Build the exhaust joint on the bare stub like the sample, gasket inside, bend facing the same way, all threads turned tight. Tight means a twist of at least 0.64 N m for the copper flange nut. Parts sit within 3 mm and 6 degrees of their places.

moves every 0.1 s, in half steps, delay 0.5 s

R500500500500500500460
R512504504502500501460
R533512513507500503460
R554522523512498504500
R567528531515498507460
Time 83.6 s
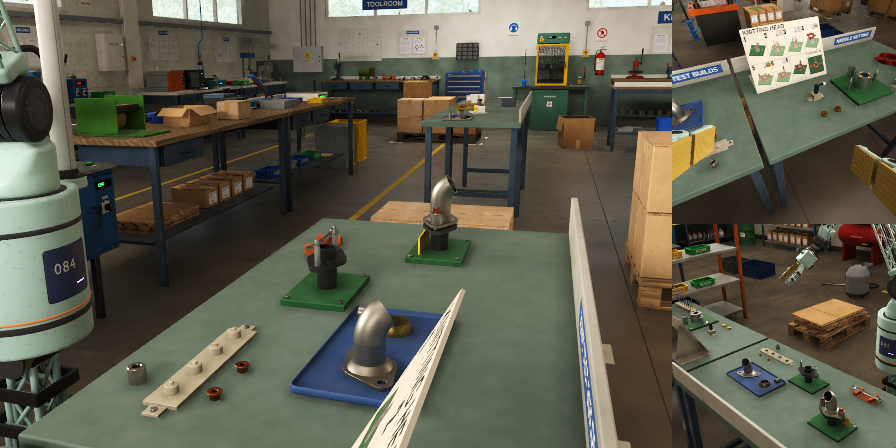C514 R365527426560563451429515431176e319375533

R578532534517498508460
R587534539517496511460
R590536539517496511460
R591536540514498511468
R590536541512498510500
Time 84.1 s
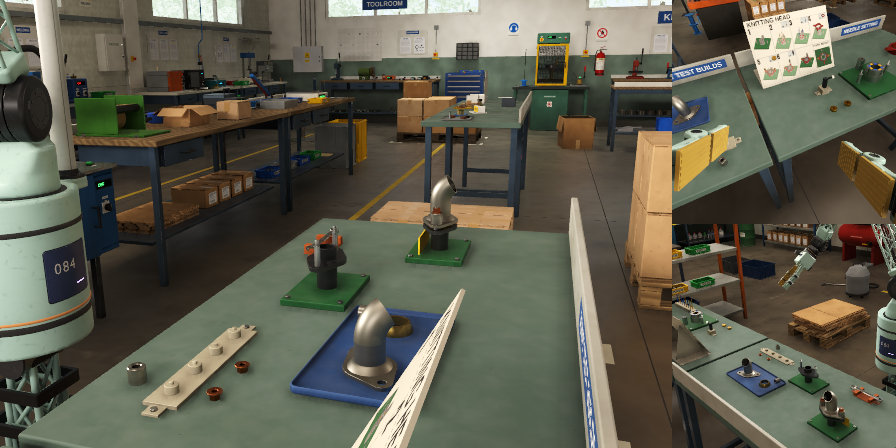C514 R373530429559567455429517432142e322375533

R588536540511498512500
R590538539510498510500
R591538540507498511500
R588536540507498511500
R588534540505500509500
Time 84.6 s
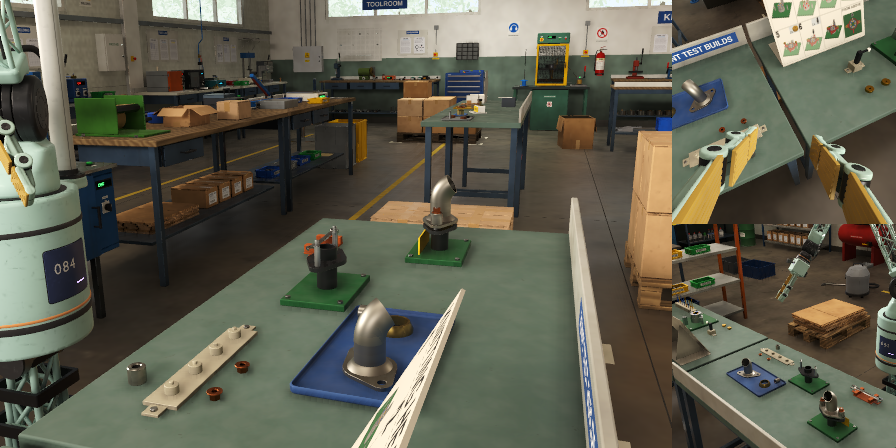C514 R397540440552578466428520434074e337376533

R588536537502500510500
R590536539501500508500
R592534538501500508500
R591536540498502509500
R591534537497502507500
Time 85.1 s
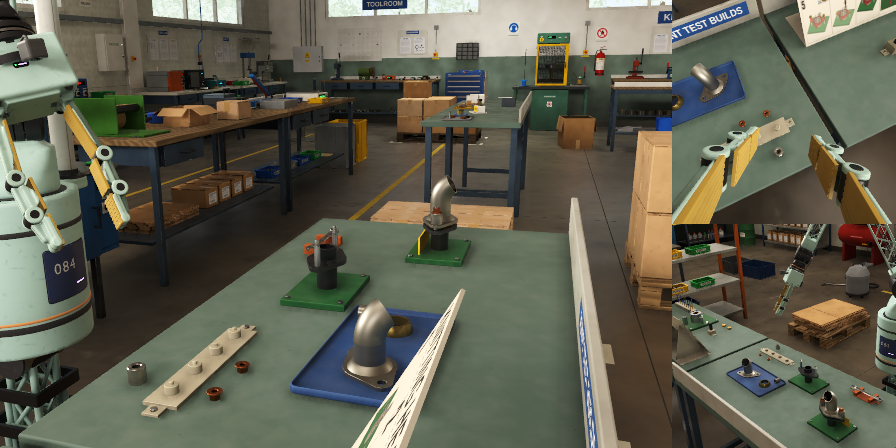C514 R421550450543586473426516435074e354378532

R590532539495502506500
R589530536495502503500
R589528536493502502500
R591526534492504501500
R595528535491504498500
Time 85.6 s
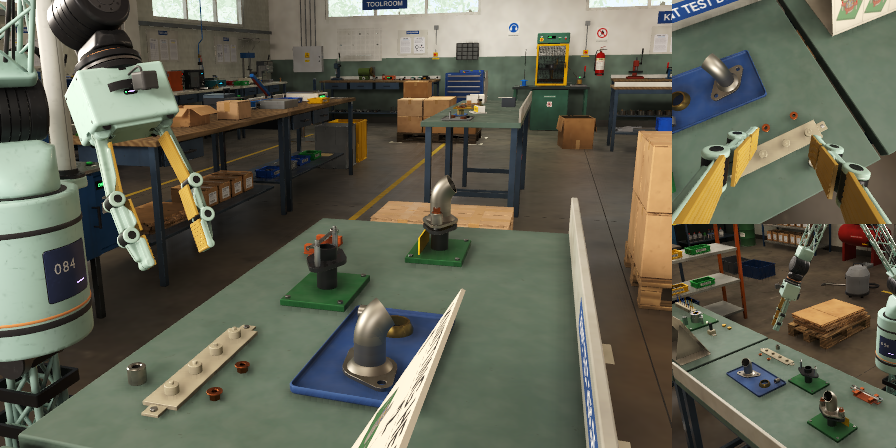C514 R446561461533590472423508436074e375384533

R596530534491504498500
R595530535490504497500
R595530538488504496500
R594530537488504493500
R594530537489504491500
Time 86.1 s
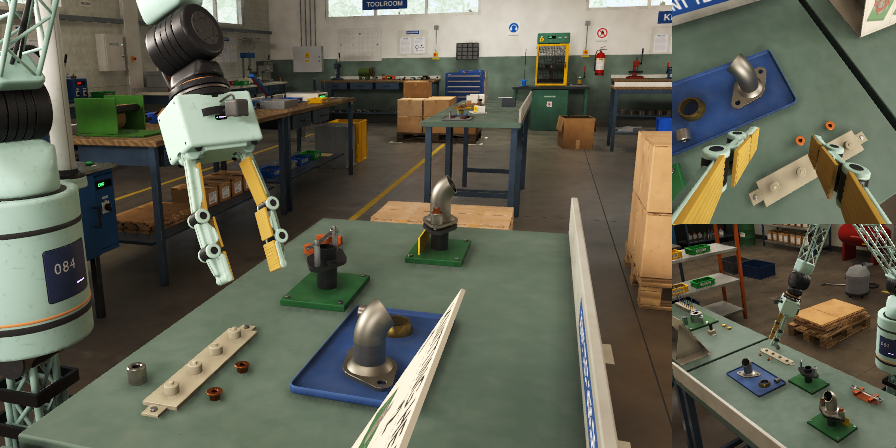C514 R470571472528589465421501439074e397392537

R594534537489504488500
R588532534489504488500
R576528530489502488500
R562522524490502490500
R551518520493502489500
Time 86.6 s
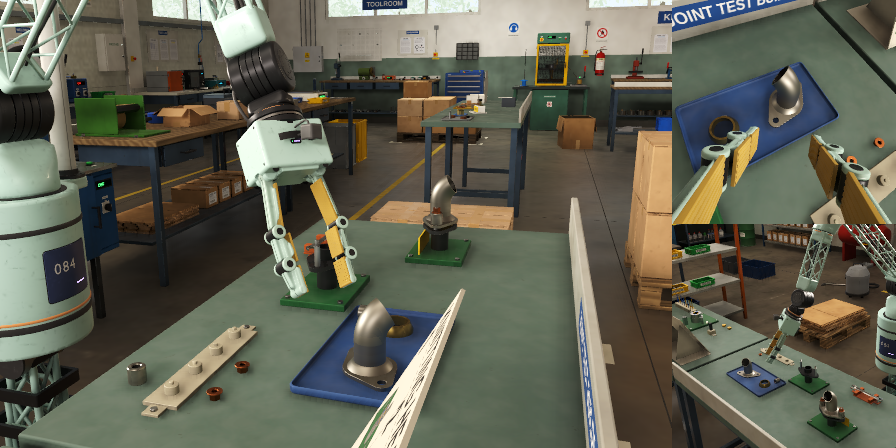C514 R495580482528585455418497443074e419403545

R536512513
hold
R503500500500498497500
hold
hold
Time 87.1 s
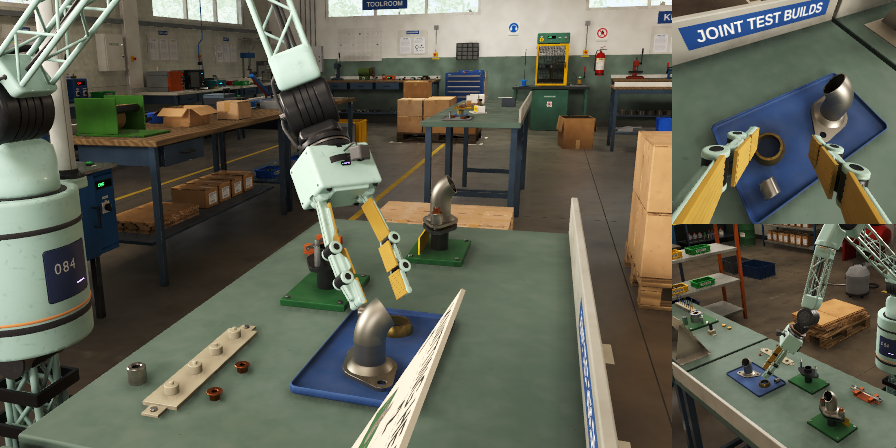C514 R516588491532578447416498447074e437416554

hold
R503512497
R505522494
R508530493
R508528493
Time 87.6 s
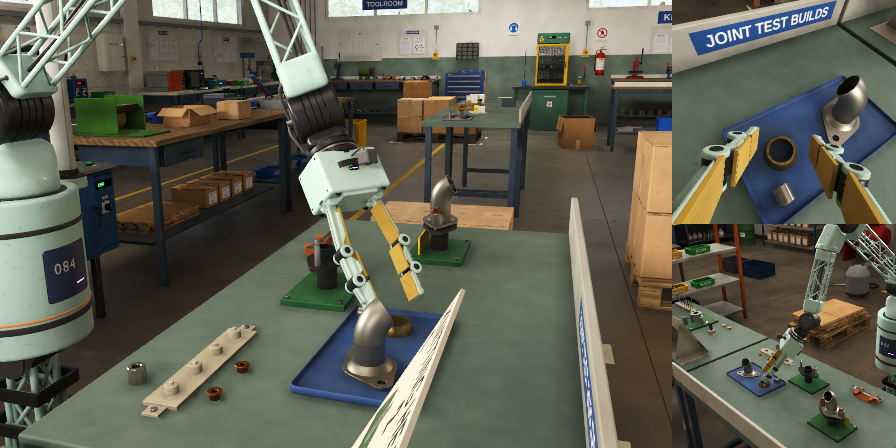C514 R519589492534577446416500446074e440419555

R505524494
R503520497
R501510498
hold
hold
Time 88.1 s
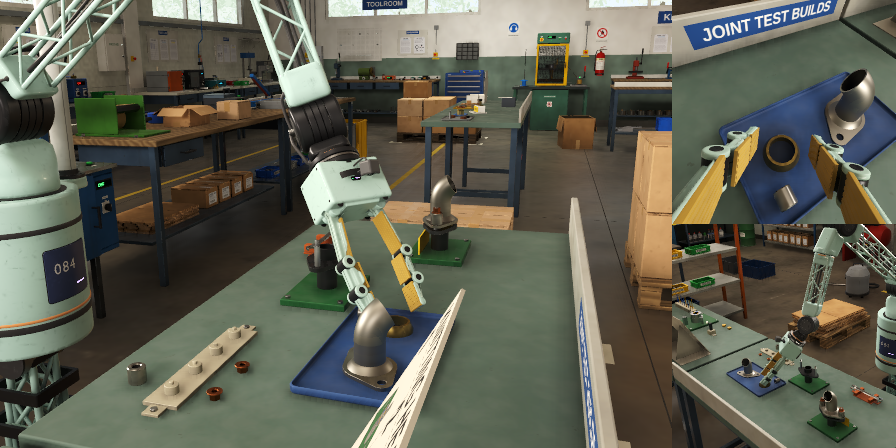C514 R520594491534577446416500446074e443422554

R500500500500500500475
hold
hold
hold
hold
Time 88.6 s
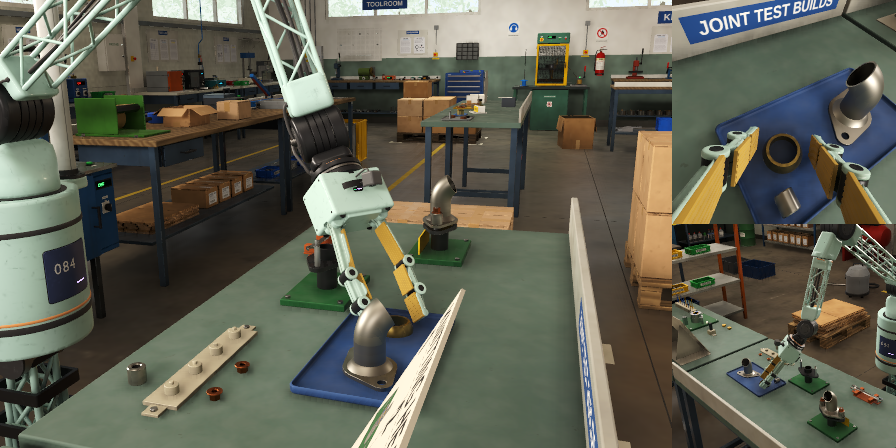C514 R521597490535577446416500446074e445425553

hold
hold
hold
R499480502500500500490
R497456503
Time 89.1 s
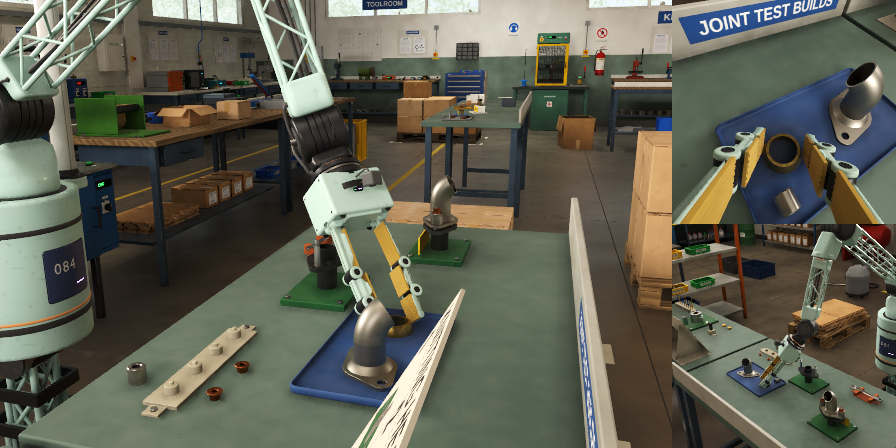C514 R521598490534577446416500446056e445426553

R494430511500504500500
R488418521500508500500
R473420543500514503500
R463432562499518502500
R456450577499522502500
R451462584499526502500
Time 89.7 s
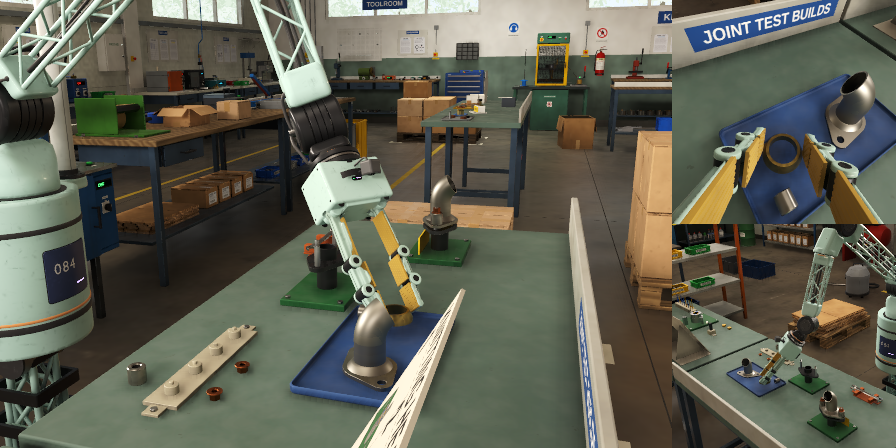C514 R520591490535576446416500446055e443422554

R448470587500526503500
R447474588499526504500
R447472588500526503500
R450476585502526504500
R454490573502524504500
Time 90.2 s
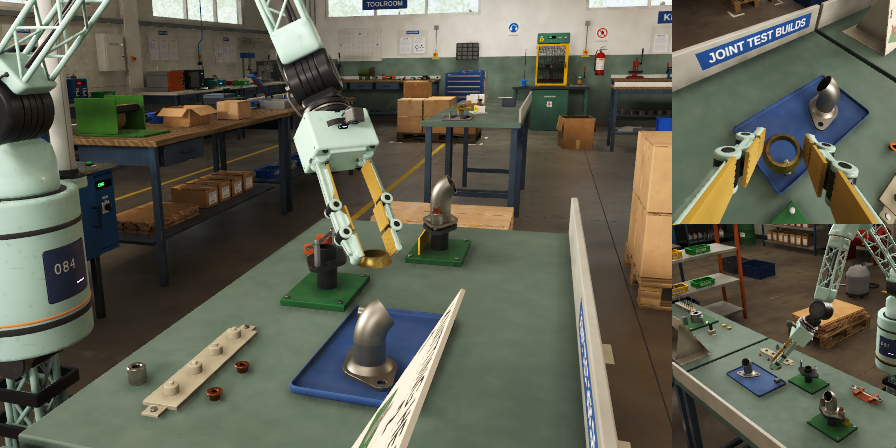C514 R511573505528576441409502459055e432407568

R464508561502520504500
R476530540502514504500
R487544523502508504500
R495546509502504501500
R497536503
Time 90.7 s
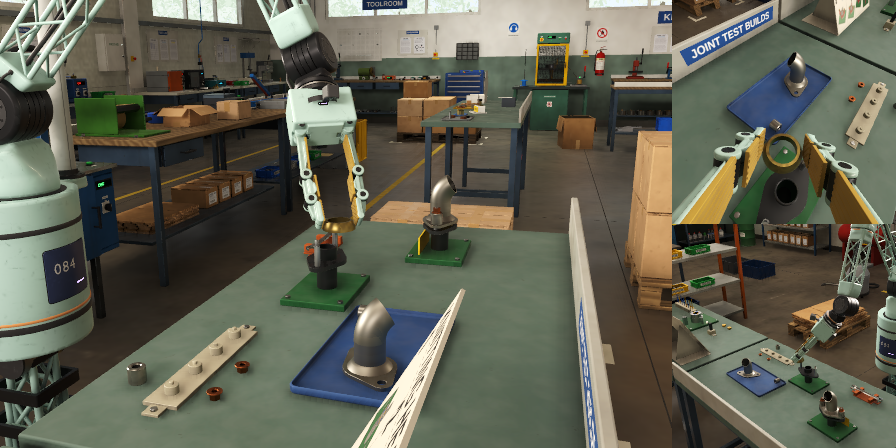C514 R498565529514576437402502480055e427399586

R500518500
R500506500
hold
hold
hold
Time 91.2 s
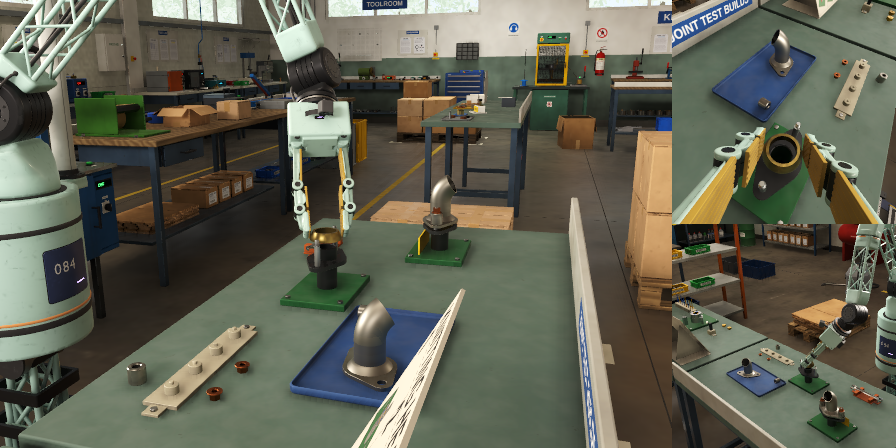C514 R493574536507576436401500490055e433403593

R500502500
R501506498
R501508498499500502500
R500510500
R502510501
R500510500
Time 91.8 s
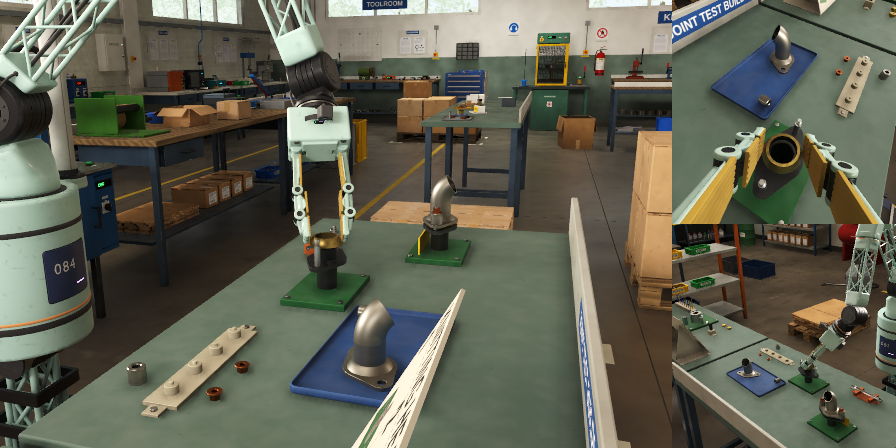C514 R493575536507577436401500489055e434405593

R500512500
R500512500
R500510500
R500510500
R500512500
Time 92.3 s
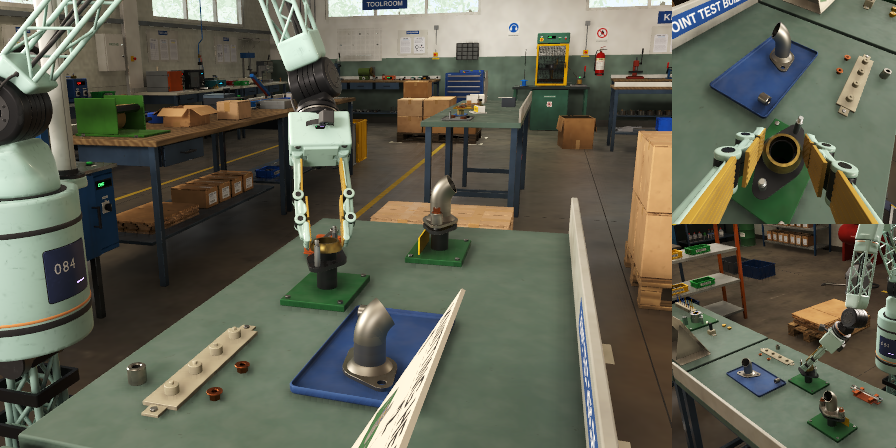C514 R493578536506576436401499489055e436407593

R500512500
hold
hold
R500502500502500501510
R500502500502500501509
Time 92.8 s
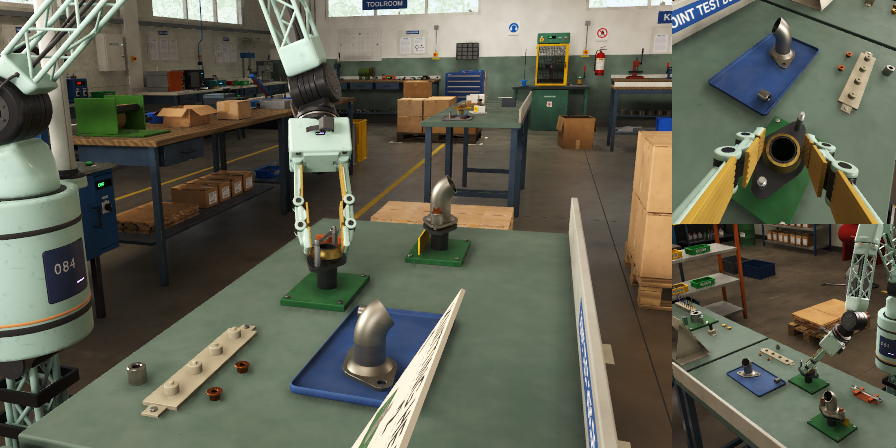C514 R493581536507576436401500489055e438409593

hold
hold
R500490500
R500472500
R501450496
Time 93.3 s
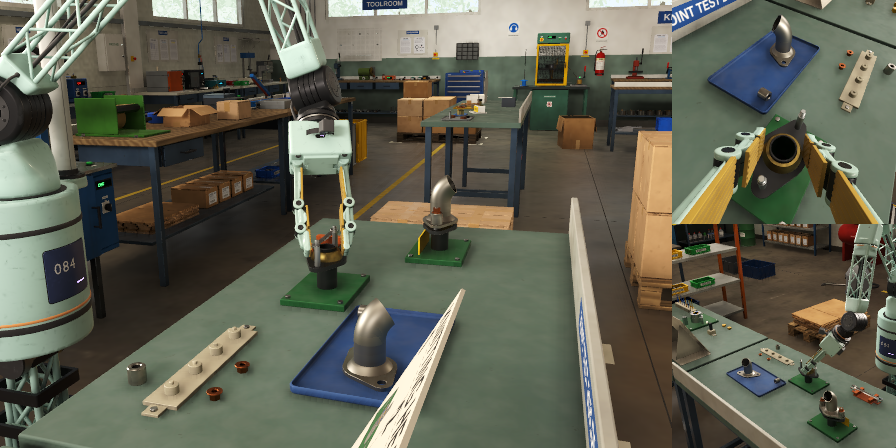C514 R493582536506577436401499489058e439409592

R502430488498500499500
R505432468494496501516
R509454438490492500500
R514488412487490500500
R514510403484488500500
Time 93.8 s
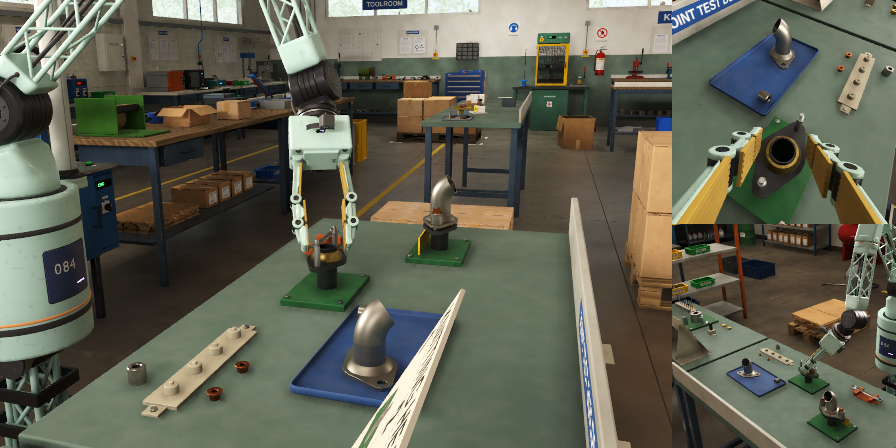C514 R493578536506577436401499489065e437408592

R514520403486488499500
R514524403487488497500
R514522403487486497500
R514522406488486496500
R515522404489488494500
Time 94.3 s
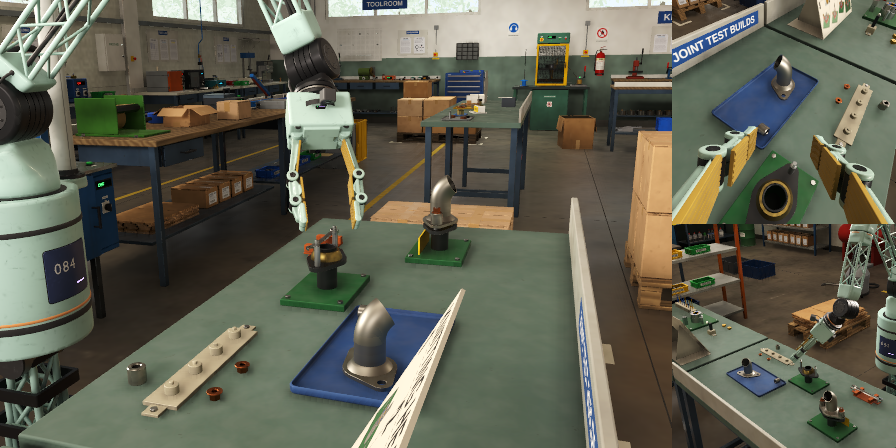C514 R496566521510573432401498483081e430401586

R514524403491488495500
R514524406492486494500
R512520415492488494500
R510516433494490495500
R508514452497492495500
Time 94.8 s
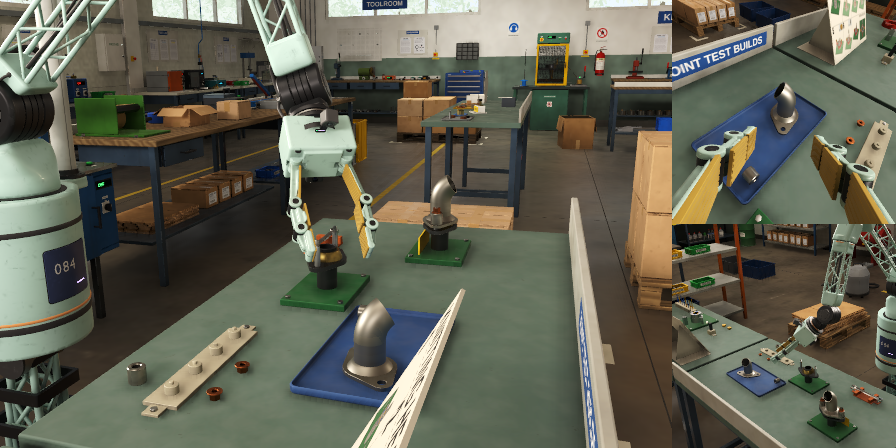C514 R499572495519566427404497473081e435408571

R503508471498494496500
R502506488
hold
hold
hold
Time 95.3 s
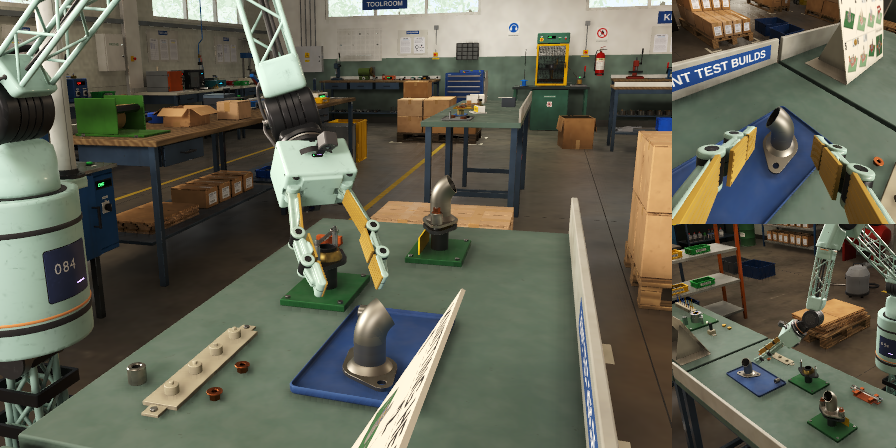C514 R503577473528561426407499464081e437416554

R505512491
R509526482
R517544470
R518552465
R515550468
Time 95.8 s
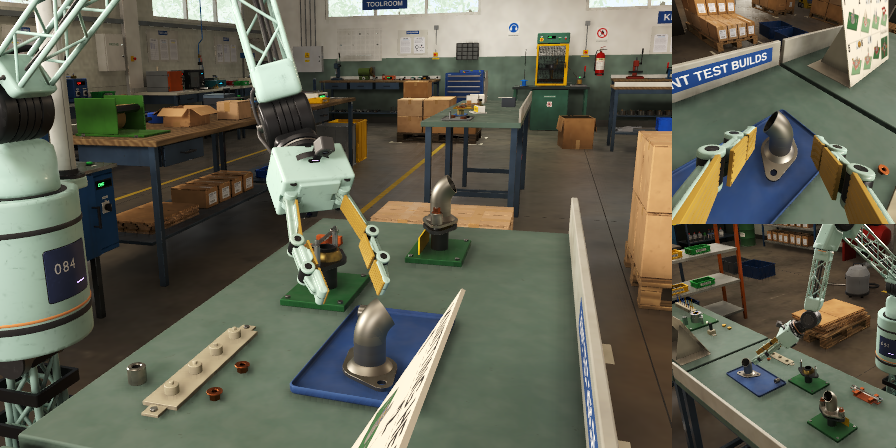C514 R503578470530560426407500462081e437417550

R512540476498500499500
R507530485
R505526491
R500514497
hold
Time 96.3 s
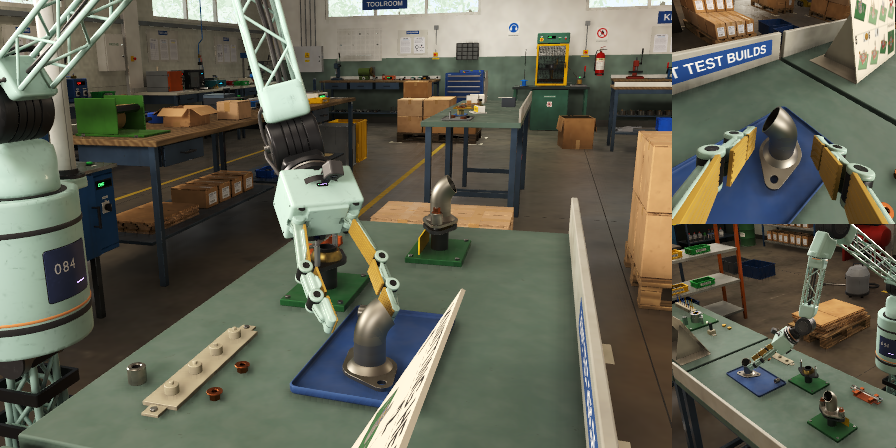C514 R506588464529560426407500463081e442425545

hold
R500498500500500500460
R500500500500500500460
R500500500500500500460
R500500500500500500460
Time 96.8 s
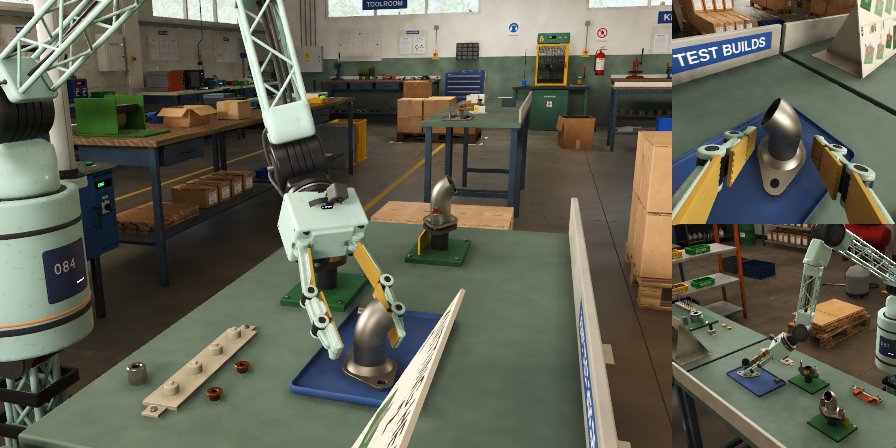C514 R508594461530560425407500463081e446433541

R500500500500500500471
hold
hold
hold
hold
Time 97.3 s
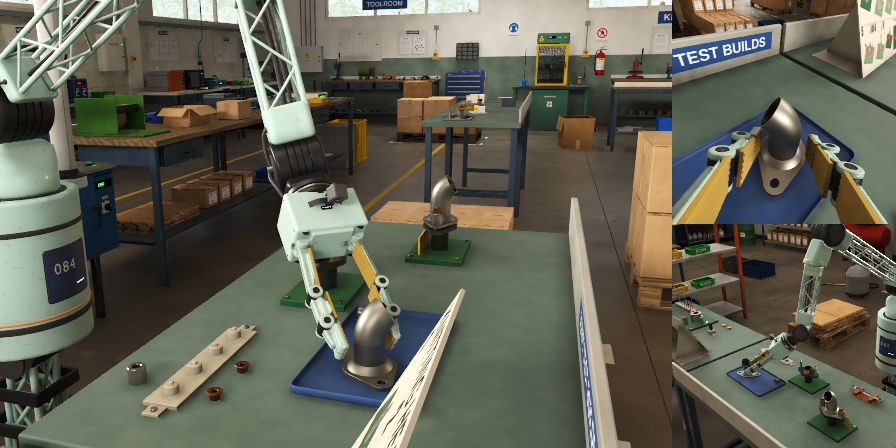C514 R507594461530560425407500463058e446433541

hold
R502480501
R501456506
R496432525500504500500
R492424548497508500500
R487436574494514501500
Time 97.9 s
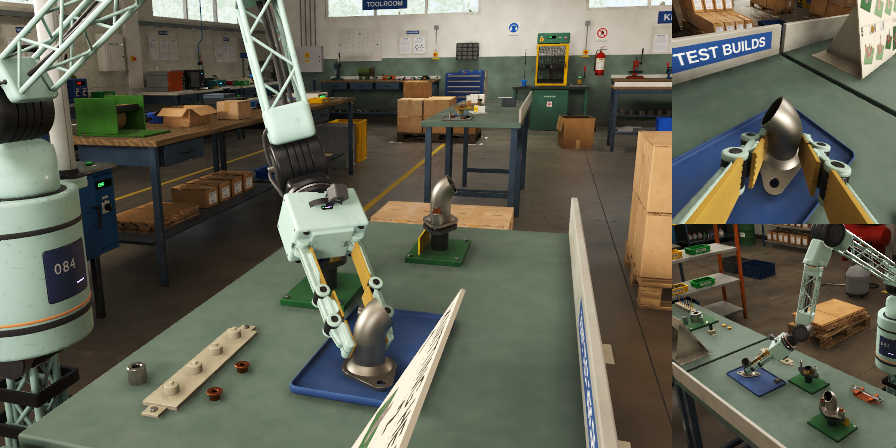C514 R507594461529560425407499463044e446433541

R485454593494518501500
R485466601493520502500
R483468604493522502500
R484468603494522501500
R484468603497522500500
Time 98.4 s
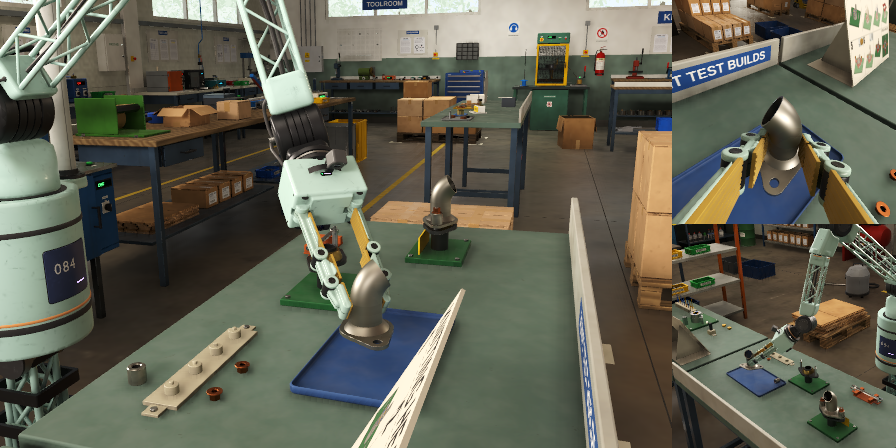C514 R506580468527560424406500466044e441423547

R483468604497522500500
R483468604497522500500
R483468604500524500500
R484468603501524498500
R484468603503526500500
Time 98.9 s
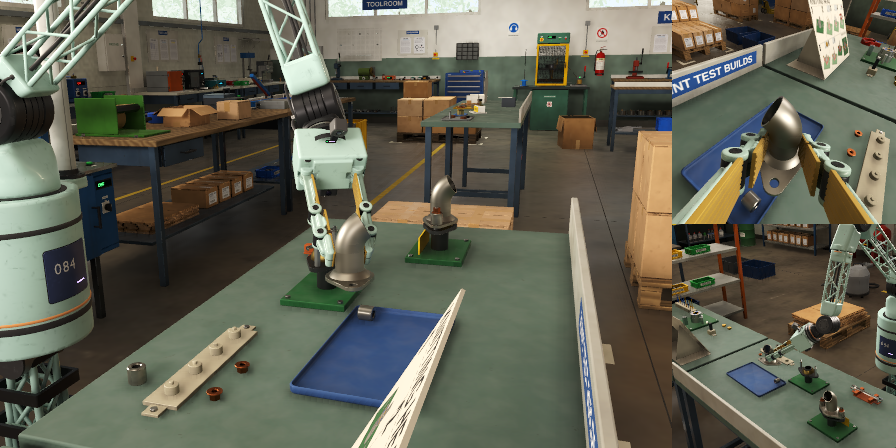C514 R502571495513556418401499484044e443416571

R484472600504526498500
R486488584506522499500
R489502565506518499500
R494520536
R496528515
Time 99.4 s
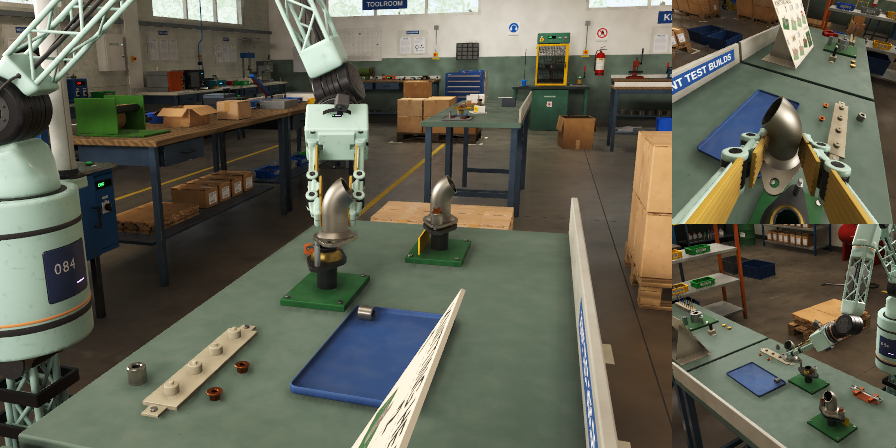C514 R497562523496556418400500505044e442413593

R499522502500502500500
hold
hold
hold
hold
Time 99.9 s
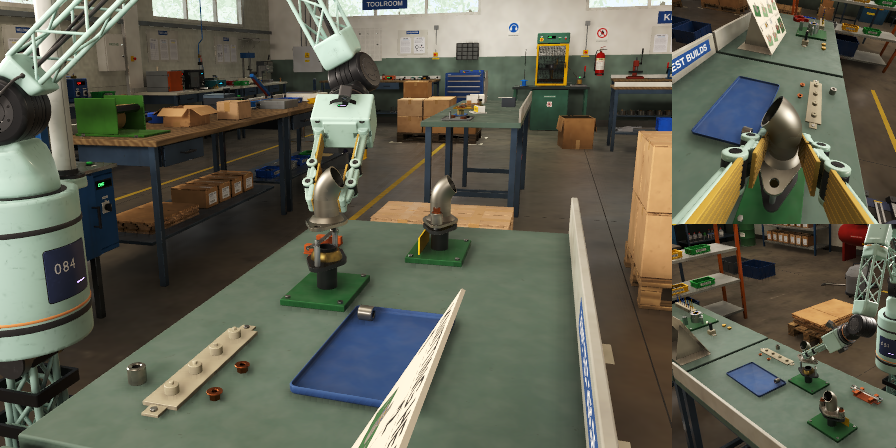C514 R495563540484560421402500520044e442413603

R499500502497500503500
R499504502
R502508501497500503500
R500508500
R500508500
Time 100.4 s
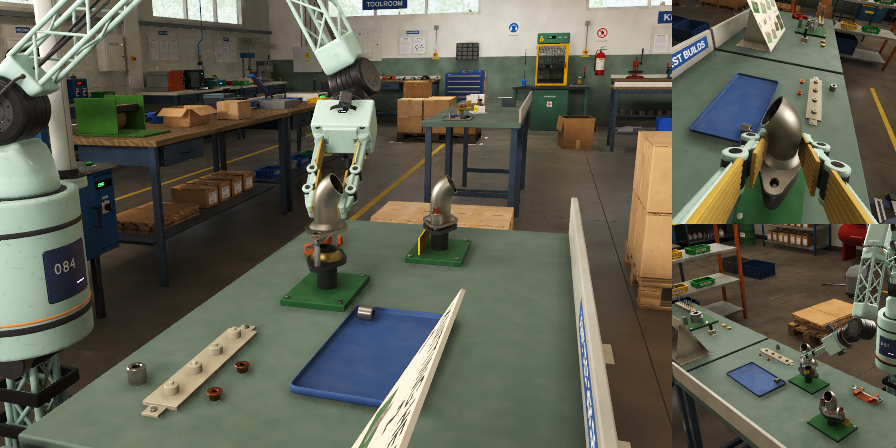C514 R494565540483560422402500521044e444415603

R500508500
R500510500
R499510502
R499508502
R500508500
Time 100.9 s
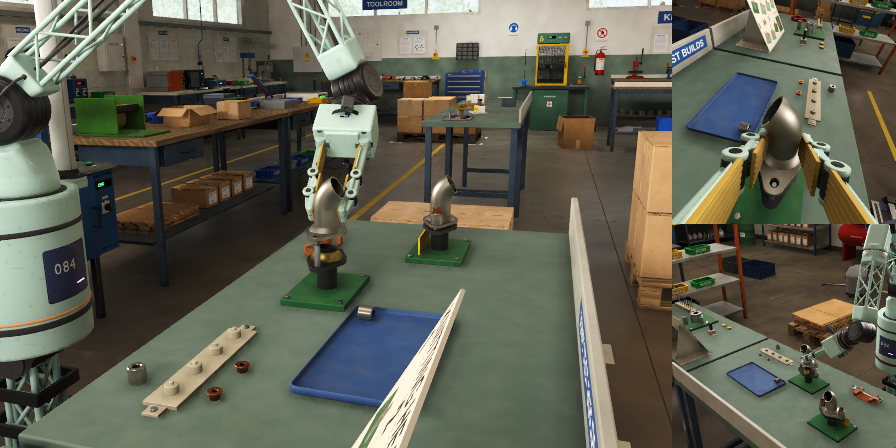C514 R494567540482559421402498521044e446417604

R500508500
R500510500
R500510500
R500510500
R499508502
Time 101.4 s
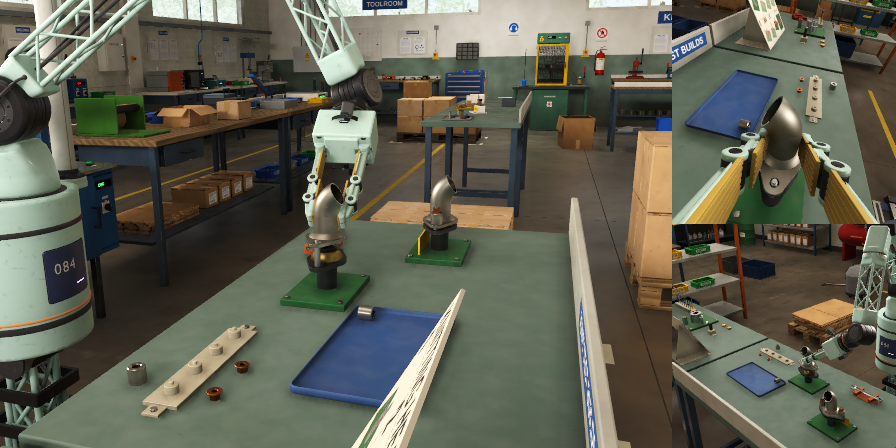C514 R494569541482559421402498521044e448419604

R500508503
R502508501
R500508500
R500508500
R500508500
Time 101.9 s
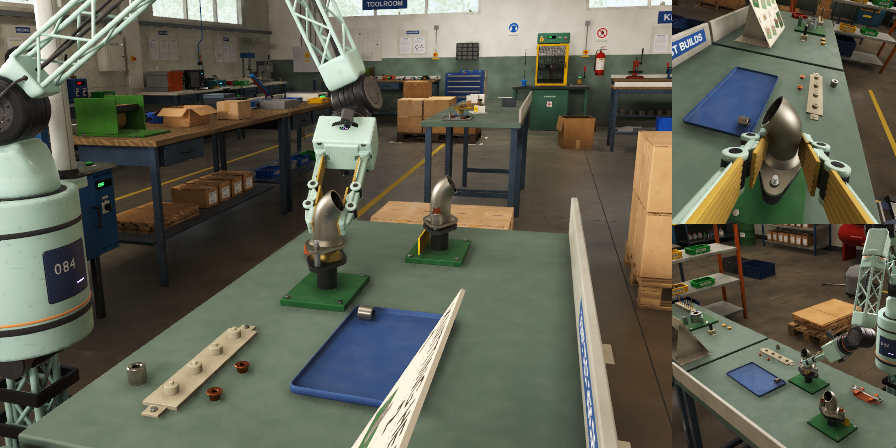C514 R494573540482559421402498521044e449421604

R500510500
R500510500
hold
hold
hold
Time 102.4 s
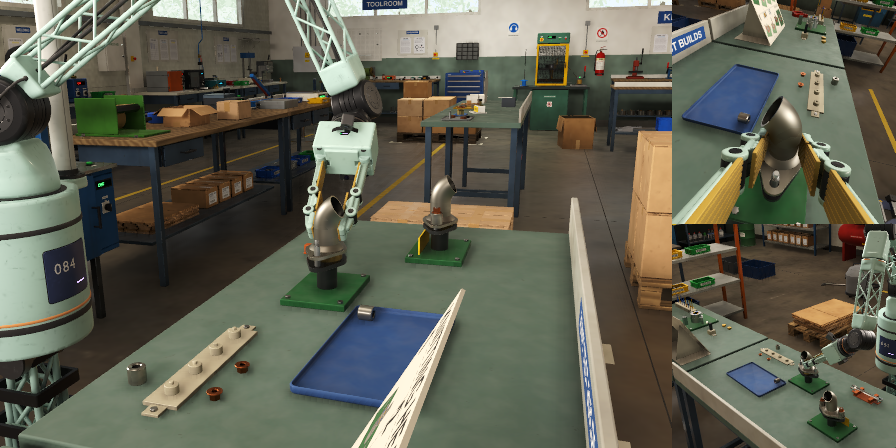C514 R494575540482559421402498521044e451423604

hold
R500502500500500500530
hold
hold
hold
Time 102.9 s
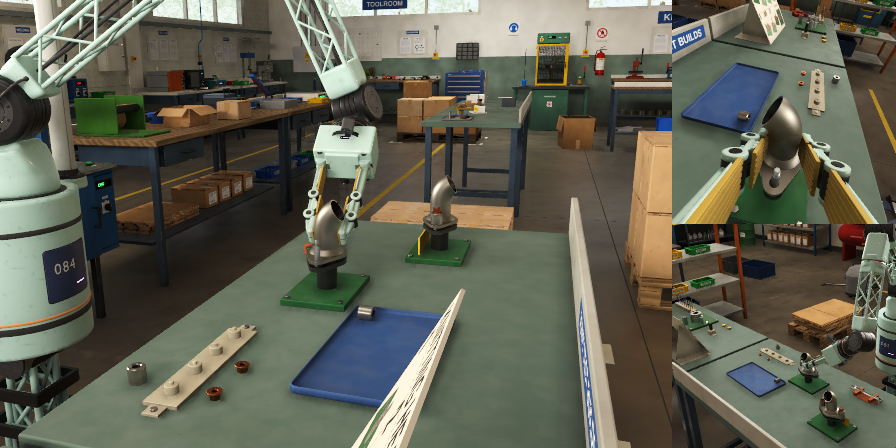C514 R494577540482559421402498521044e452424604

hold
hold
R501490506
R503472515
R504446527
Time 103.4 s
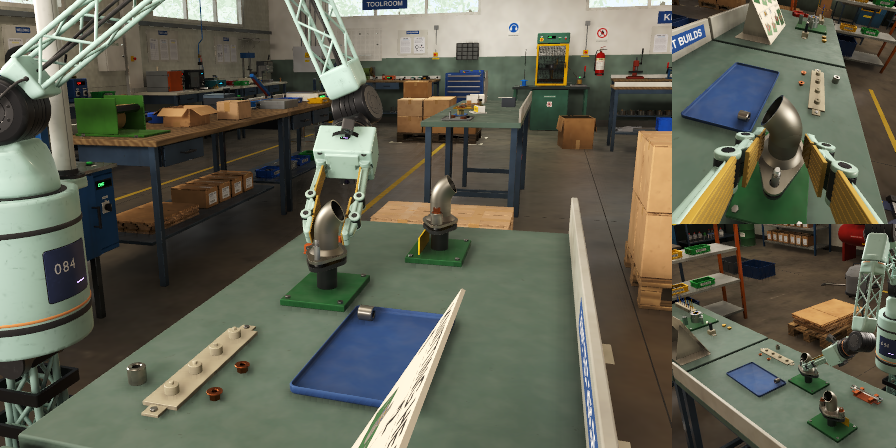C514 R494577540482559421402498521063e452424604

R508424537
R507408539503496503468
R501402531506490505500
R483414505511480509500
R464442468519466515500
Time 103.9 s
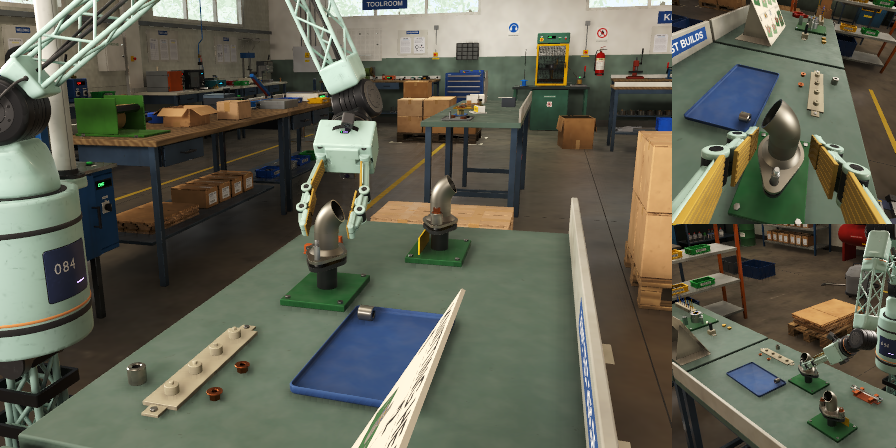C514 R495573543482559421402498520074e451422605

R449472436526456518500
R441490420527454517500
R439498416527454514500
R444502419525458510500
R448502427522462508500
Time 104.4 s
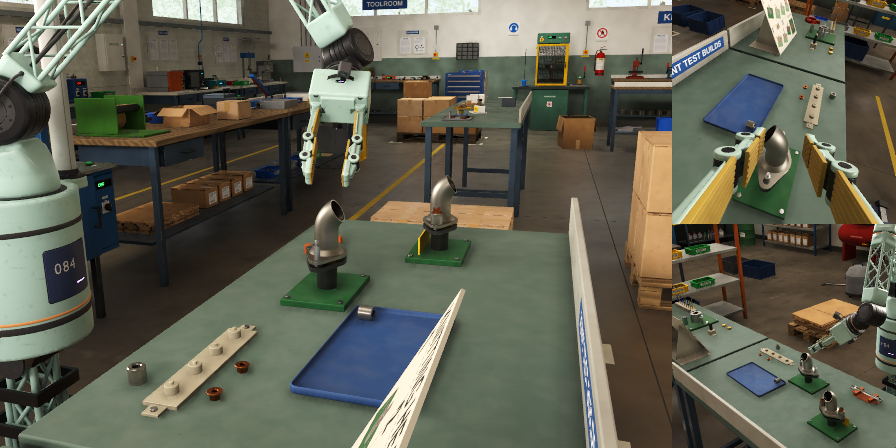C514 R494550549490563423401493508048e434405608

R453500434519466505500
R454500435516470503500
R455500438514472501500
R458500441513472500500
R458500441511474499500
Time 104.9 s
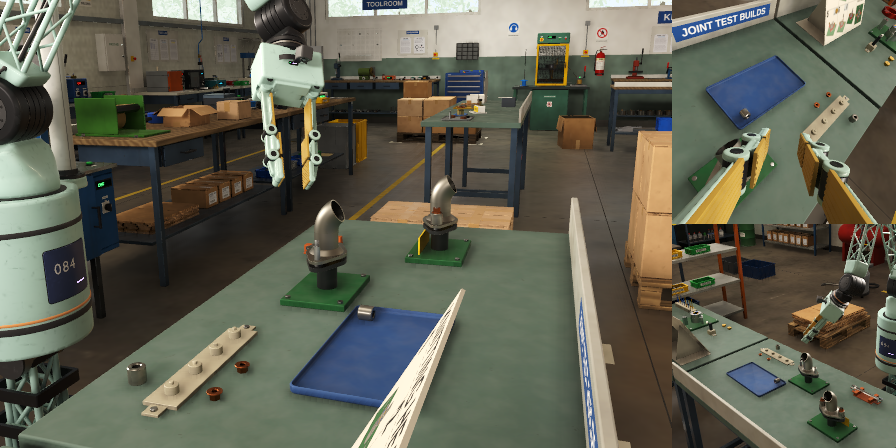C514 R478548527510579440409483463042e407385589

R459500442510474498500
R459502442508474496500
R459500442508476496500
R463500447507478495500
R466500452504480495500
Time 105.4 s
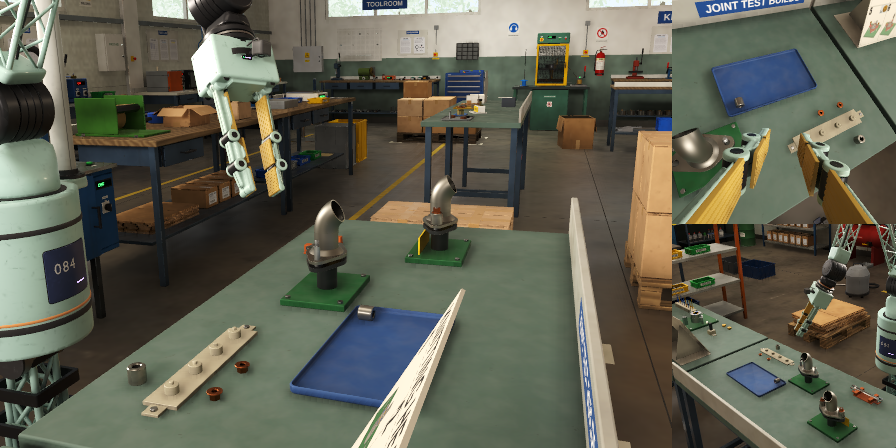C514 R466548510524587457424489436042e388377573

R468502457503482497500
R471500459502482494500
R469500452502480491500
R464500446502478491500
R461500440502476488500
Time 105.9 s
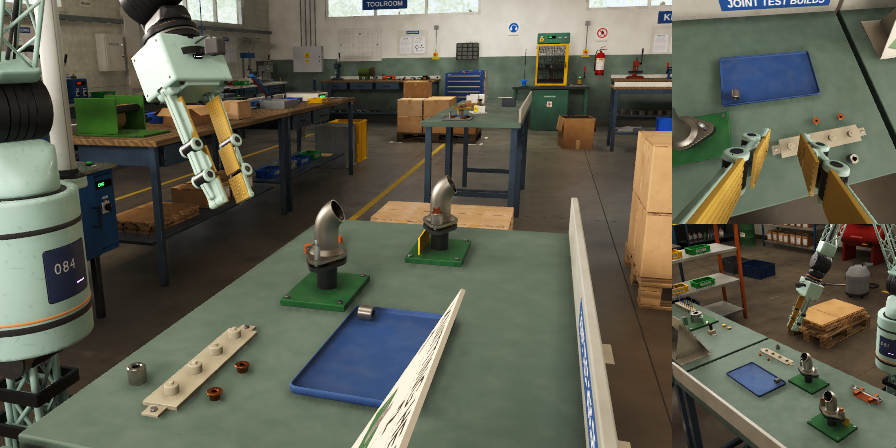C514 R456549495536589471441497419042e375375560

R458504441502476488500
R459508439500474487500
R459512439498472486500
R456520437498472483500
R456528437497472482500
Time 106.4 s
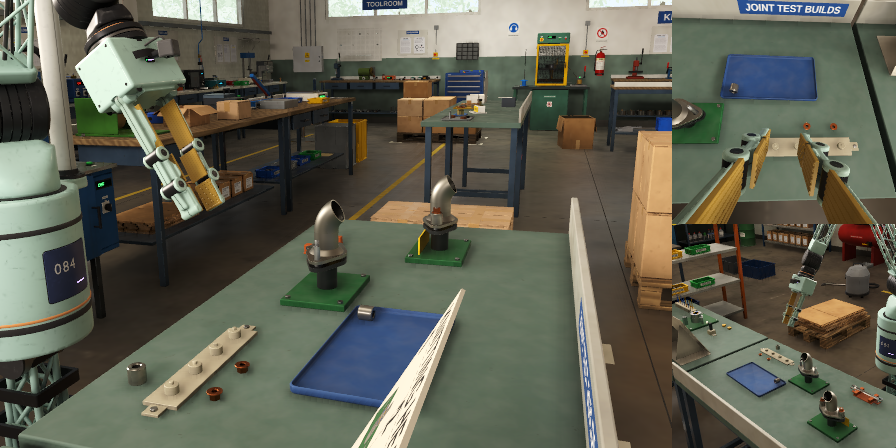C514 R447549482547587482459503409042e368376548

R456542437496472479500
R459554439495472478500
R463570444493476479500
R473586457494482482500
R480596471493488487500
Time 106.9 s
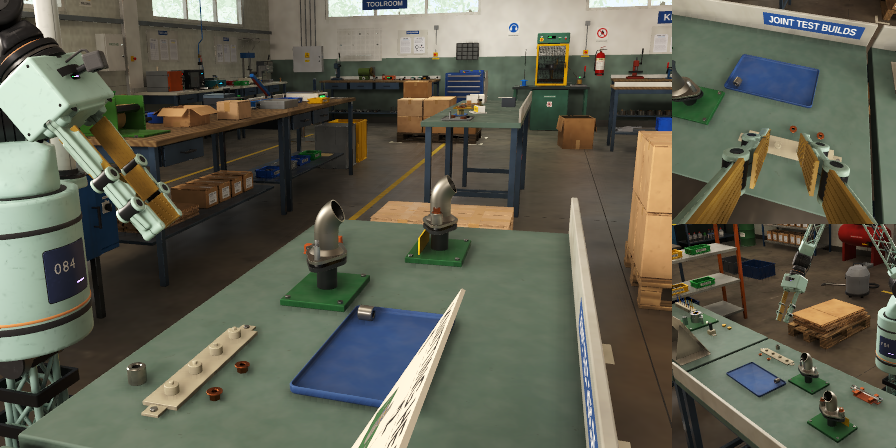C514 R435552465561579496485507401042e359382526

R490600484495494493500
R497590495
R498568499
R499542502
R499518502497502503500
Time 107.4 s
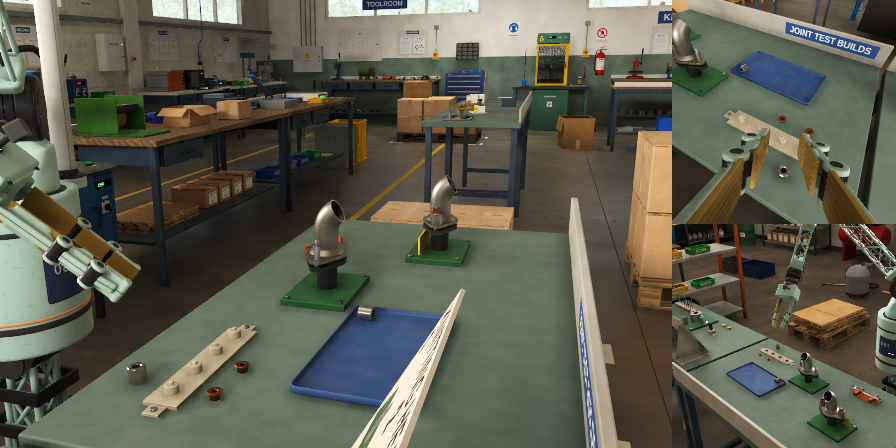C514 R425571451574567509510502400042e351403492

hold
hold
hold
R507510501
R514522501
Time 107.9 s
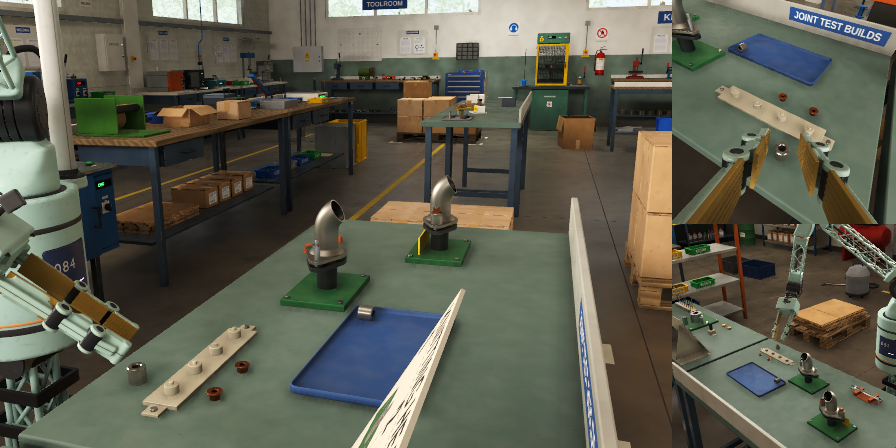C514 R424589450575565509512501401042e352421475

R516530503
R513530503
R509528502
R507522501
R503510500
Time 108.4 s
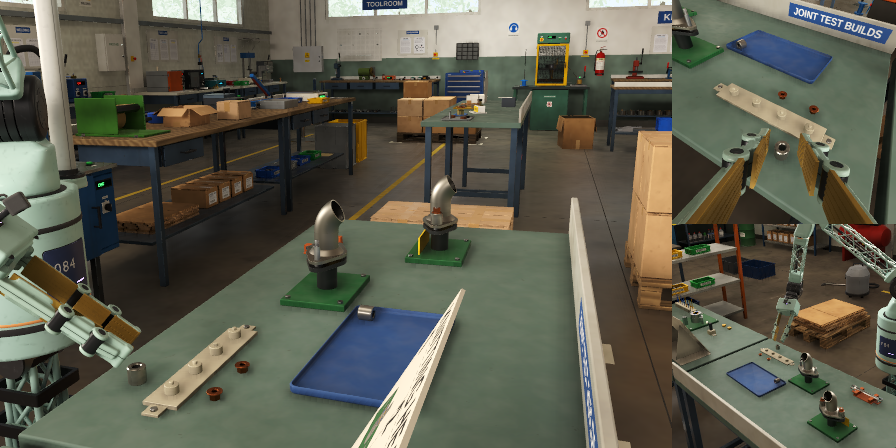C514 R425591450575566509511500401042e353421475

hold
hold
R500500500500500500475
hold
hold
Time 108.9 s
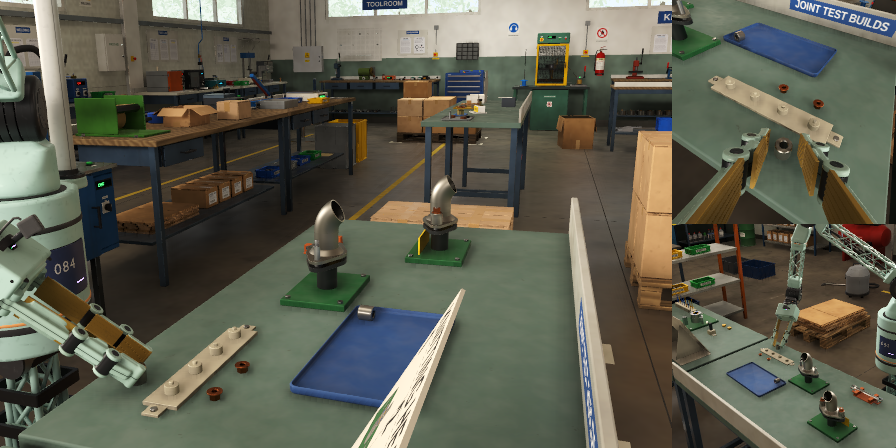C514 R428598450575566509511500401042e357427471

hold
hold
hold
R500500500500500500492
hold
hold
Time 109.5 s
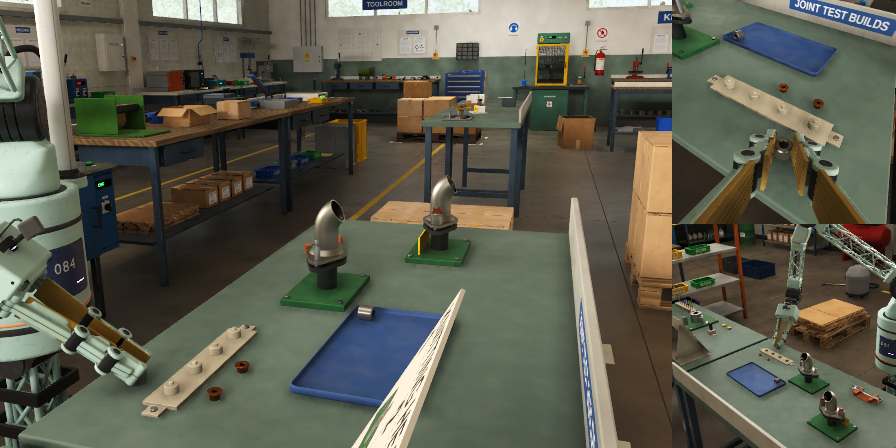C514 R428598450575566509511500401023e357428471

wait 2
R502480501
R505460507
R525452530500492500500
R547458553503484500500
R561466572504478498500
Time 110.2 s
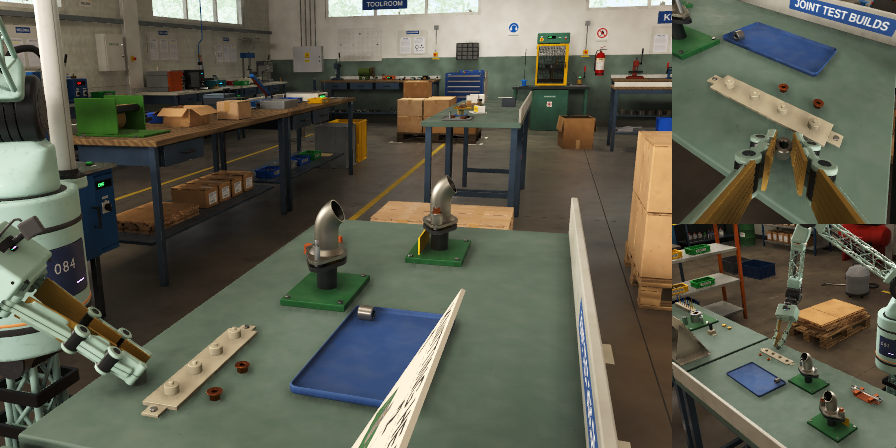C514 R428598450575566509511500401022e357428471

R564464577505476497500
R565466578505476497500
R565466578505474497500
R565466578505474497500
R567468577504474495500
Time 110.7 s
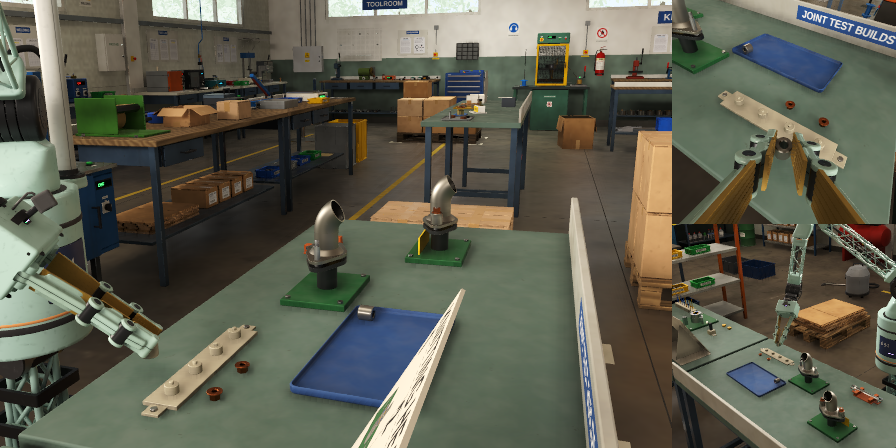C514 R433589456574566513516501401022e361420478

R567468577503474497500
R565466575503474497500
R564466577501474498500
R565468575500474497500
R565468575500474497500
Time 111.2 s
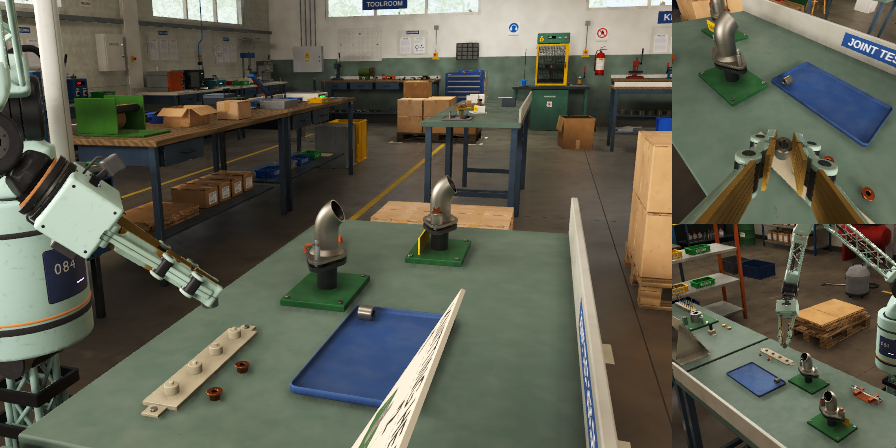C514 R450580477570565530537503407022e374414489

R562466576500474497500
R562466576498474499500
R562470573497474497500
R554486561498478496500
R541502545500484497500
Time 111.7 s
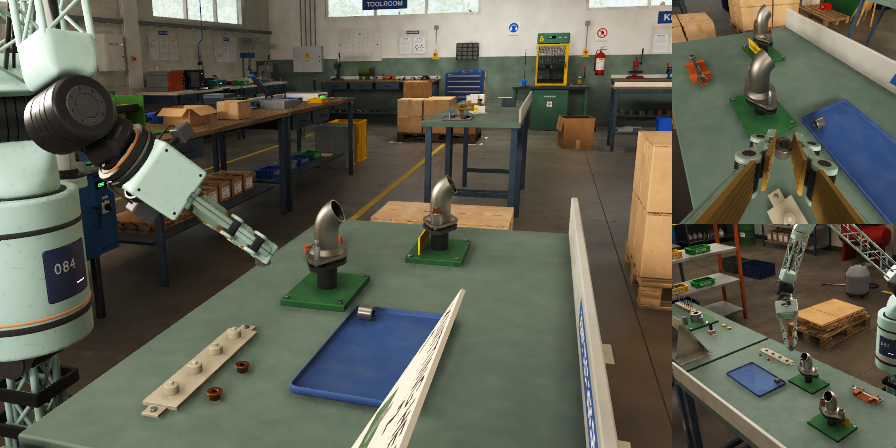C514 R469571498561565546559503419022e389410502

R523520526
R508528509501498498500
R500520500
hold
hold
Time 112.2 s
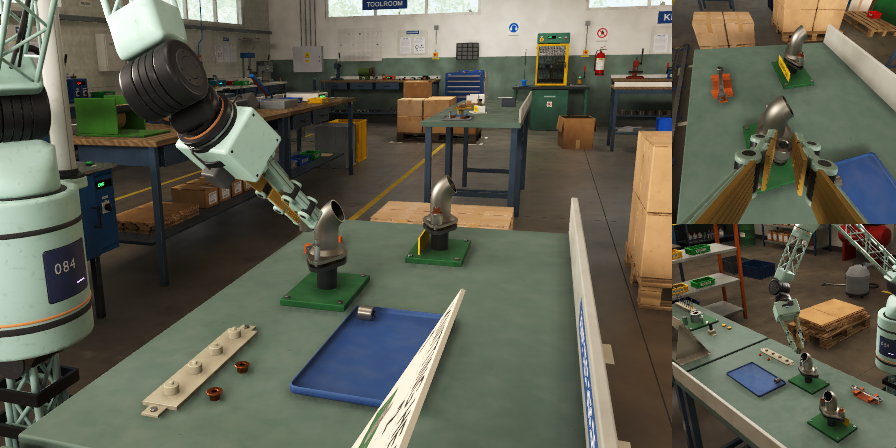C514 R485563518548567557577501436022e401407515

hold
hold
R500502500
R500506500
R500510500
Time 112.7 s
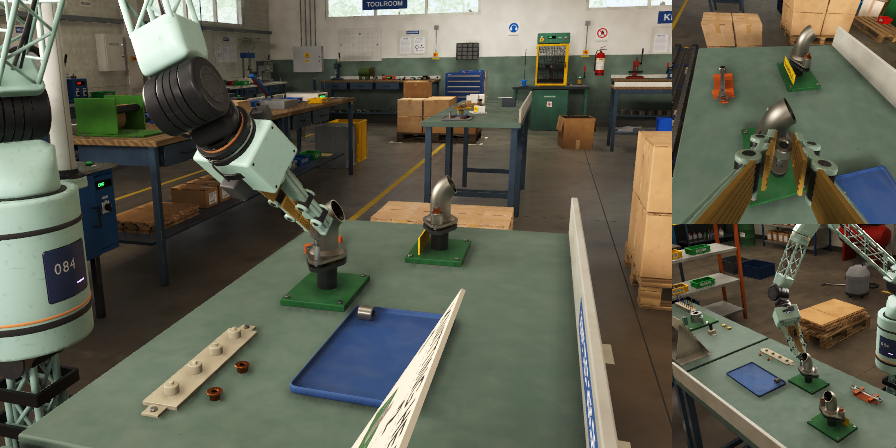C514 R488568521546565560579500439022e406411514

R498510499
R498510499
R500512500
R500512500
R500510500
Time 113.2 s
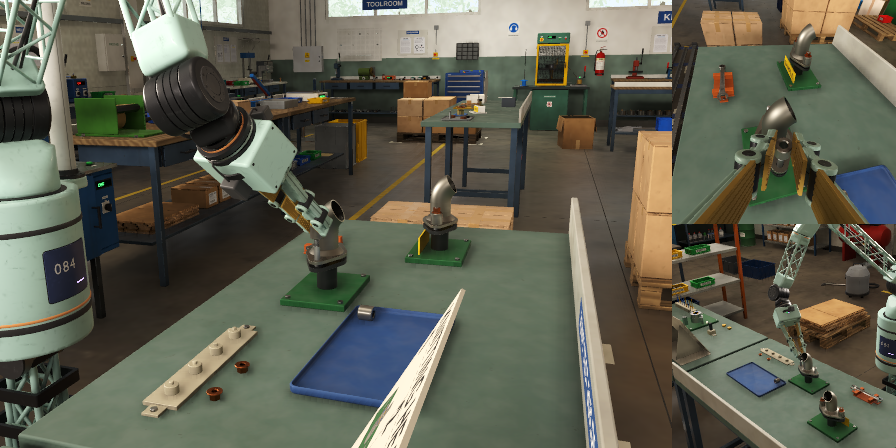C514 R488568522546566560579500438022e406411514

R500510500
R500512500
R500512500
R500510500
R500510500
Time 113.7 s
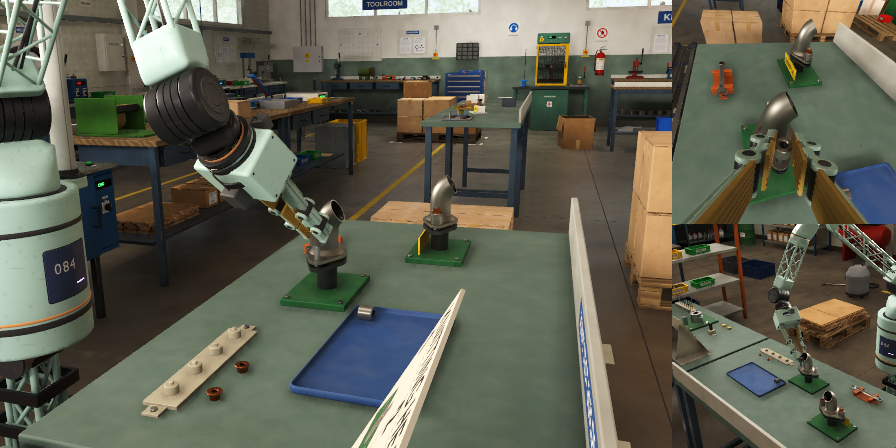C514 R488572521546566560579500439022e408413513

R500510500
R500512500
R500512500
R500510500
R500508500
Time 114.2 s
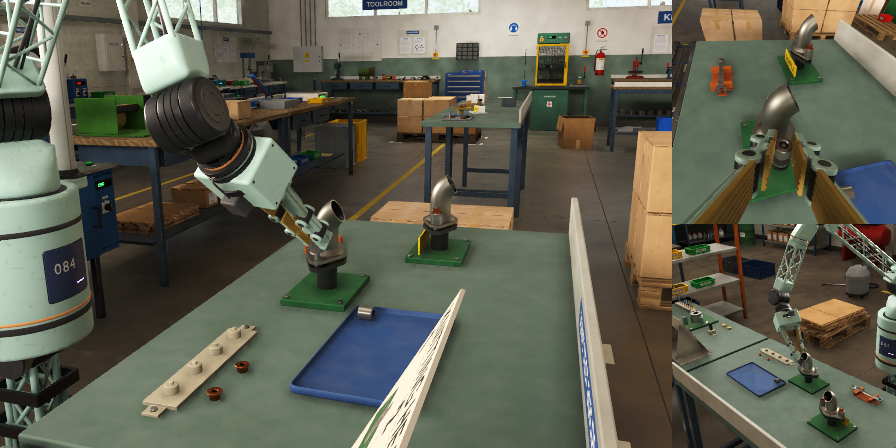C514 R488574521546566560579500439022e409415512

R500506500
hold
hold
R500500500500500500510
R500500500500500500509
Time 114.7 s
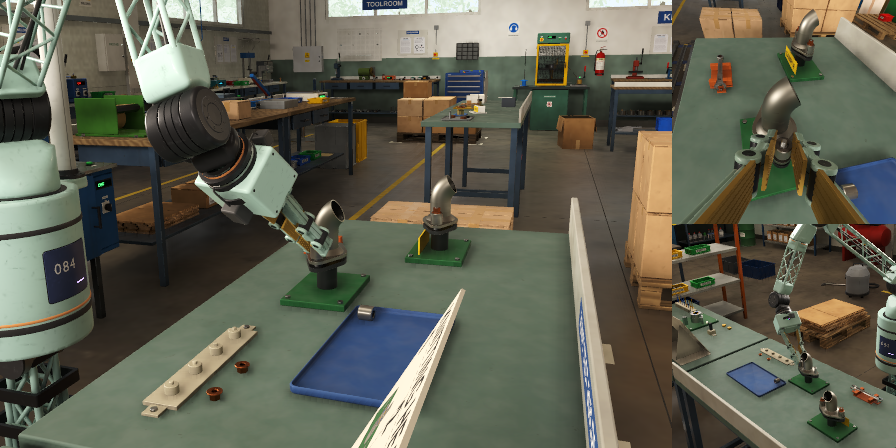C514 R488577521546566560579500438022e410417510

hold
hold
R498498499
R493486492
R487470482498498499500
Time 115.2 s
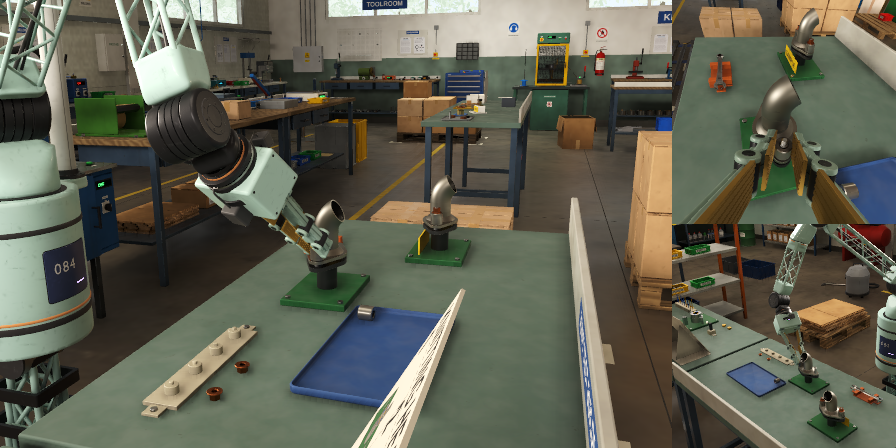C514 R488578521546566560579500438027e410418510

R488460470497486495503
R496462463495472493503
R513486467492460491503
R526506477490450487500
R534522483490446487500
R534524483487446487500
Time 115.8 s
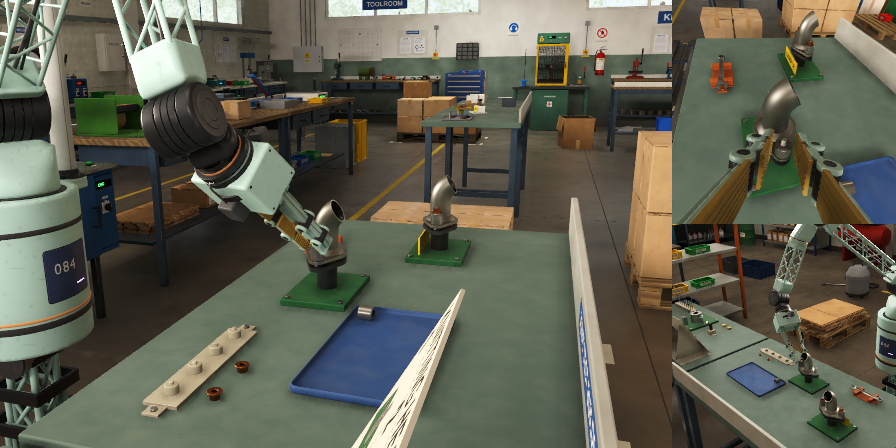C514 R486575520546566559579500439031e408416510

R533522485486448489500
R533522485488446490500
R534524483486446492500
R534524483487446494500
R534522486485446496500
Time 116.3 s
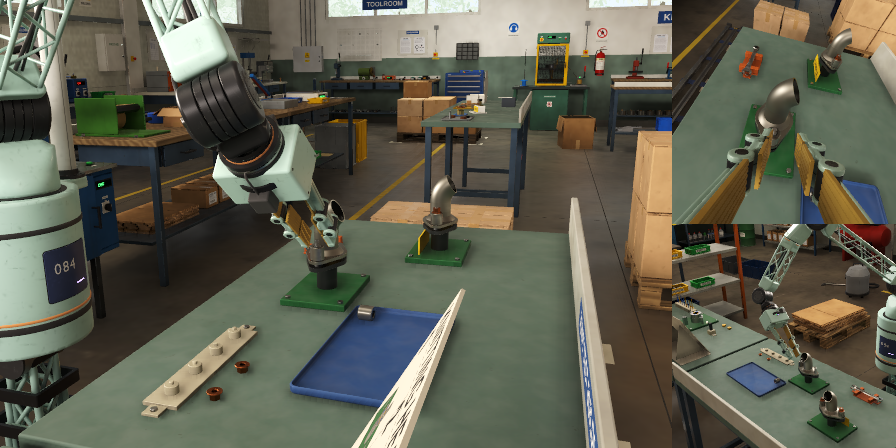C514 R490572512528568568596487473034e414423507

R537526483487446497500
R535524482486446499500
R535526482486446502500
R537524483483446505500
R538528482484446507500
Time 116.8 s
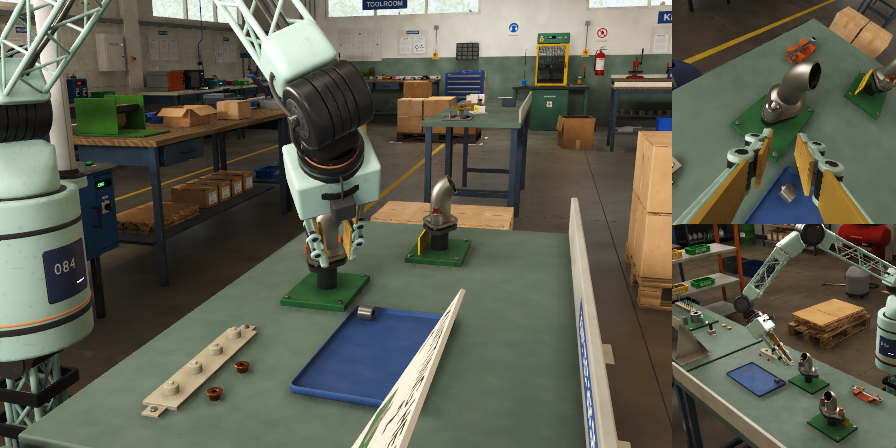C514 R499577507498575566594479526034e430439509

R535524485484450510500
R534524483484454510500
R527520488487466510500
R516514493491478508500
R507508495495488503500
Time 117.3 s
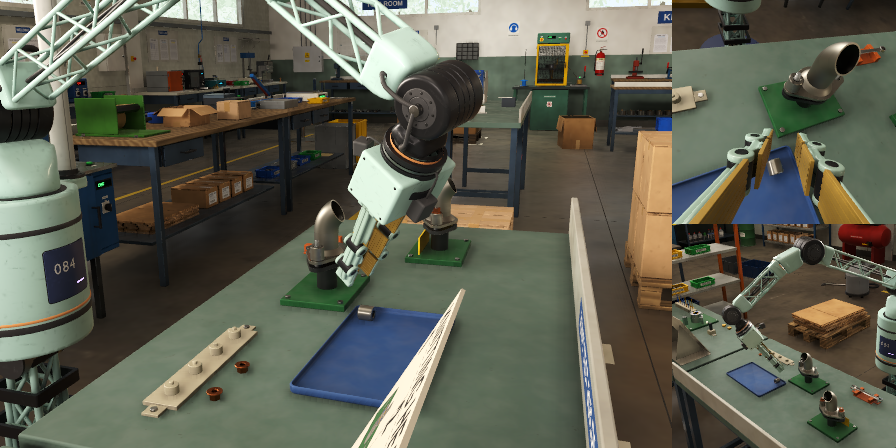C514 R508583501468582548569486570034e448457517

hold
hold
R499514504500498500500
R495526506
R492534507
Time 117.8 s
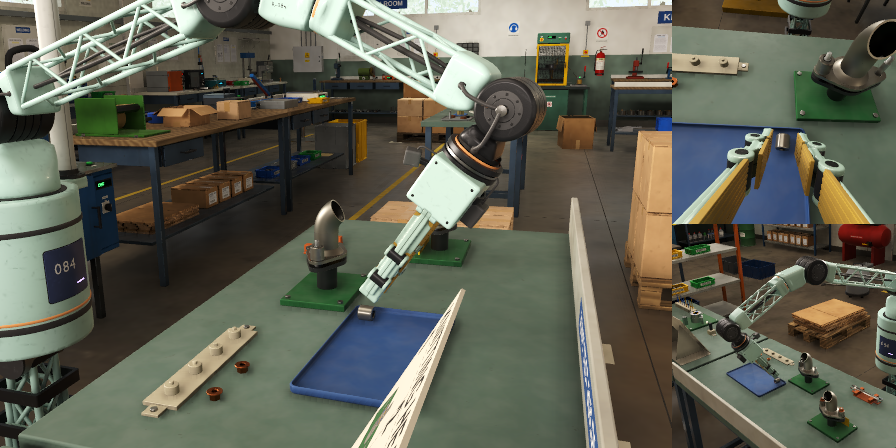C514 R516588497448582524541499591034e462475527

R493532505500498500500
R495530503
R496524502
R497512500
R500504500498500499500
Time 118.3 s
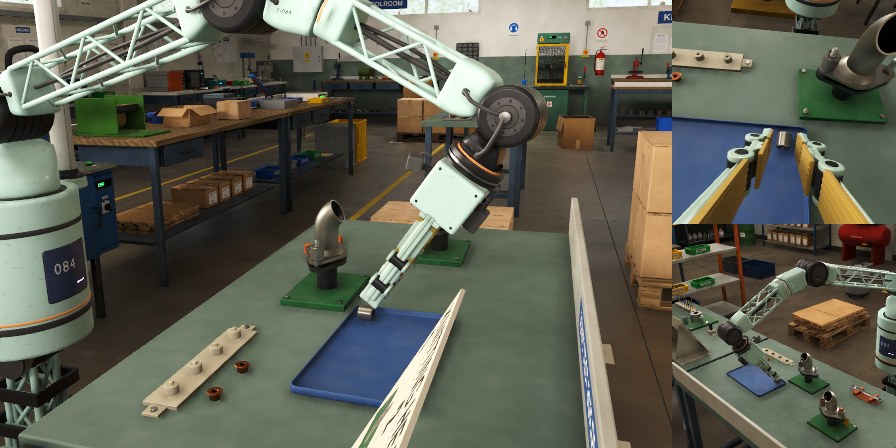C514 R516591498447582522538500592034e463476528

hold
R500498500500500500483
R500500500500500500500
hold
hold
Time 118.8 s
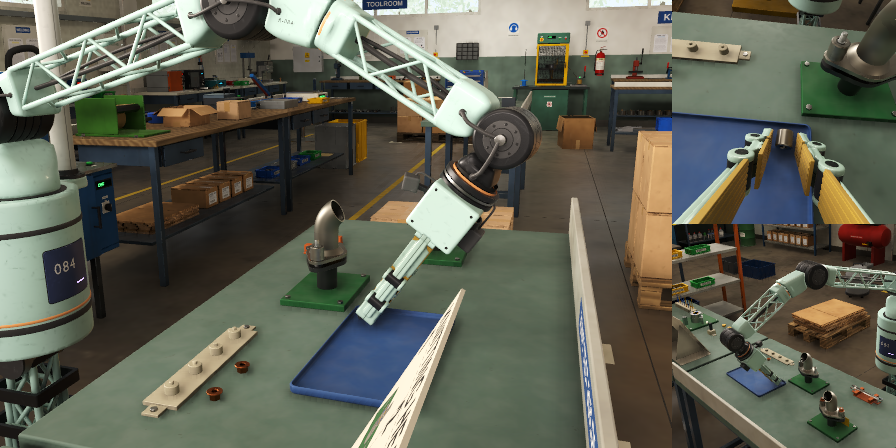C514 R514598499447582522538500593034e464478528

hold
hold
R500500500500500500492
hold
hold
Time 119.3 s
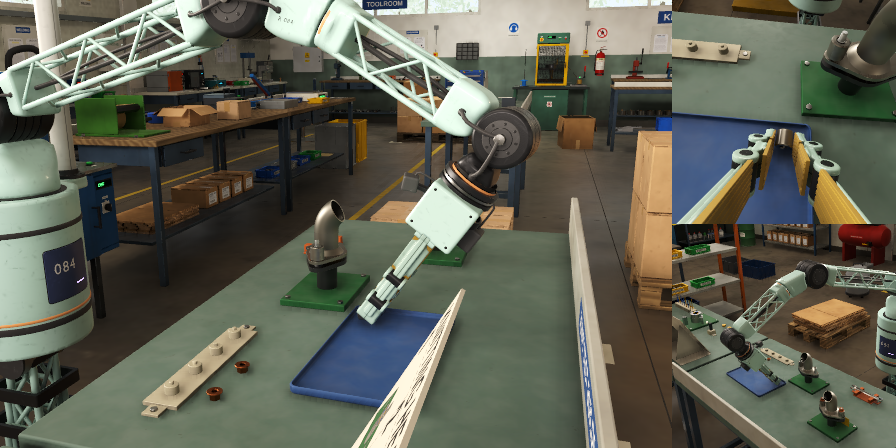C514 R514598499447582521538500593023e464478528

R500480500
R499458502501502498500
R498440509504506488500
R496432517510510478500
R493434525512514469500
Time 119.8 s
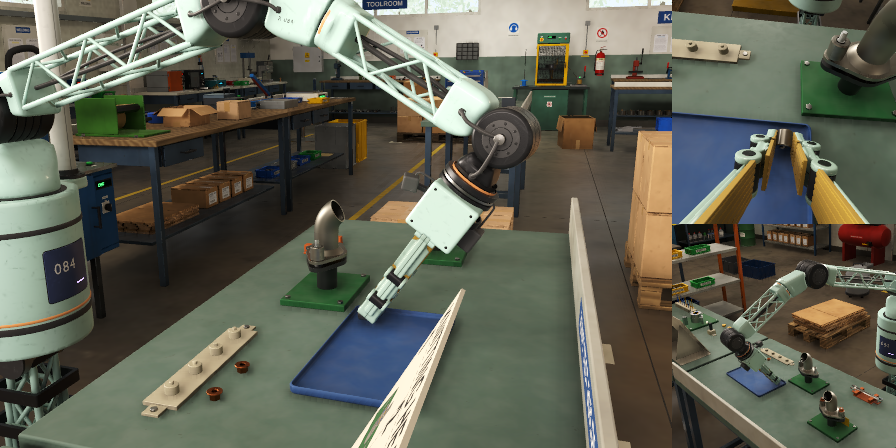C514 R514598499447582521538500593022e464478528

R492446529512520466500
R491456531512522463500
R491460531510526462500
R489460532506530461500
R490460535502532463500
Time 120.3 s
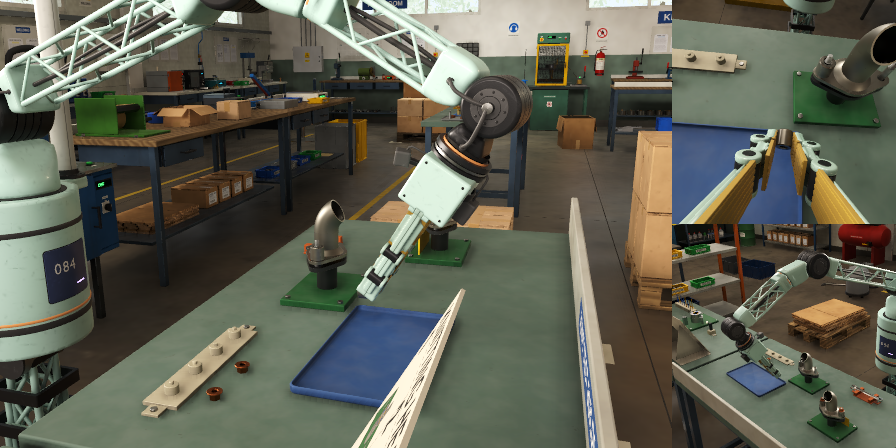C514 R514587501454585525540495591022e458464528

R490458535498532465500
R490458535493532467500
R487456538488534470500
R487456538484534472500
R487454541479534475500
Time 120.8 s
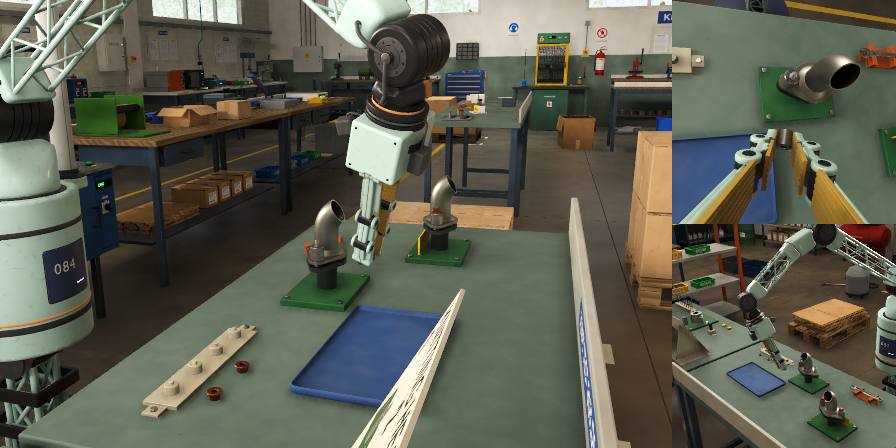C514 R511575509490592538553473580022e437430528

R485450544473534479500
R483452543470532483500
R484456539469528488500
R487466536471522492500
R490470535471520495500
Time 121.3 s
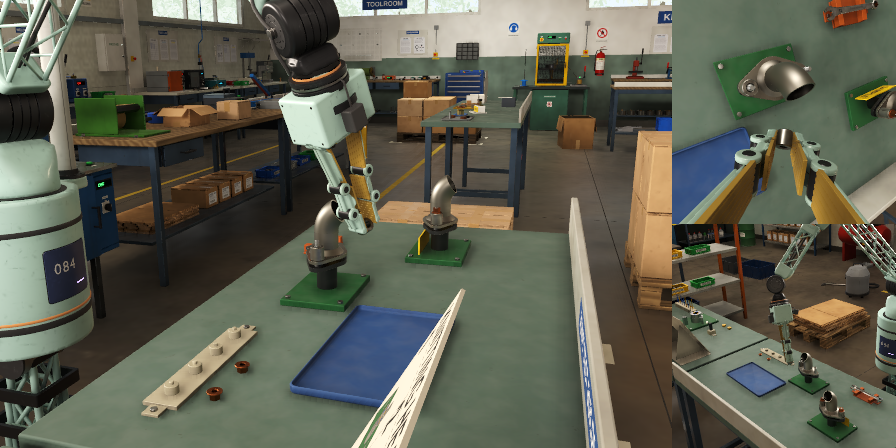C514 R509564519530592527565460565022e414401540

R491472534471520495500
R488476537468520498500
R484480536466522501500
R482486539466522504500
R488484537466522504500
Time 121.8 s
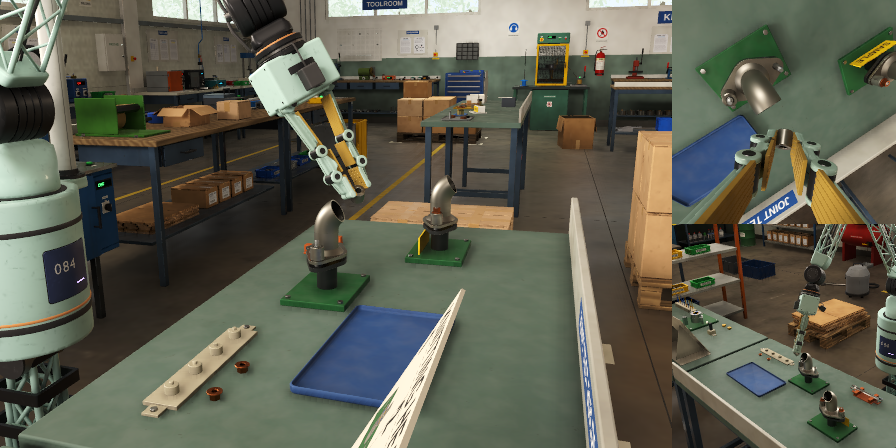C514 R504552530547588492575464555022e399384565

R488492537465524505500
R490502538465526508500
R492514539465526508500
R492528535468524508500
R496540527474520507500
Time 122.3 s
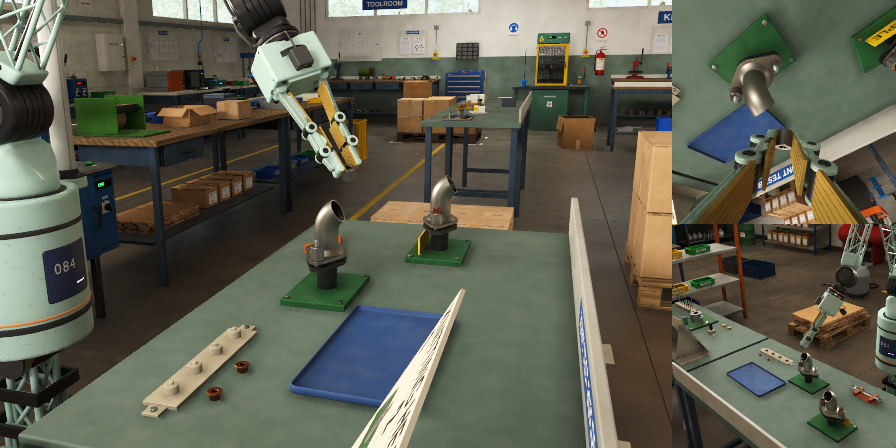C514 R501544539545579458585477548022e398380585

R499550517482514506500
R500552513489510504500
R501554506494504501500
R502554504498502499500
R502554501
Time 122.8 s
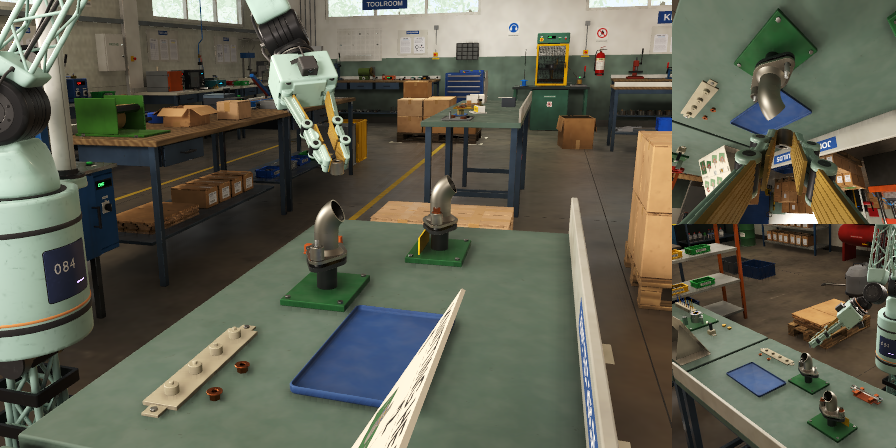C514 R496545549528564429594495533022e414389605

R502552501
R500544500
R500530500
R500516500
R500504500
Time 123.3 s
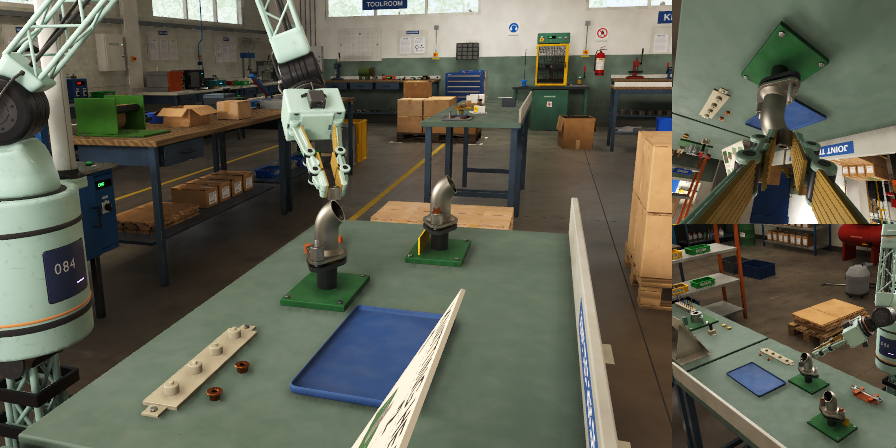C514 R496559552520556420597501524022e432403613

hold
hold
hold
R500502500499500502500
R500506500
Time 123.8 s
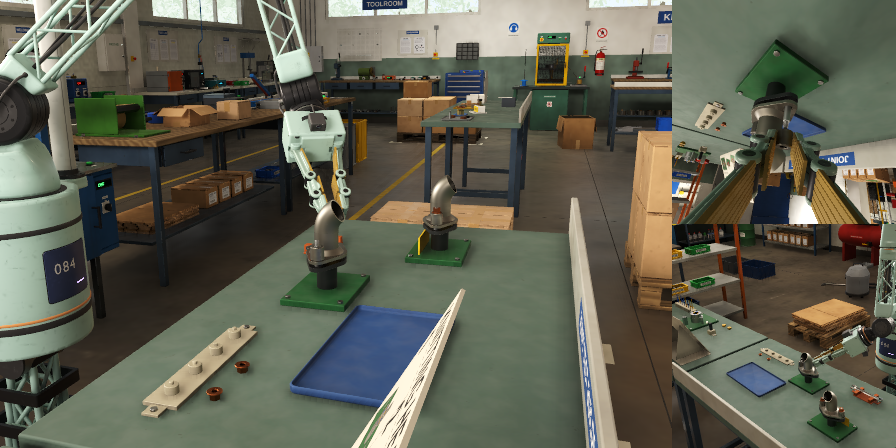C514 R496569552520557420597500524022e439410614

R500510500
R500510500
R500510500
R500512500
R500512500
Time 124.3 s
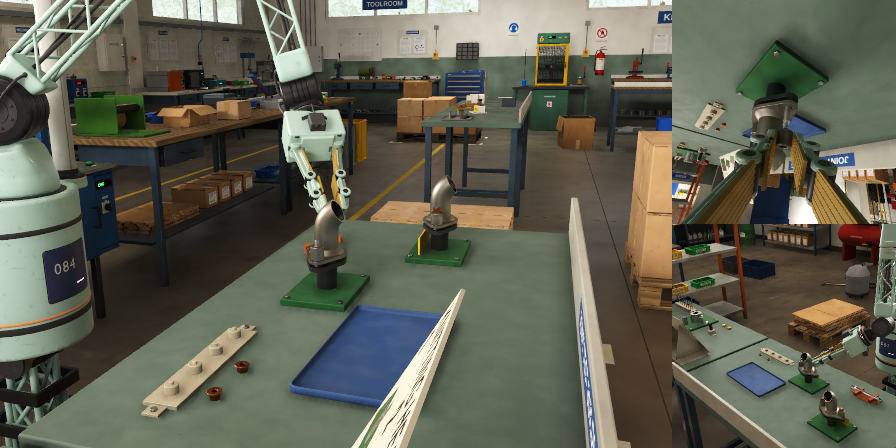C514 R496569552520557420597501524022e439410614

R500512500
R500510500502500501500
R500510500
R500510500
R500510500
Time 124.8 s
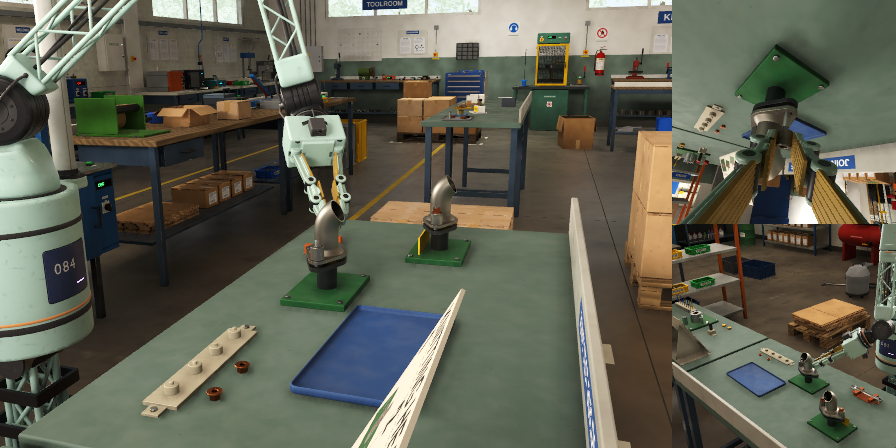C514 R496572552520557420597501524022e441412614

R500512500
R500512500
R500512500
R500510500
R500510500
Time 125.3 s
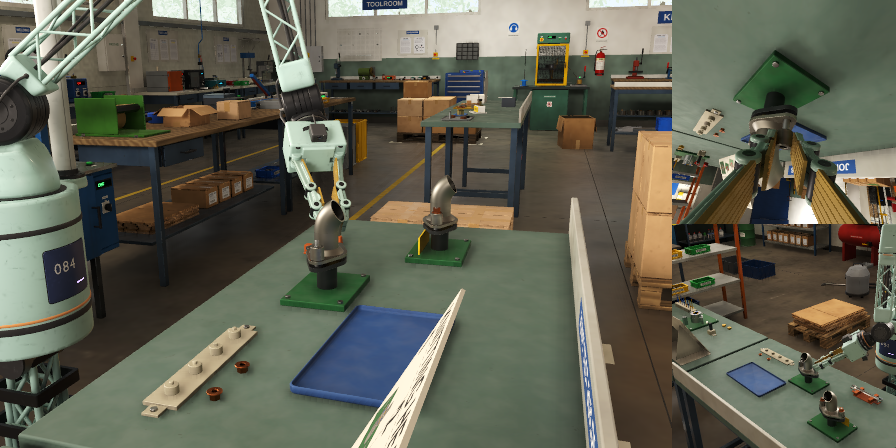C514 R496575552519557420597501524022e443414614

R500510500
hold
hold
hold
R500500500500500500510
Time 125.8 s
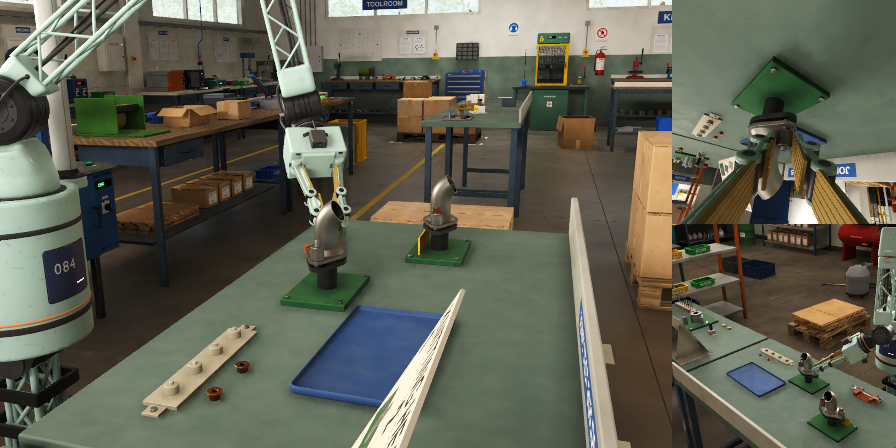C514 R496578552519557420597501524022e445417614

R500502500500500500509
hold
R500500500
R500498500
R500484500
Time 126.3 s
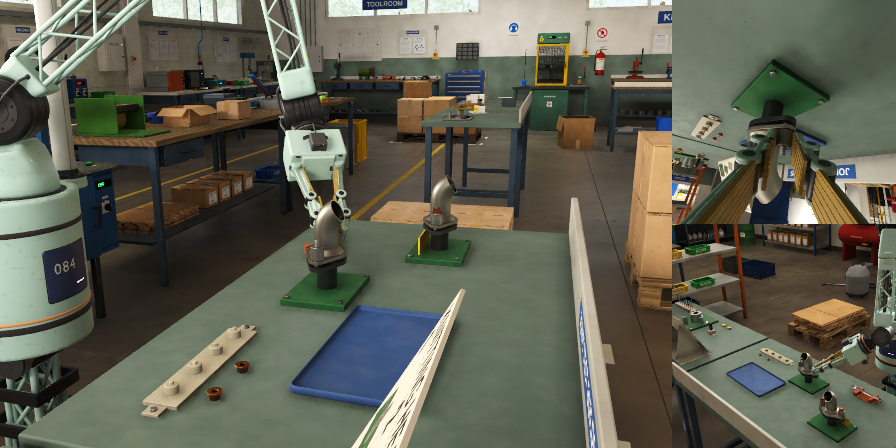C514 R496579552519557420597501524022e446418614

R500466500
R498440499
R498420496
R493408484507504498500
R490410471516506493500
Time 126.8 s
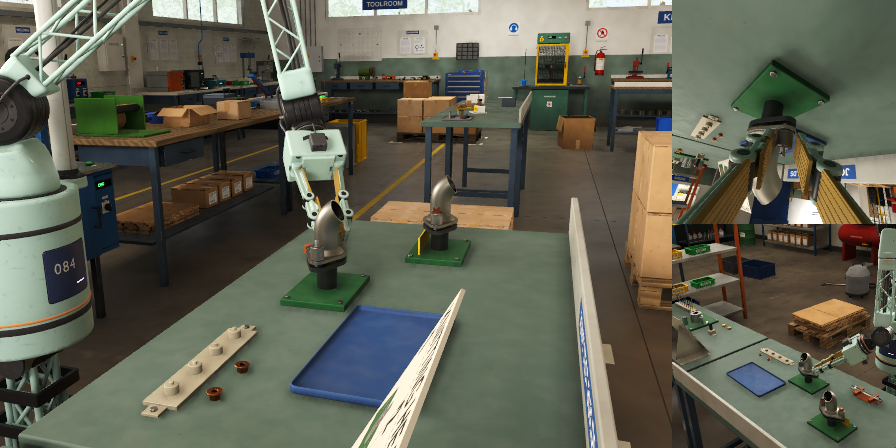C514 R496579552519557420597501525031e446418615

R482430452526508487500
R475456439533512481500
R472480429538514479500
R473500432538514479500
R474514433536516480500
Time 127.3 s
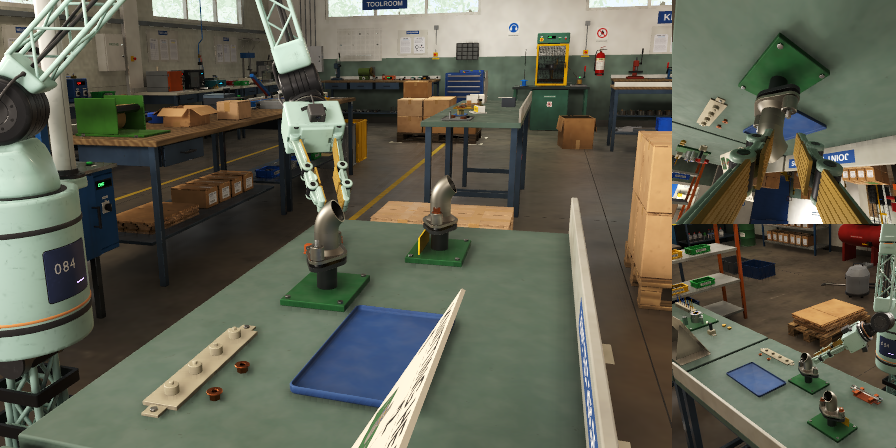C514 R495562551519559421597500524031e433404611

R474522433536518480500
R474526436536518480500
R473528437535518482500
R476530440534518483500
R478530441531518484500
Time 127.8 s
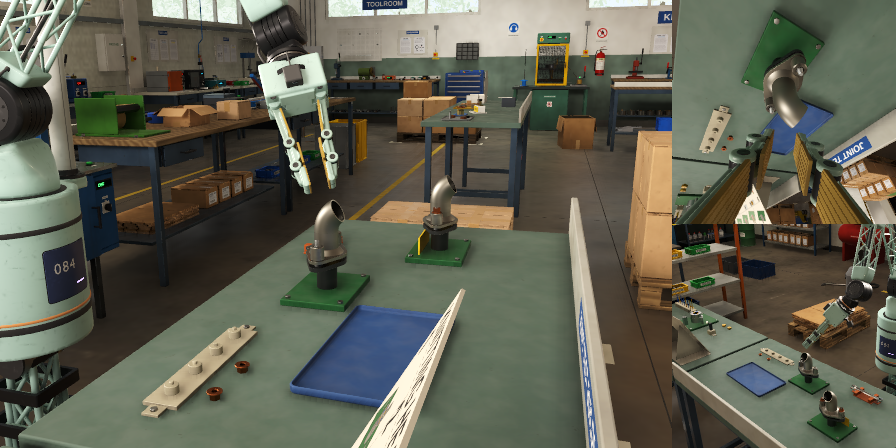C514 R489552535523576440597478510031e409386590

R478528444528518484500
R480526451527516486500
R480524451527516486500
R482524449527518486500
R482526449527518486500
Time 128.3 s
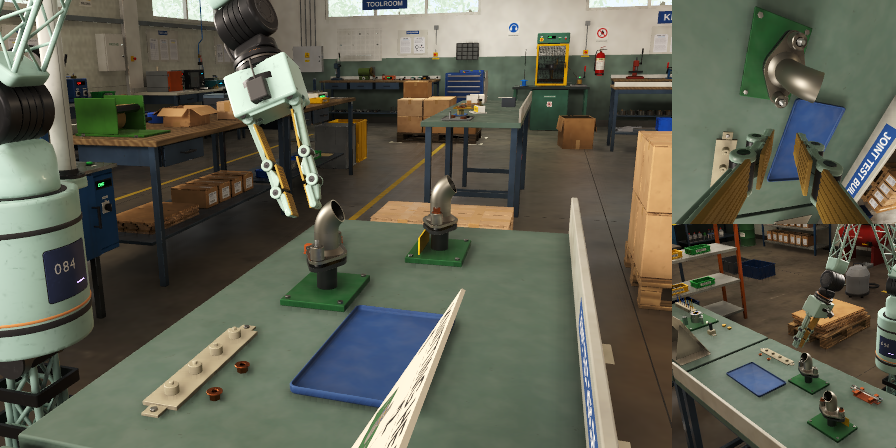C514 R482559517529588463591463483031e400383570

R480526448528518484500
R479526440532518482500
R476530434536520480500
R475534432539522480500
R474536430539522480500
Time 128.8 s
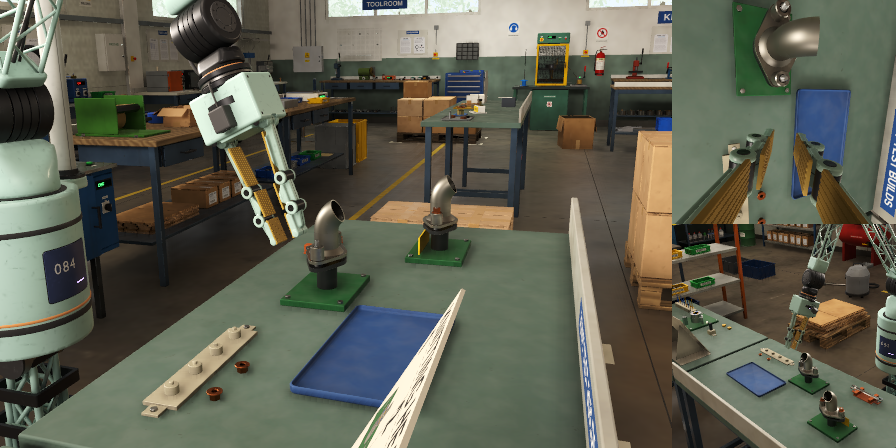C514 R477567503537591482581459458031e397387550

R474536428540520478500
R472536426541520474500
R472538426541520474500
R472538426543518473500
R472540426541516471500
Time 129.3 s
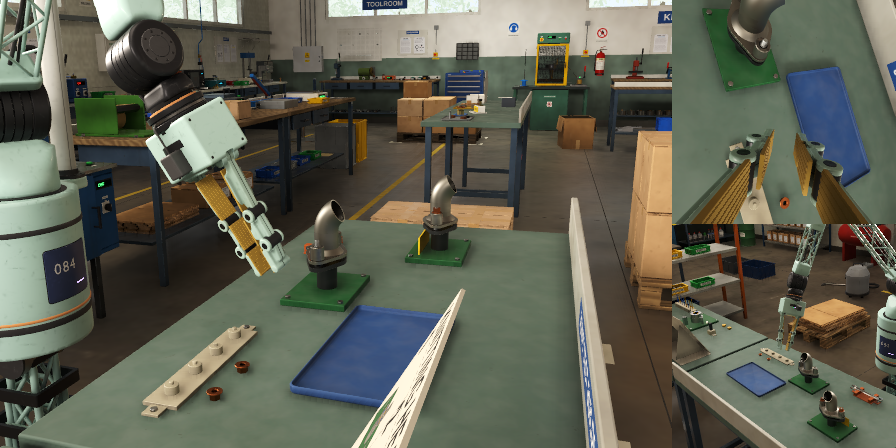C514 R471575487550587502564465432031e392396524

R474542428537514473500
R480542445530510478500
R489542468517506485500
R499532489
R503516500500502497500
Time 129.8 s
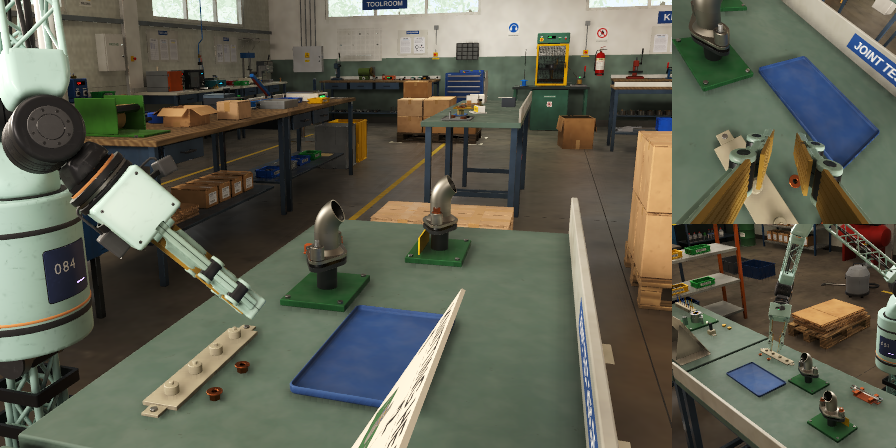C514 R463584468568570523544485412031e383418490

hold
hold
hold
hold
R512506504
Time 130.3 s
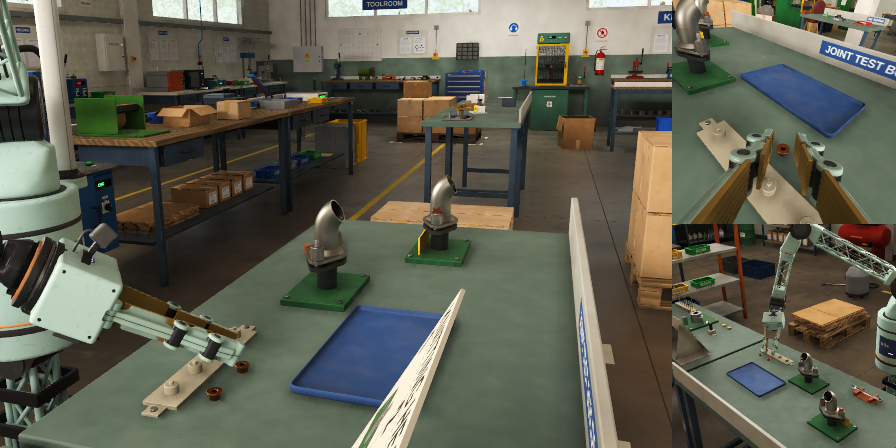C514 R458595455580551532537500407031e376441468

R519512508
R519518508
R510518503
R503512500
hold
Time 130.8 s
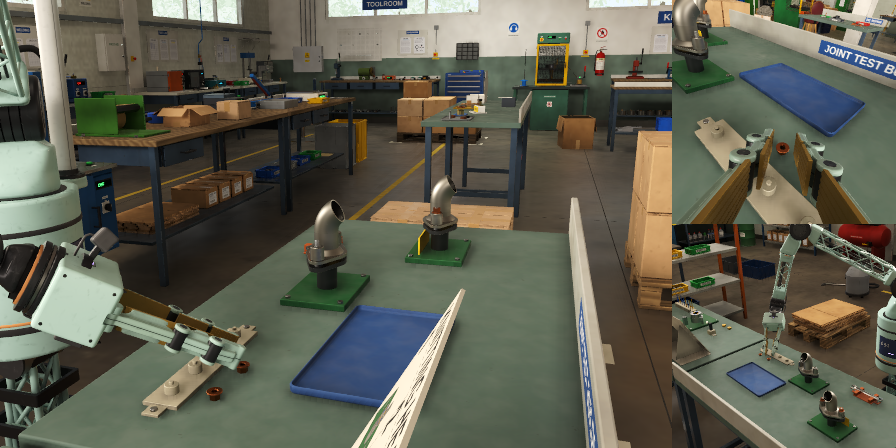C514 R459596455580551531536500407031e376442467

R500500500
R500502500499500502482
R500500500
R500498500
hold
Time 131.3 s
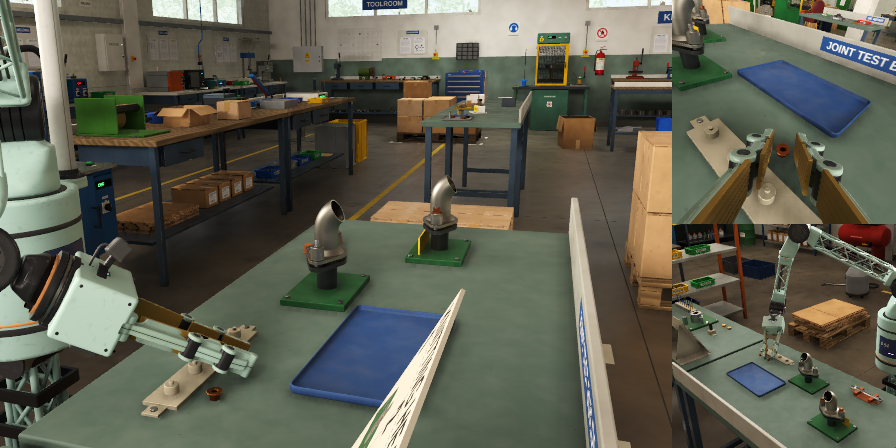C514 R462599457580551531537500407031e379445467

hold
hold
R500500500500500500492
hold
hold
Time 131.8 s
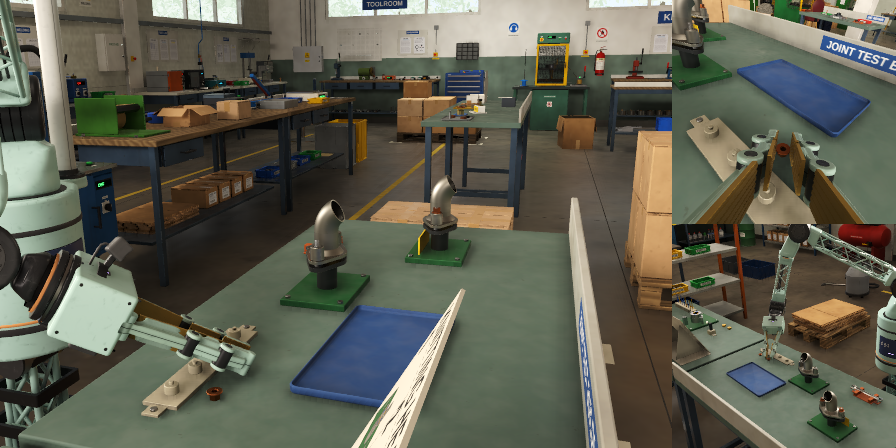C514 R462599456580552531536500407019e379444467

R503496500498500509500
R506492502494500521500
R510490503487498536500
R513490503482498545500
R513490503480500551500
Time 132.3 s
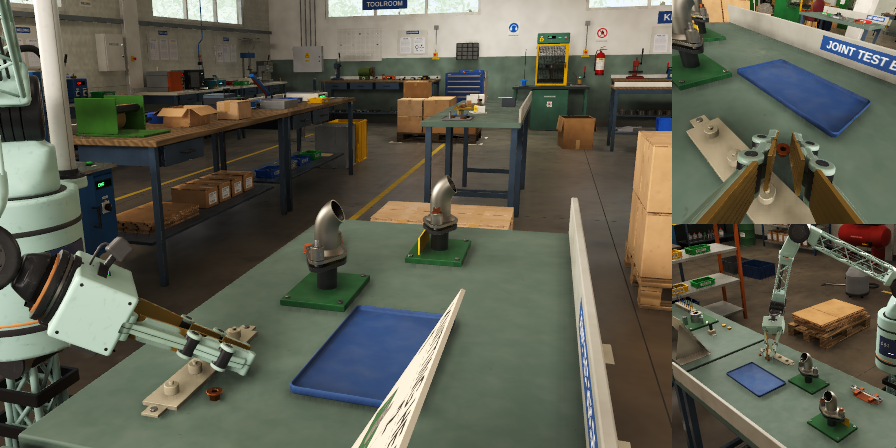C514 R462599456580552531536500407018e379444467

R513492500479502552500
R513494500481500546500
R513496500483500540500
R512498502485500534500
R512498502487500533500
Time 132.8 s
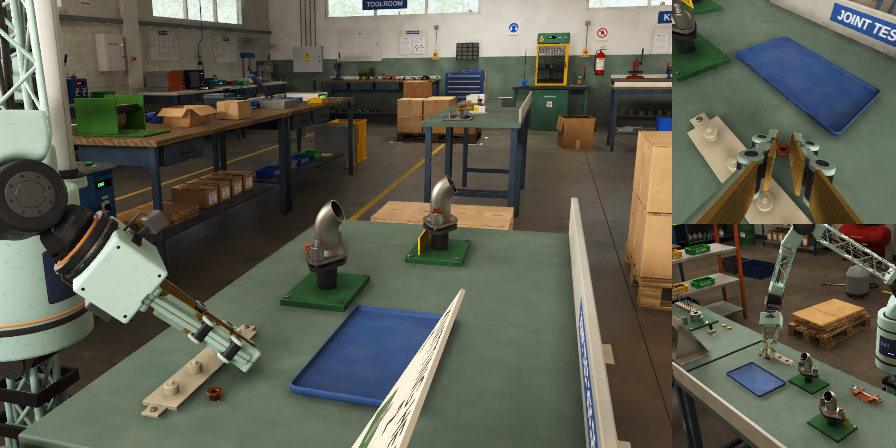C514 R464597457564572526537501407018e385432478

R510500500487500533500
R510502500488500531500
R510504500488500531500
R509508502487500533500
R509508502482500535500
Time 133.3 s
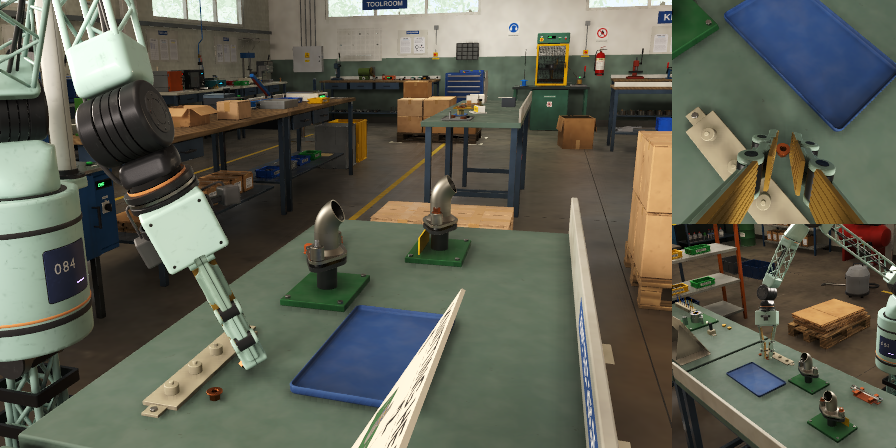C514 R467596458533593515537502407018e398420497

R510508500481500533500
R507508501485500529500
R504510498488500521514
R501506498493498512500
hold
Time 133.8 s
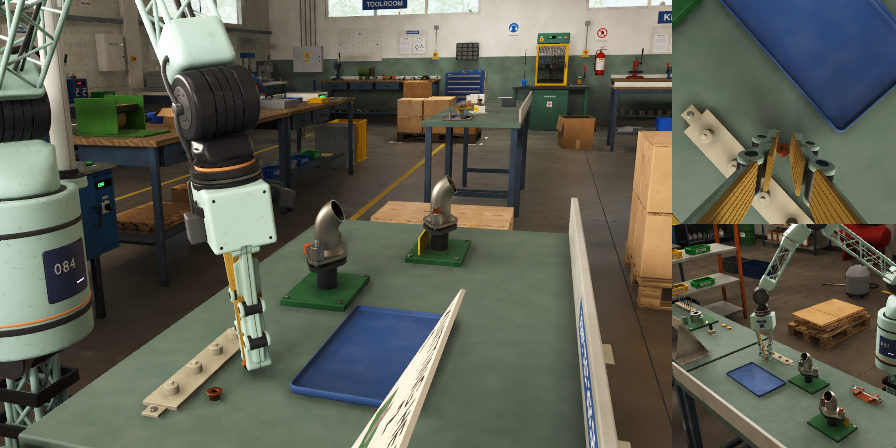C514 R470598458506600505536503407018e411421506

hold
R500500500
hold
hold
hold
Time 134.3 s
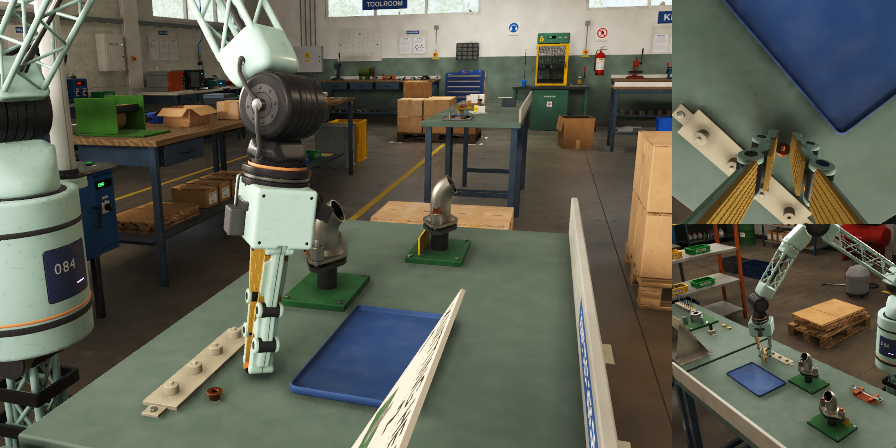C514 R471599458487599495537500407024e423427512

R498498499505500491500
R497494500508500483500
R494492498511502473500
R497492500513500467500
R493492497516500467500
R493494497516500467500
R494496495513500467500
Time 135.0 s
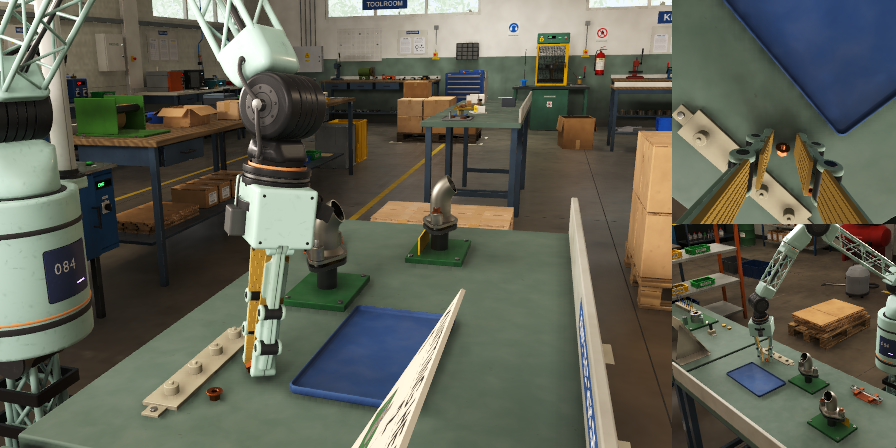C514 R471599458489599496537500407032e422426512

R494496498512500469500
R496500499513500467500
R494502498513500467500
R491500495515500466500
R494500498517500463500
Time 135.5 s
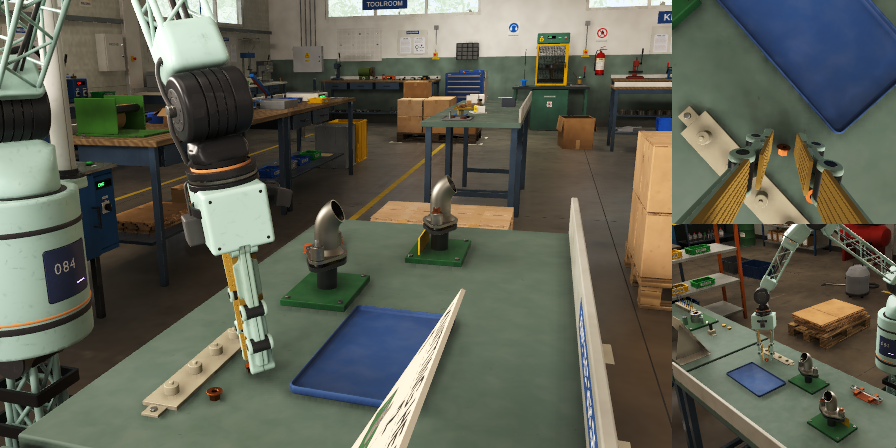C514 R470597457515599507537501407032e409421505

R493504497519500454500
R493506497520500449500
R492506494520502449500
R494508495519502451500
R495508496514500460500
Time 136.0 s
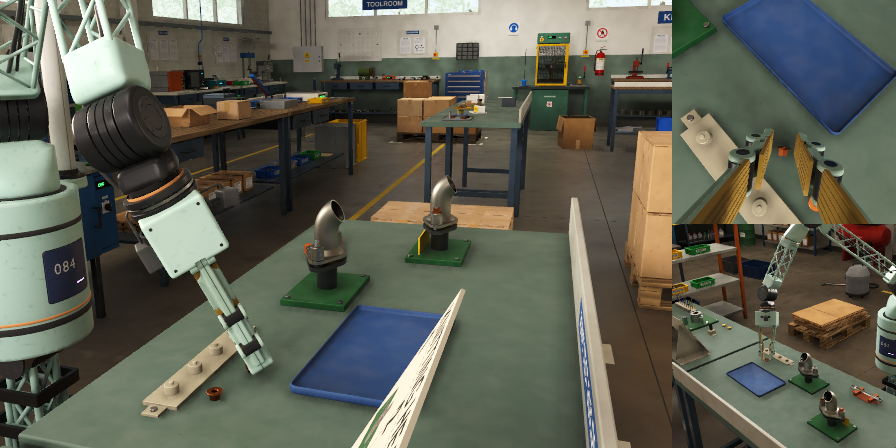C514 R468597457541589517537500407032e397422494

R497508497510500472481
hold
hold
R499500502
hold
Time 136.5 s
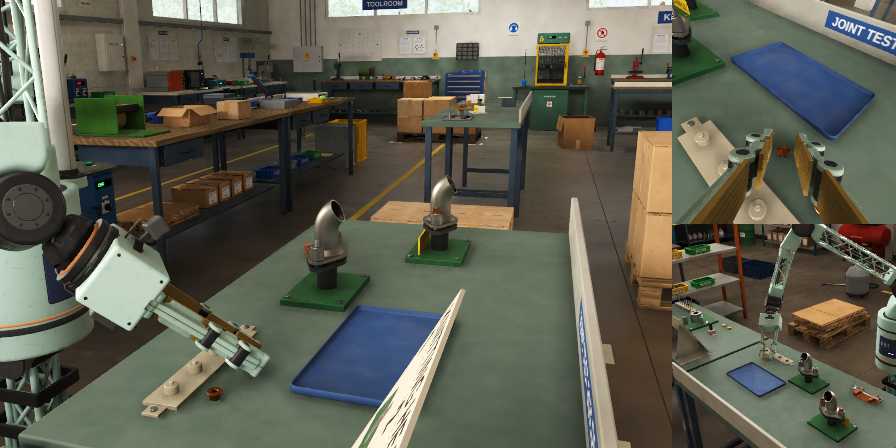C514 R466598456573562528536500407032e385437474

R500500500501500498492
R500500500502500501500
R502496501497500510500
R505492504491500524500
R506490505486498540500
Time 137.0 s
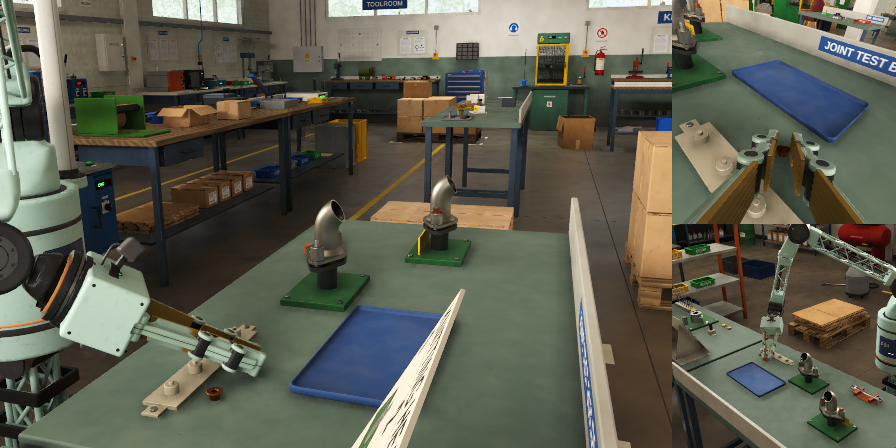C514 R466599456580552531536499407018e382445468

R507488503482498552500
R509490502479500552500
R509494502478500549500
R509498502481500546500
R510498500482500542500
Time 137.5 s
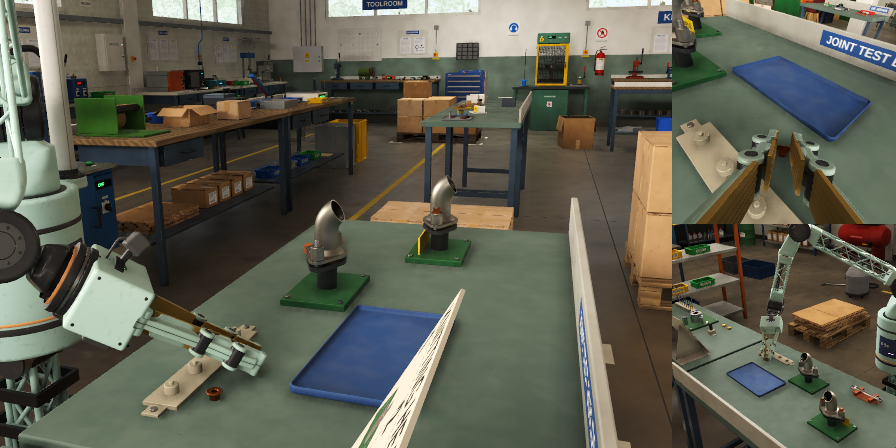C514 R466599456576558530536500407018e383441471

R510498500484500536500
R509500502487500533500
R506502502487500533500
R507504501487500533500
R507506501487500533500
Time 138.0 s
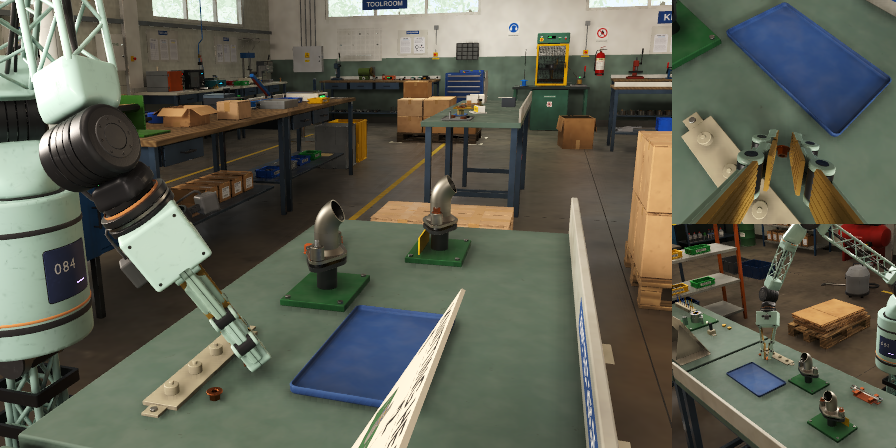C514 R468597457545587519537502407018e395423492

R507508501484500533500
R506508502483500530500
R504508501486500524500
R504508498490500515514
hold
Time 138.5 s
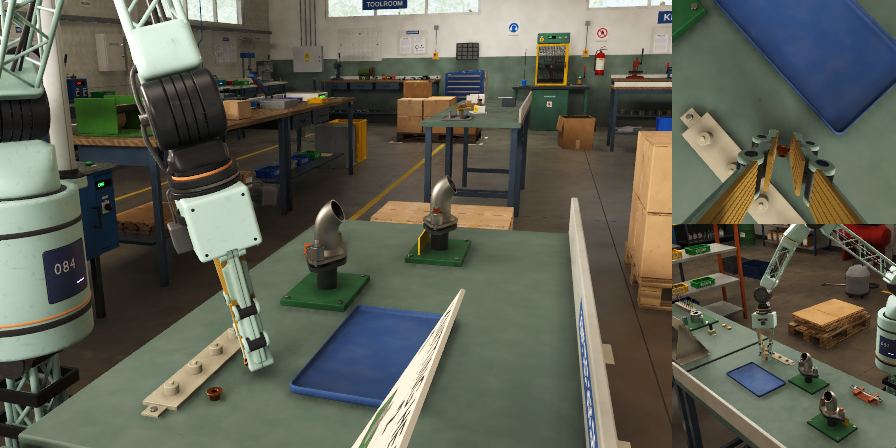C514 R470598458517598509536502407018e408421504

hold
hold
hold
hold
hold
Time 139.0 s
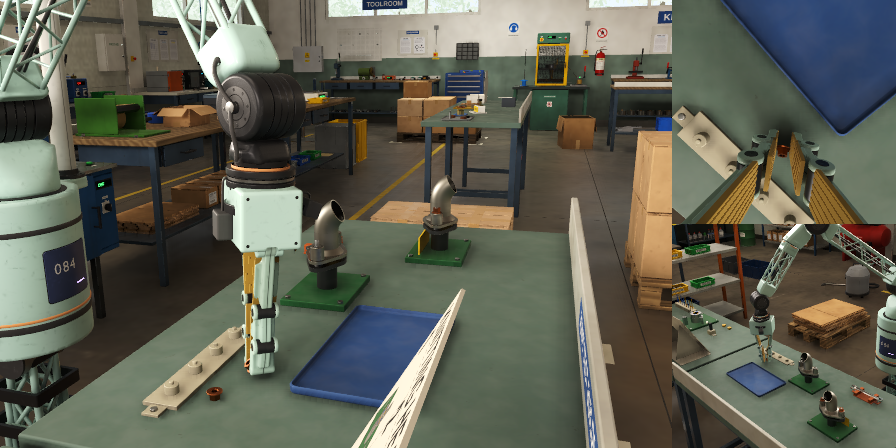C514 R471600458494600498536501407018e420425511

hold
R491498495501494496500
R481498492503486493500
R476498491505486491500
R483502492503488493500
R489502494
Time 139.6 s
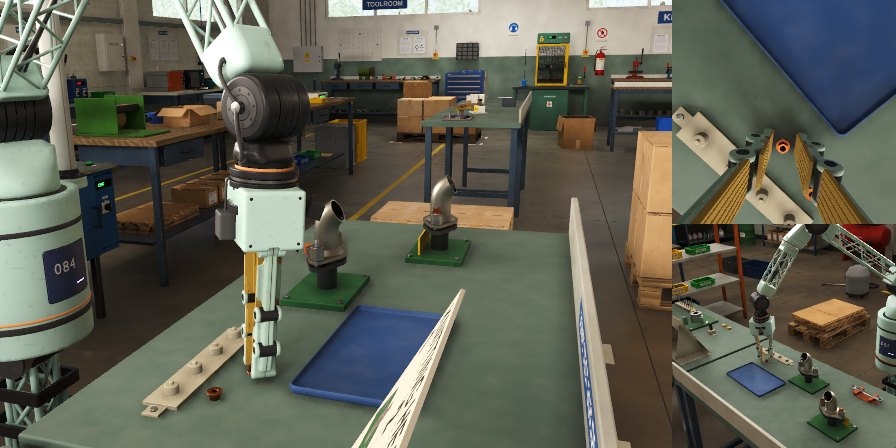C514 R471600458494600498536500407032e420425511

hold
R500502500500500500500
R502500501500500500475
hold
hold
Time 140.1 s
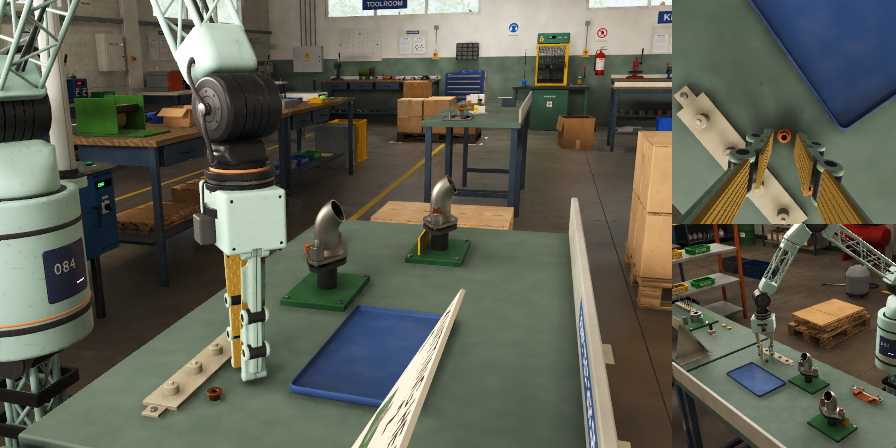C514 R467600456500600499545500411032e415423508

hold
hold
hold
hold
hold
R499484502
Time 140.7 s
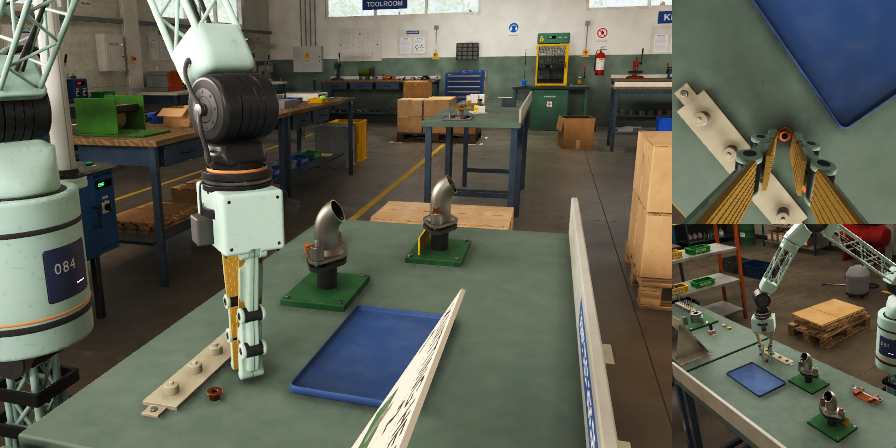C514 R467600456500600500545500411014e415423508

R502466507500496500500
R511454532502482501500
R521456557502468501500
R528462577500458503500
R531464583503452503500
R531466586503448503500
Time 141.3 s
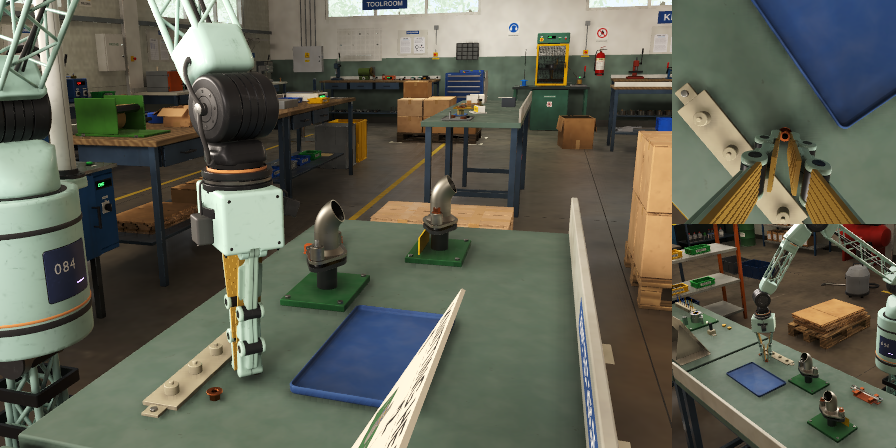C514 R467599456500600500545500411012e414422508

R531464586504448501500
R531466589504450501500
R531468586504450501500
R531466586504448501500
R531464586503448500500
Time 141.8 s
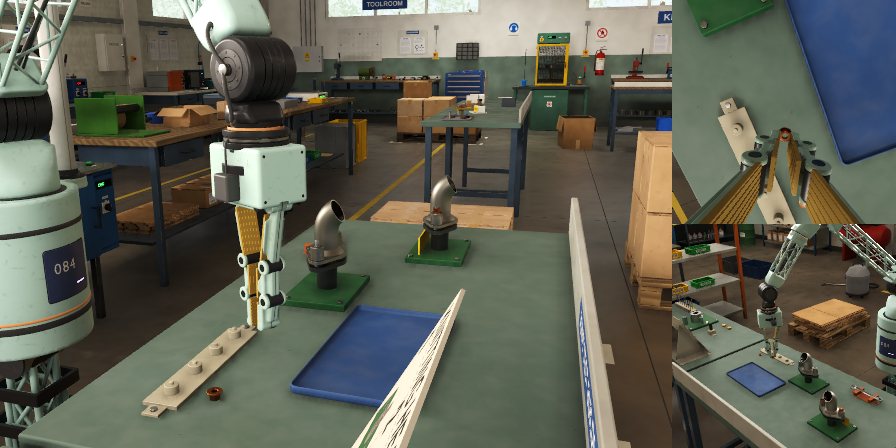C514 R473587472499600499571500429012e415413521

R531466586503450500500
R531468586503450500500
R530468581504452498500
R528474571504458498500
R520488549503470500500
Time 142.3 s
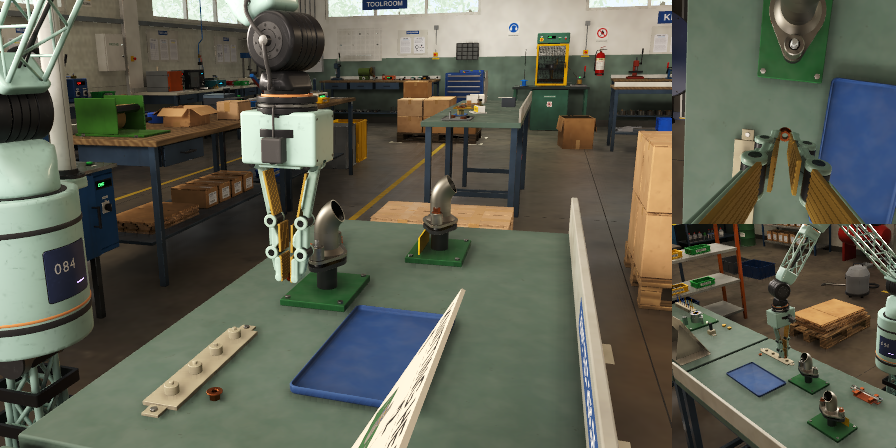C514 R481578495499600499596501471012e417405538

R510504529503484500500
R504506511503494500500
hold
hold
hold
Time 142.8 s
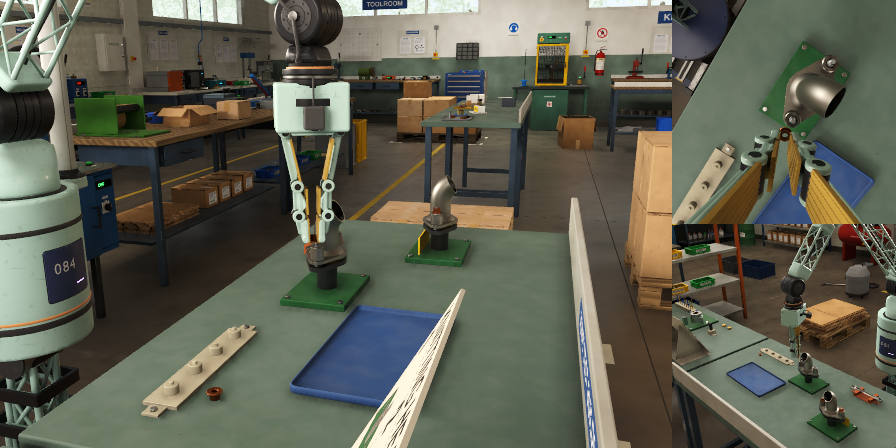C514 R489569518500600499599501517012e417398553

R500502500
R500504497
R500506497
R500506497
R500508500
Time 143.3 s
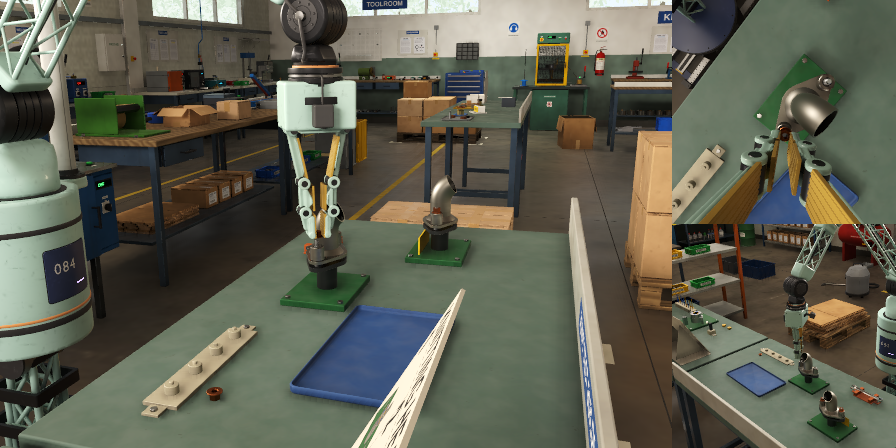C514 R490569521500600500597500524012e418398555

R500508500
R500508500
R500508500
R500508500501498498500
R500508500
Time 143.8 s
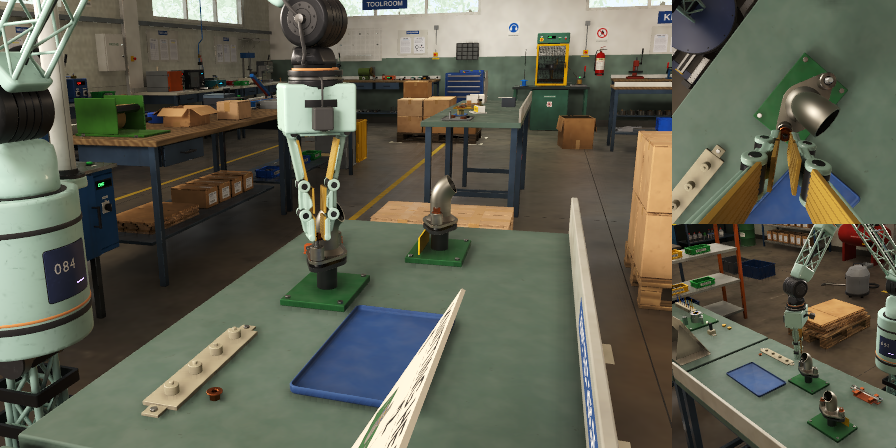C514 R490571521500600500597501524012e418399554

R500508500500500500500
hold
hold
R497506500498536499500
R493504499498570499500
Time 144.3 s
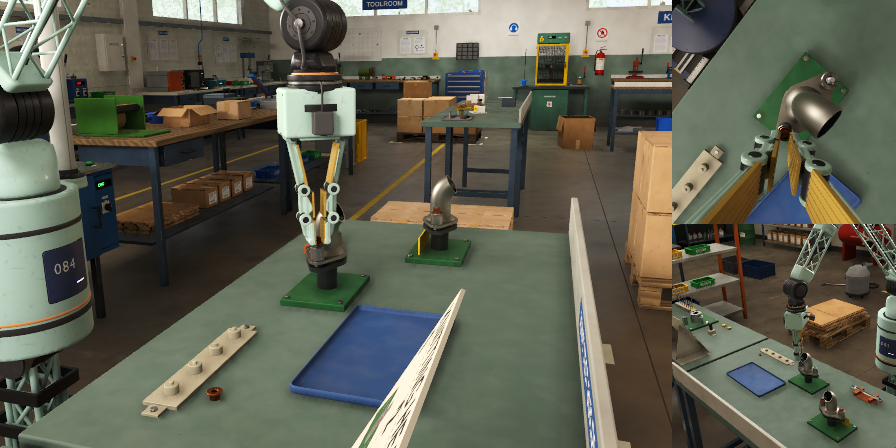C514 R490572521500600500597500525012e419400554

R493504499500582500500
R493504502502582501500
R493504502500582503500
R495504503499584502500
R495504503500582500500
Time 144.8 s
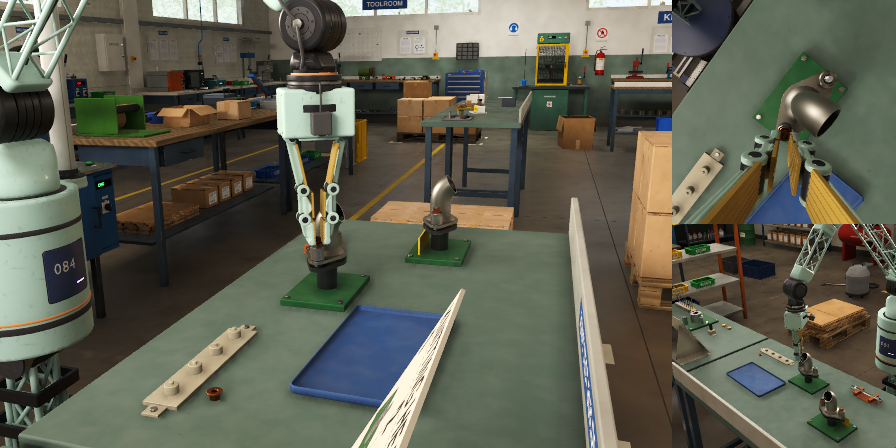C514 R490572521500600500599500514012e419399554

R495504506500580500500
R496504505502580501500
R498504506502576501510
R499504504503556500508
R499504502500526500500
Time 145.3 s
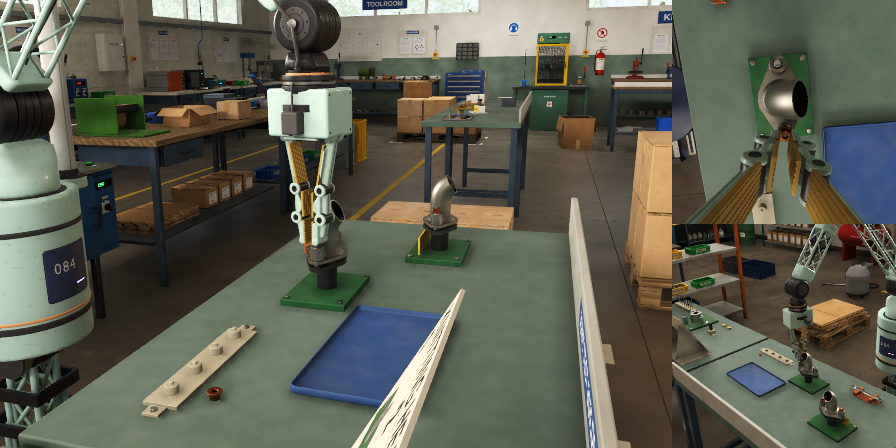C514 R488572521500600499580499441012e418398554

R500500497500482500500
R503496497500444500500
R504498495500426500500
R504500495500420500500
R505500494500420500500
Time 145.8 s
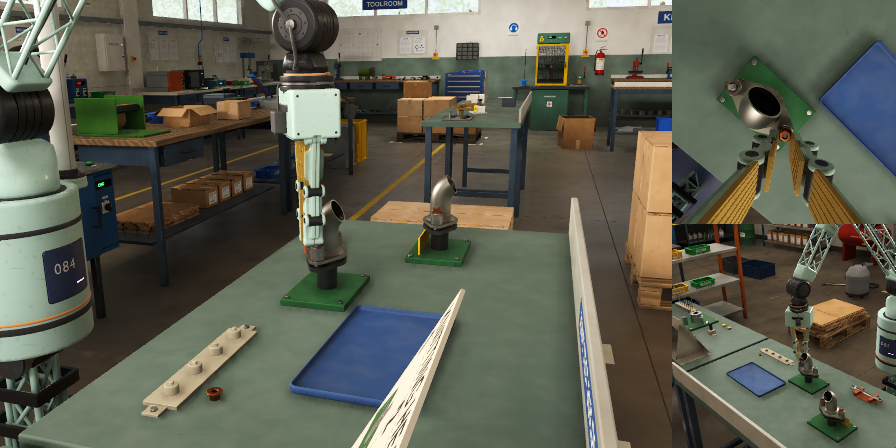C514 R487573523500600500525500403023e417398555

R507500495500418500500
R507500498500418500500
R507500498500418500500
R507500498500418500500
R507500501500418500487
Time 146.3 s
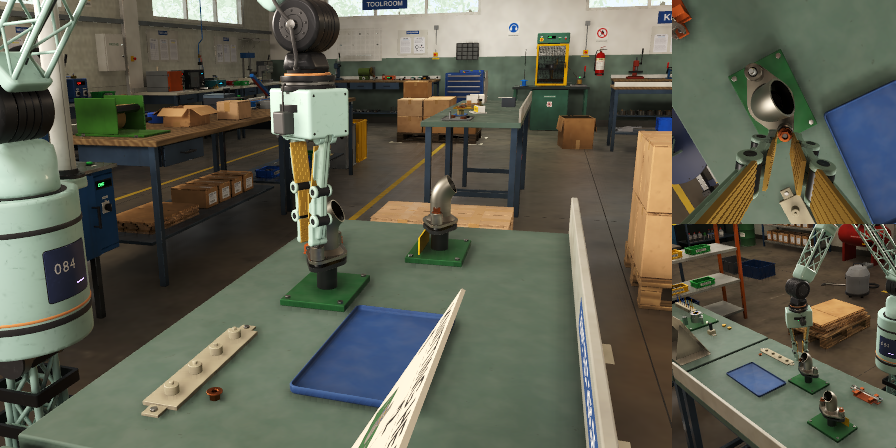C514 R488572522500600500567500425020e418398554

R506500502500438500500
R502500501500468500500
R500500500500510500500
R496500499500552500500
R493500499500578500500
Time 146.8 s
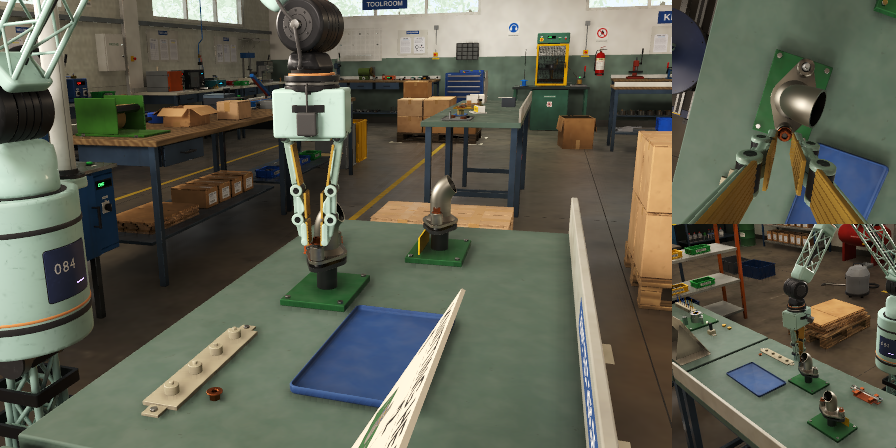C514 R489572521500600500600500494020e418399554

R493500502500584500500
R493500502500582500500
R495500503500582500500
R495500503500582500500
R496500505502580501500
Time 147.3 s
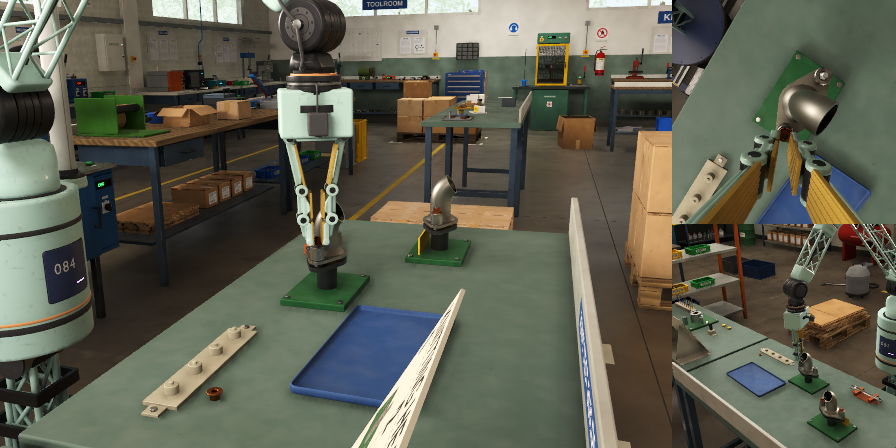C514 R490573521500600500600500506012e419399554

R496500505502578501500
R498500506500578500500
R498500506500564500510
R500500503503536500508
R500500500503500500500
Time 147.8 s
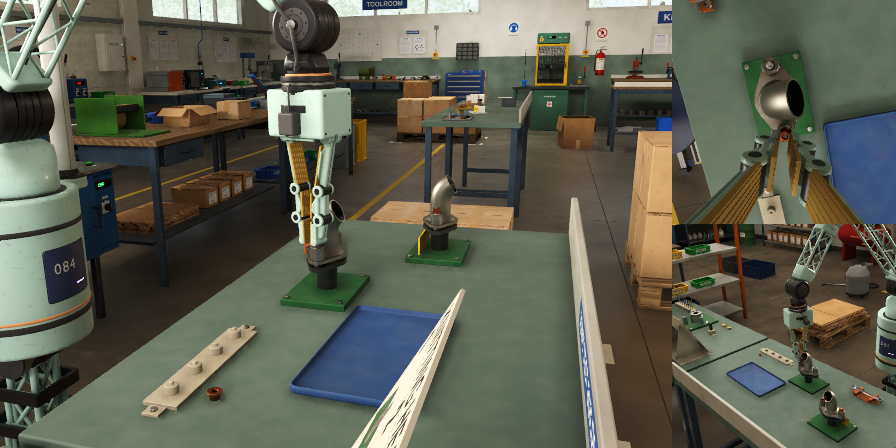C514 R488573522501600499574499433012e418398554

R500500497502458501500
R502500494500430500500
R503500493500420500500
R504500495500420500500
R505500497500420500500
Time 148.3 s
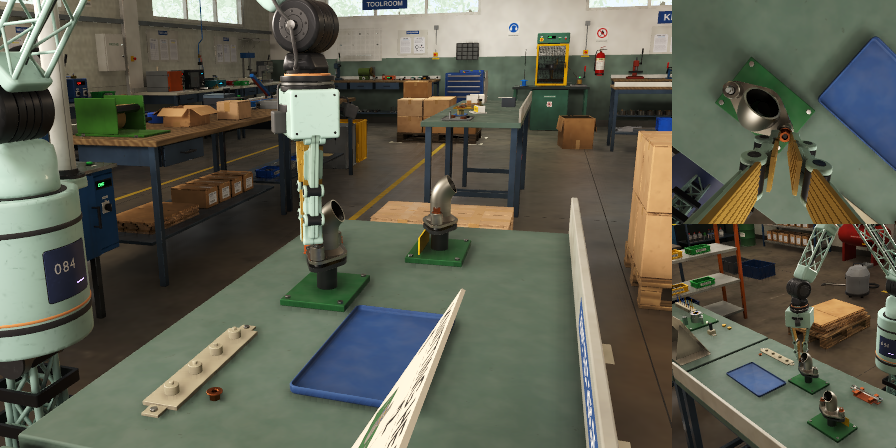C514 R487573523500600499523499403018e417398555

R505500497500418500500
R508500496500418500500
R507500498500418500500
R507500501500418500500
R504498501500426500487
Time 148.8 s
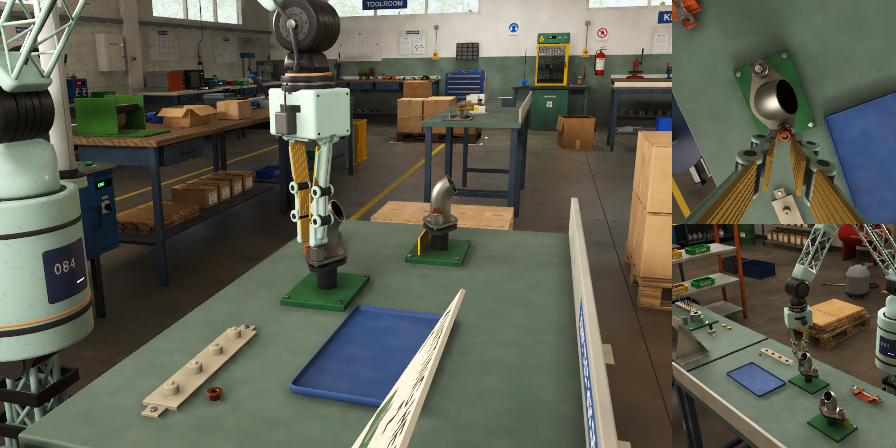C514 R488573522500600500573500432020e418399554

R504500501500454500500
R500500500500492500500
R497500500500538500500
R494500501500570500500
R493500499500582500500
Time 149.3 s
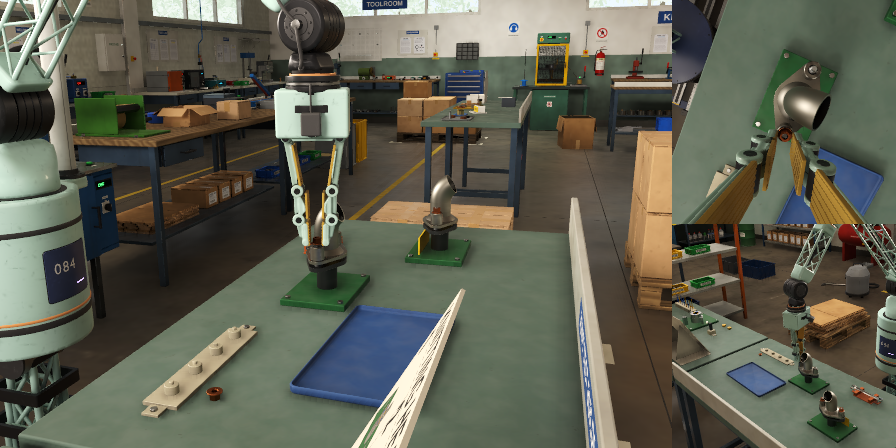C514 R490572521500600500600500503020e419399554

R493500502500584500500
R493500502500582500500
R495500503500580500500
R495500503500580500500
R496500505502580501500
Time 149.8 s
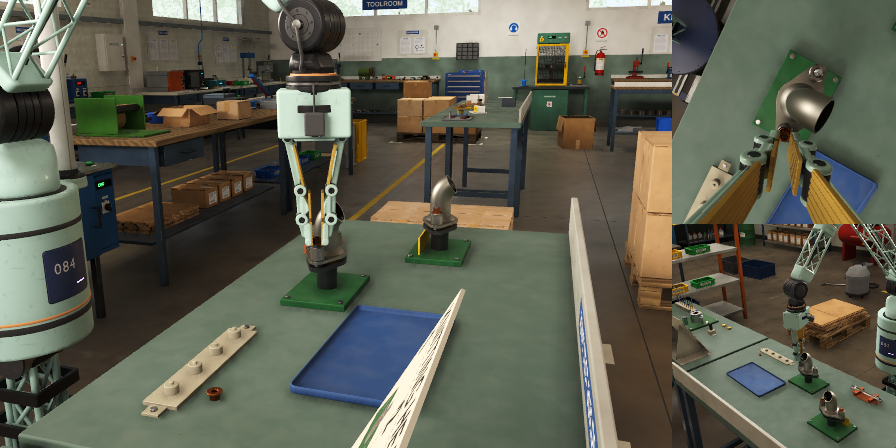C514 R489573521500600500600500496013e419399554

R496500505500578500500
R498500506500574500510
R499500504500548500506
hold
R500500497501474498500
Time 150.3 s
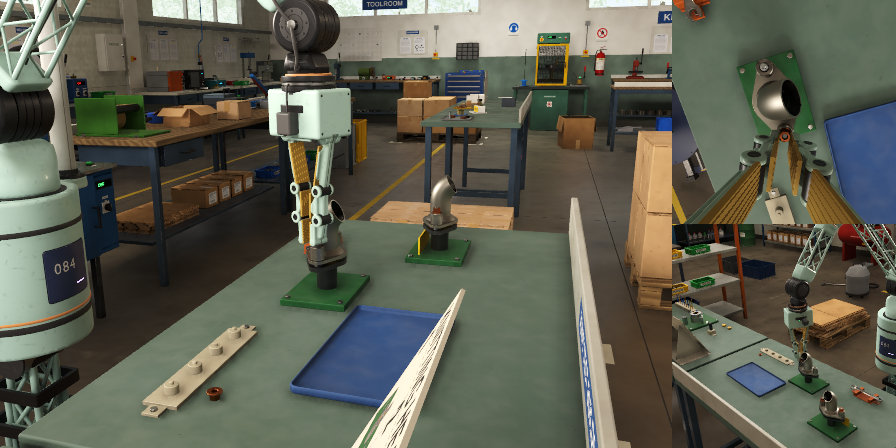C514 R488573522500600499568499427013e418398554

R502500494500438500500
R502500494500422500500
R504500495502420501500
R504500495500420500500
R507500495500418500500
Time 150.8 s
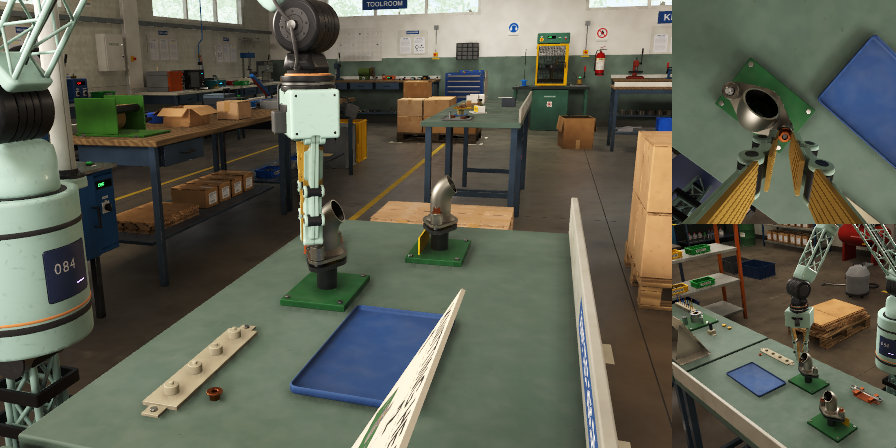C514 R487572523500600499523499403020e418398555

R507500498500418500500
R508500496500418500500
R507500501500418500500
R507500501500420500488
R504500501500442500500
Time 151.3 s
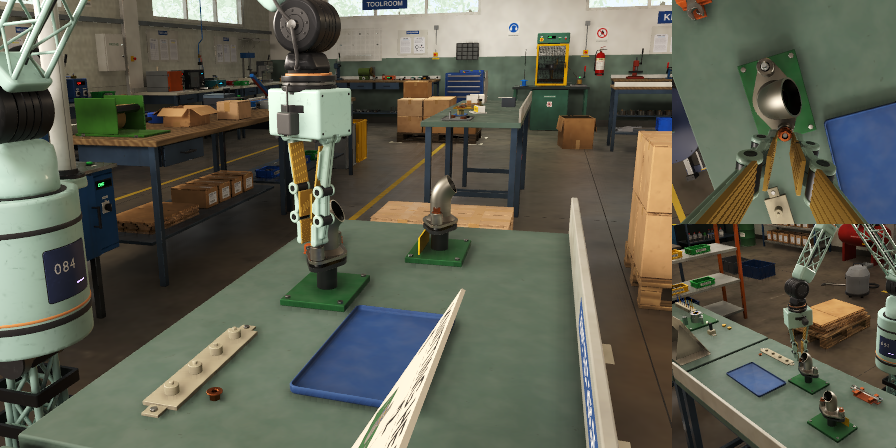C514 R488573521500600500579500439020e418399554

R503500500500472500500
R500500500500492500500
hold
hold
hold
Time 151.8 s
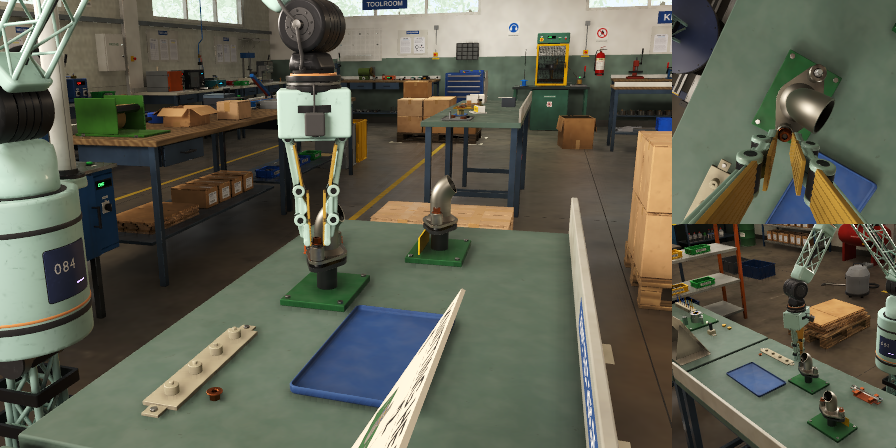C514 R490573521500600500599500512020e419400554

hold
hold
R497498500500534500500
R494498501500570500500
R494498501500582500500
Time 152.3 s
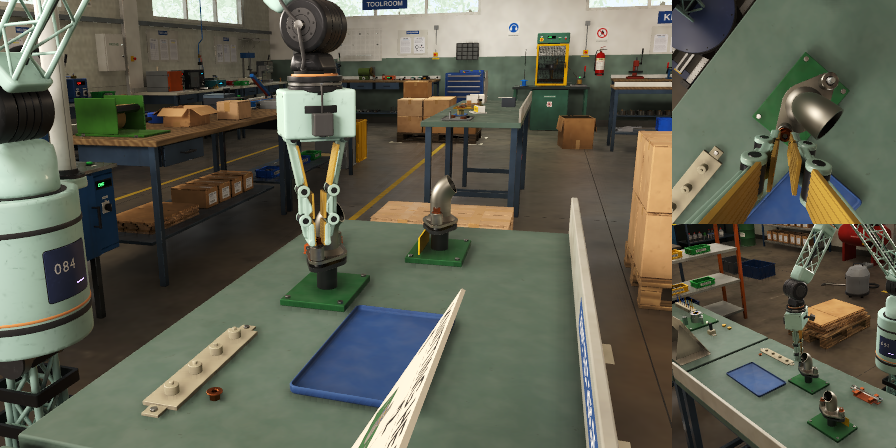C514 R490573521500600500597500525012e419400554

R493498502500582500500
R493498502500582500500
R495498503500582500500
R496498505502580501500
R496498505502578501500
R498498506501578498500
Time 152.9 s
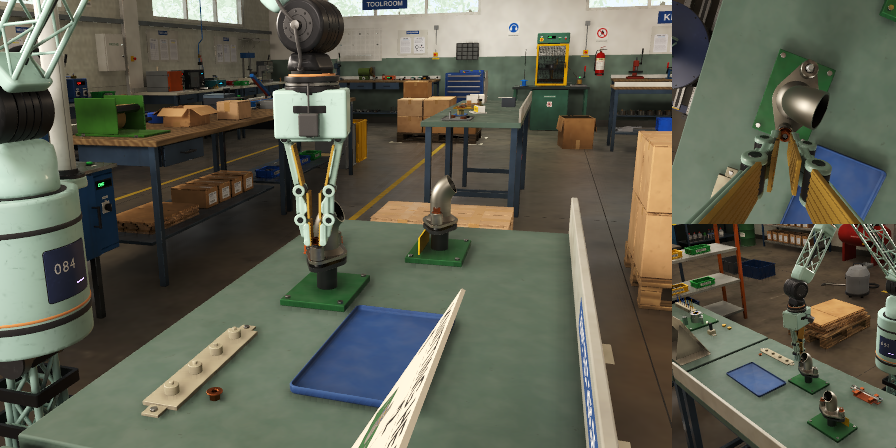C514 R489573521500600500599500483012e418399554

R498498506501576498510
R499498504502556501508
R500498503502526501500
R501502498500482500500
R501502496501442498500
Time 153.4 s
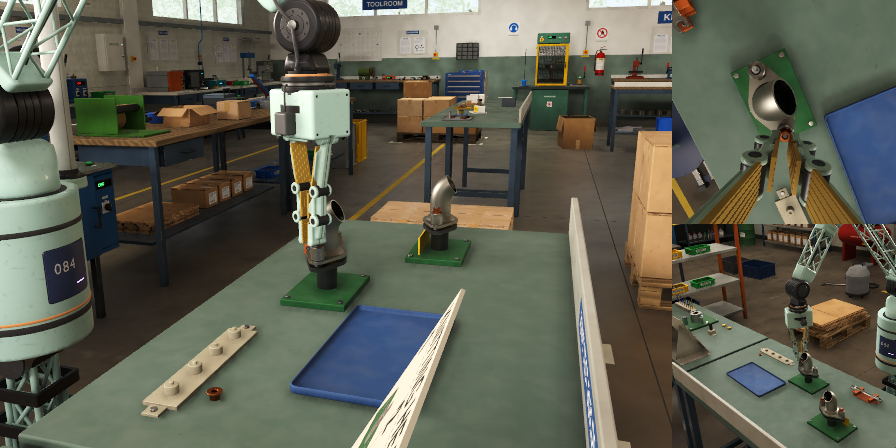C514 R487573522500600499559500419012e418399555

R502502494502424501500
R502500494500420500500
R505500494500420500500
R505498494500418500500
R508500496500418500500
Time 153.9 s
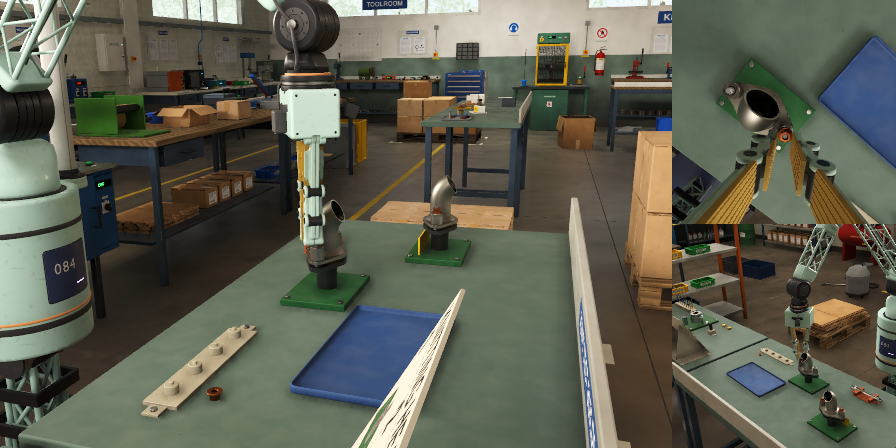C514 R487572523500600499528499404020e418398555

R506500499500418500500
R506500499500418500500
R507500501500418500487
R507500501500438500500
R503500500500468500500
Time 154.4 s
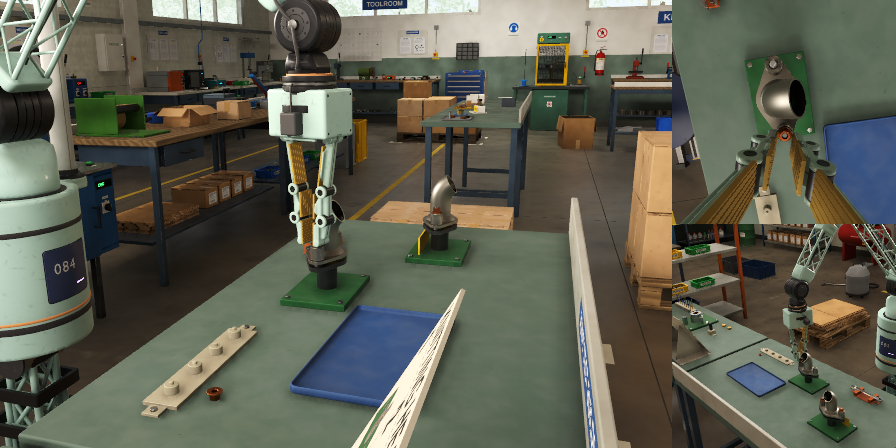C514 R488573521500600500586500449020e418399554

R500500500500510500500
R496500499500554500500
R494500501500578500500
R494500501500582500500
R493500502500582500500
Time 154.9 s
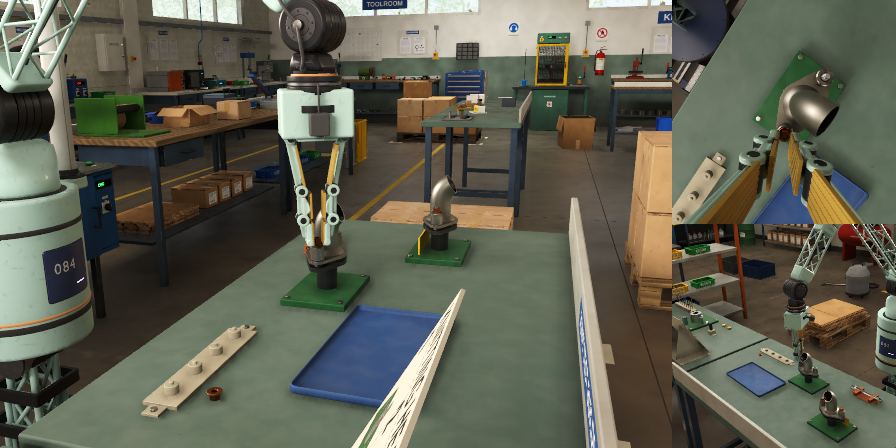C514 R490573521500600500598500520014e419400554

R495500503500582500500
R495500503500582500500
R496500505502580501500
R496500505502578501500
R498500506500578500500
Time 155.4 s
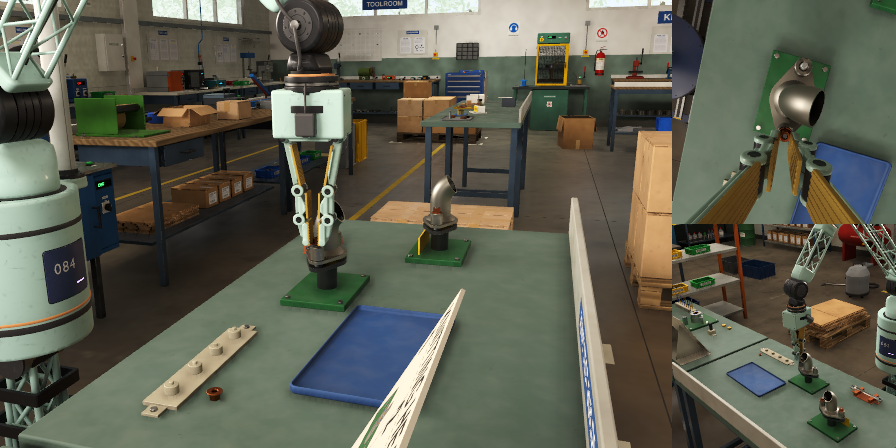C514 R489573521500600500597500474013e418399554

R498500506500566500510
R500500503501538498507
R498500499503500500500
R500500497502456501500
R502500494502430501500
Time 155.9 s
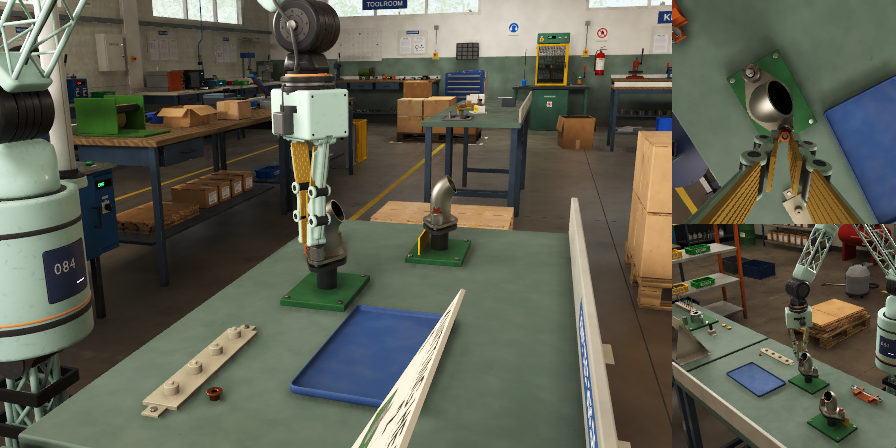C514 R487573522500600500551500414013e418398555

R504500495500422500500
R505500494500420500500
R505500497500418500500
R507500495500418500500
R505500497500418500500
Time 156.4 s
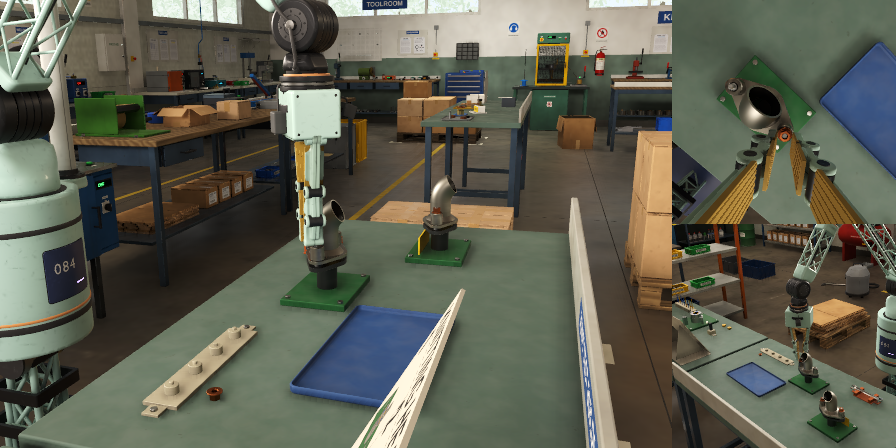C514 R487573523500600500536500407020e418398555

R507500498500418500500
R507500501500418500500
R506498502500428500487
R504500501500456500500
R500500500500492500500
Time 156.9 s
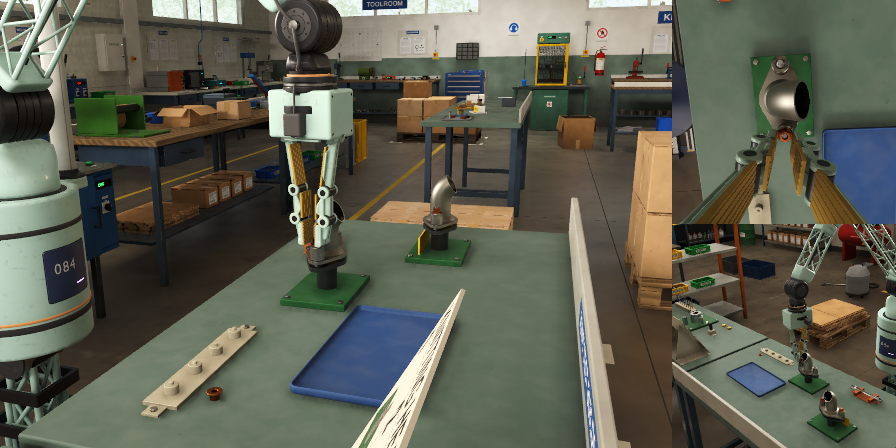C514 R488573521500600500591500458020e418399554

R498500499498536499500
R496500499500570500500
R493500499500582500500
R494500501500584500500
R493500502500584500500
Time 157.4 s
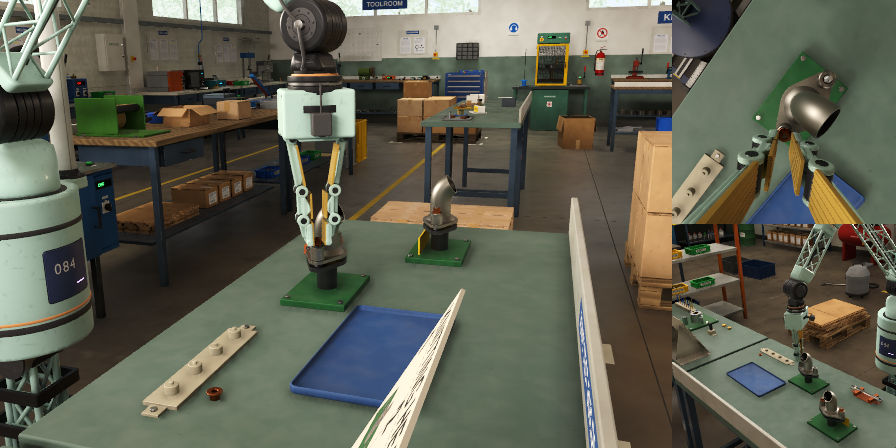C514 R490573521500600500597500522015e419400554

R495500503500582500500
R495500503500582500500
R496500505500578500500
R496500505503578500500
R498500506503574500510
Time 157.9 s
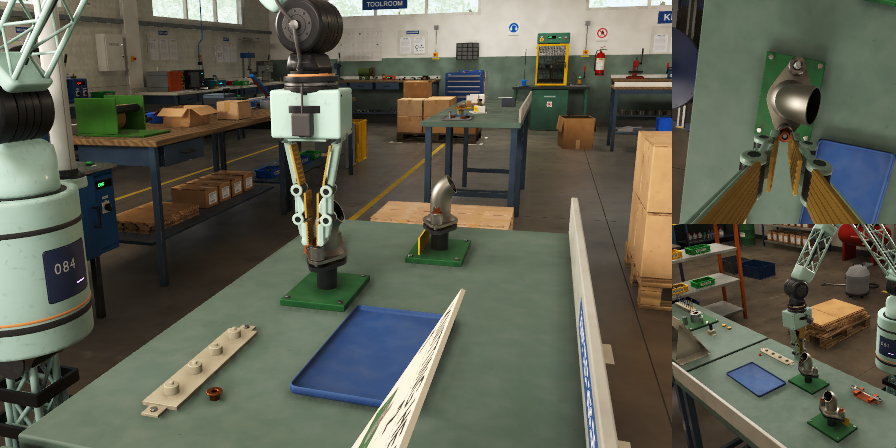C514 R489573521500600500594500465014e418399554

R497500503500548500506
hold
R501500498500474500500
R502500494502438501500
R502500494502424501500
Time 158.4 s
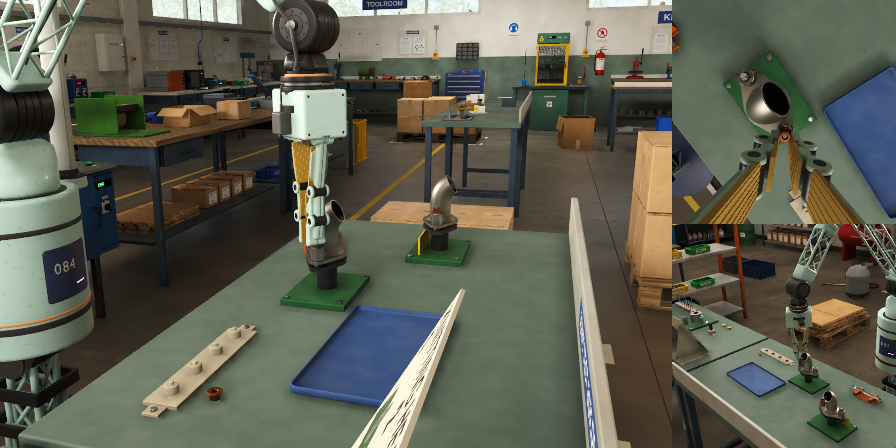C514 R487573522500600500543500410013e418398555

R504502495500420500500
R505500497500420500500
R507500495500418500500
R507500495500418500500
R507500498500418500500
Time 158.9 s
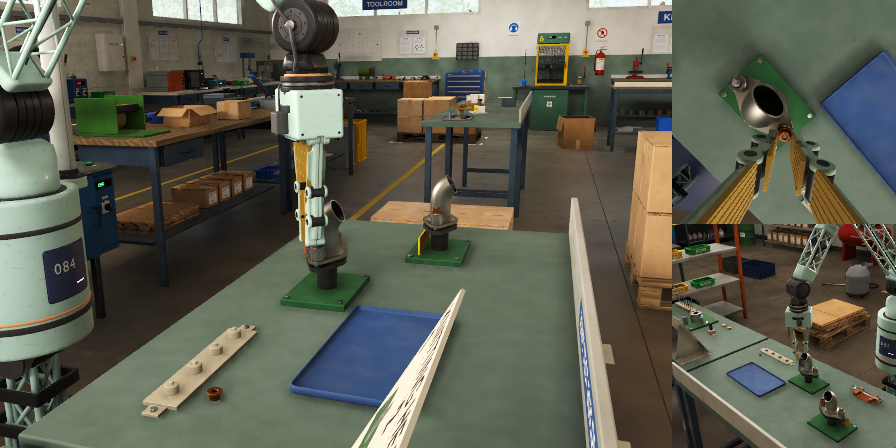C514 R487573522500600500544500410020e418398554

R507500501500418500500
R507500501500420500488
R504500501498444499500
R502500501498474499500
R502498501500492500500
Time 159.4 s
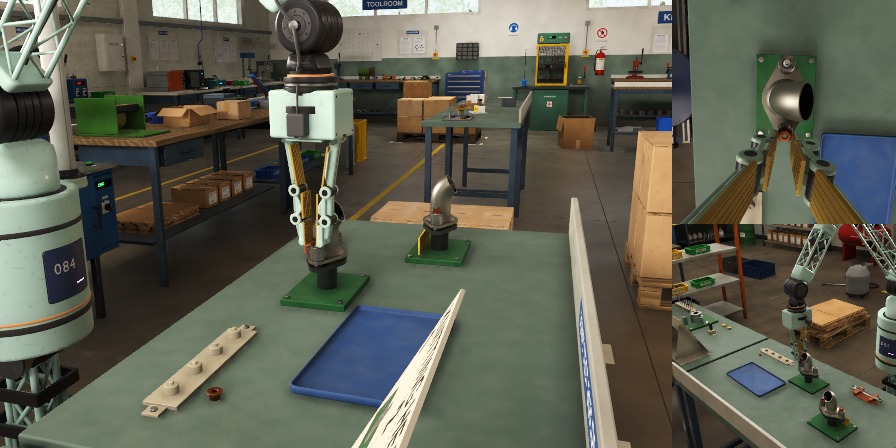C514 R489573521500600500594500466020e418399554

hold
hold
R500498500
hold
hold
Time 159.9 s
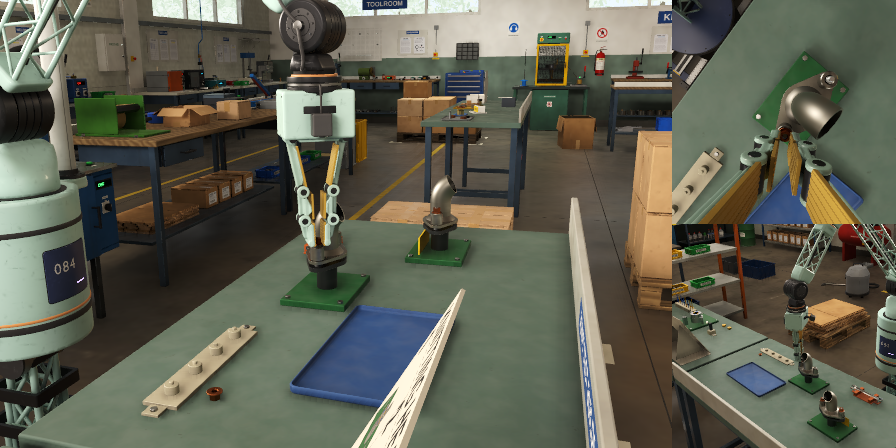C514 R490573521500600499597500524012e419400554

R497498500500534500500
R494498501500570500500
R493498499501582498500
R493498502500584500500
R495498503500584500500
R495498503500582500500
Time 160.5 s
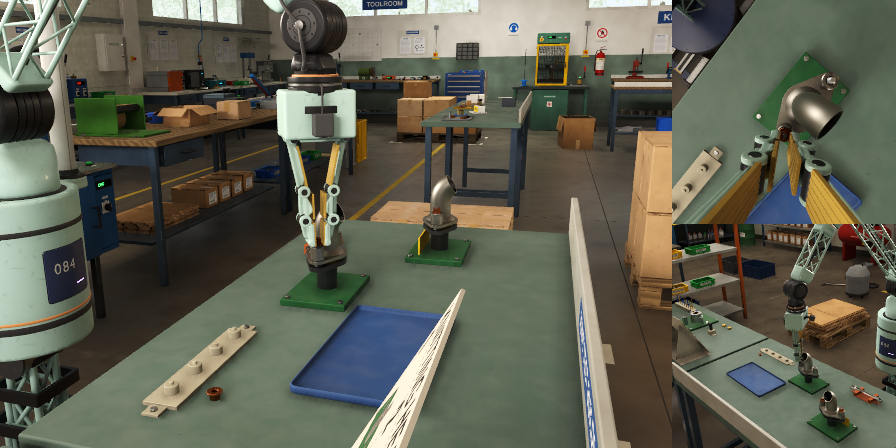C514 R490573521500600500597500524012e419400554

R495498503503578500500
R496498505502578501500
R498498506500578500500
R498498506500576500510
R499498504503554500508
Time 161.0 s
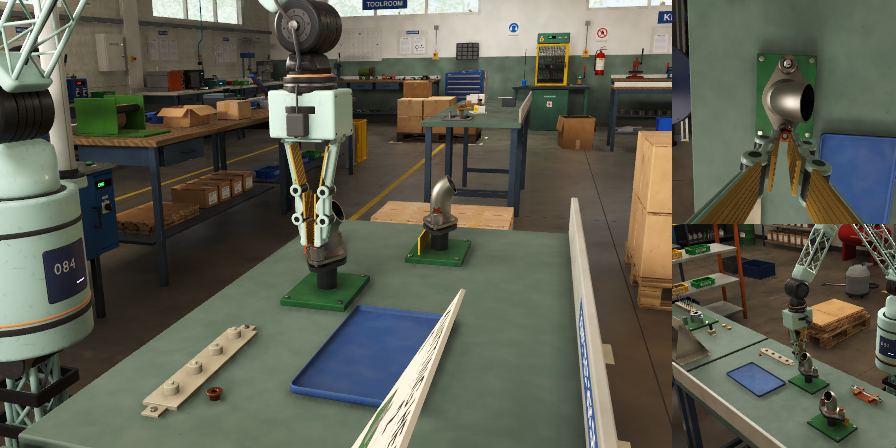C514 R488573521500600499588499453012e418399554

R500498503503524500500
R501500498501482498500
R501502496501444498500
R502502494500424500500
R502500494500420500500
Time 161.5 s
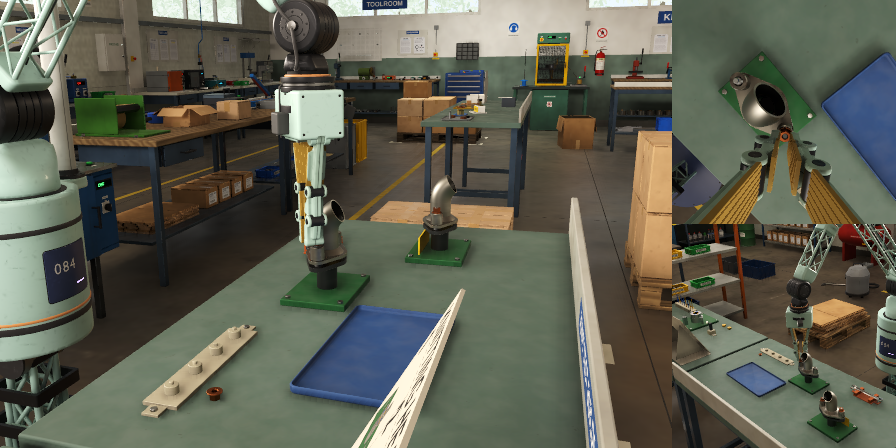C514 R487573523500600499533499406012e418398555

R504500495500420500500
R507500495500420500500
R508500496500418500500
R507500498500418500500
R506498499500418500500
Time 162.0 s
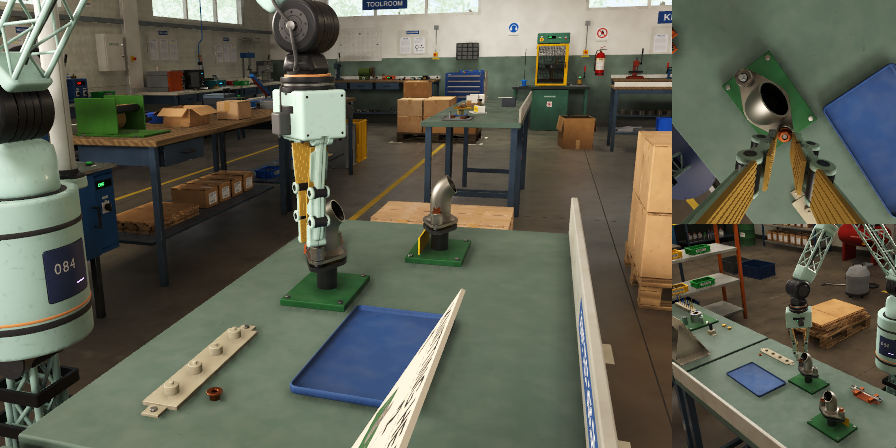C514 R487573522500600500555500416020e418398554

R507498501500418500487
R506500499500438500500
R503502500500468500500
R500500500500510500500
R496500499500552500500
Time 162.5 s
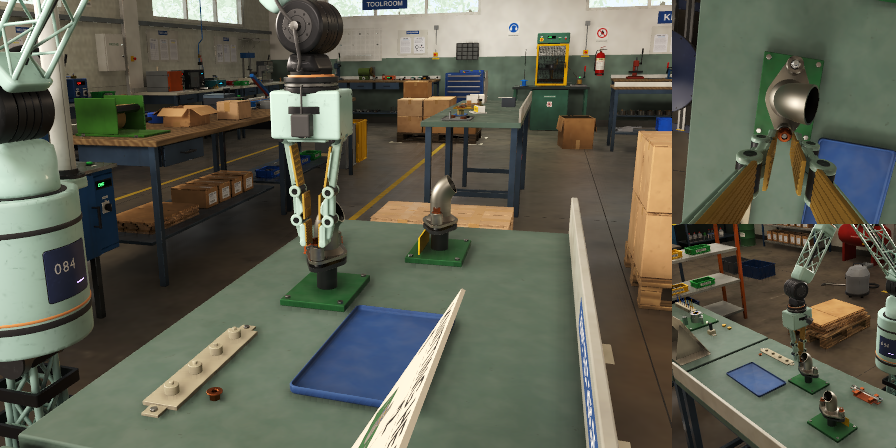C514 R489573521500600500598500478020e418399554

R494500501500578500500
R493500502500584500500
R493500502500584500500
R495500503500582500500
R495500503502580501500
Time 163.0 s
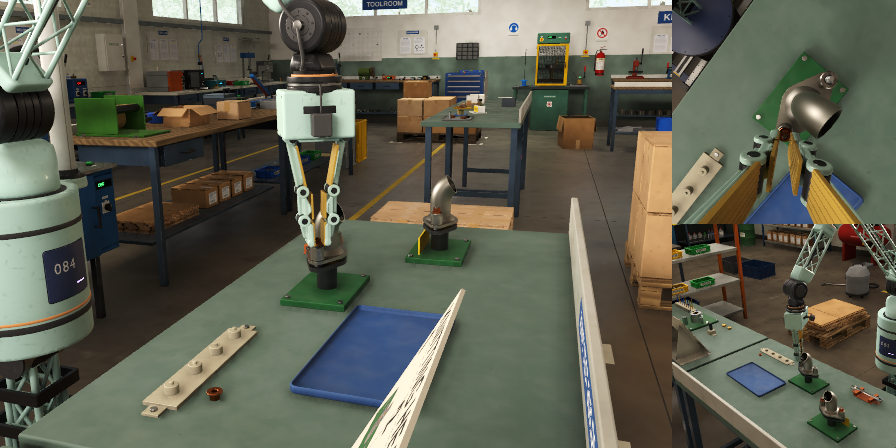C514 R490573521500600500598500519014e419400554

R496500505502580501500
R496500505500580500500
R498500506500578500500
R498500506502564501510
R500500503503536500506
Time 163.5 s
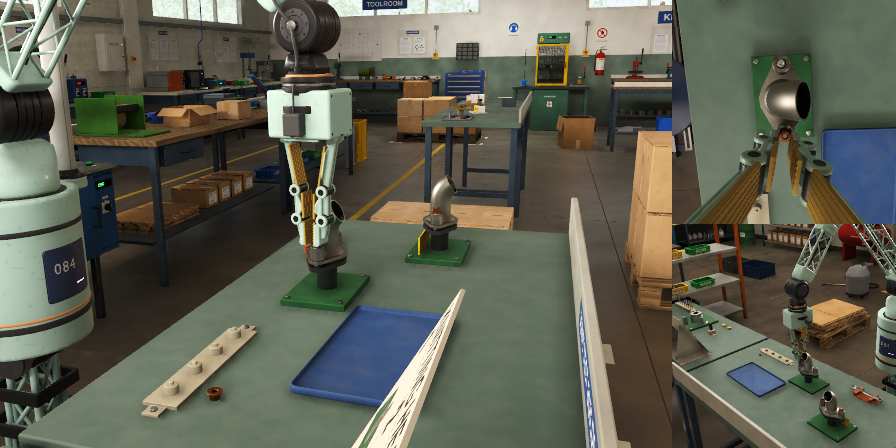C514 R488573521501600500584499445013e418399554

R500500500501500498500
R501500496500458500500
R502500494500430500500
R504502495500420500500
R504500495500420500500
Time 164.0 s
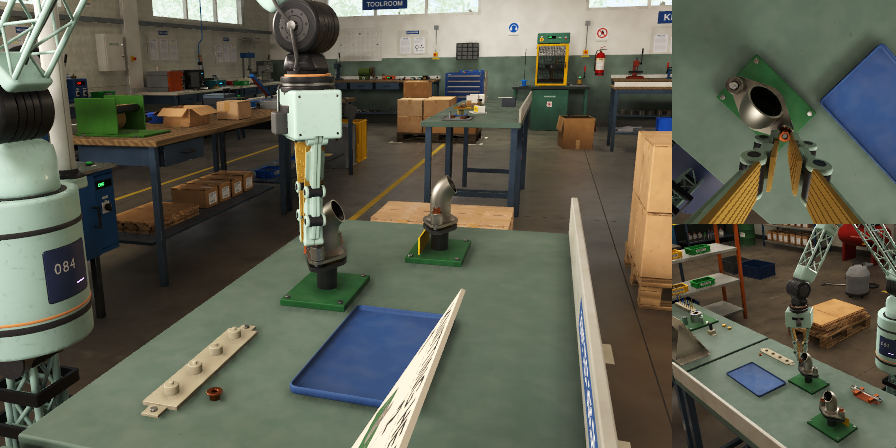C514 R487573523500600499527500404013e418398555

R507500495500420500500
R507500495500418500500
R507500498500418500500
R506500499500418500500
R506500499500418500500
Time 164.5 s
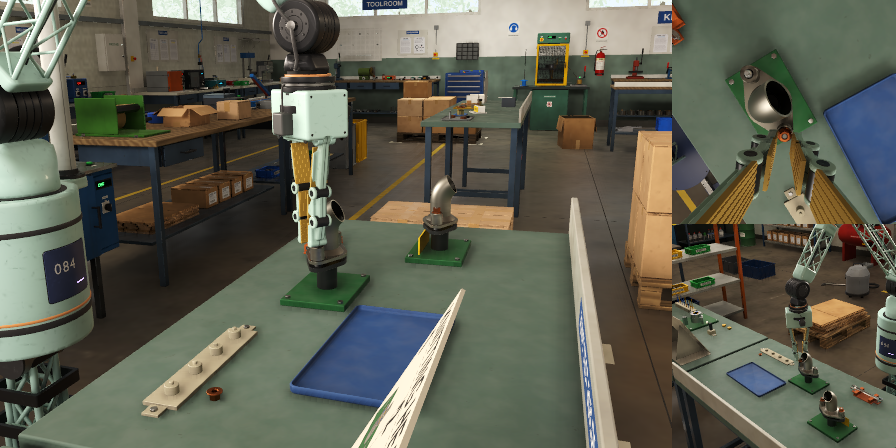C514 R488573522500600500562500422020e418399554

R507500501500428500488
R504500501500456500500
R500500500500492500500
R497500500500536500500
R496500499500570500500
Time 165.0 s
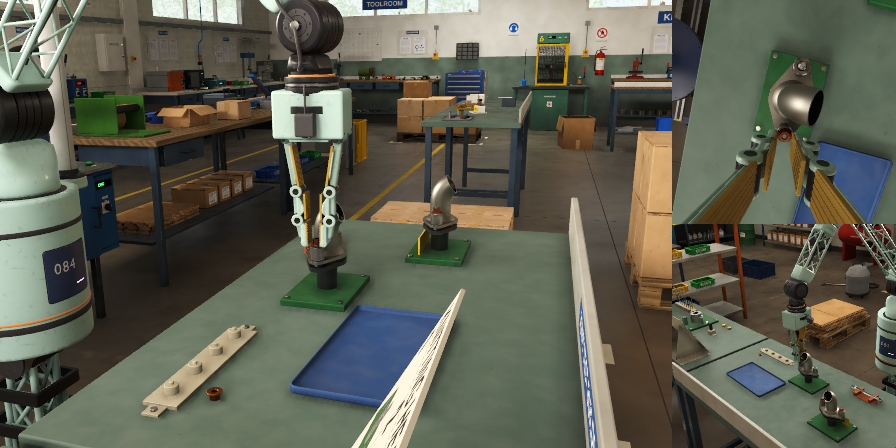C514 R489573521500600500599500488020e419399554

R494500501500582500500
R493500502500584500500
R493500502500584500500
R495500503500580500500
R496500505502578501500
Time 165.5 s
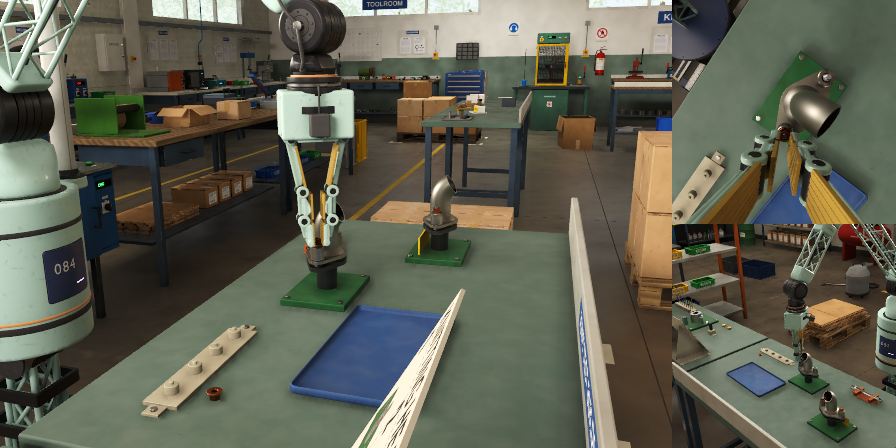C514 R490573521500600500599500511012e419400554

R496500505502580501500
R496500505500578500500
R498500506500574500510
R499500504502550501508
R499500502503516500500
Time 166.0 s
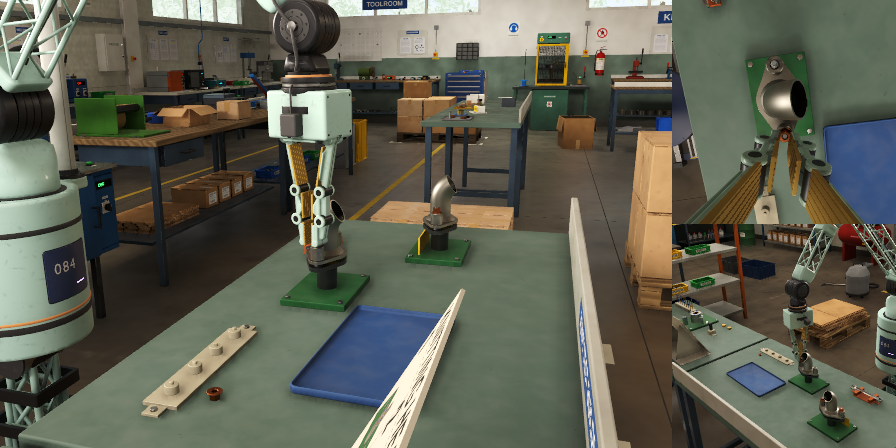C514 R488573522501600499579499438012e418399554

R500500497501472498500
R502500494500438500500
R504500495500424500500
R504500495500420500500
R504498495500420500500
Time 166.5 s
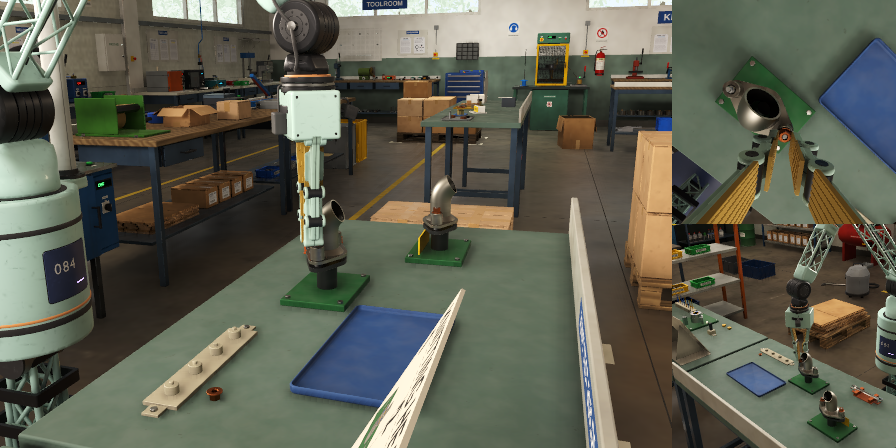C514 R487573523500600499524499403022e418398555

R507500495500420500500
R508500496500418500500
R507500498500416500500
R507500501500418500500
R507500501500420500487
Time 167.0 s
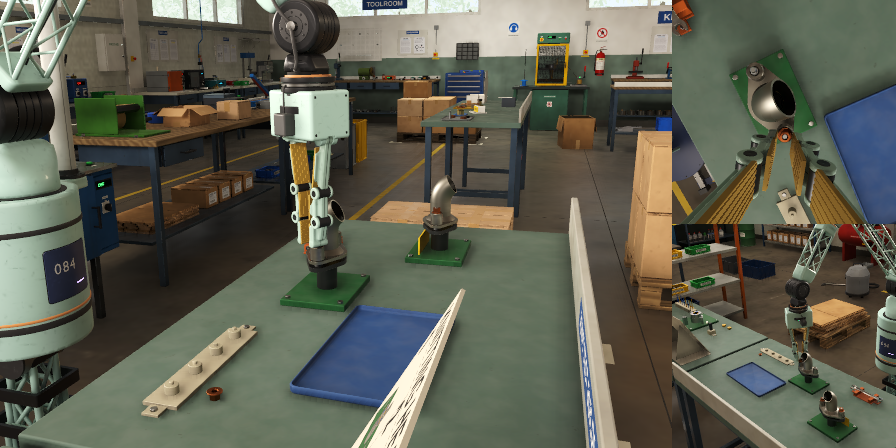C514 R488573522500600500569500428020e418399554

R504500501500442500500
R501500498500472500500
R500500500
hold
hold
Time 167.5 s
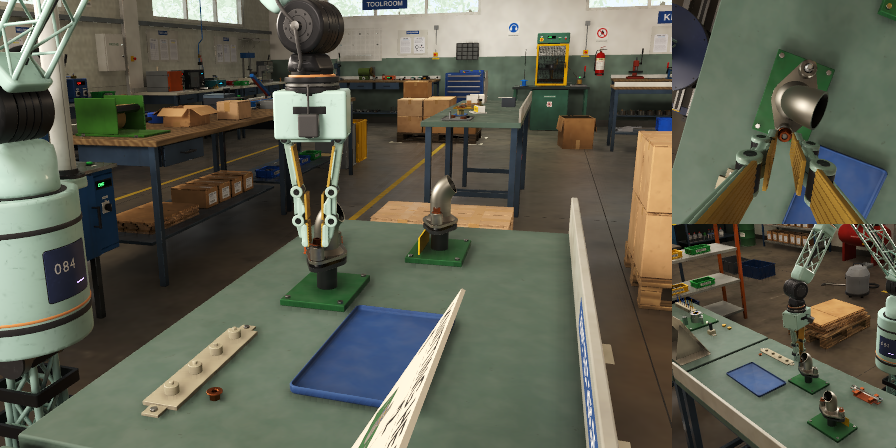C514 R490573521500600500600500497020e419400554

R501500498500500500500
hold
hold
R498500499498534499500
R496500499498570499500
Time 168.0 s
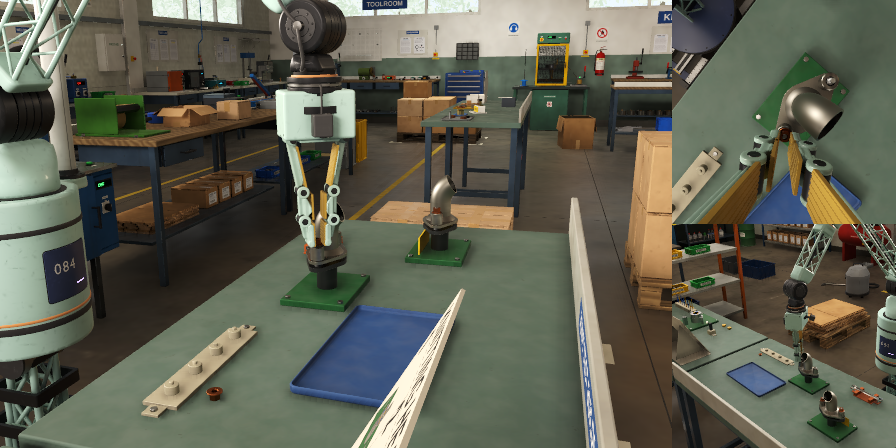C514 R490573521500600500597500524013e419400554

R493500499500584500500
R494500501502584501500
R493500502502582501500
R495500503499582502500
R495500503499580502500
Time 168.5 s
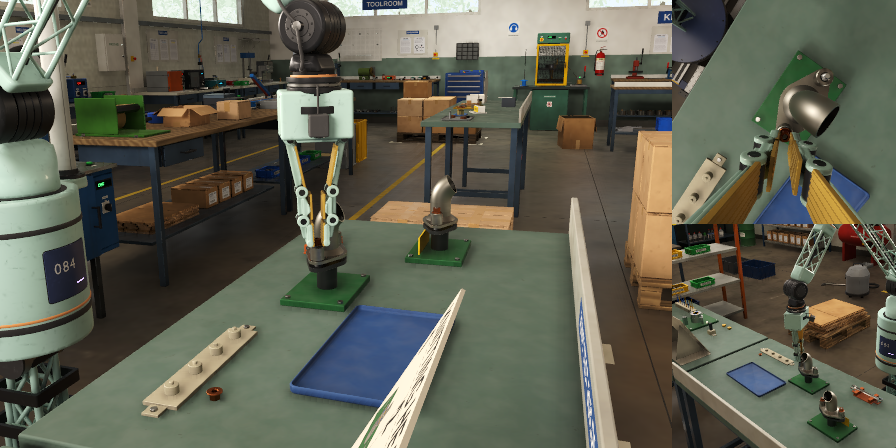C514 R490573521500600500600500507013e419400554

R496500505502578501500
R496500505501578498500
R496500505501578498510
R497500503500556500506
R499500502502524501500
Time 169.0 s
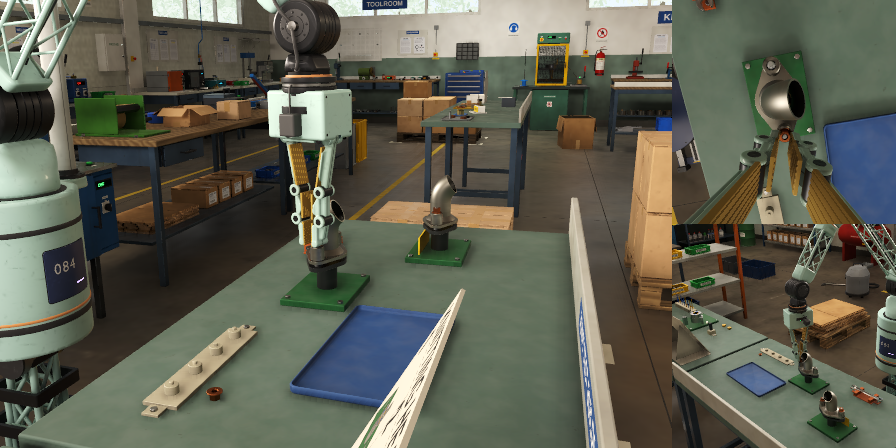C514 R488573522500600499575499434013e418399554

R500500500502480501500
R501500496500444500500
R502500494500426500500
R504500495500420500500
R507500495500420500500
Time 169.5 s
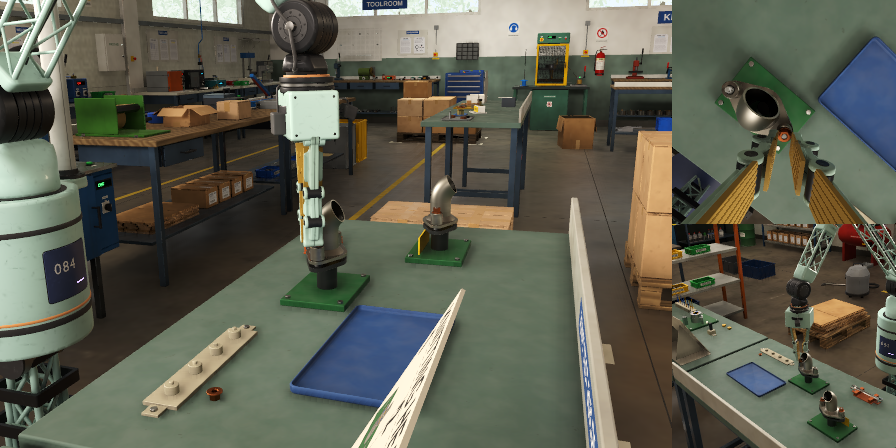C514 R487573523500600499523499403024e418398555

R507500495500418500500
R507500495500418500500
R507500498500418500500
R507500501500418500500
R507500501500418500488
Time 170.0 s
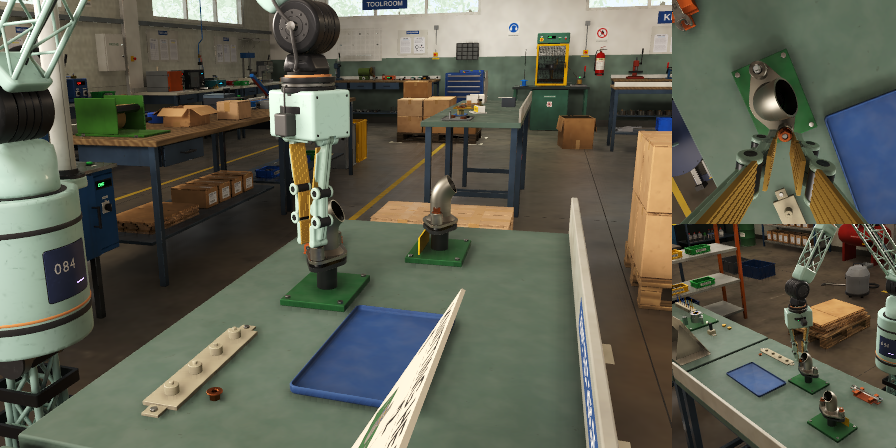C514 R488573522500600500572500431020e418399554

R504500501500436500500
R502500501500468500500
R500500500500510500500
R496500499500554500500
R493500499498578499500
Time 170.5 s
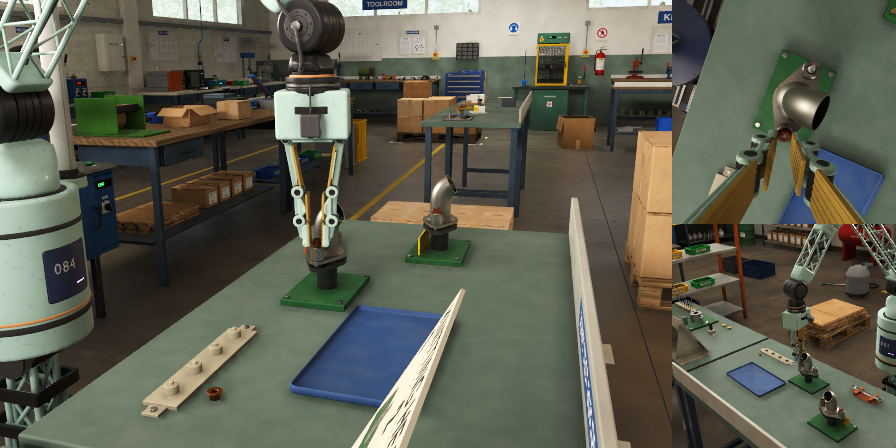C514 R490573521500600500600500502020e419400554

R493500499498584499500
R493500502500584500500
R495500503502582501500
R495500503502580501500
R495500503502580501500
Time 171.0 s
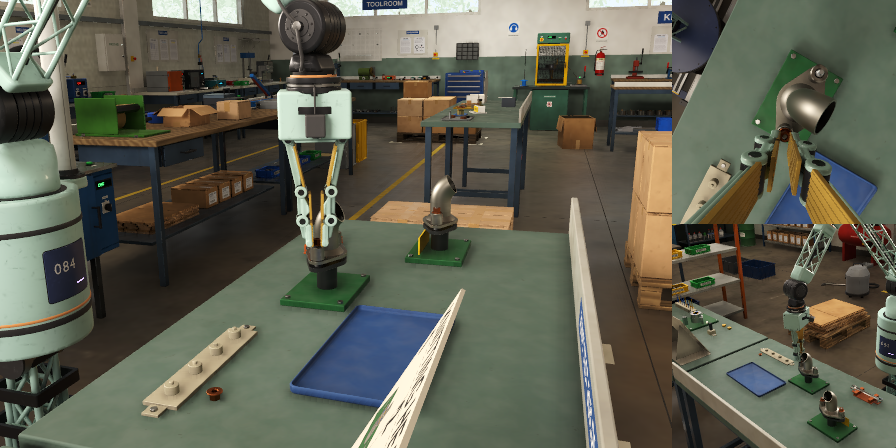C514 R489573521500600500600500498012e419400554

R496500505502578501500
R496500505500578500500
R498500506500564500510
R499500502503538500508
R500500500503500500500
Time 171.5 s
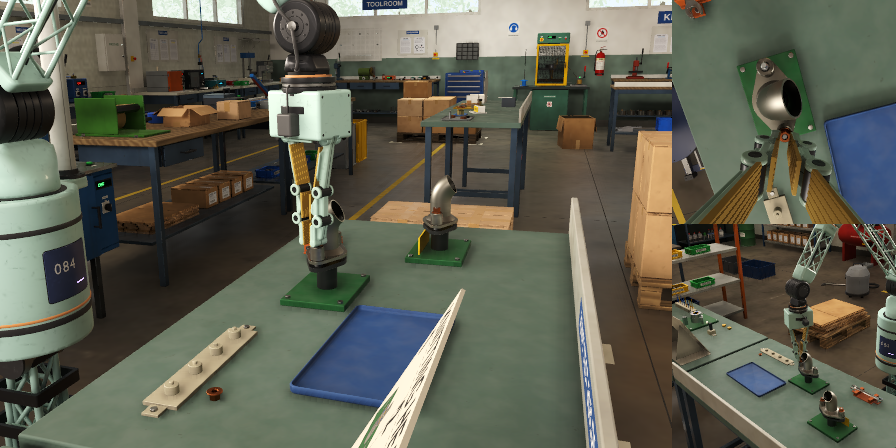C514 R488573522500600499569499428012e418399554

R500500497500458500500
R504500495500430500500
R505500494500420500500
R504500495500420500500
R505500497500420500500
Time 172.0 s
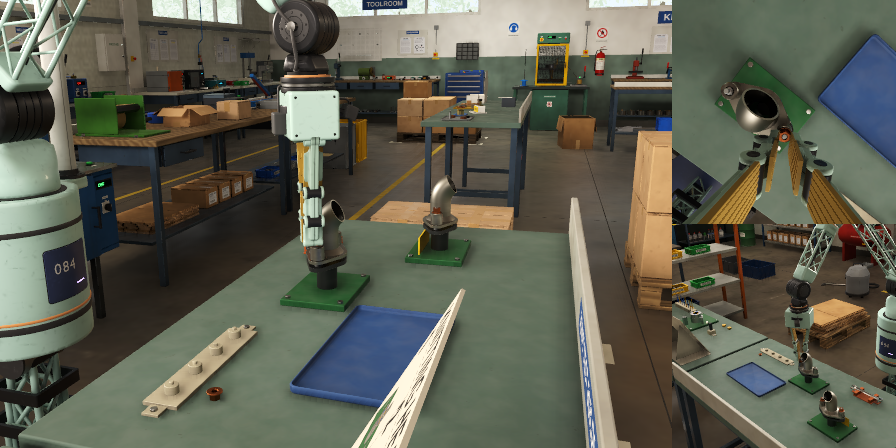C514 R487573523500600500523500403020e418398555

R507500495500418500500
R507500495500418500500
R507500498500418500500
R507500501500418500500
R506500502500428500487
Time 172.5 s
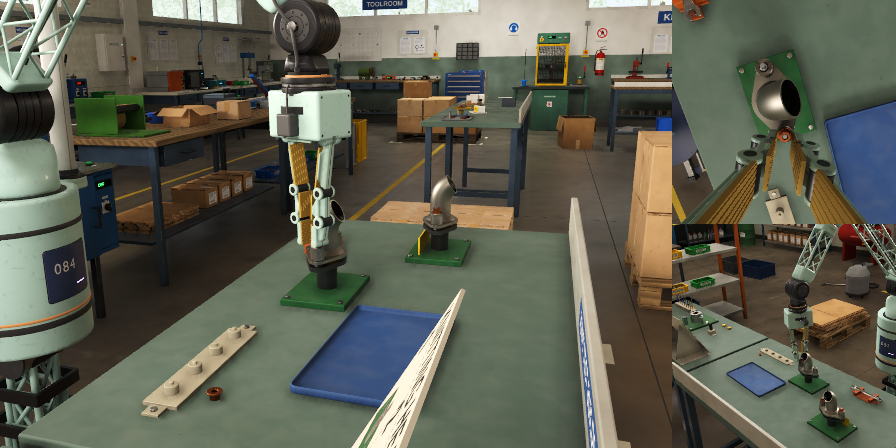C514 R488573522500600500578500438020e418399554

R503500503500456500500
R500500500500492500500
R498500499500536500500
R496500499500570500500
R493500499500582500500
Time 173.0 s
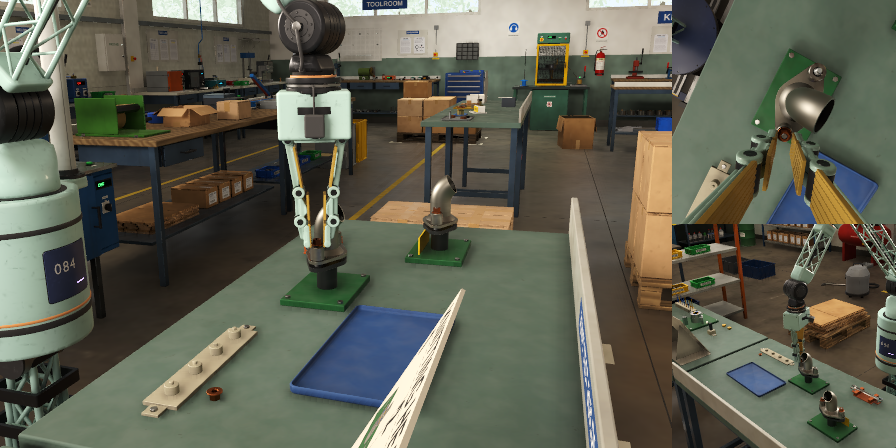C514 R490573521500600500599500511020e419400554

R494500501500584500500
R493500502499584502500
R495500503499582502500
R495500503500580500500
R496500505503578500500
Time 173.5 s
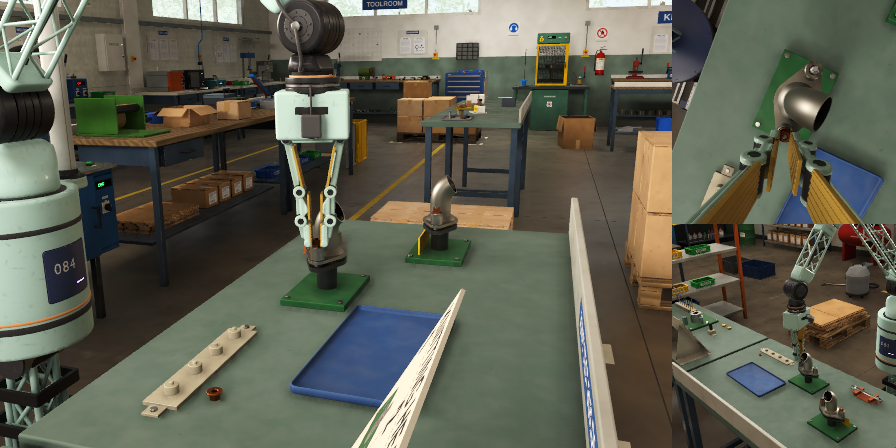C514 R489573521500600500599500489013e419400554

R496500505501578498500
R496500505500574500510
R497500503500548500506
R499500502502516501500
R500500500502474501500
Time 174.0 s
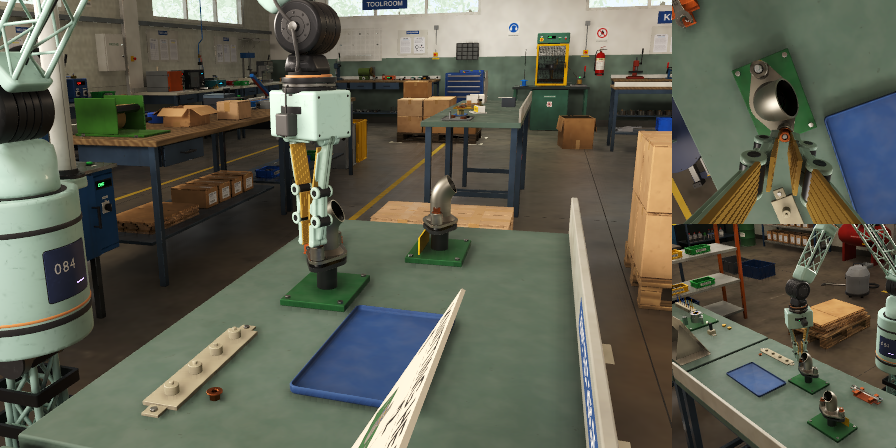C514 R488573522500600499562500422013e418399554

R504500495500438500500
R503500493500422500500
R504500495500420500500
R507502495500420500500
R505500497500420500500
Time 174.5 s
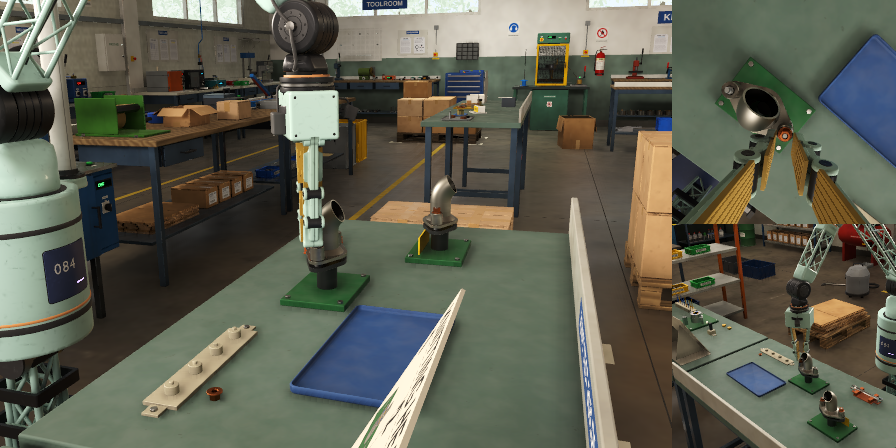C514 R487573523500600500526500403021e418398555

R505498497500418500500
R507500498500418500500
R508500499500418500500
R507500501500420500488
R504500501500442500500
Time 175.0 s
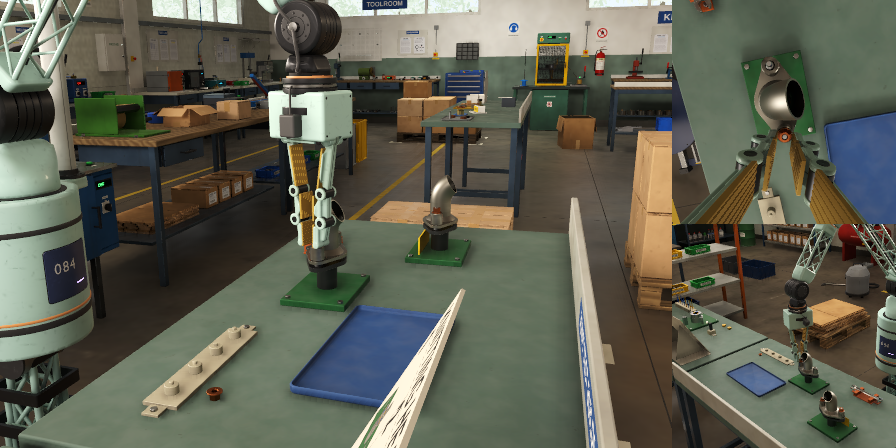C514 R488573521500600500584500445020e418399554

R502500501500472500500
R500500500
hold
hold
hold
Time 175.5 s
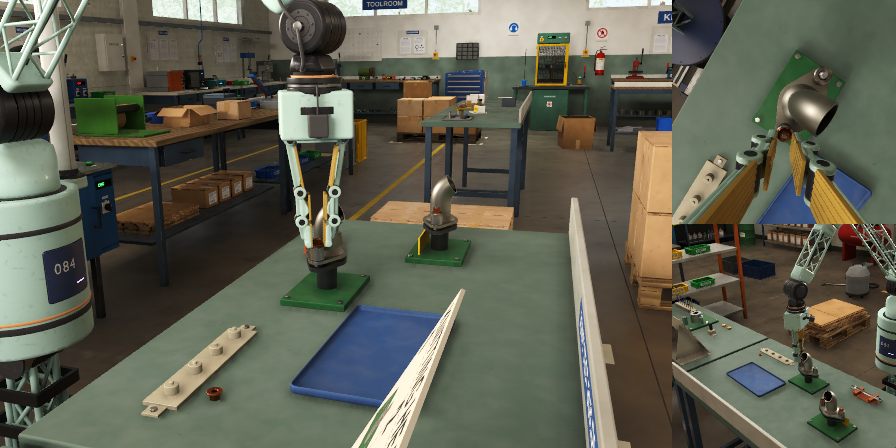C514 R490573521500600500598500518020e419400554

hold
R498500499500534500500
R496500499500570500500
R493500499500582500500
R494500501500582500500
R493500502500584500500
R495500503500582500500
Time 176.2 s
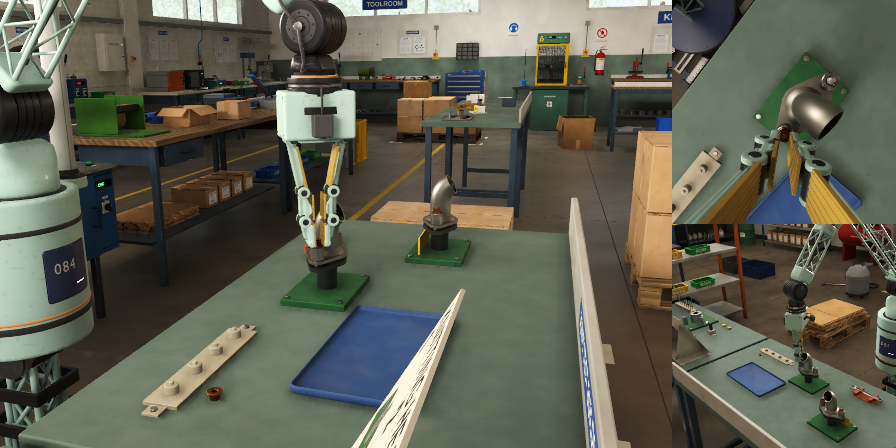C514 R490573521500600500597500524012e419400554

R495500503500580500500
R496500505502580501500
R496500505502578501500
R498500506500576500510
R499500504500554500508
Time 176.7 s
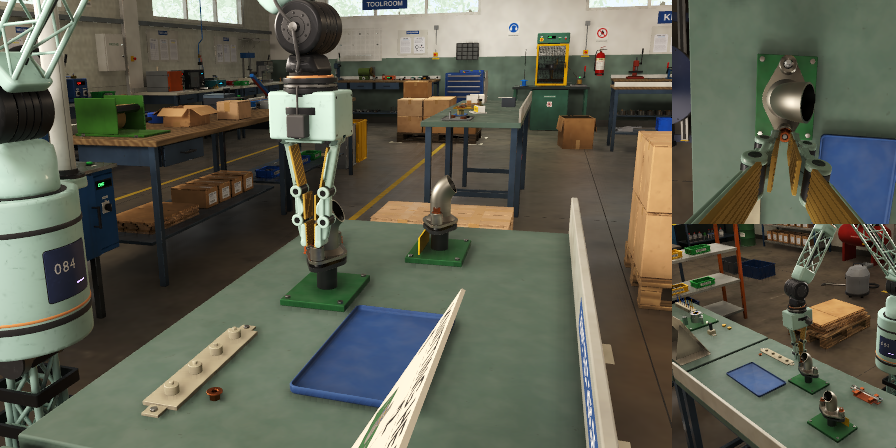C514 R488573521500600500589500454012e418399554

R499500502502524501500
R500500497502482501500
R501500496501444498500
R504500495501424498500
R504500495500420500500
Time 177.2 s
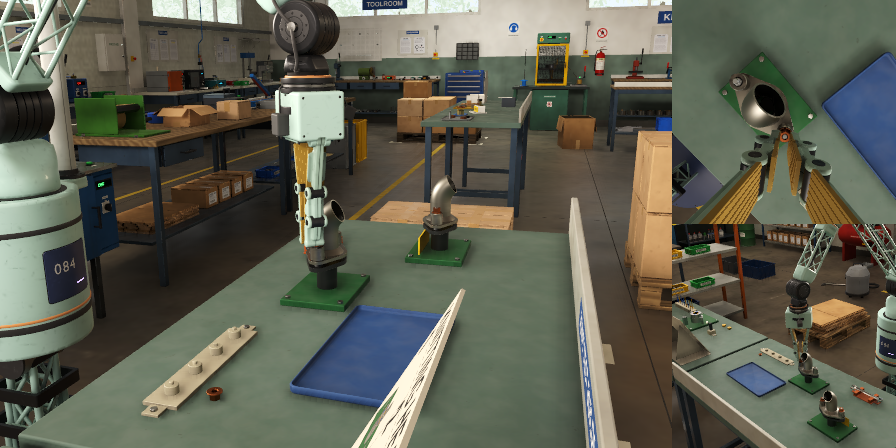C514 R487573523500600499533499406012e418399555

R504500495500420500500
R507500495500418500500
R507500495500418500500
R507500498500418500500
R506498499500418500500
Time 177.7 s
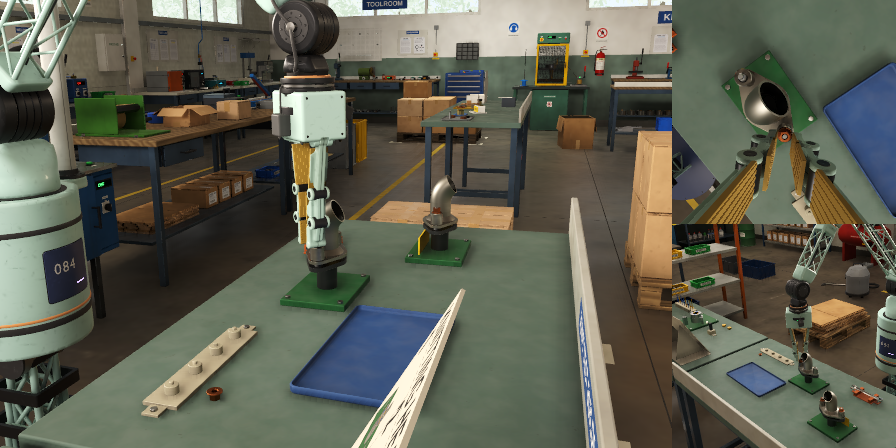C514 R487573522500600500555500416020e418399554

R507498501500420500487
R507500501500438500500
R503502500500468500500
R497500500500510500500
R496500499498552499500
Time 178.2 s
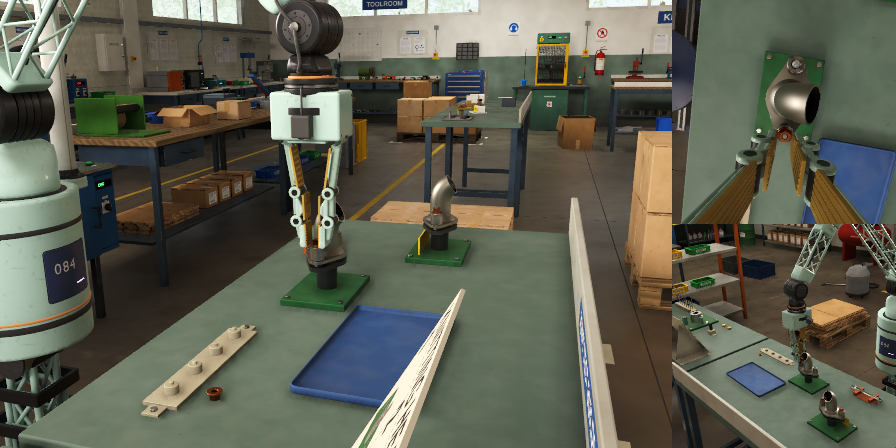C514 R489573521500600500598500479020e419400553

R494500501500578500500
R493500502500584500500
R493500502500582500500
R495500503500582500500
R495500503502582501500
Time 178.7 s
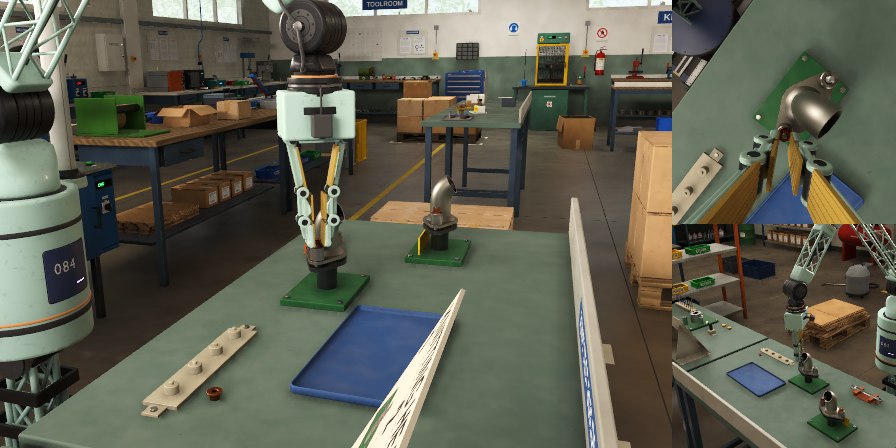C514 R490573521500600500598500519014e419400553

R496500505502580501500
R498500506500578500500
R498500506501578498500
R499500504501564498510
R500500503503538500506
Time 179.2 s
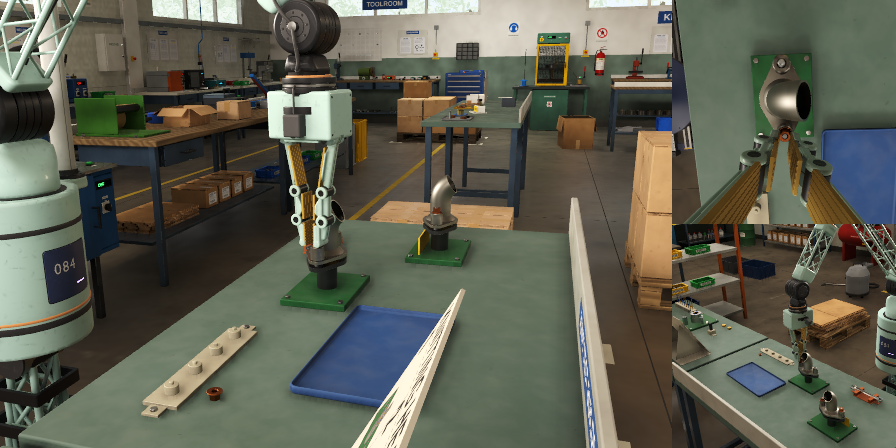C514 R488573521500600499584499446013e418399554

R500500500502500501500
R501502496500458500500
R502500494500430500500
R502500494500420500500
R504500495500420500500
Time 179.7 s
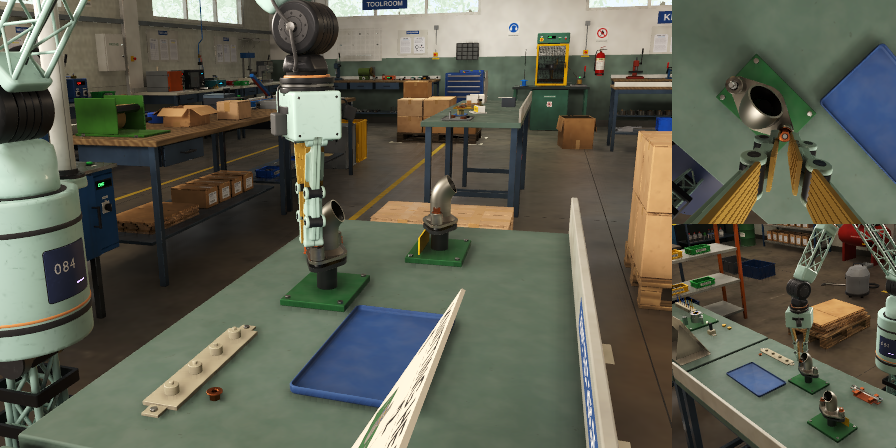C514 R487573523500600499528499404013e418398555

R507500495500420500500
R507500495500418500500
R507500498500418500500
R508500499500418500500
R507500501500418500500
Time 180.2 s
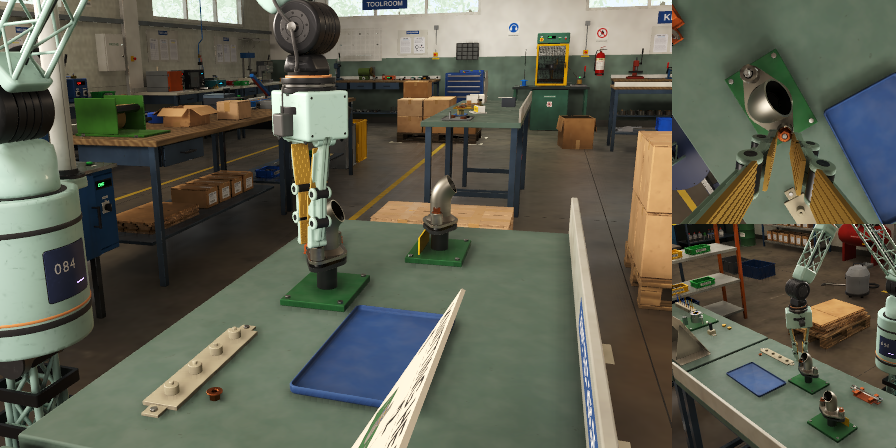C514 R487573522500600500562500422020e418399554

R506500499500426500488
R503500500500454500500
R500500500500492500500
R497500500500538500500
R494500501500570500500
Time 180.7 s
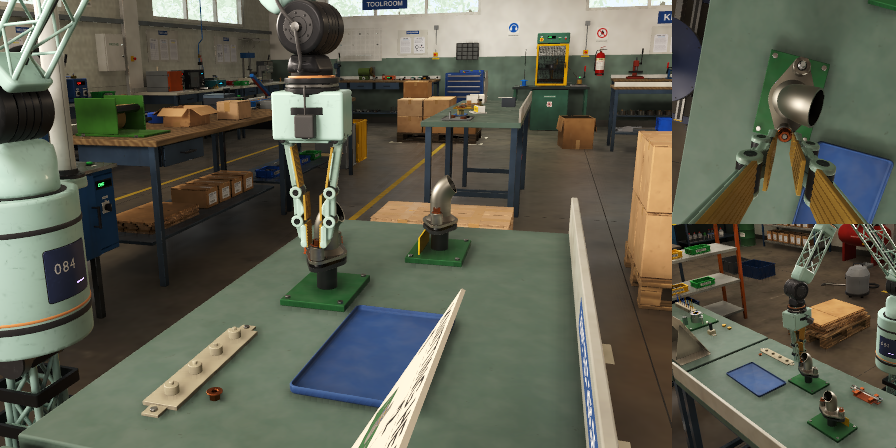C514 R489573521500600500599500487020e419400554

R493500502500582500500
R493500502500584500500
R495500503500582500500
R495500503500582500500
R496500505500580500500
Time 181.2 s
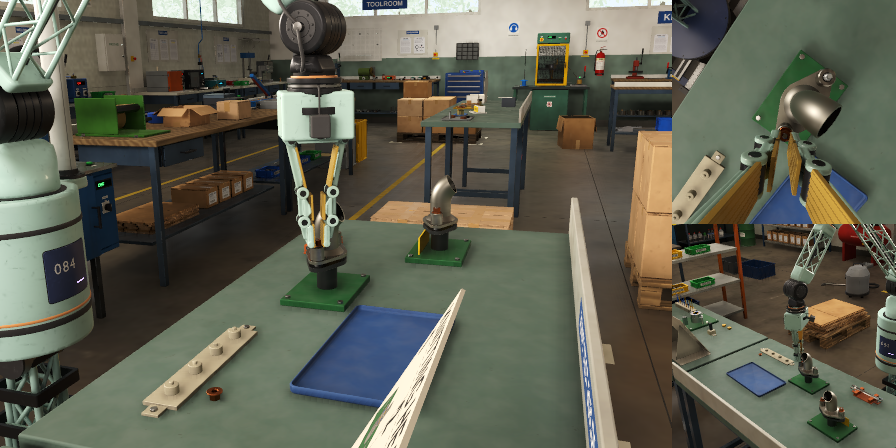C514 R490573521500600500599500511012e419400554

R498500506503578500500
R498500506503578500500
R498500506500572500510
R499500504500548500508
R502500501
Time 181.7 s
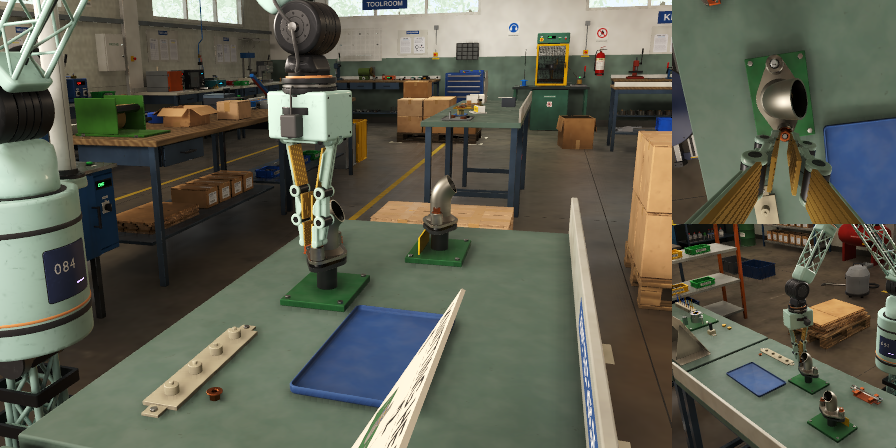C514 R488573521500600499578499438012e418399554

R503500497503472500500
R501500496500436500500
R502500494500422500500
R504500495500422500500
R505502494500420500500
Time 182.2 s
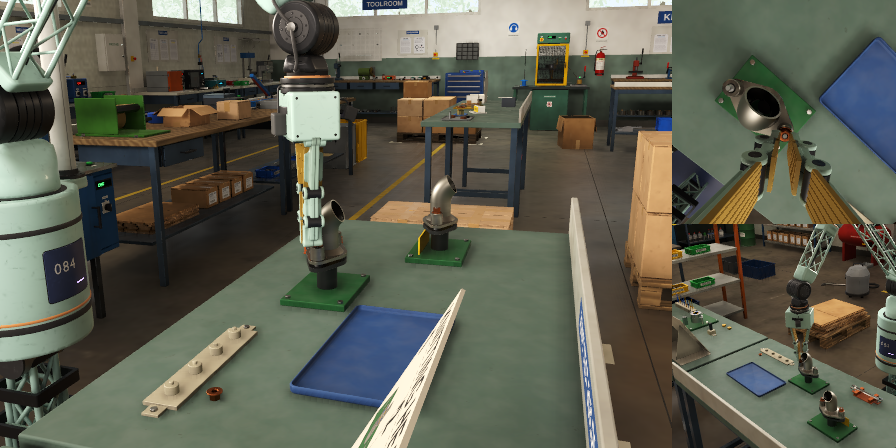C514 R487573523500600499524499403013e418398555

R507500495500418500500
R507498498500418500500
R508500499500418500500
R508500499500418500500
R507500501500420500487
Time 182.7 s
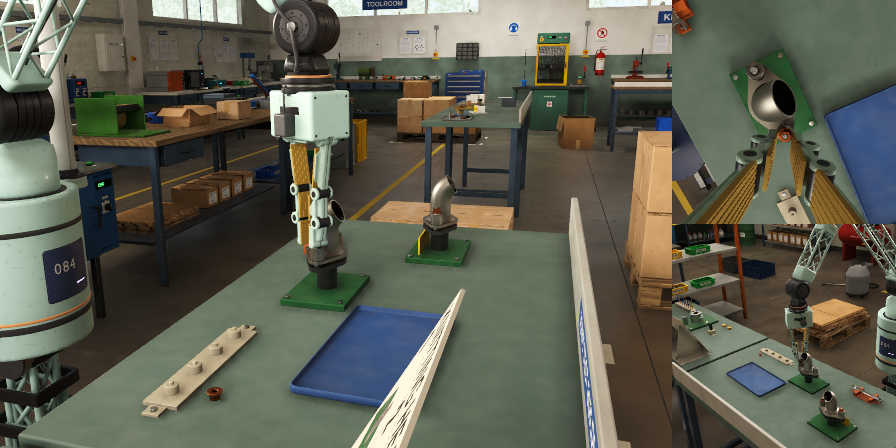C514 R488573522500600500569500427020e418399554

R503500500500442500500
R500500500500472500500
R500500500500492500500
hold
hold
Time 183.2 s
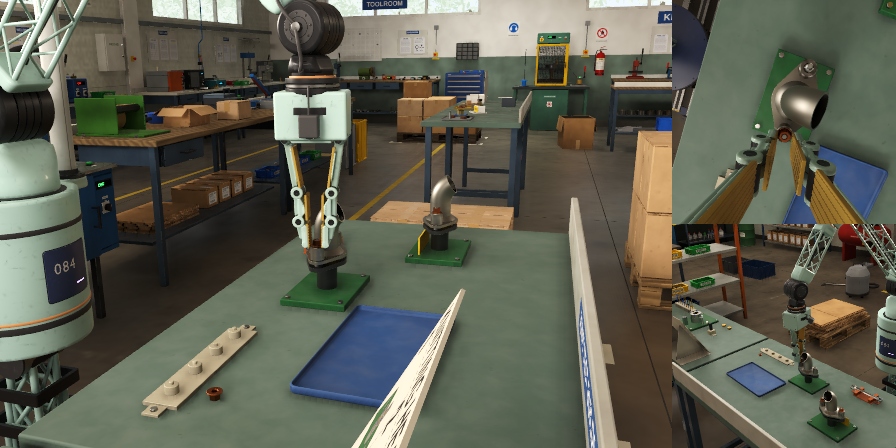C514 R490573521500600500600500497020e419400554

hold
hold
R497500500500534500500
R496500499500570500500
R493500499500582500500
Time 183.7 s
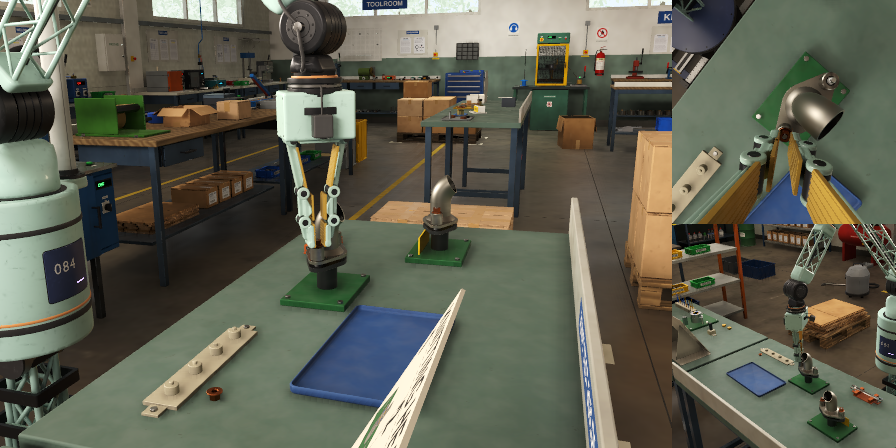C514 R490573521500600500597500525013e419400554

R494500501500582500500
R493500502500582500500
R495500503500582500500
R496500505500580500500
R496500505500578500500
R496500505500578500500
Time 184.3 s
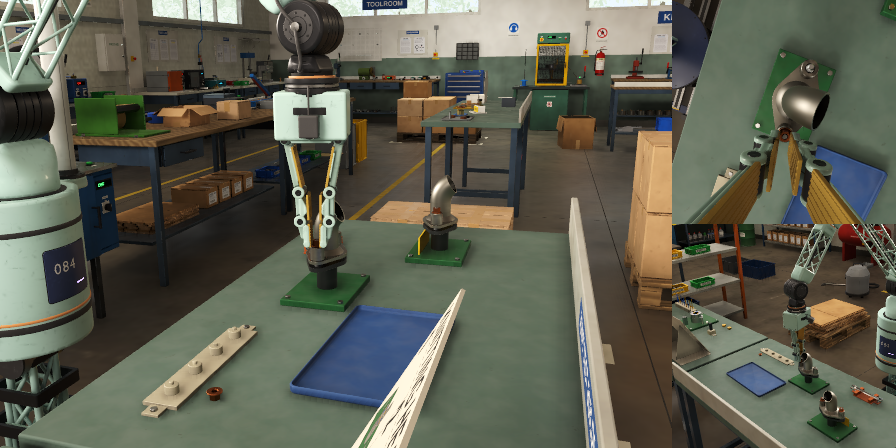C514 R489573521500600500599500483013e419400554

R498500506503576500510
R499500504501554498506
R499500502500524500500
R500500500500482500500
R501502496500444500500
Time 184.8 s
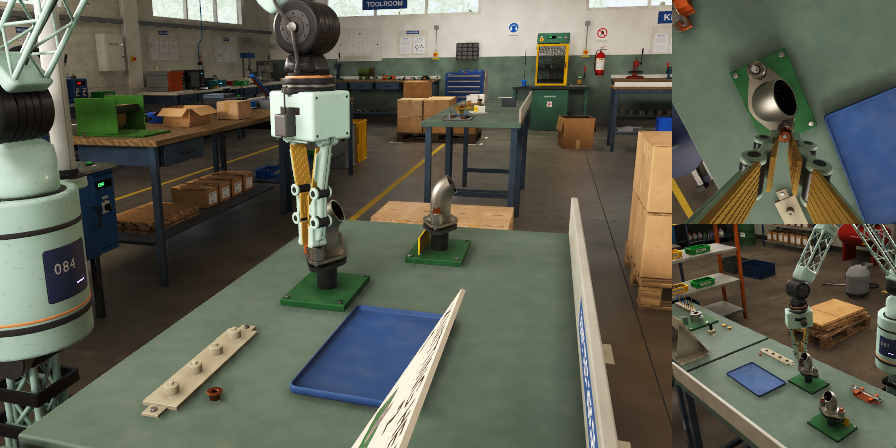C514 R487573522500600499559499419013e418399555

R502500494500424500500
R505500494500420500500
R505500494500420500500
R505500497500420500500
R507500498500418500500
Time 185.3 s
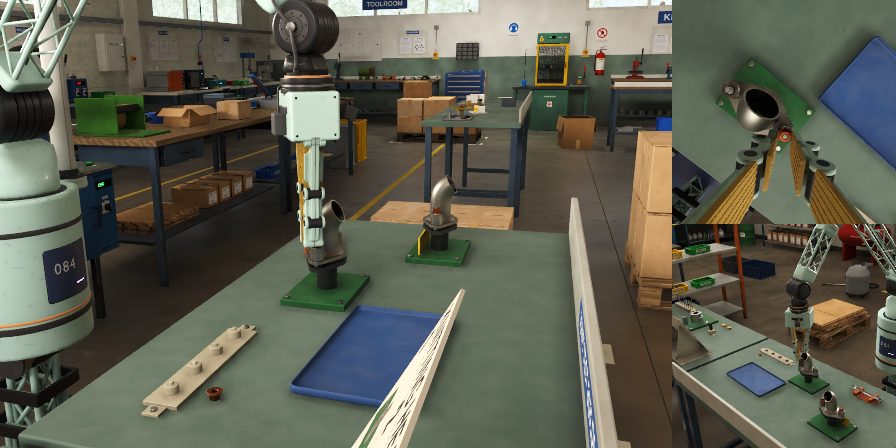C514 R487573523500600500529500404020e418399555

R507500498500418500500
R507500498500418500500
R507500501500418500488
R506500499500438500500
R503500500500468500480
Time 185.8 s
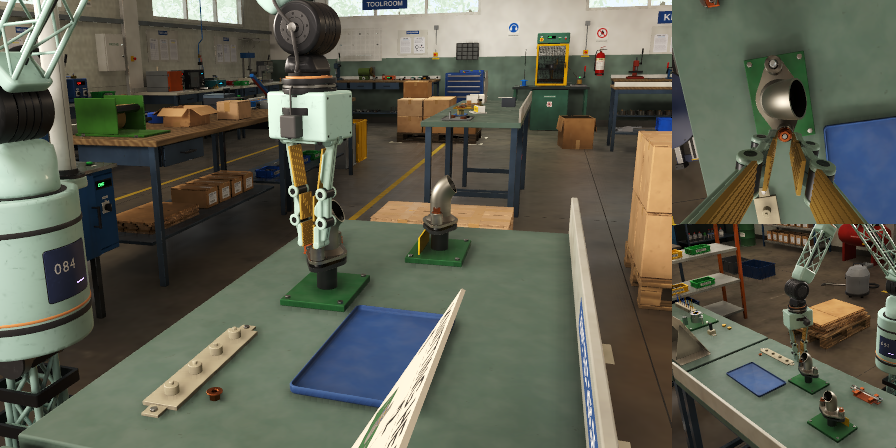C514 R488573521500600500586500449020e418399554

R497500500500506500500
R497500500500542500500
R494500501500564500500
R494500501500570500500
R496500502500568500500
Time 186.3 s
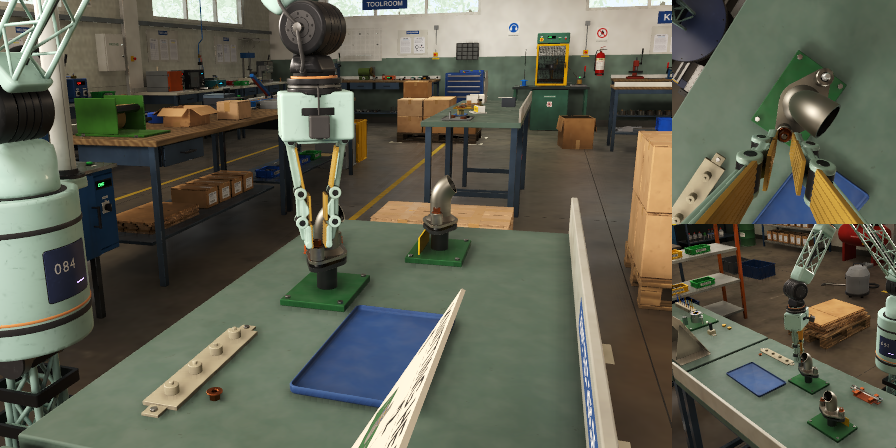C514 R490574521500600500598500520019e419400553

R496500502500566500500
R495500503500566500500
R496500505502568501500
R497500503502552501500
R499500502502526501500
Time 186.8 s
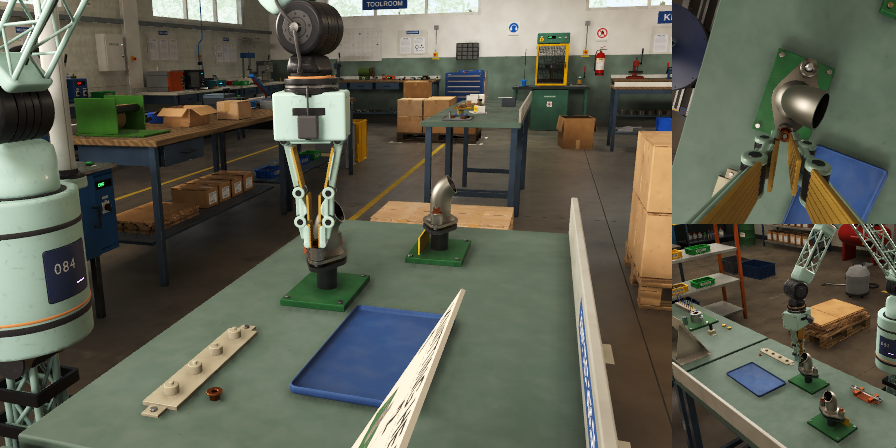C514 R489574521501600500599499483012e419400553

hold
R500500500500502500500
R500500500500502500510
R500500500500502500507
hold
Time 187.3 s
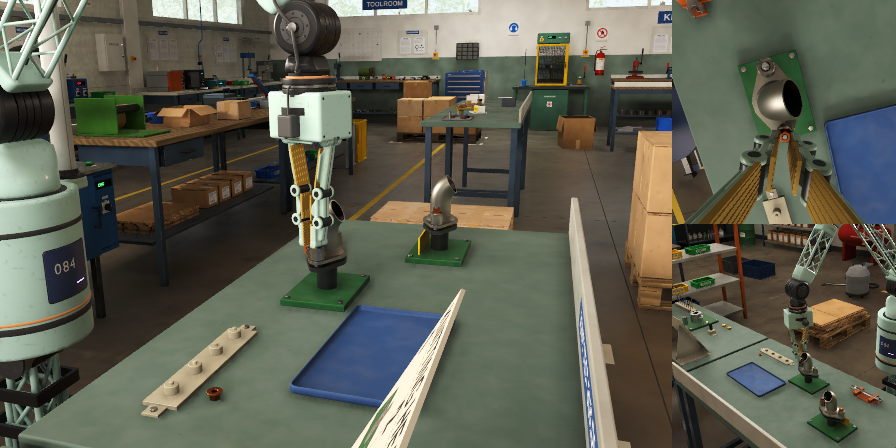C514 R488574522500600500573500432013e418399554

hold
R500500500500500500512
R500488497
R498468496
R487470474508506499500
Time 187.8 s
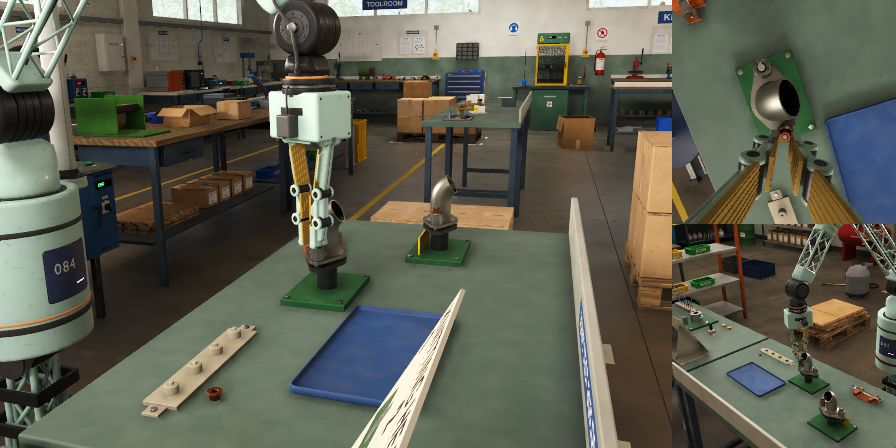C514 R488574522500600500571500430020e418399554

R474496440521512496500
R465518416529514493500
R462524413533516488500
R462524416530518485500
R462526413529518483500
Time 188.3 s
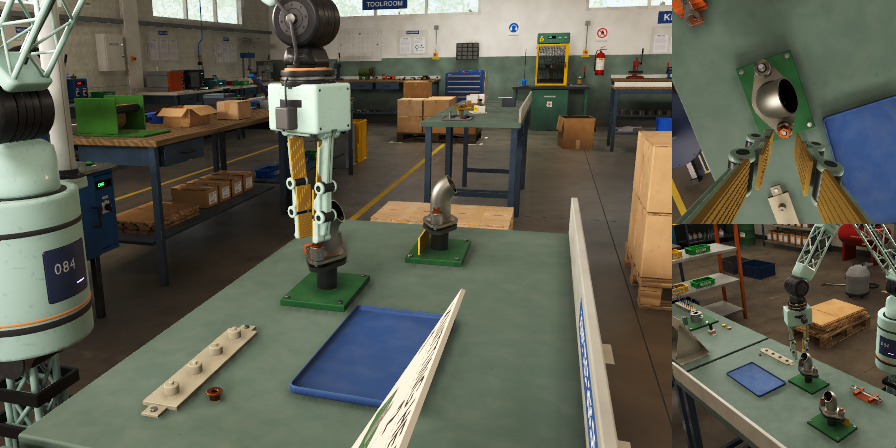C514 R487569521500600500571500429032e416398554

R462524416528518478500
R462524413523518475500
R464524414521520473500
R462526410519522469500
R460528403518524465500
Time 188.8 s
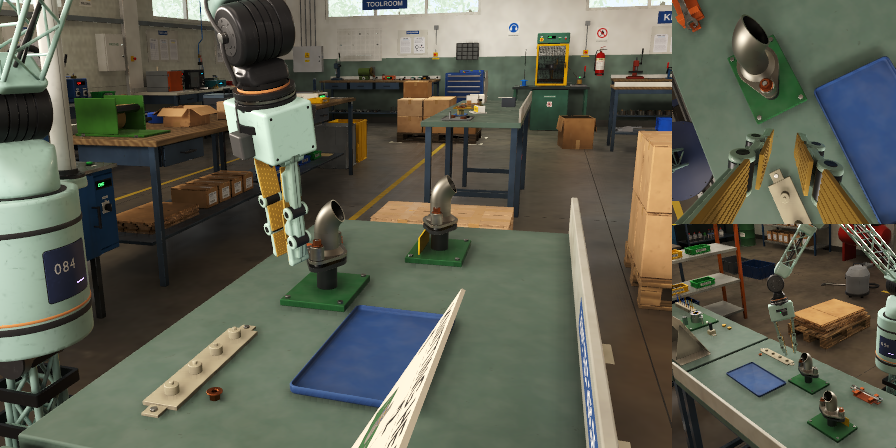C514 R478574499511596525560514422032e409403531

R458528402513526462500
R458528402508528461500
R458528405503528461500
R458528402497530462500
R461530407493530467500
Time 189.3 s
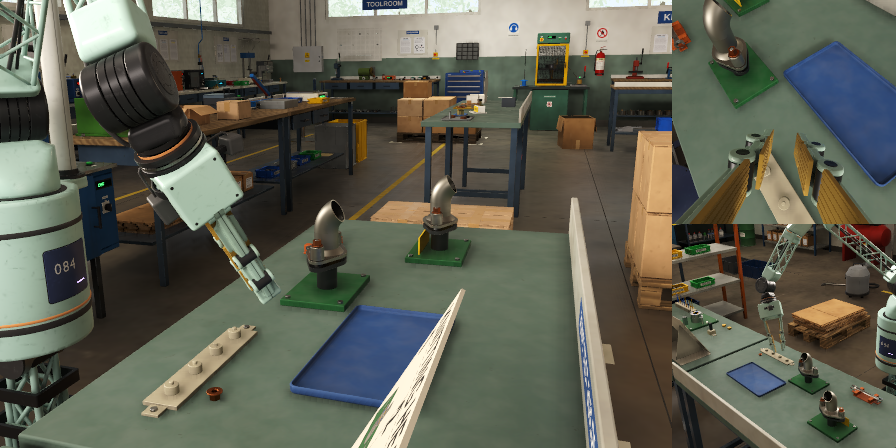C514 R468580476539582541550518415032e396414502

R464532417491530470500
R475536442491522480500
R487538474495512491500
R498528496
hold
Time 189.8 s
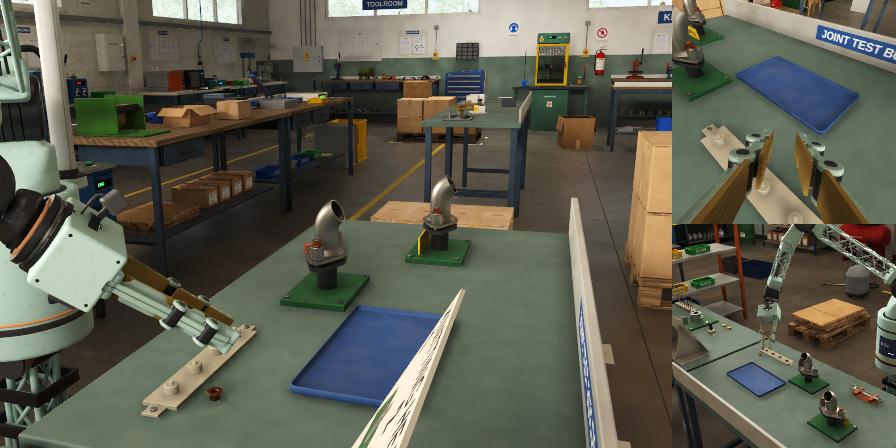C514 R457588448574561530532508406032e376430475

hold
hold
hold
R502500501500500500500
R502500501
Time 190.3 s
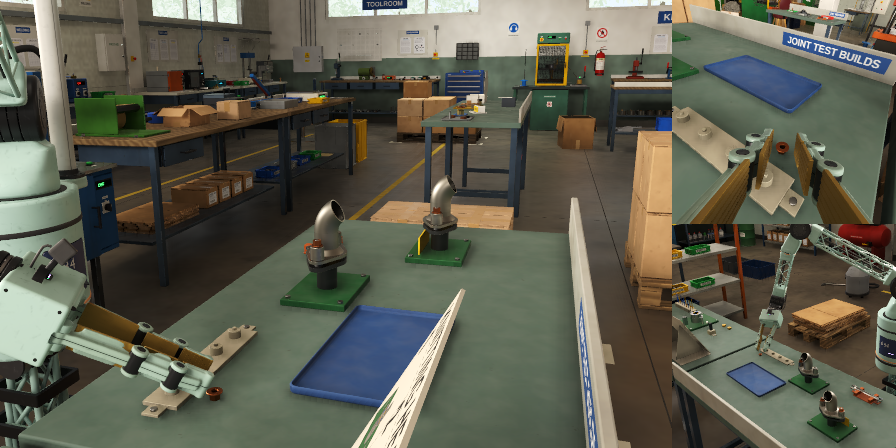C514 R452596437584551517520500402032e368442464

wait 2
R510506503
R520512503
R520518503
R512518502
R504512501
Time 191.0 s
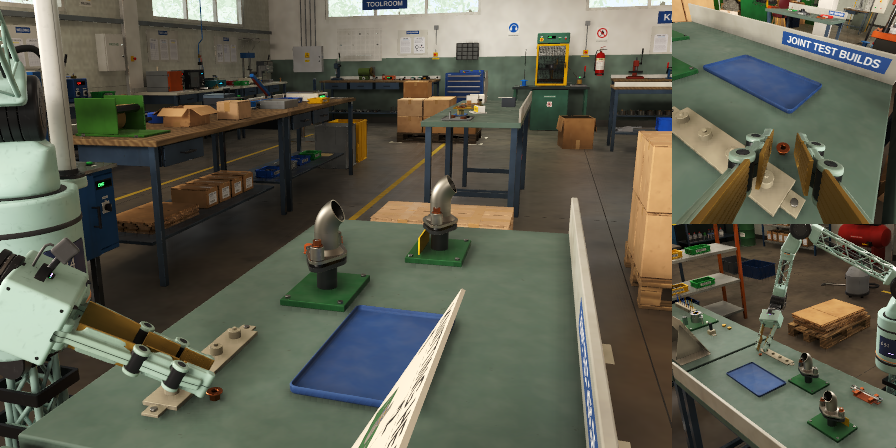C514 R452596438584552517520500402032e368442464

hold
hold
R498500499500500500481
hold
hold
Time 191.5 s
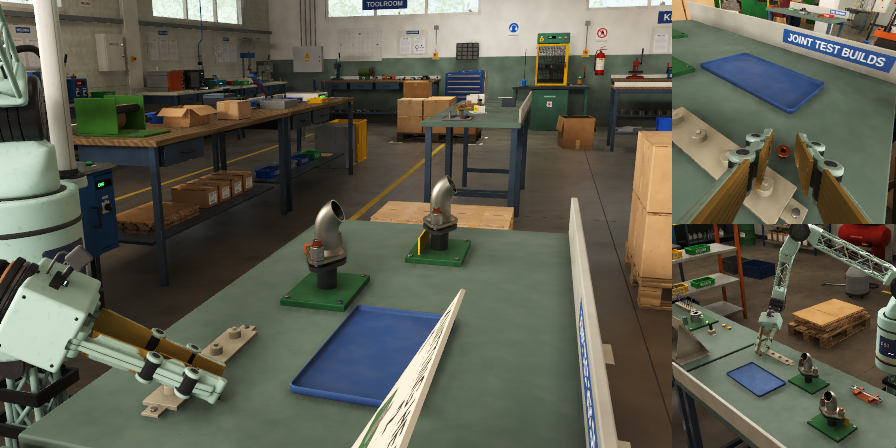C514 R456599439584552517520500402032e371445464

hold
hold
hold
hold
R500500500500500500490
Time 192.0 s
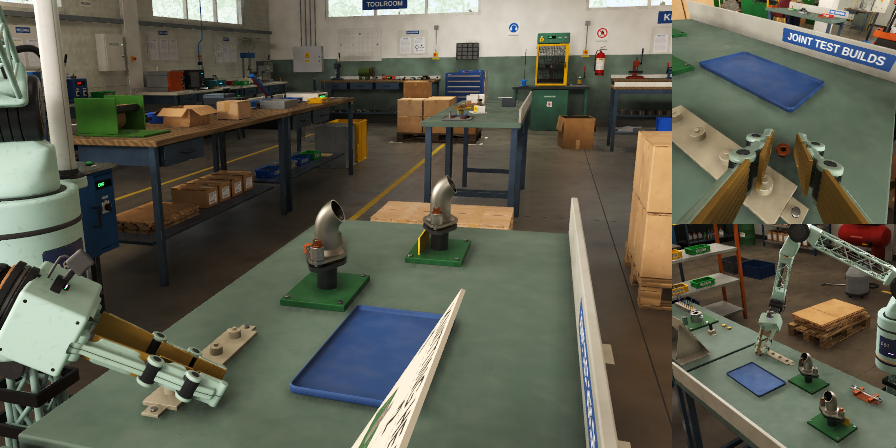C514 R456599439584551517520500402027e371445463

hold
hold
hold
hold
hold
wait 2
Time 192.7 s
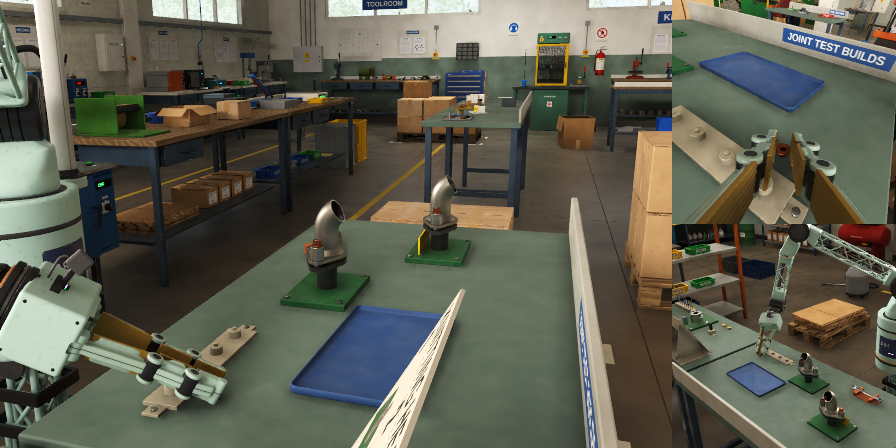C514 R456599439584551517520500402019e371445463

hold
R503496500498500512500
R506492499497500523500
R510488503494498536500
R512488502491498547500
R513490500490498551500
R514492498487500551500
R514496498489500545500
R511496499489500540500
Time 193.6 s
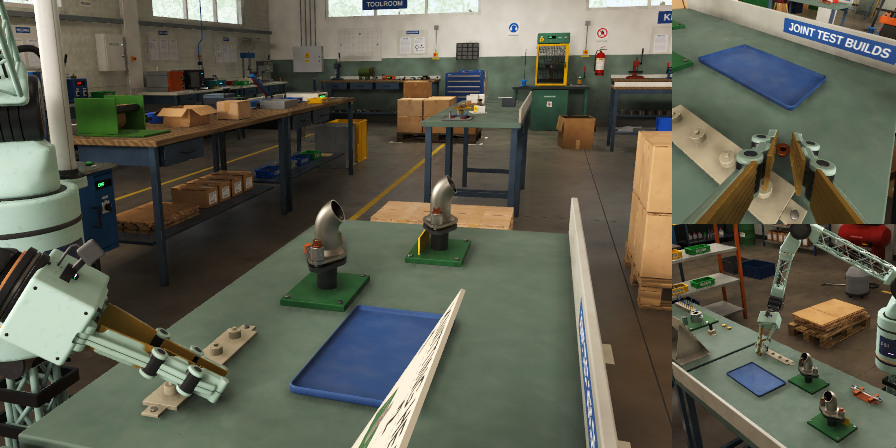C514 R457599439578560517520501402019e373441466

R510498498490500535500
R511498499491502534500
R512502502491502534500
R512502502492500532500
R510502500491500534500
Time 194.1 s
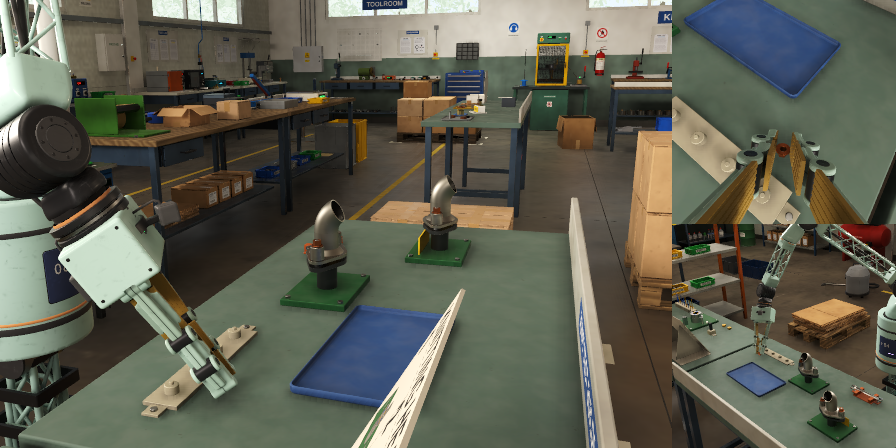C514 R460597439548587512521502402019e386425484

R508506499490500535500
R510510500490500538500
R510510500490500538500
R508508499491500534500
R504508498493500525513
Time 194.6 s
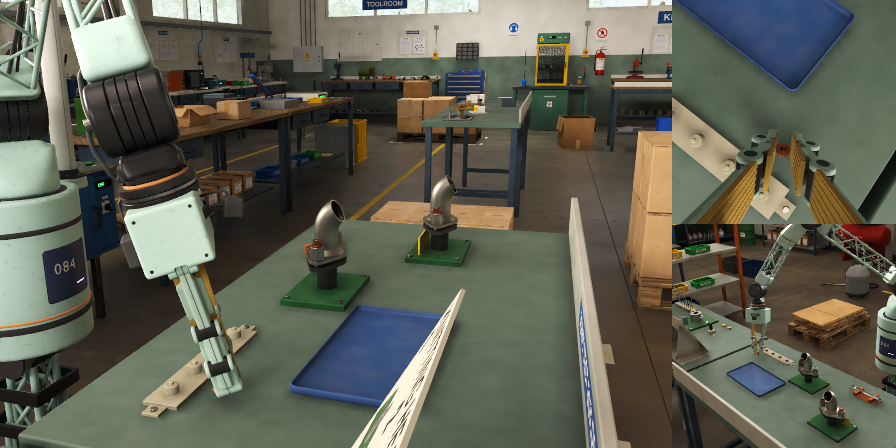C514 R462596439521598506520502402019e399423494

R501506498494500513500
hold
hold
hold
hold
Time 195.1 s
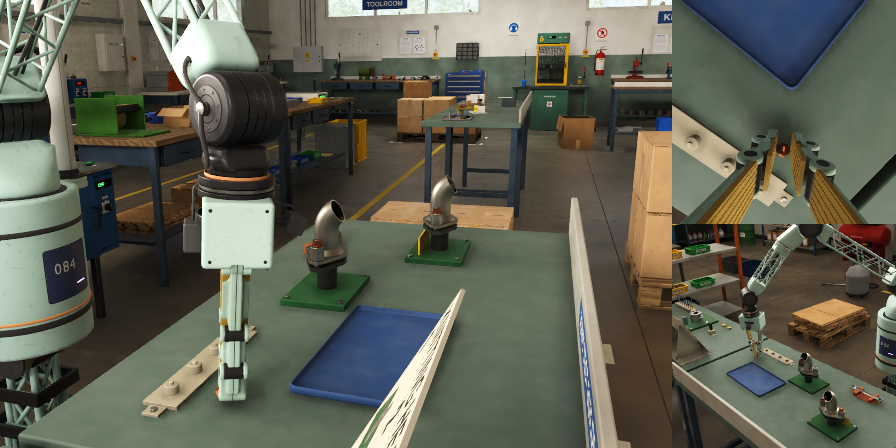C514 R465599439490600499520501402019e414430500

R499498502502498491500
R497494500505498481500
R494490498508500471500
R496492499510500462500
R494492498510500462500
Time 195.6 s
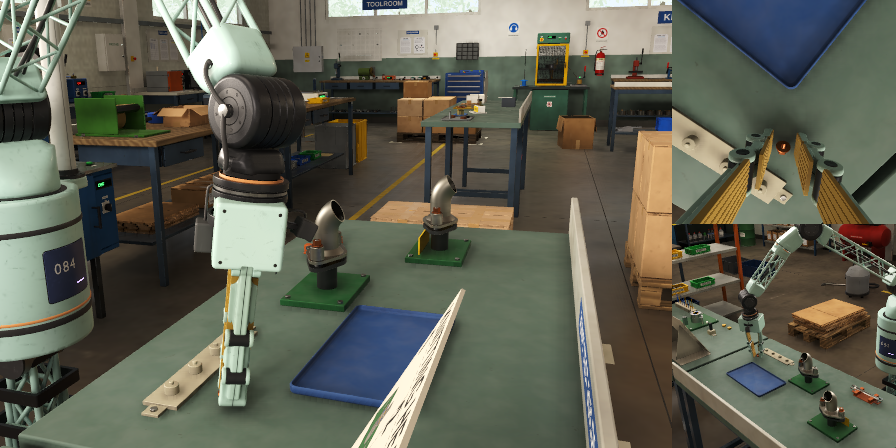C514 R465599439487599497520500402032e418433501

R494494498509500463500
R495496496510500465500
R493496497509502466500
R495498496509502466500
R496500499508500468500
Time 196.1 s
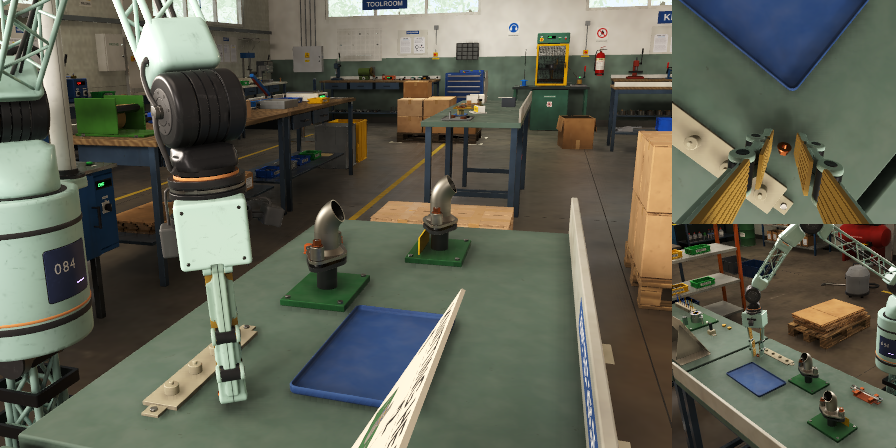C514 R464598439509600502521500402032e408427498

R494500498508500465500
R494502498508500461500
R493504497511500455500
R494504495512500450500
R491506495510500449500
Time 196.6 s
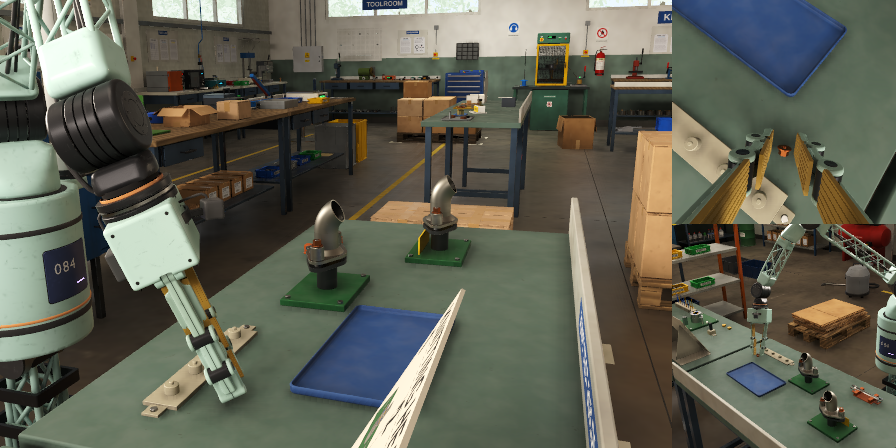C514 R463597439537592509520501402032e395424491

R492506494509502451500
R494508495507502459500
R495508496505500471481
R498504499503500484500
hold
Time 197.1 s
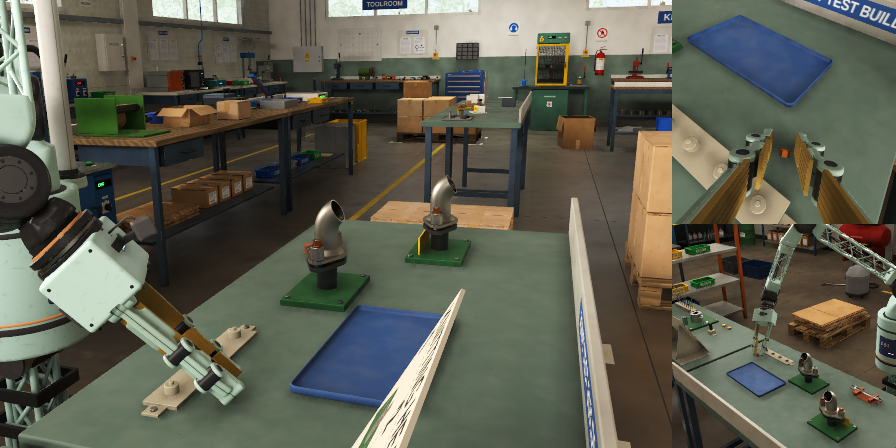C514 R461598438568572515521501402032e382431477

hold
hold
hold
hold
R503496500500500510490
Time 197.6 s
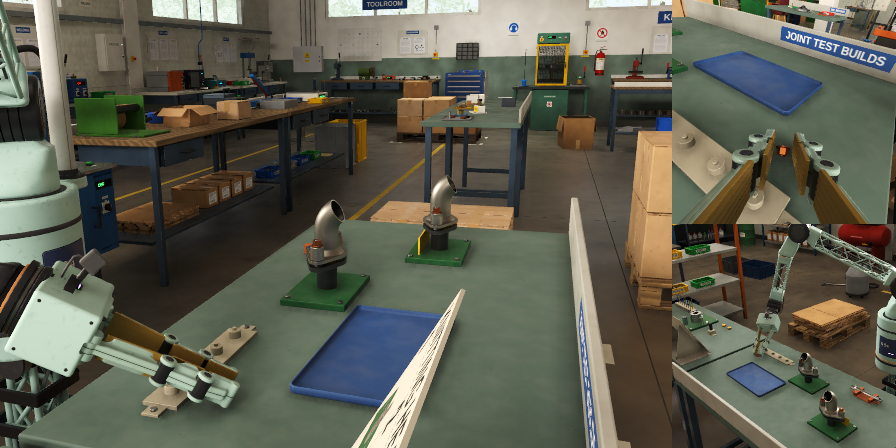C514 R460599438584552517520500402021e374445464

R504492501497498523500
R507490503494498539500
R507490503490500551500
R509490502487500554500
R510494500487500551500
R508498499489500545500
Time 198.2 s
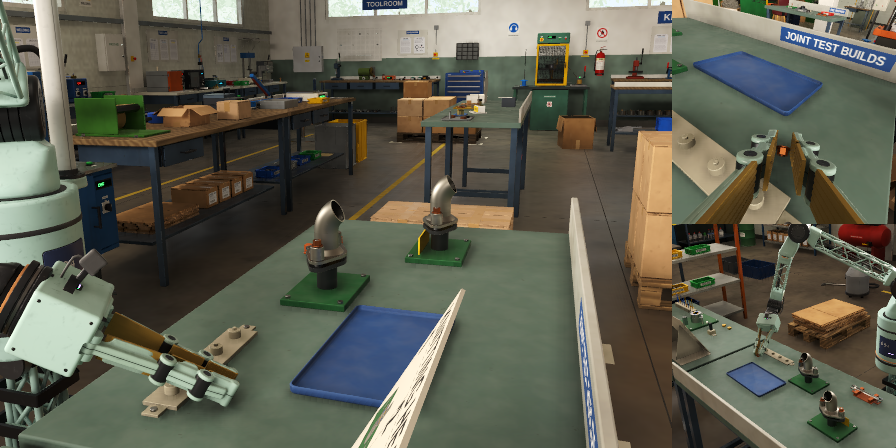C514 R460599437583553517520500402020e374445465

R509498502492500539500
R507498501491500537500
R508500499491500534500
R507502501491500534500
R507504501490500535500
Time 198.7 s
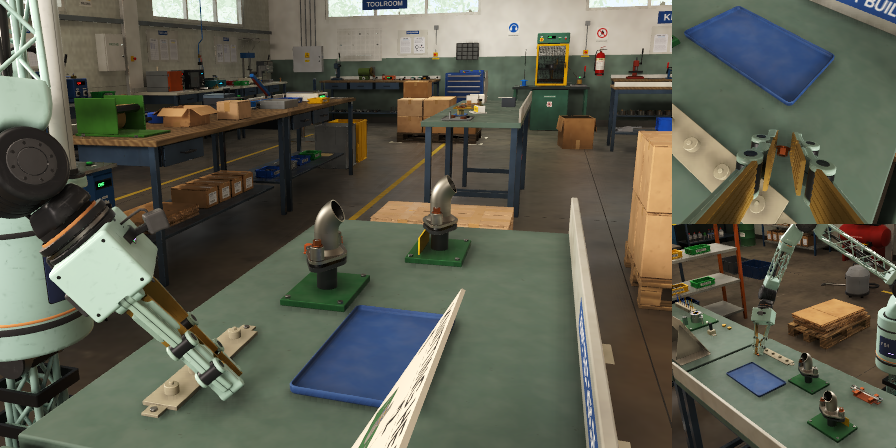C514 R462597438556582513521502402019e386428482

R509506502490500535500
R509508502490500538500
R507508501490500535500
R506510499490500528500
R501508498492500519512
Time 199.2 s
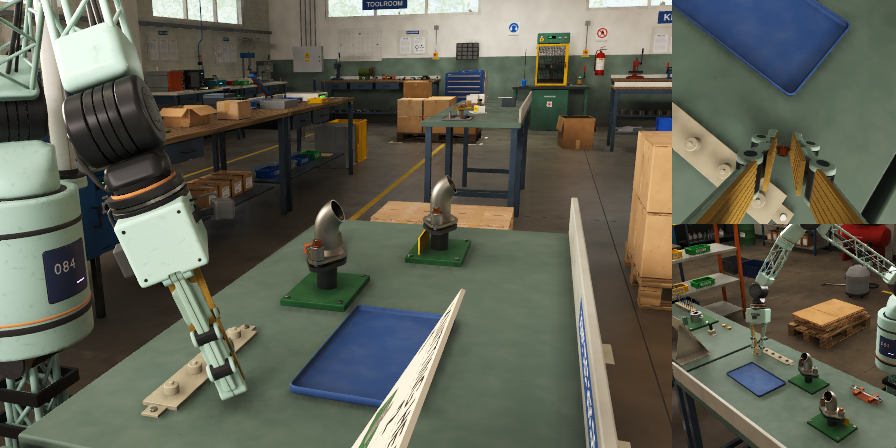C514 R464597438527596508521502402019e398424493

R501504498494500511500
hold
hold
hold
hold
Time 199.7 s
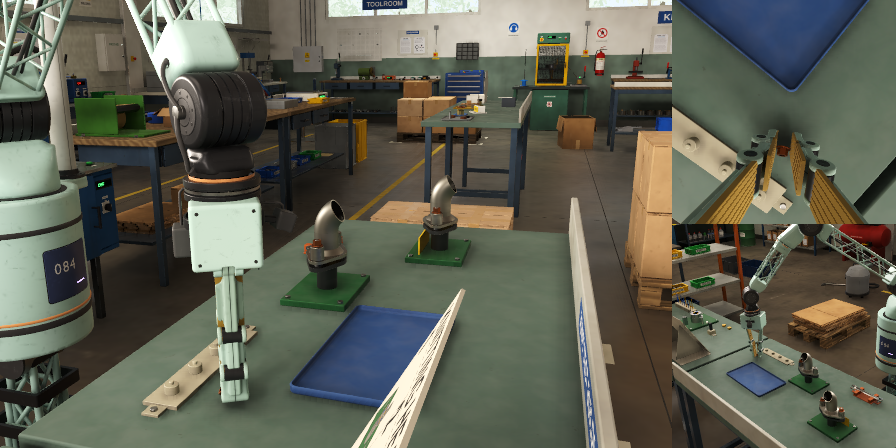C514 R465599439498600500520501402019e412429499

hold
R502500501501492498500
R502500504503480497500
R502498504504466495500
R503498503504458495500
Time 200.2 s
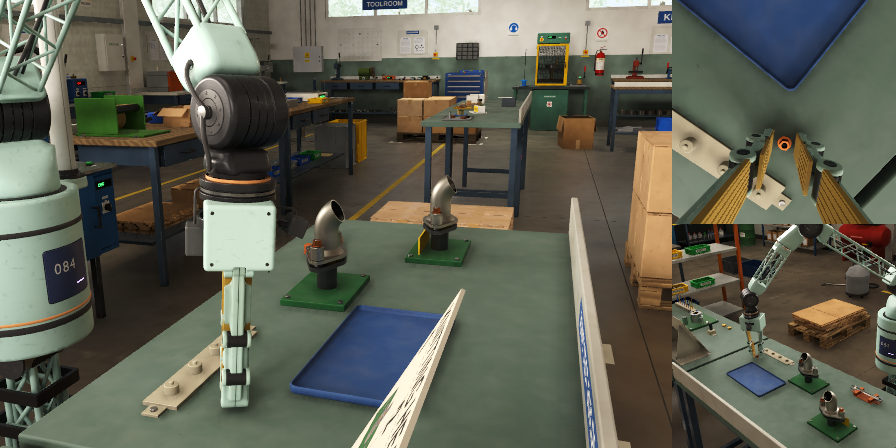C514 R465600438493600498520499402032e415431500

R502500501504456495500
R502502501502458494500
R502502501502468494500
R502502501503480497476
R500502500501490498500
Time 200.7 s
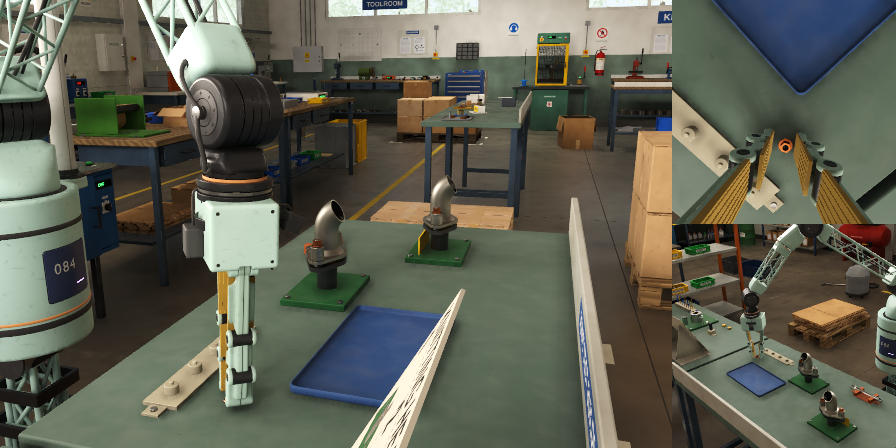C514 R466599439496600499538500408032e414430500

hold
hold
hold
hold
hold
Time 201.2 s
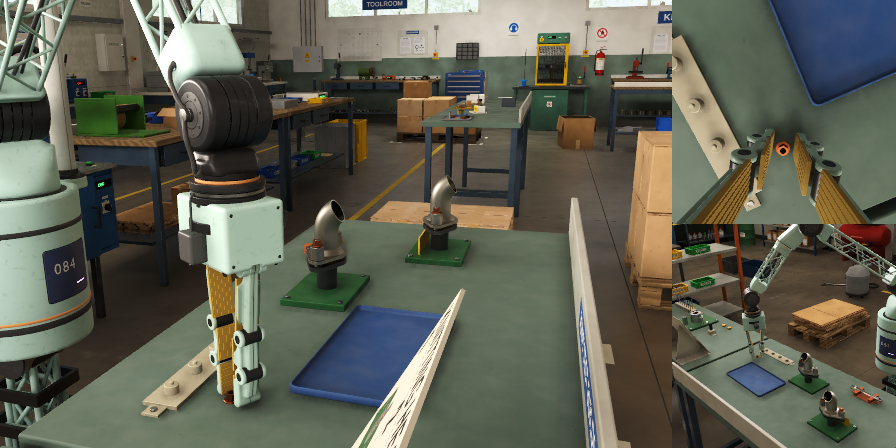C514 R466600440500600500564500423024e413429500

hold
R500480503
R501460508500496500500
R508448535502486501500
R518452563503476503500
R523454583503468505500
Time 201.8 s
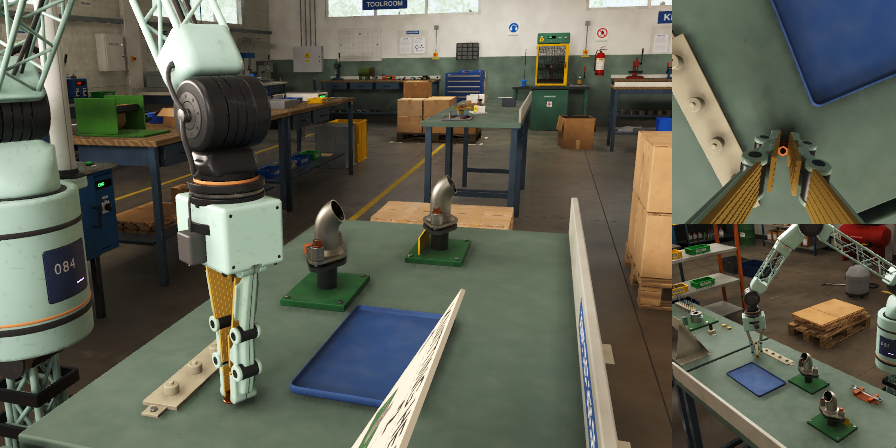C514 R466600440500600500564500423012e412429499

R524454591505464504500
R524456591505464504500
R524454591506464502500
R526456592506462502500
R524456591506462502500
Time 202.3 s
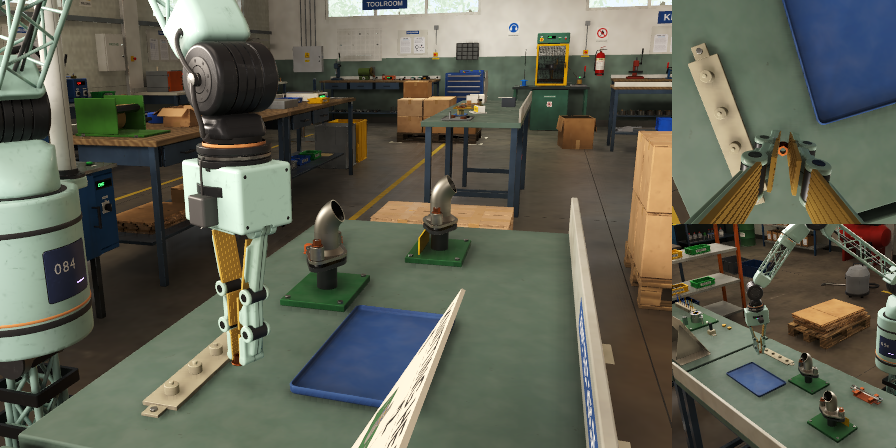C514 R469589449500600500574500432012e411421506

R524456591506462502500
R524456591506462502500
R524456591504462501500
R526456592504462501500
R526454592506462499500
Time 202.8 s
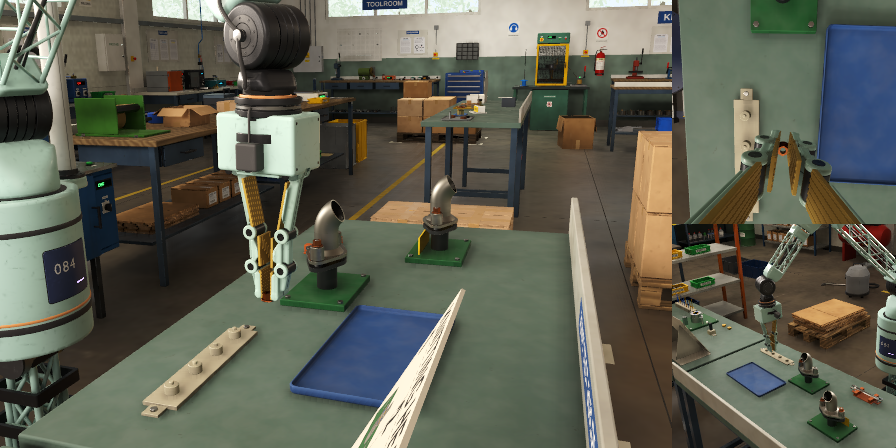C514 R475577474497600501592503462012e413410524

R524456591506460499500
R524454591504460498500
R527456591503462500500
R526458592503460500500
R526458592504460498500
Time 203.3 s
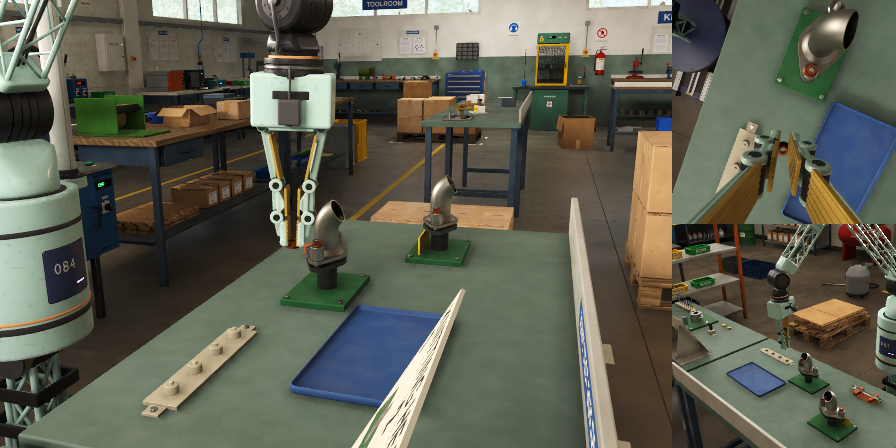C514 R482564499496600501600504497012e412400541

R525464594503460497500
R526478590503460497500
R523496577504466498500
R518512561504474498500
R512528546504480498500
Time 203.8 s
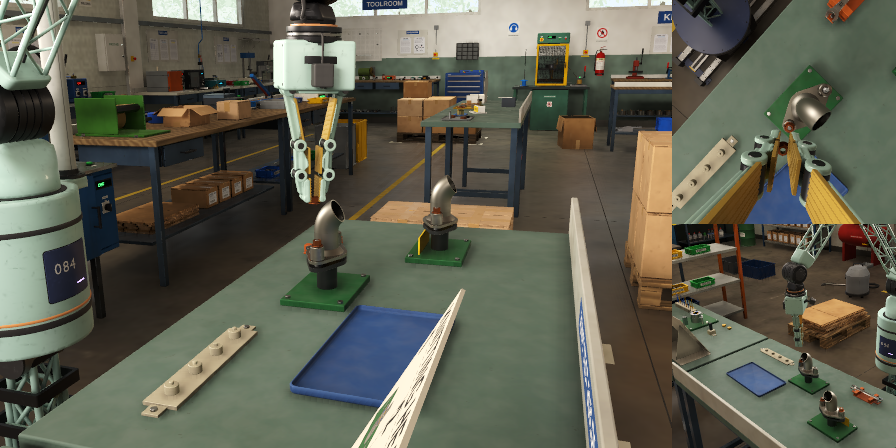C514 R489552524497600500594503534012e410392558

R509540533503484497500
R507546521501490498500
R504548514501494498500
R502550507
R500552503
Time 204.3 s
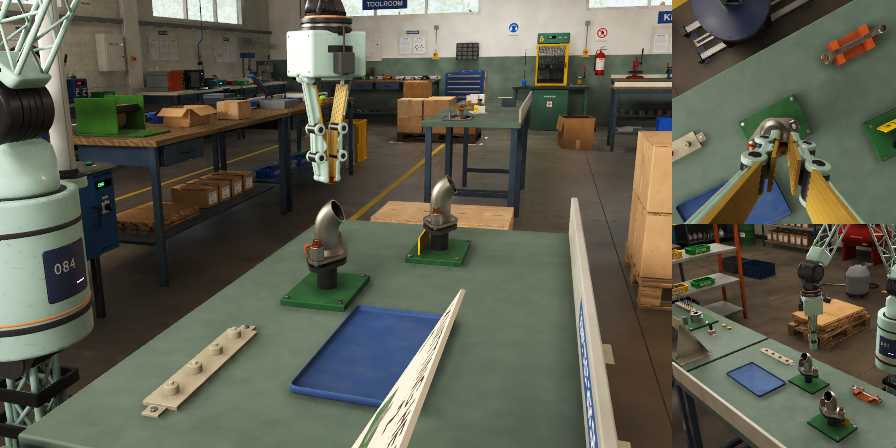C514 R494550545499600500579501562012e409388571

R500544500
R500534500
R499518502
R500506500
hold
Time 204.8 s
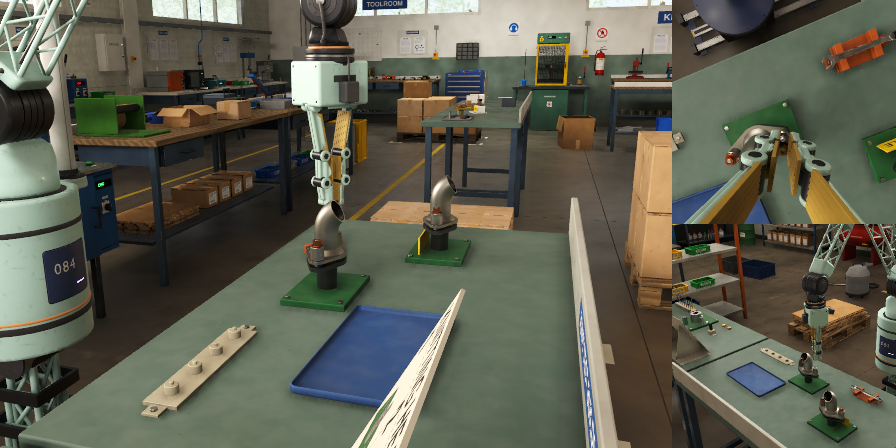C514 R496563549499600500574500567012e417393572

hold
hold
R500502500
R498504499
R498508499
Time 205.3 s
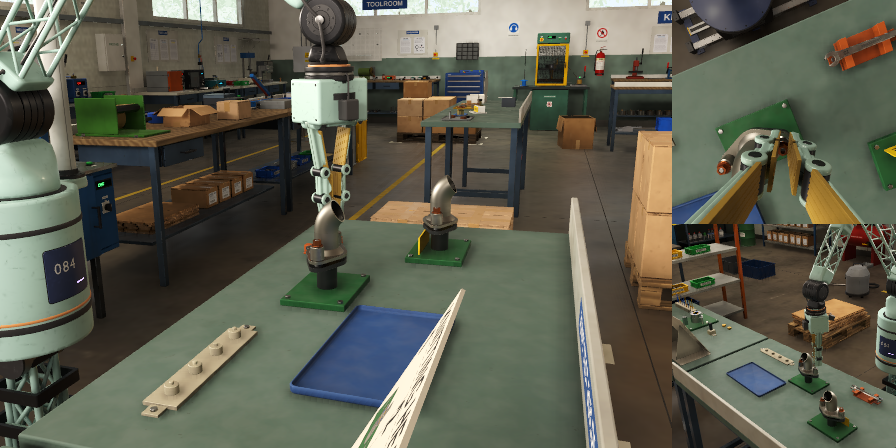C514 R496569549500600500574500567012e421396570

R498508499
R500510500
R500510500
R502510501
R500508500
R500504500
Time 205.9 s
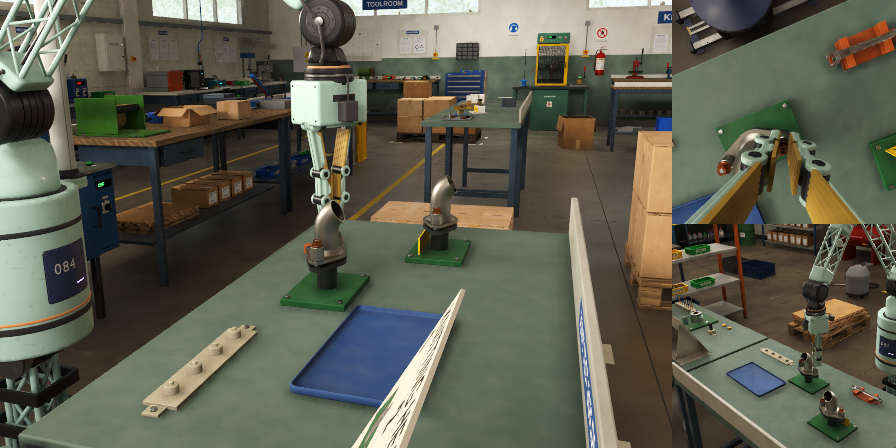C514 R495570549500600500574500567012e421397570

R500504500
hold
hold
R503504503500532500500
R505502504500566500500
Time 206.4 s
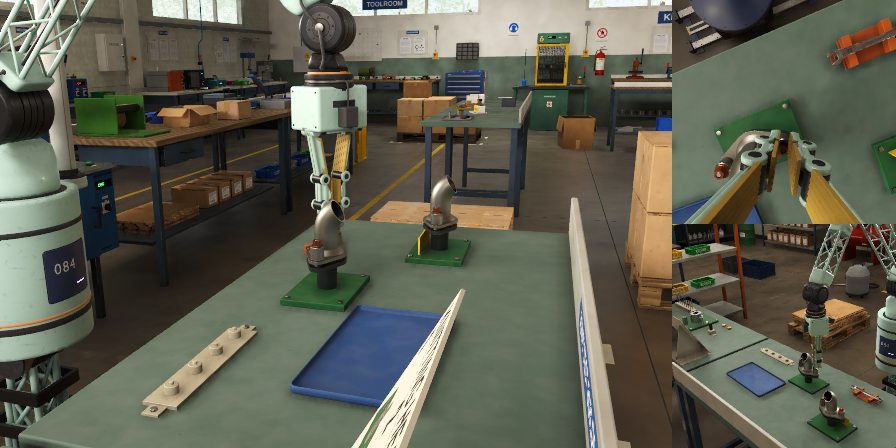C514 R495573549500600500574500567012e422398570

R507502503500578500500
R506502502501578498500
R507502501501580498500
R507502501501580498500
R507502501501580498500
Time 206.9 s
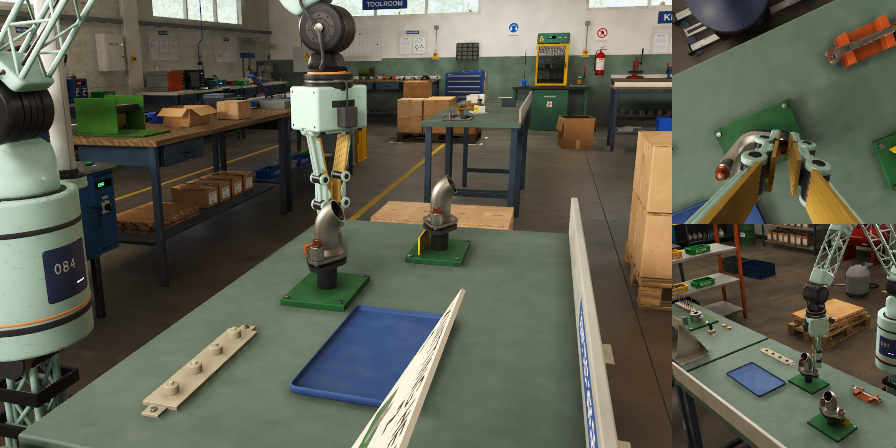C514 R496573549500600500580500560012e422398570

R507502498501580498500
R507502498500582500500
R505502497500582500510
R504502498500560497508
R501502498500528497500
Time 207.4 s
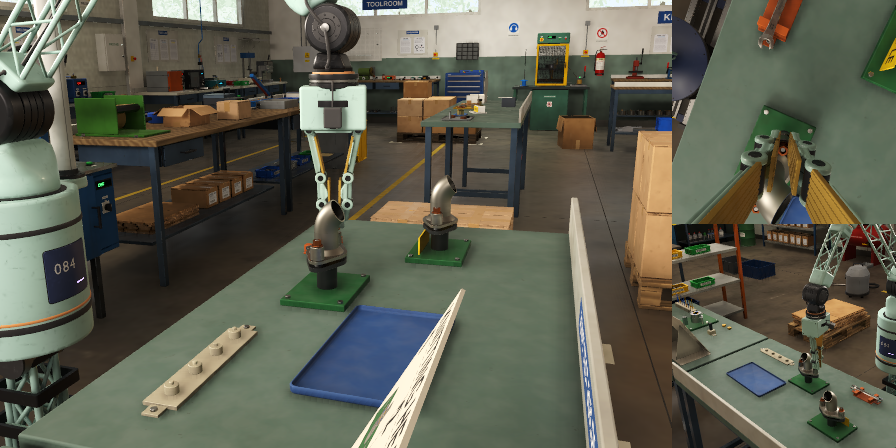C514 R497573550499600500599501489012e424399570

R499500502498486499500
R496496502500444500500
R495494503500420500500
R493496502500416500500
R493500502500418500500
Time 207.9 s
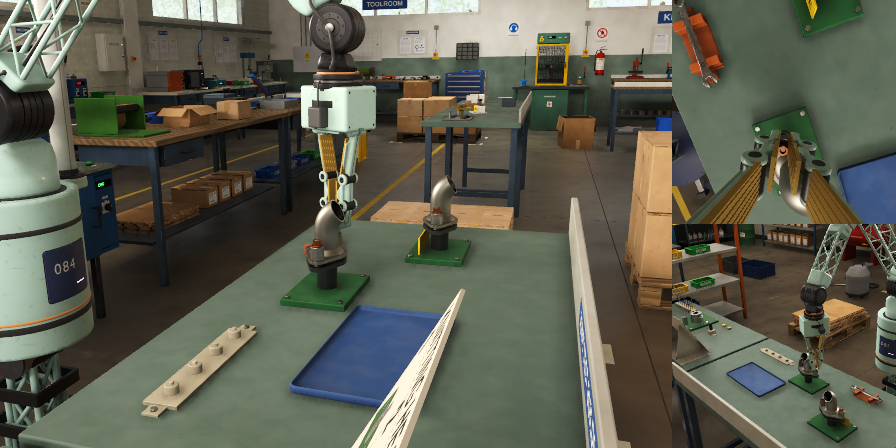C514 R499573549499600500568501427013e425399570

R494500501500422500500
R493500499500422500500
R493500499500422500500
R494500498502422501500
R494500498502422501500
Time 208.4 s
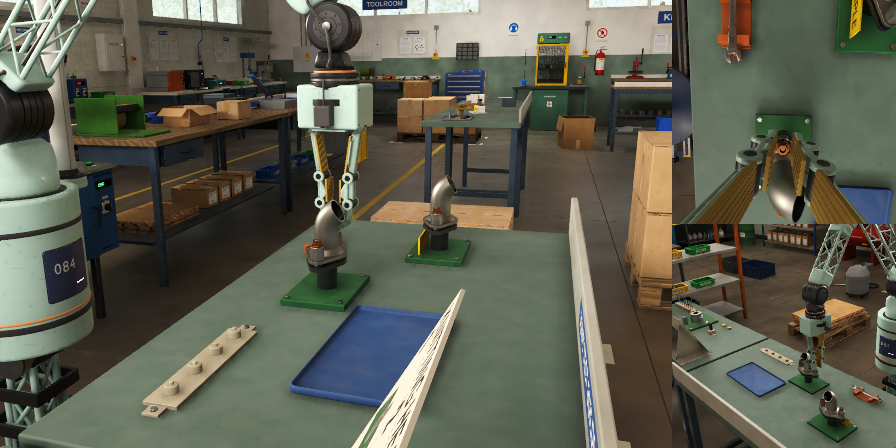C514 R498572550500600500594500467020e423398570

R495500496500434500487
R497500497500462500500
R500500500500502500500
R503502503500544500500
R505502504500570500500
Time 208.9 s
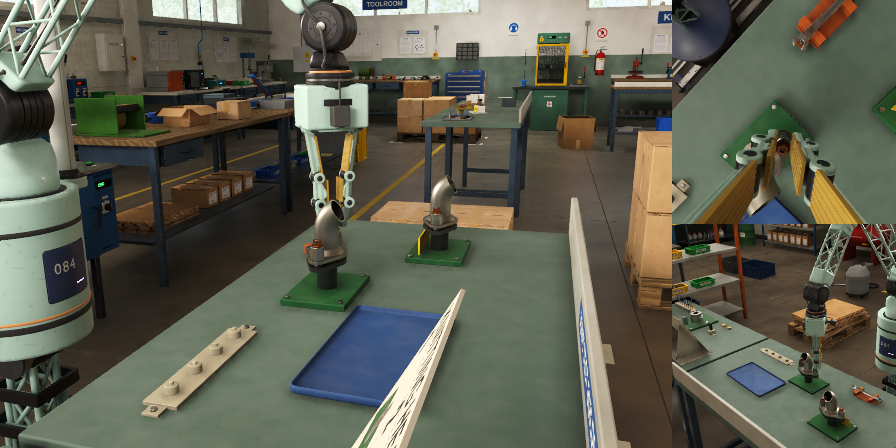C514 R496572550500600500592500540020e422398570

R507502503500578500500
R506500502500580500500
R507500501500580500500
R506500499501580498500
R507500498501580498500
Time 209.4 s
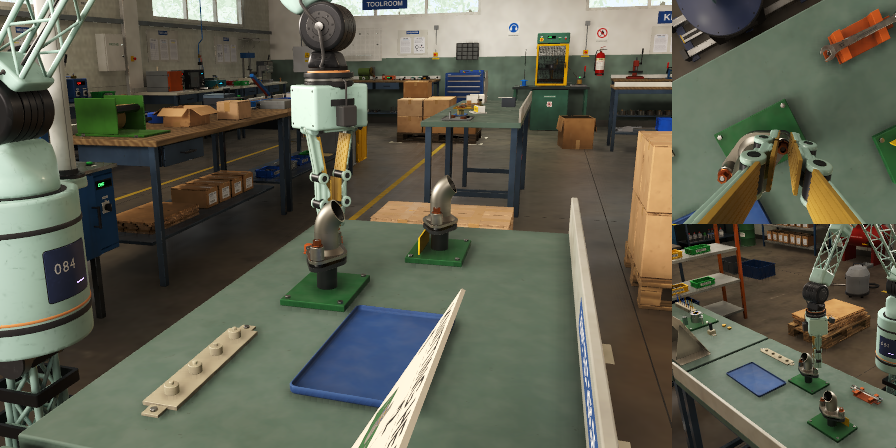C514 R496572549500600500583500555014e422398570

R507500498500580500500
R507502498500580500500
R505502497498574499510
R503500497500550497506
R501500498501514498500
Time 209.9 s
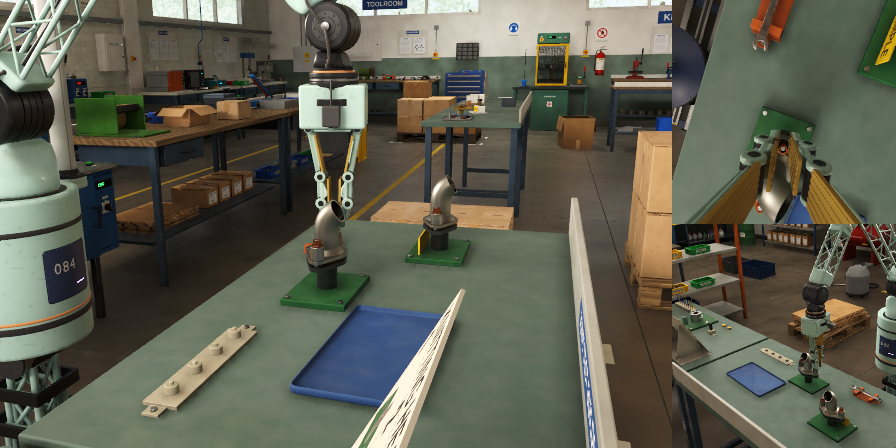C514 R498572550500600500598500483013e423398570

R496500502501468498500
R496500505500432500500
R493500505498418499500
R493500502500416500500
R493500502500418500500
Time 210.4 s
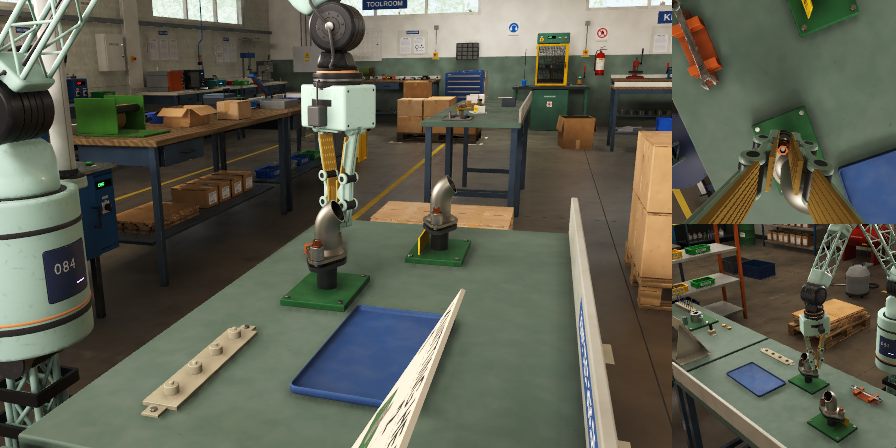C514 R499572549499600500566500425021e424399570

R494500501500420500500
R493500499500422500500
R494500498500422500500
R494500498500422500500
R494500498500424500488
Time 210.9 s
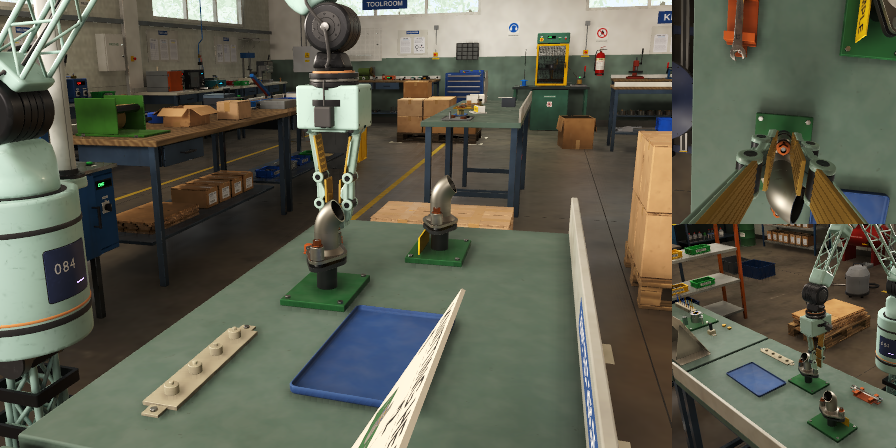C514 R498572550500600500596500472020e423398570

R497500497500446500500
R498500499500476500500
R502500501500520500500
R505500504499558502500
R506500502499574502500
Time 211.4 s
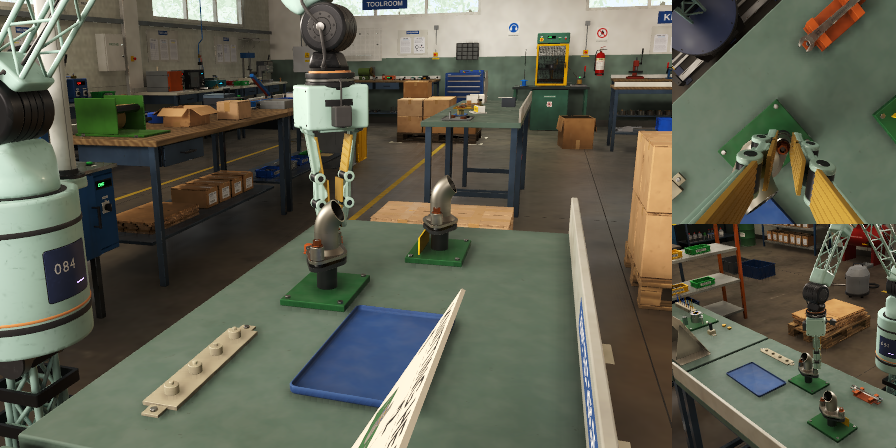C514 R496572550500600500589500546020e422398570

R506500502500578500500
R507500501503580497500
R507500501503578497500
R506500499500578500500
R507500498498580499500
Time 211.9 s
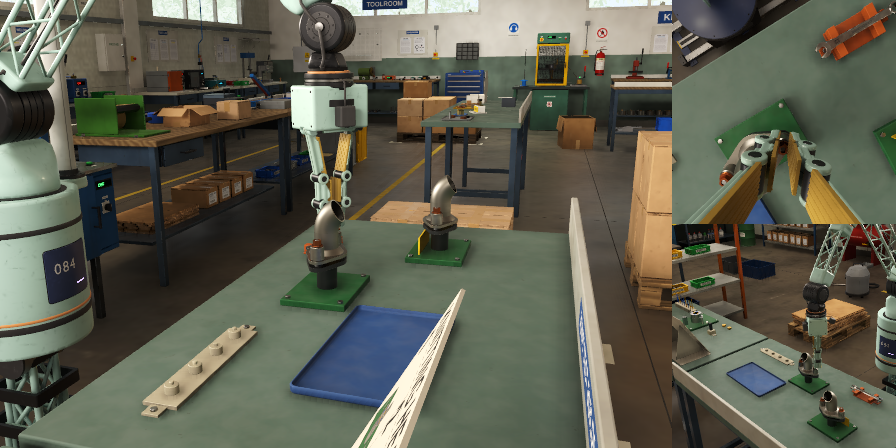C514 R496572549500600500587500550012e422398570

R507500498498582499500
R505500497500582497500
R505500497500566500510
R501500498498536499508
R500500500498494499500
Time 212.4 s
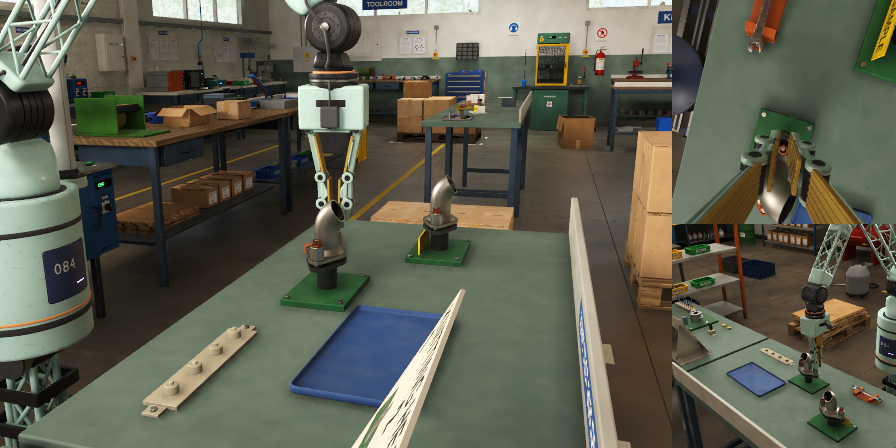C514 R498572550499600500597501477012e424399570

R497500503500450497500
R495500503501424498500
R492498504500416500500
R493498502500418500500
R493500502500420500500
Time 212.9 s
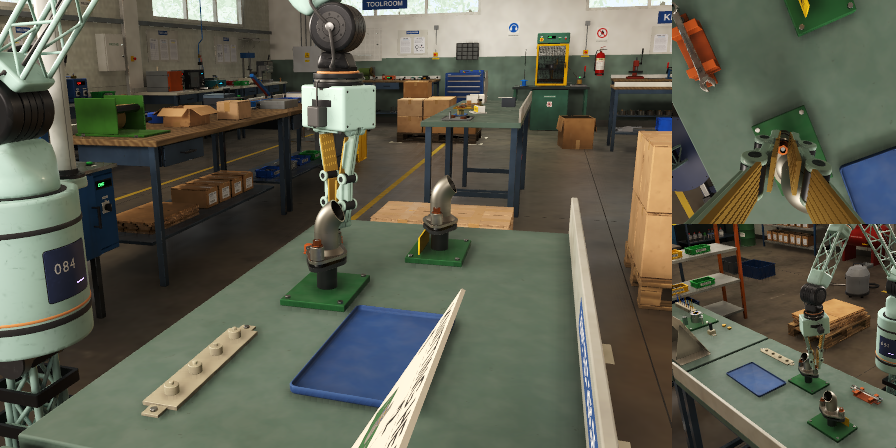C514 R499572549499600500565501424016e424399570

R493502499500422500500
R493502499500422500500
R494500498500422500500
R494500498500422500500
R495500496500430500487
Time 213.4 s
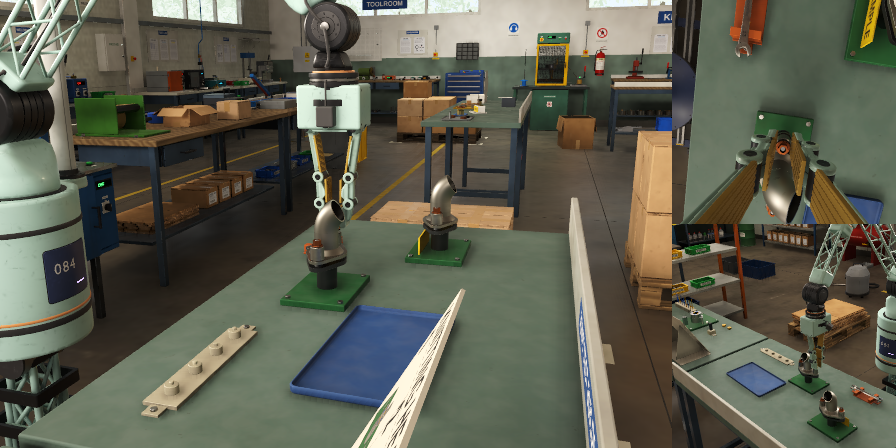C514 R498572550500600500598500478020e423398570

R497500497499456502500
R500498500499482502500
hold
R500500500
hold
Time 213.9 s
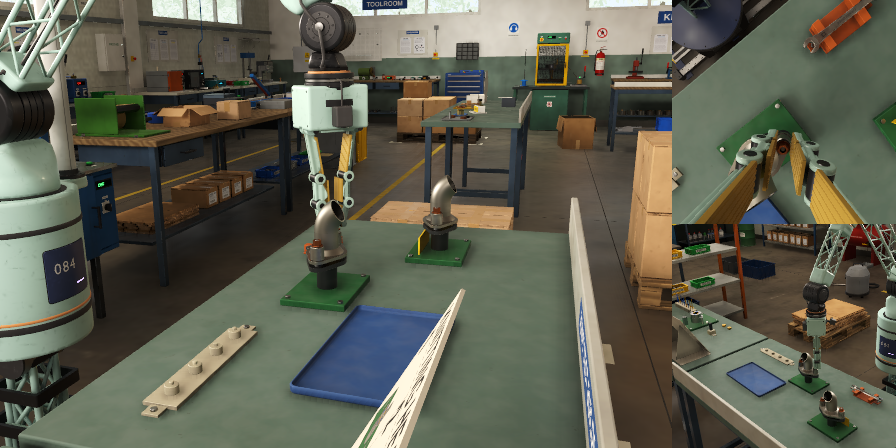C514 R496572549501600500586499551020e422398570

hold
hold
hold
R503500503500532500500
R505500504500566500500
R506500505500578500500
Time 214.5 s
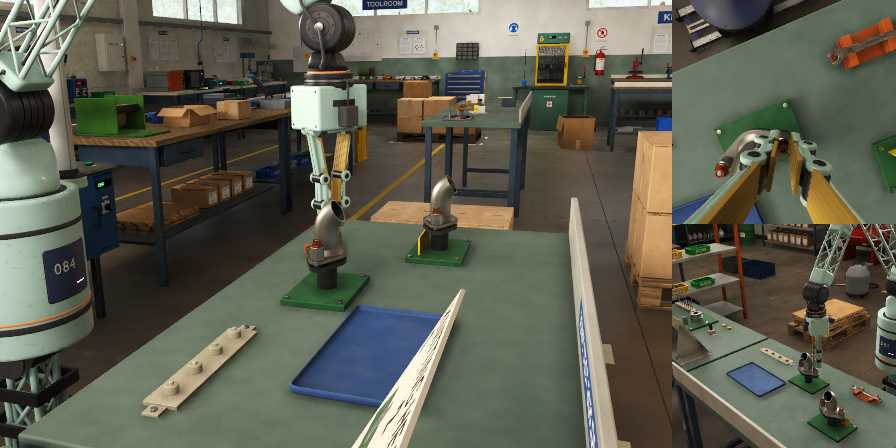C514 R496572549500600500574500567013e422398570

R506500502501578498500
R506500502501578498500
R507500501501578498500
R507500501501580498500
R507500498501582498500
R507500498500582500500
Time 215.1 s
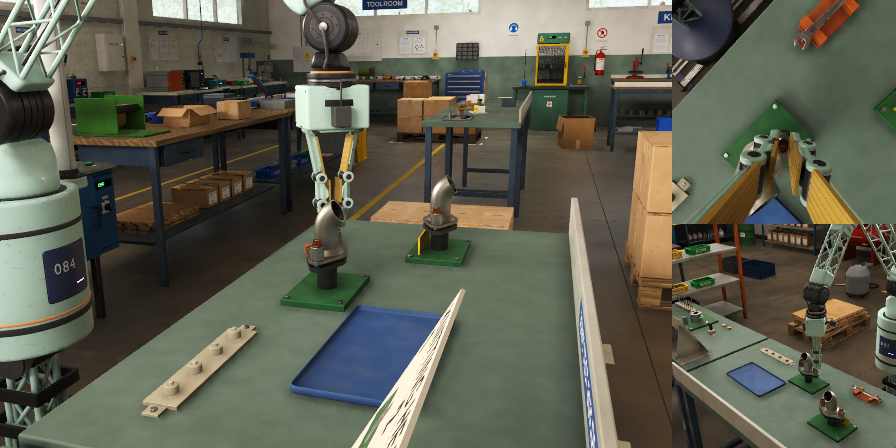C514 R497572550499600499596501526013e423398571

R507500498498580499510
R504500498500558497506
R501500498500528497500
R498500499501486498500
R496500505500444500500
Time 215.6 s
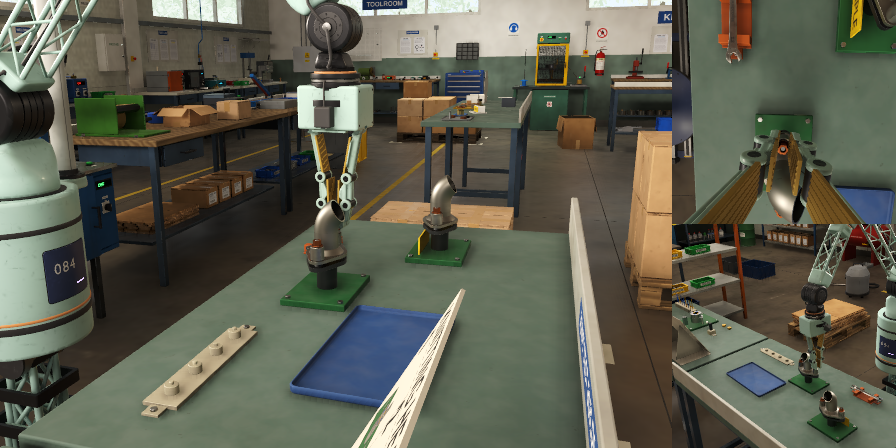C514 R498572549499600500588501452013e424399570

R495500503500422500500
R493500505500416500500
R493498502500418500500
R494500501500422500500
R493500499500422500500
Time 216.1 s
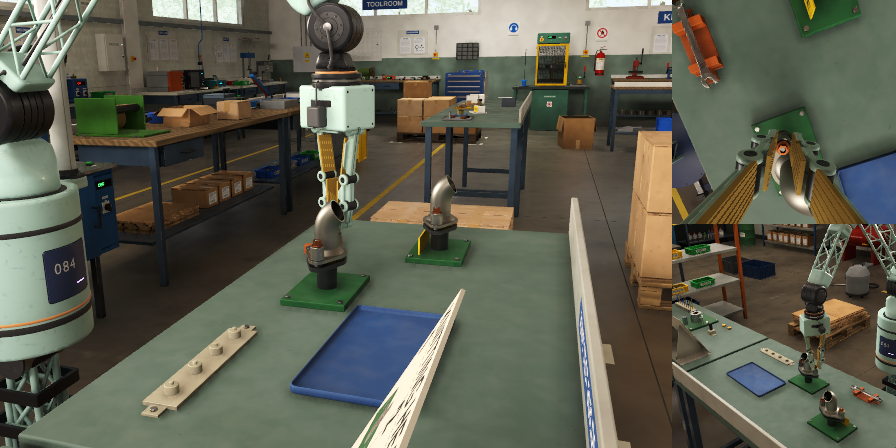C514 R499572549500600500574500433020e424399570

R493500499500422500500
R494500498500422500500
R495502496500422500500
R495500496502436501488
R496498499500462500500
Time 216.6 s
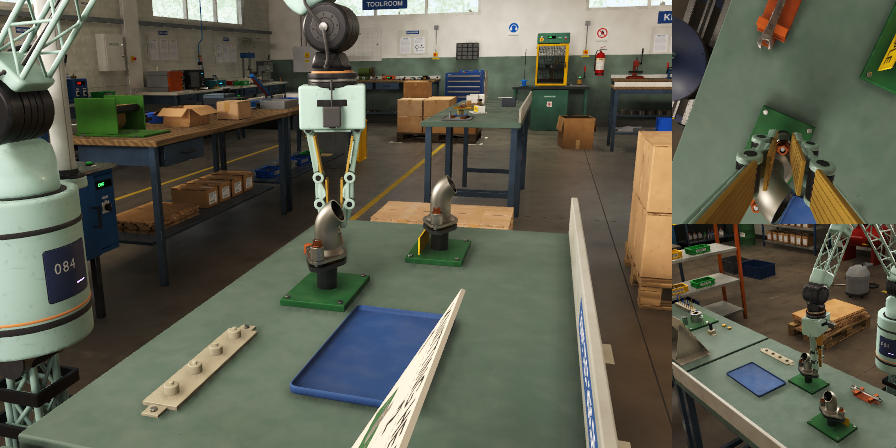C514 R497572550500600500600500503020e423398570

R500500500500500500500
R503500503499542502500
R506500502499570502500
R507500503500580500500
R507500501501580498500
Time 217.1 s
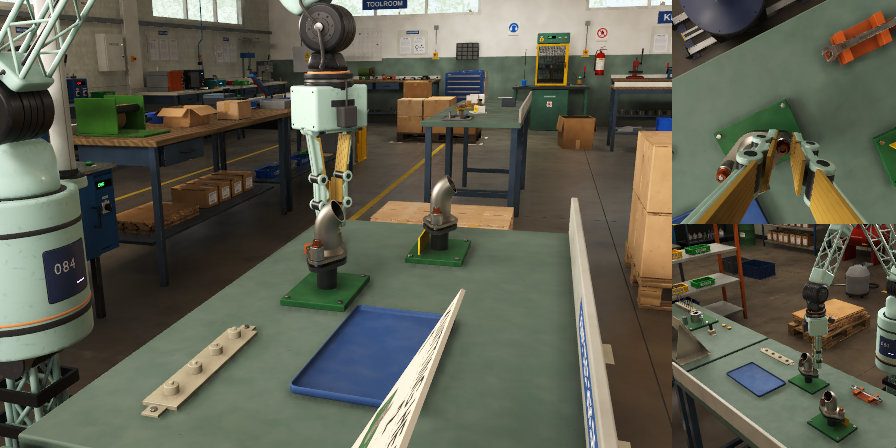C514 R496572549500600500576500565020e422398570

R507500501501578498500
R507500501500578497500
R507500498498580499500
R507500498501582498500
R507500495501582498500
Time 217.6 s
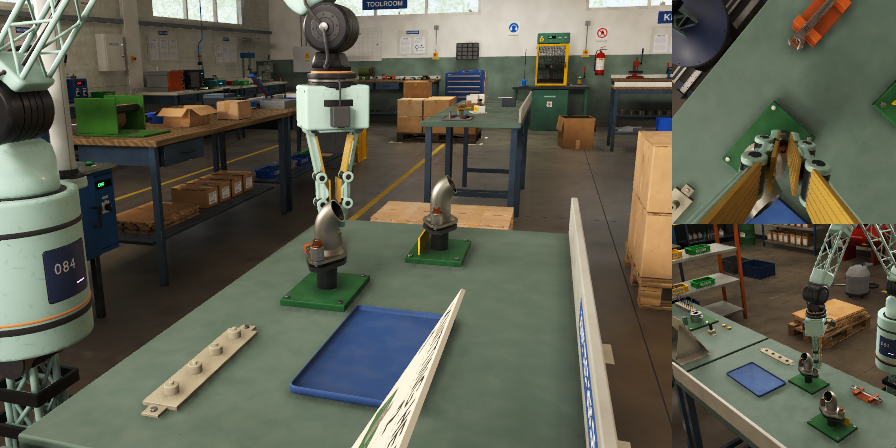C514 R497572550499600500598501520012e423398570

R505500497498576499510
R503500497497548500508
R500500500498512499500
R497500503500468497500
R496500505498432499500
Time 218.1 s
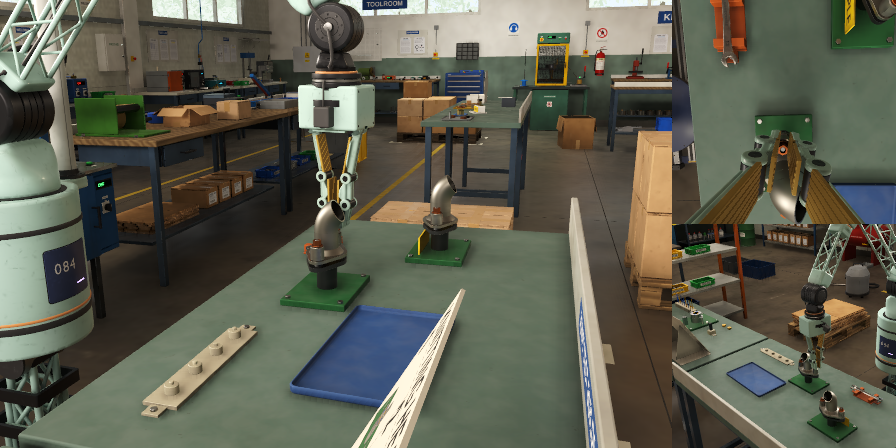C514 R498572549499600501585501447012e424399570

R495500503500418500500
R493500502500418500500
R493500499500418500500
R493500502500420500500
R494502501500422500500
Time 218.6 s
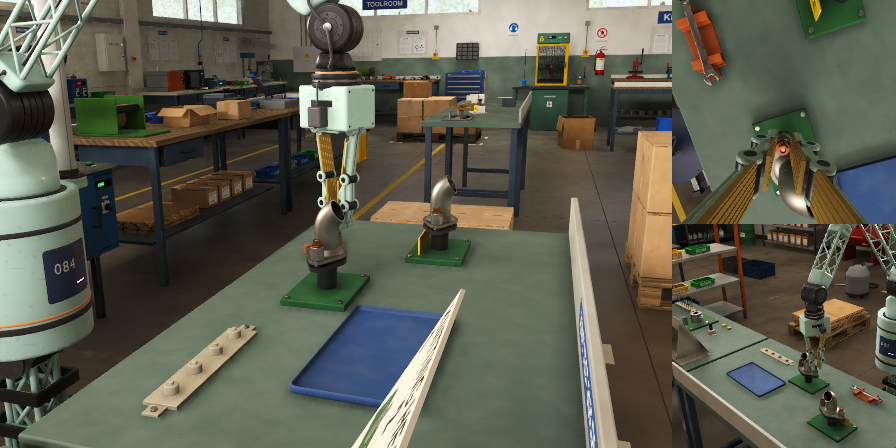C514 R499572549500600500578500437020e424399570

R493500499500422500500
R493500497500422500500
R494500495500424500487
R497500497502446501500
R498500499500476503500
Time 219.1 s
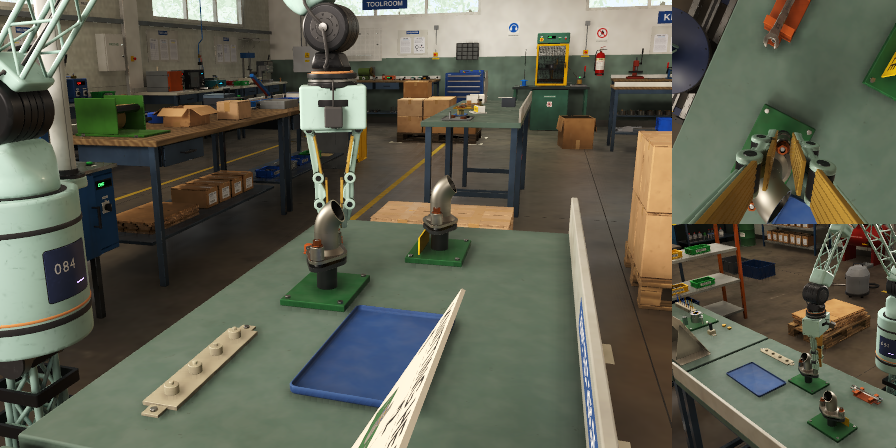C514 R497572550500600500599500510020e423398570

R502500501499518502500
R505500504498556499500
R506500502498576499500
R507500503501580498500
R507500501501578498500
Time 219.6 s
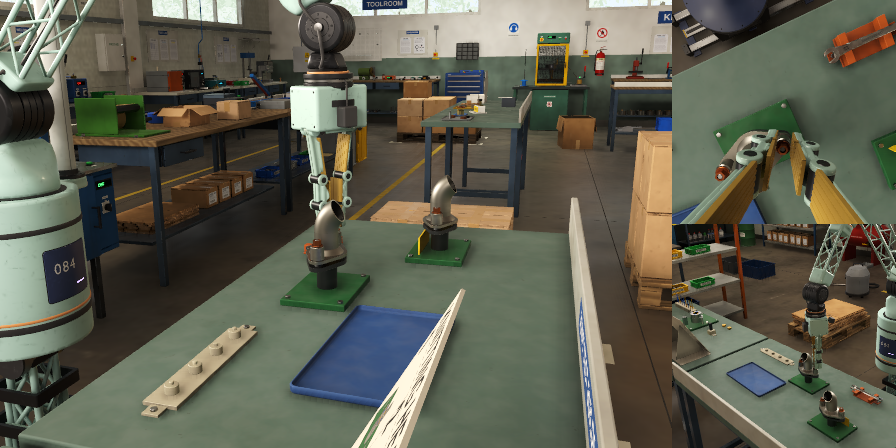C514 R495572549500600501575500566016e422398570

R507500501501578498500
R507500501500580500500
R507500498501580498500
R507500498500580497500
R505500497498582499500
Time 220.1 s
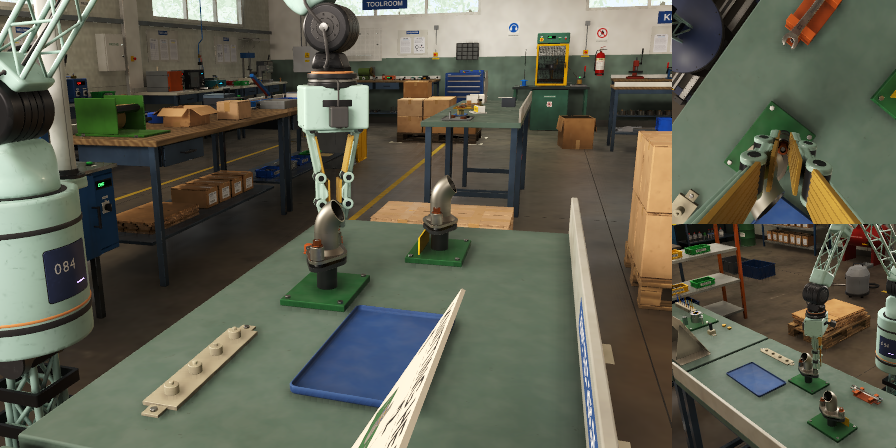C514 R497572550500600500599500514013e423398570

R505500497498566499510
R503500497501536498506
R500500500501494498500
R497500503498450499500
R493500505498424499500
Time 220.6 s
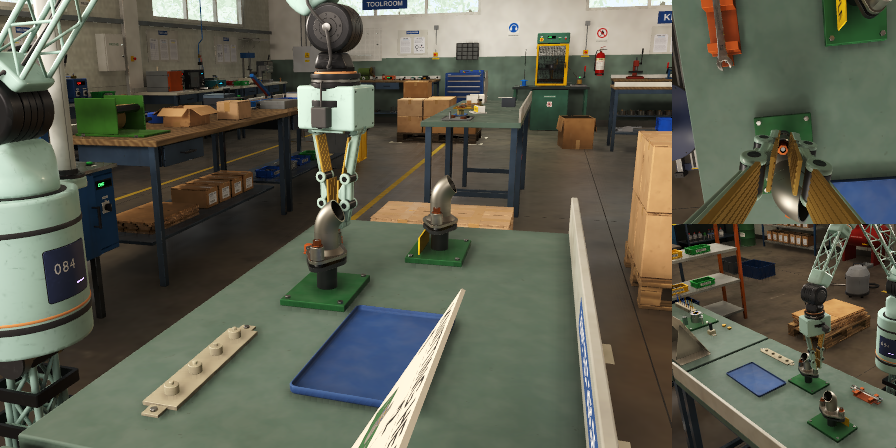C514 R499572549500600500581500442013e424399570

R493500505500418500500
R493500502500418500500
R494500501500420500500
R493500499500420500500
R493500499500422500500
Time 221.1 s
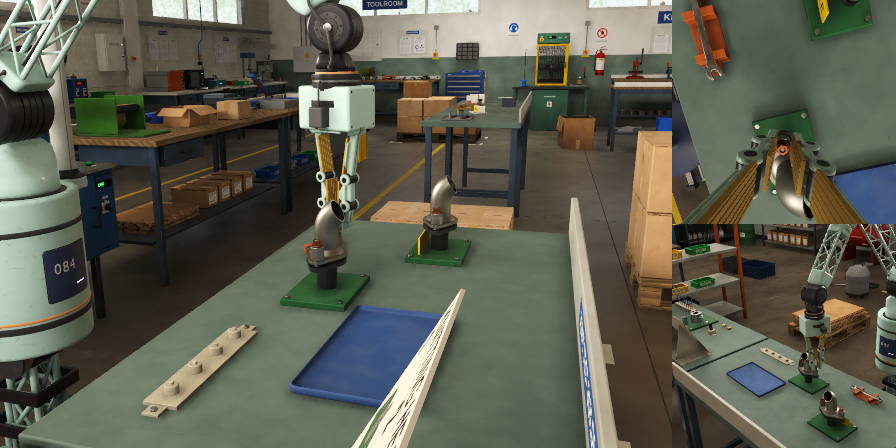C514 R499572549500600500582500442020e424399570

R493500499500422500500
R494500498500422500500
R495502496500432503488
R497500497499458502500
R500500500500482500500
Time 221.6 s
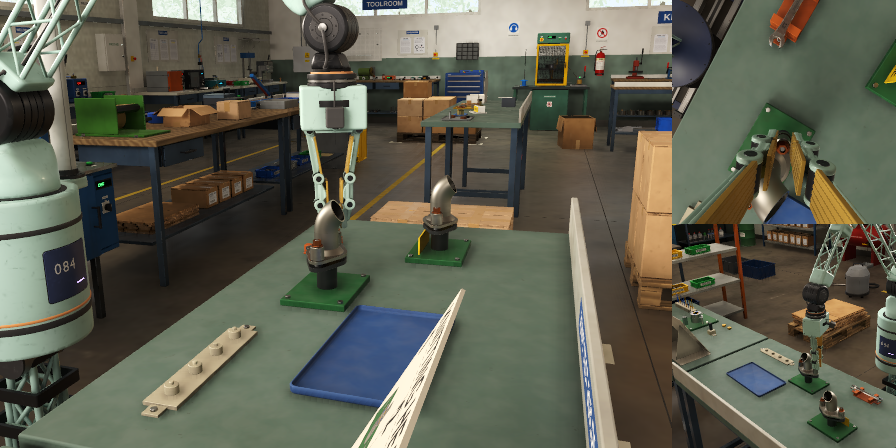C514 R497573550500600500599500516020e423398570

hold
hold
hold
R500500500500500500500
hold
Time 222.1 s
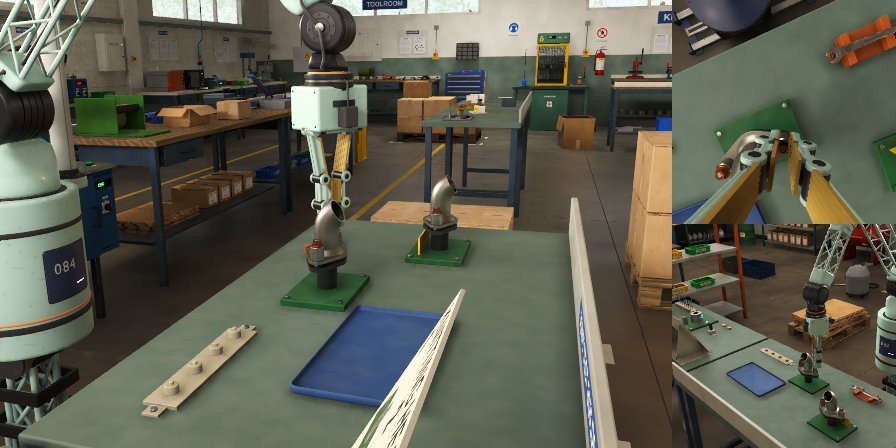C514 R495573549500600500575500566012e422398570

hold
R503500503500534500500
R505500504500566500500
R507500503500578500500
R506500502501578498500
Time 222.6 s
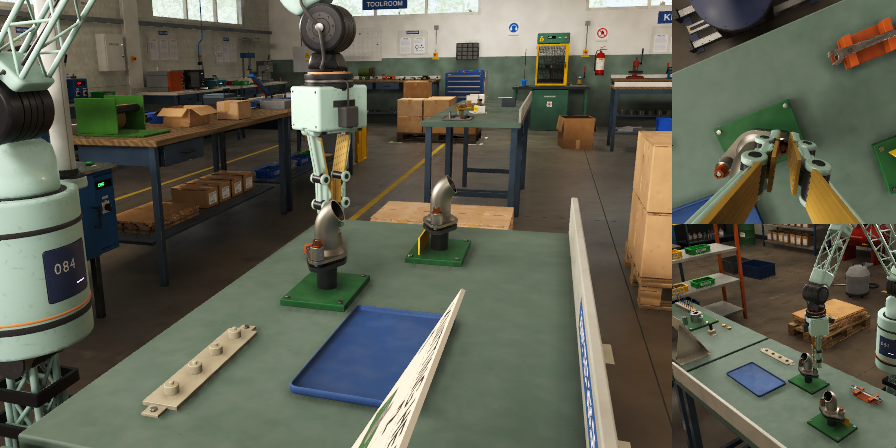C514 R495573549500600500574500567012e422398570

R507500501501578498500
R507500501501578498500
R507500501501578498500
R507500498500580497500
R507500498498582499500
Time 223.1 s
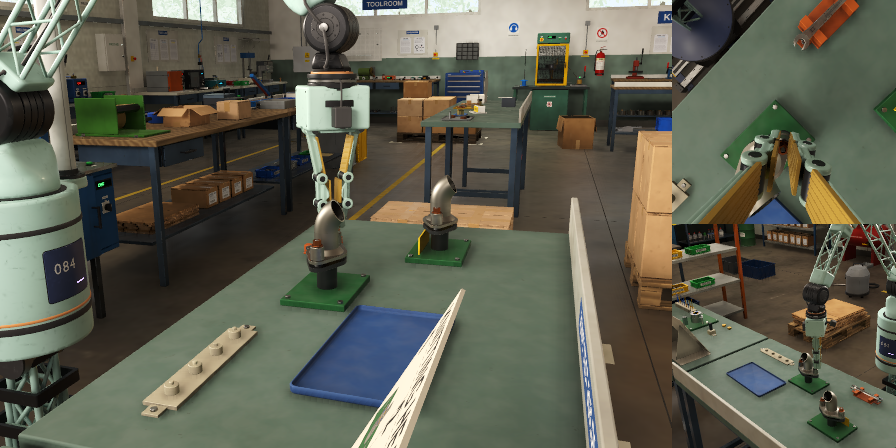C514 R497573550499600499597501526012e423398570

R505500497500582500510
R504500498500560497508
R501500498500528497500
R499500502498484499500
R497500503500444500500
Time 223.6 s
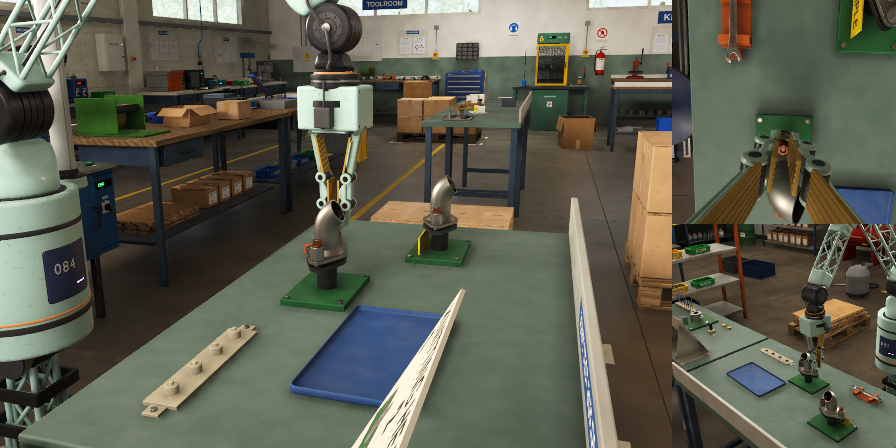C514 R498573549499600500588501452012e424399570

R495498503500422500500
R493500502500416500500
R493500502500418500500
R494500501500422500500
R494500501500422500500
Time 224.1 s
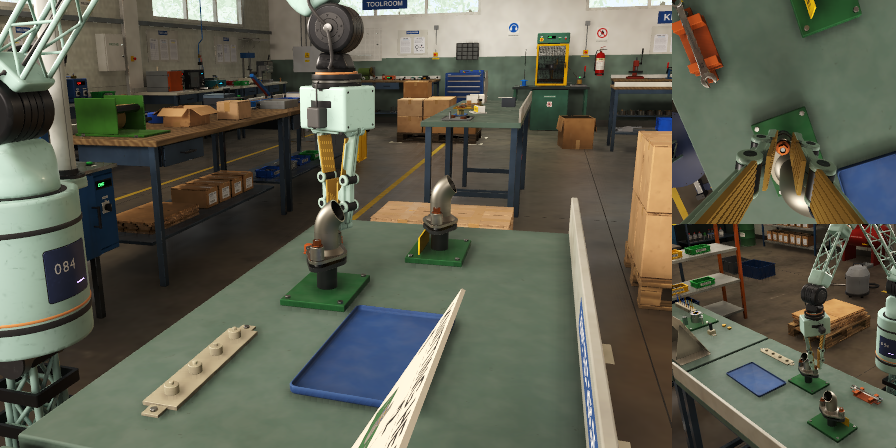C514 R499573549500600500574500433020e424399570

R493500499500422500500
R493500499500422500500
R493500497502422501500
R495500496502436501487
R498500499500462500500
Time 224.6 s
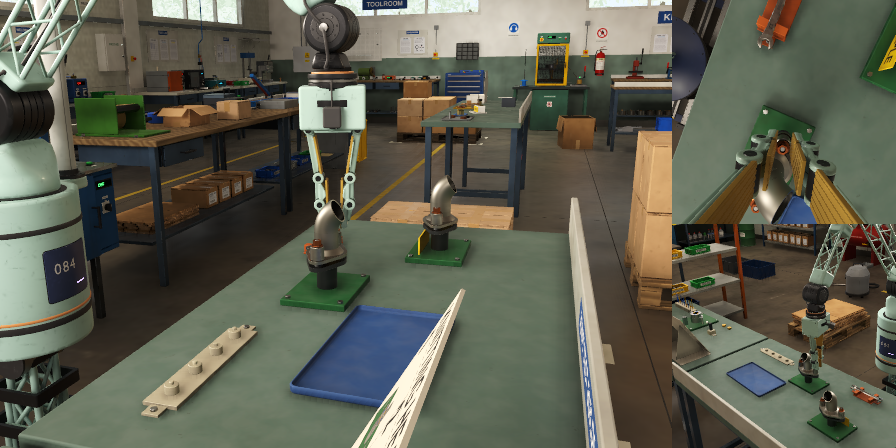C514 R497573550500600500600500504020e423398570

R500500500500500500500
R503500503499542502500
R506502502500570500500
R507502503500580500500
R507500501500580500500
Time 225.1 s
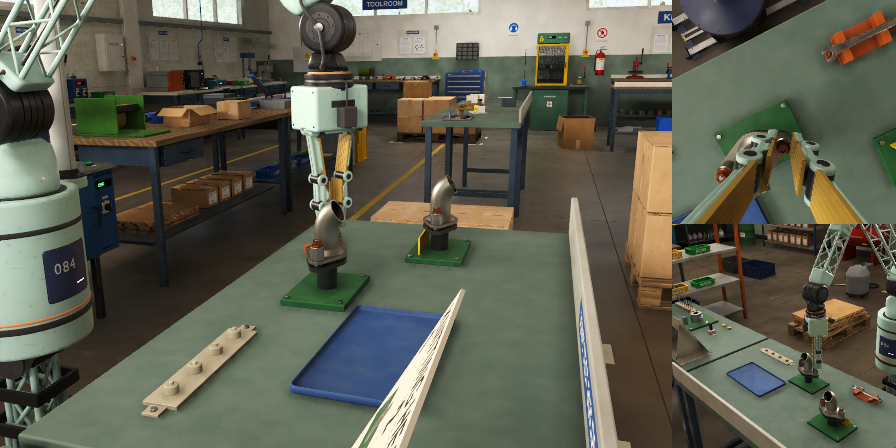C514 R496572549500600501576500565020e422398570

R507500501500578500500
R507500501500578497500
R507502498500580497500
R507502498500582500500
R507500495500582500500
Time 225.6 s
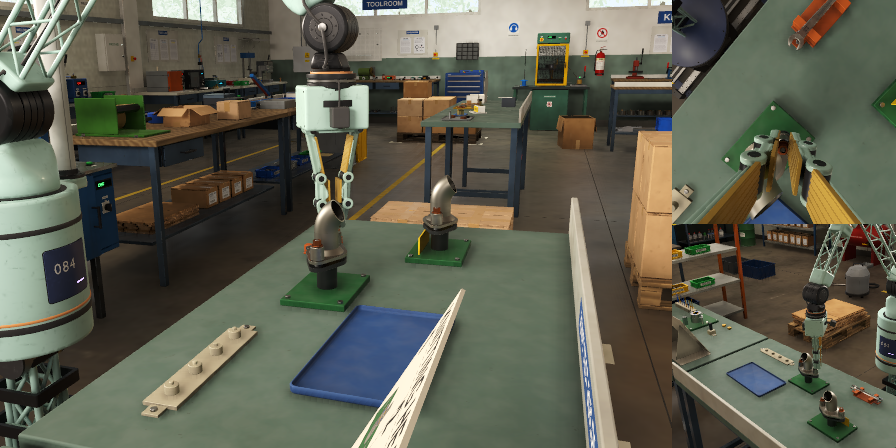C514 R497573550499600500598501520013e423398570

R505500497500574497510
R503500497500548497506
R501500498498512499500
R499500502497468500500
R493500505500432500500
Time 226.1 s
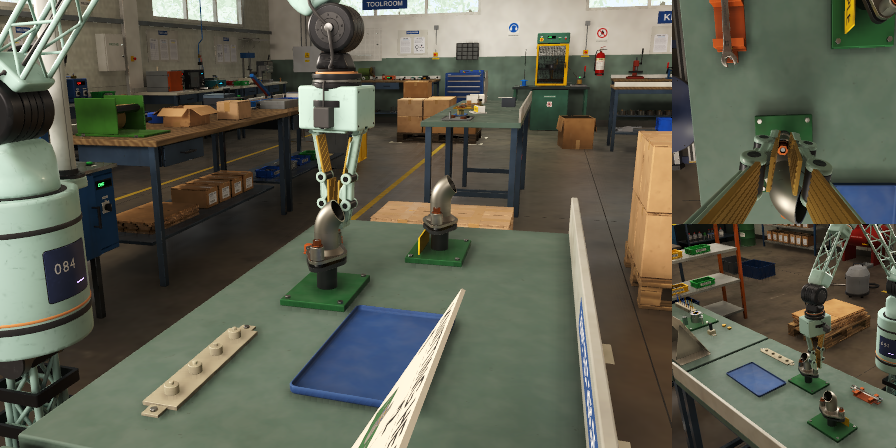C514 R499573549499600500585501447013e424399570

R493500505500418500500
R493500502500418500500
R493500502500420500500
R493500499500420500500
R493500499500422500500
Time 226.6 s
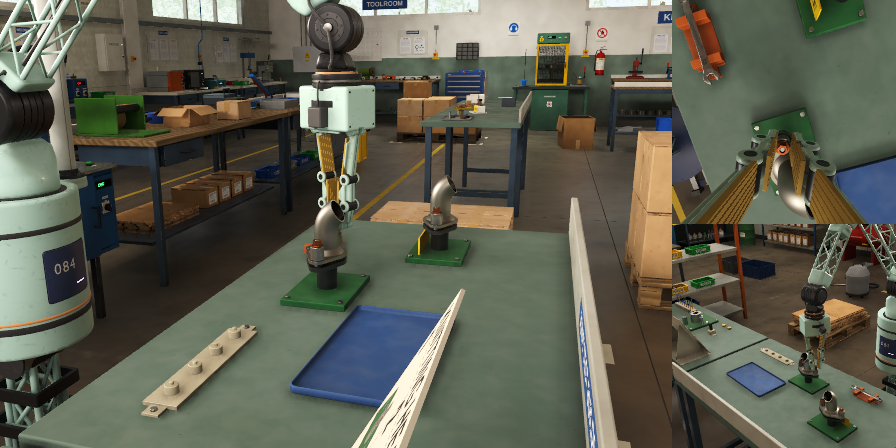C514 R499573549500600500578500437020e424399570

R494500498500422500500
R494500498500422500500
R494500498502424501488
R497500497500446500500
R500502497500476500500
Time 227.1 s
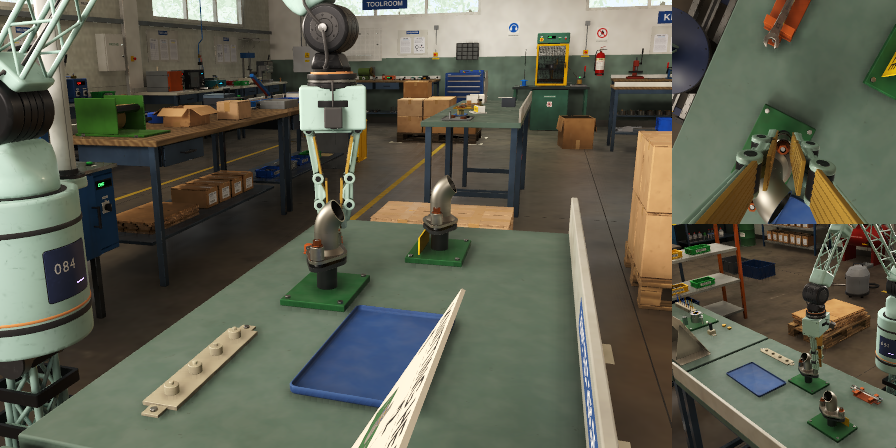C514 R497573550500600500600500510020e423398570

R502500501499518502500
R505500504499556502500
R506500505500576500500
R507500503501580498500
R506500502501580498500
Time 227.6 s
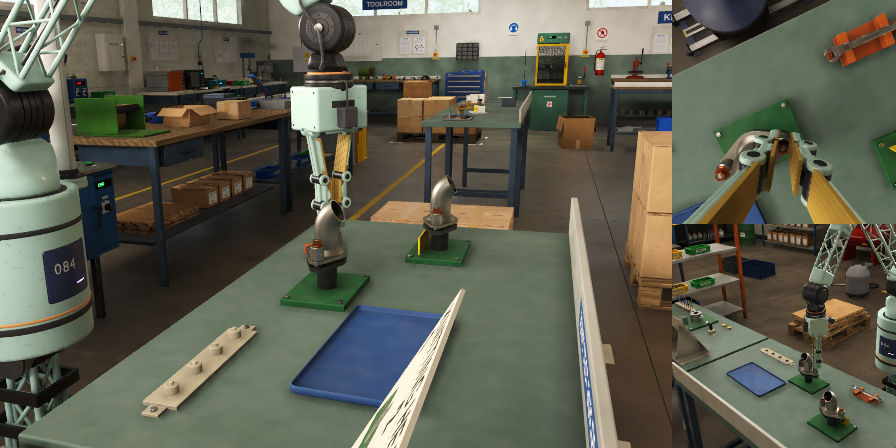C514 R496573549500600500575500566013e422398570

R507500501501578498500
R507500501501578498500
R507500501500582500500
R507500498498582499500
R507500498500582497500
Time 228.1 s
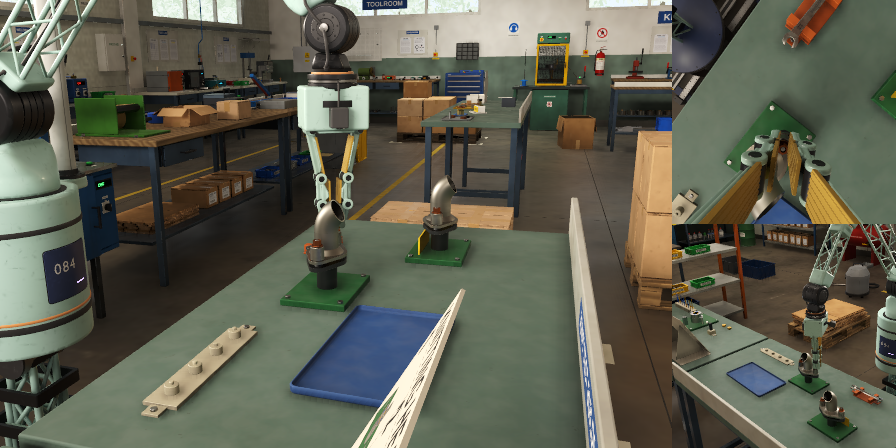C514 R497573550499600500599501514012e423398570

R505500497500566497510
R503500500500536497508
R502500501500494497500
R497500503501450498500
R495500503500424500500
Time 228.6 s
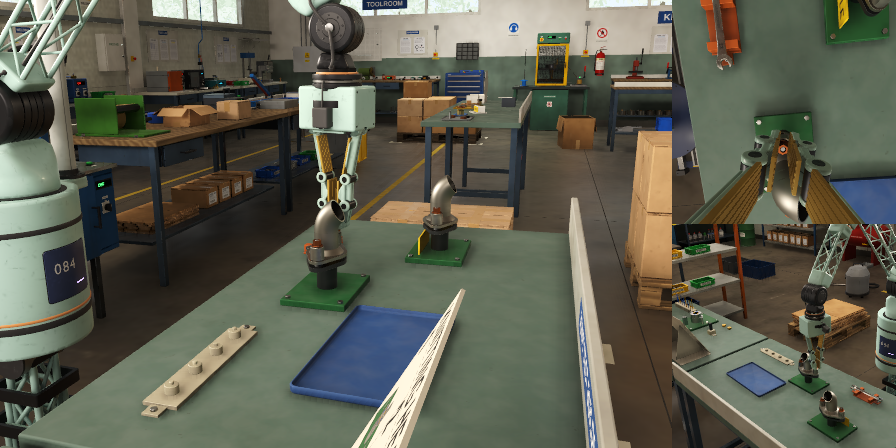C514 R498573549499600500581501442012e424399570

R493500502500418500500
R495500503500418500500
R493500502500420500500
R492500501500420500500
R493500499500420500500
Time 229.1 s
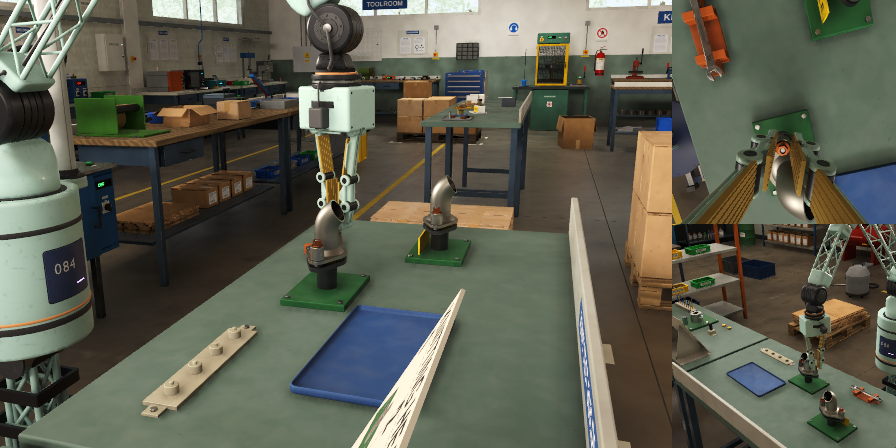C514 R499573549500600500582500442020e424399570

R494500498500422500500
R494500498500422500500
R495500496500430500487
R497500497500456500500
R498500499500482500500
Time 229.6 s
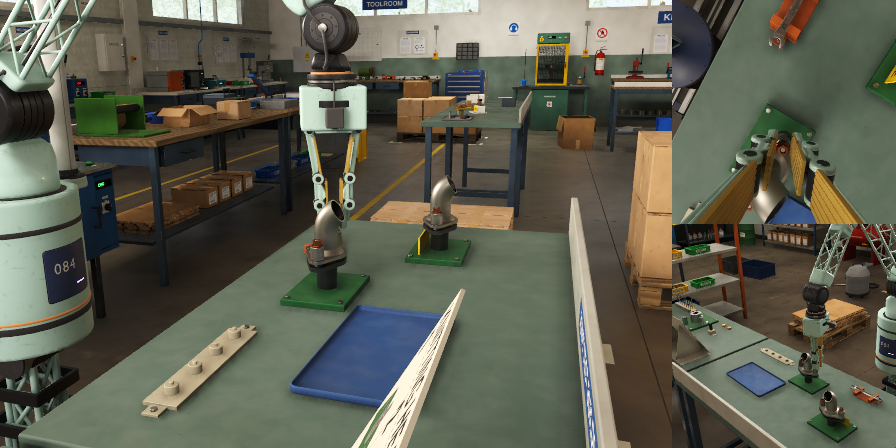C514 R497573550500600500599500516020e423398570

hold
hold
hold
hold
R503500503500534500500
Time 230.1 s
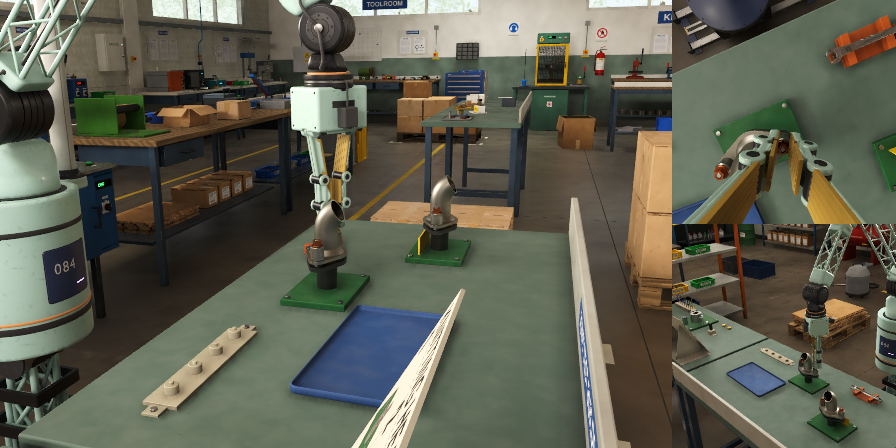C514 R495573549500600500574500567014e422398570

R505500504500566500500
R507500503500578500500
R506500502501578498500
R507500501501578498500
R507500501501578498500
R507500501500578500500
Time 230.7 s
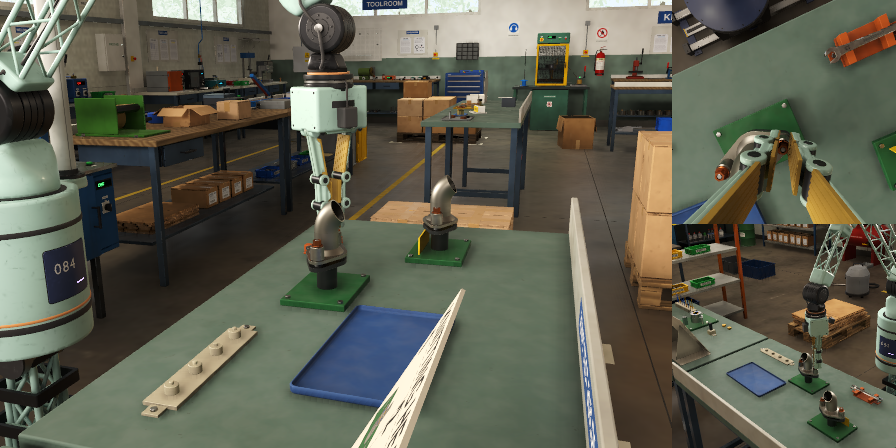C514 R496573549500600500581500559013e422398570

R507500498501580498500
R507500498501582498500
R505500497501580498510
R504500498498560499506
R503500500498530499500
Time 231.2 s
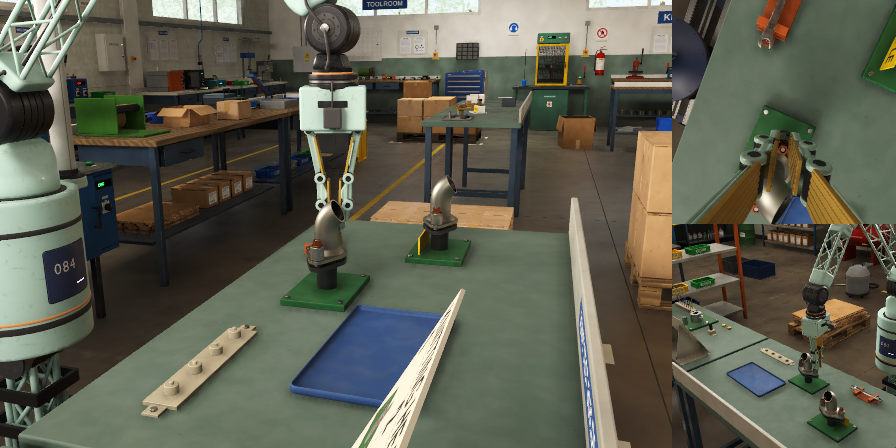C514 R497573550499600500599501489013e424399570

R499500502498484499500
R496500502500442500500
R495500503500422500500
R495500503500418500500
R493500502500418500500
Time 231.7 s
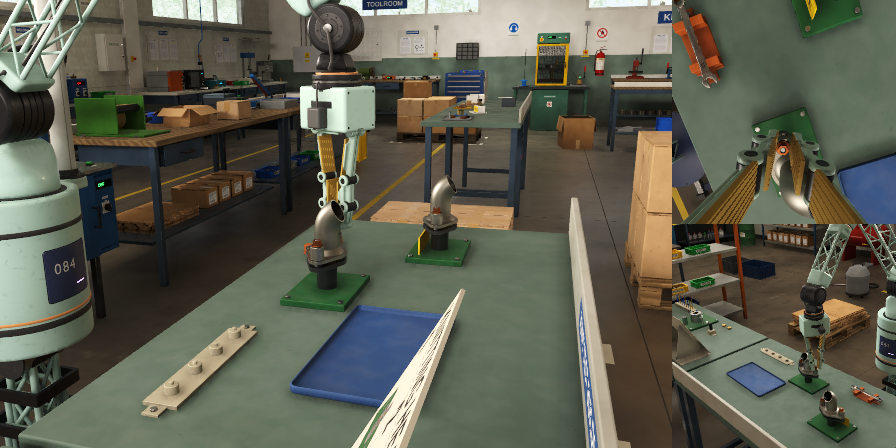C514 R499573549500600501568501426022e424399569

R493500499500420500500
R493500499500422500500
R493500499500422500500
R494500498500422500500
R494500498500422500500
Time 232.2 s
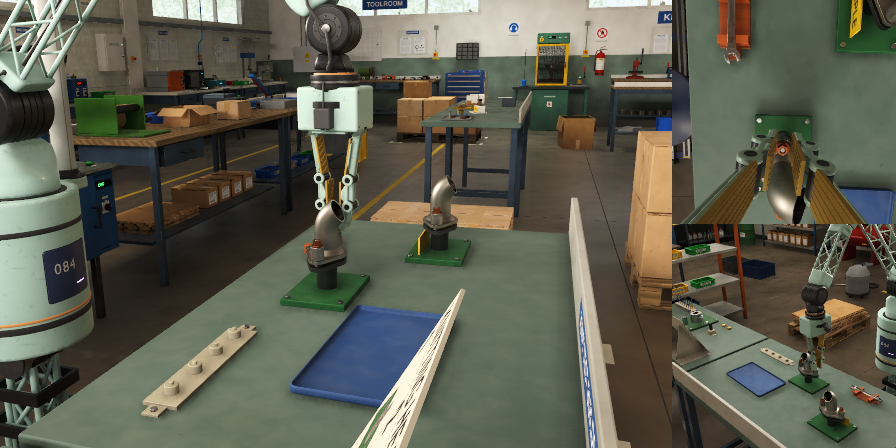C514 R498573550500600500594500466020e424399570

R494500498500436500488
R497500497500462500500
R500500500499500502500
R505500504499544502500
R507500503500570500500
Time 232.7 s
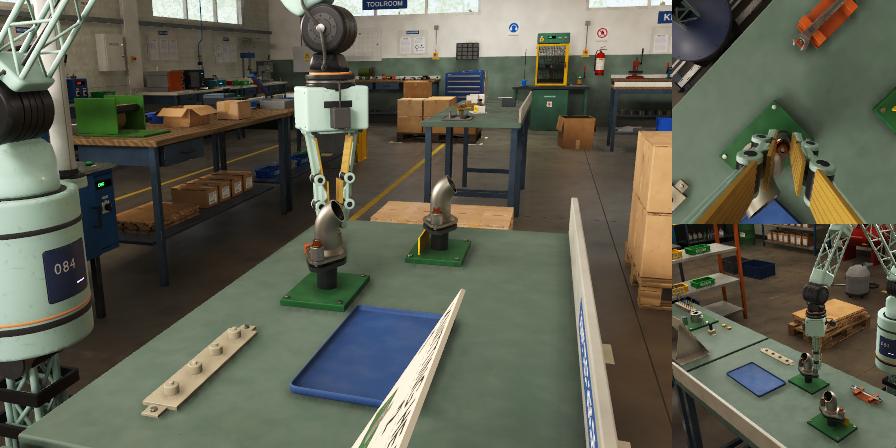C514 R496573550500600500592500540020e423398570

R507500503501580498500
R507500501501580498500
R507500501501578498500
R507500501501580498500
R508500499500580500500
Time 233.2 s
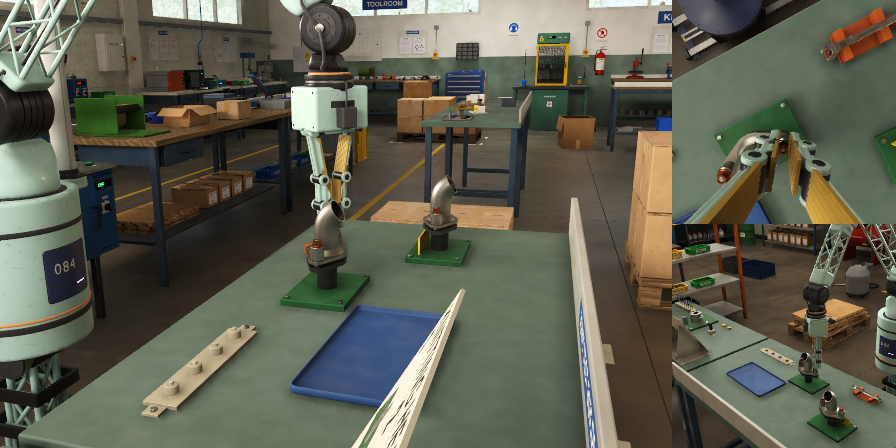C514 R496573549500600499583501555012e423398570

R507500498500580500500
R507500498500582497500
R505500497500576497510
R504500498498548499508
R501500498500512500500
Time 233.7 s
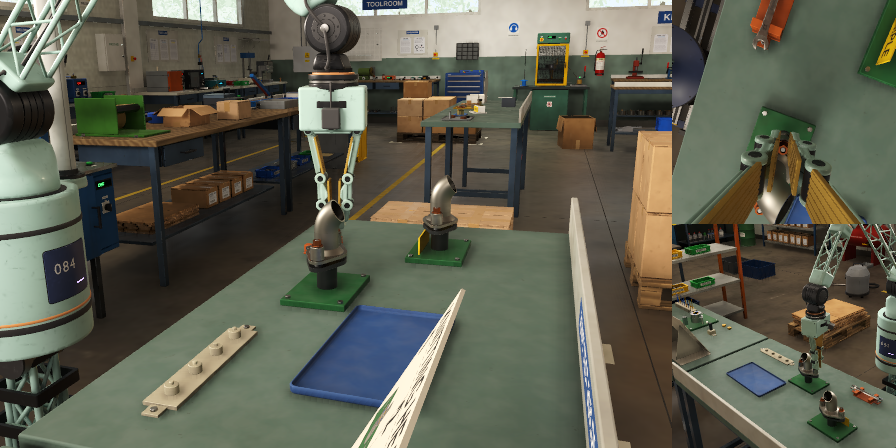C514 R498573550500600500598500483012e424399570

R497500503501466498500
R495500503500432500500
R493500505498418499500
R495500503500416500500
R493500499500420500500
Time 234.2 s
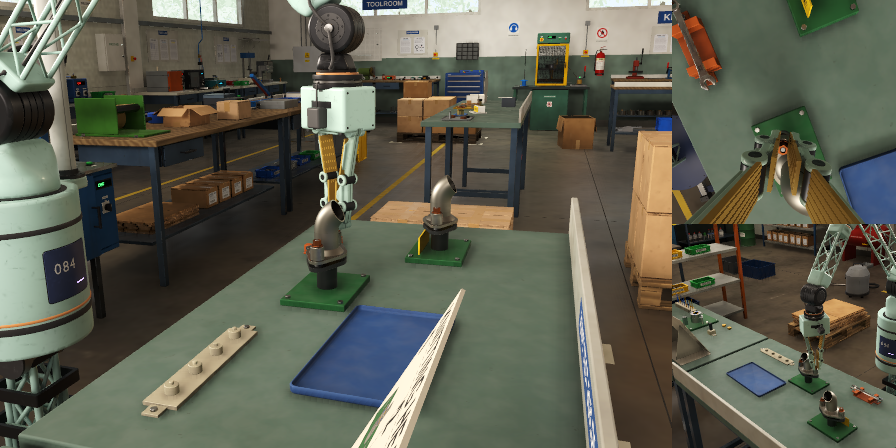C514 R499573549499600500566501425013e425400570

R493500499500422500500
R493500499500422500500
R494500501500422500500
R494500498500422500500
R493500497500424500487
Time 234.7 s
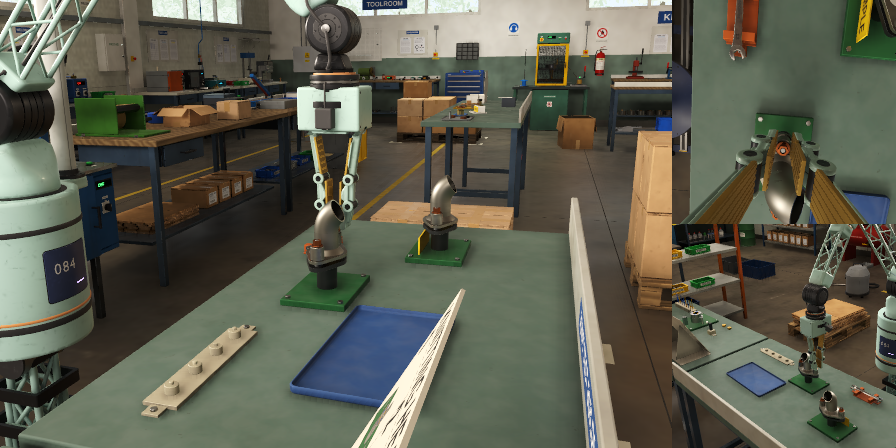C514 R498573550500600500596500472020e424399570

R495500496502444501500
R498500499502476501500
R502500501499520502500
R505500504497558500500
R507500503500574500500
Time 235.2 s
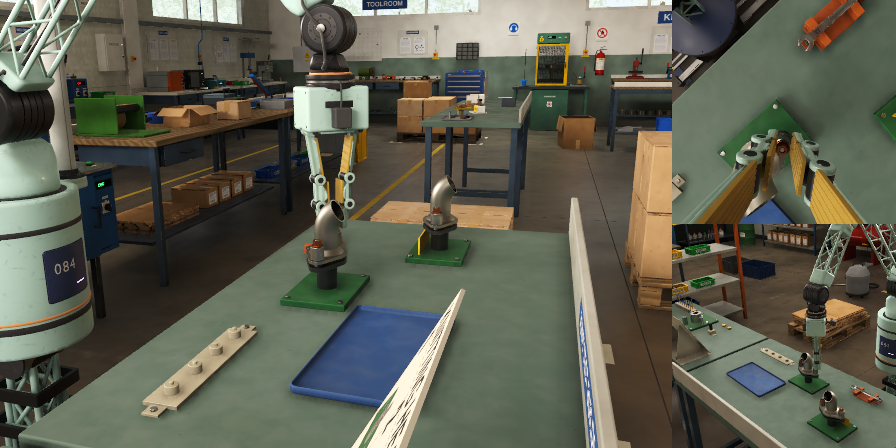C514 R496573550500600500589500545020e423398570

R507500503501578498500
R507500501501580498500
R507500501498580499500
R508500499500580500500
R507500498501580498500
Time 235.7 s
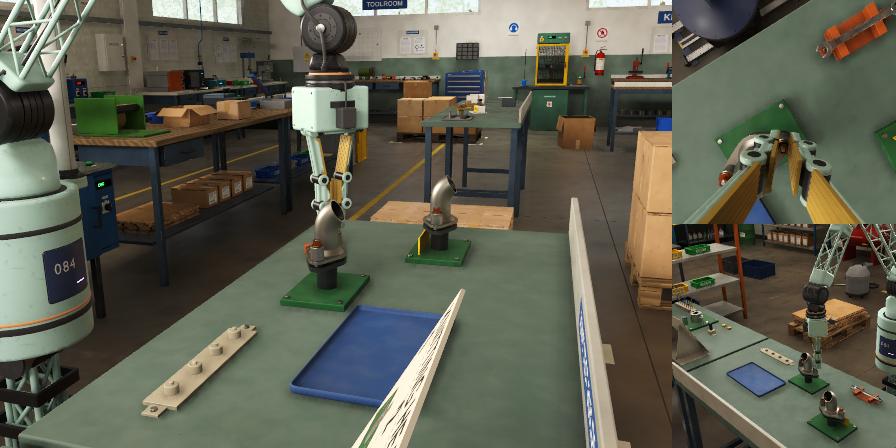C514 R496573549500600499587501550013e423398570

R507500498500582497500
R505500497498582499500
R505500497498564499510
R503500497500536497506
R500500500500494497500
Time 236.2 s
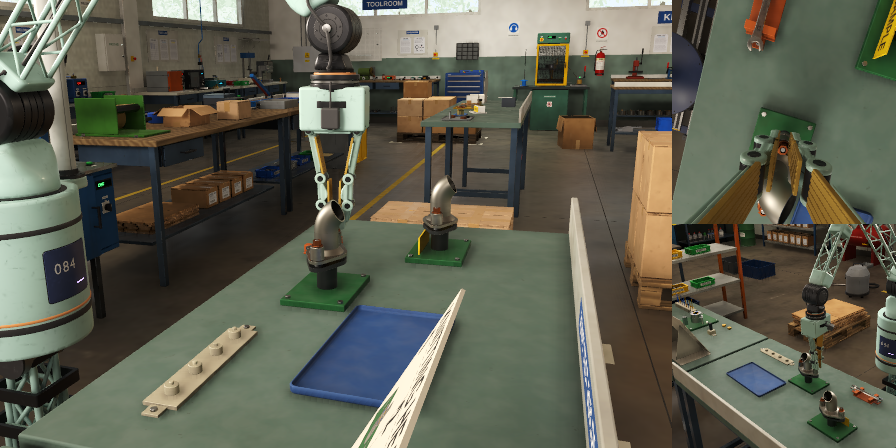C514 R498573550499600500597501477013e424399570

R497500503500450500500
R493498505500424500500
R493500505500418500500
R493500502500418500500
R494500501500420500500
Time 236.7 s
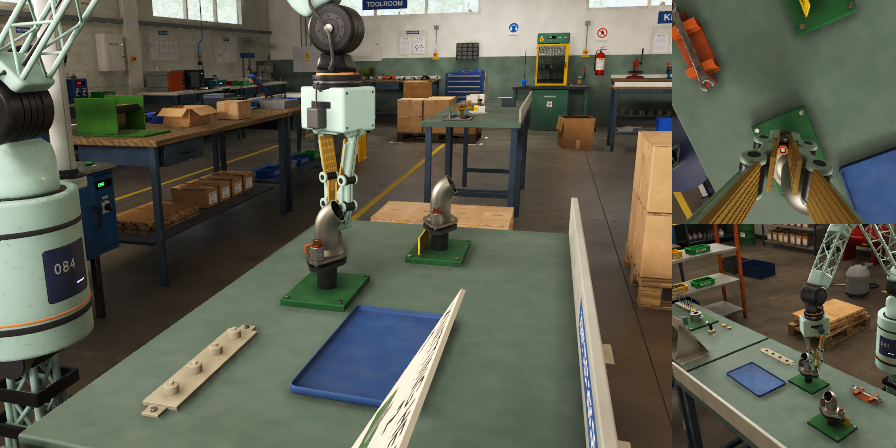C514 R499573549500600500565500424017e425400570

R493500499500420500500
R493500499500422500500
R494500498500422500500
R494500498502422501500
R494500498502432501488
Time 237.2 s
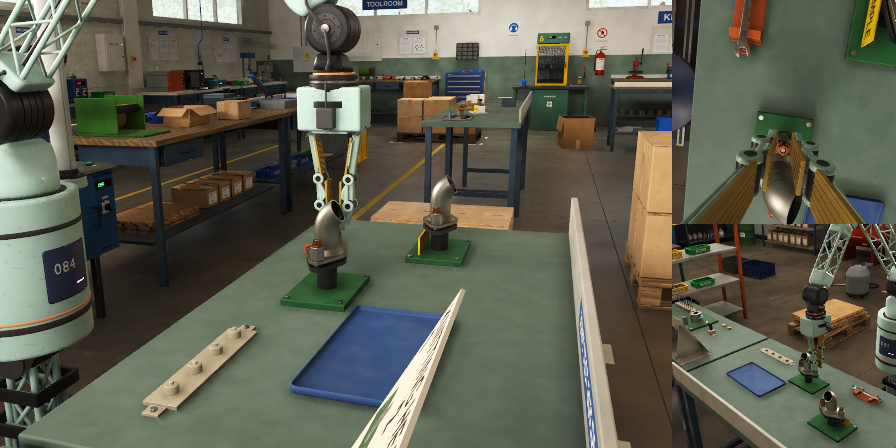C514 R498573550500600500598500478020e424399570

R497502497500458500500
R498500499500482500500
hold
hold
hold
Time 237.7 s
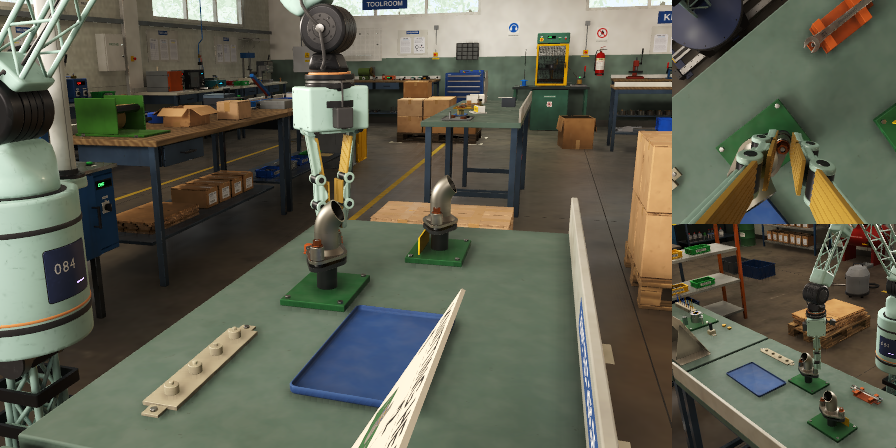C514 R496573549500600500586500551020e423398570

hold
R503500503500534500500
R505500504500566500500
R507500503500578500500
R507500503501578498500
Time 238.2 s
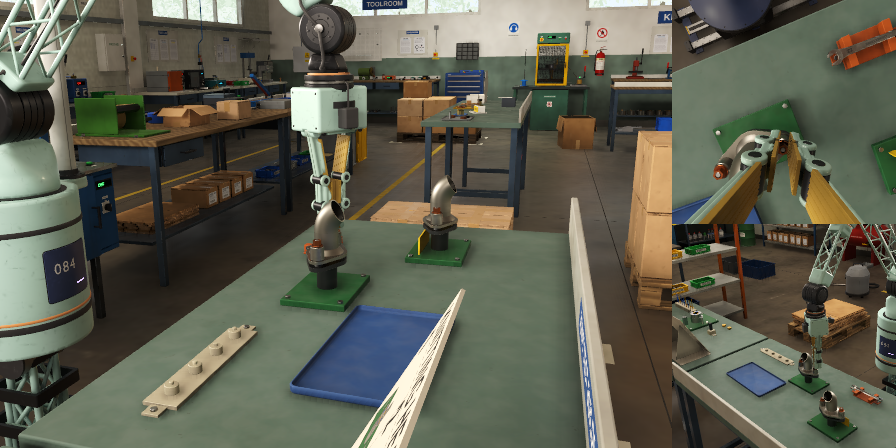C514 R495573549500600501574500567012e423398569

R507500501501578498500
R507500501500578497500
R507500501498580499500
R507500498500580500500
R507500498501582498500
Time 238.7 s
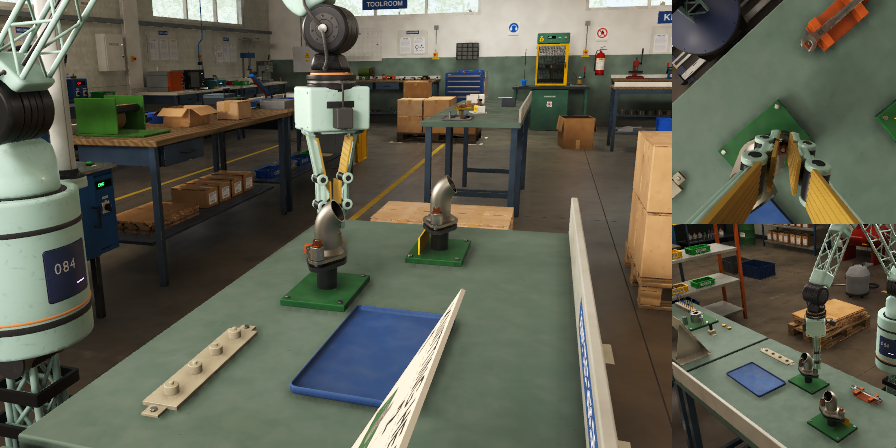C514 R496573550499600500594501533012e423398570

R505500497500582497510
R504500498500558497508
R503500500498528499500
R497498500498486499500
R496500505500444500500
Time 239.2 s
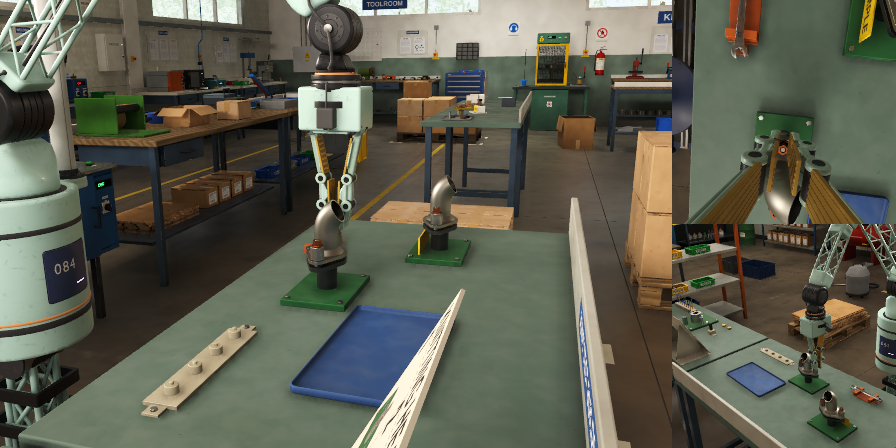C514 R498573550499600500591501460012e425399570

R493500502500420500500
R495500503500416500500
R493500502500418500500
R494500501500420500500
R493500499500422500500
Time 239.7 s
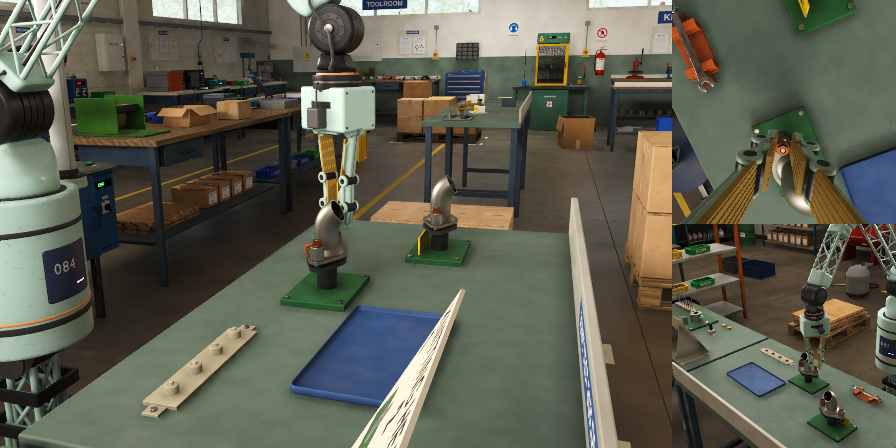C514 R499573549500600500570500428020e424399570

R493500499500422500500
R494500498500422500500
R495500496502422501500
R495500496502436501487
R497502497500464500500
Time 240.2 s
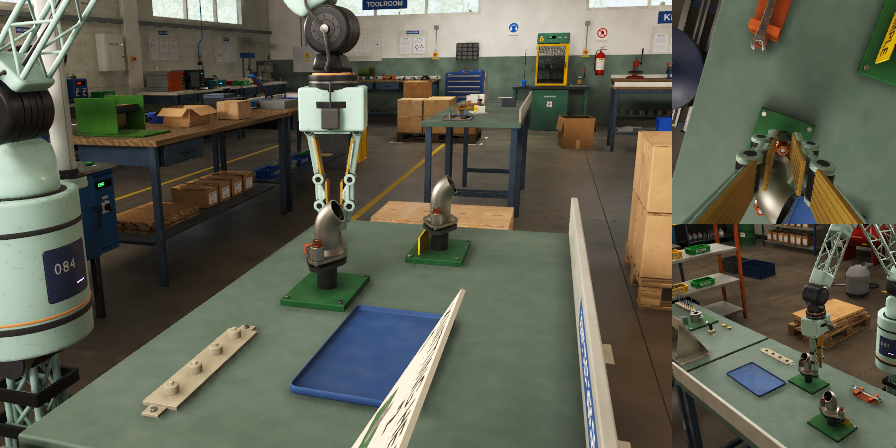C514 R497573550500600500600500496020e424399570

R499502502500500500500
R503500503500542500500
R506500505500570500500
R507500503500578500500
R507500503500578500500
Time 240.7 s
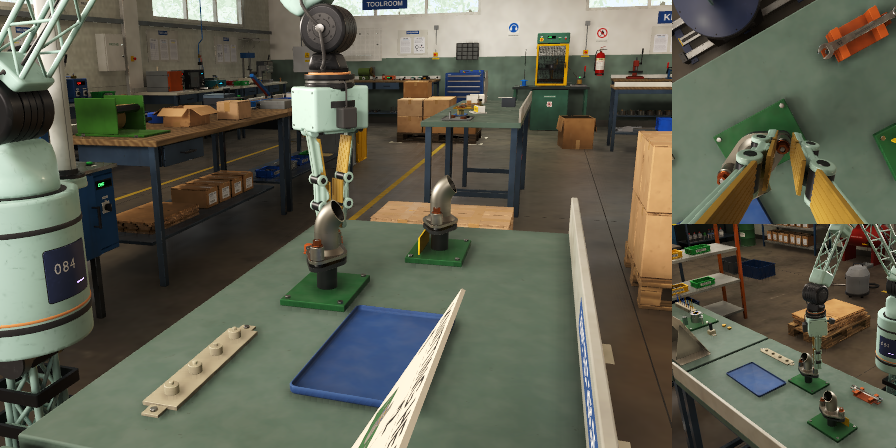C514 R496573549500600500578500562020e423398570

R507500501500580500500
R507500501501580498500
R507500501501580498500
R507500498500582497500
R507500498498582499500
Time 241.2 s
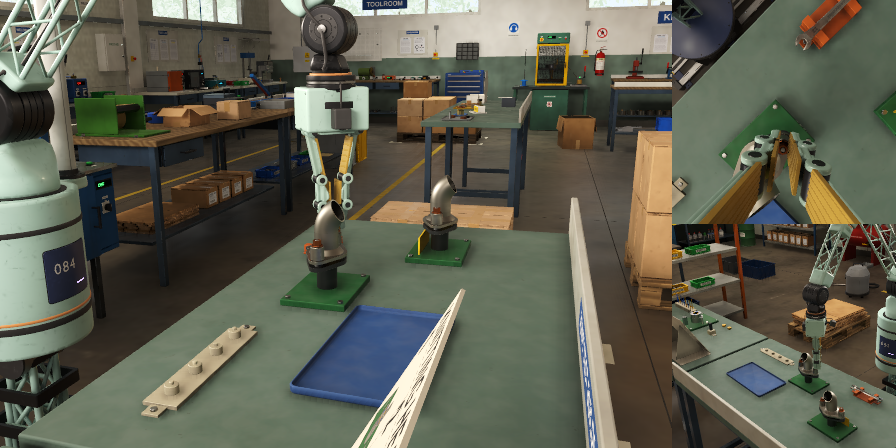C514 R496573550500600500596500528012e423398570

R505498497501574498510
R504498498501548498508
R502498501498514499500
R497500503498468499500
R495500503500432500500
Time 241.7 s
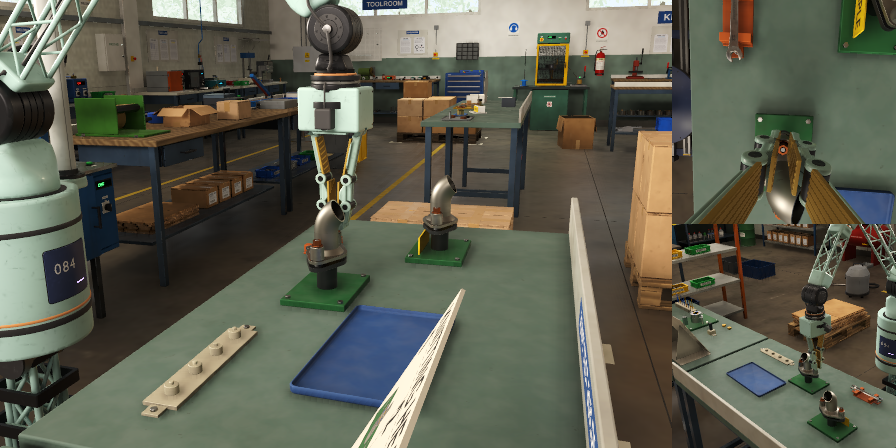C514 R498573549499600500589501454012e424399570

R493500502500418500500
R495500503500416500500
R494500501500418500500
R494500501500422500500
R493500499500422500500
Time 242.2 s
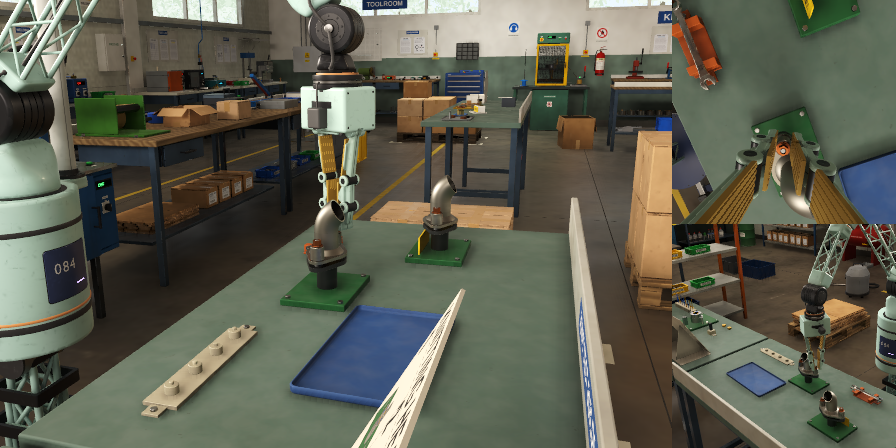C514 R499573549500600500573500432020e424399570

R493500499500422500500
R493500497502422501500
R494502498502424501487
R497500497500446500500
R498500499500476500500
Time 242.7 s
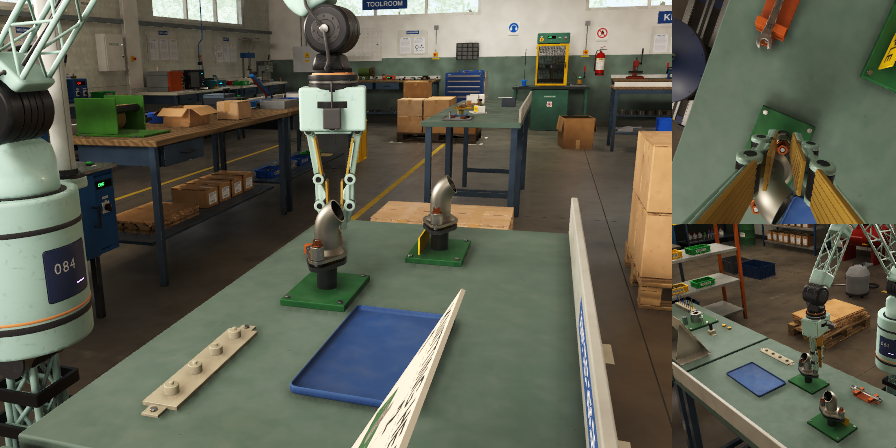C514 R497573550500600500600500502020e423399570

R502500501500518500500
R506500502500558500500
R507500503500576500500
R507500503500580500500
R507500501500578500500
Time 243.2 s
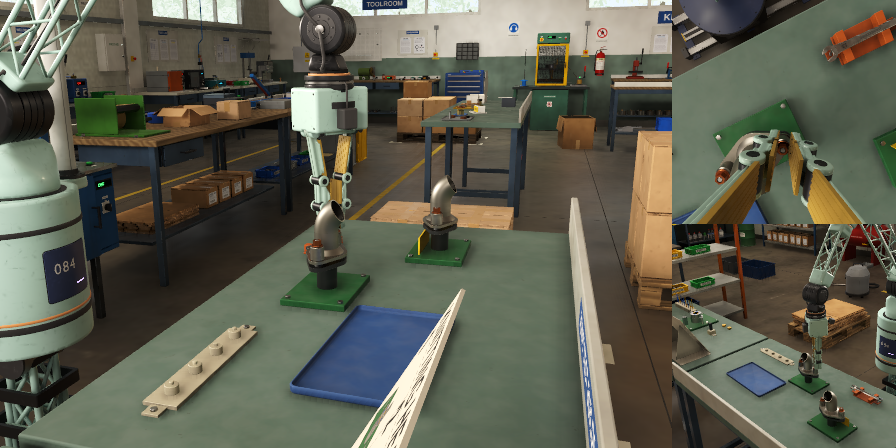C514 R495573549500600500577500564014e423398570

R507500501500578497500
R506498499500572497510
R506498499501550498506
hold
R497500500500472497500
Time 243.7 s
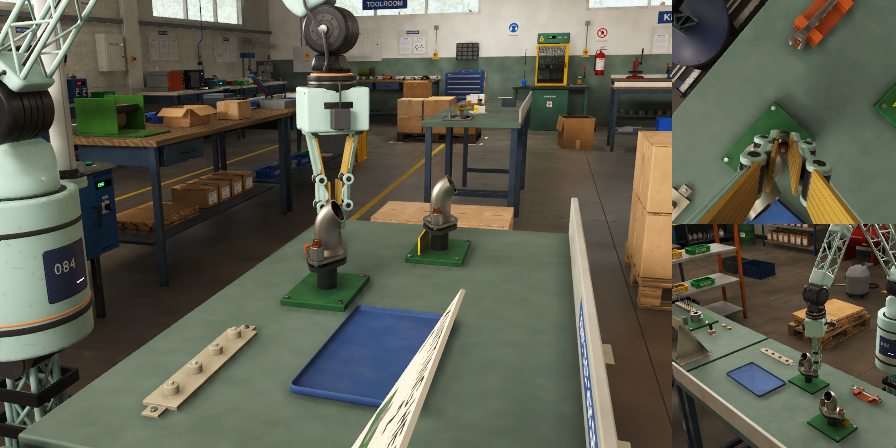C514 R497573550499600500598501522013e424399570

R493500502498434499500
R493500499500420500500
R493500499500420500500
R493500497500422500500
R494500498500422500488
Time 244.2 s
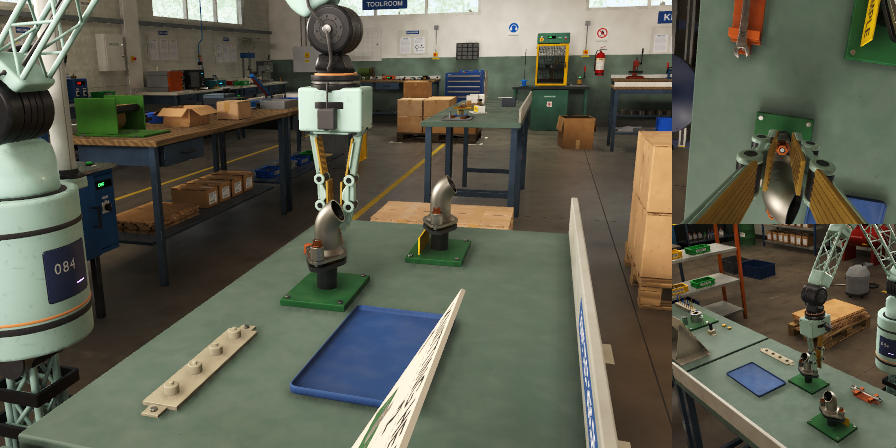C514 R498573550499600501595501470020e424399570

R497502497500436500500
R496500499500458500500
R497500500500478500500
hold
hold
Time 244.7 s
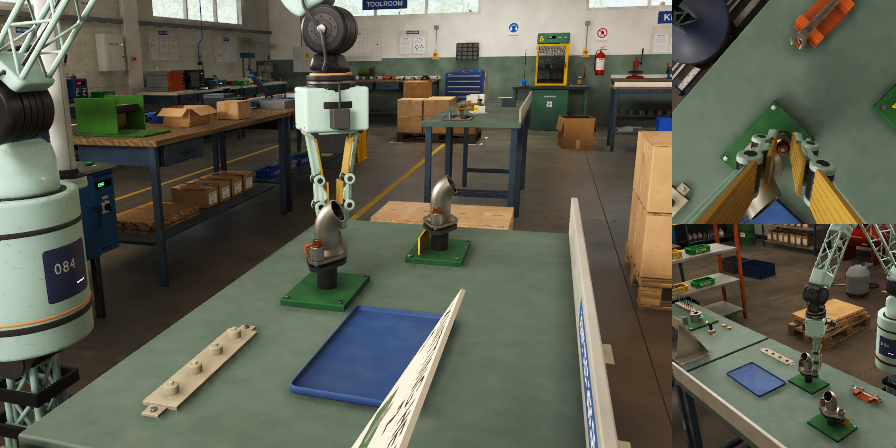C514 R496573550500600500593500537020e423398570

hold
hold
R503498503500534500500
R505498504500568500500
R507500503500578500500
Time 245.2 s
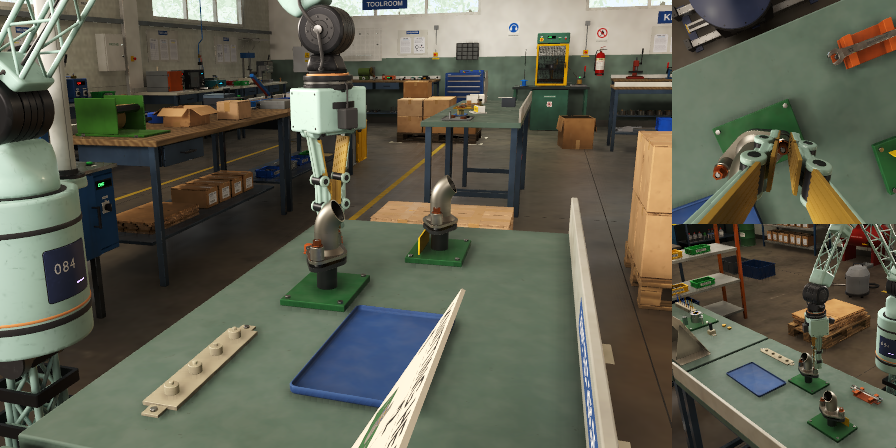C514 R495573549500600500574500568013e423398570

R507500503501578498500
R507500501503578497500
R507500501501578498500
R508500499501580498500
R507500498498580499500
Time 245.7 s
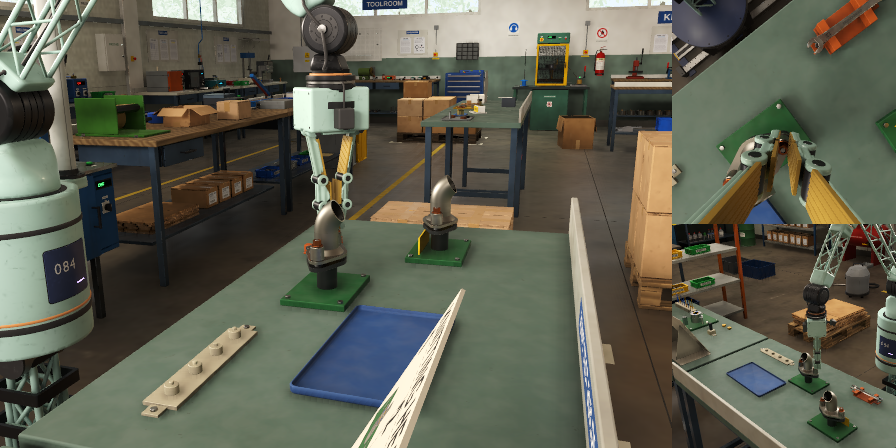C514 R496573550499600499592501540012e423398570

R507500498500582497500
R505500497500582500510
R505500497500560500508
R503500500498528499500
R499498502500484497500
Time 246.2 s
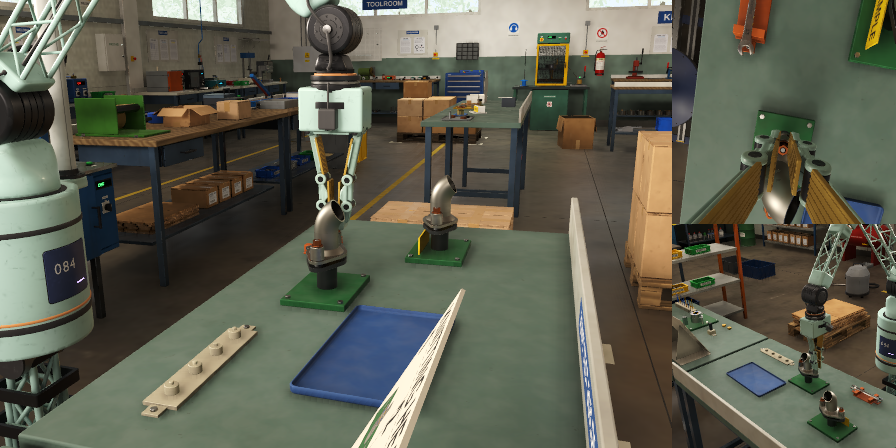C514 R498573550499600500594501467012e424399570

R495500503500444497500
R493500502500422500500
R495500503500416500500
R496500502500418500500
R493498502500420500500
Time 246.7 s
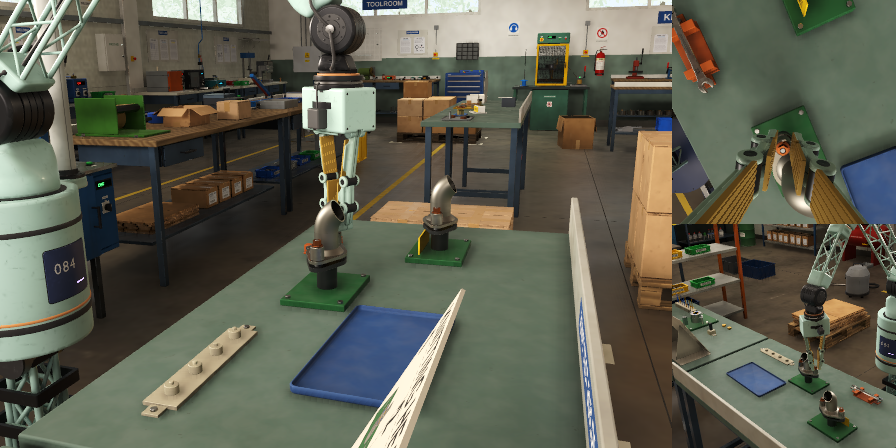C514 R499573549499600500567500425020e425400570

R493500499500422500500
R493502499500422500500
R494500498500422500500
R494500498500422500500
R494500498502436501487
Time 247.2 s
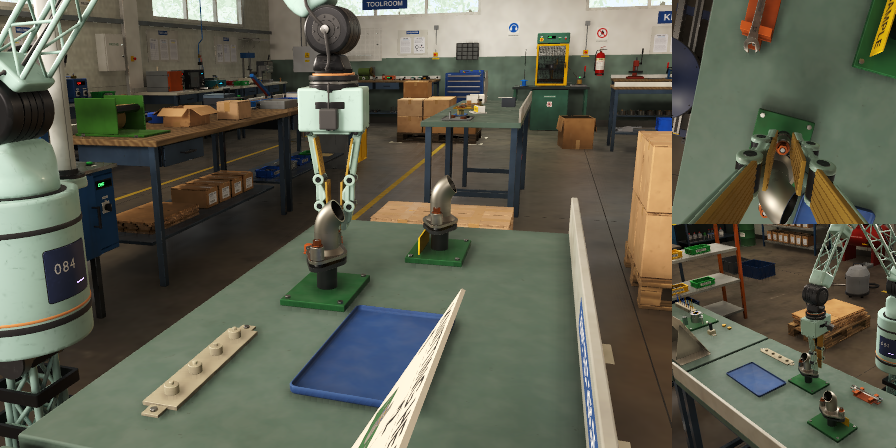C514 R498573550500600500599500489020e424399570

R497500497502464501500
R500500500499498502480
R503500503500534500500
R505500504500556500500
R506500502500564500500
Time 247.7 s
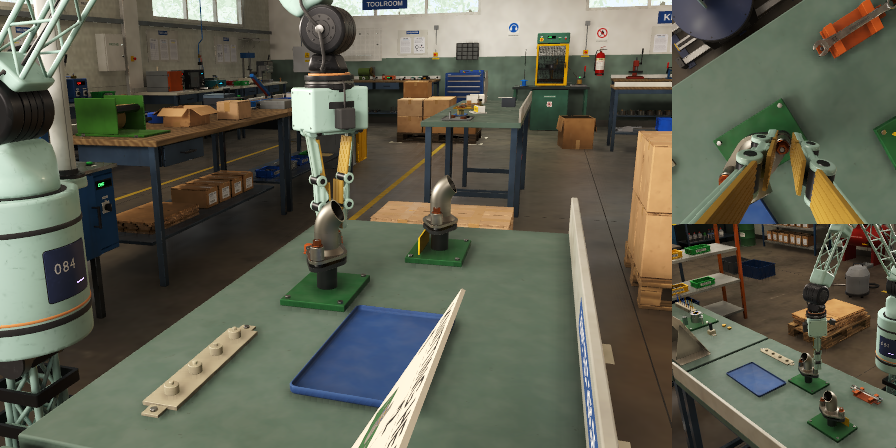C514 R496573549500600500581500558020e423398570

R506500502500566500500
R506500502501564498500
R506500502501562498500
R506500499498564499500
R506500499498564499500
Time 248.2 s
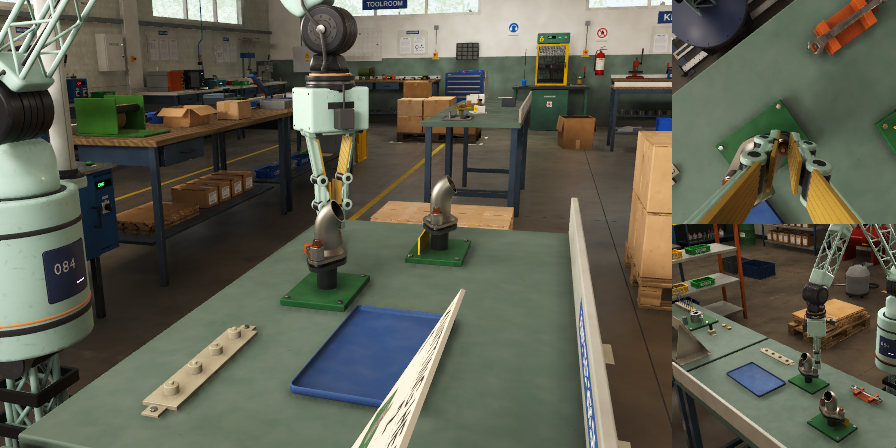C514 R496573550499600500591501542013e423398570

R506500499501562498500
R506500499501550498500
R503500500501526498500
hold
hold
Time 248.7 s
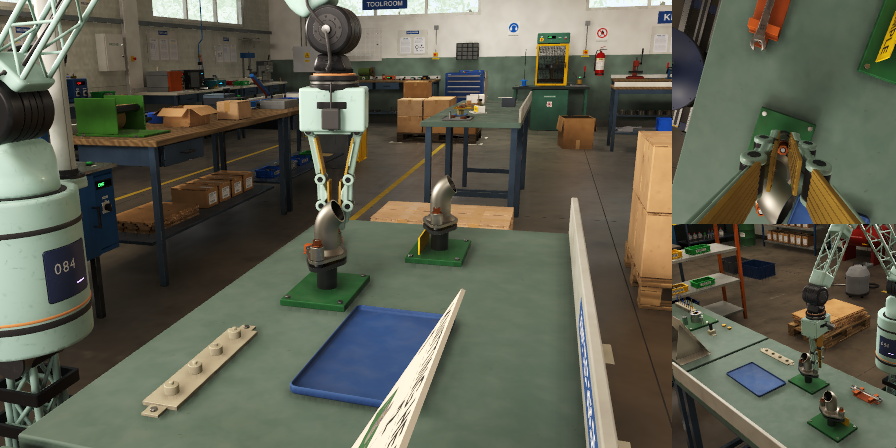C514 R498573550499600499598501482013e424399570

R500500500500500500510
R500500500500500500507
hold
hold
R500498500
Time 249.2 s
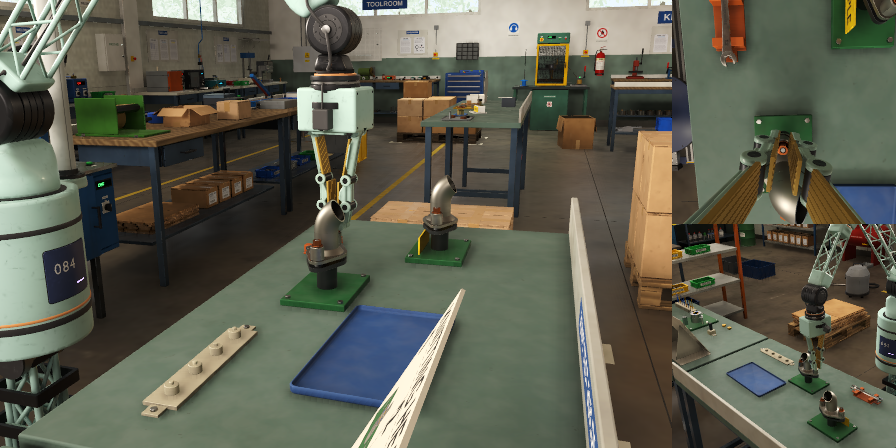C514 R498573550500600500589500454013e424399570

R500482500500498500500
R499466504500494500512
R497472516500476500500
R497492526500456500500
R496508530500446500500
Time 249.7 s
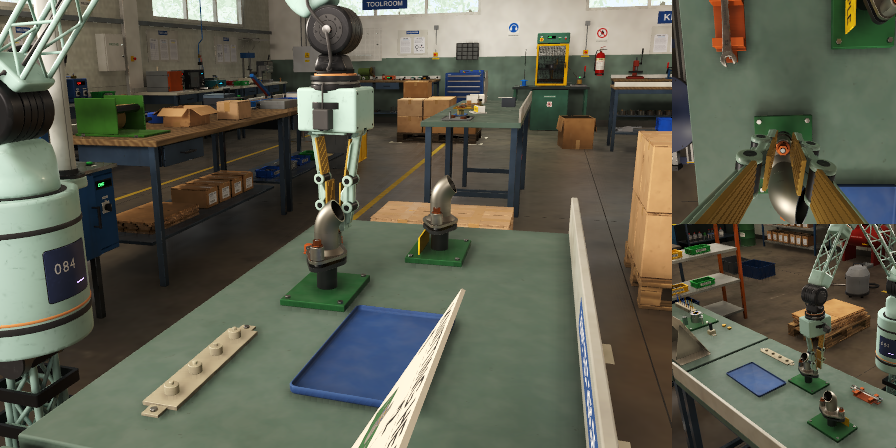C514 R498573550500600500589500454021e424399570

R494510533500444500500
R495514535500444500500
R495514535502444501500
R495512535502444501500
R495512535502444501500
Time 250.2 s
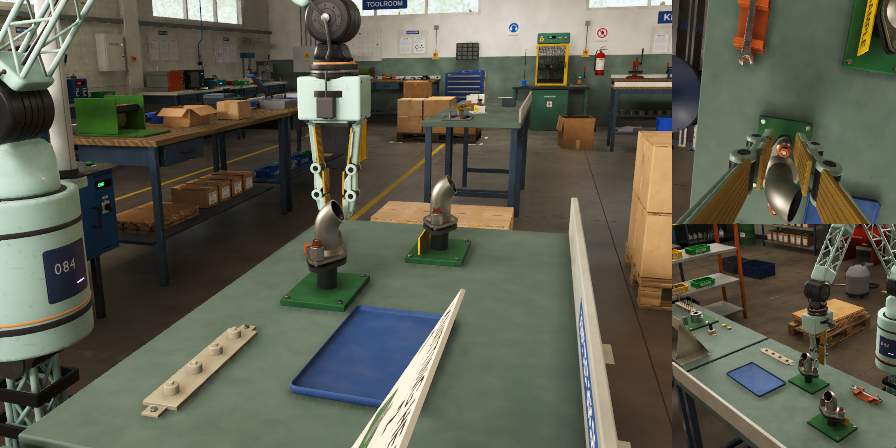C514 R498569553500600500597500476032e421396572

R494514533500444500500
R494514533500442500500
R492512535502442501500
R495512532502444501500
R497514533503444500500
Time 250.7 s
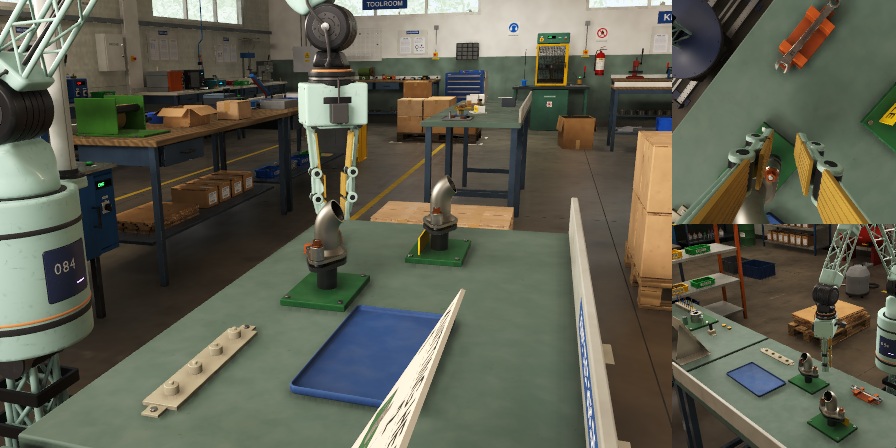C514 R496572563499600500596501529032e423397577

R495514535503444500500
R494514533502444501500
R494514533500444500500
R494512533501444498500
R494512533503444500500
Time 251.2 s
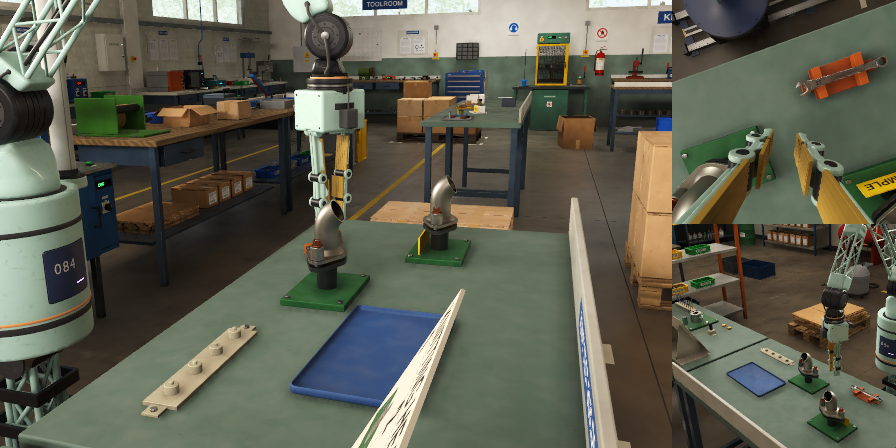C514 R495576572499600500566501575032e424397582

R495514532502444501500
R495514535502444501500
R495512535503444500500
R495512532501444498500
R494512533500444500500
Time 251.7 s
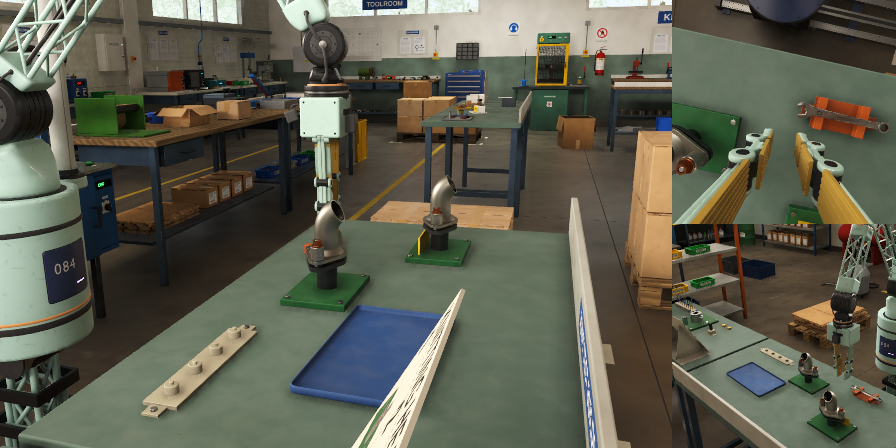C514 R493579581500600500518500598032e426398587

R495512535500444500500
R497514533503444500500
R494514533503444500500
R494512533503444500500
R494512533500444500500
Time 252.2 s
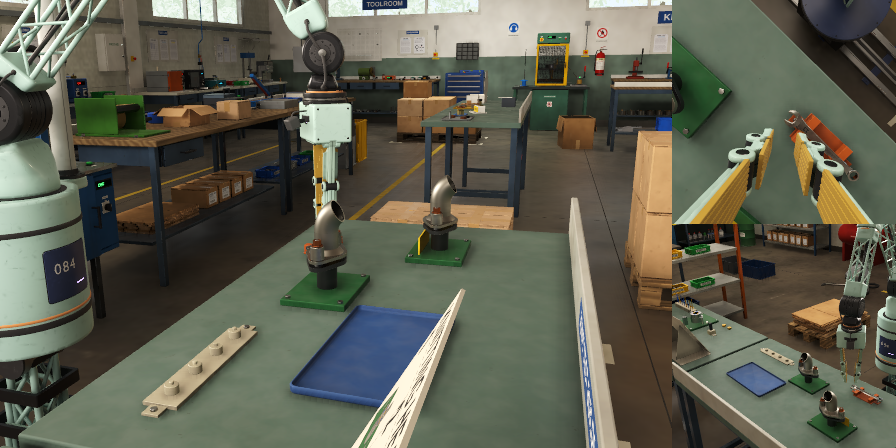C514 R492583590499600500465500594032e428399593

R495512529500450500500
R497510526501456498500
R497508520503464500500
R497506516502474501500
R498504509500486500500
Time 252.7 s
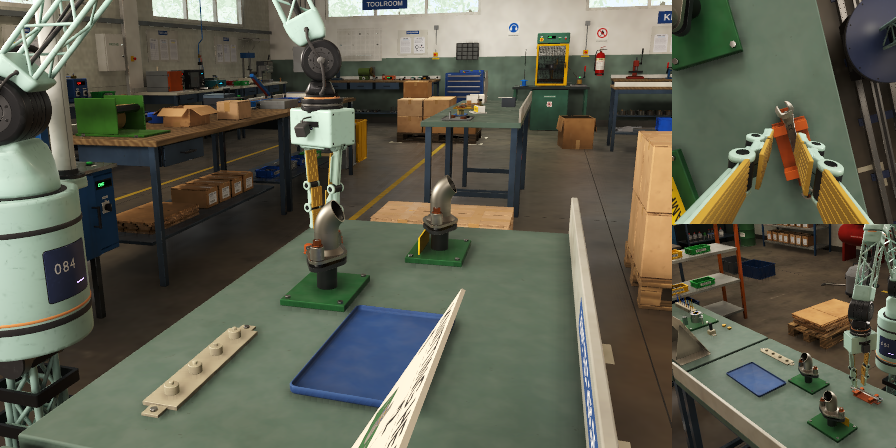C514 R490587600500600500421500562032e430401598

hold
hold
R501500498502500501500
hold
hold
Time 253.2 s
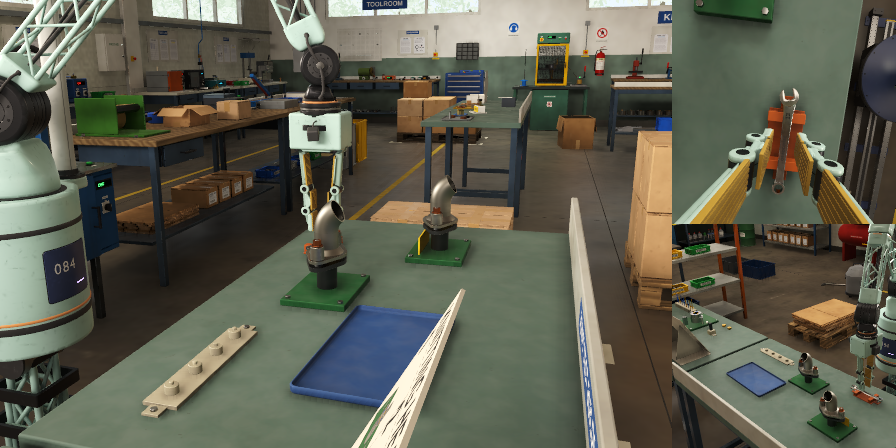C514 R490589605500600500405500531032e431402603

R500512500
R500524500
R500530500
R499526502
R499524502
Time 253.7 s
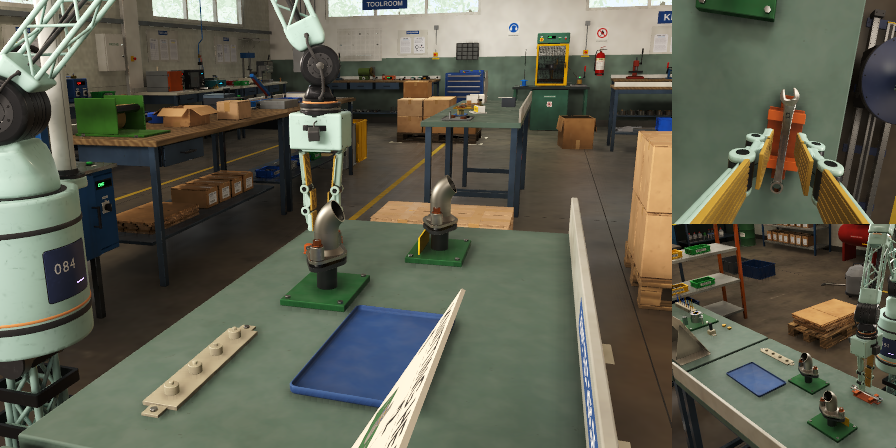C514 R489589605499600500405499531032e431402603

R500520500
hold
hold
R500500500
R500500500501500498468
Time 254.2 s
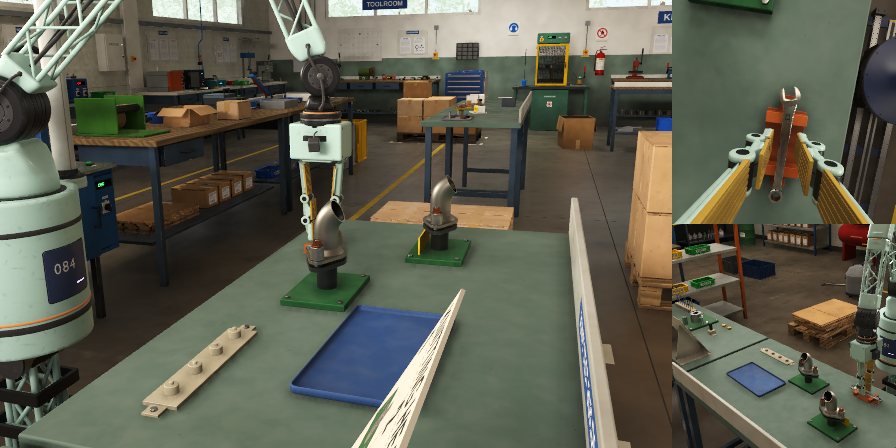C514 R489595606499600500405499531033e435406603

hold
R498500499
hold
hold
hold
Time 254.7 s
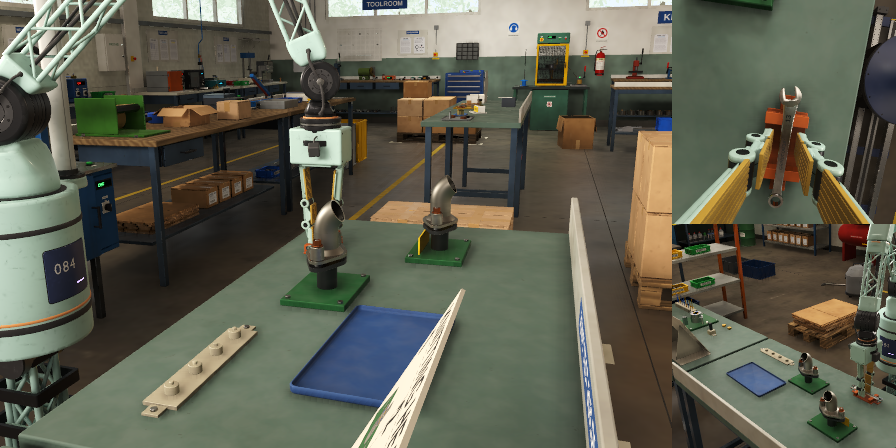C514 R489597606500600500405500531032e437407603

hold
hold
R500482500
R501460496500502500500
R504434483499510502500
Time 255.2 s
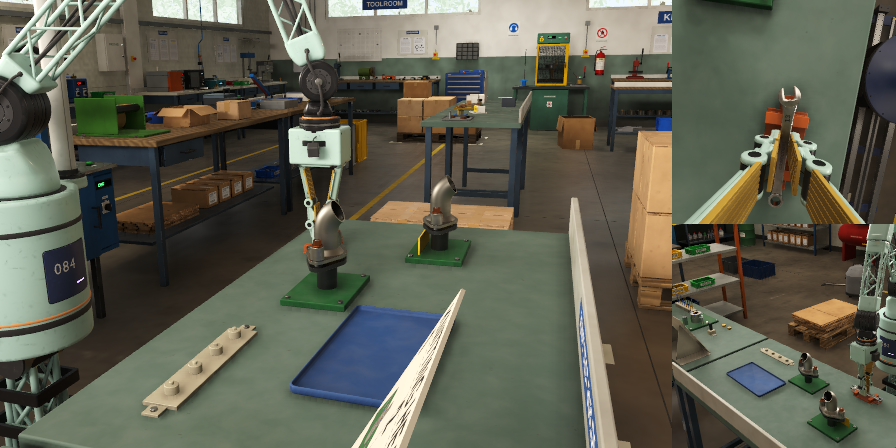C514 R489597605500600501405500531012e436407603

R510424462499518502500
R515428440500530503500
R520438424500540503500
R522446415499544502500
R523444414497544500500
R520444414497544500500
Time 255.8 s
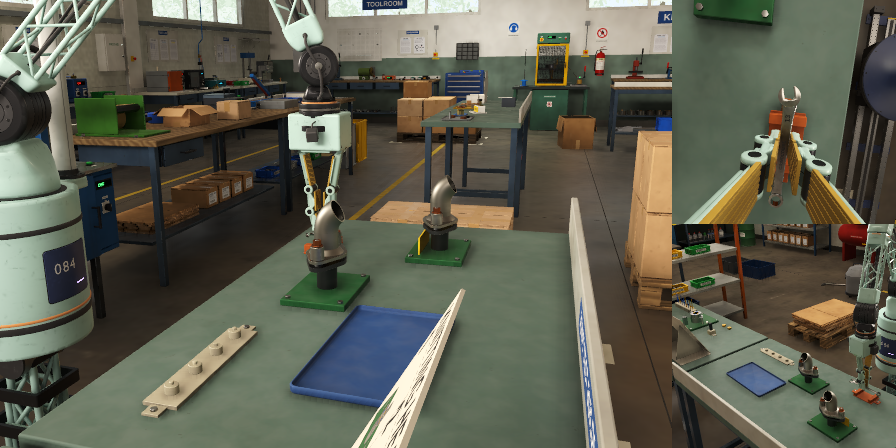C514 R490587603500600500407500536012e431402602

R523446414496544502500
R523446414497544500500
R522446415497542500500
R520446414497542500500
R522446415497542500500
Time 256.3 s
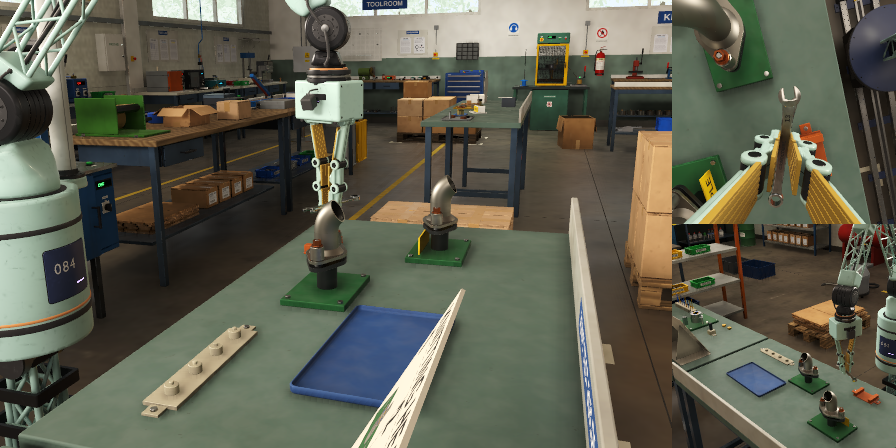C514 R495570582499600501426499568012e422395589

R522450412497542500500
R523452411497544500500
R524462409496544499500
R523474411496542499500
R520492421496538499500
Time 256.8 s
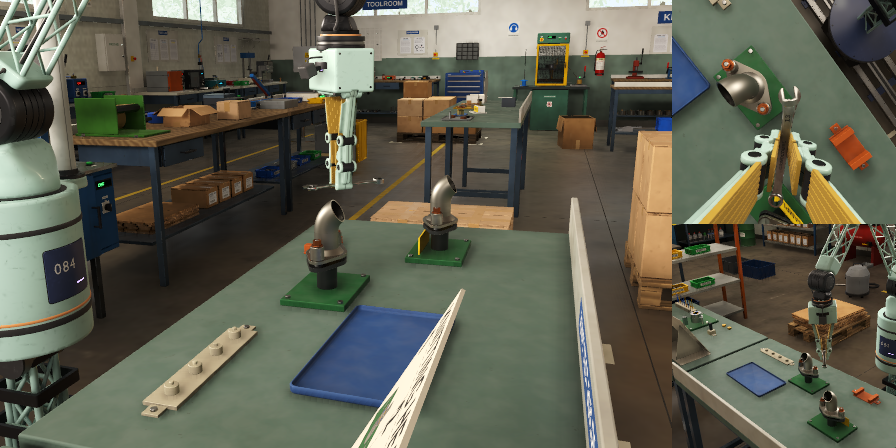C514 R501555558499600502459498591012e416392578

R517506434497530500500
R513520452497522497500
R510532462497518497500
R508540471497514497500
R506546477498510499500
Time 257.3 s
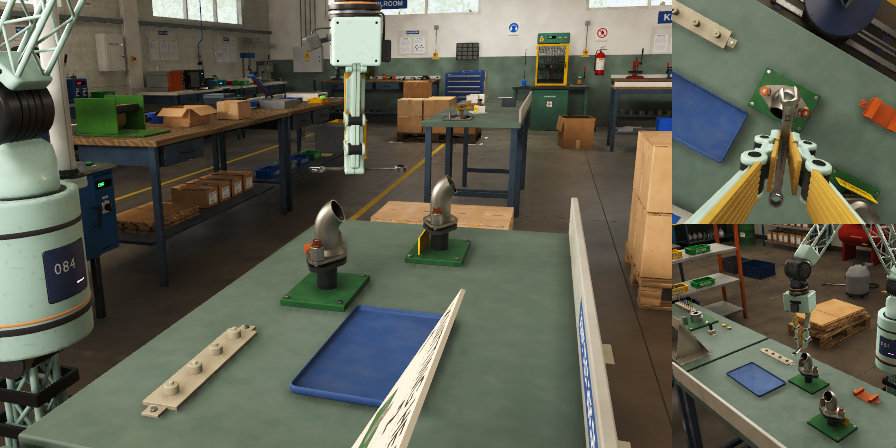C514 R507544534499600501499499600012e415393567

R503550484498508499500
R503548490498506499500
R502550494
R501552496
R498550499498500499500
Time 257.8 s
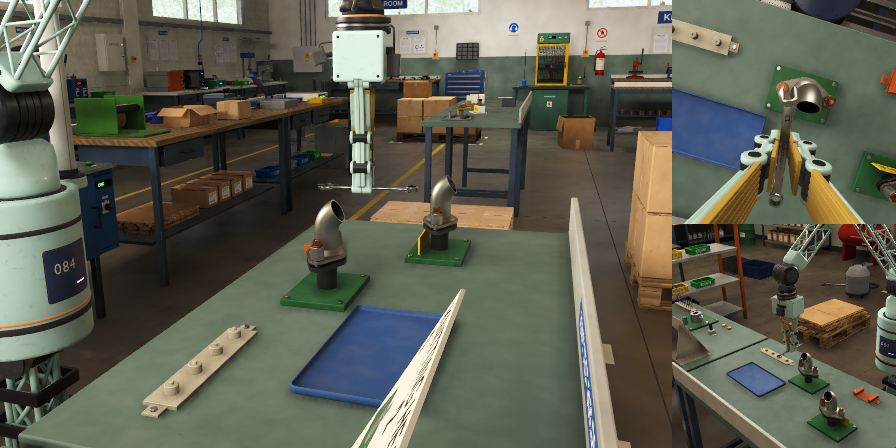C514 R510552522499600501518499598012e420399559

R500550500
R500542500
R500532500
R499518502
hold
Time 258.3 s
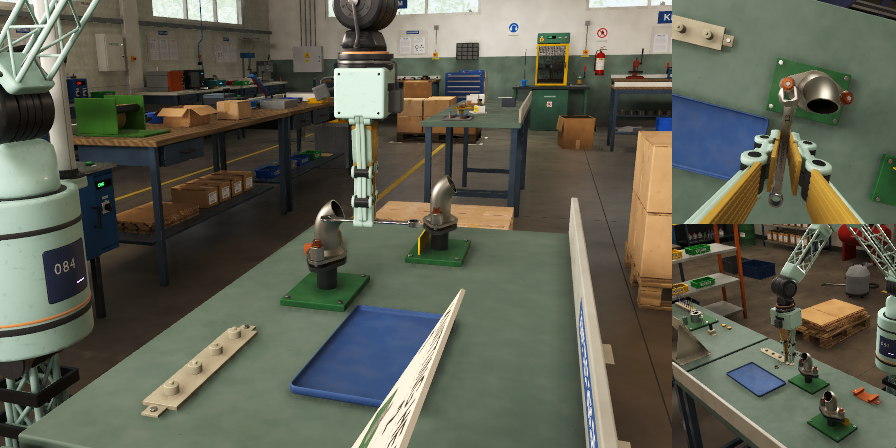C514 R510566520499600501522500598012e426405555

hold
hold
hold
R497500500
R495500503
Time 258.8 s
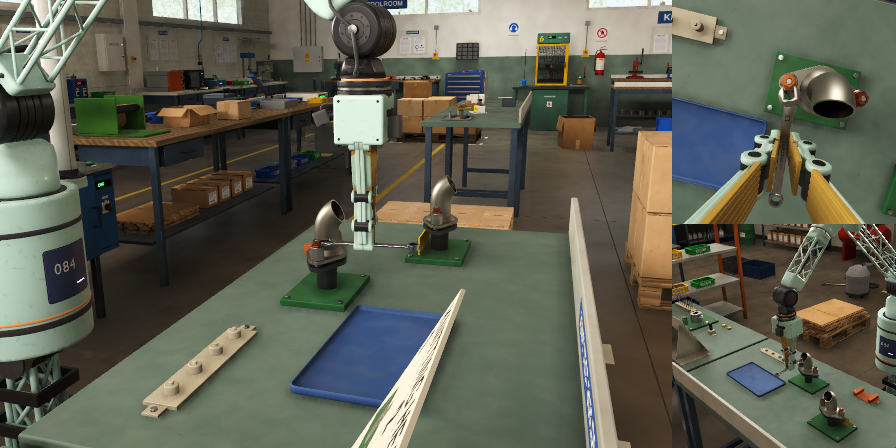C514 R510575520500600500522500598012e431410553

R493500502
R494498501
R494498498
R494500498
R494500498
R494500501
R492500501
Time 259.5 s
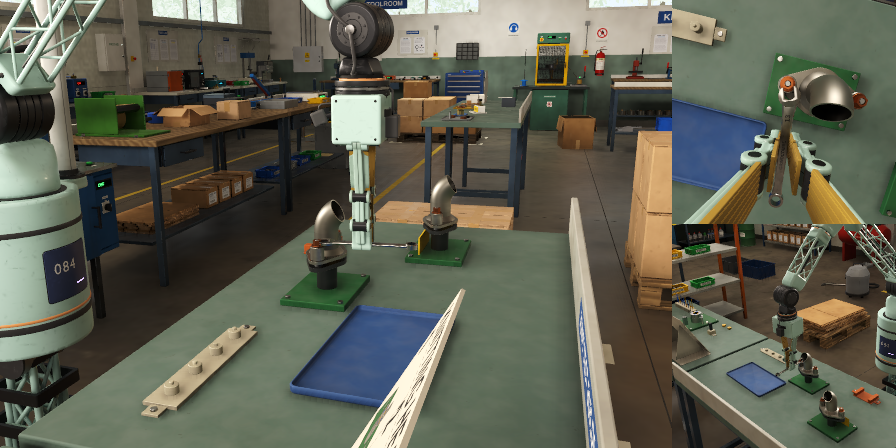C514 R509575521500600500522500598012e430409554

R492500501
R494500501
hold
hold
R500500497500506500500
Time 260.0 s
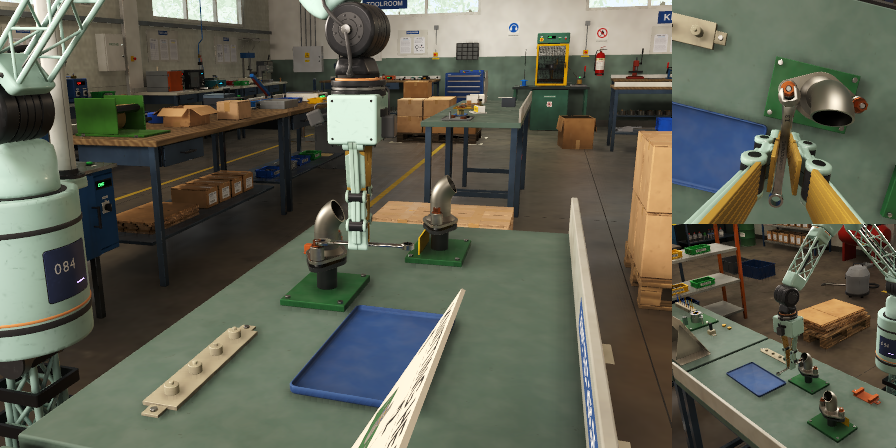C514 R508575520500600500522500598012e429408553

R498500493500512500500
R498500493500514500500
R498500493500514500500
R496500492500516500500
R496500492500516500500
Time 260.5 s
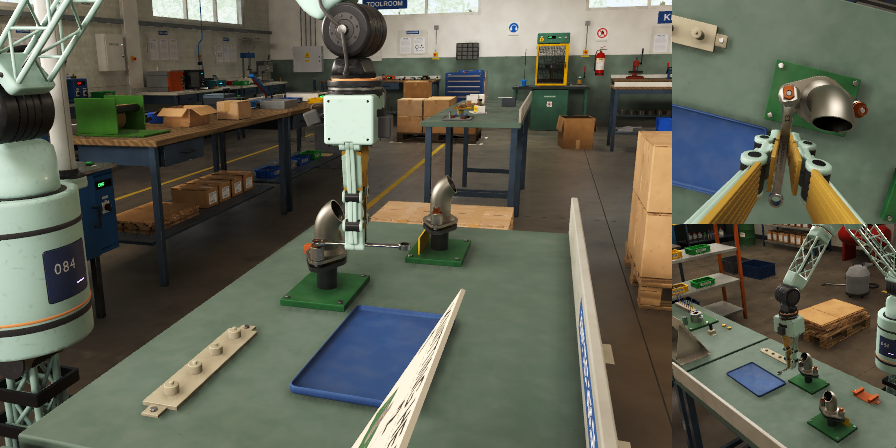C514 R507575520500600500522500598012e429408553

R498500493499512502500
R498500496499510502500
R498502496500508503500
R498502496502508501500
R498502496500508500500
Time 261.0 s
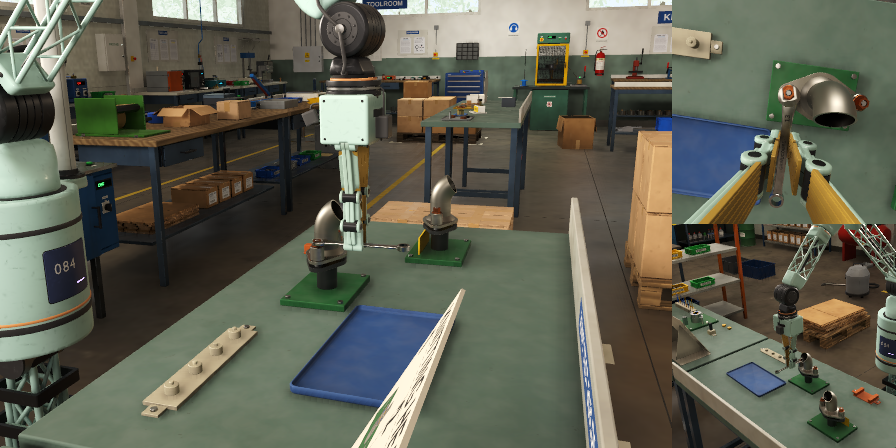C514 R506574519501600500532500595012e428408552

R498500496500508500500
R497502495500512500500
R495502491500516500500
R495502491500518500500
R495502491499518502500
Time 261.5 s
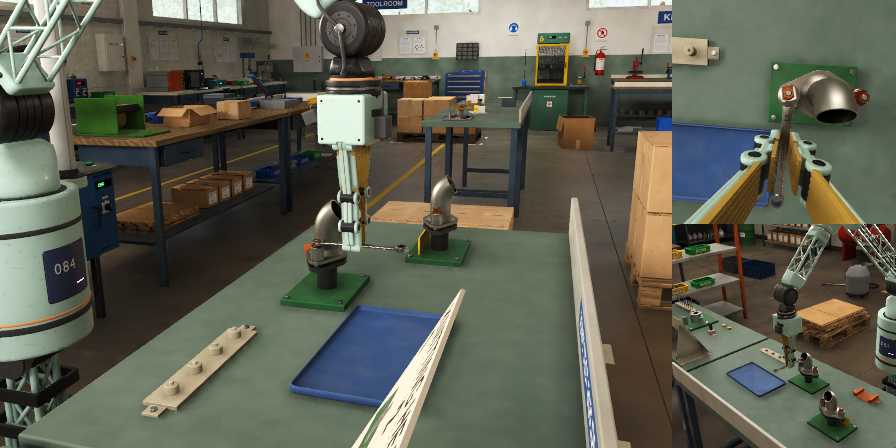C514 R506574518500600500538500592012e428408552

R495502491499518502500
R493500489500518500500
R495502491500516500500
R495502493499512502500
R497500495497510500500
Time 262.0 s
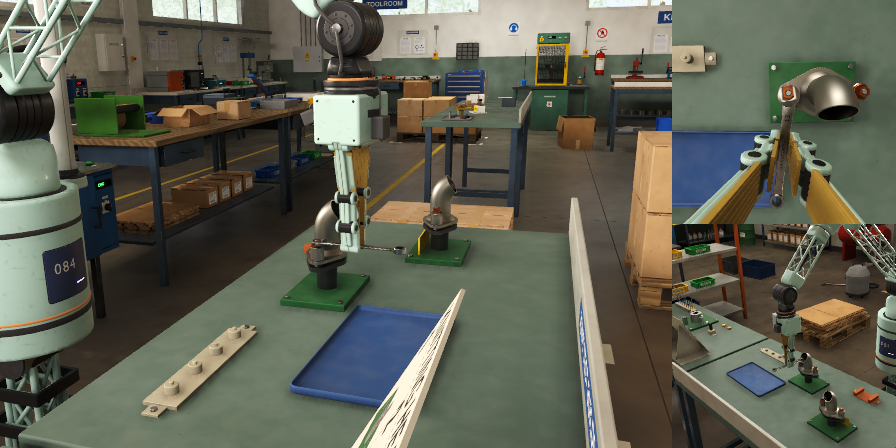C514 R505574516501600500546499589012e427408551

R497502495499510502500
R497502495499510502500
hold
R495500496
R497502495499506502500
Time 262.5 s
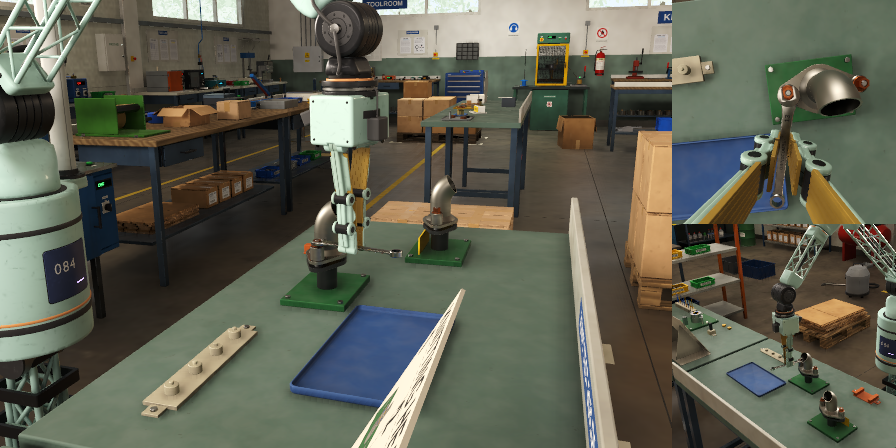C514 R505574515500600501555499584013e427408550

hold
hold
R500502503500496500500
R505500507500486500500
R512500504499486502500
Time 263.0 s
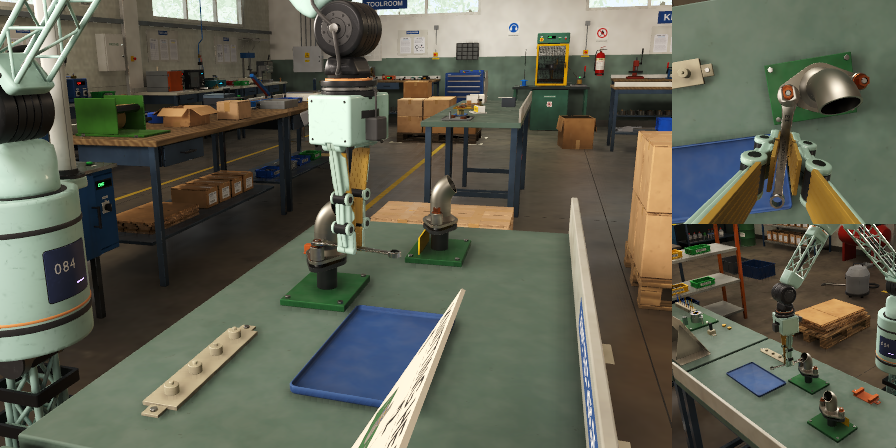C514 R504574514500600500557500582013e427408550

R521498499500490500500
R522488498
R518470497
R510440498
R503418500
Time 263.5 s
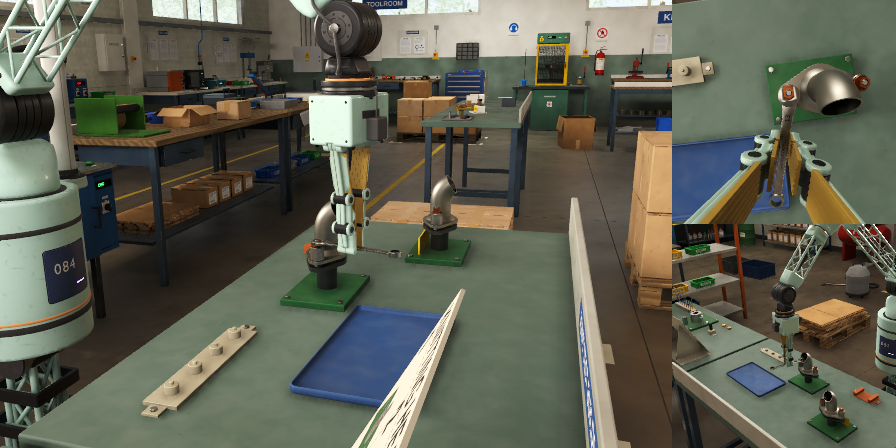C514 R505574515500600500554500584012e427408550

R501406506500496500500
R503408518500488500500
R508434547500470503500
R511468576500454503500
R516496589500446503500
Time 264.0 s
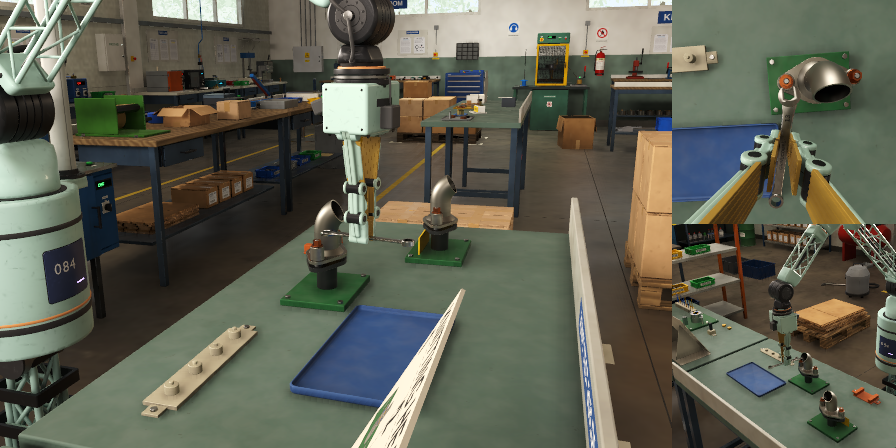C514 R509568514500600500550500587012e427407551

R513506592502444501500
R516514592503444500500
R514522588503446500500
R511528576501452498500
R510534562503462500500
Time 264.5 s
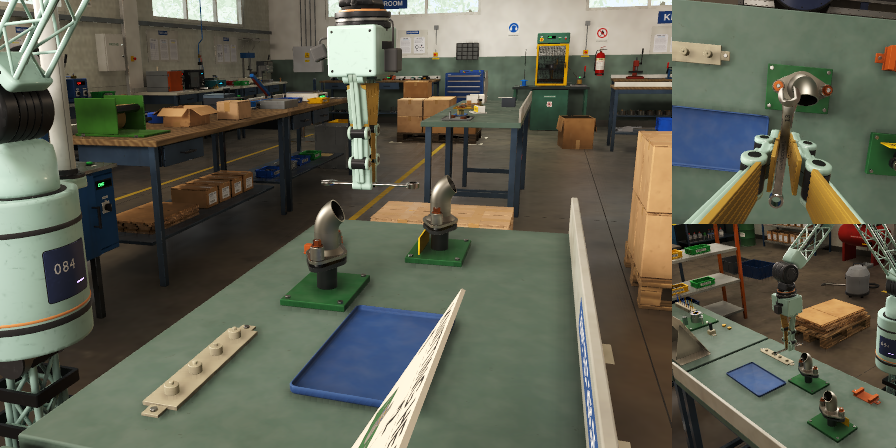C514 R511548524500600500531500595012e419398560

R507538546503472500500
R507542533503480500500
R502544522501486498500
R503546515501490498500
R502548510501494498500
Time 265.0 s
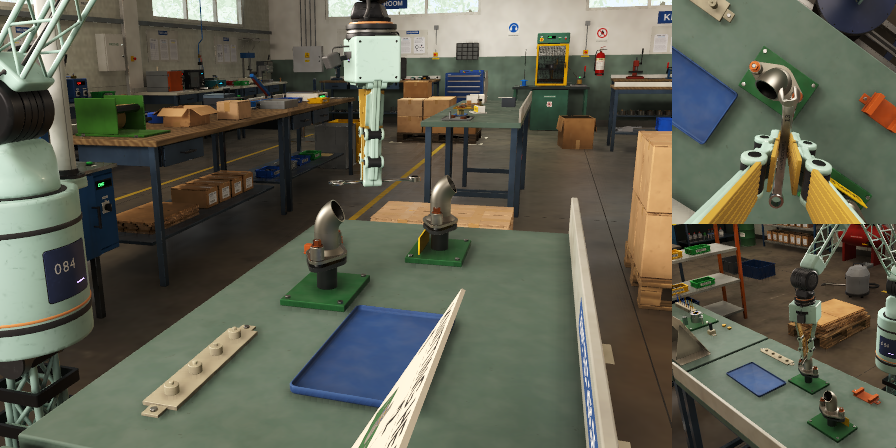C514 R514553548500600499480501598012e423398572

R501548506501496498500
R499542502
R500534500
R500518500
R500504500
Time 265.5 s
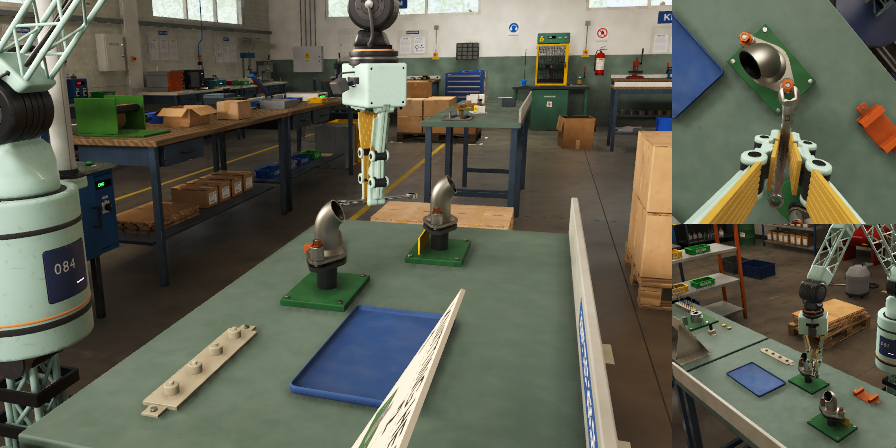C514 R516564557500600500462500593012e429402575

hold
hold
hold
R497500497
R493500497
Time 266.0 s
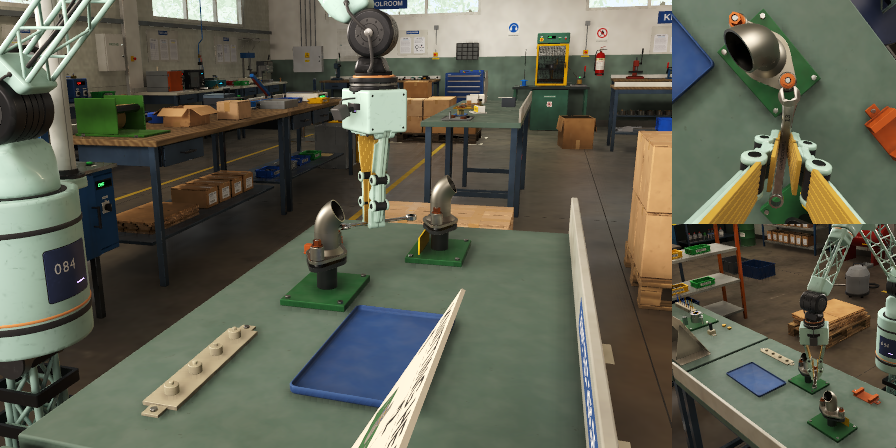C514 R516575557500600500460500592012e434407574

R491498495
R494498495
R498500496
R498500496
R497500495
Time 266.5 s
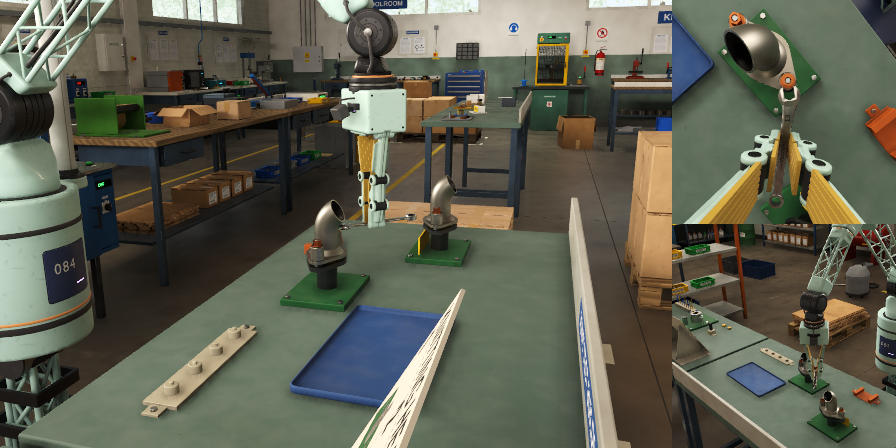C514 R516575557500600500460500592012e434407574

R494500495
R493500497
R493498497
hold
R493500497499500504500
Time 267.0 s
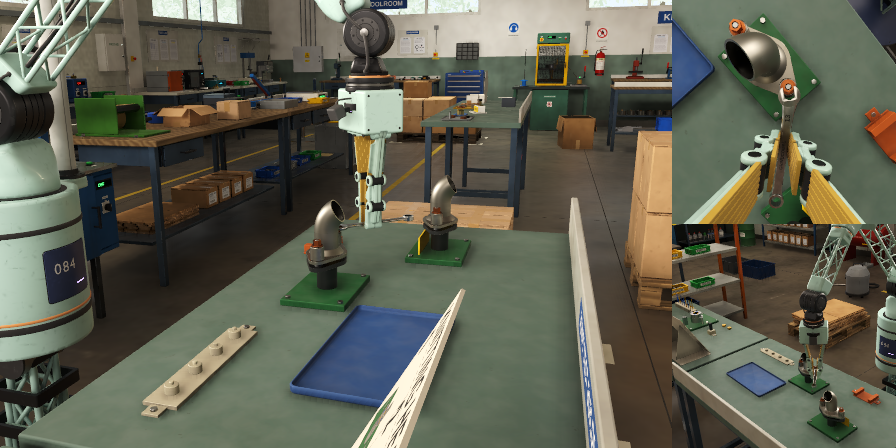C514 R514575556500600500461500592012e433406573

hold
hold
R501500496500506500500
R503500493500512500500
R503500493500514500500
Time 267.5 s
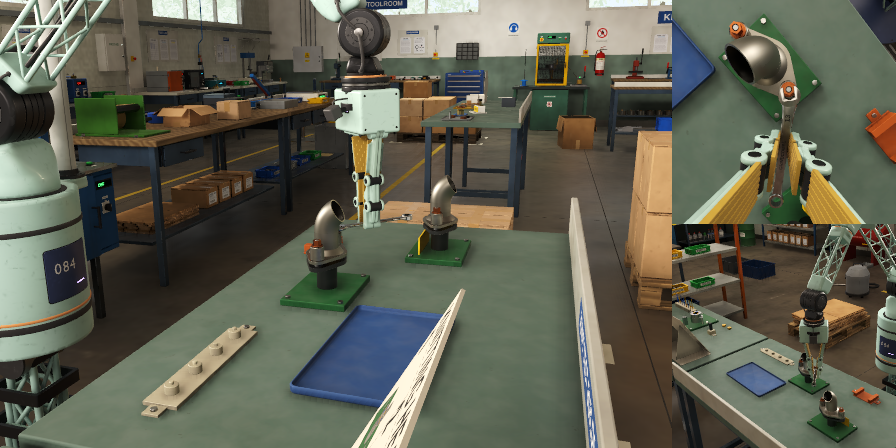C514 R514574555502600501461500592012e432405573

R503500493500514500500
R503500493498516499500
R503500493498516499500
R503500493500516500500
R503500490500516500500
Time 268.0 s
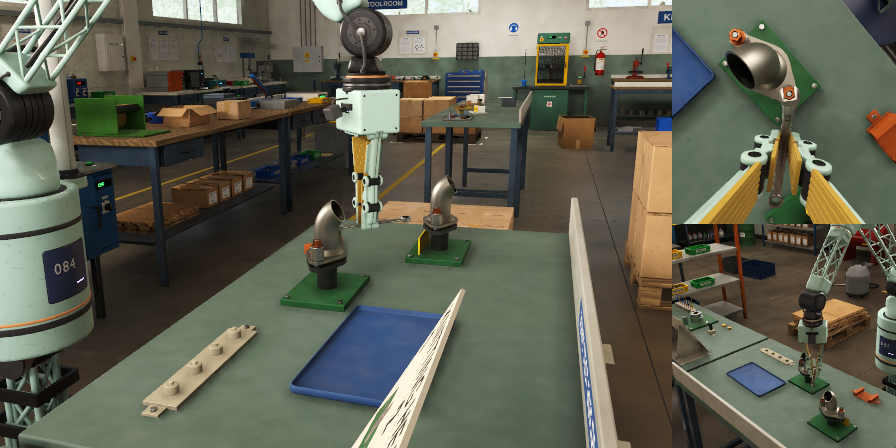C514 R513575554500600500465500594012e432406572

R503500490498518499500
R503500490498518499500
R502500491498516499500
R502500491498516499500
R502500491498518499500
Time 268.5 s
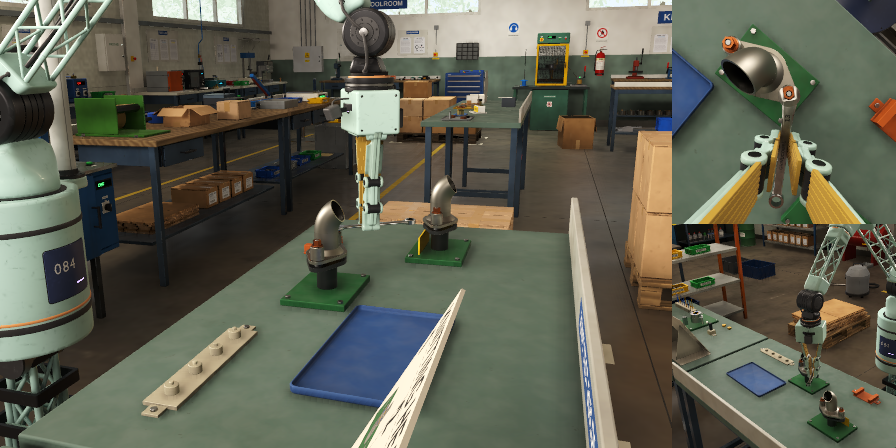C514 R514575552499600500477500597012e433406571

R502500488500518500500
R502500491500514500500
R501500493498510499500
R501500496497508500500
R501500496498508499500
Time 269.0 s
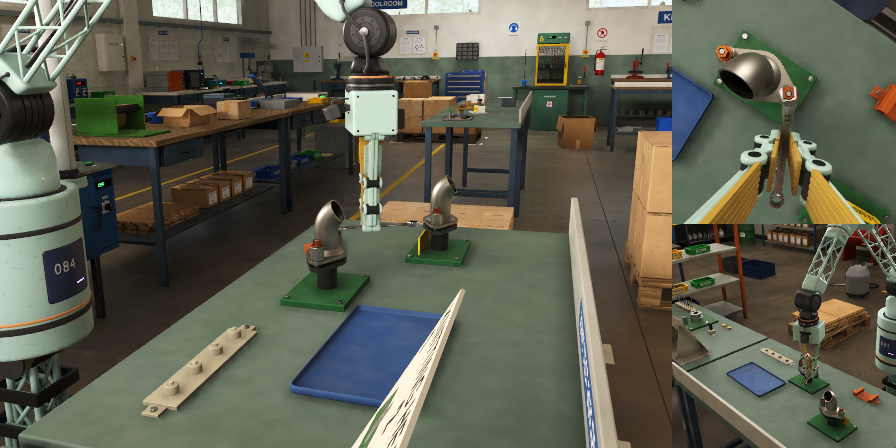C514 R514575550500600500490500600012e433407570

R502500494498510499500
R501500493500510500500
R501500493498510499500
R501500493498510499500
hold
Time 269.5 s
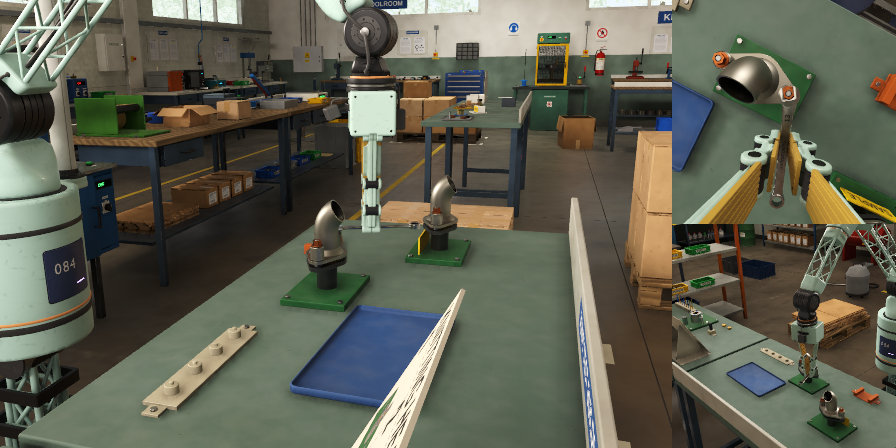C514 R514575548500600500499500600012e433407569

R501500493500510500500
R501500493498510499500
R501500493498510499500
R501500493498510499500
R501500493500510500500
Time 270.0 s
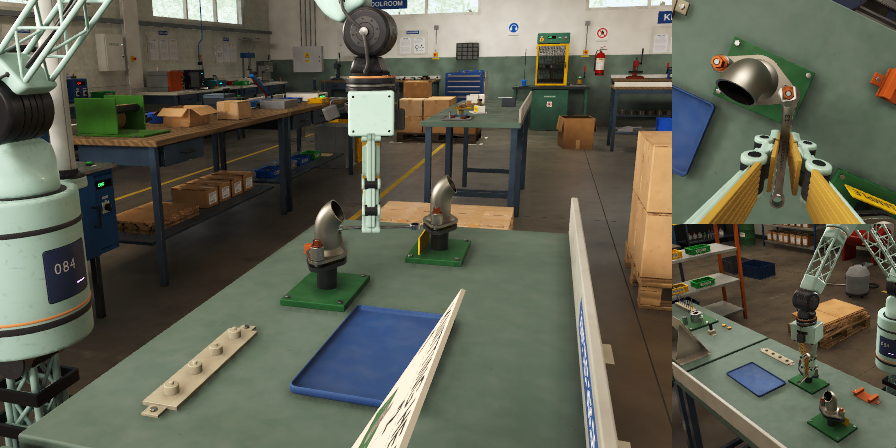C514 R514575548500600500504500600012e433407569

R501500493500510500500
R501500493498510499500
R501500493498510499500
R501500493499510502500
hold
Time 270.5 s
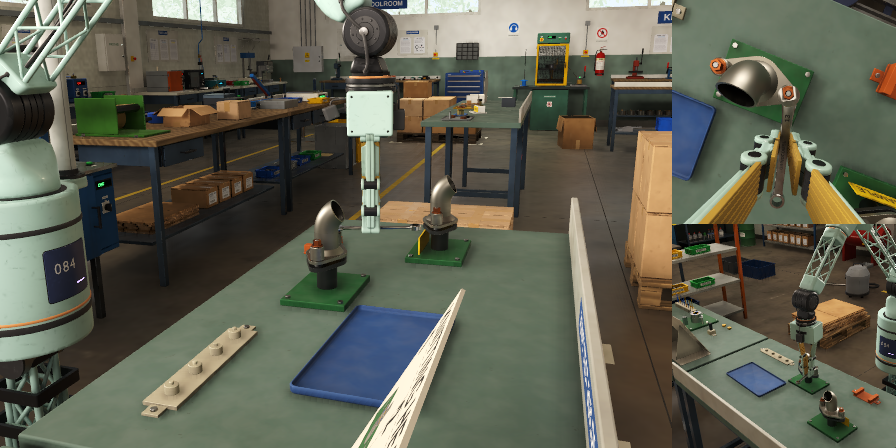C514 R514575547500600500508500600012e433407568

R501500496498506499500
hold
hold
R502500501500494500500
R502500507498486499500
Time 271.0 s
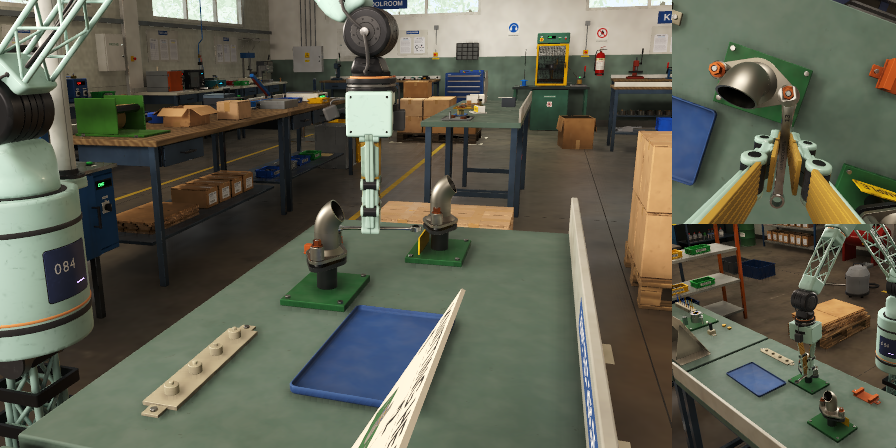C514 R514575546500600501513499599013e433407568

R512500510498488499500
R522496510500492500500
R520482511502494501500
R507474516502490501500
R485488544500474500500
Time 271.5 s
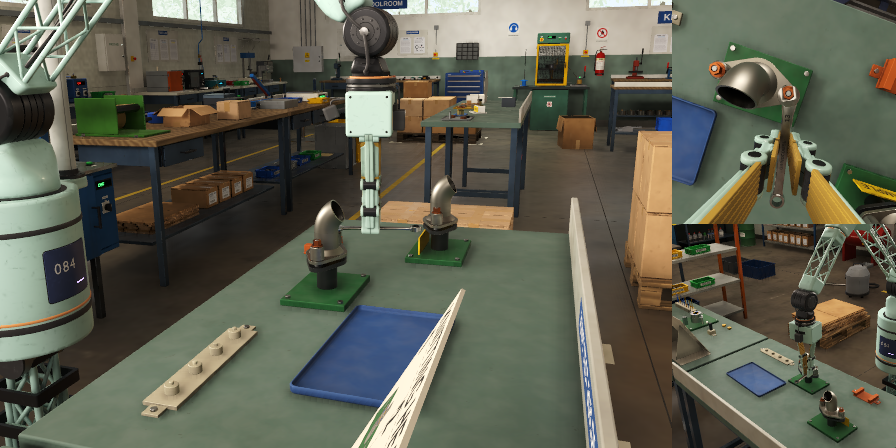C514 R514575546500600501511499599012e433407568

R467518573500456500500
R456532587498446499500
R453532591500444500500
R453532591503444503500
R454534589503442503500
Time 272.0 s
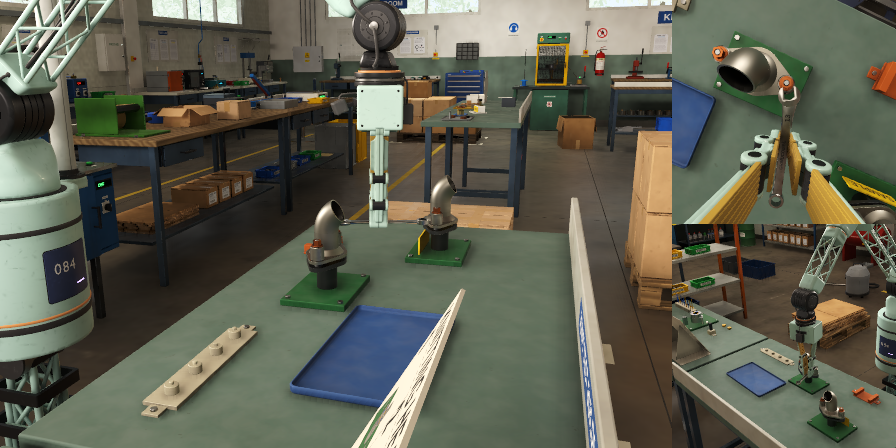C514 R518571549500600500502500600012e434407570

R451534589503442503500
R453534591503442503500
R454532589503442503500
R456532587503442503500
R459530580503448500500
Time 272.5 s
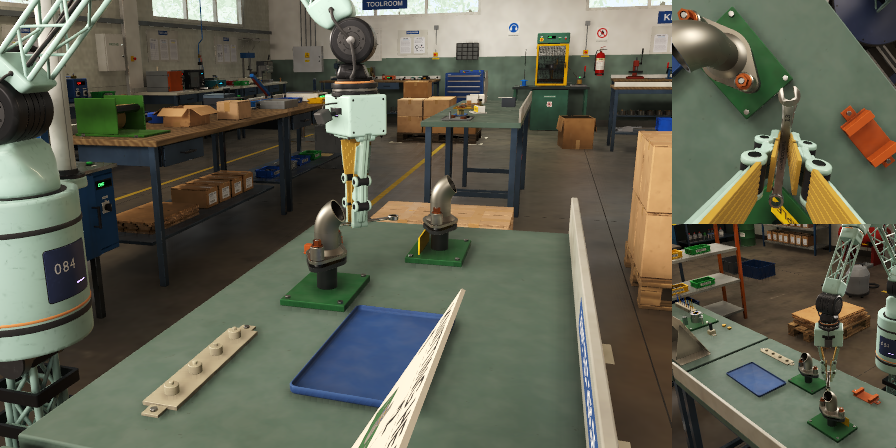C514 R507579572501600499455501589012e432403583

R466530565503458500500
R478530537503474503500
R493532515503490503500
R500526503
R500516500
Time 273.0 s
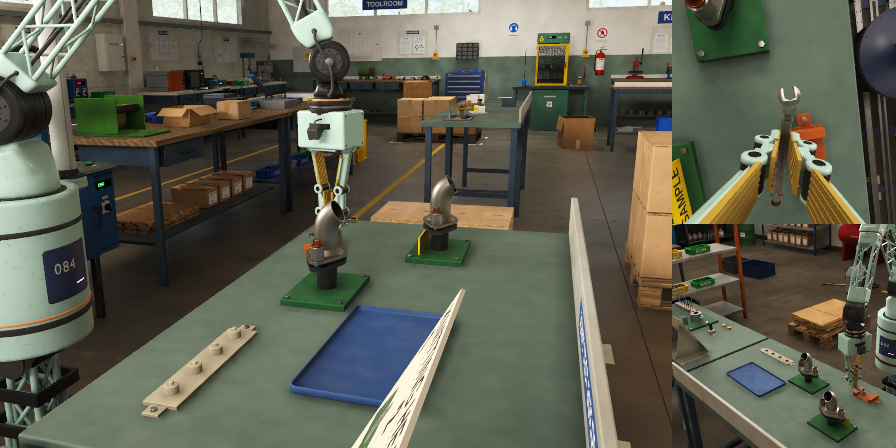C514 R494588596500600499414501552012e432403597

R498506499
R498502499
hold
hold
R500502500500500500517
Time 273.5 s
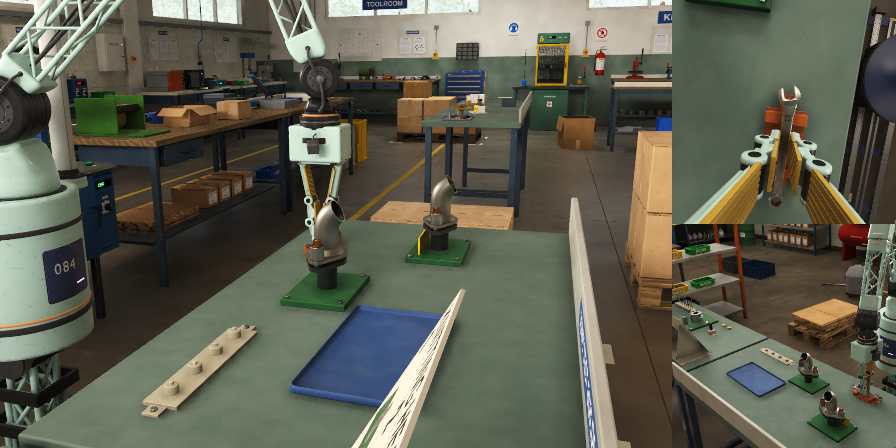C514 R489596606500600500405500532012e436406603

hold
hold
hold
R500490500
R500476500
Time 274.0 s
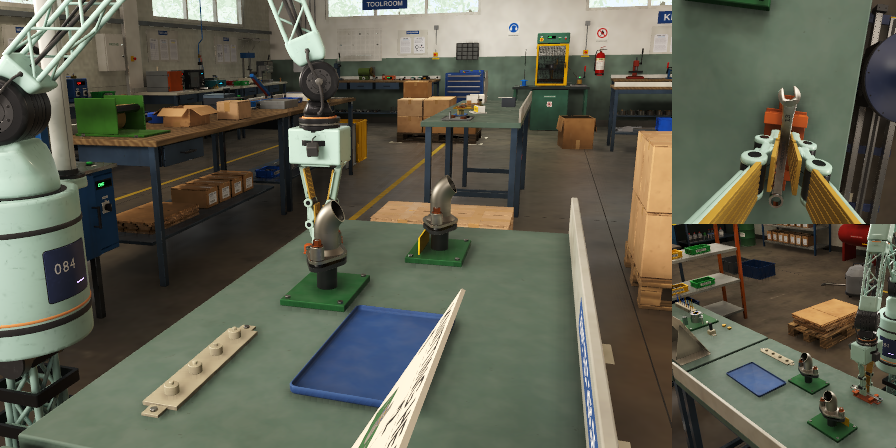C514 R489597606500600500405500532012e436407603

R500452500500500500540
R500432500500500500540
R500418500502500501540
R500412500502500501540
R503414500499500502533
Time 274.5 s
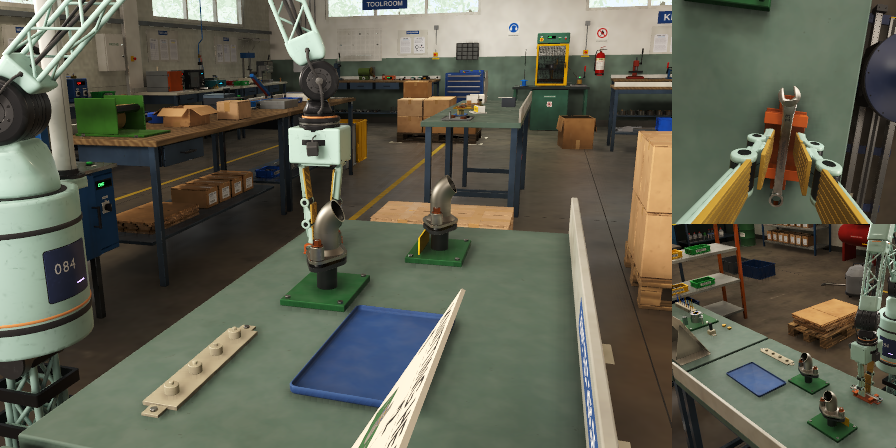C514 R489596606500600500405500532030e436407603

R502418501
R502434501
R501456498
R501476498
R500492500
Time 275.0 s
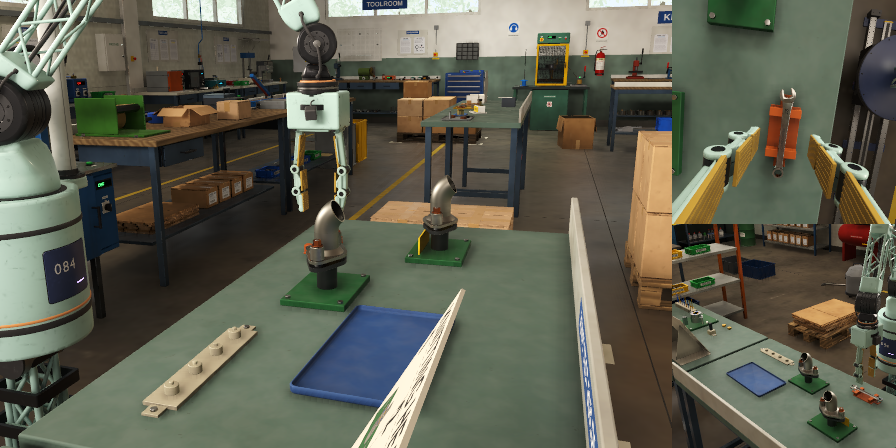C514 R489575606501600500405501532078e423395602

hold
hold
hold
hold
hold
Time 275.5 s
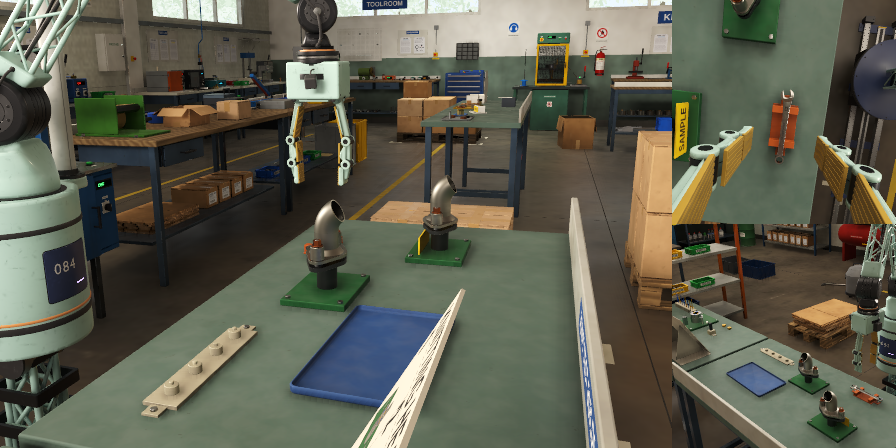C514 R489562606500600500405500532090e412388602

hold
hold
hold
hold
hold
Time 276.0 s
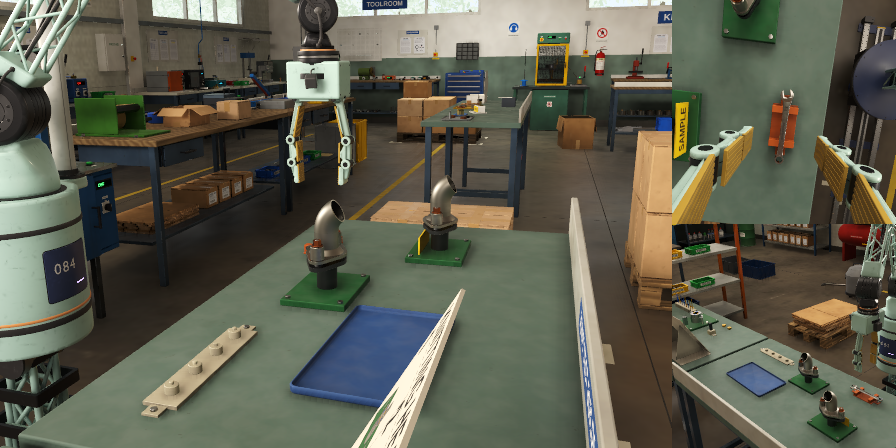C514 R489562606500600500405500532090e413388602

hold
hold
hold
hold
hold
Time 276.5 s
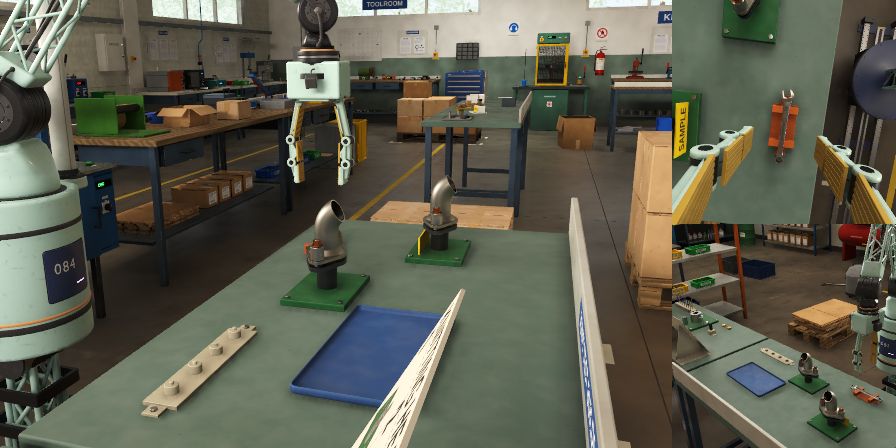C514 R489562606500600500405500532090e413388602

done
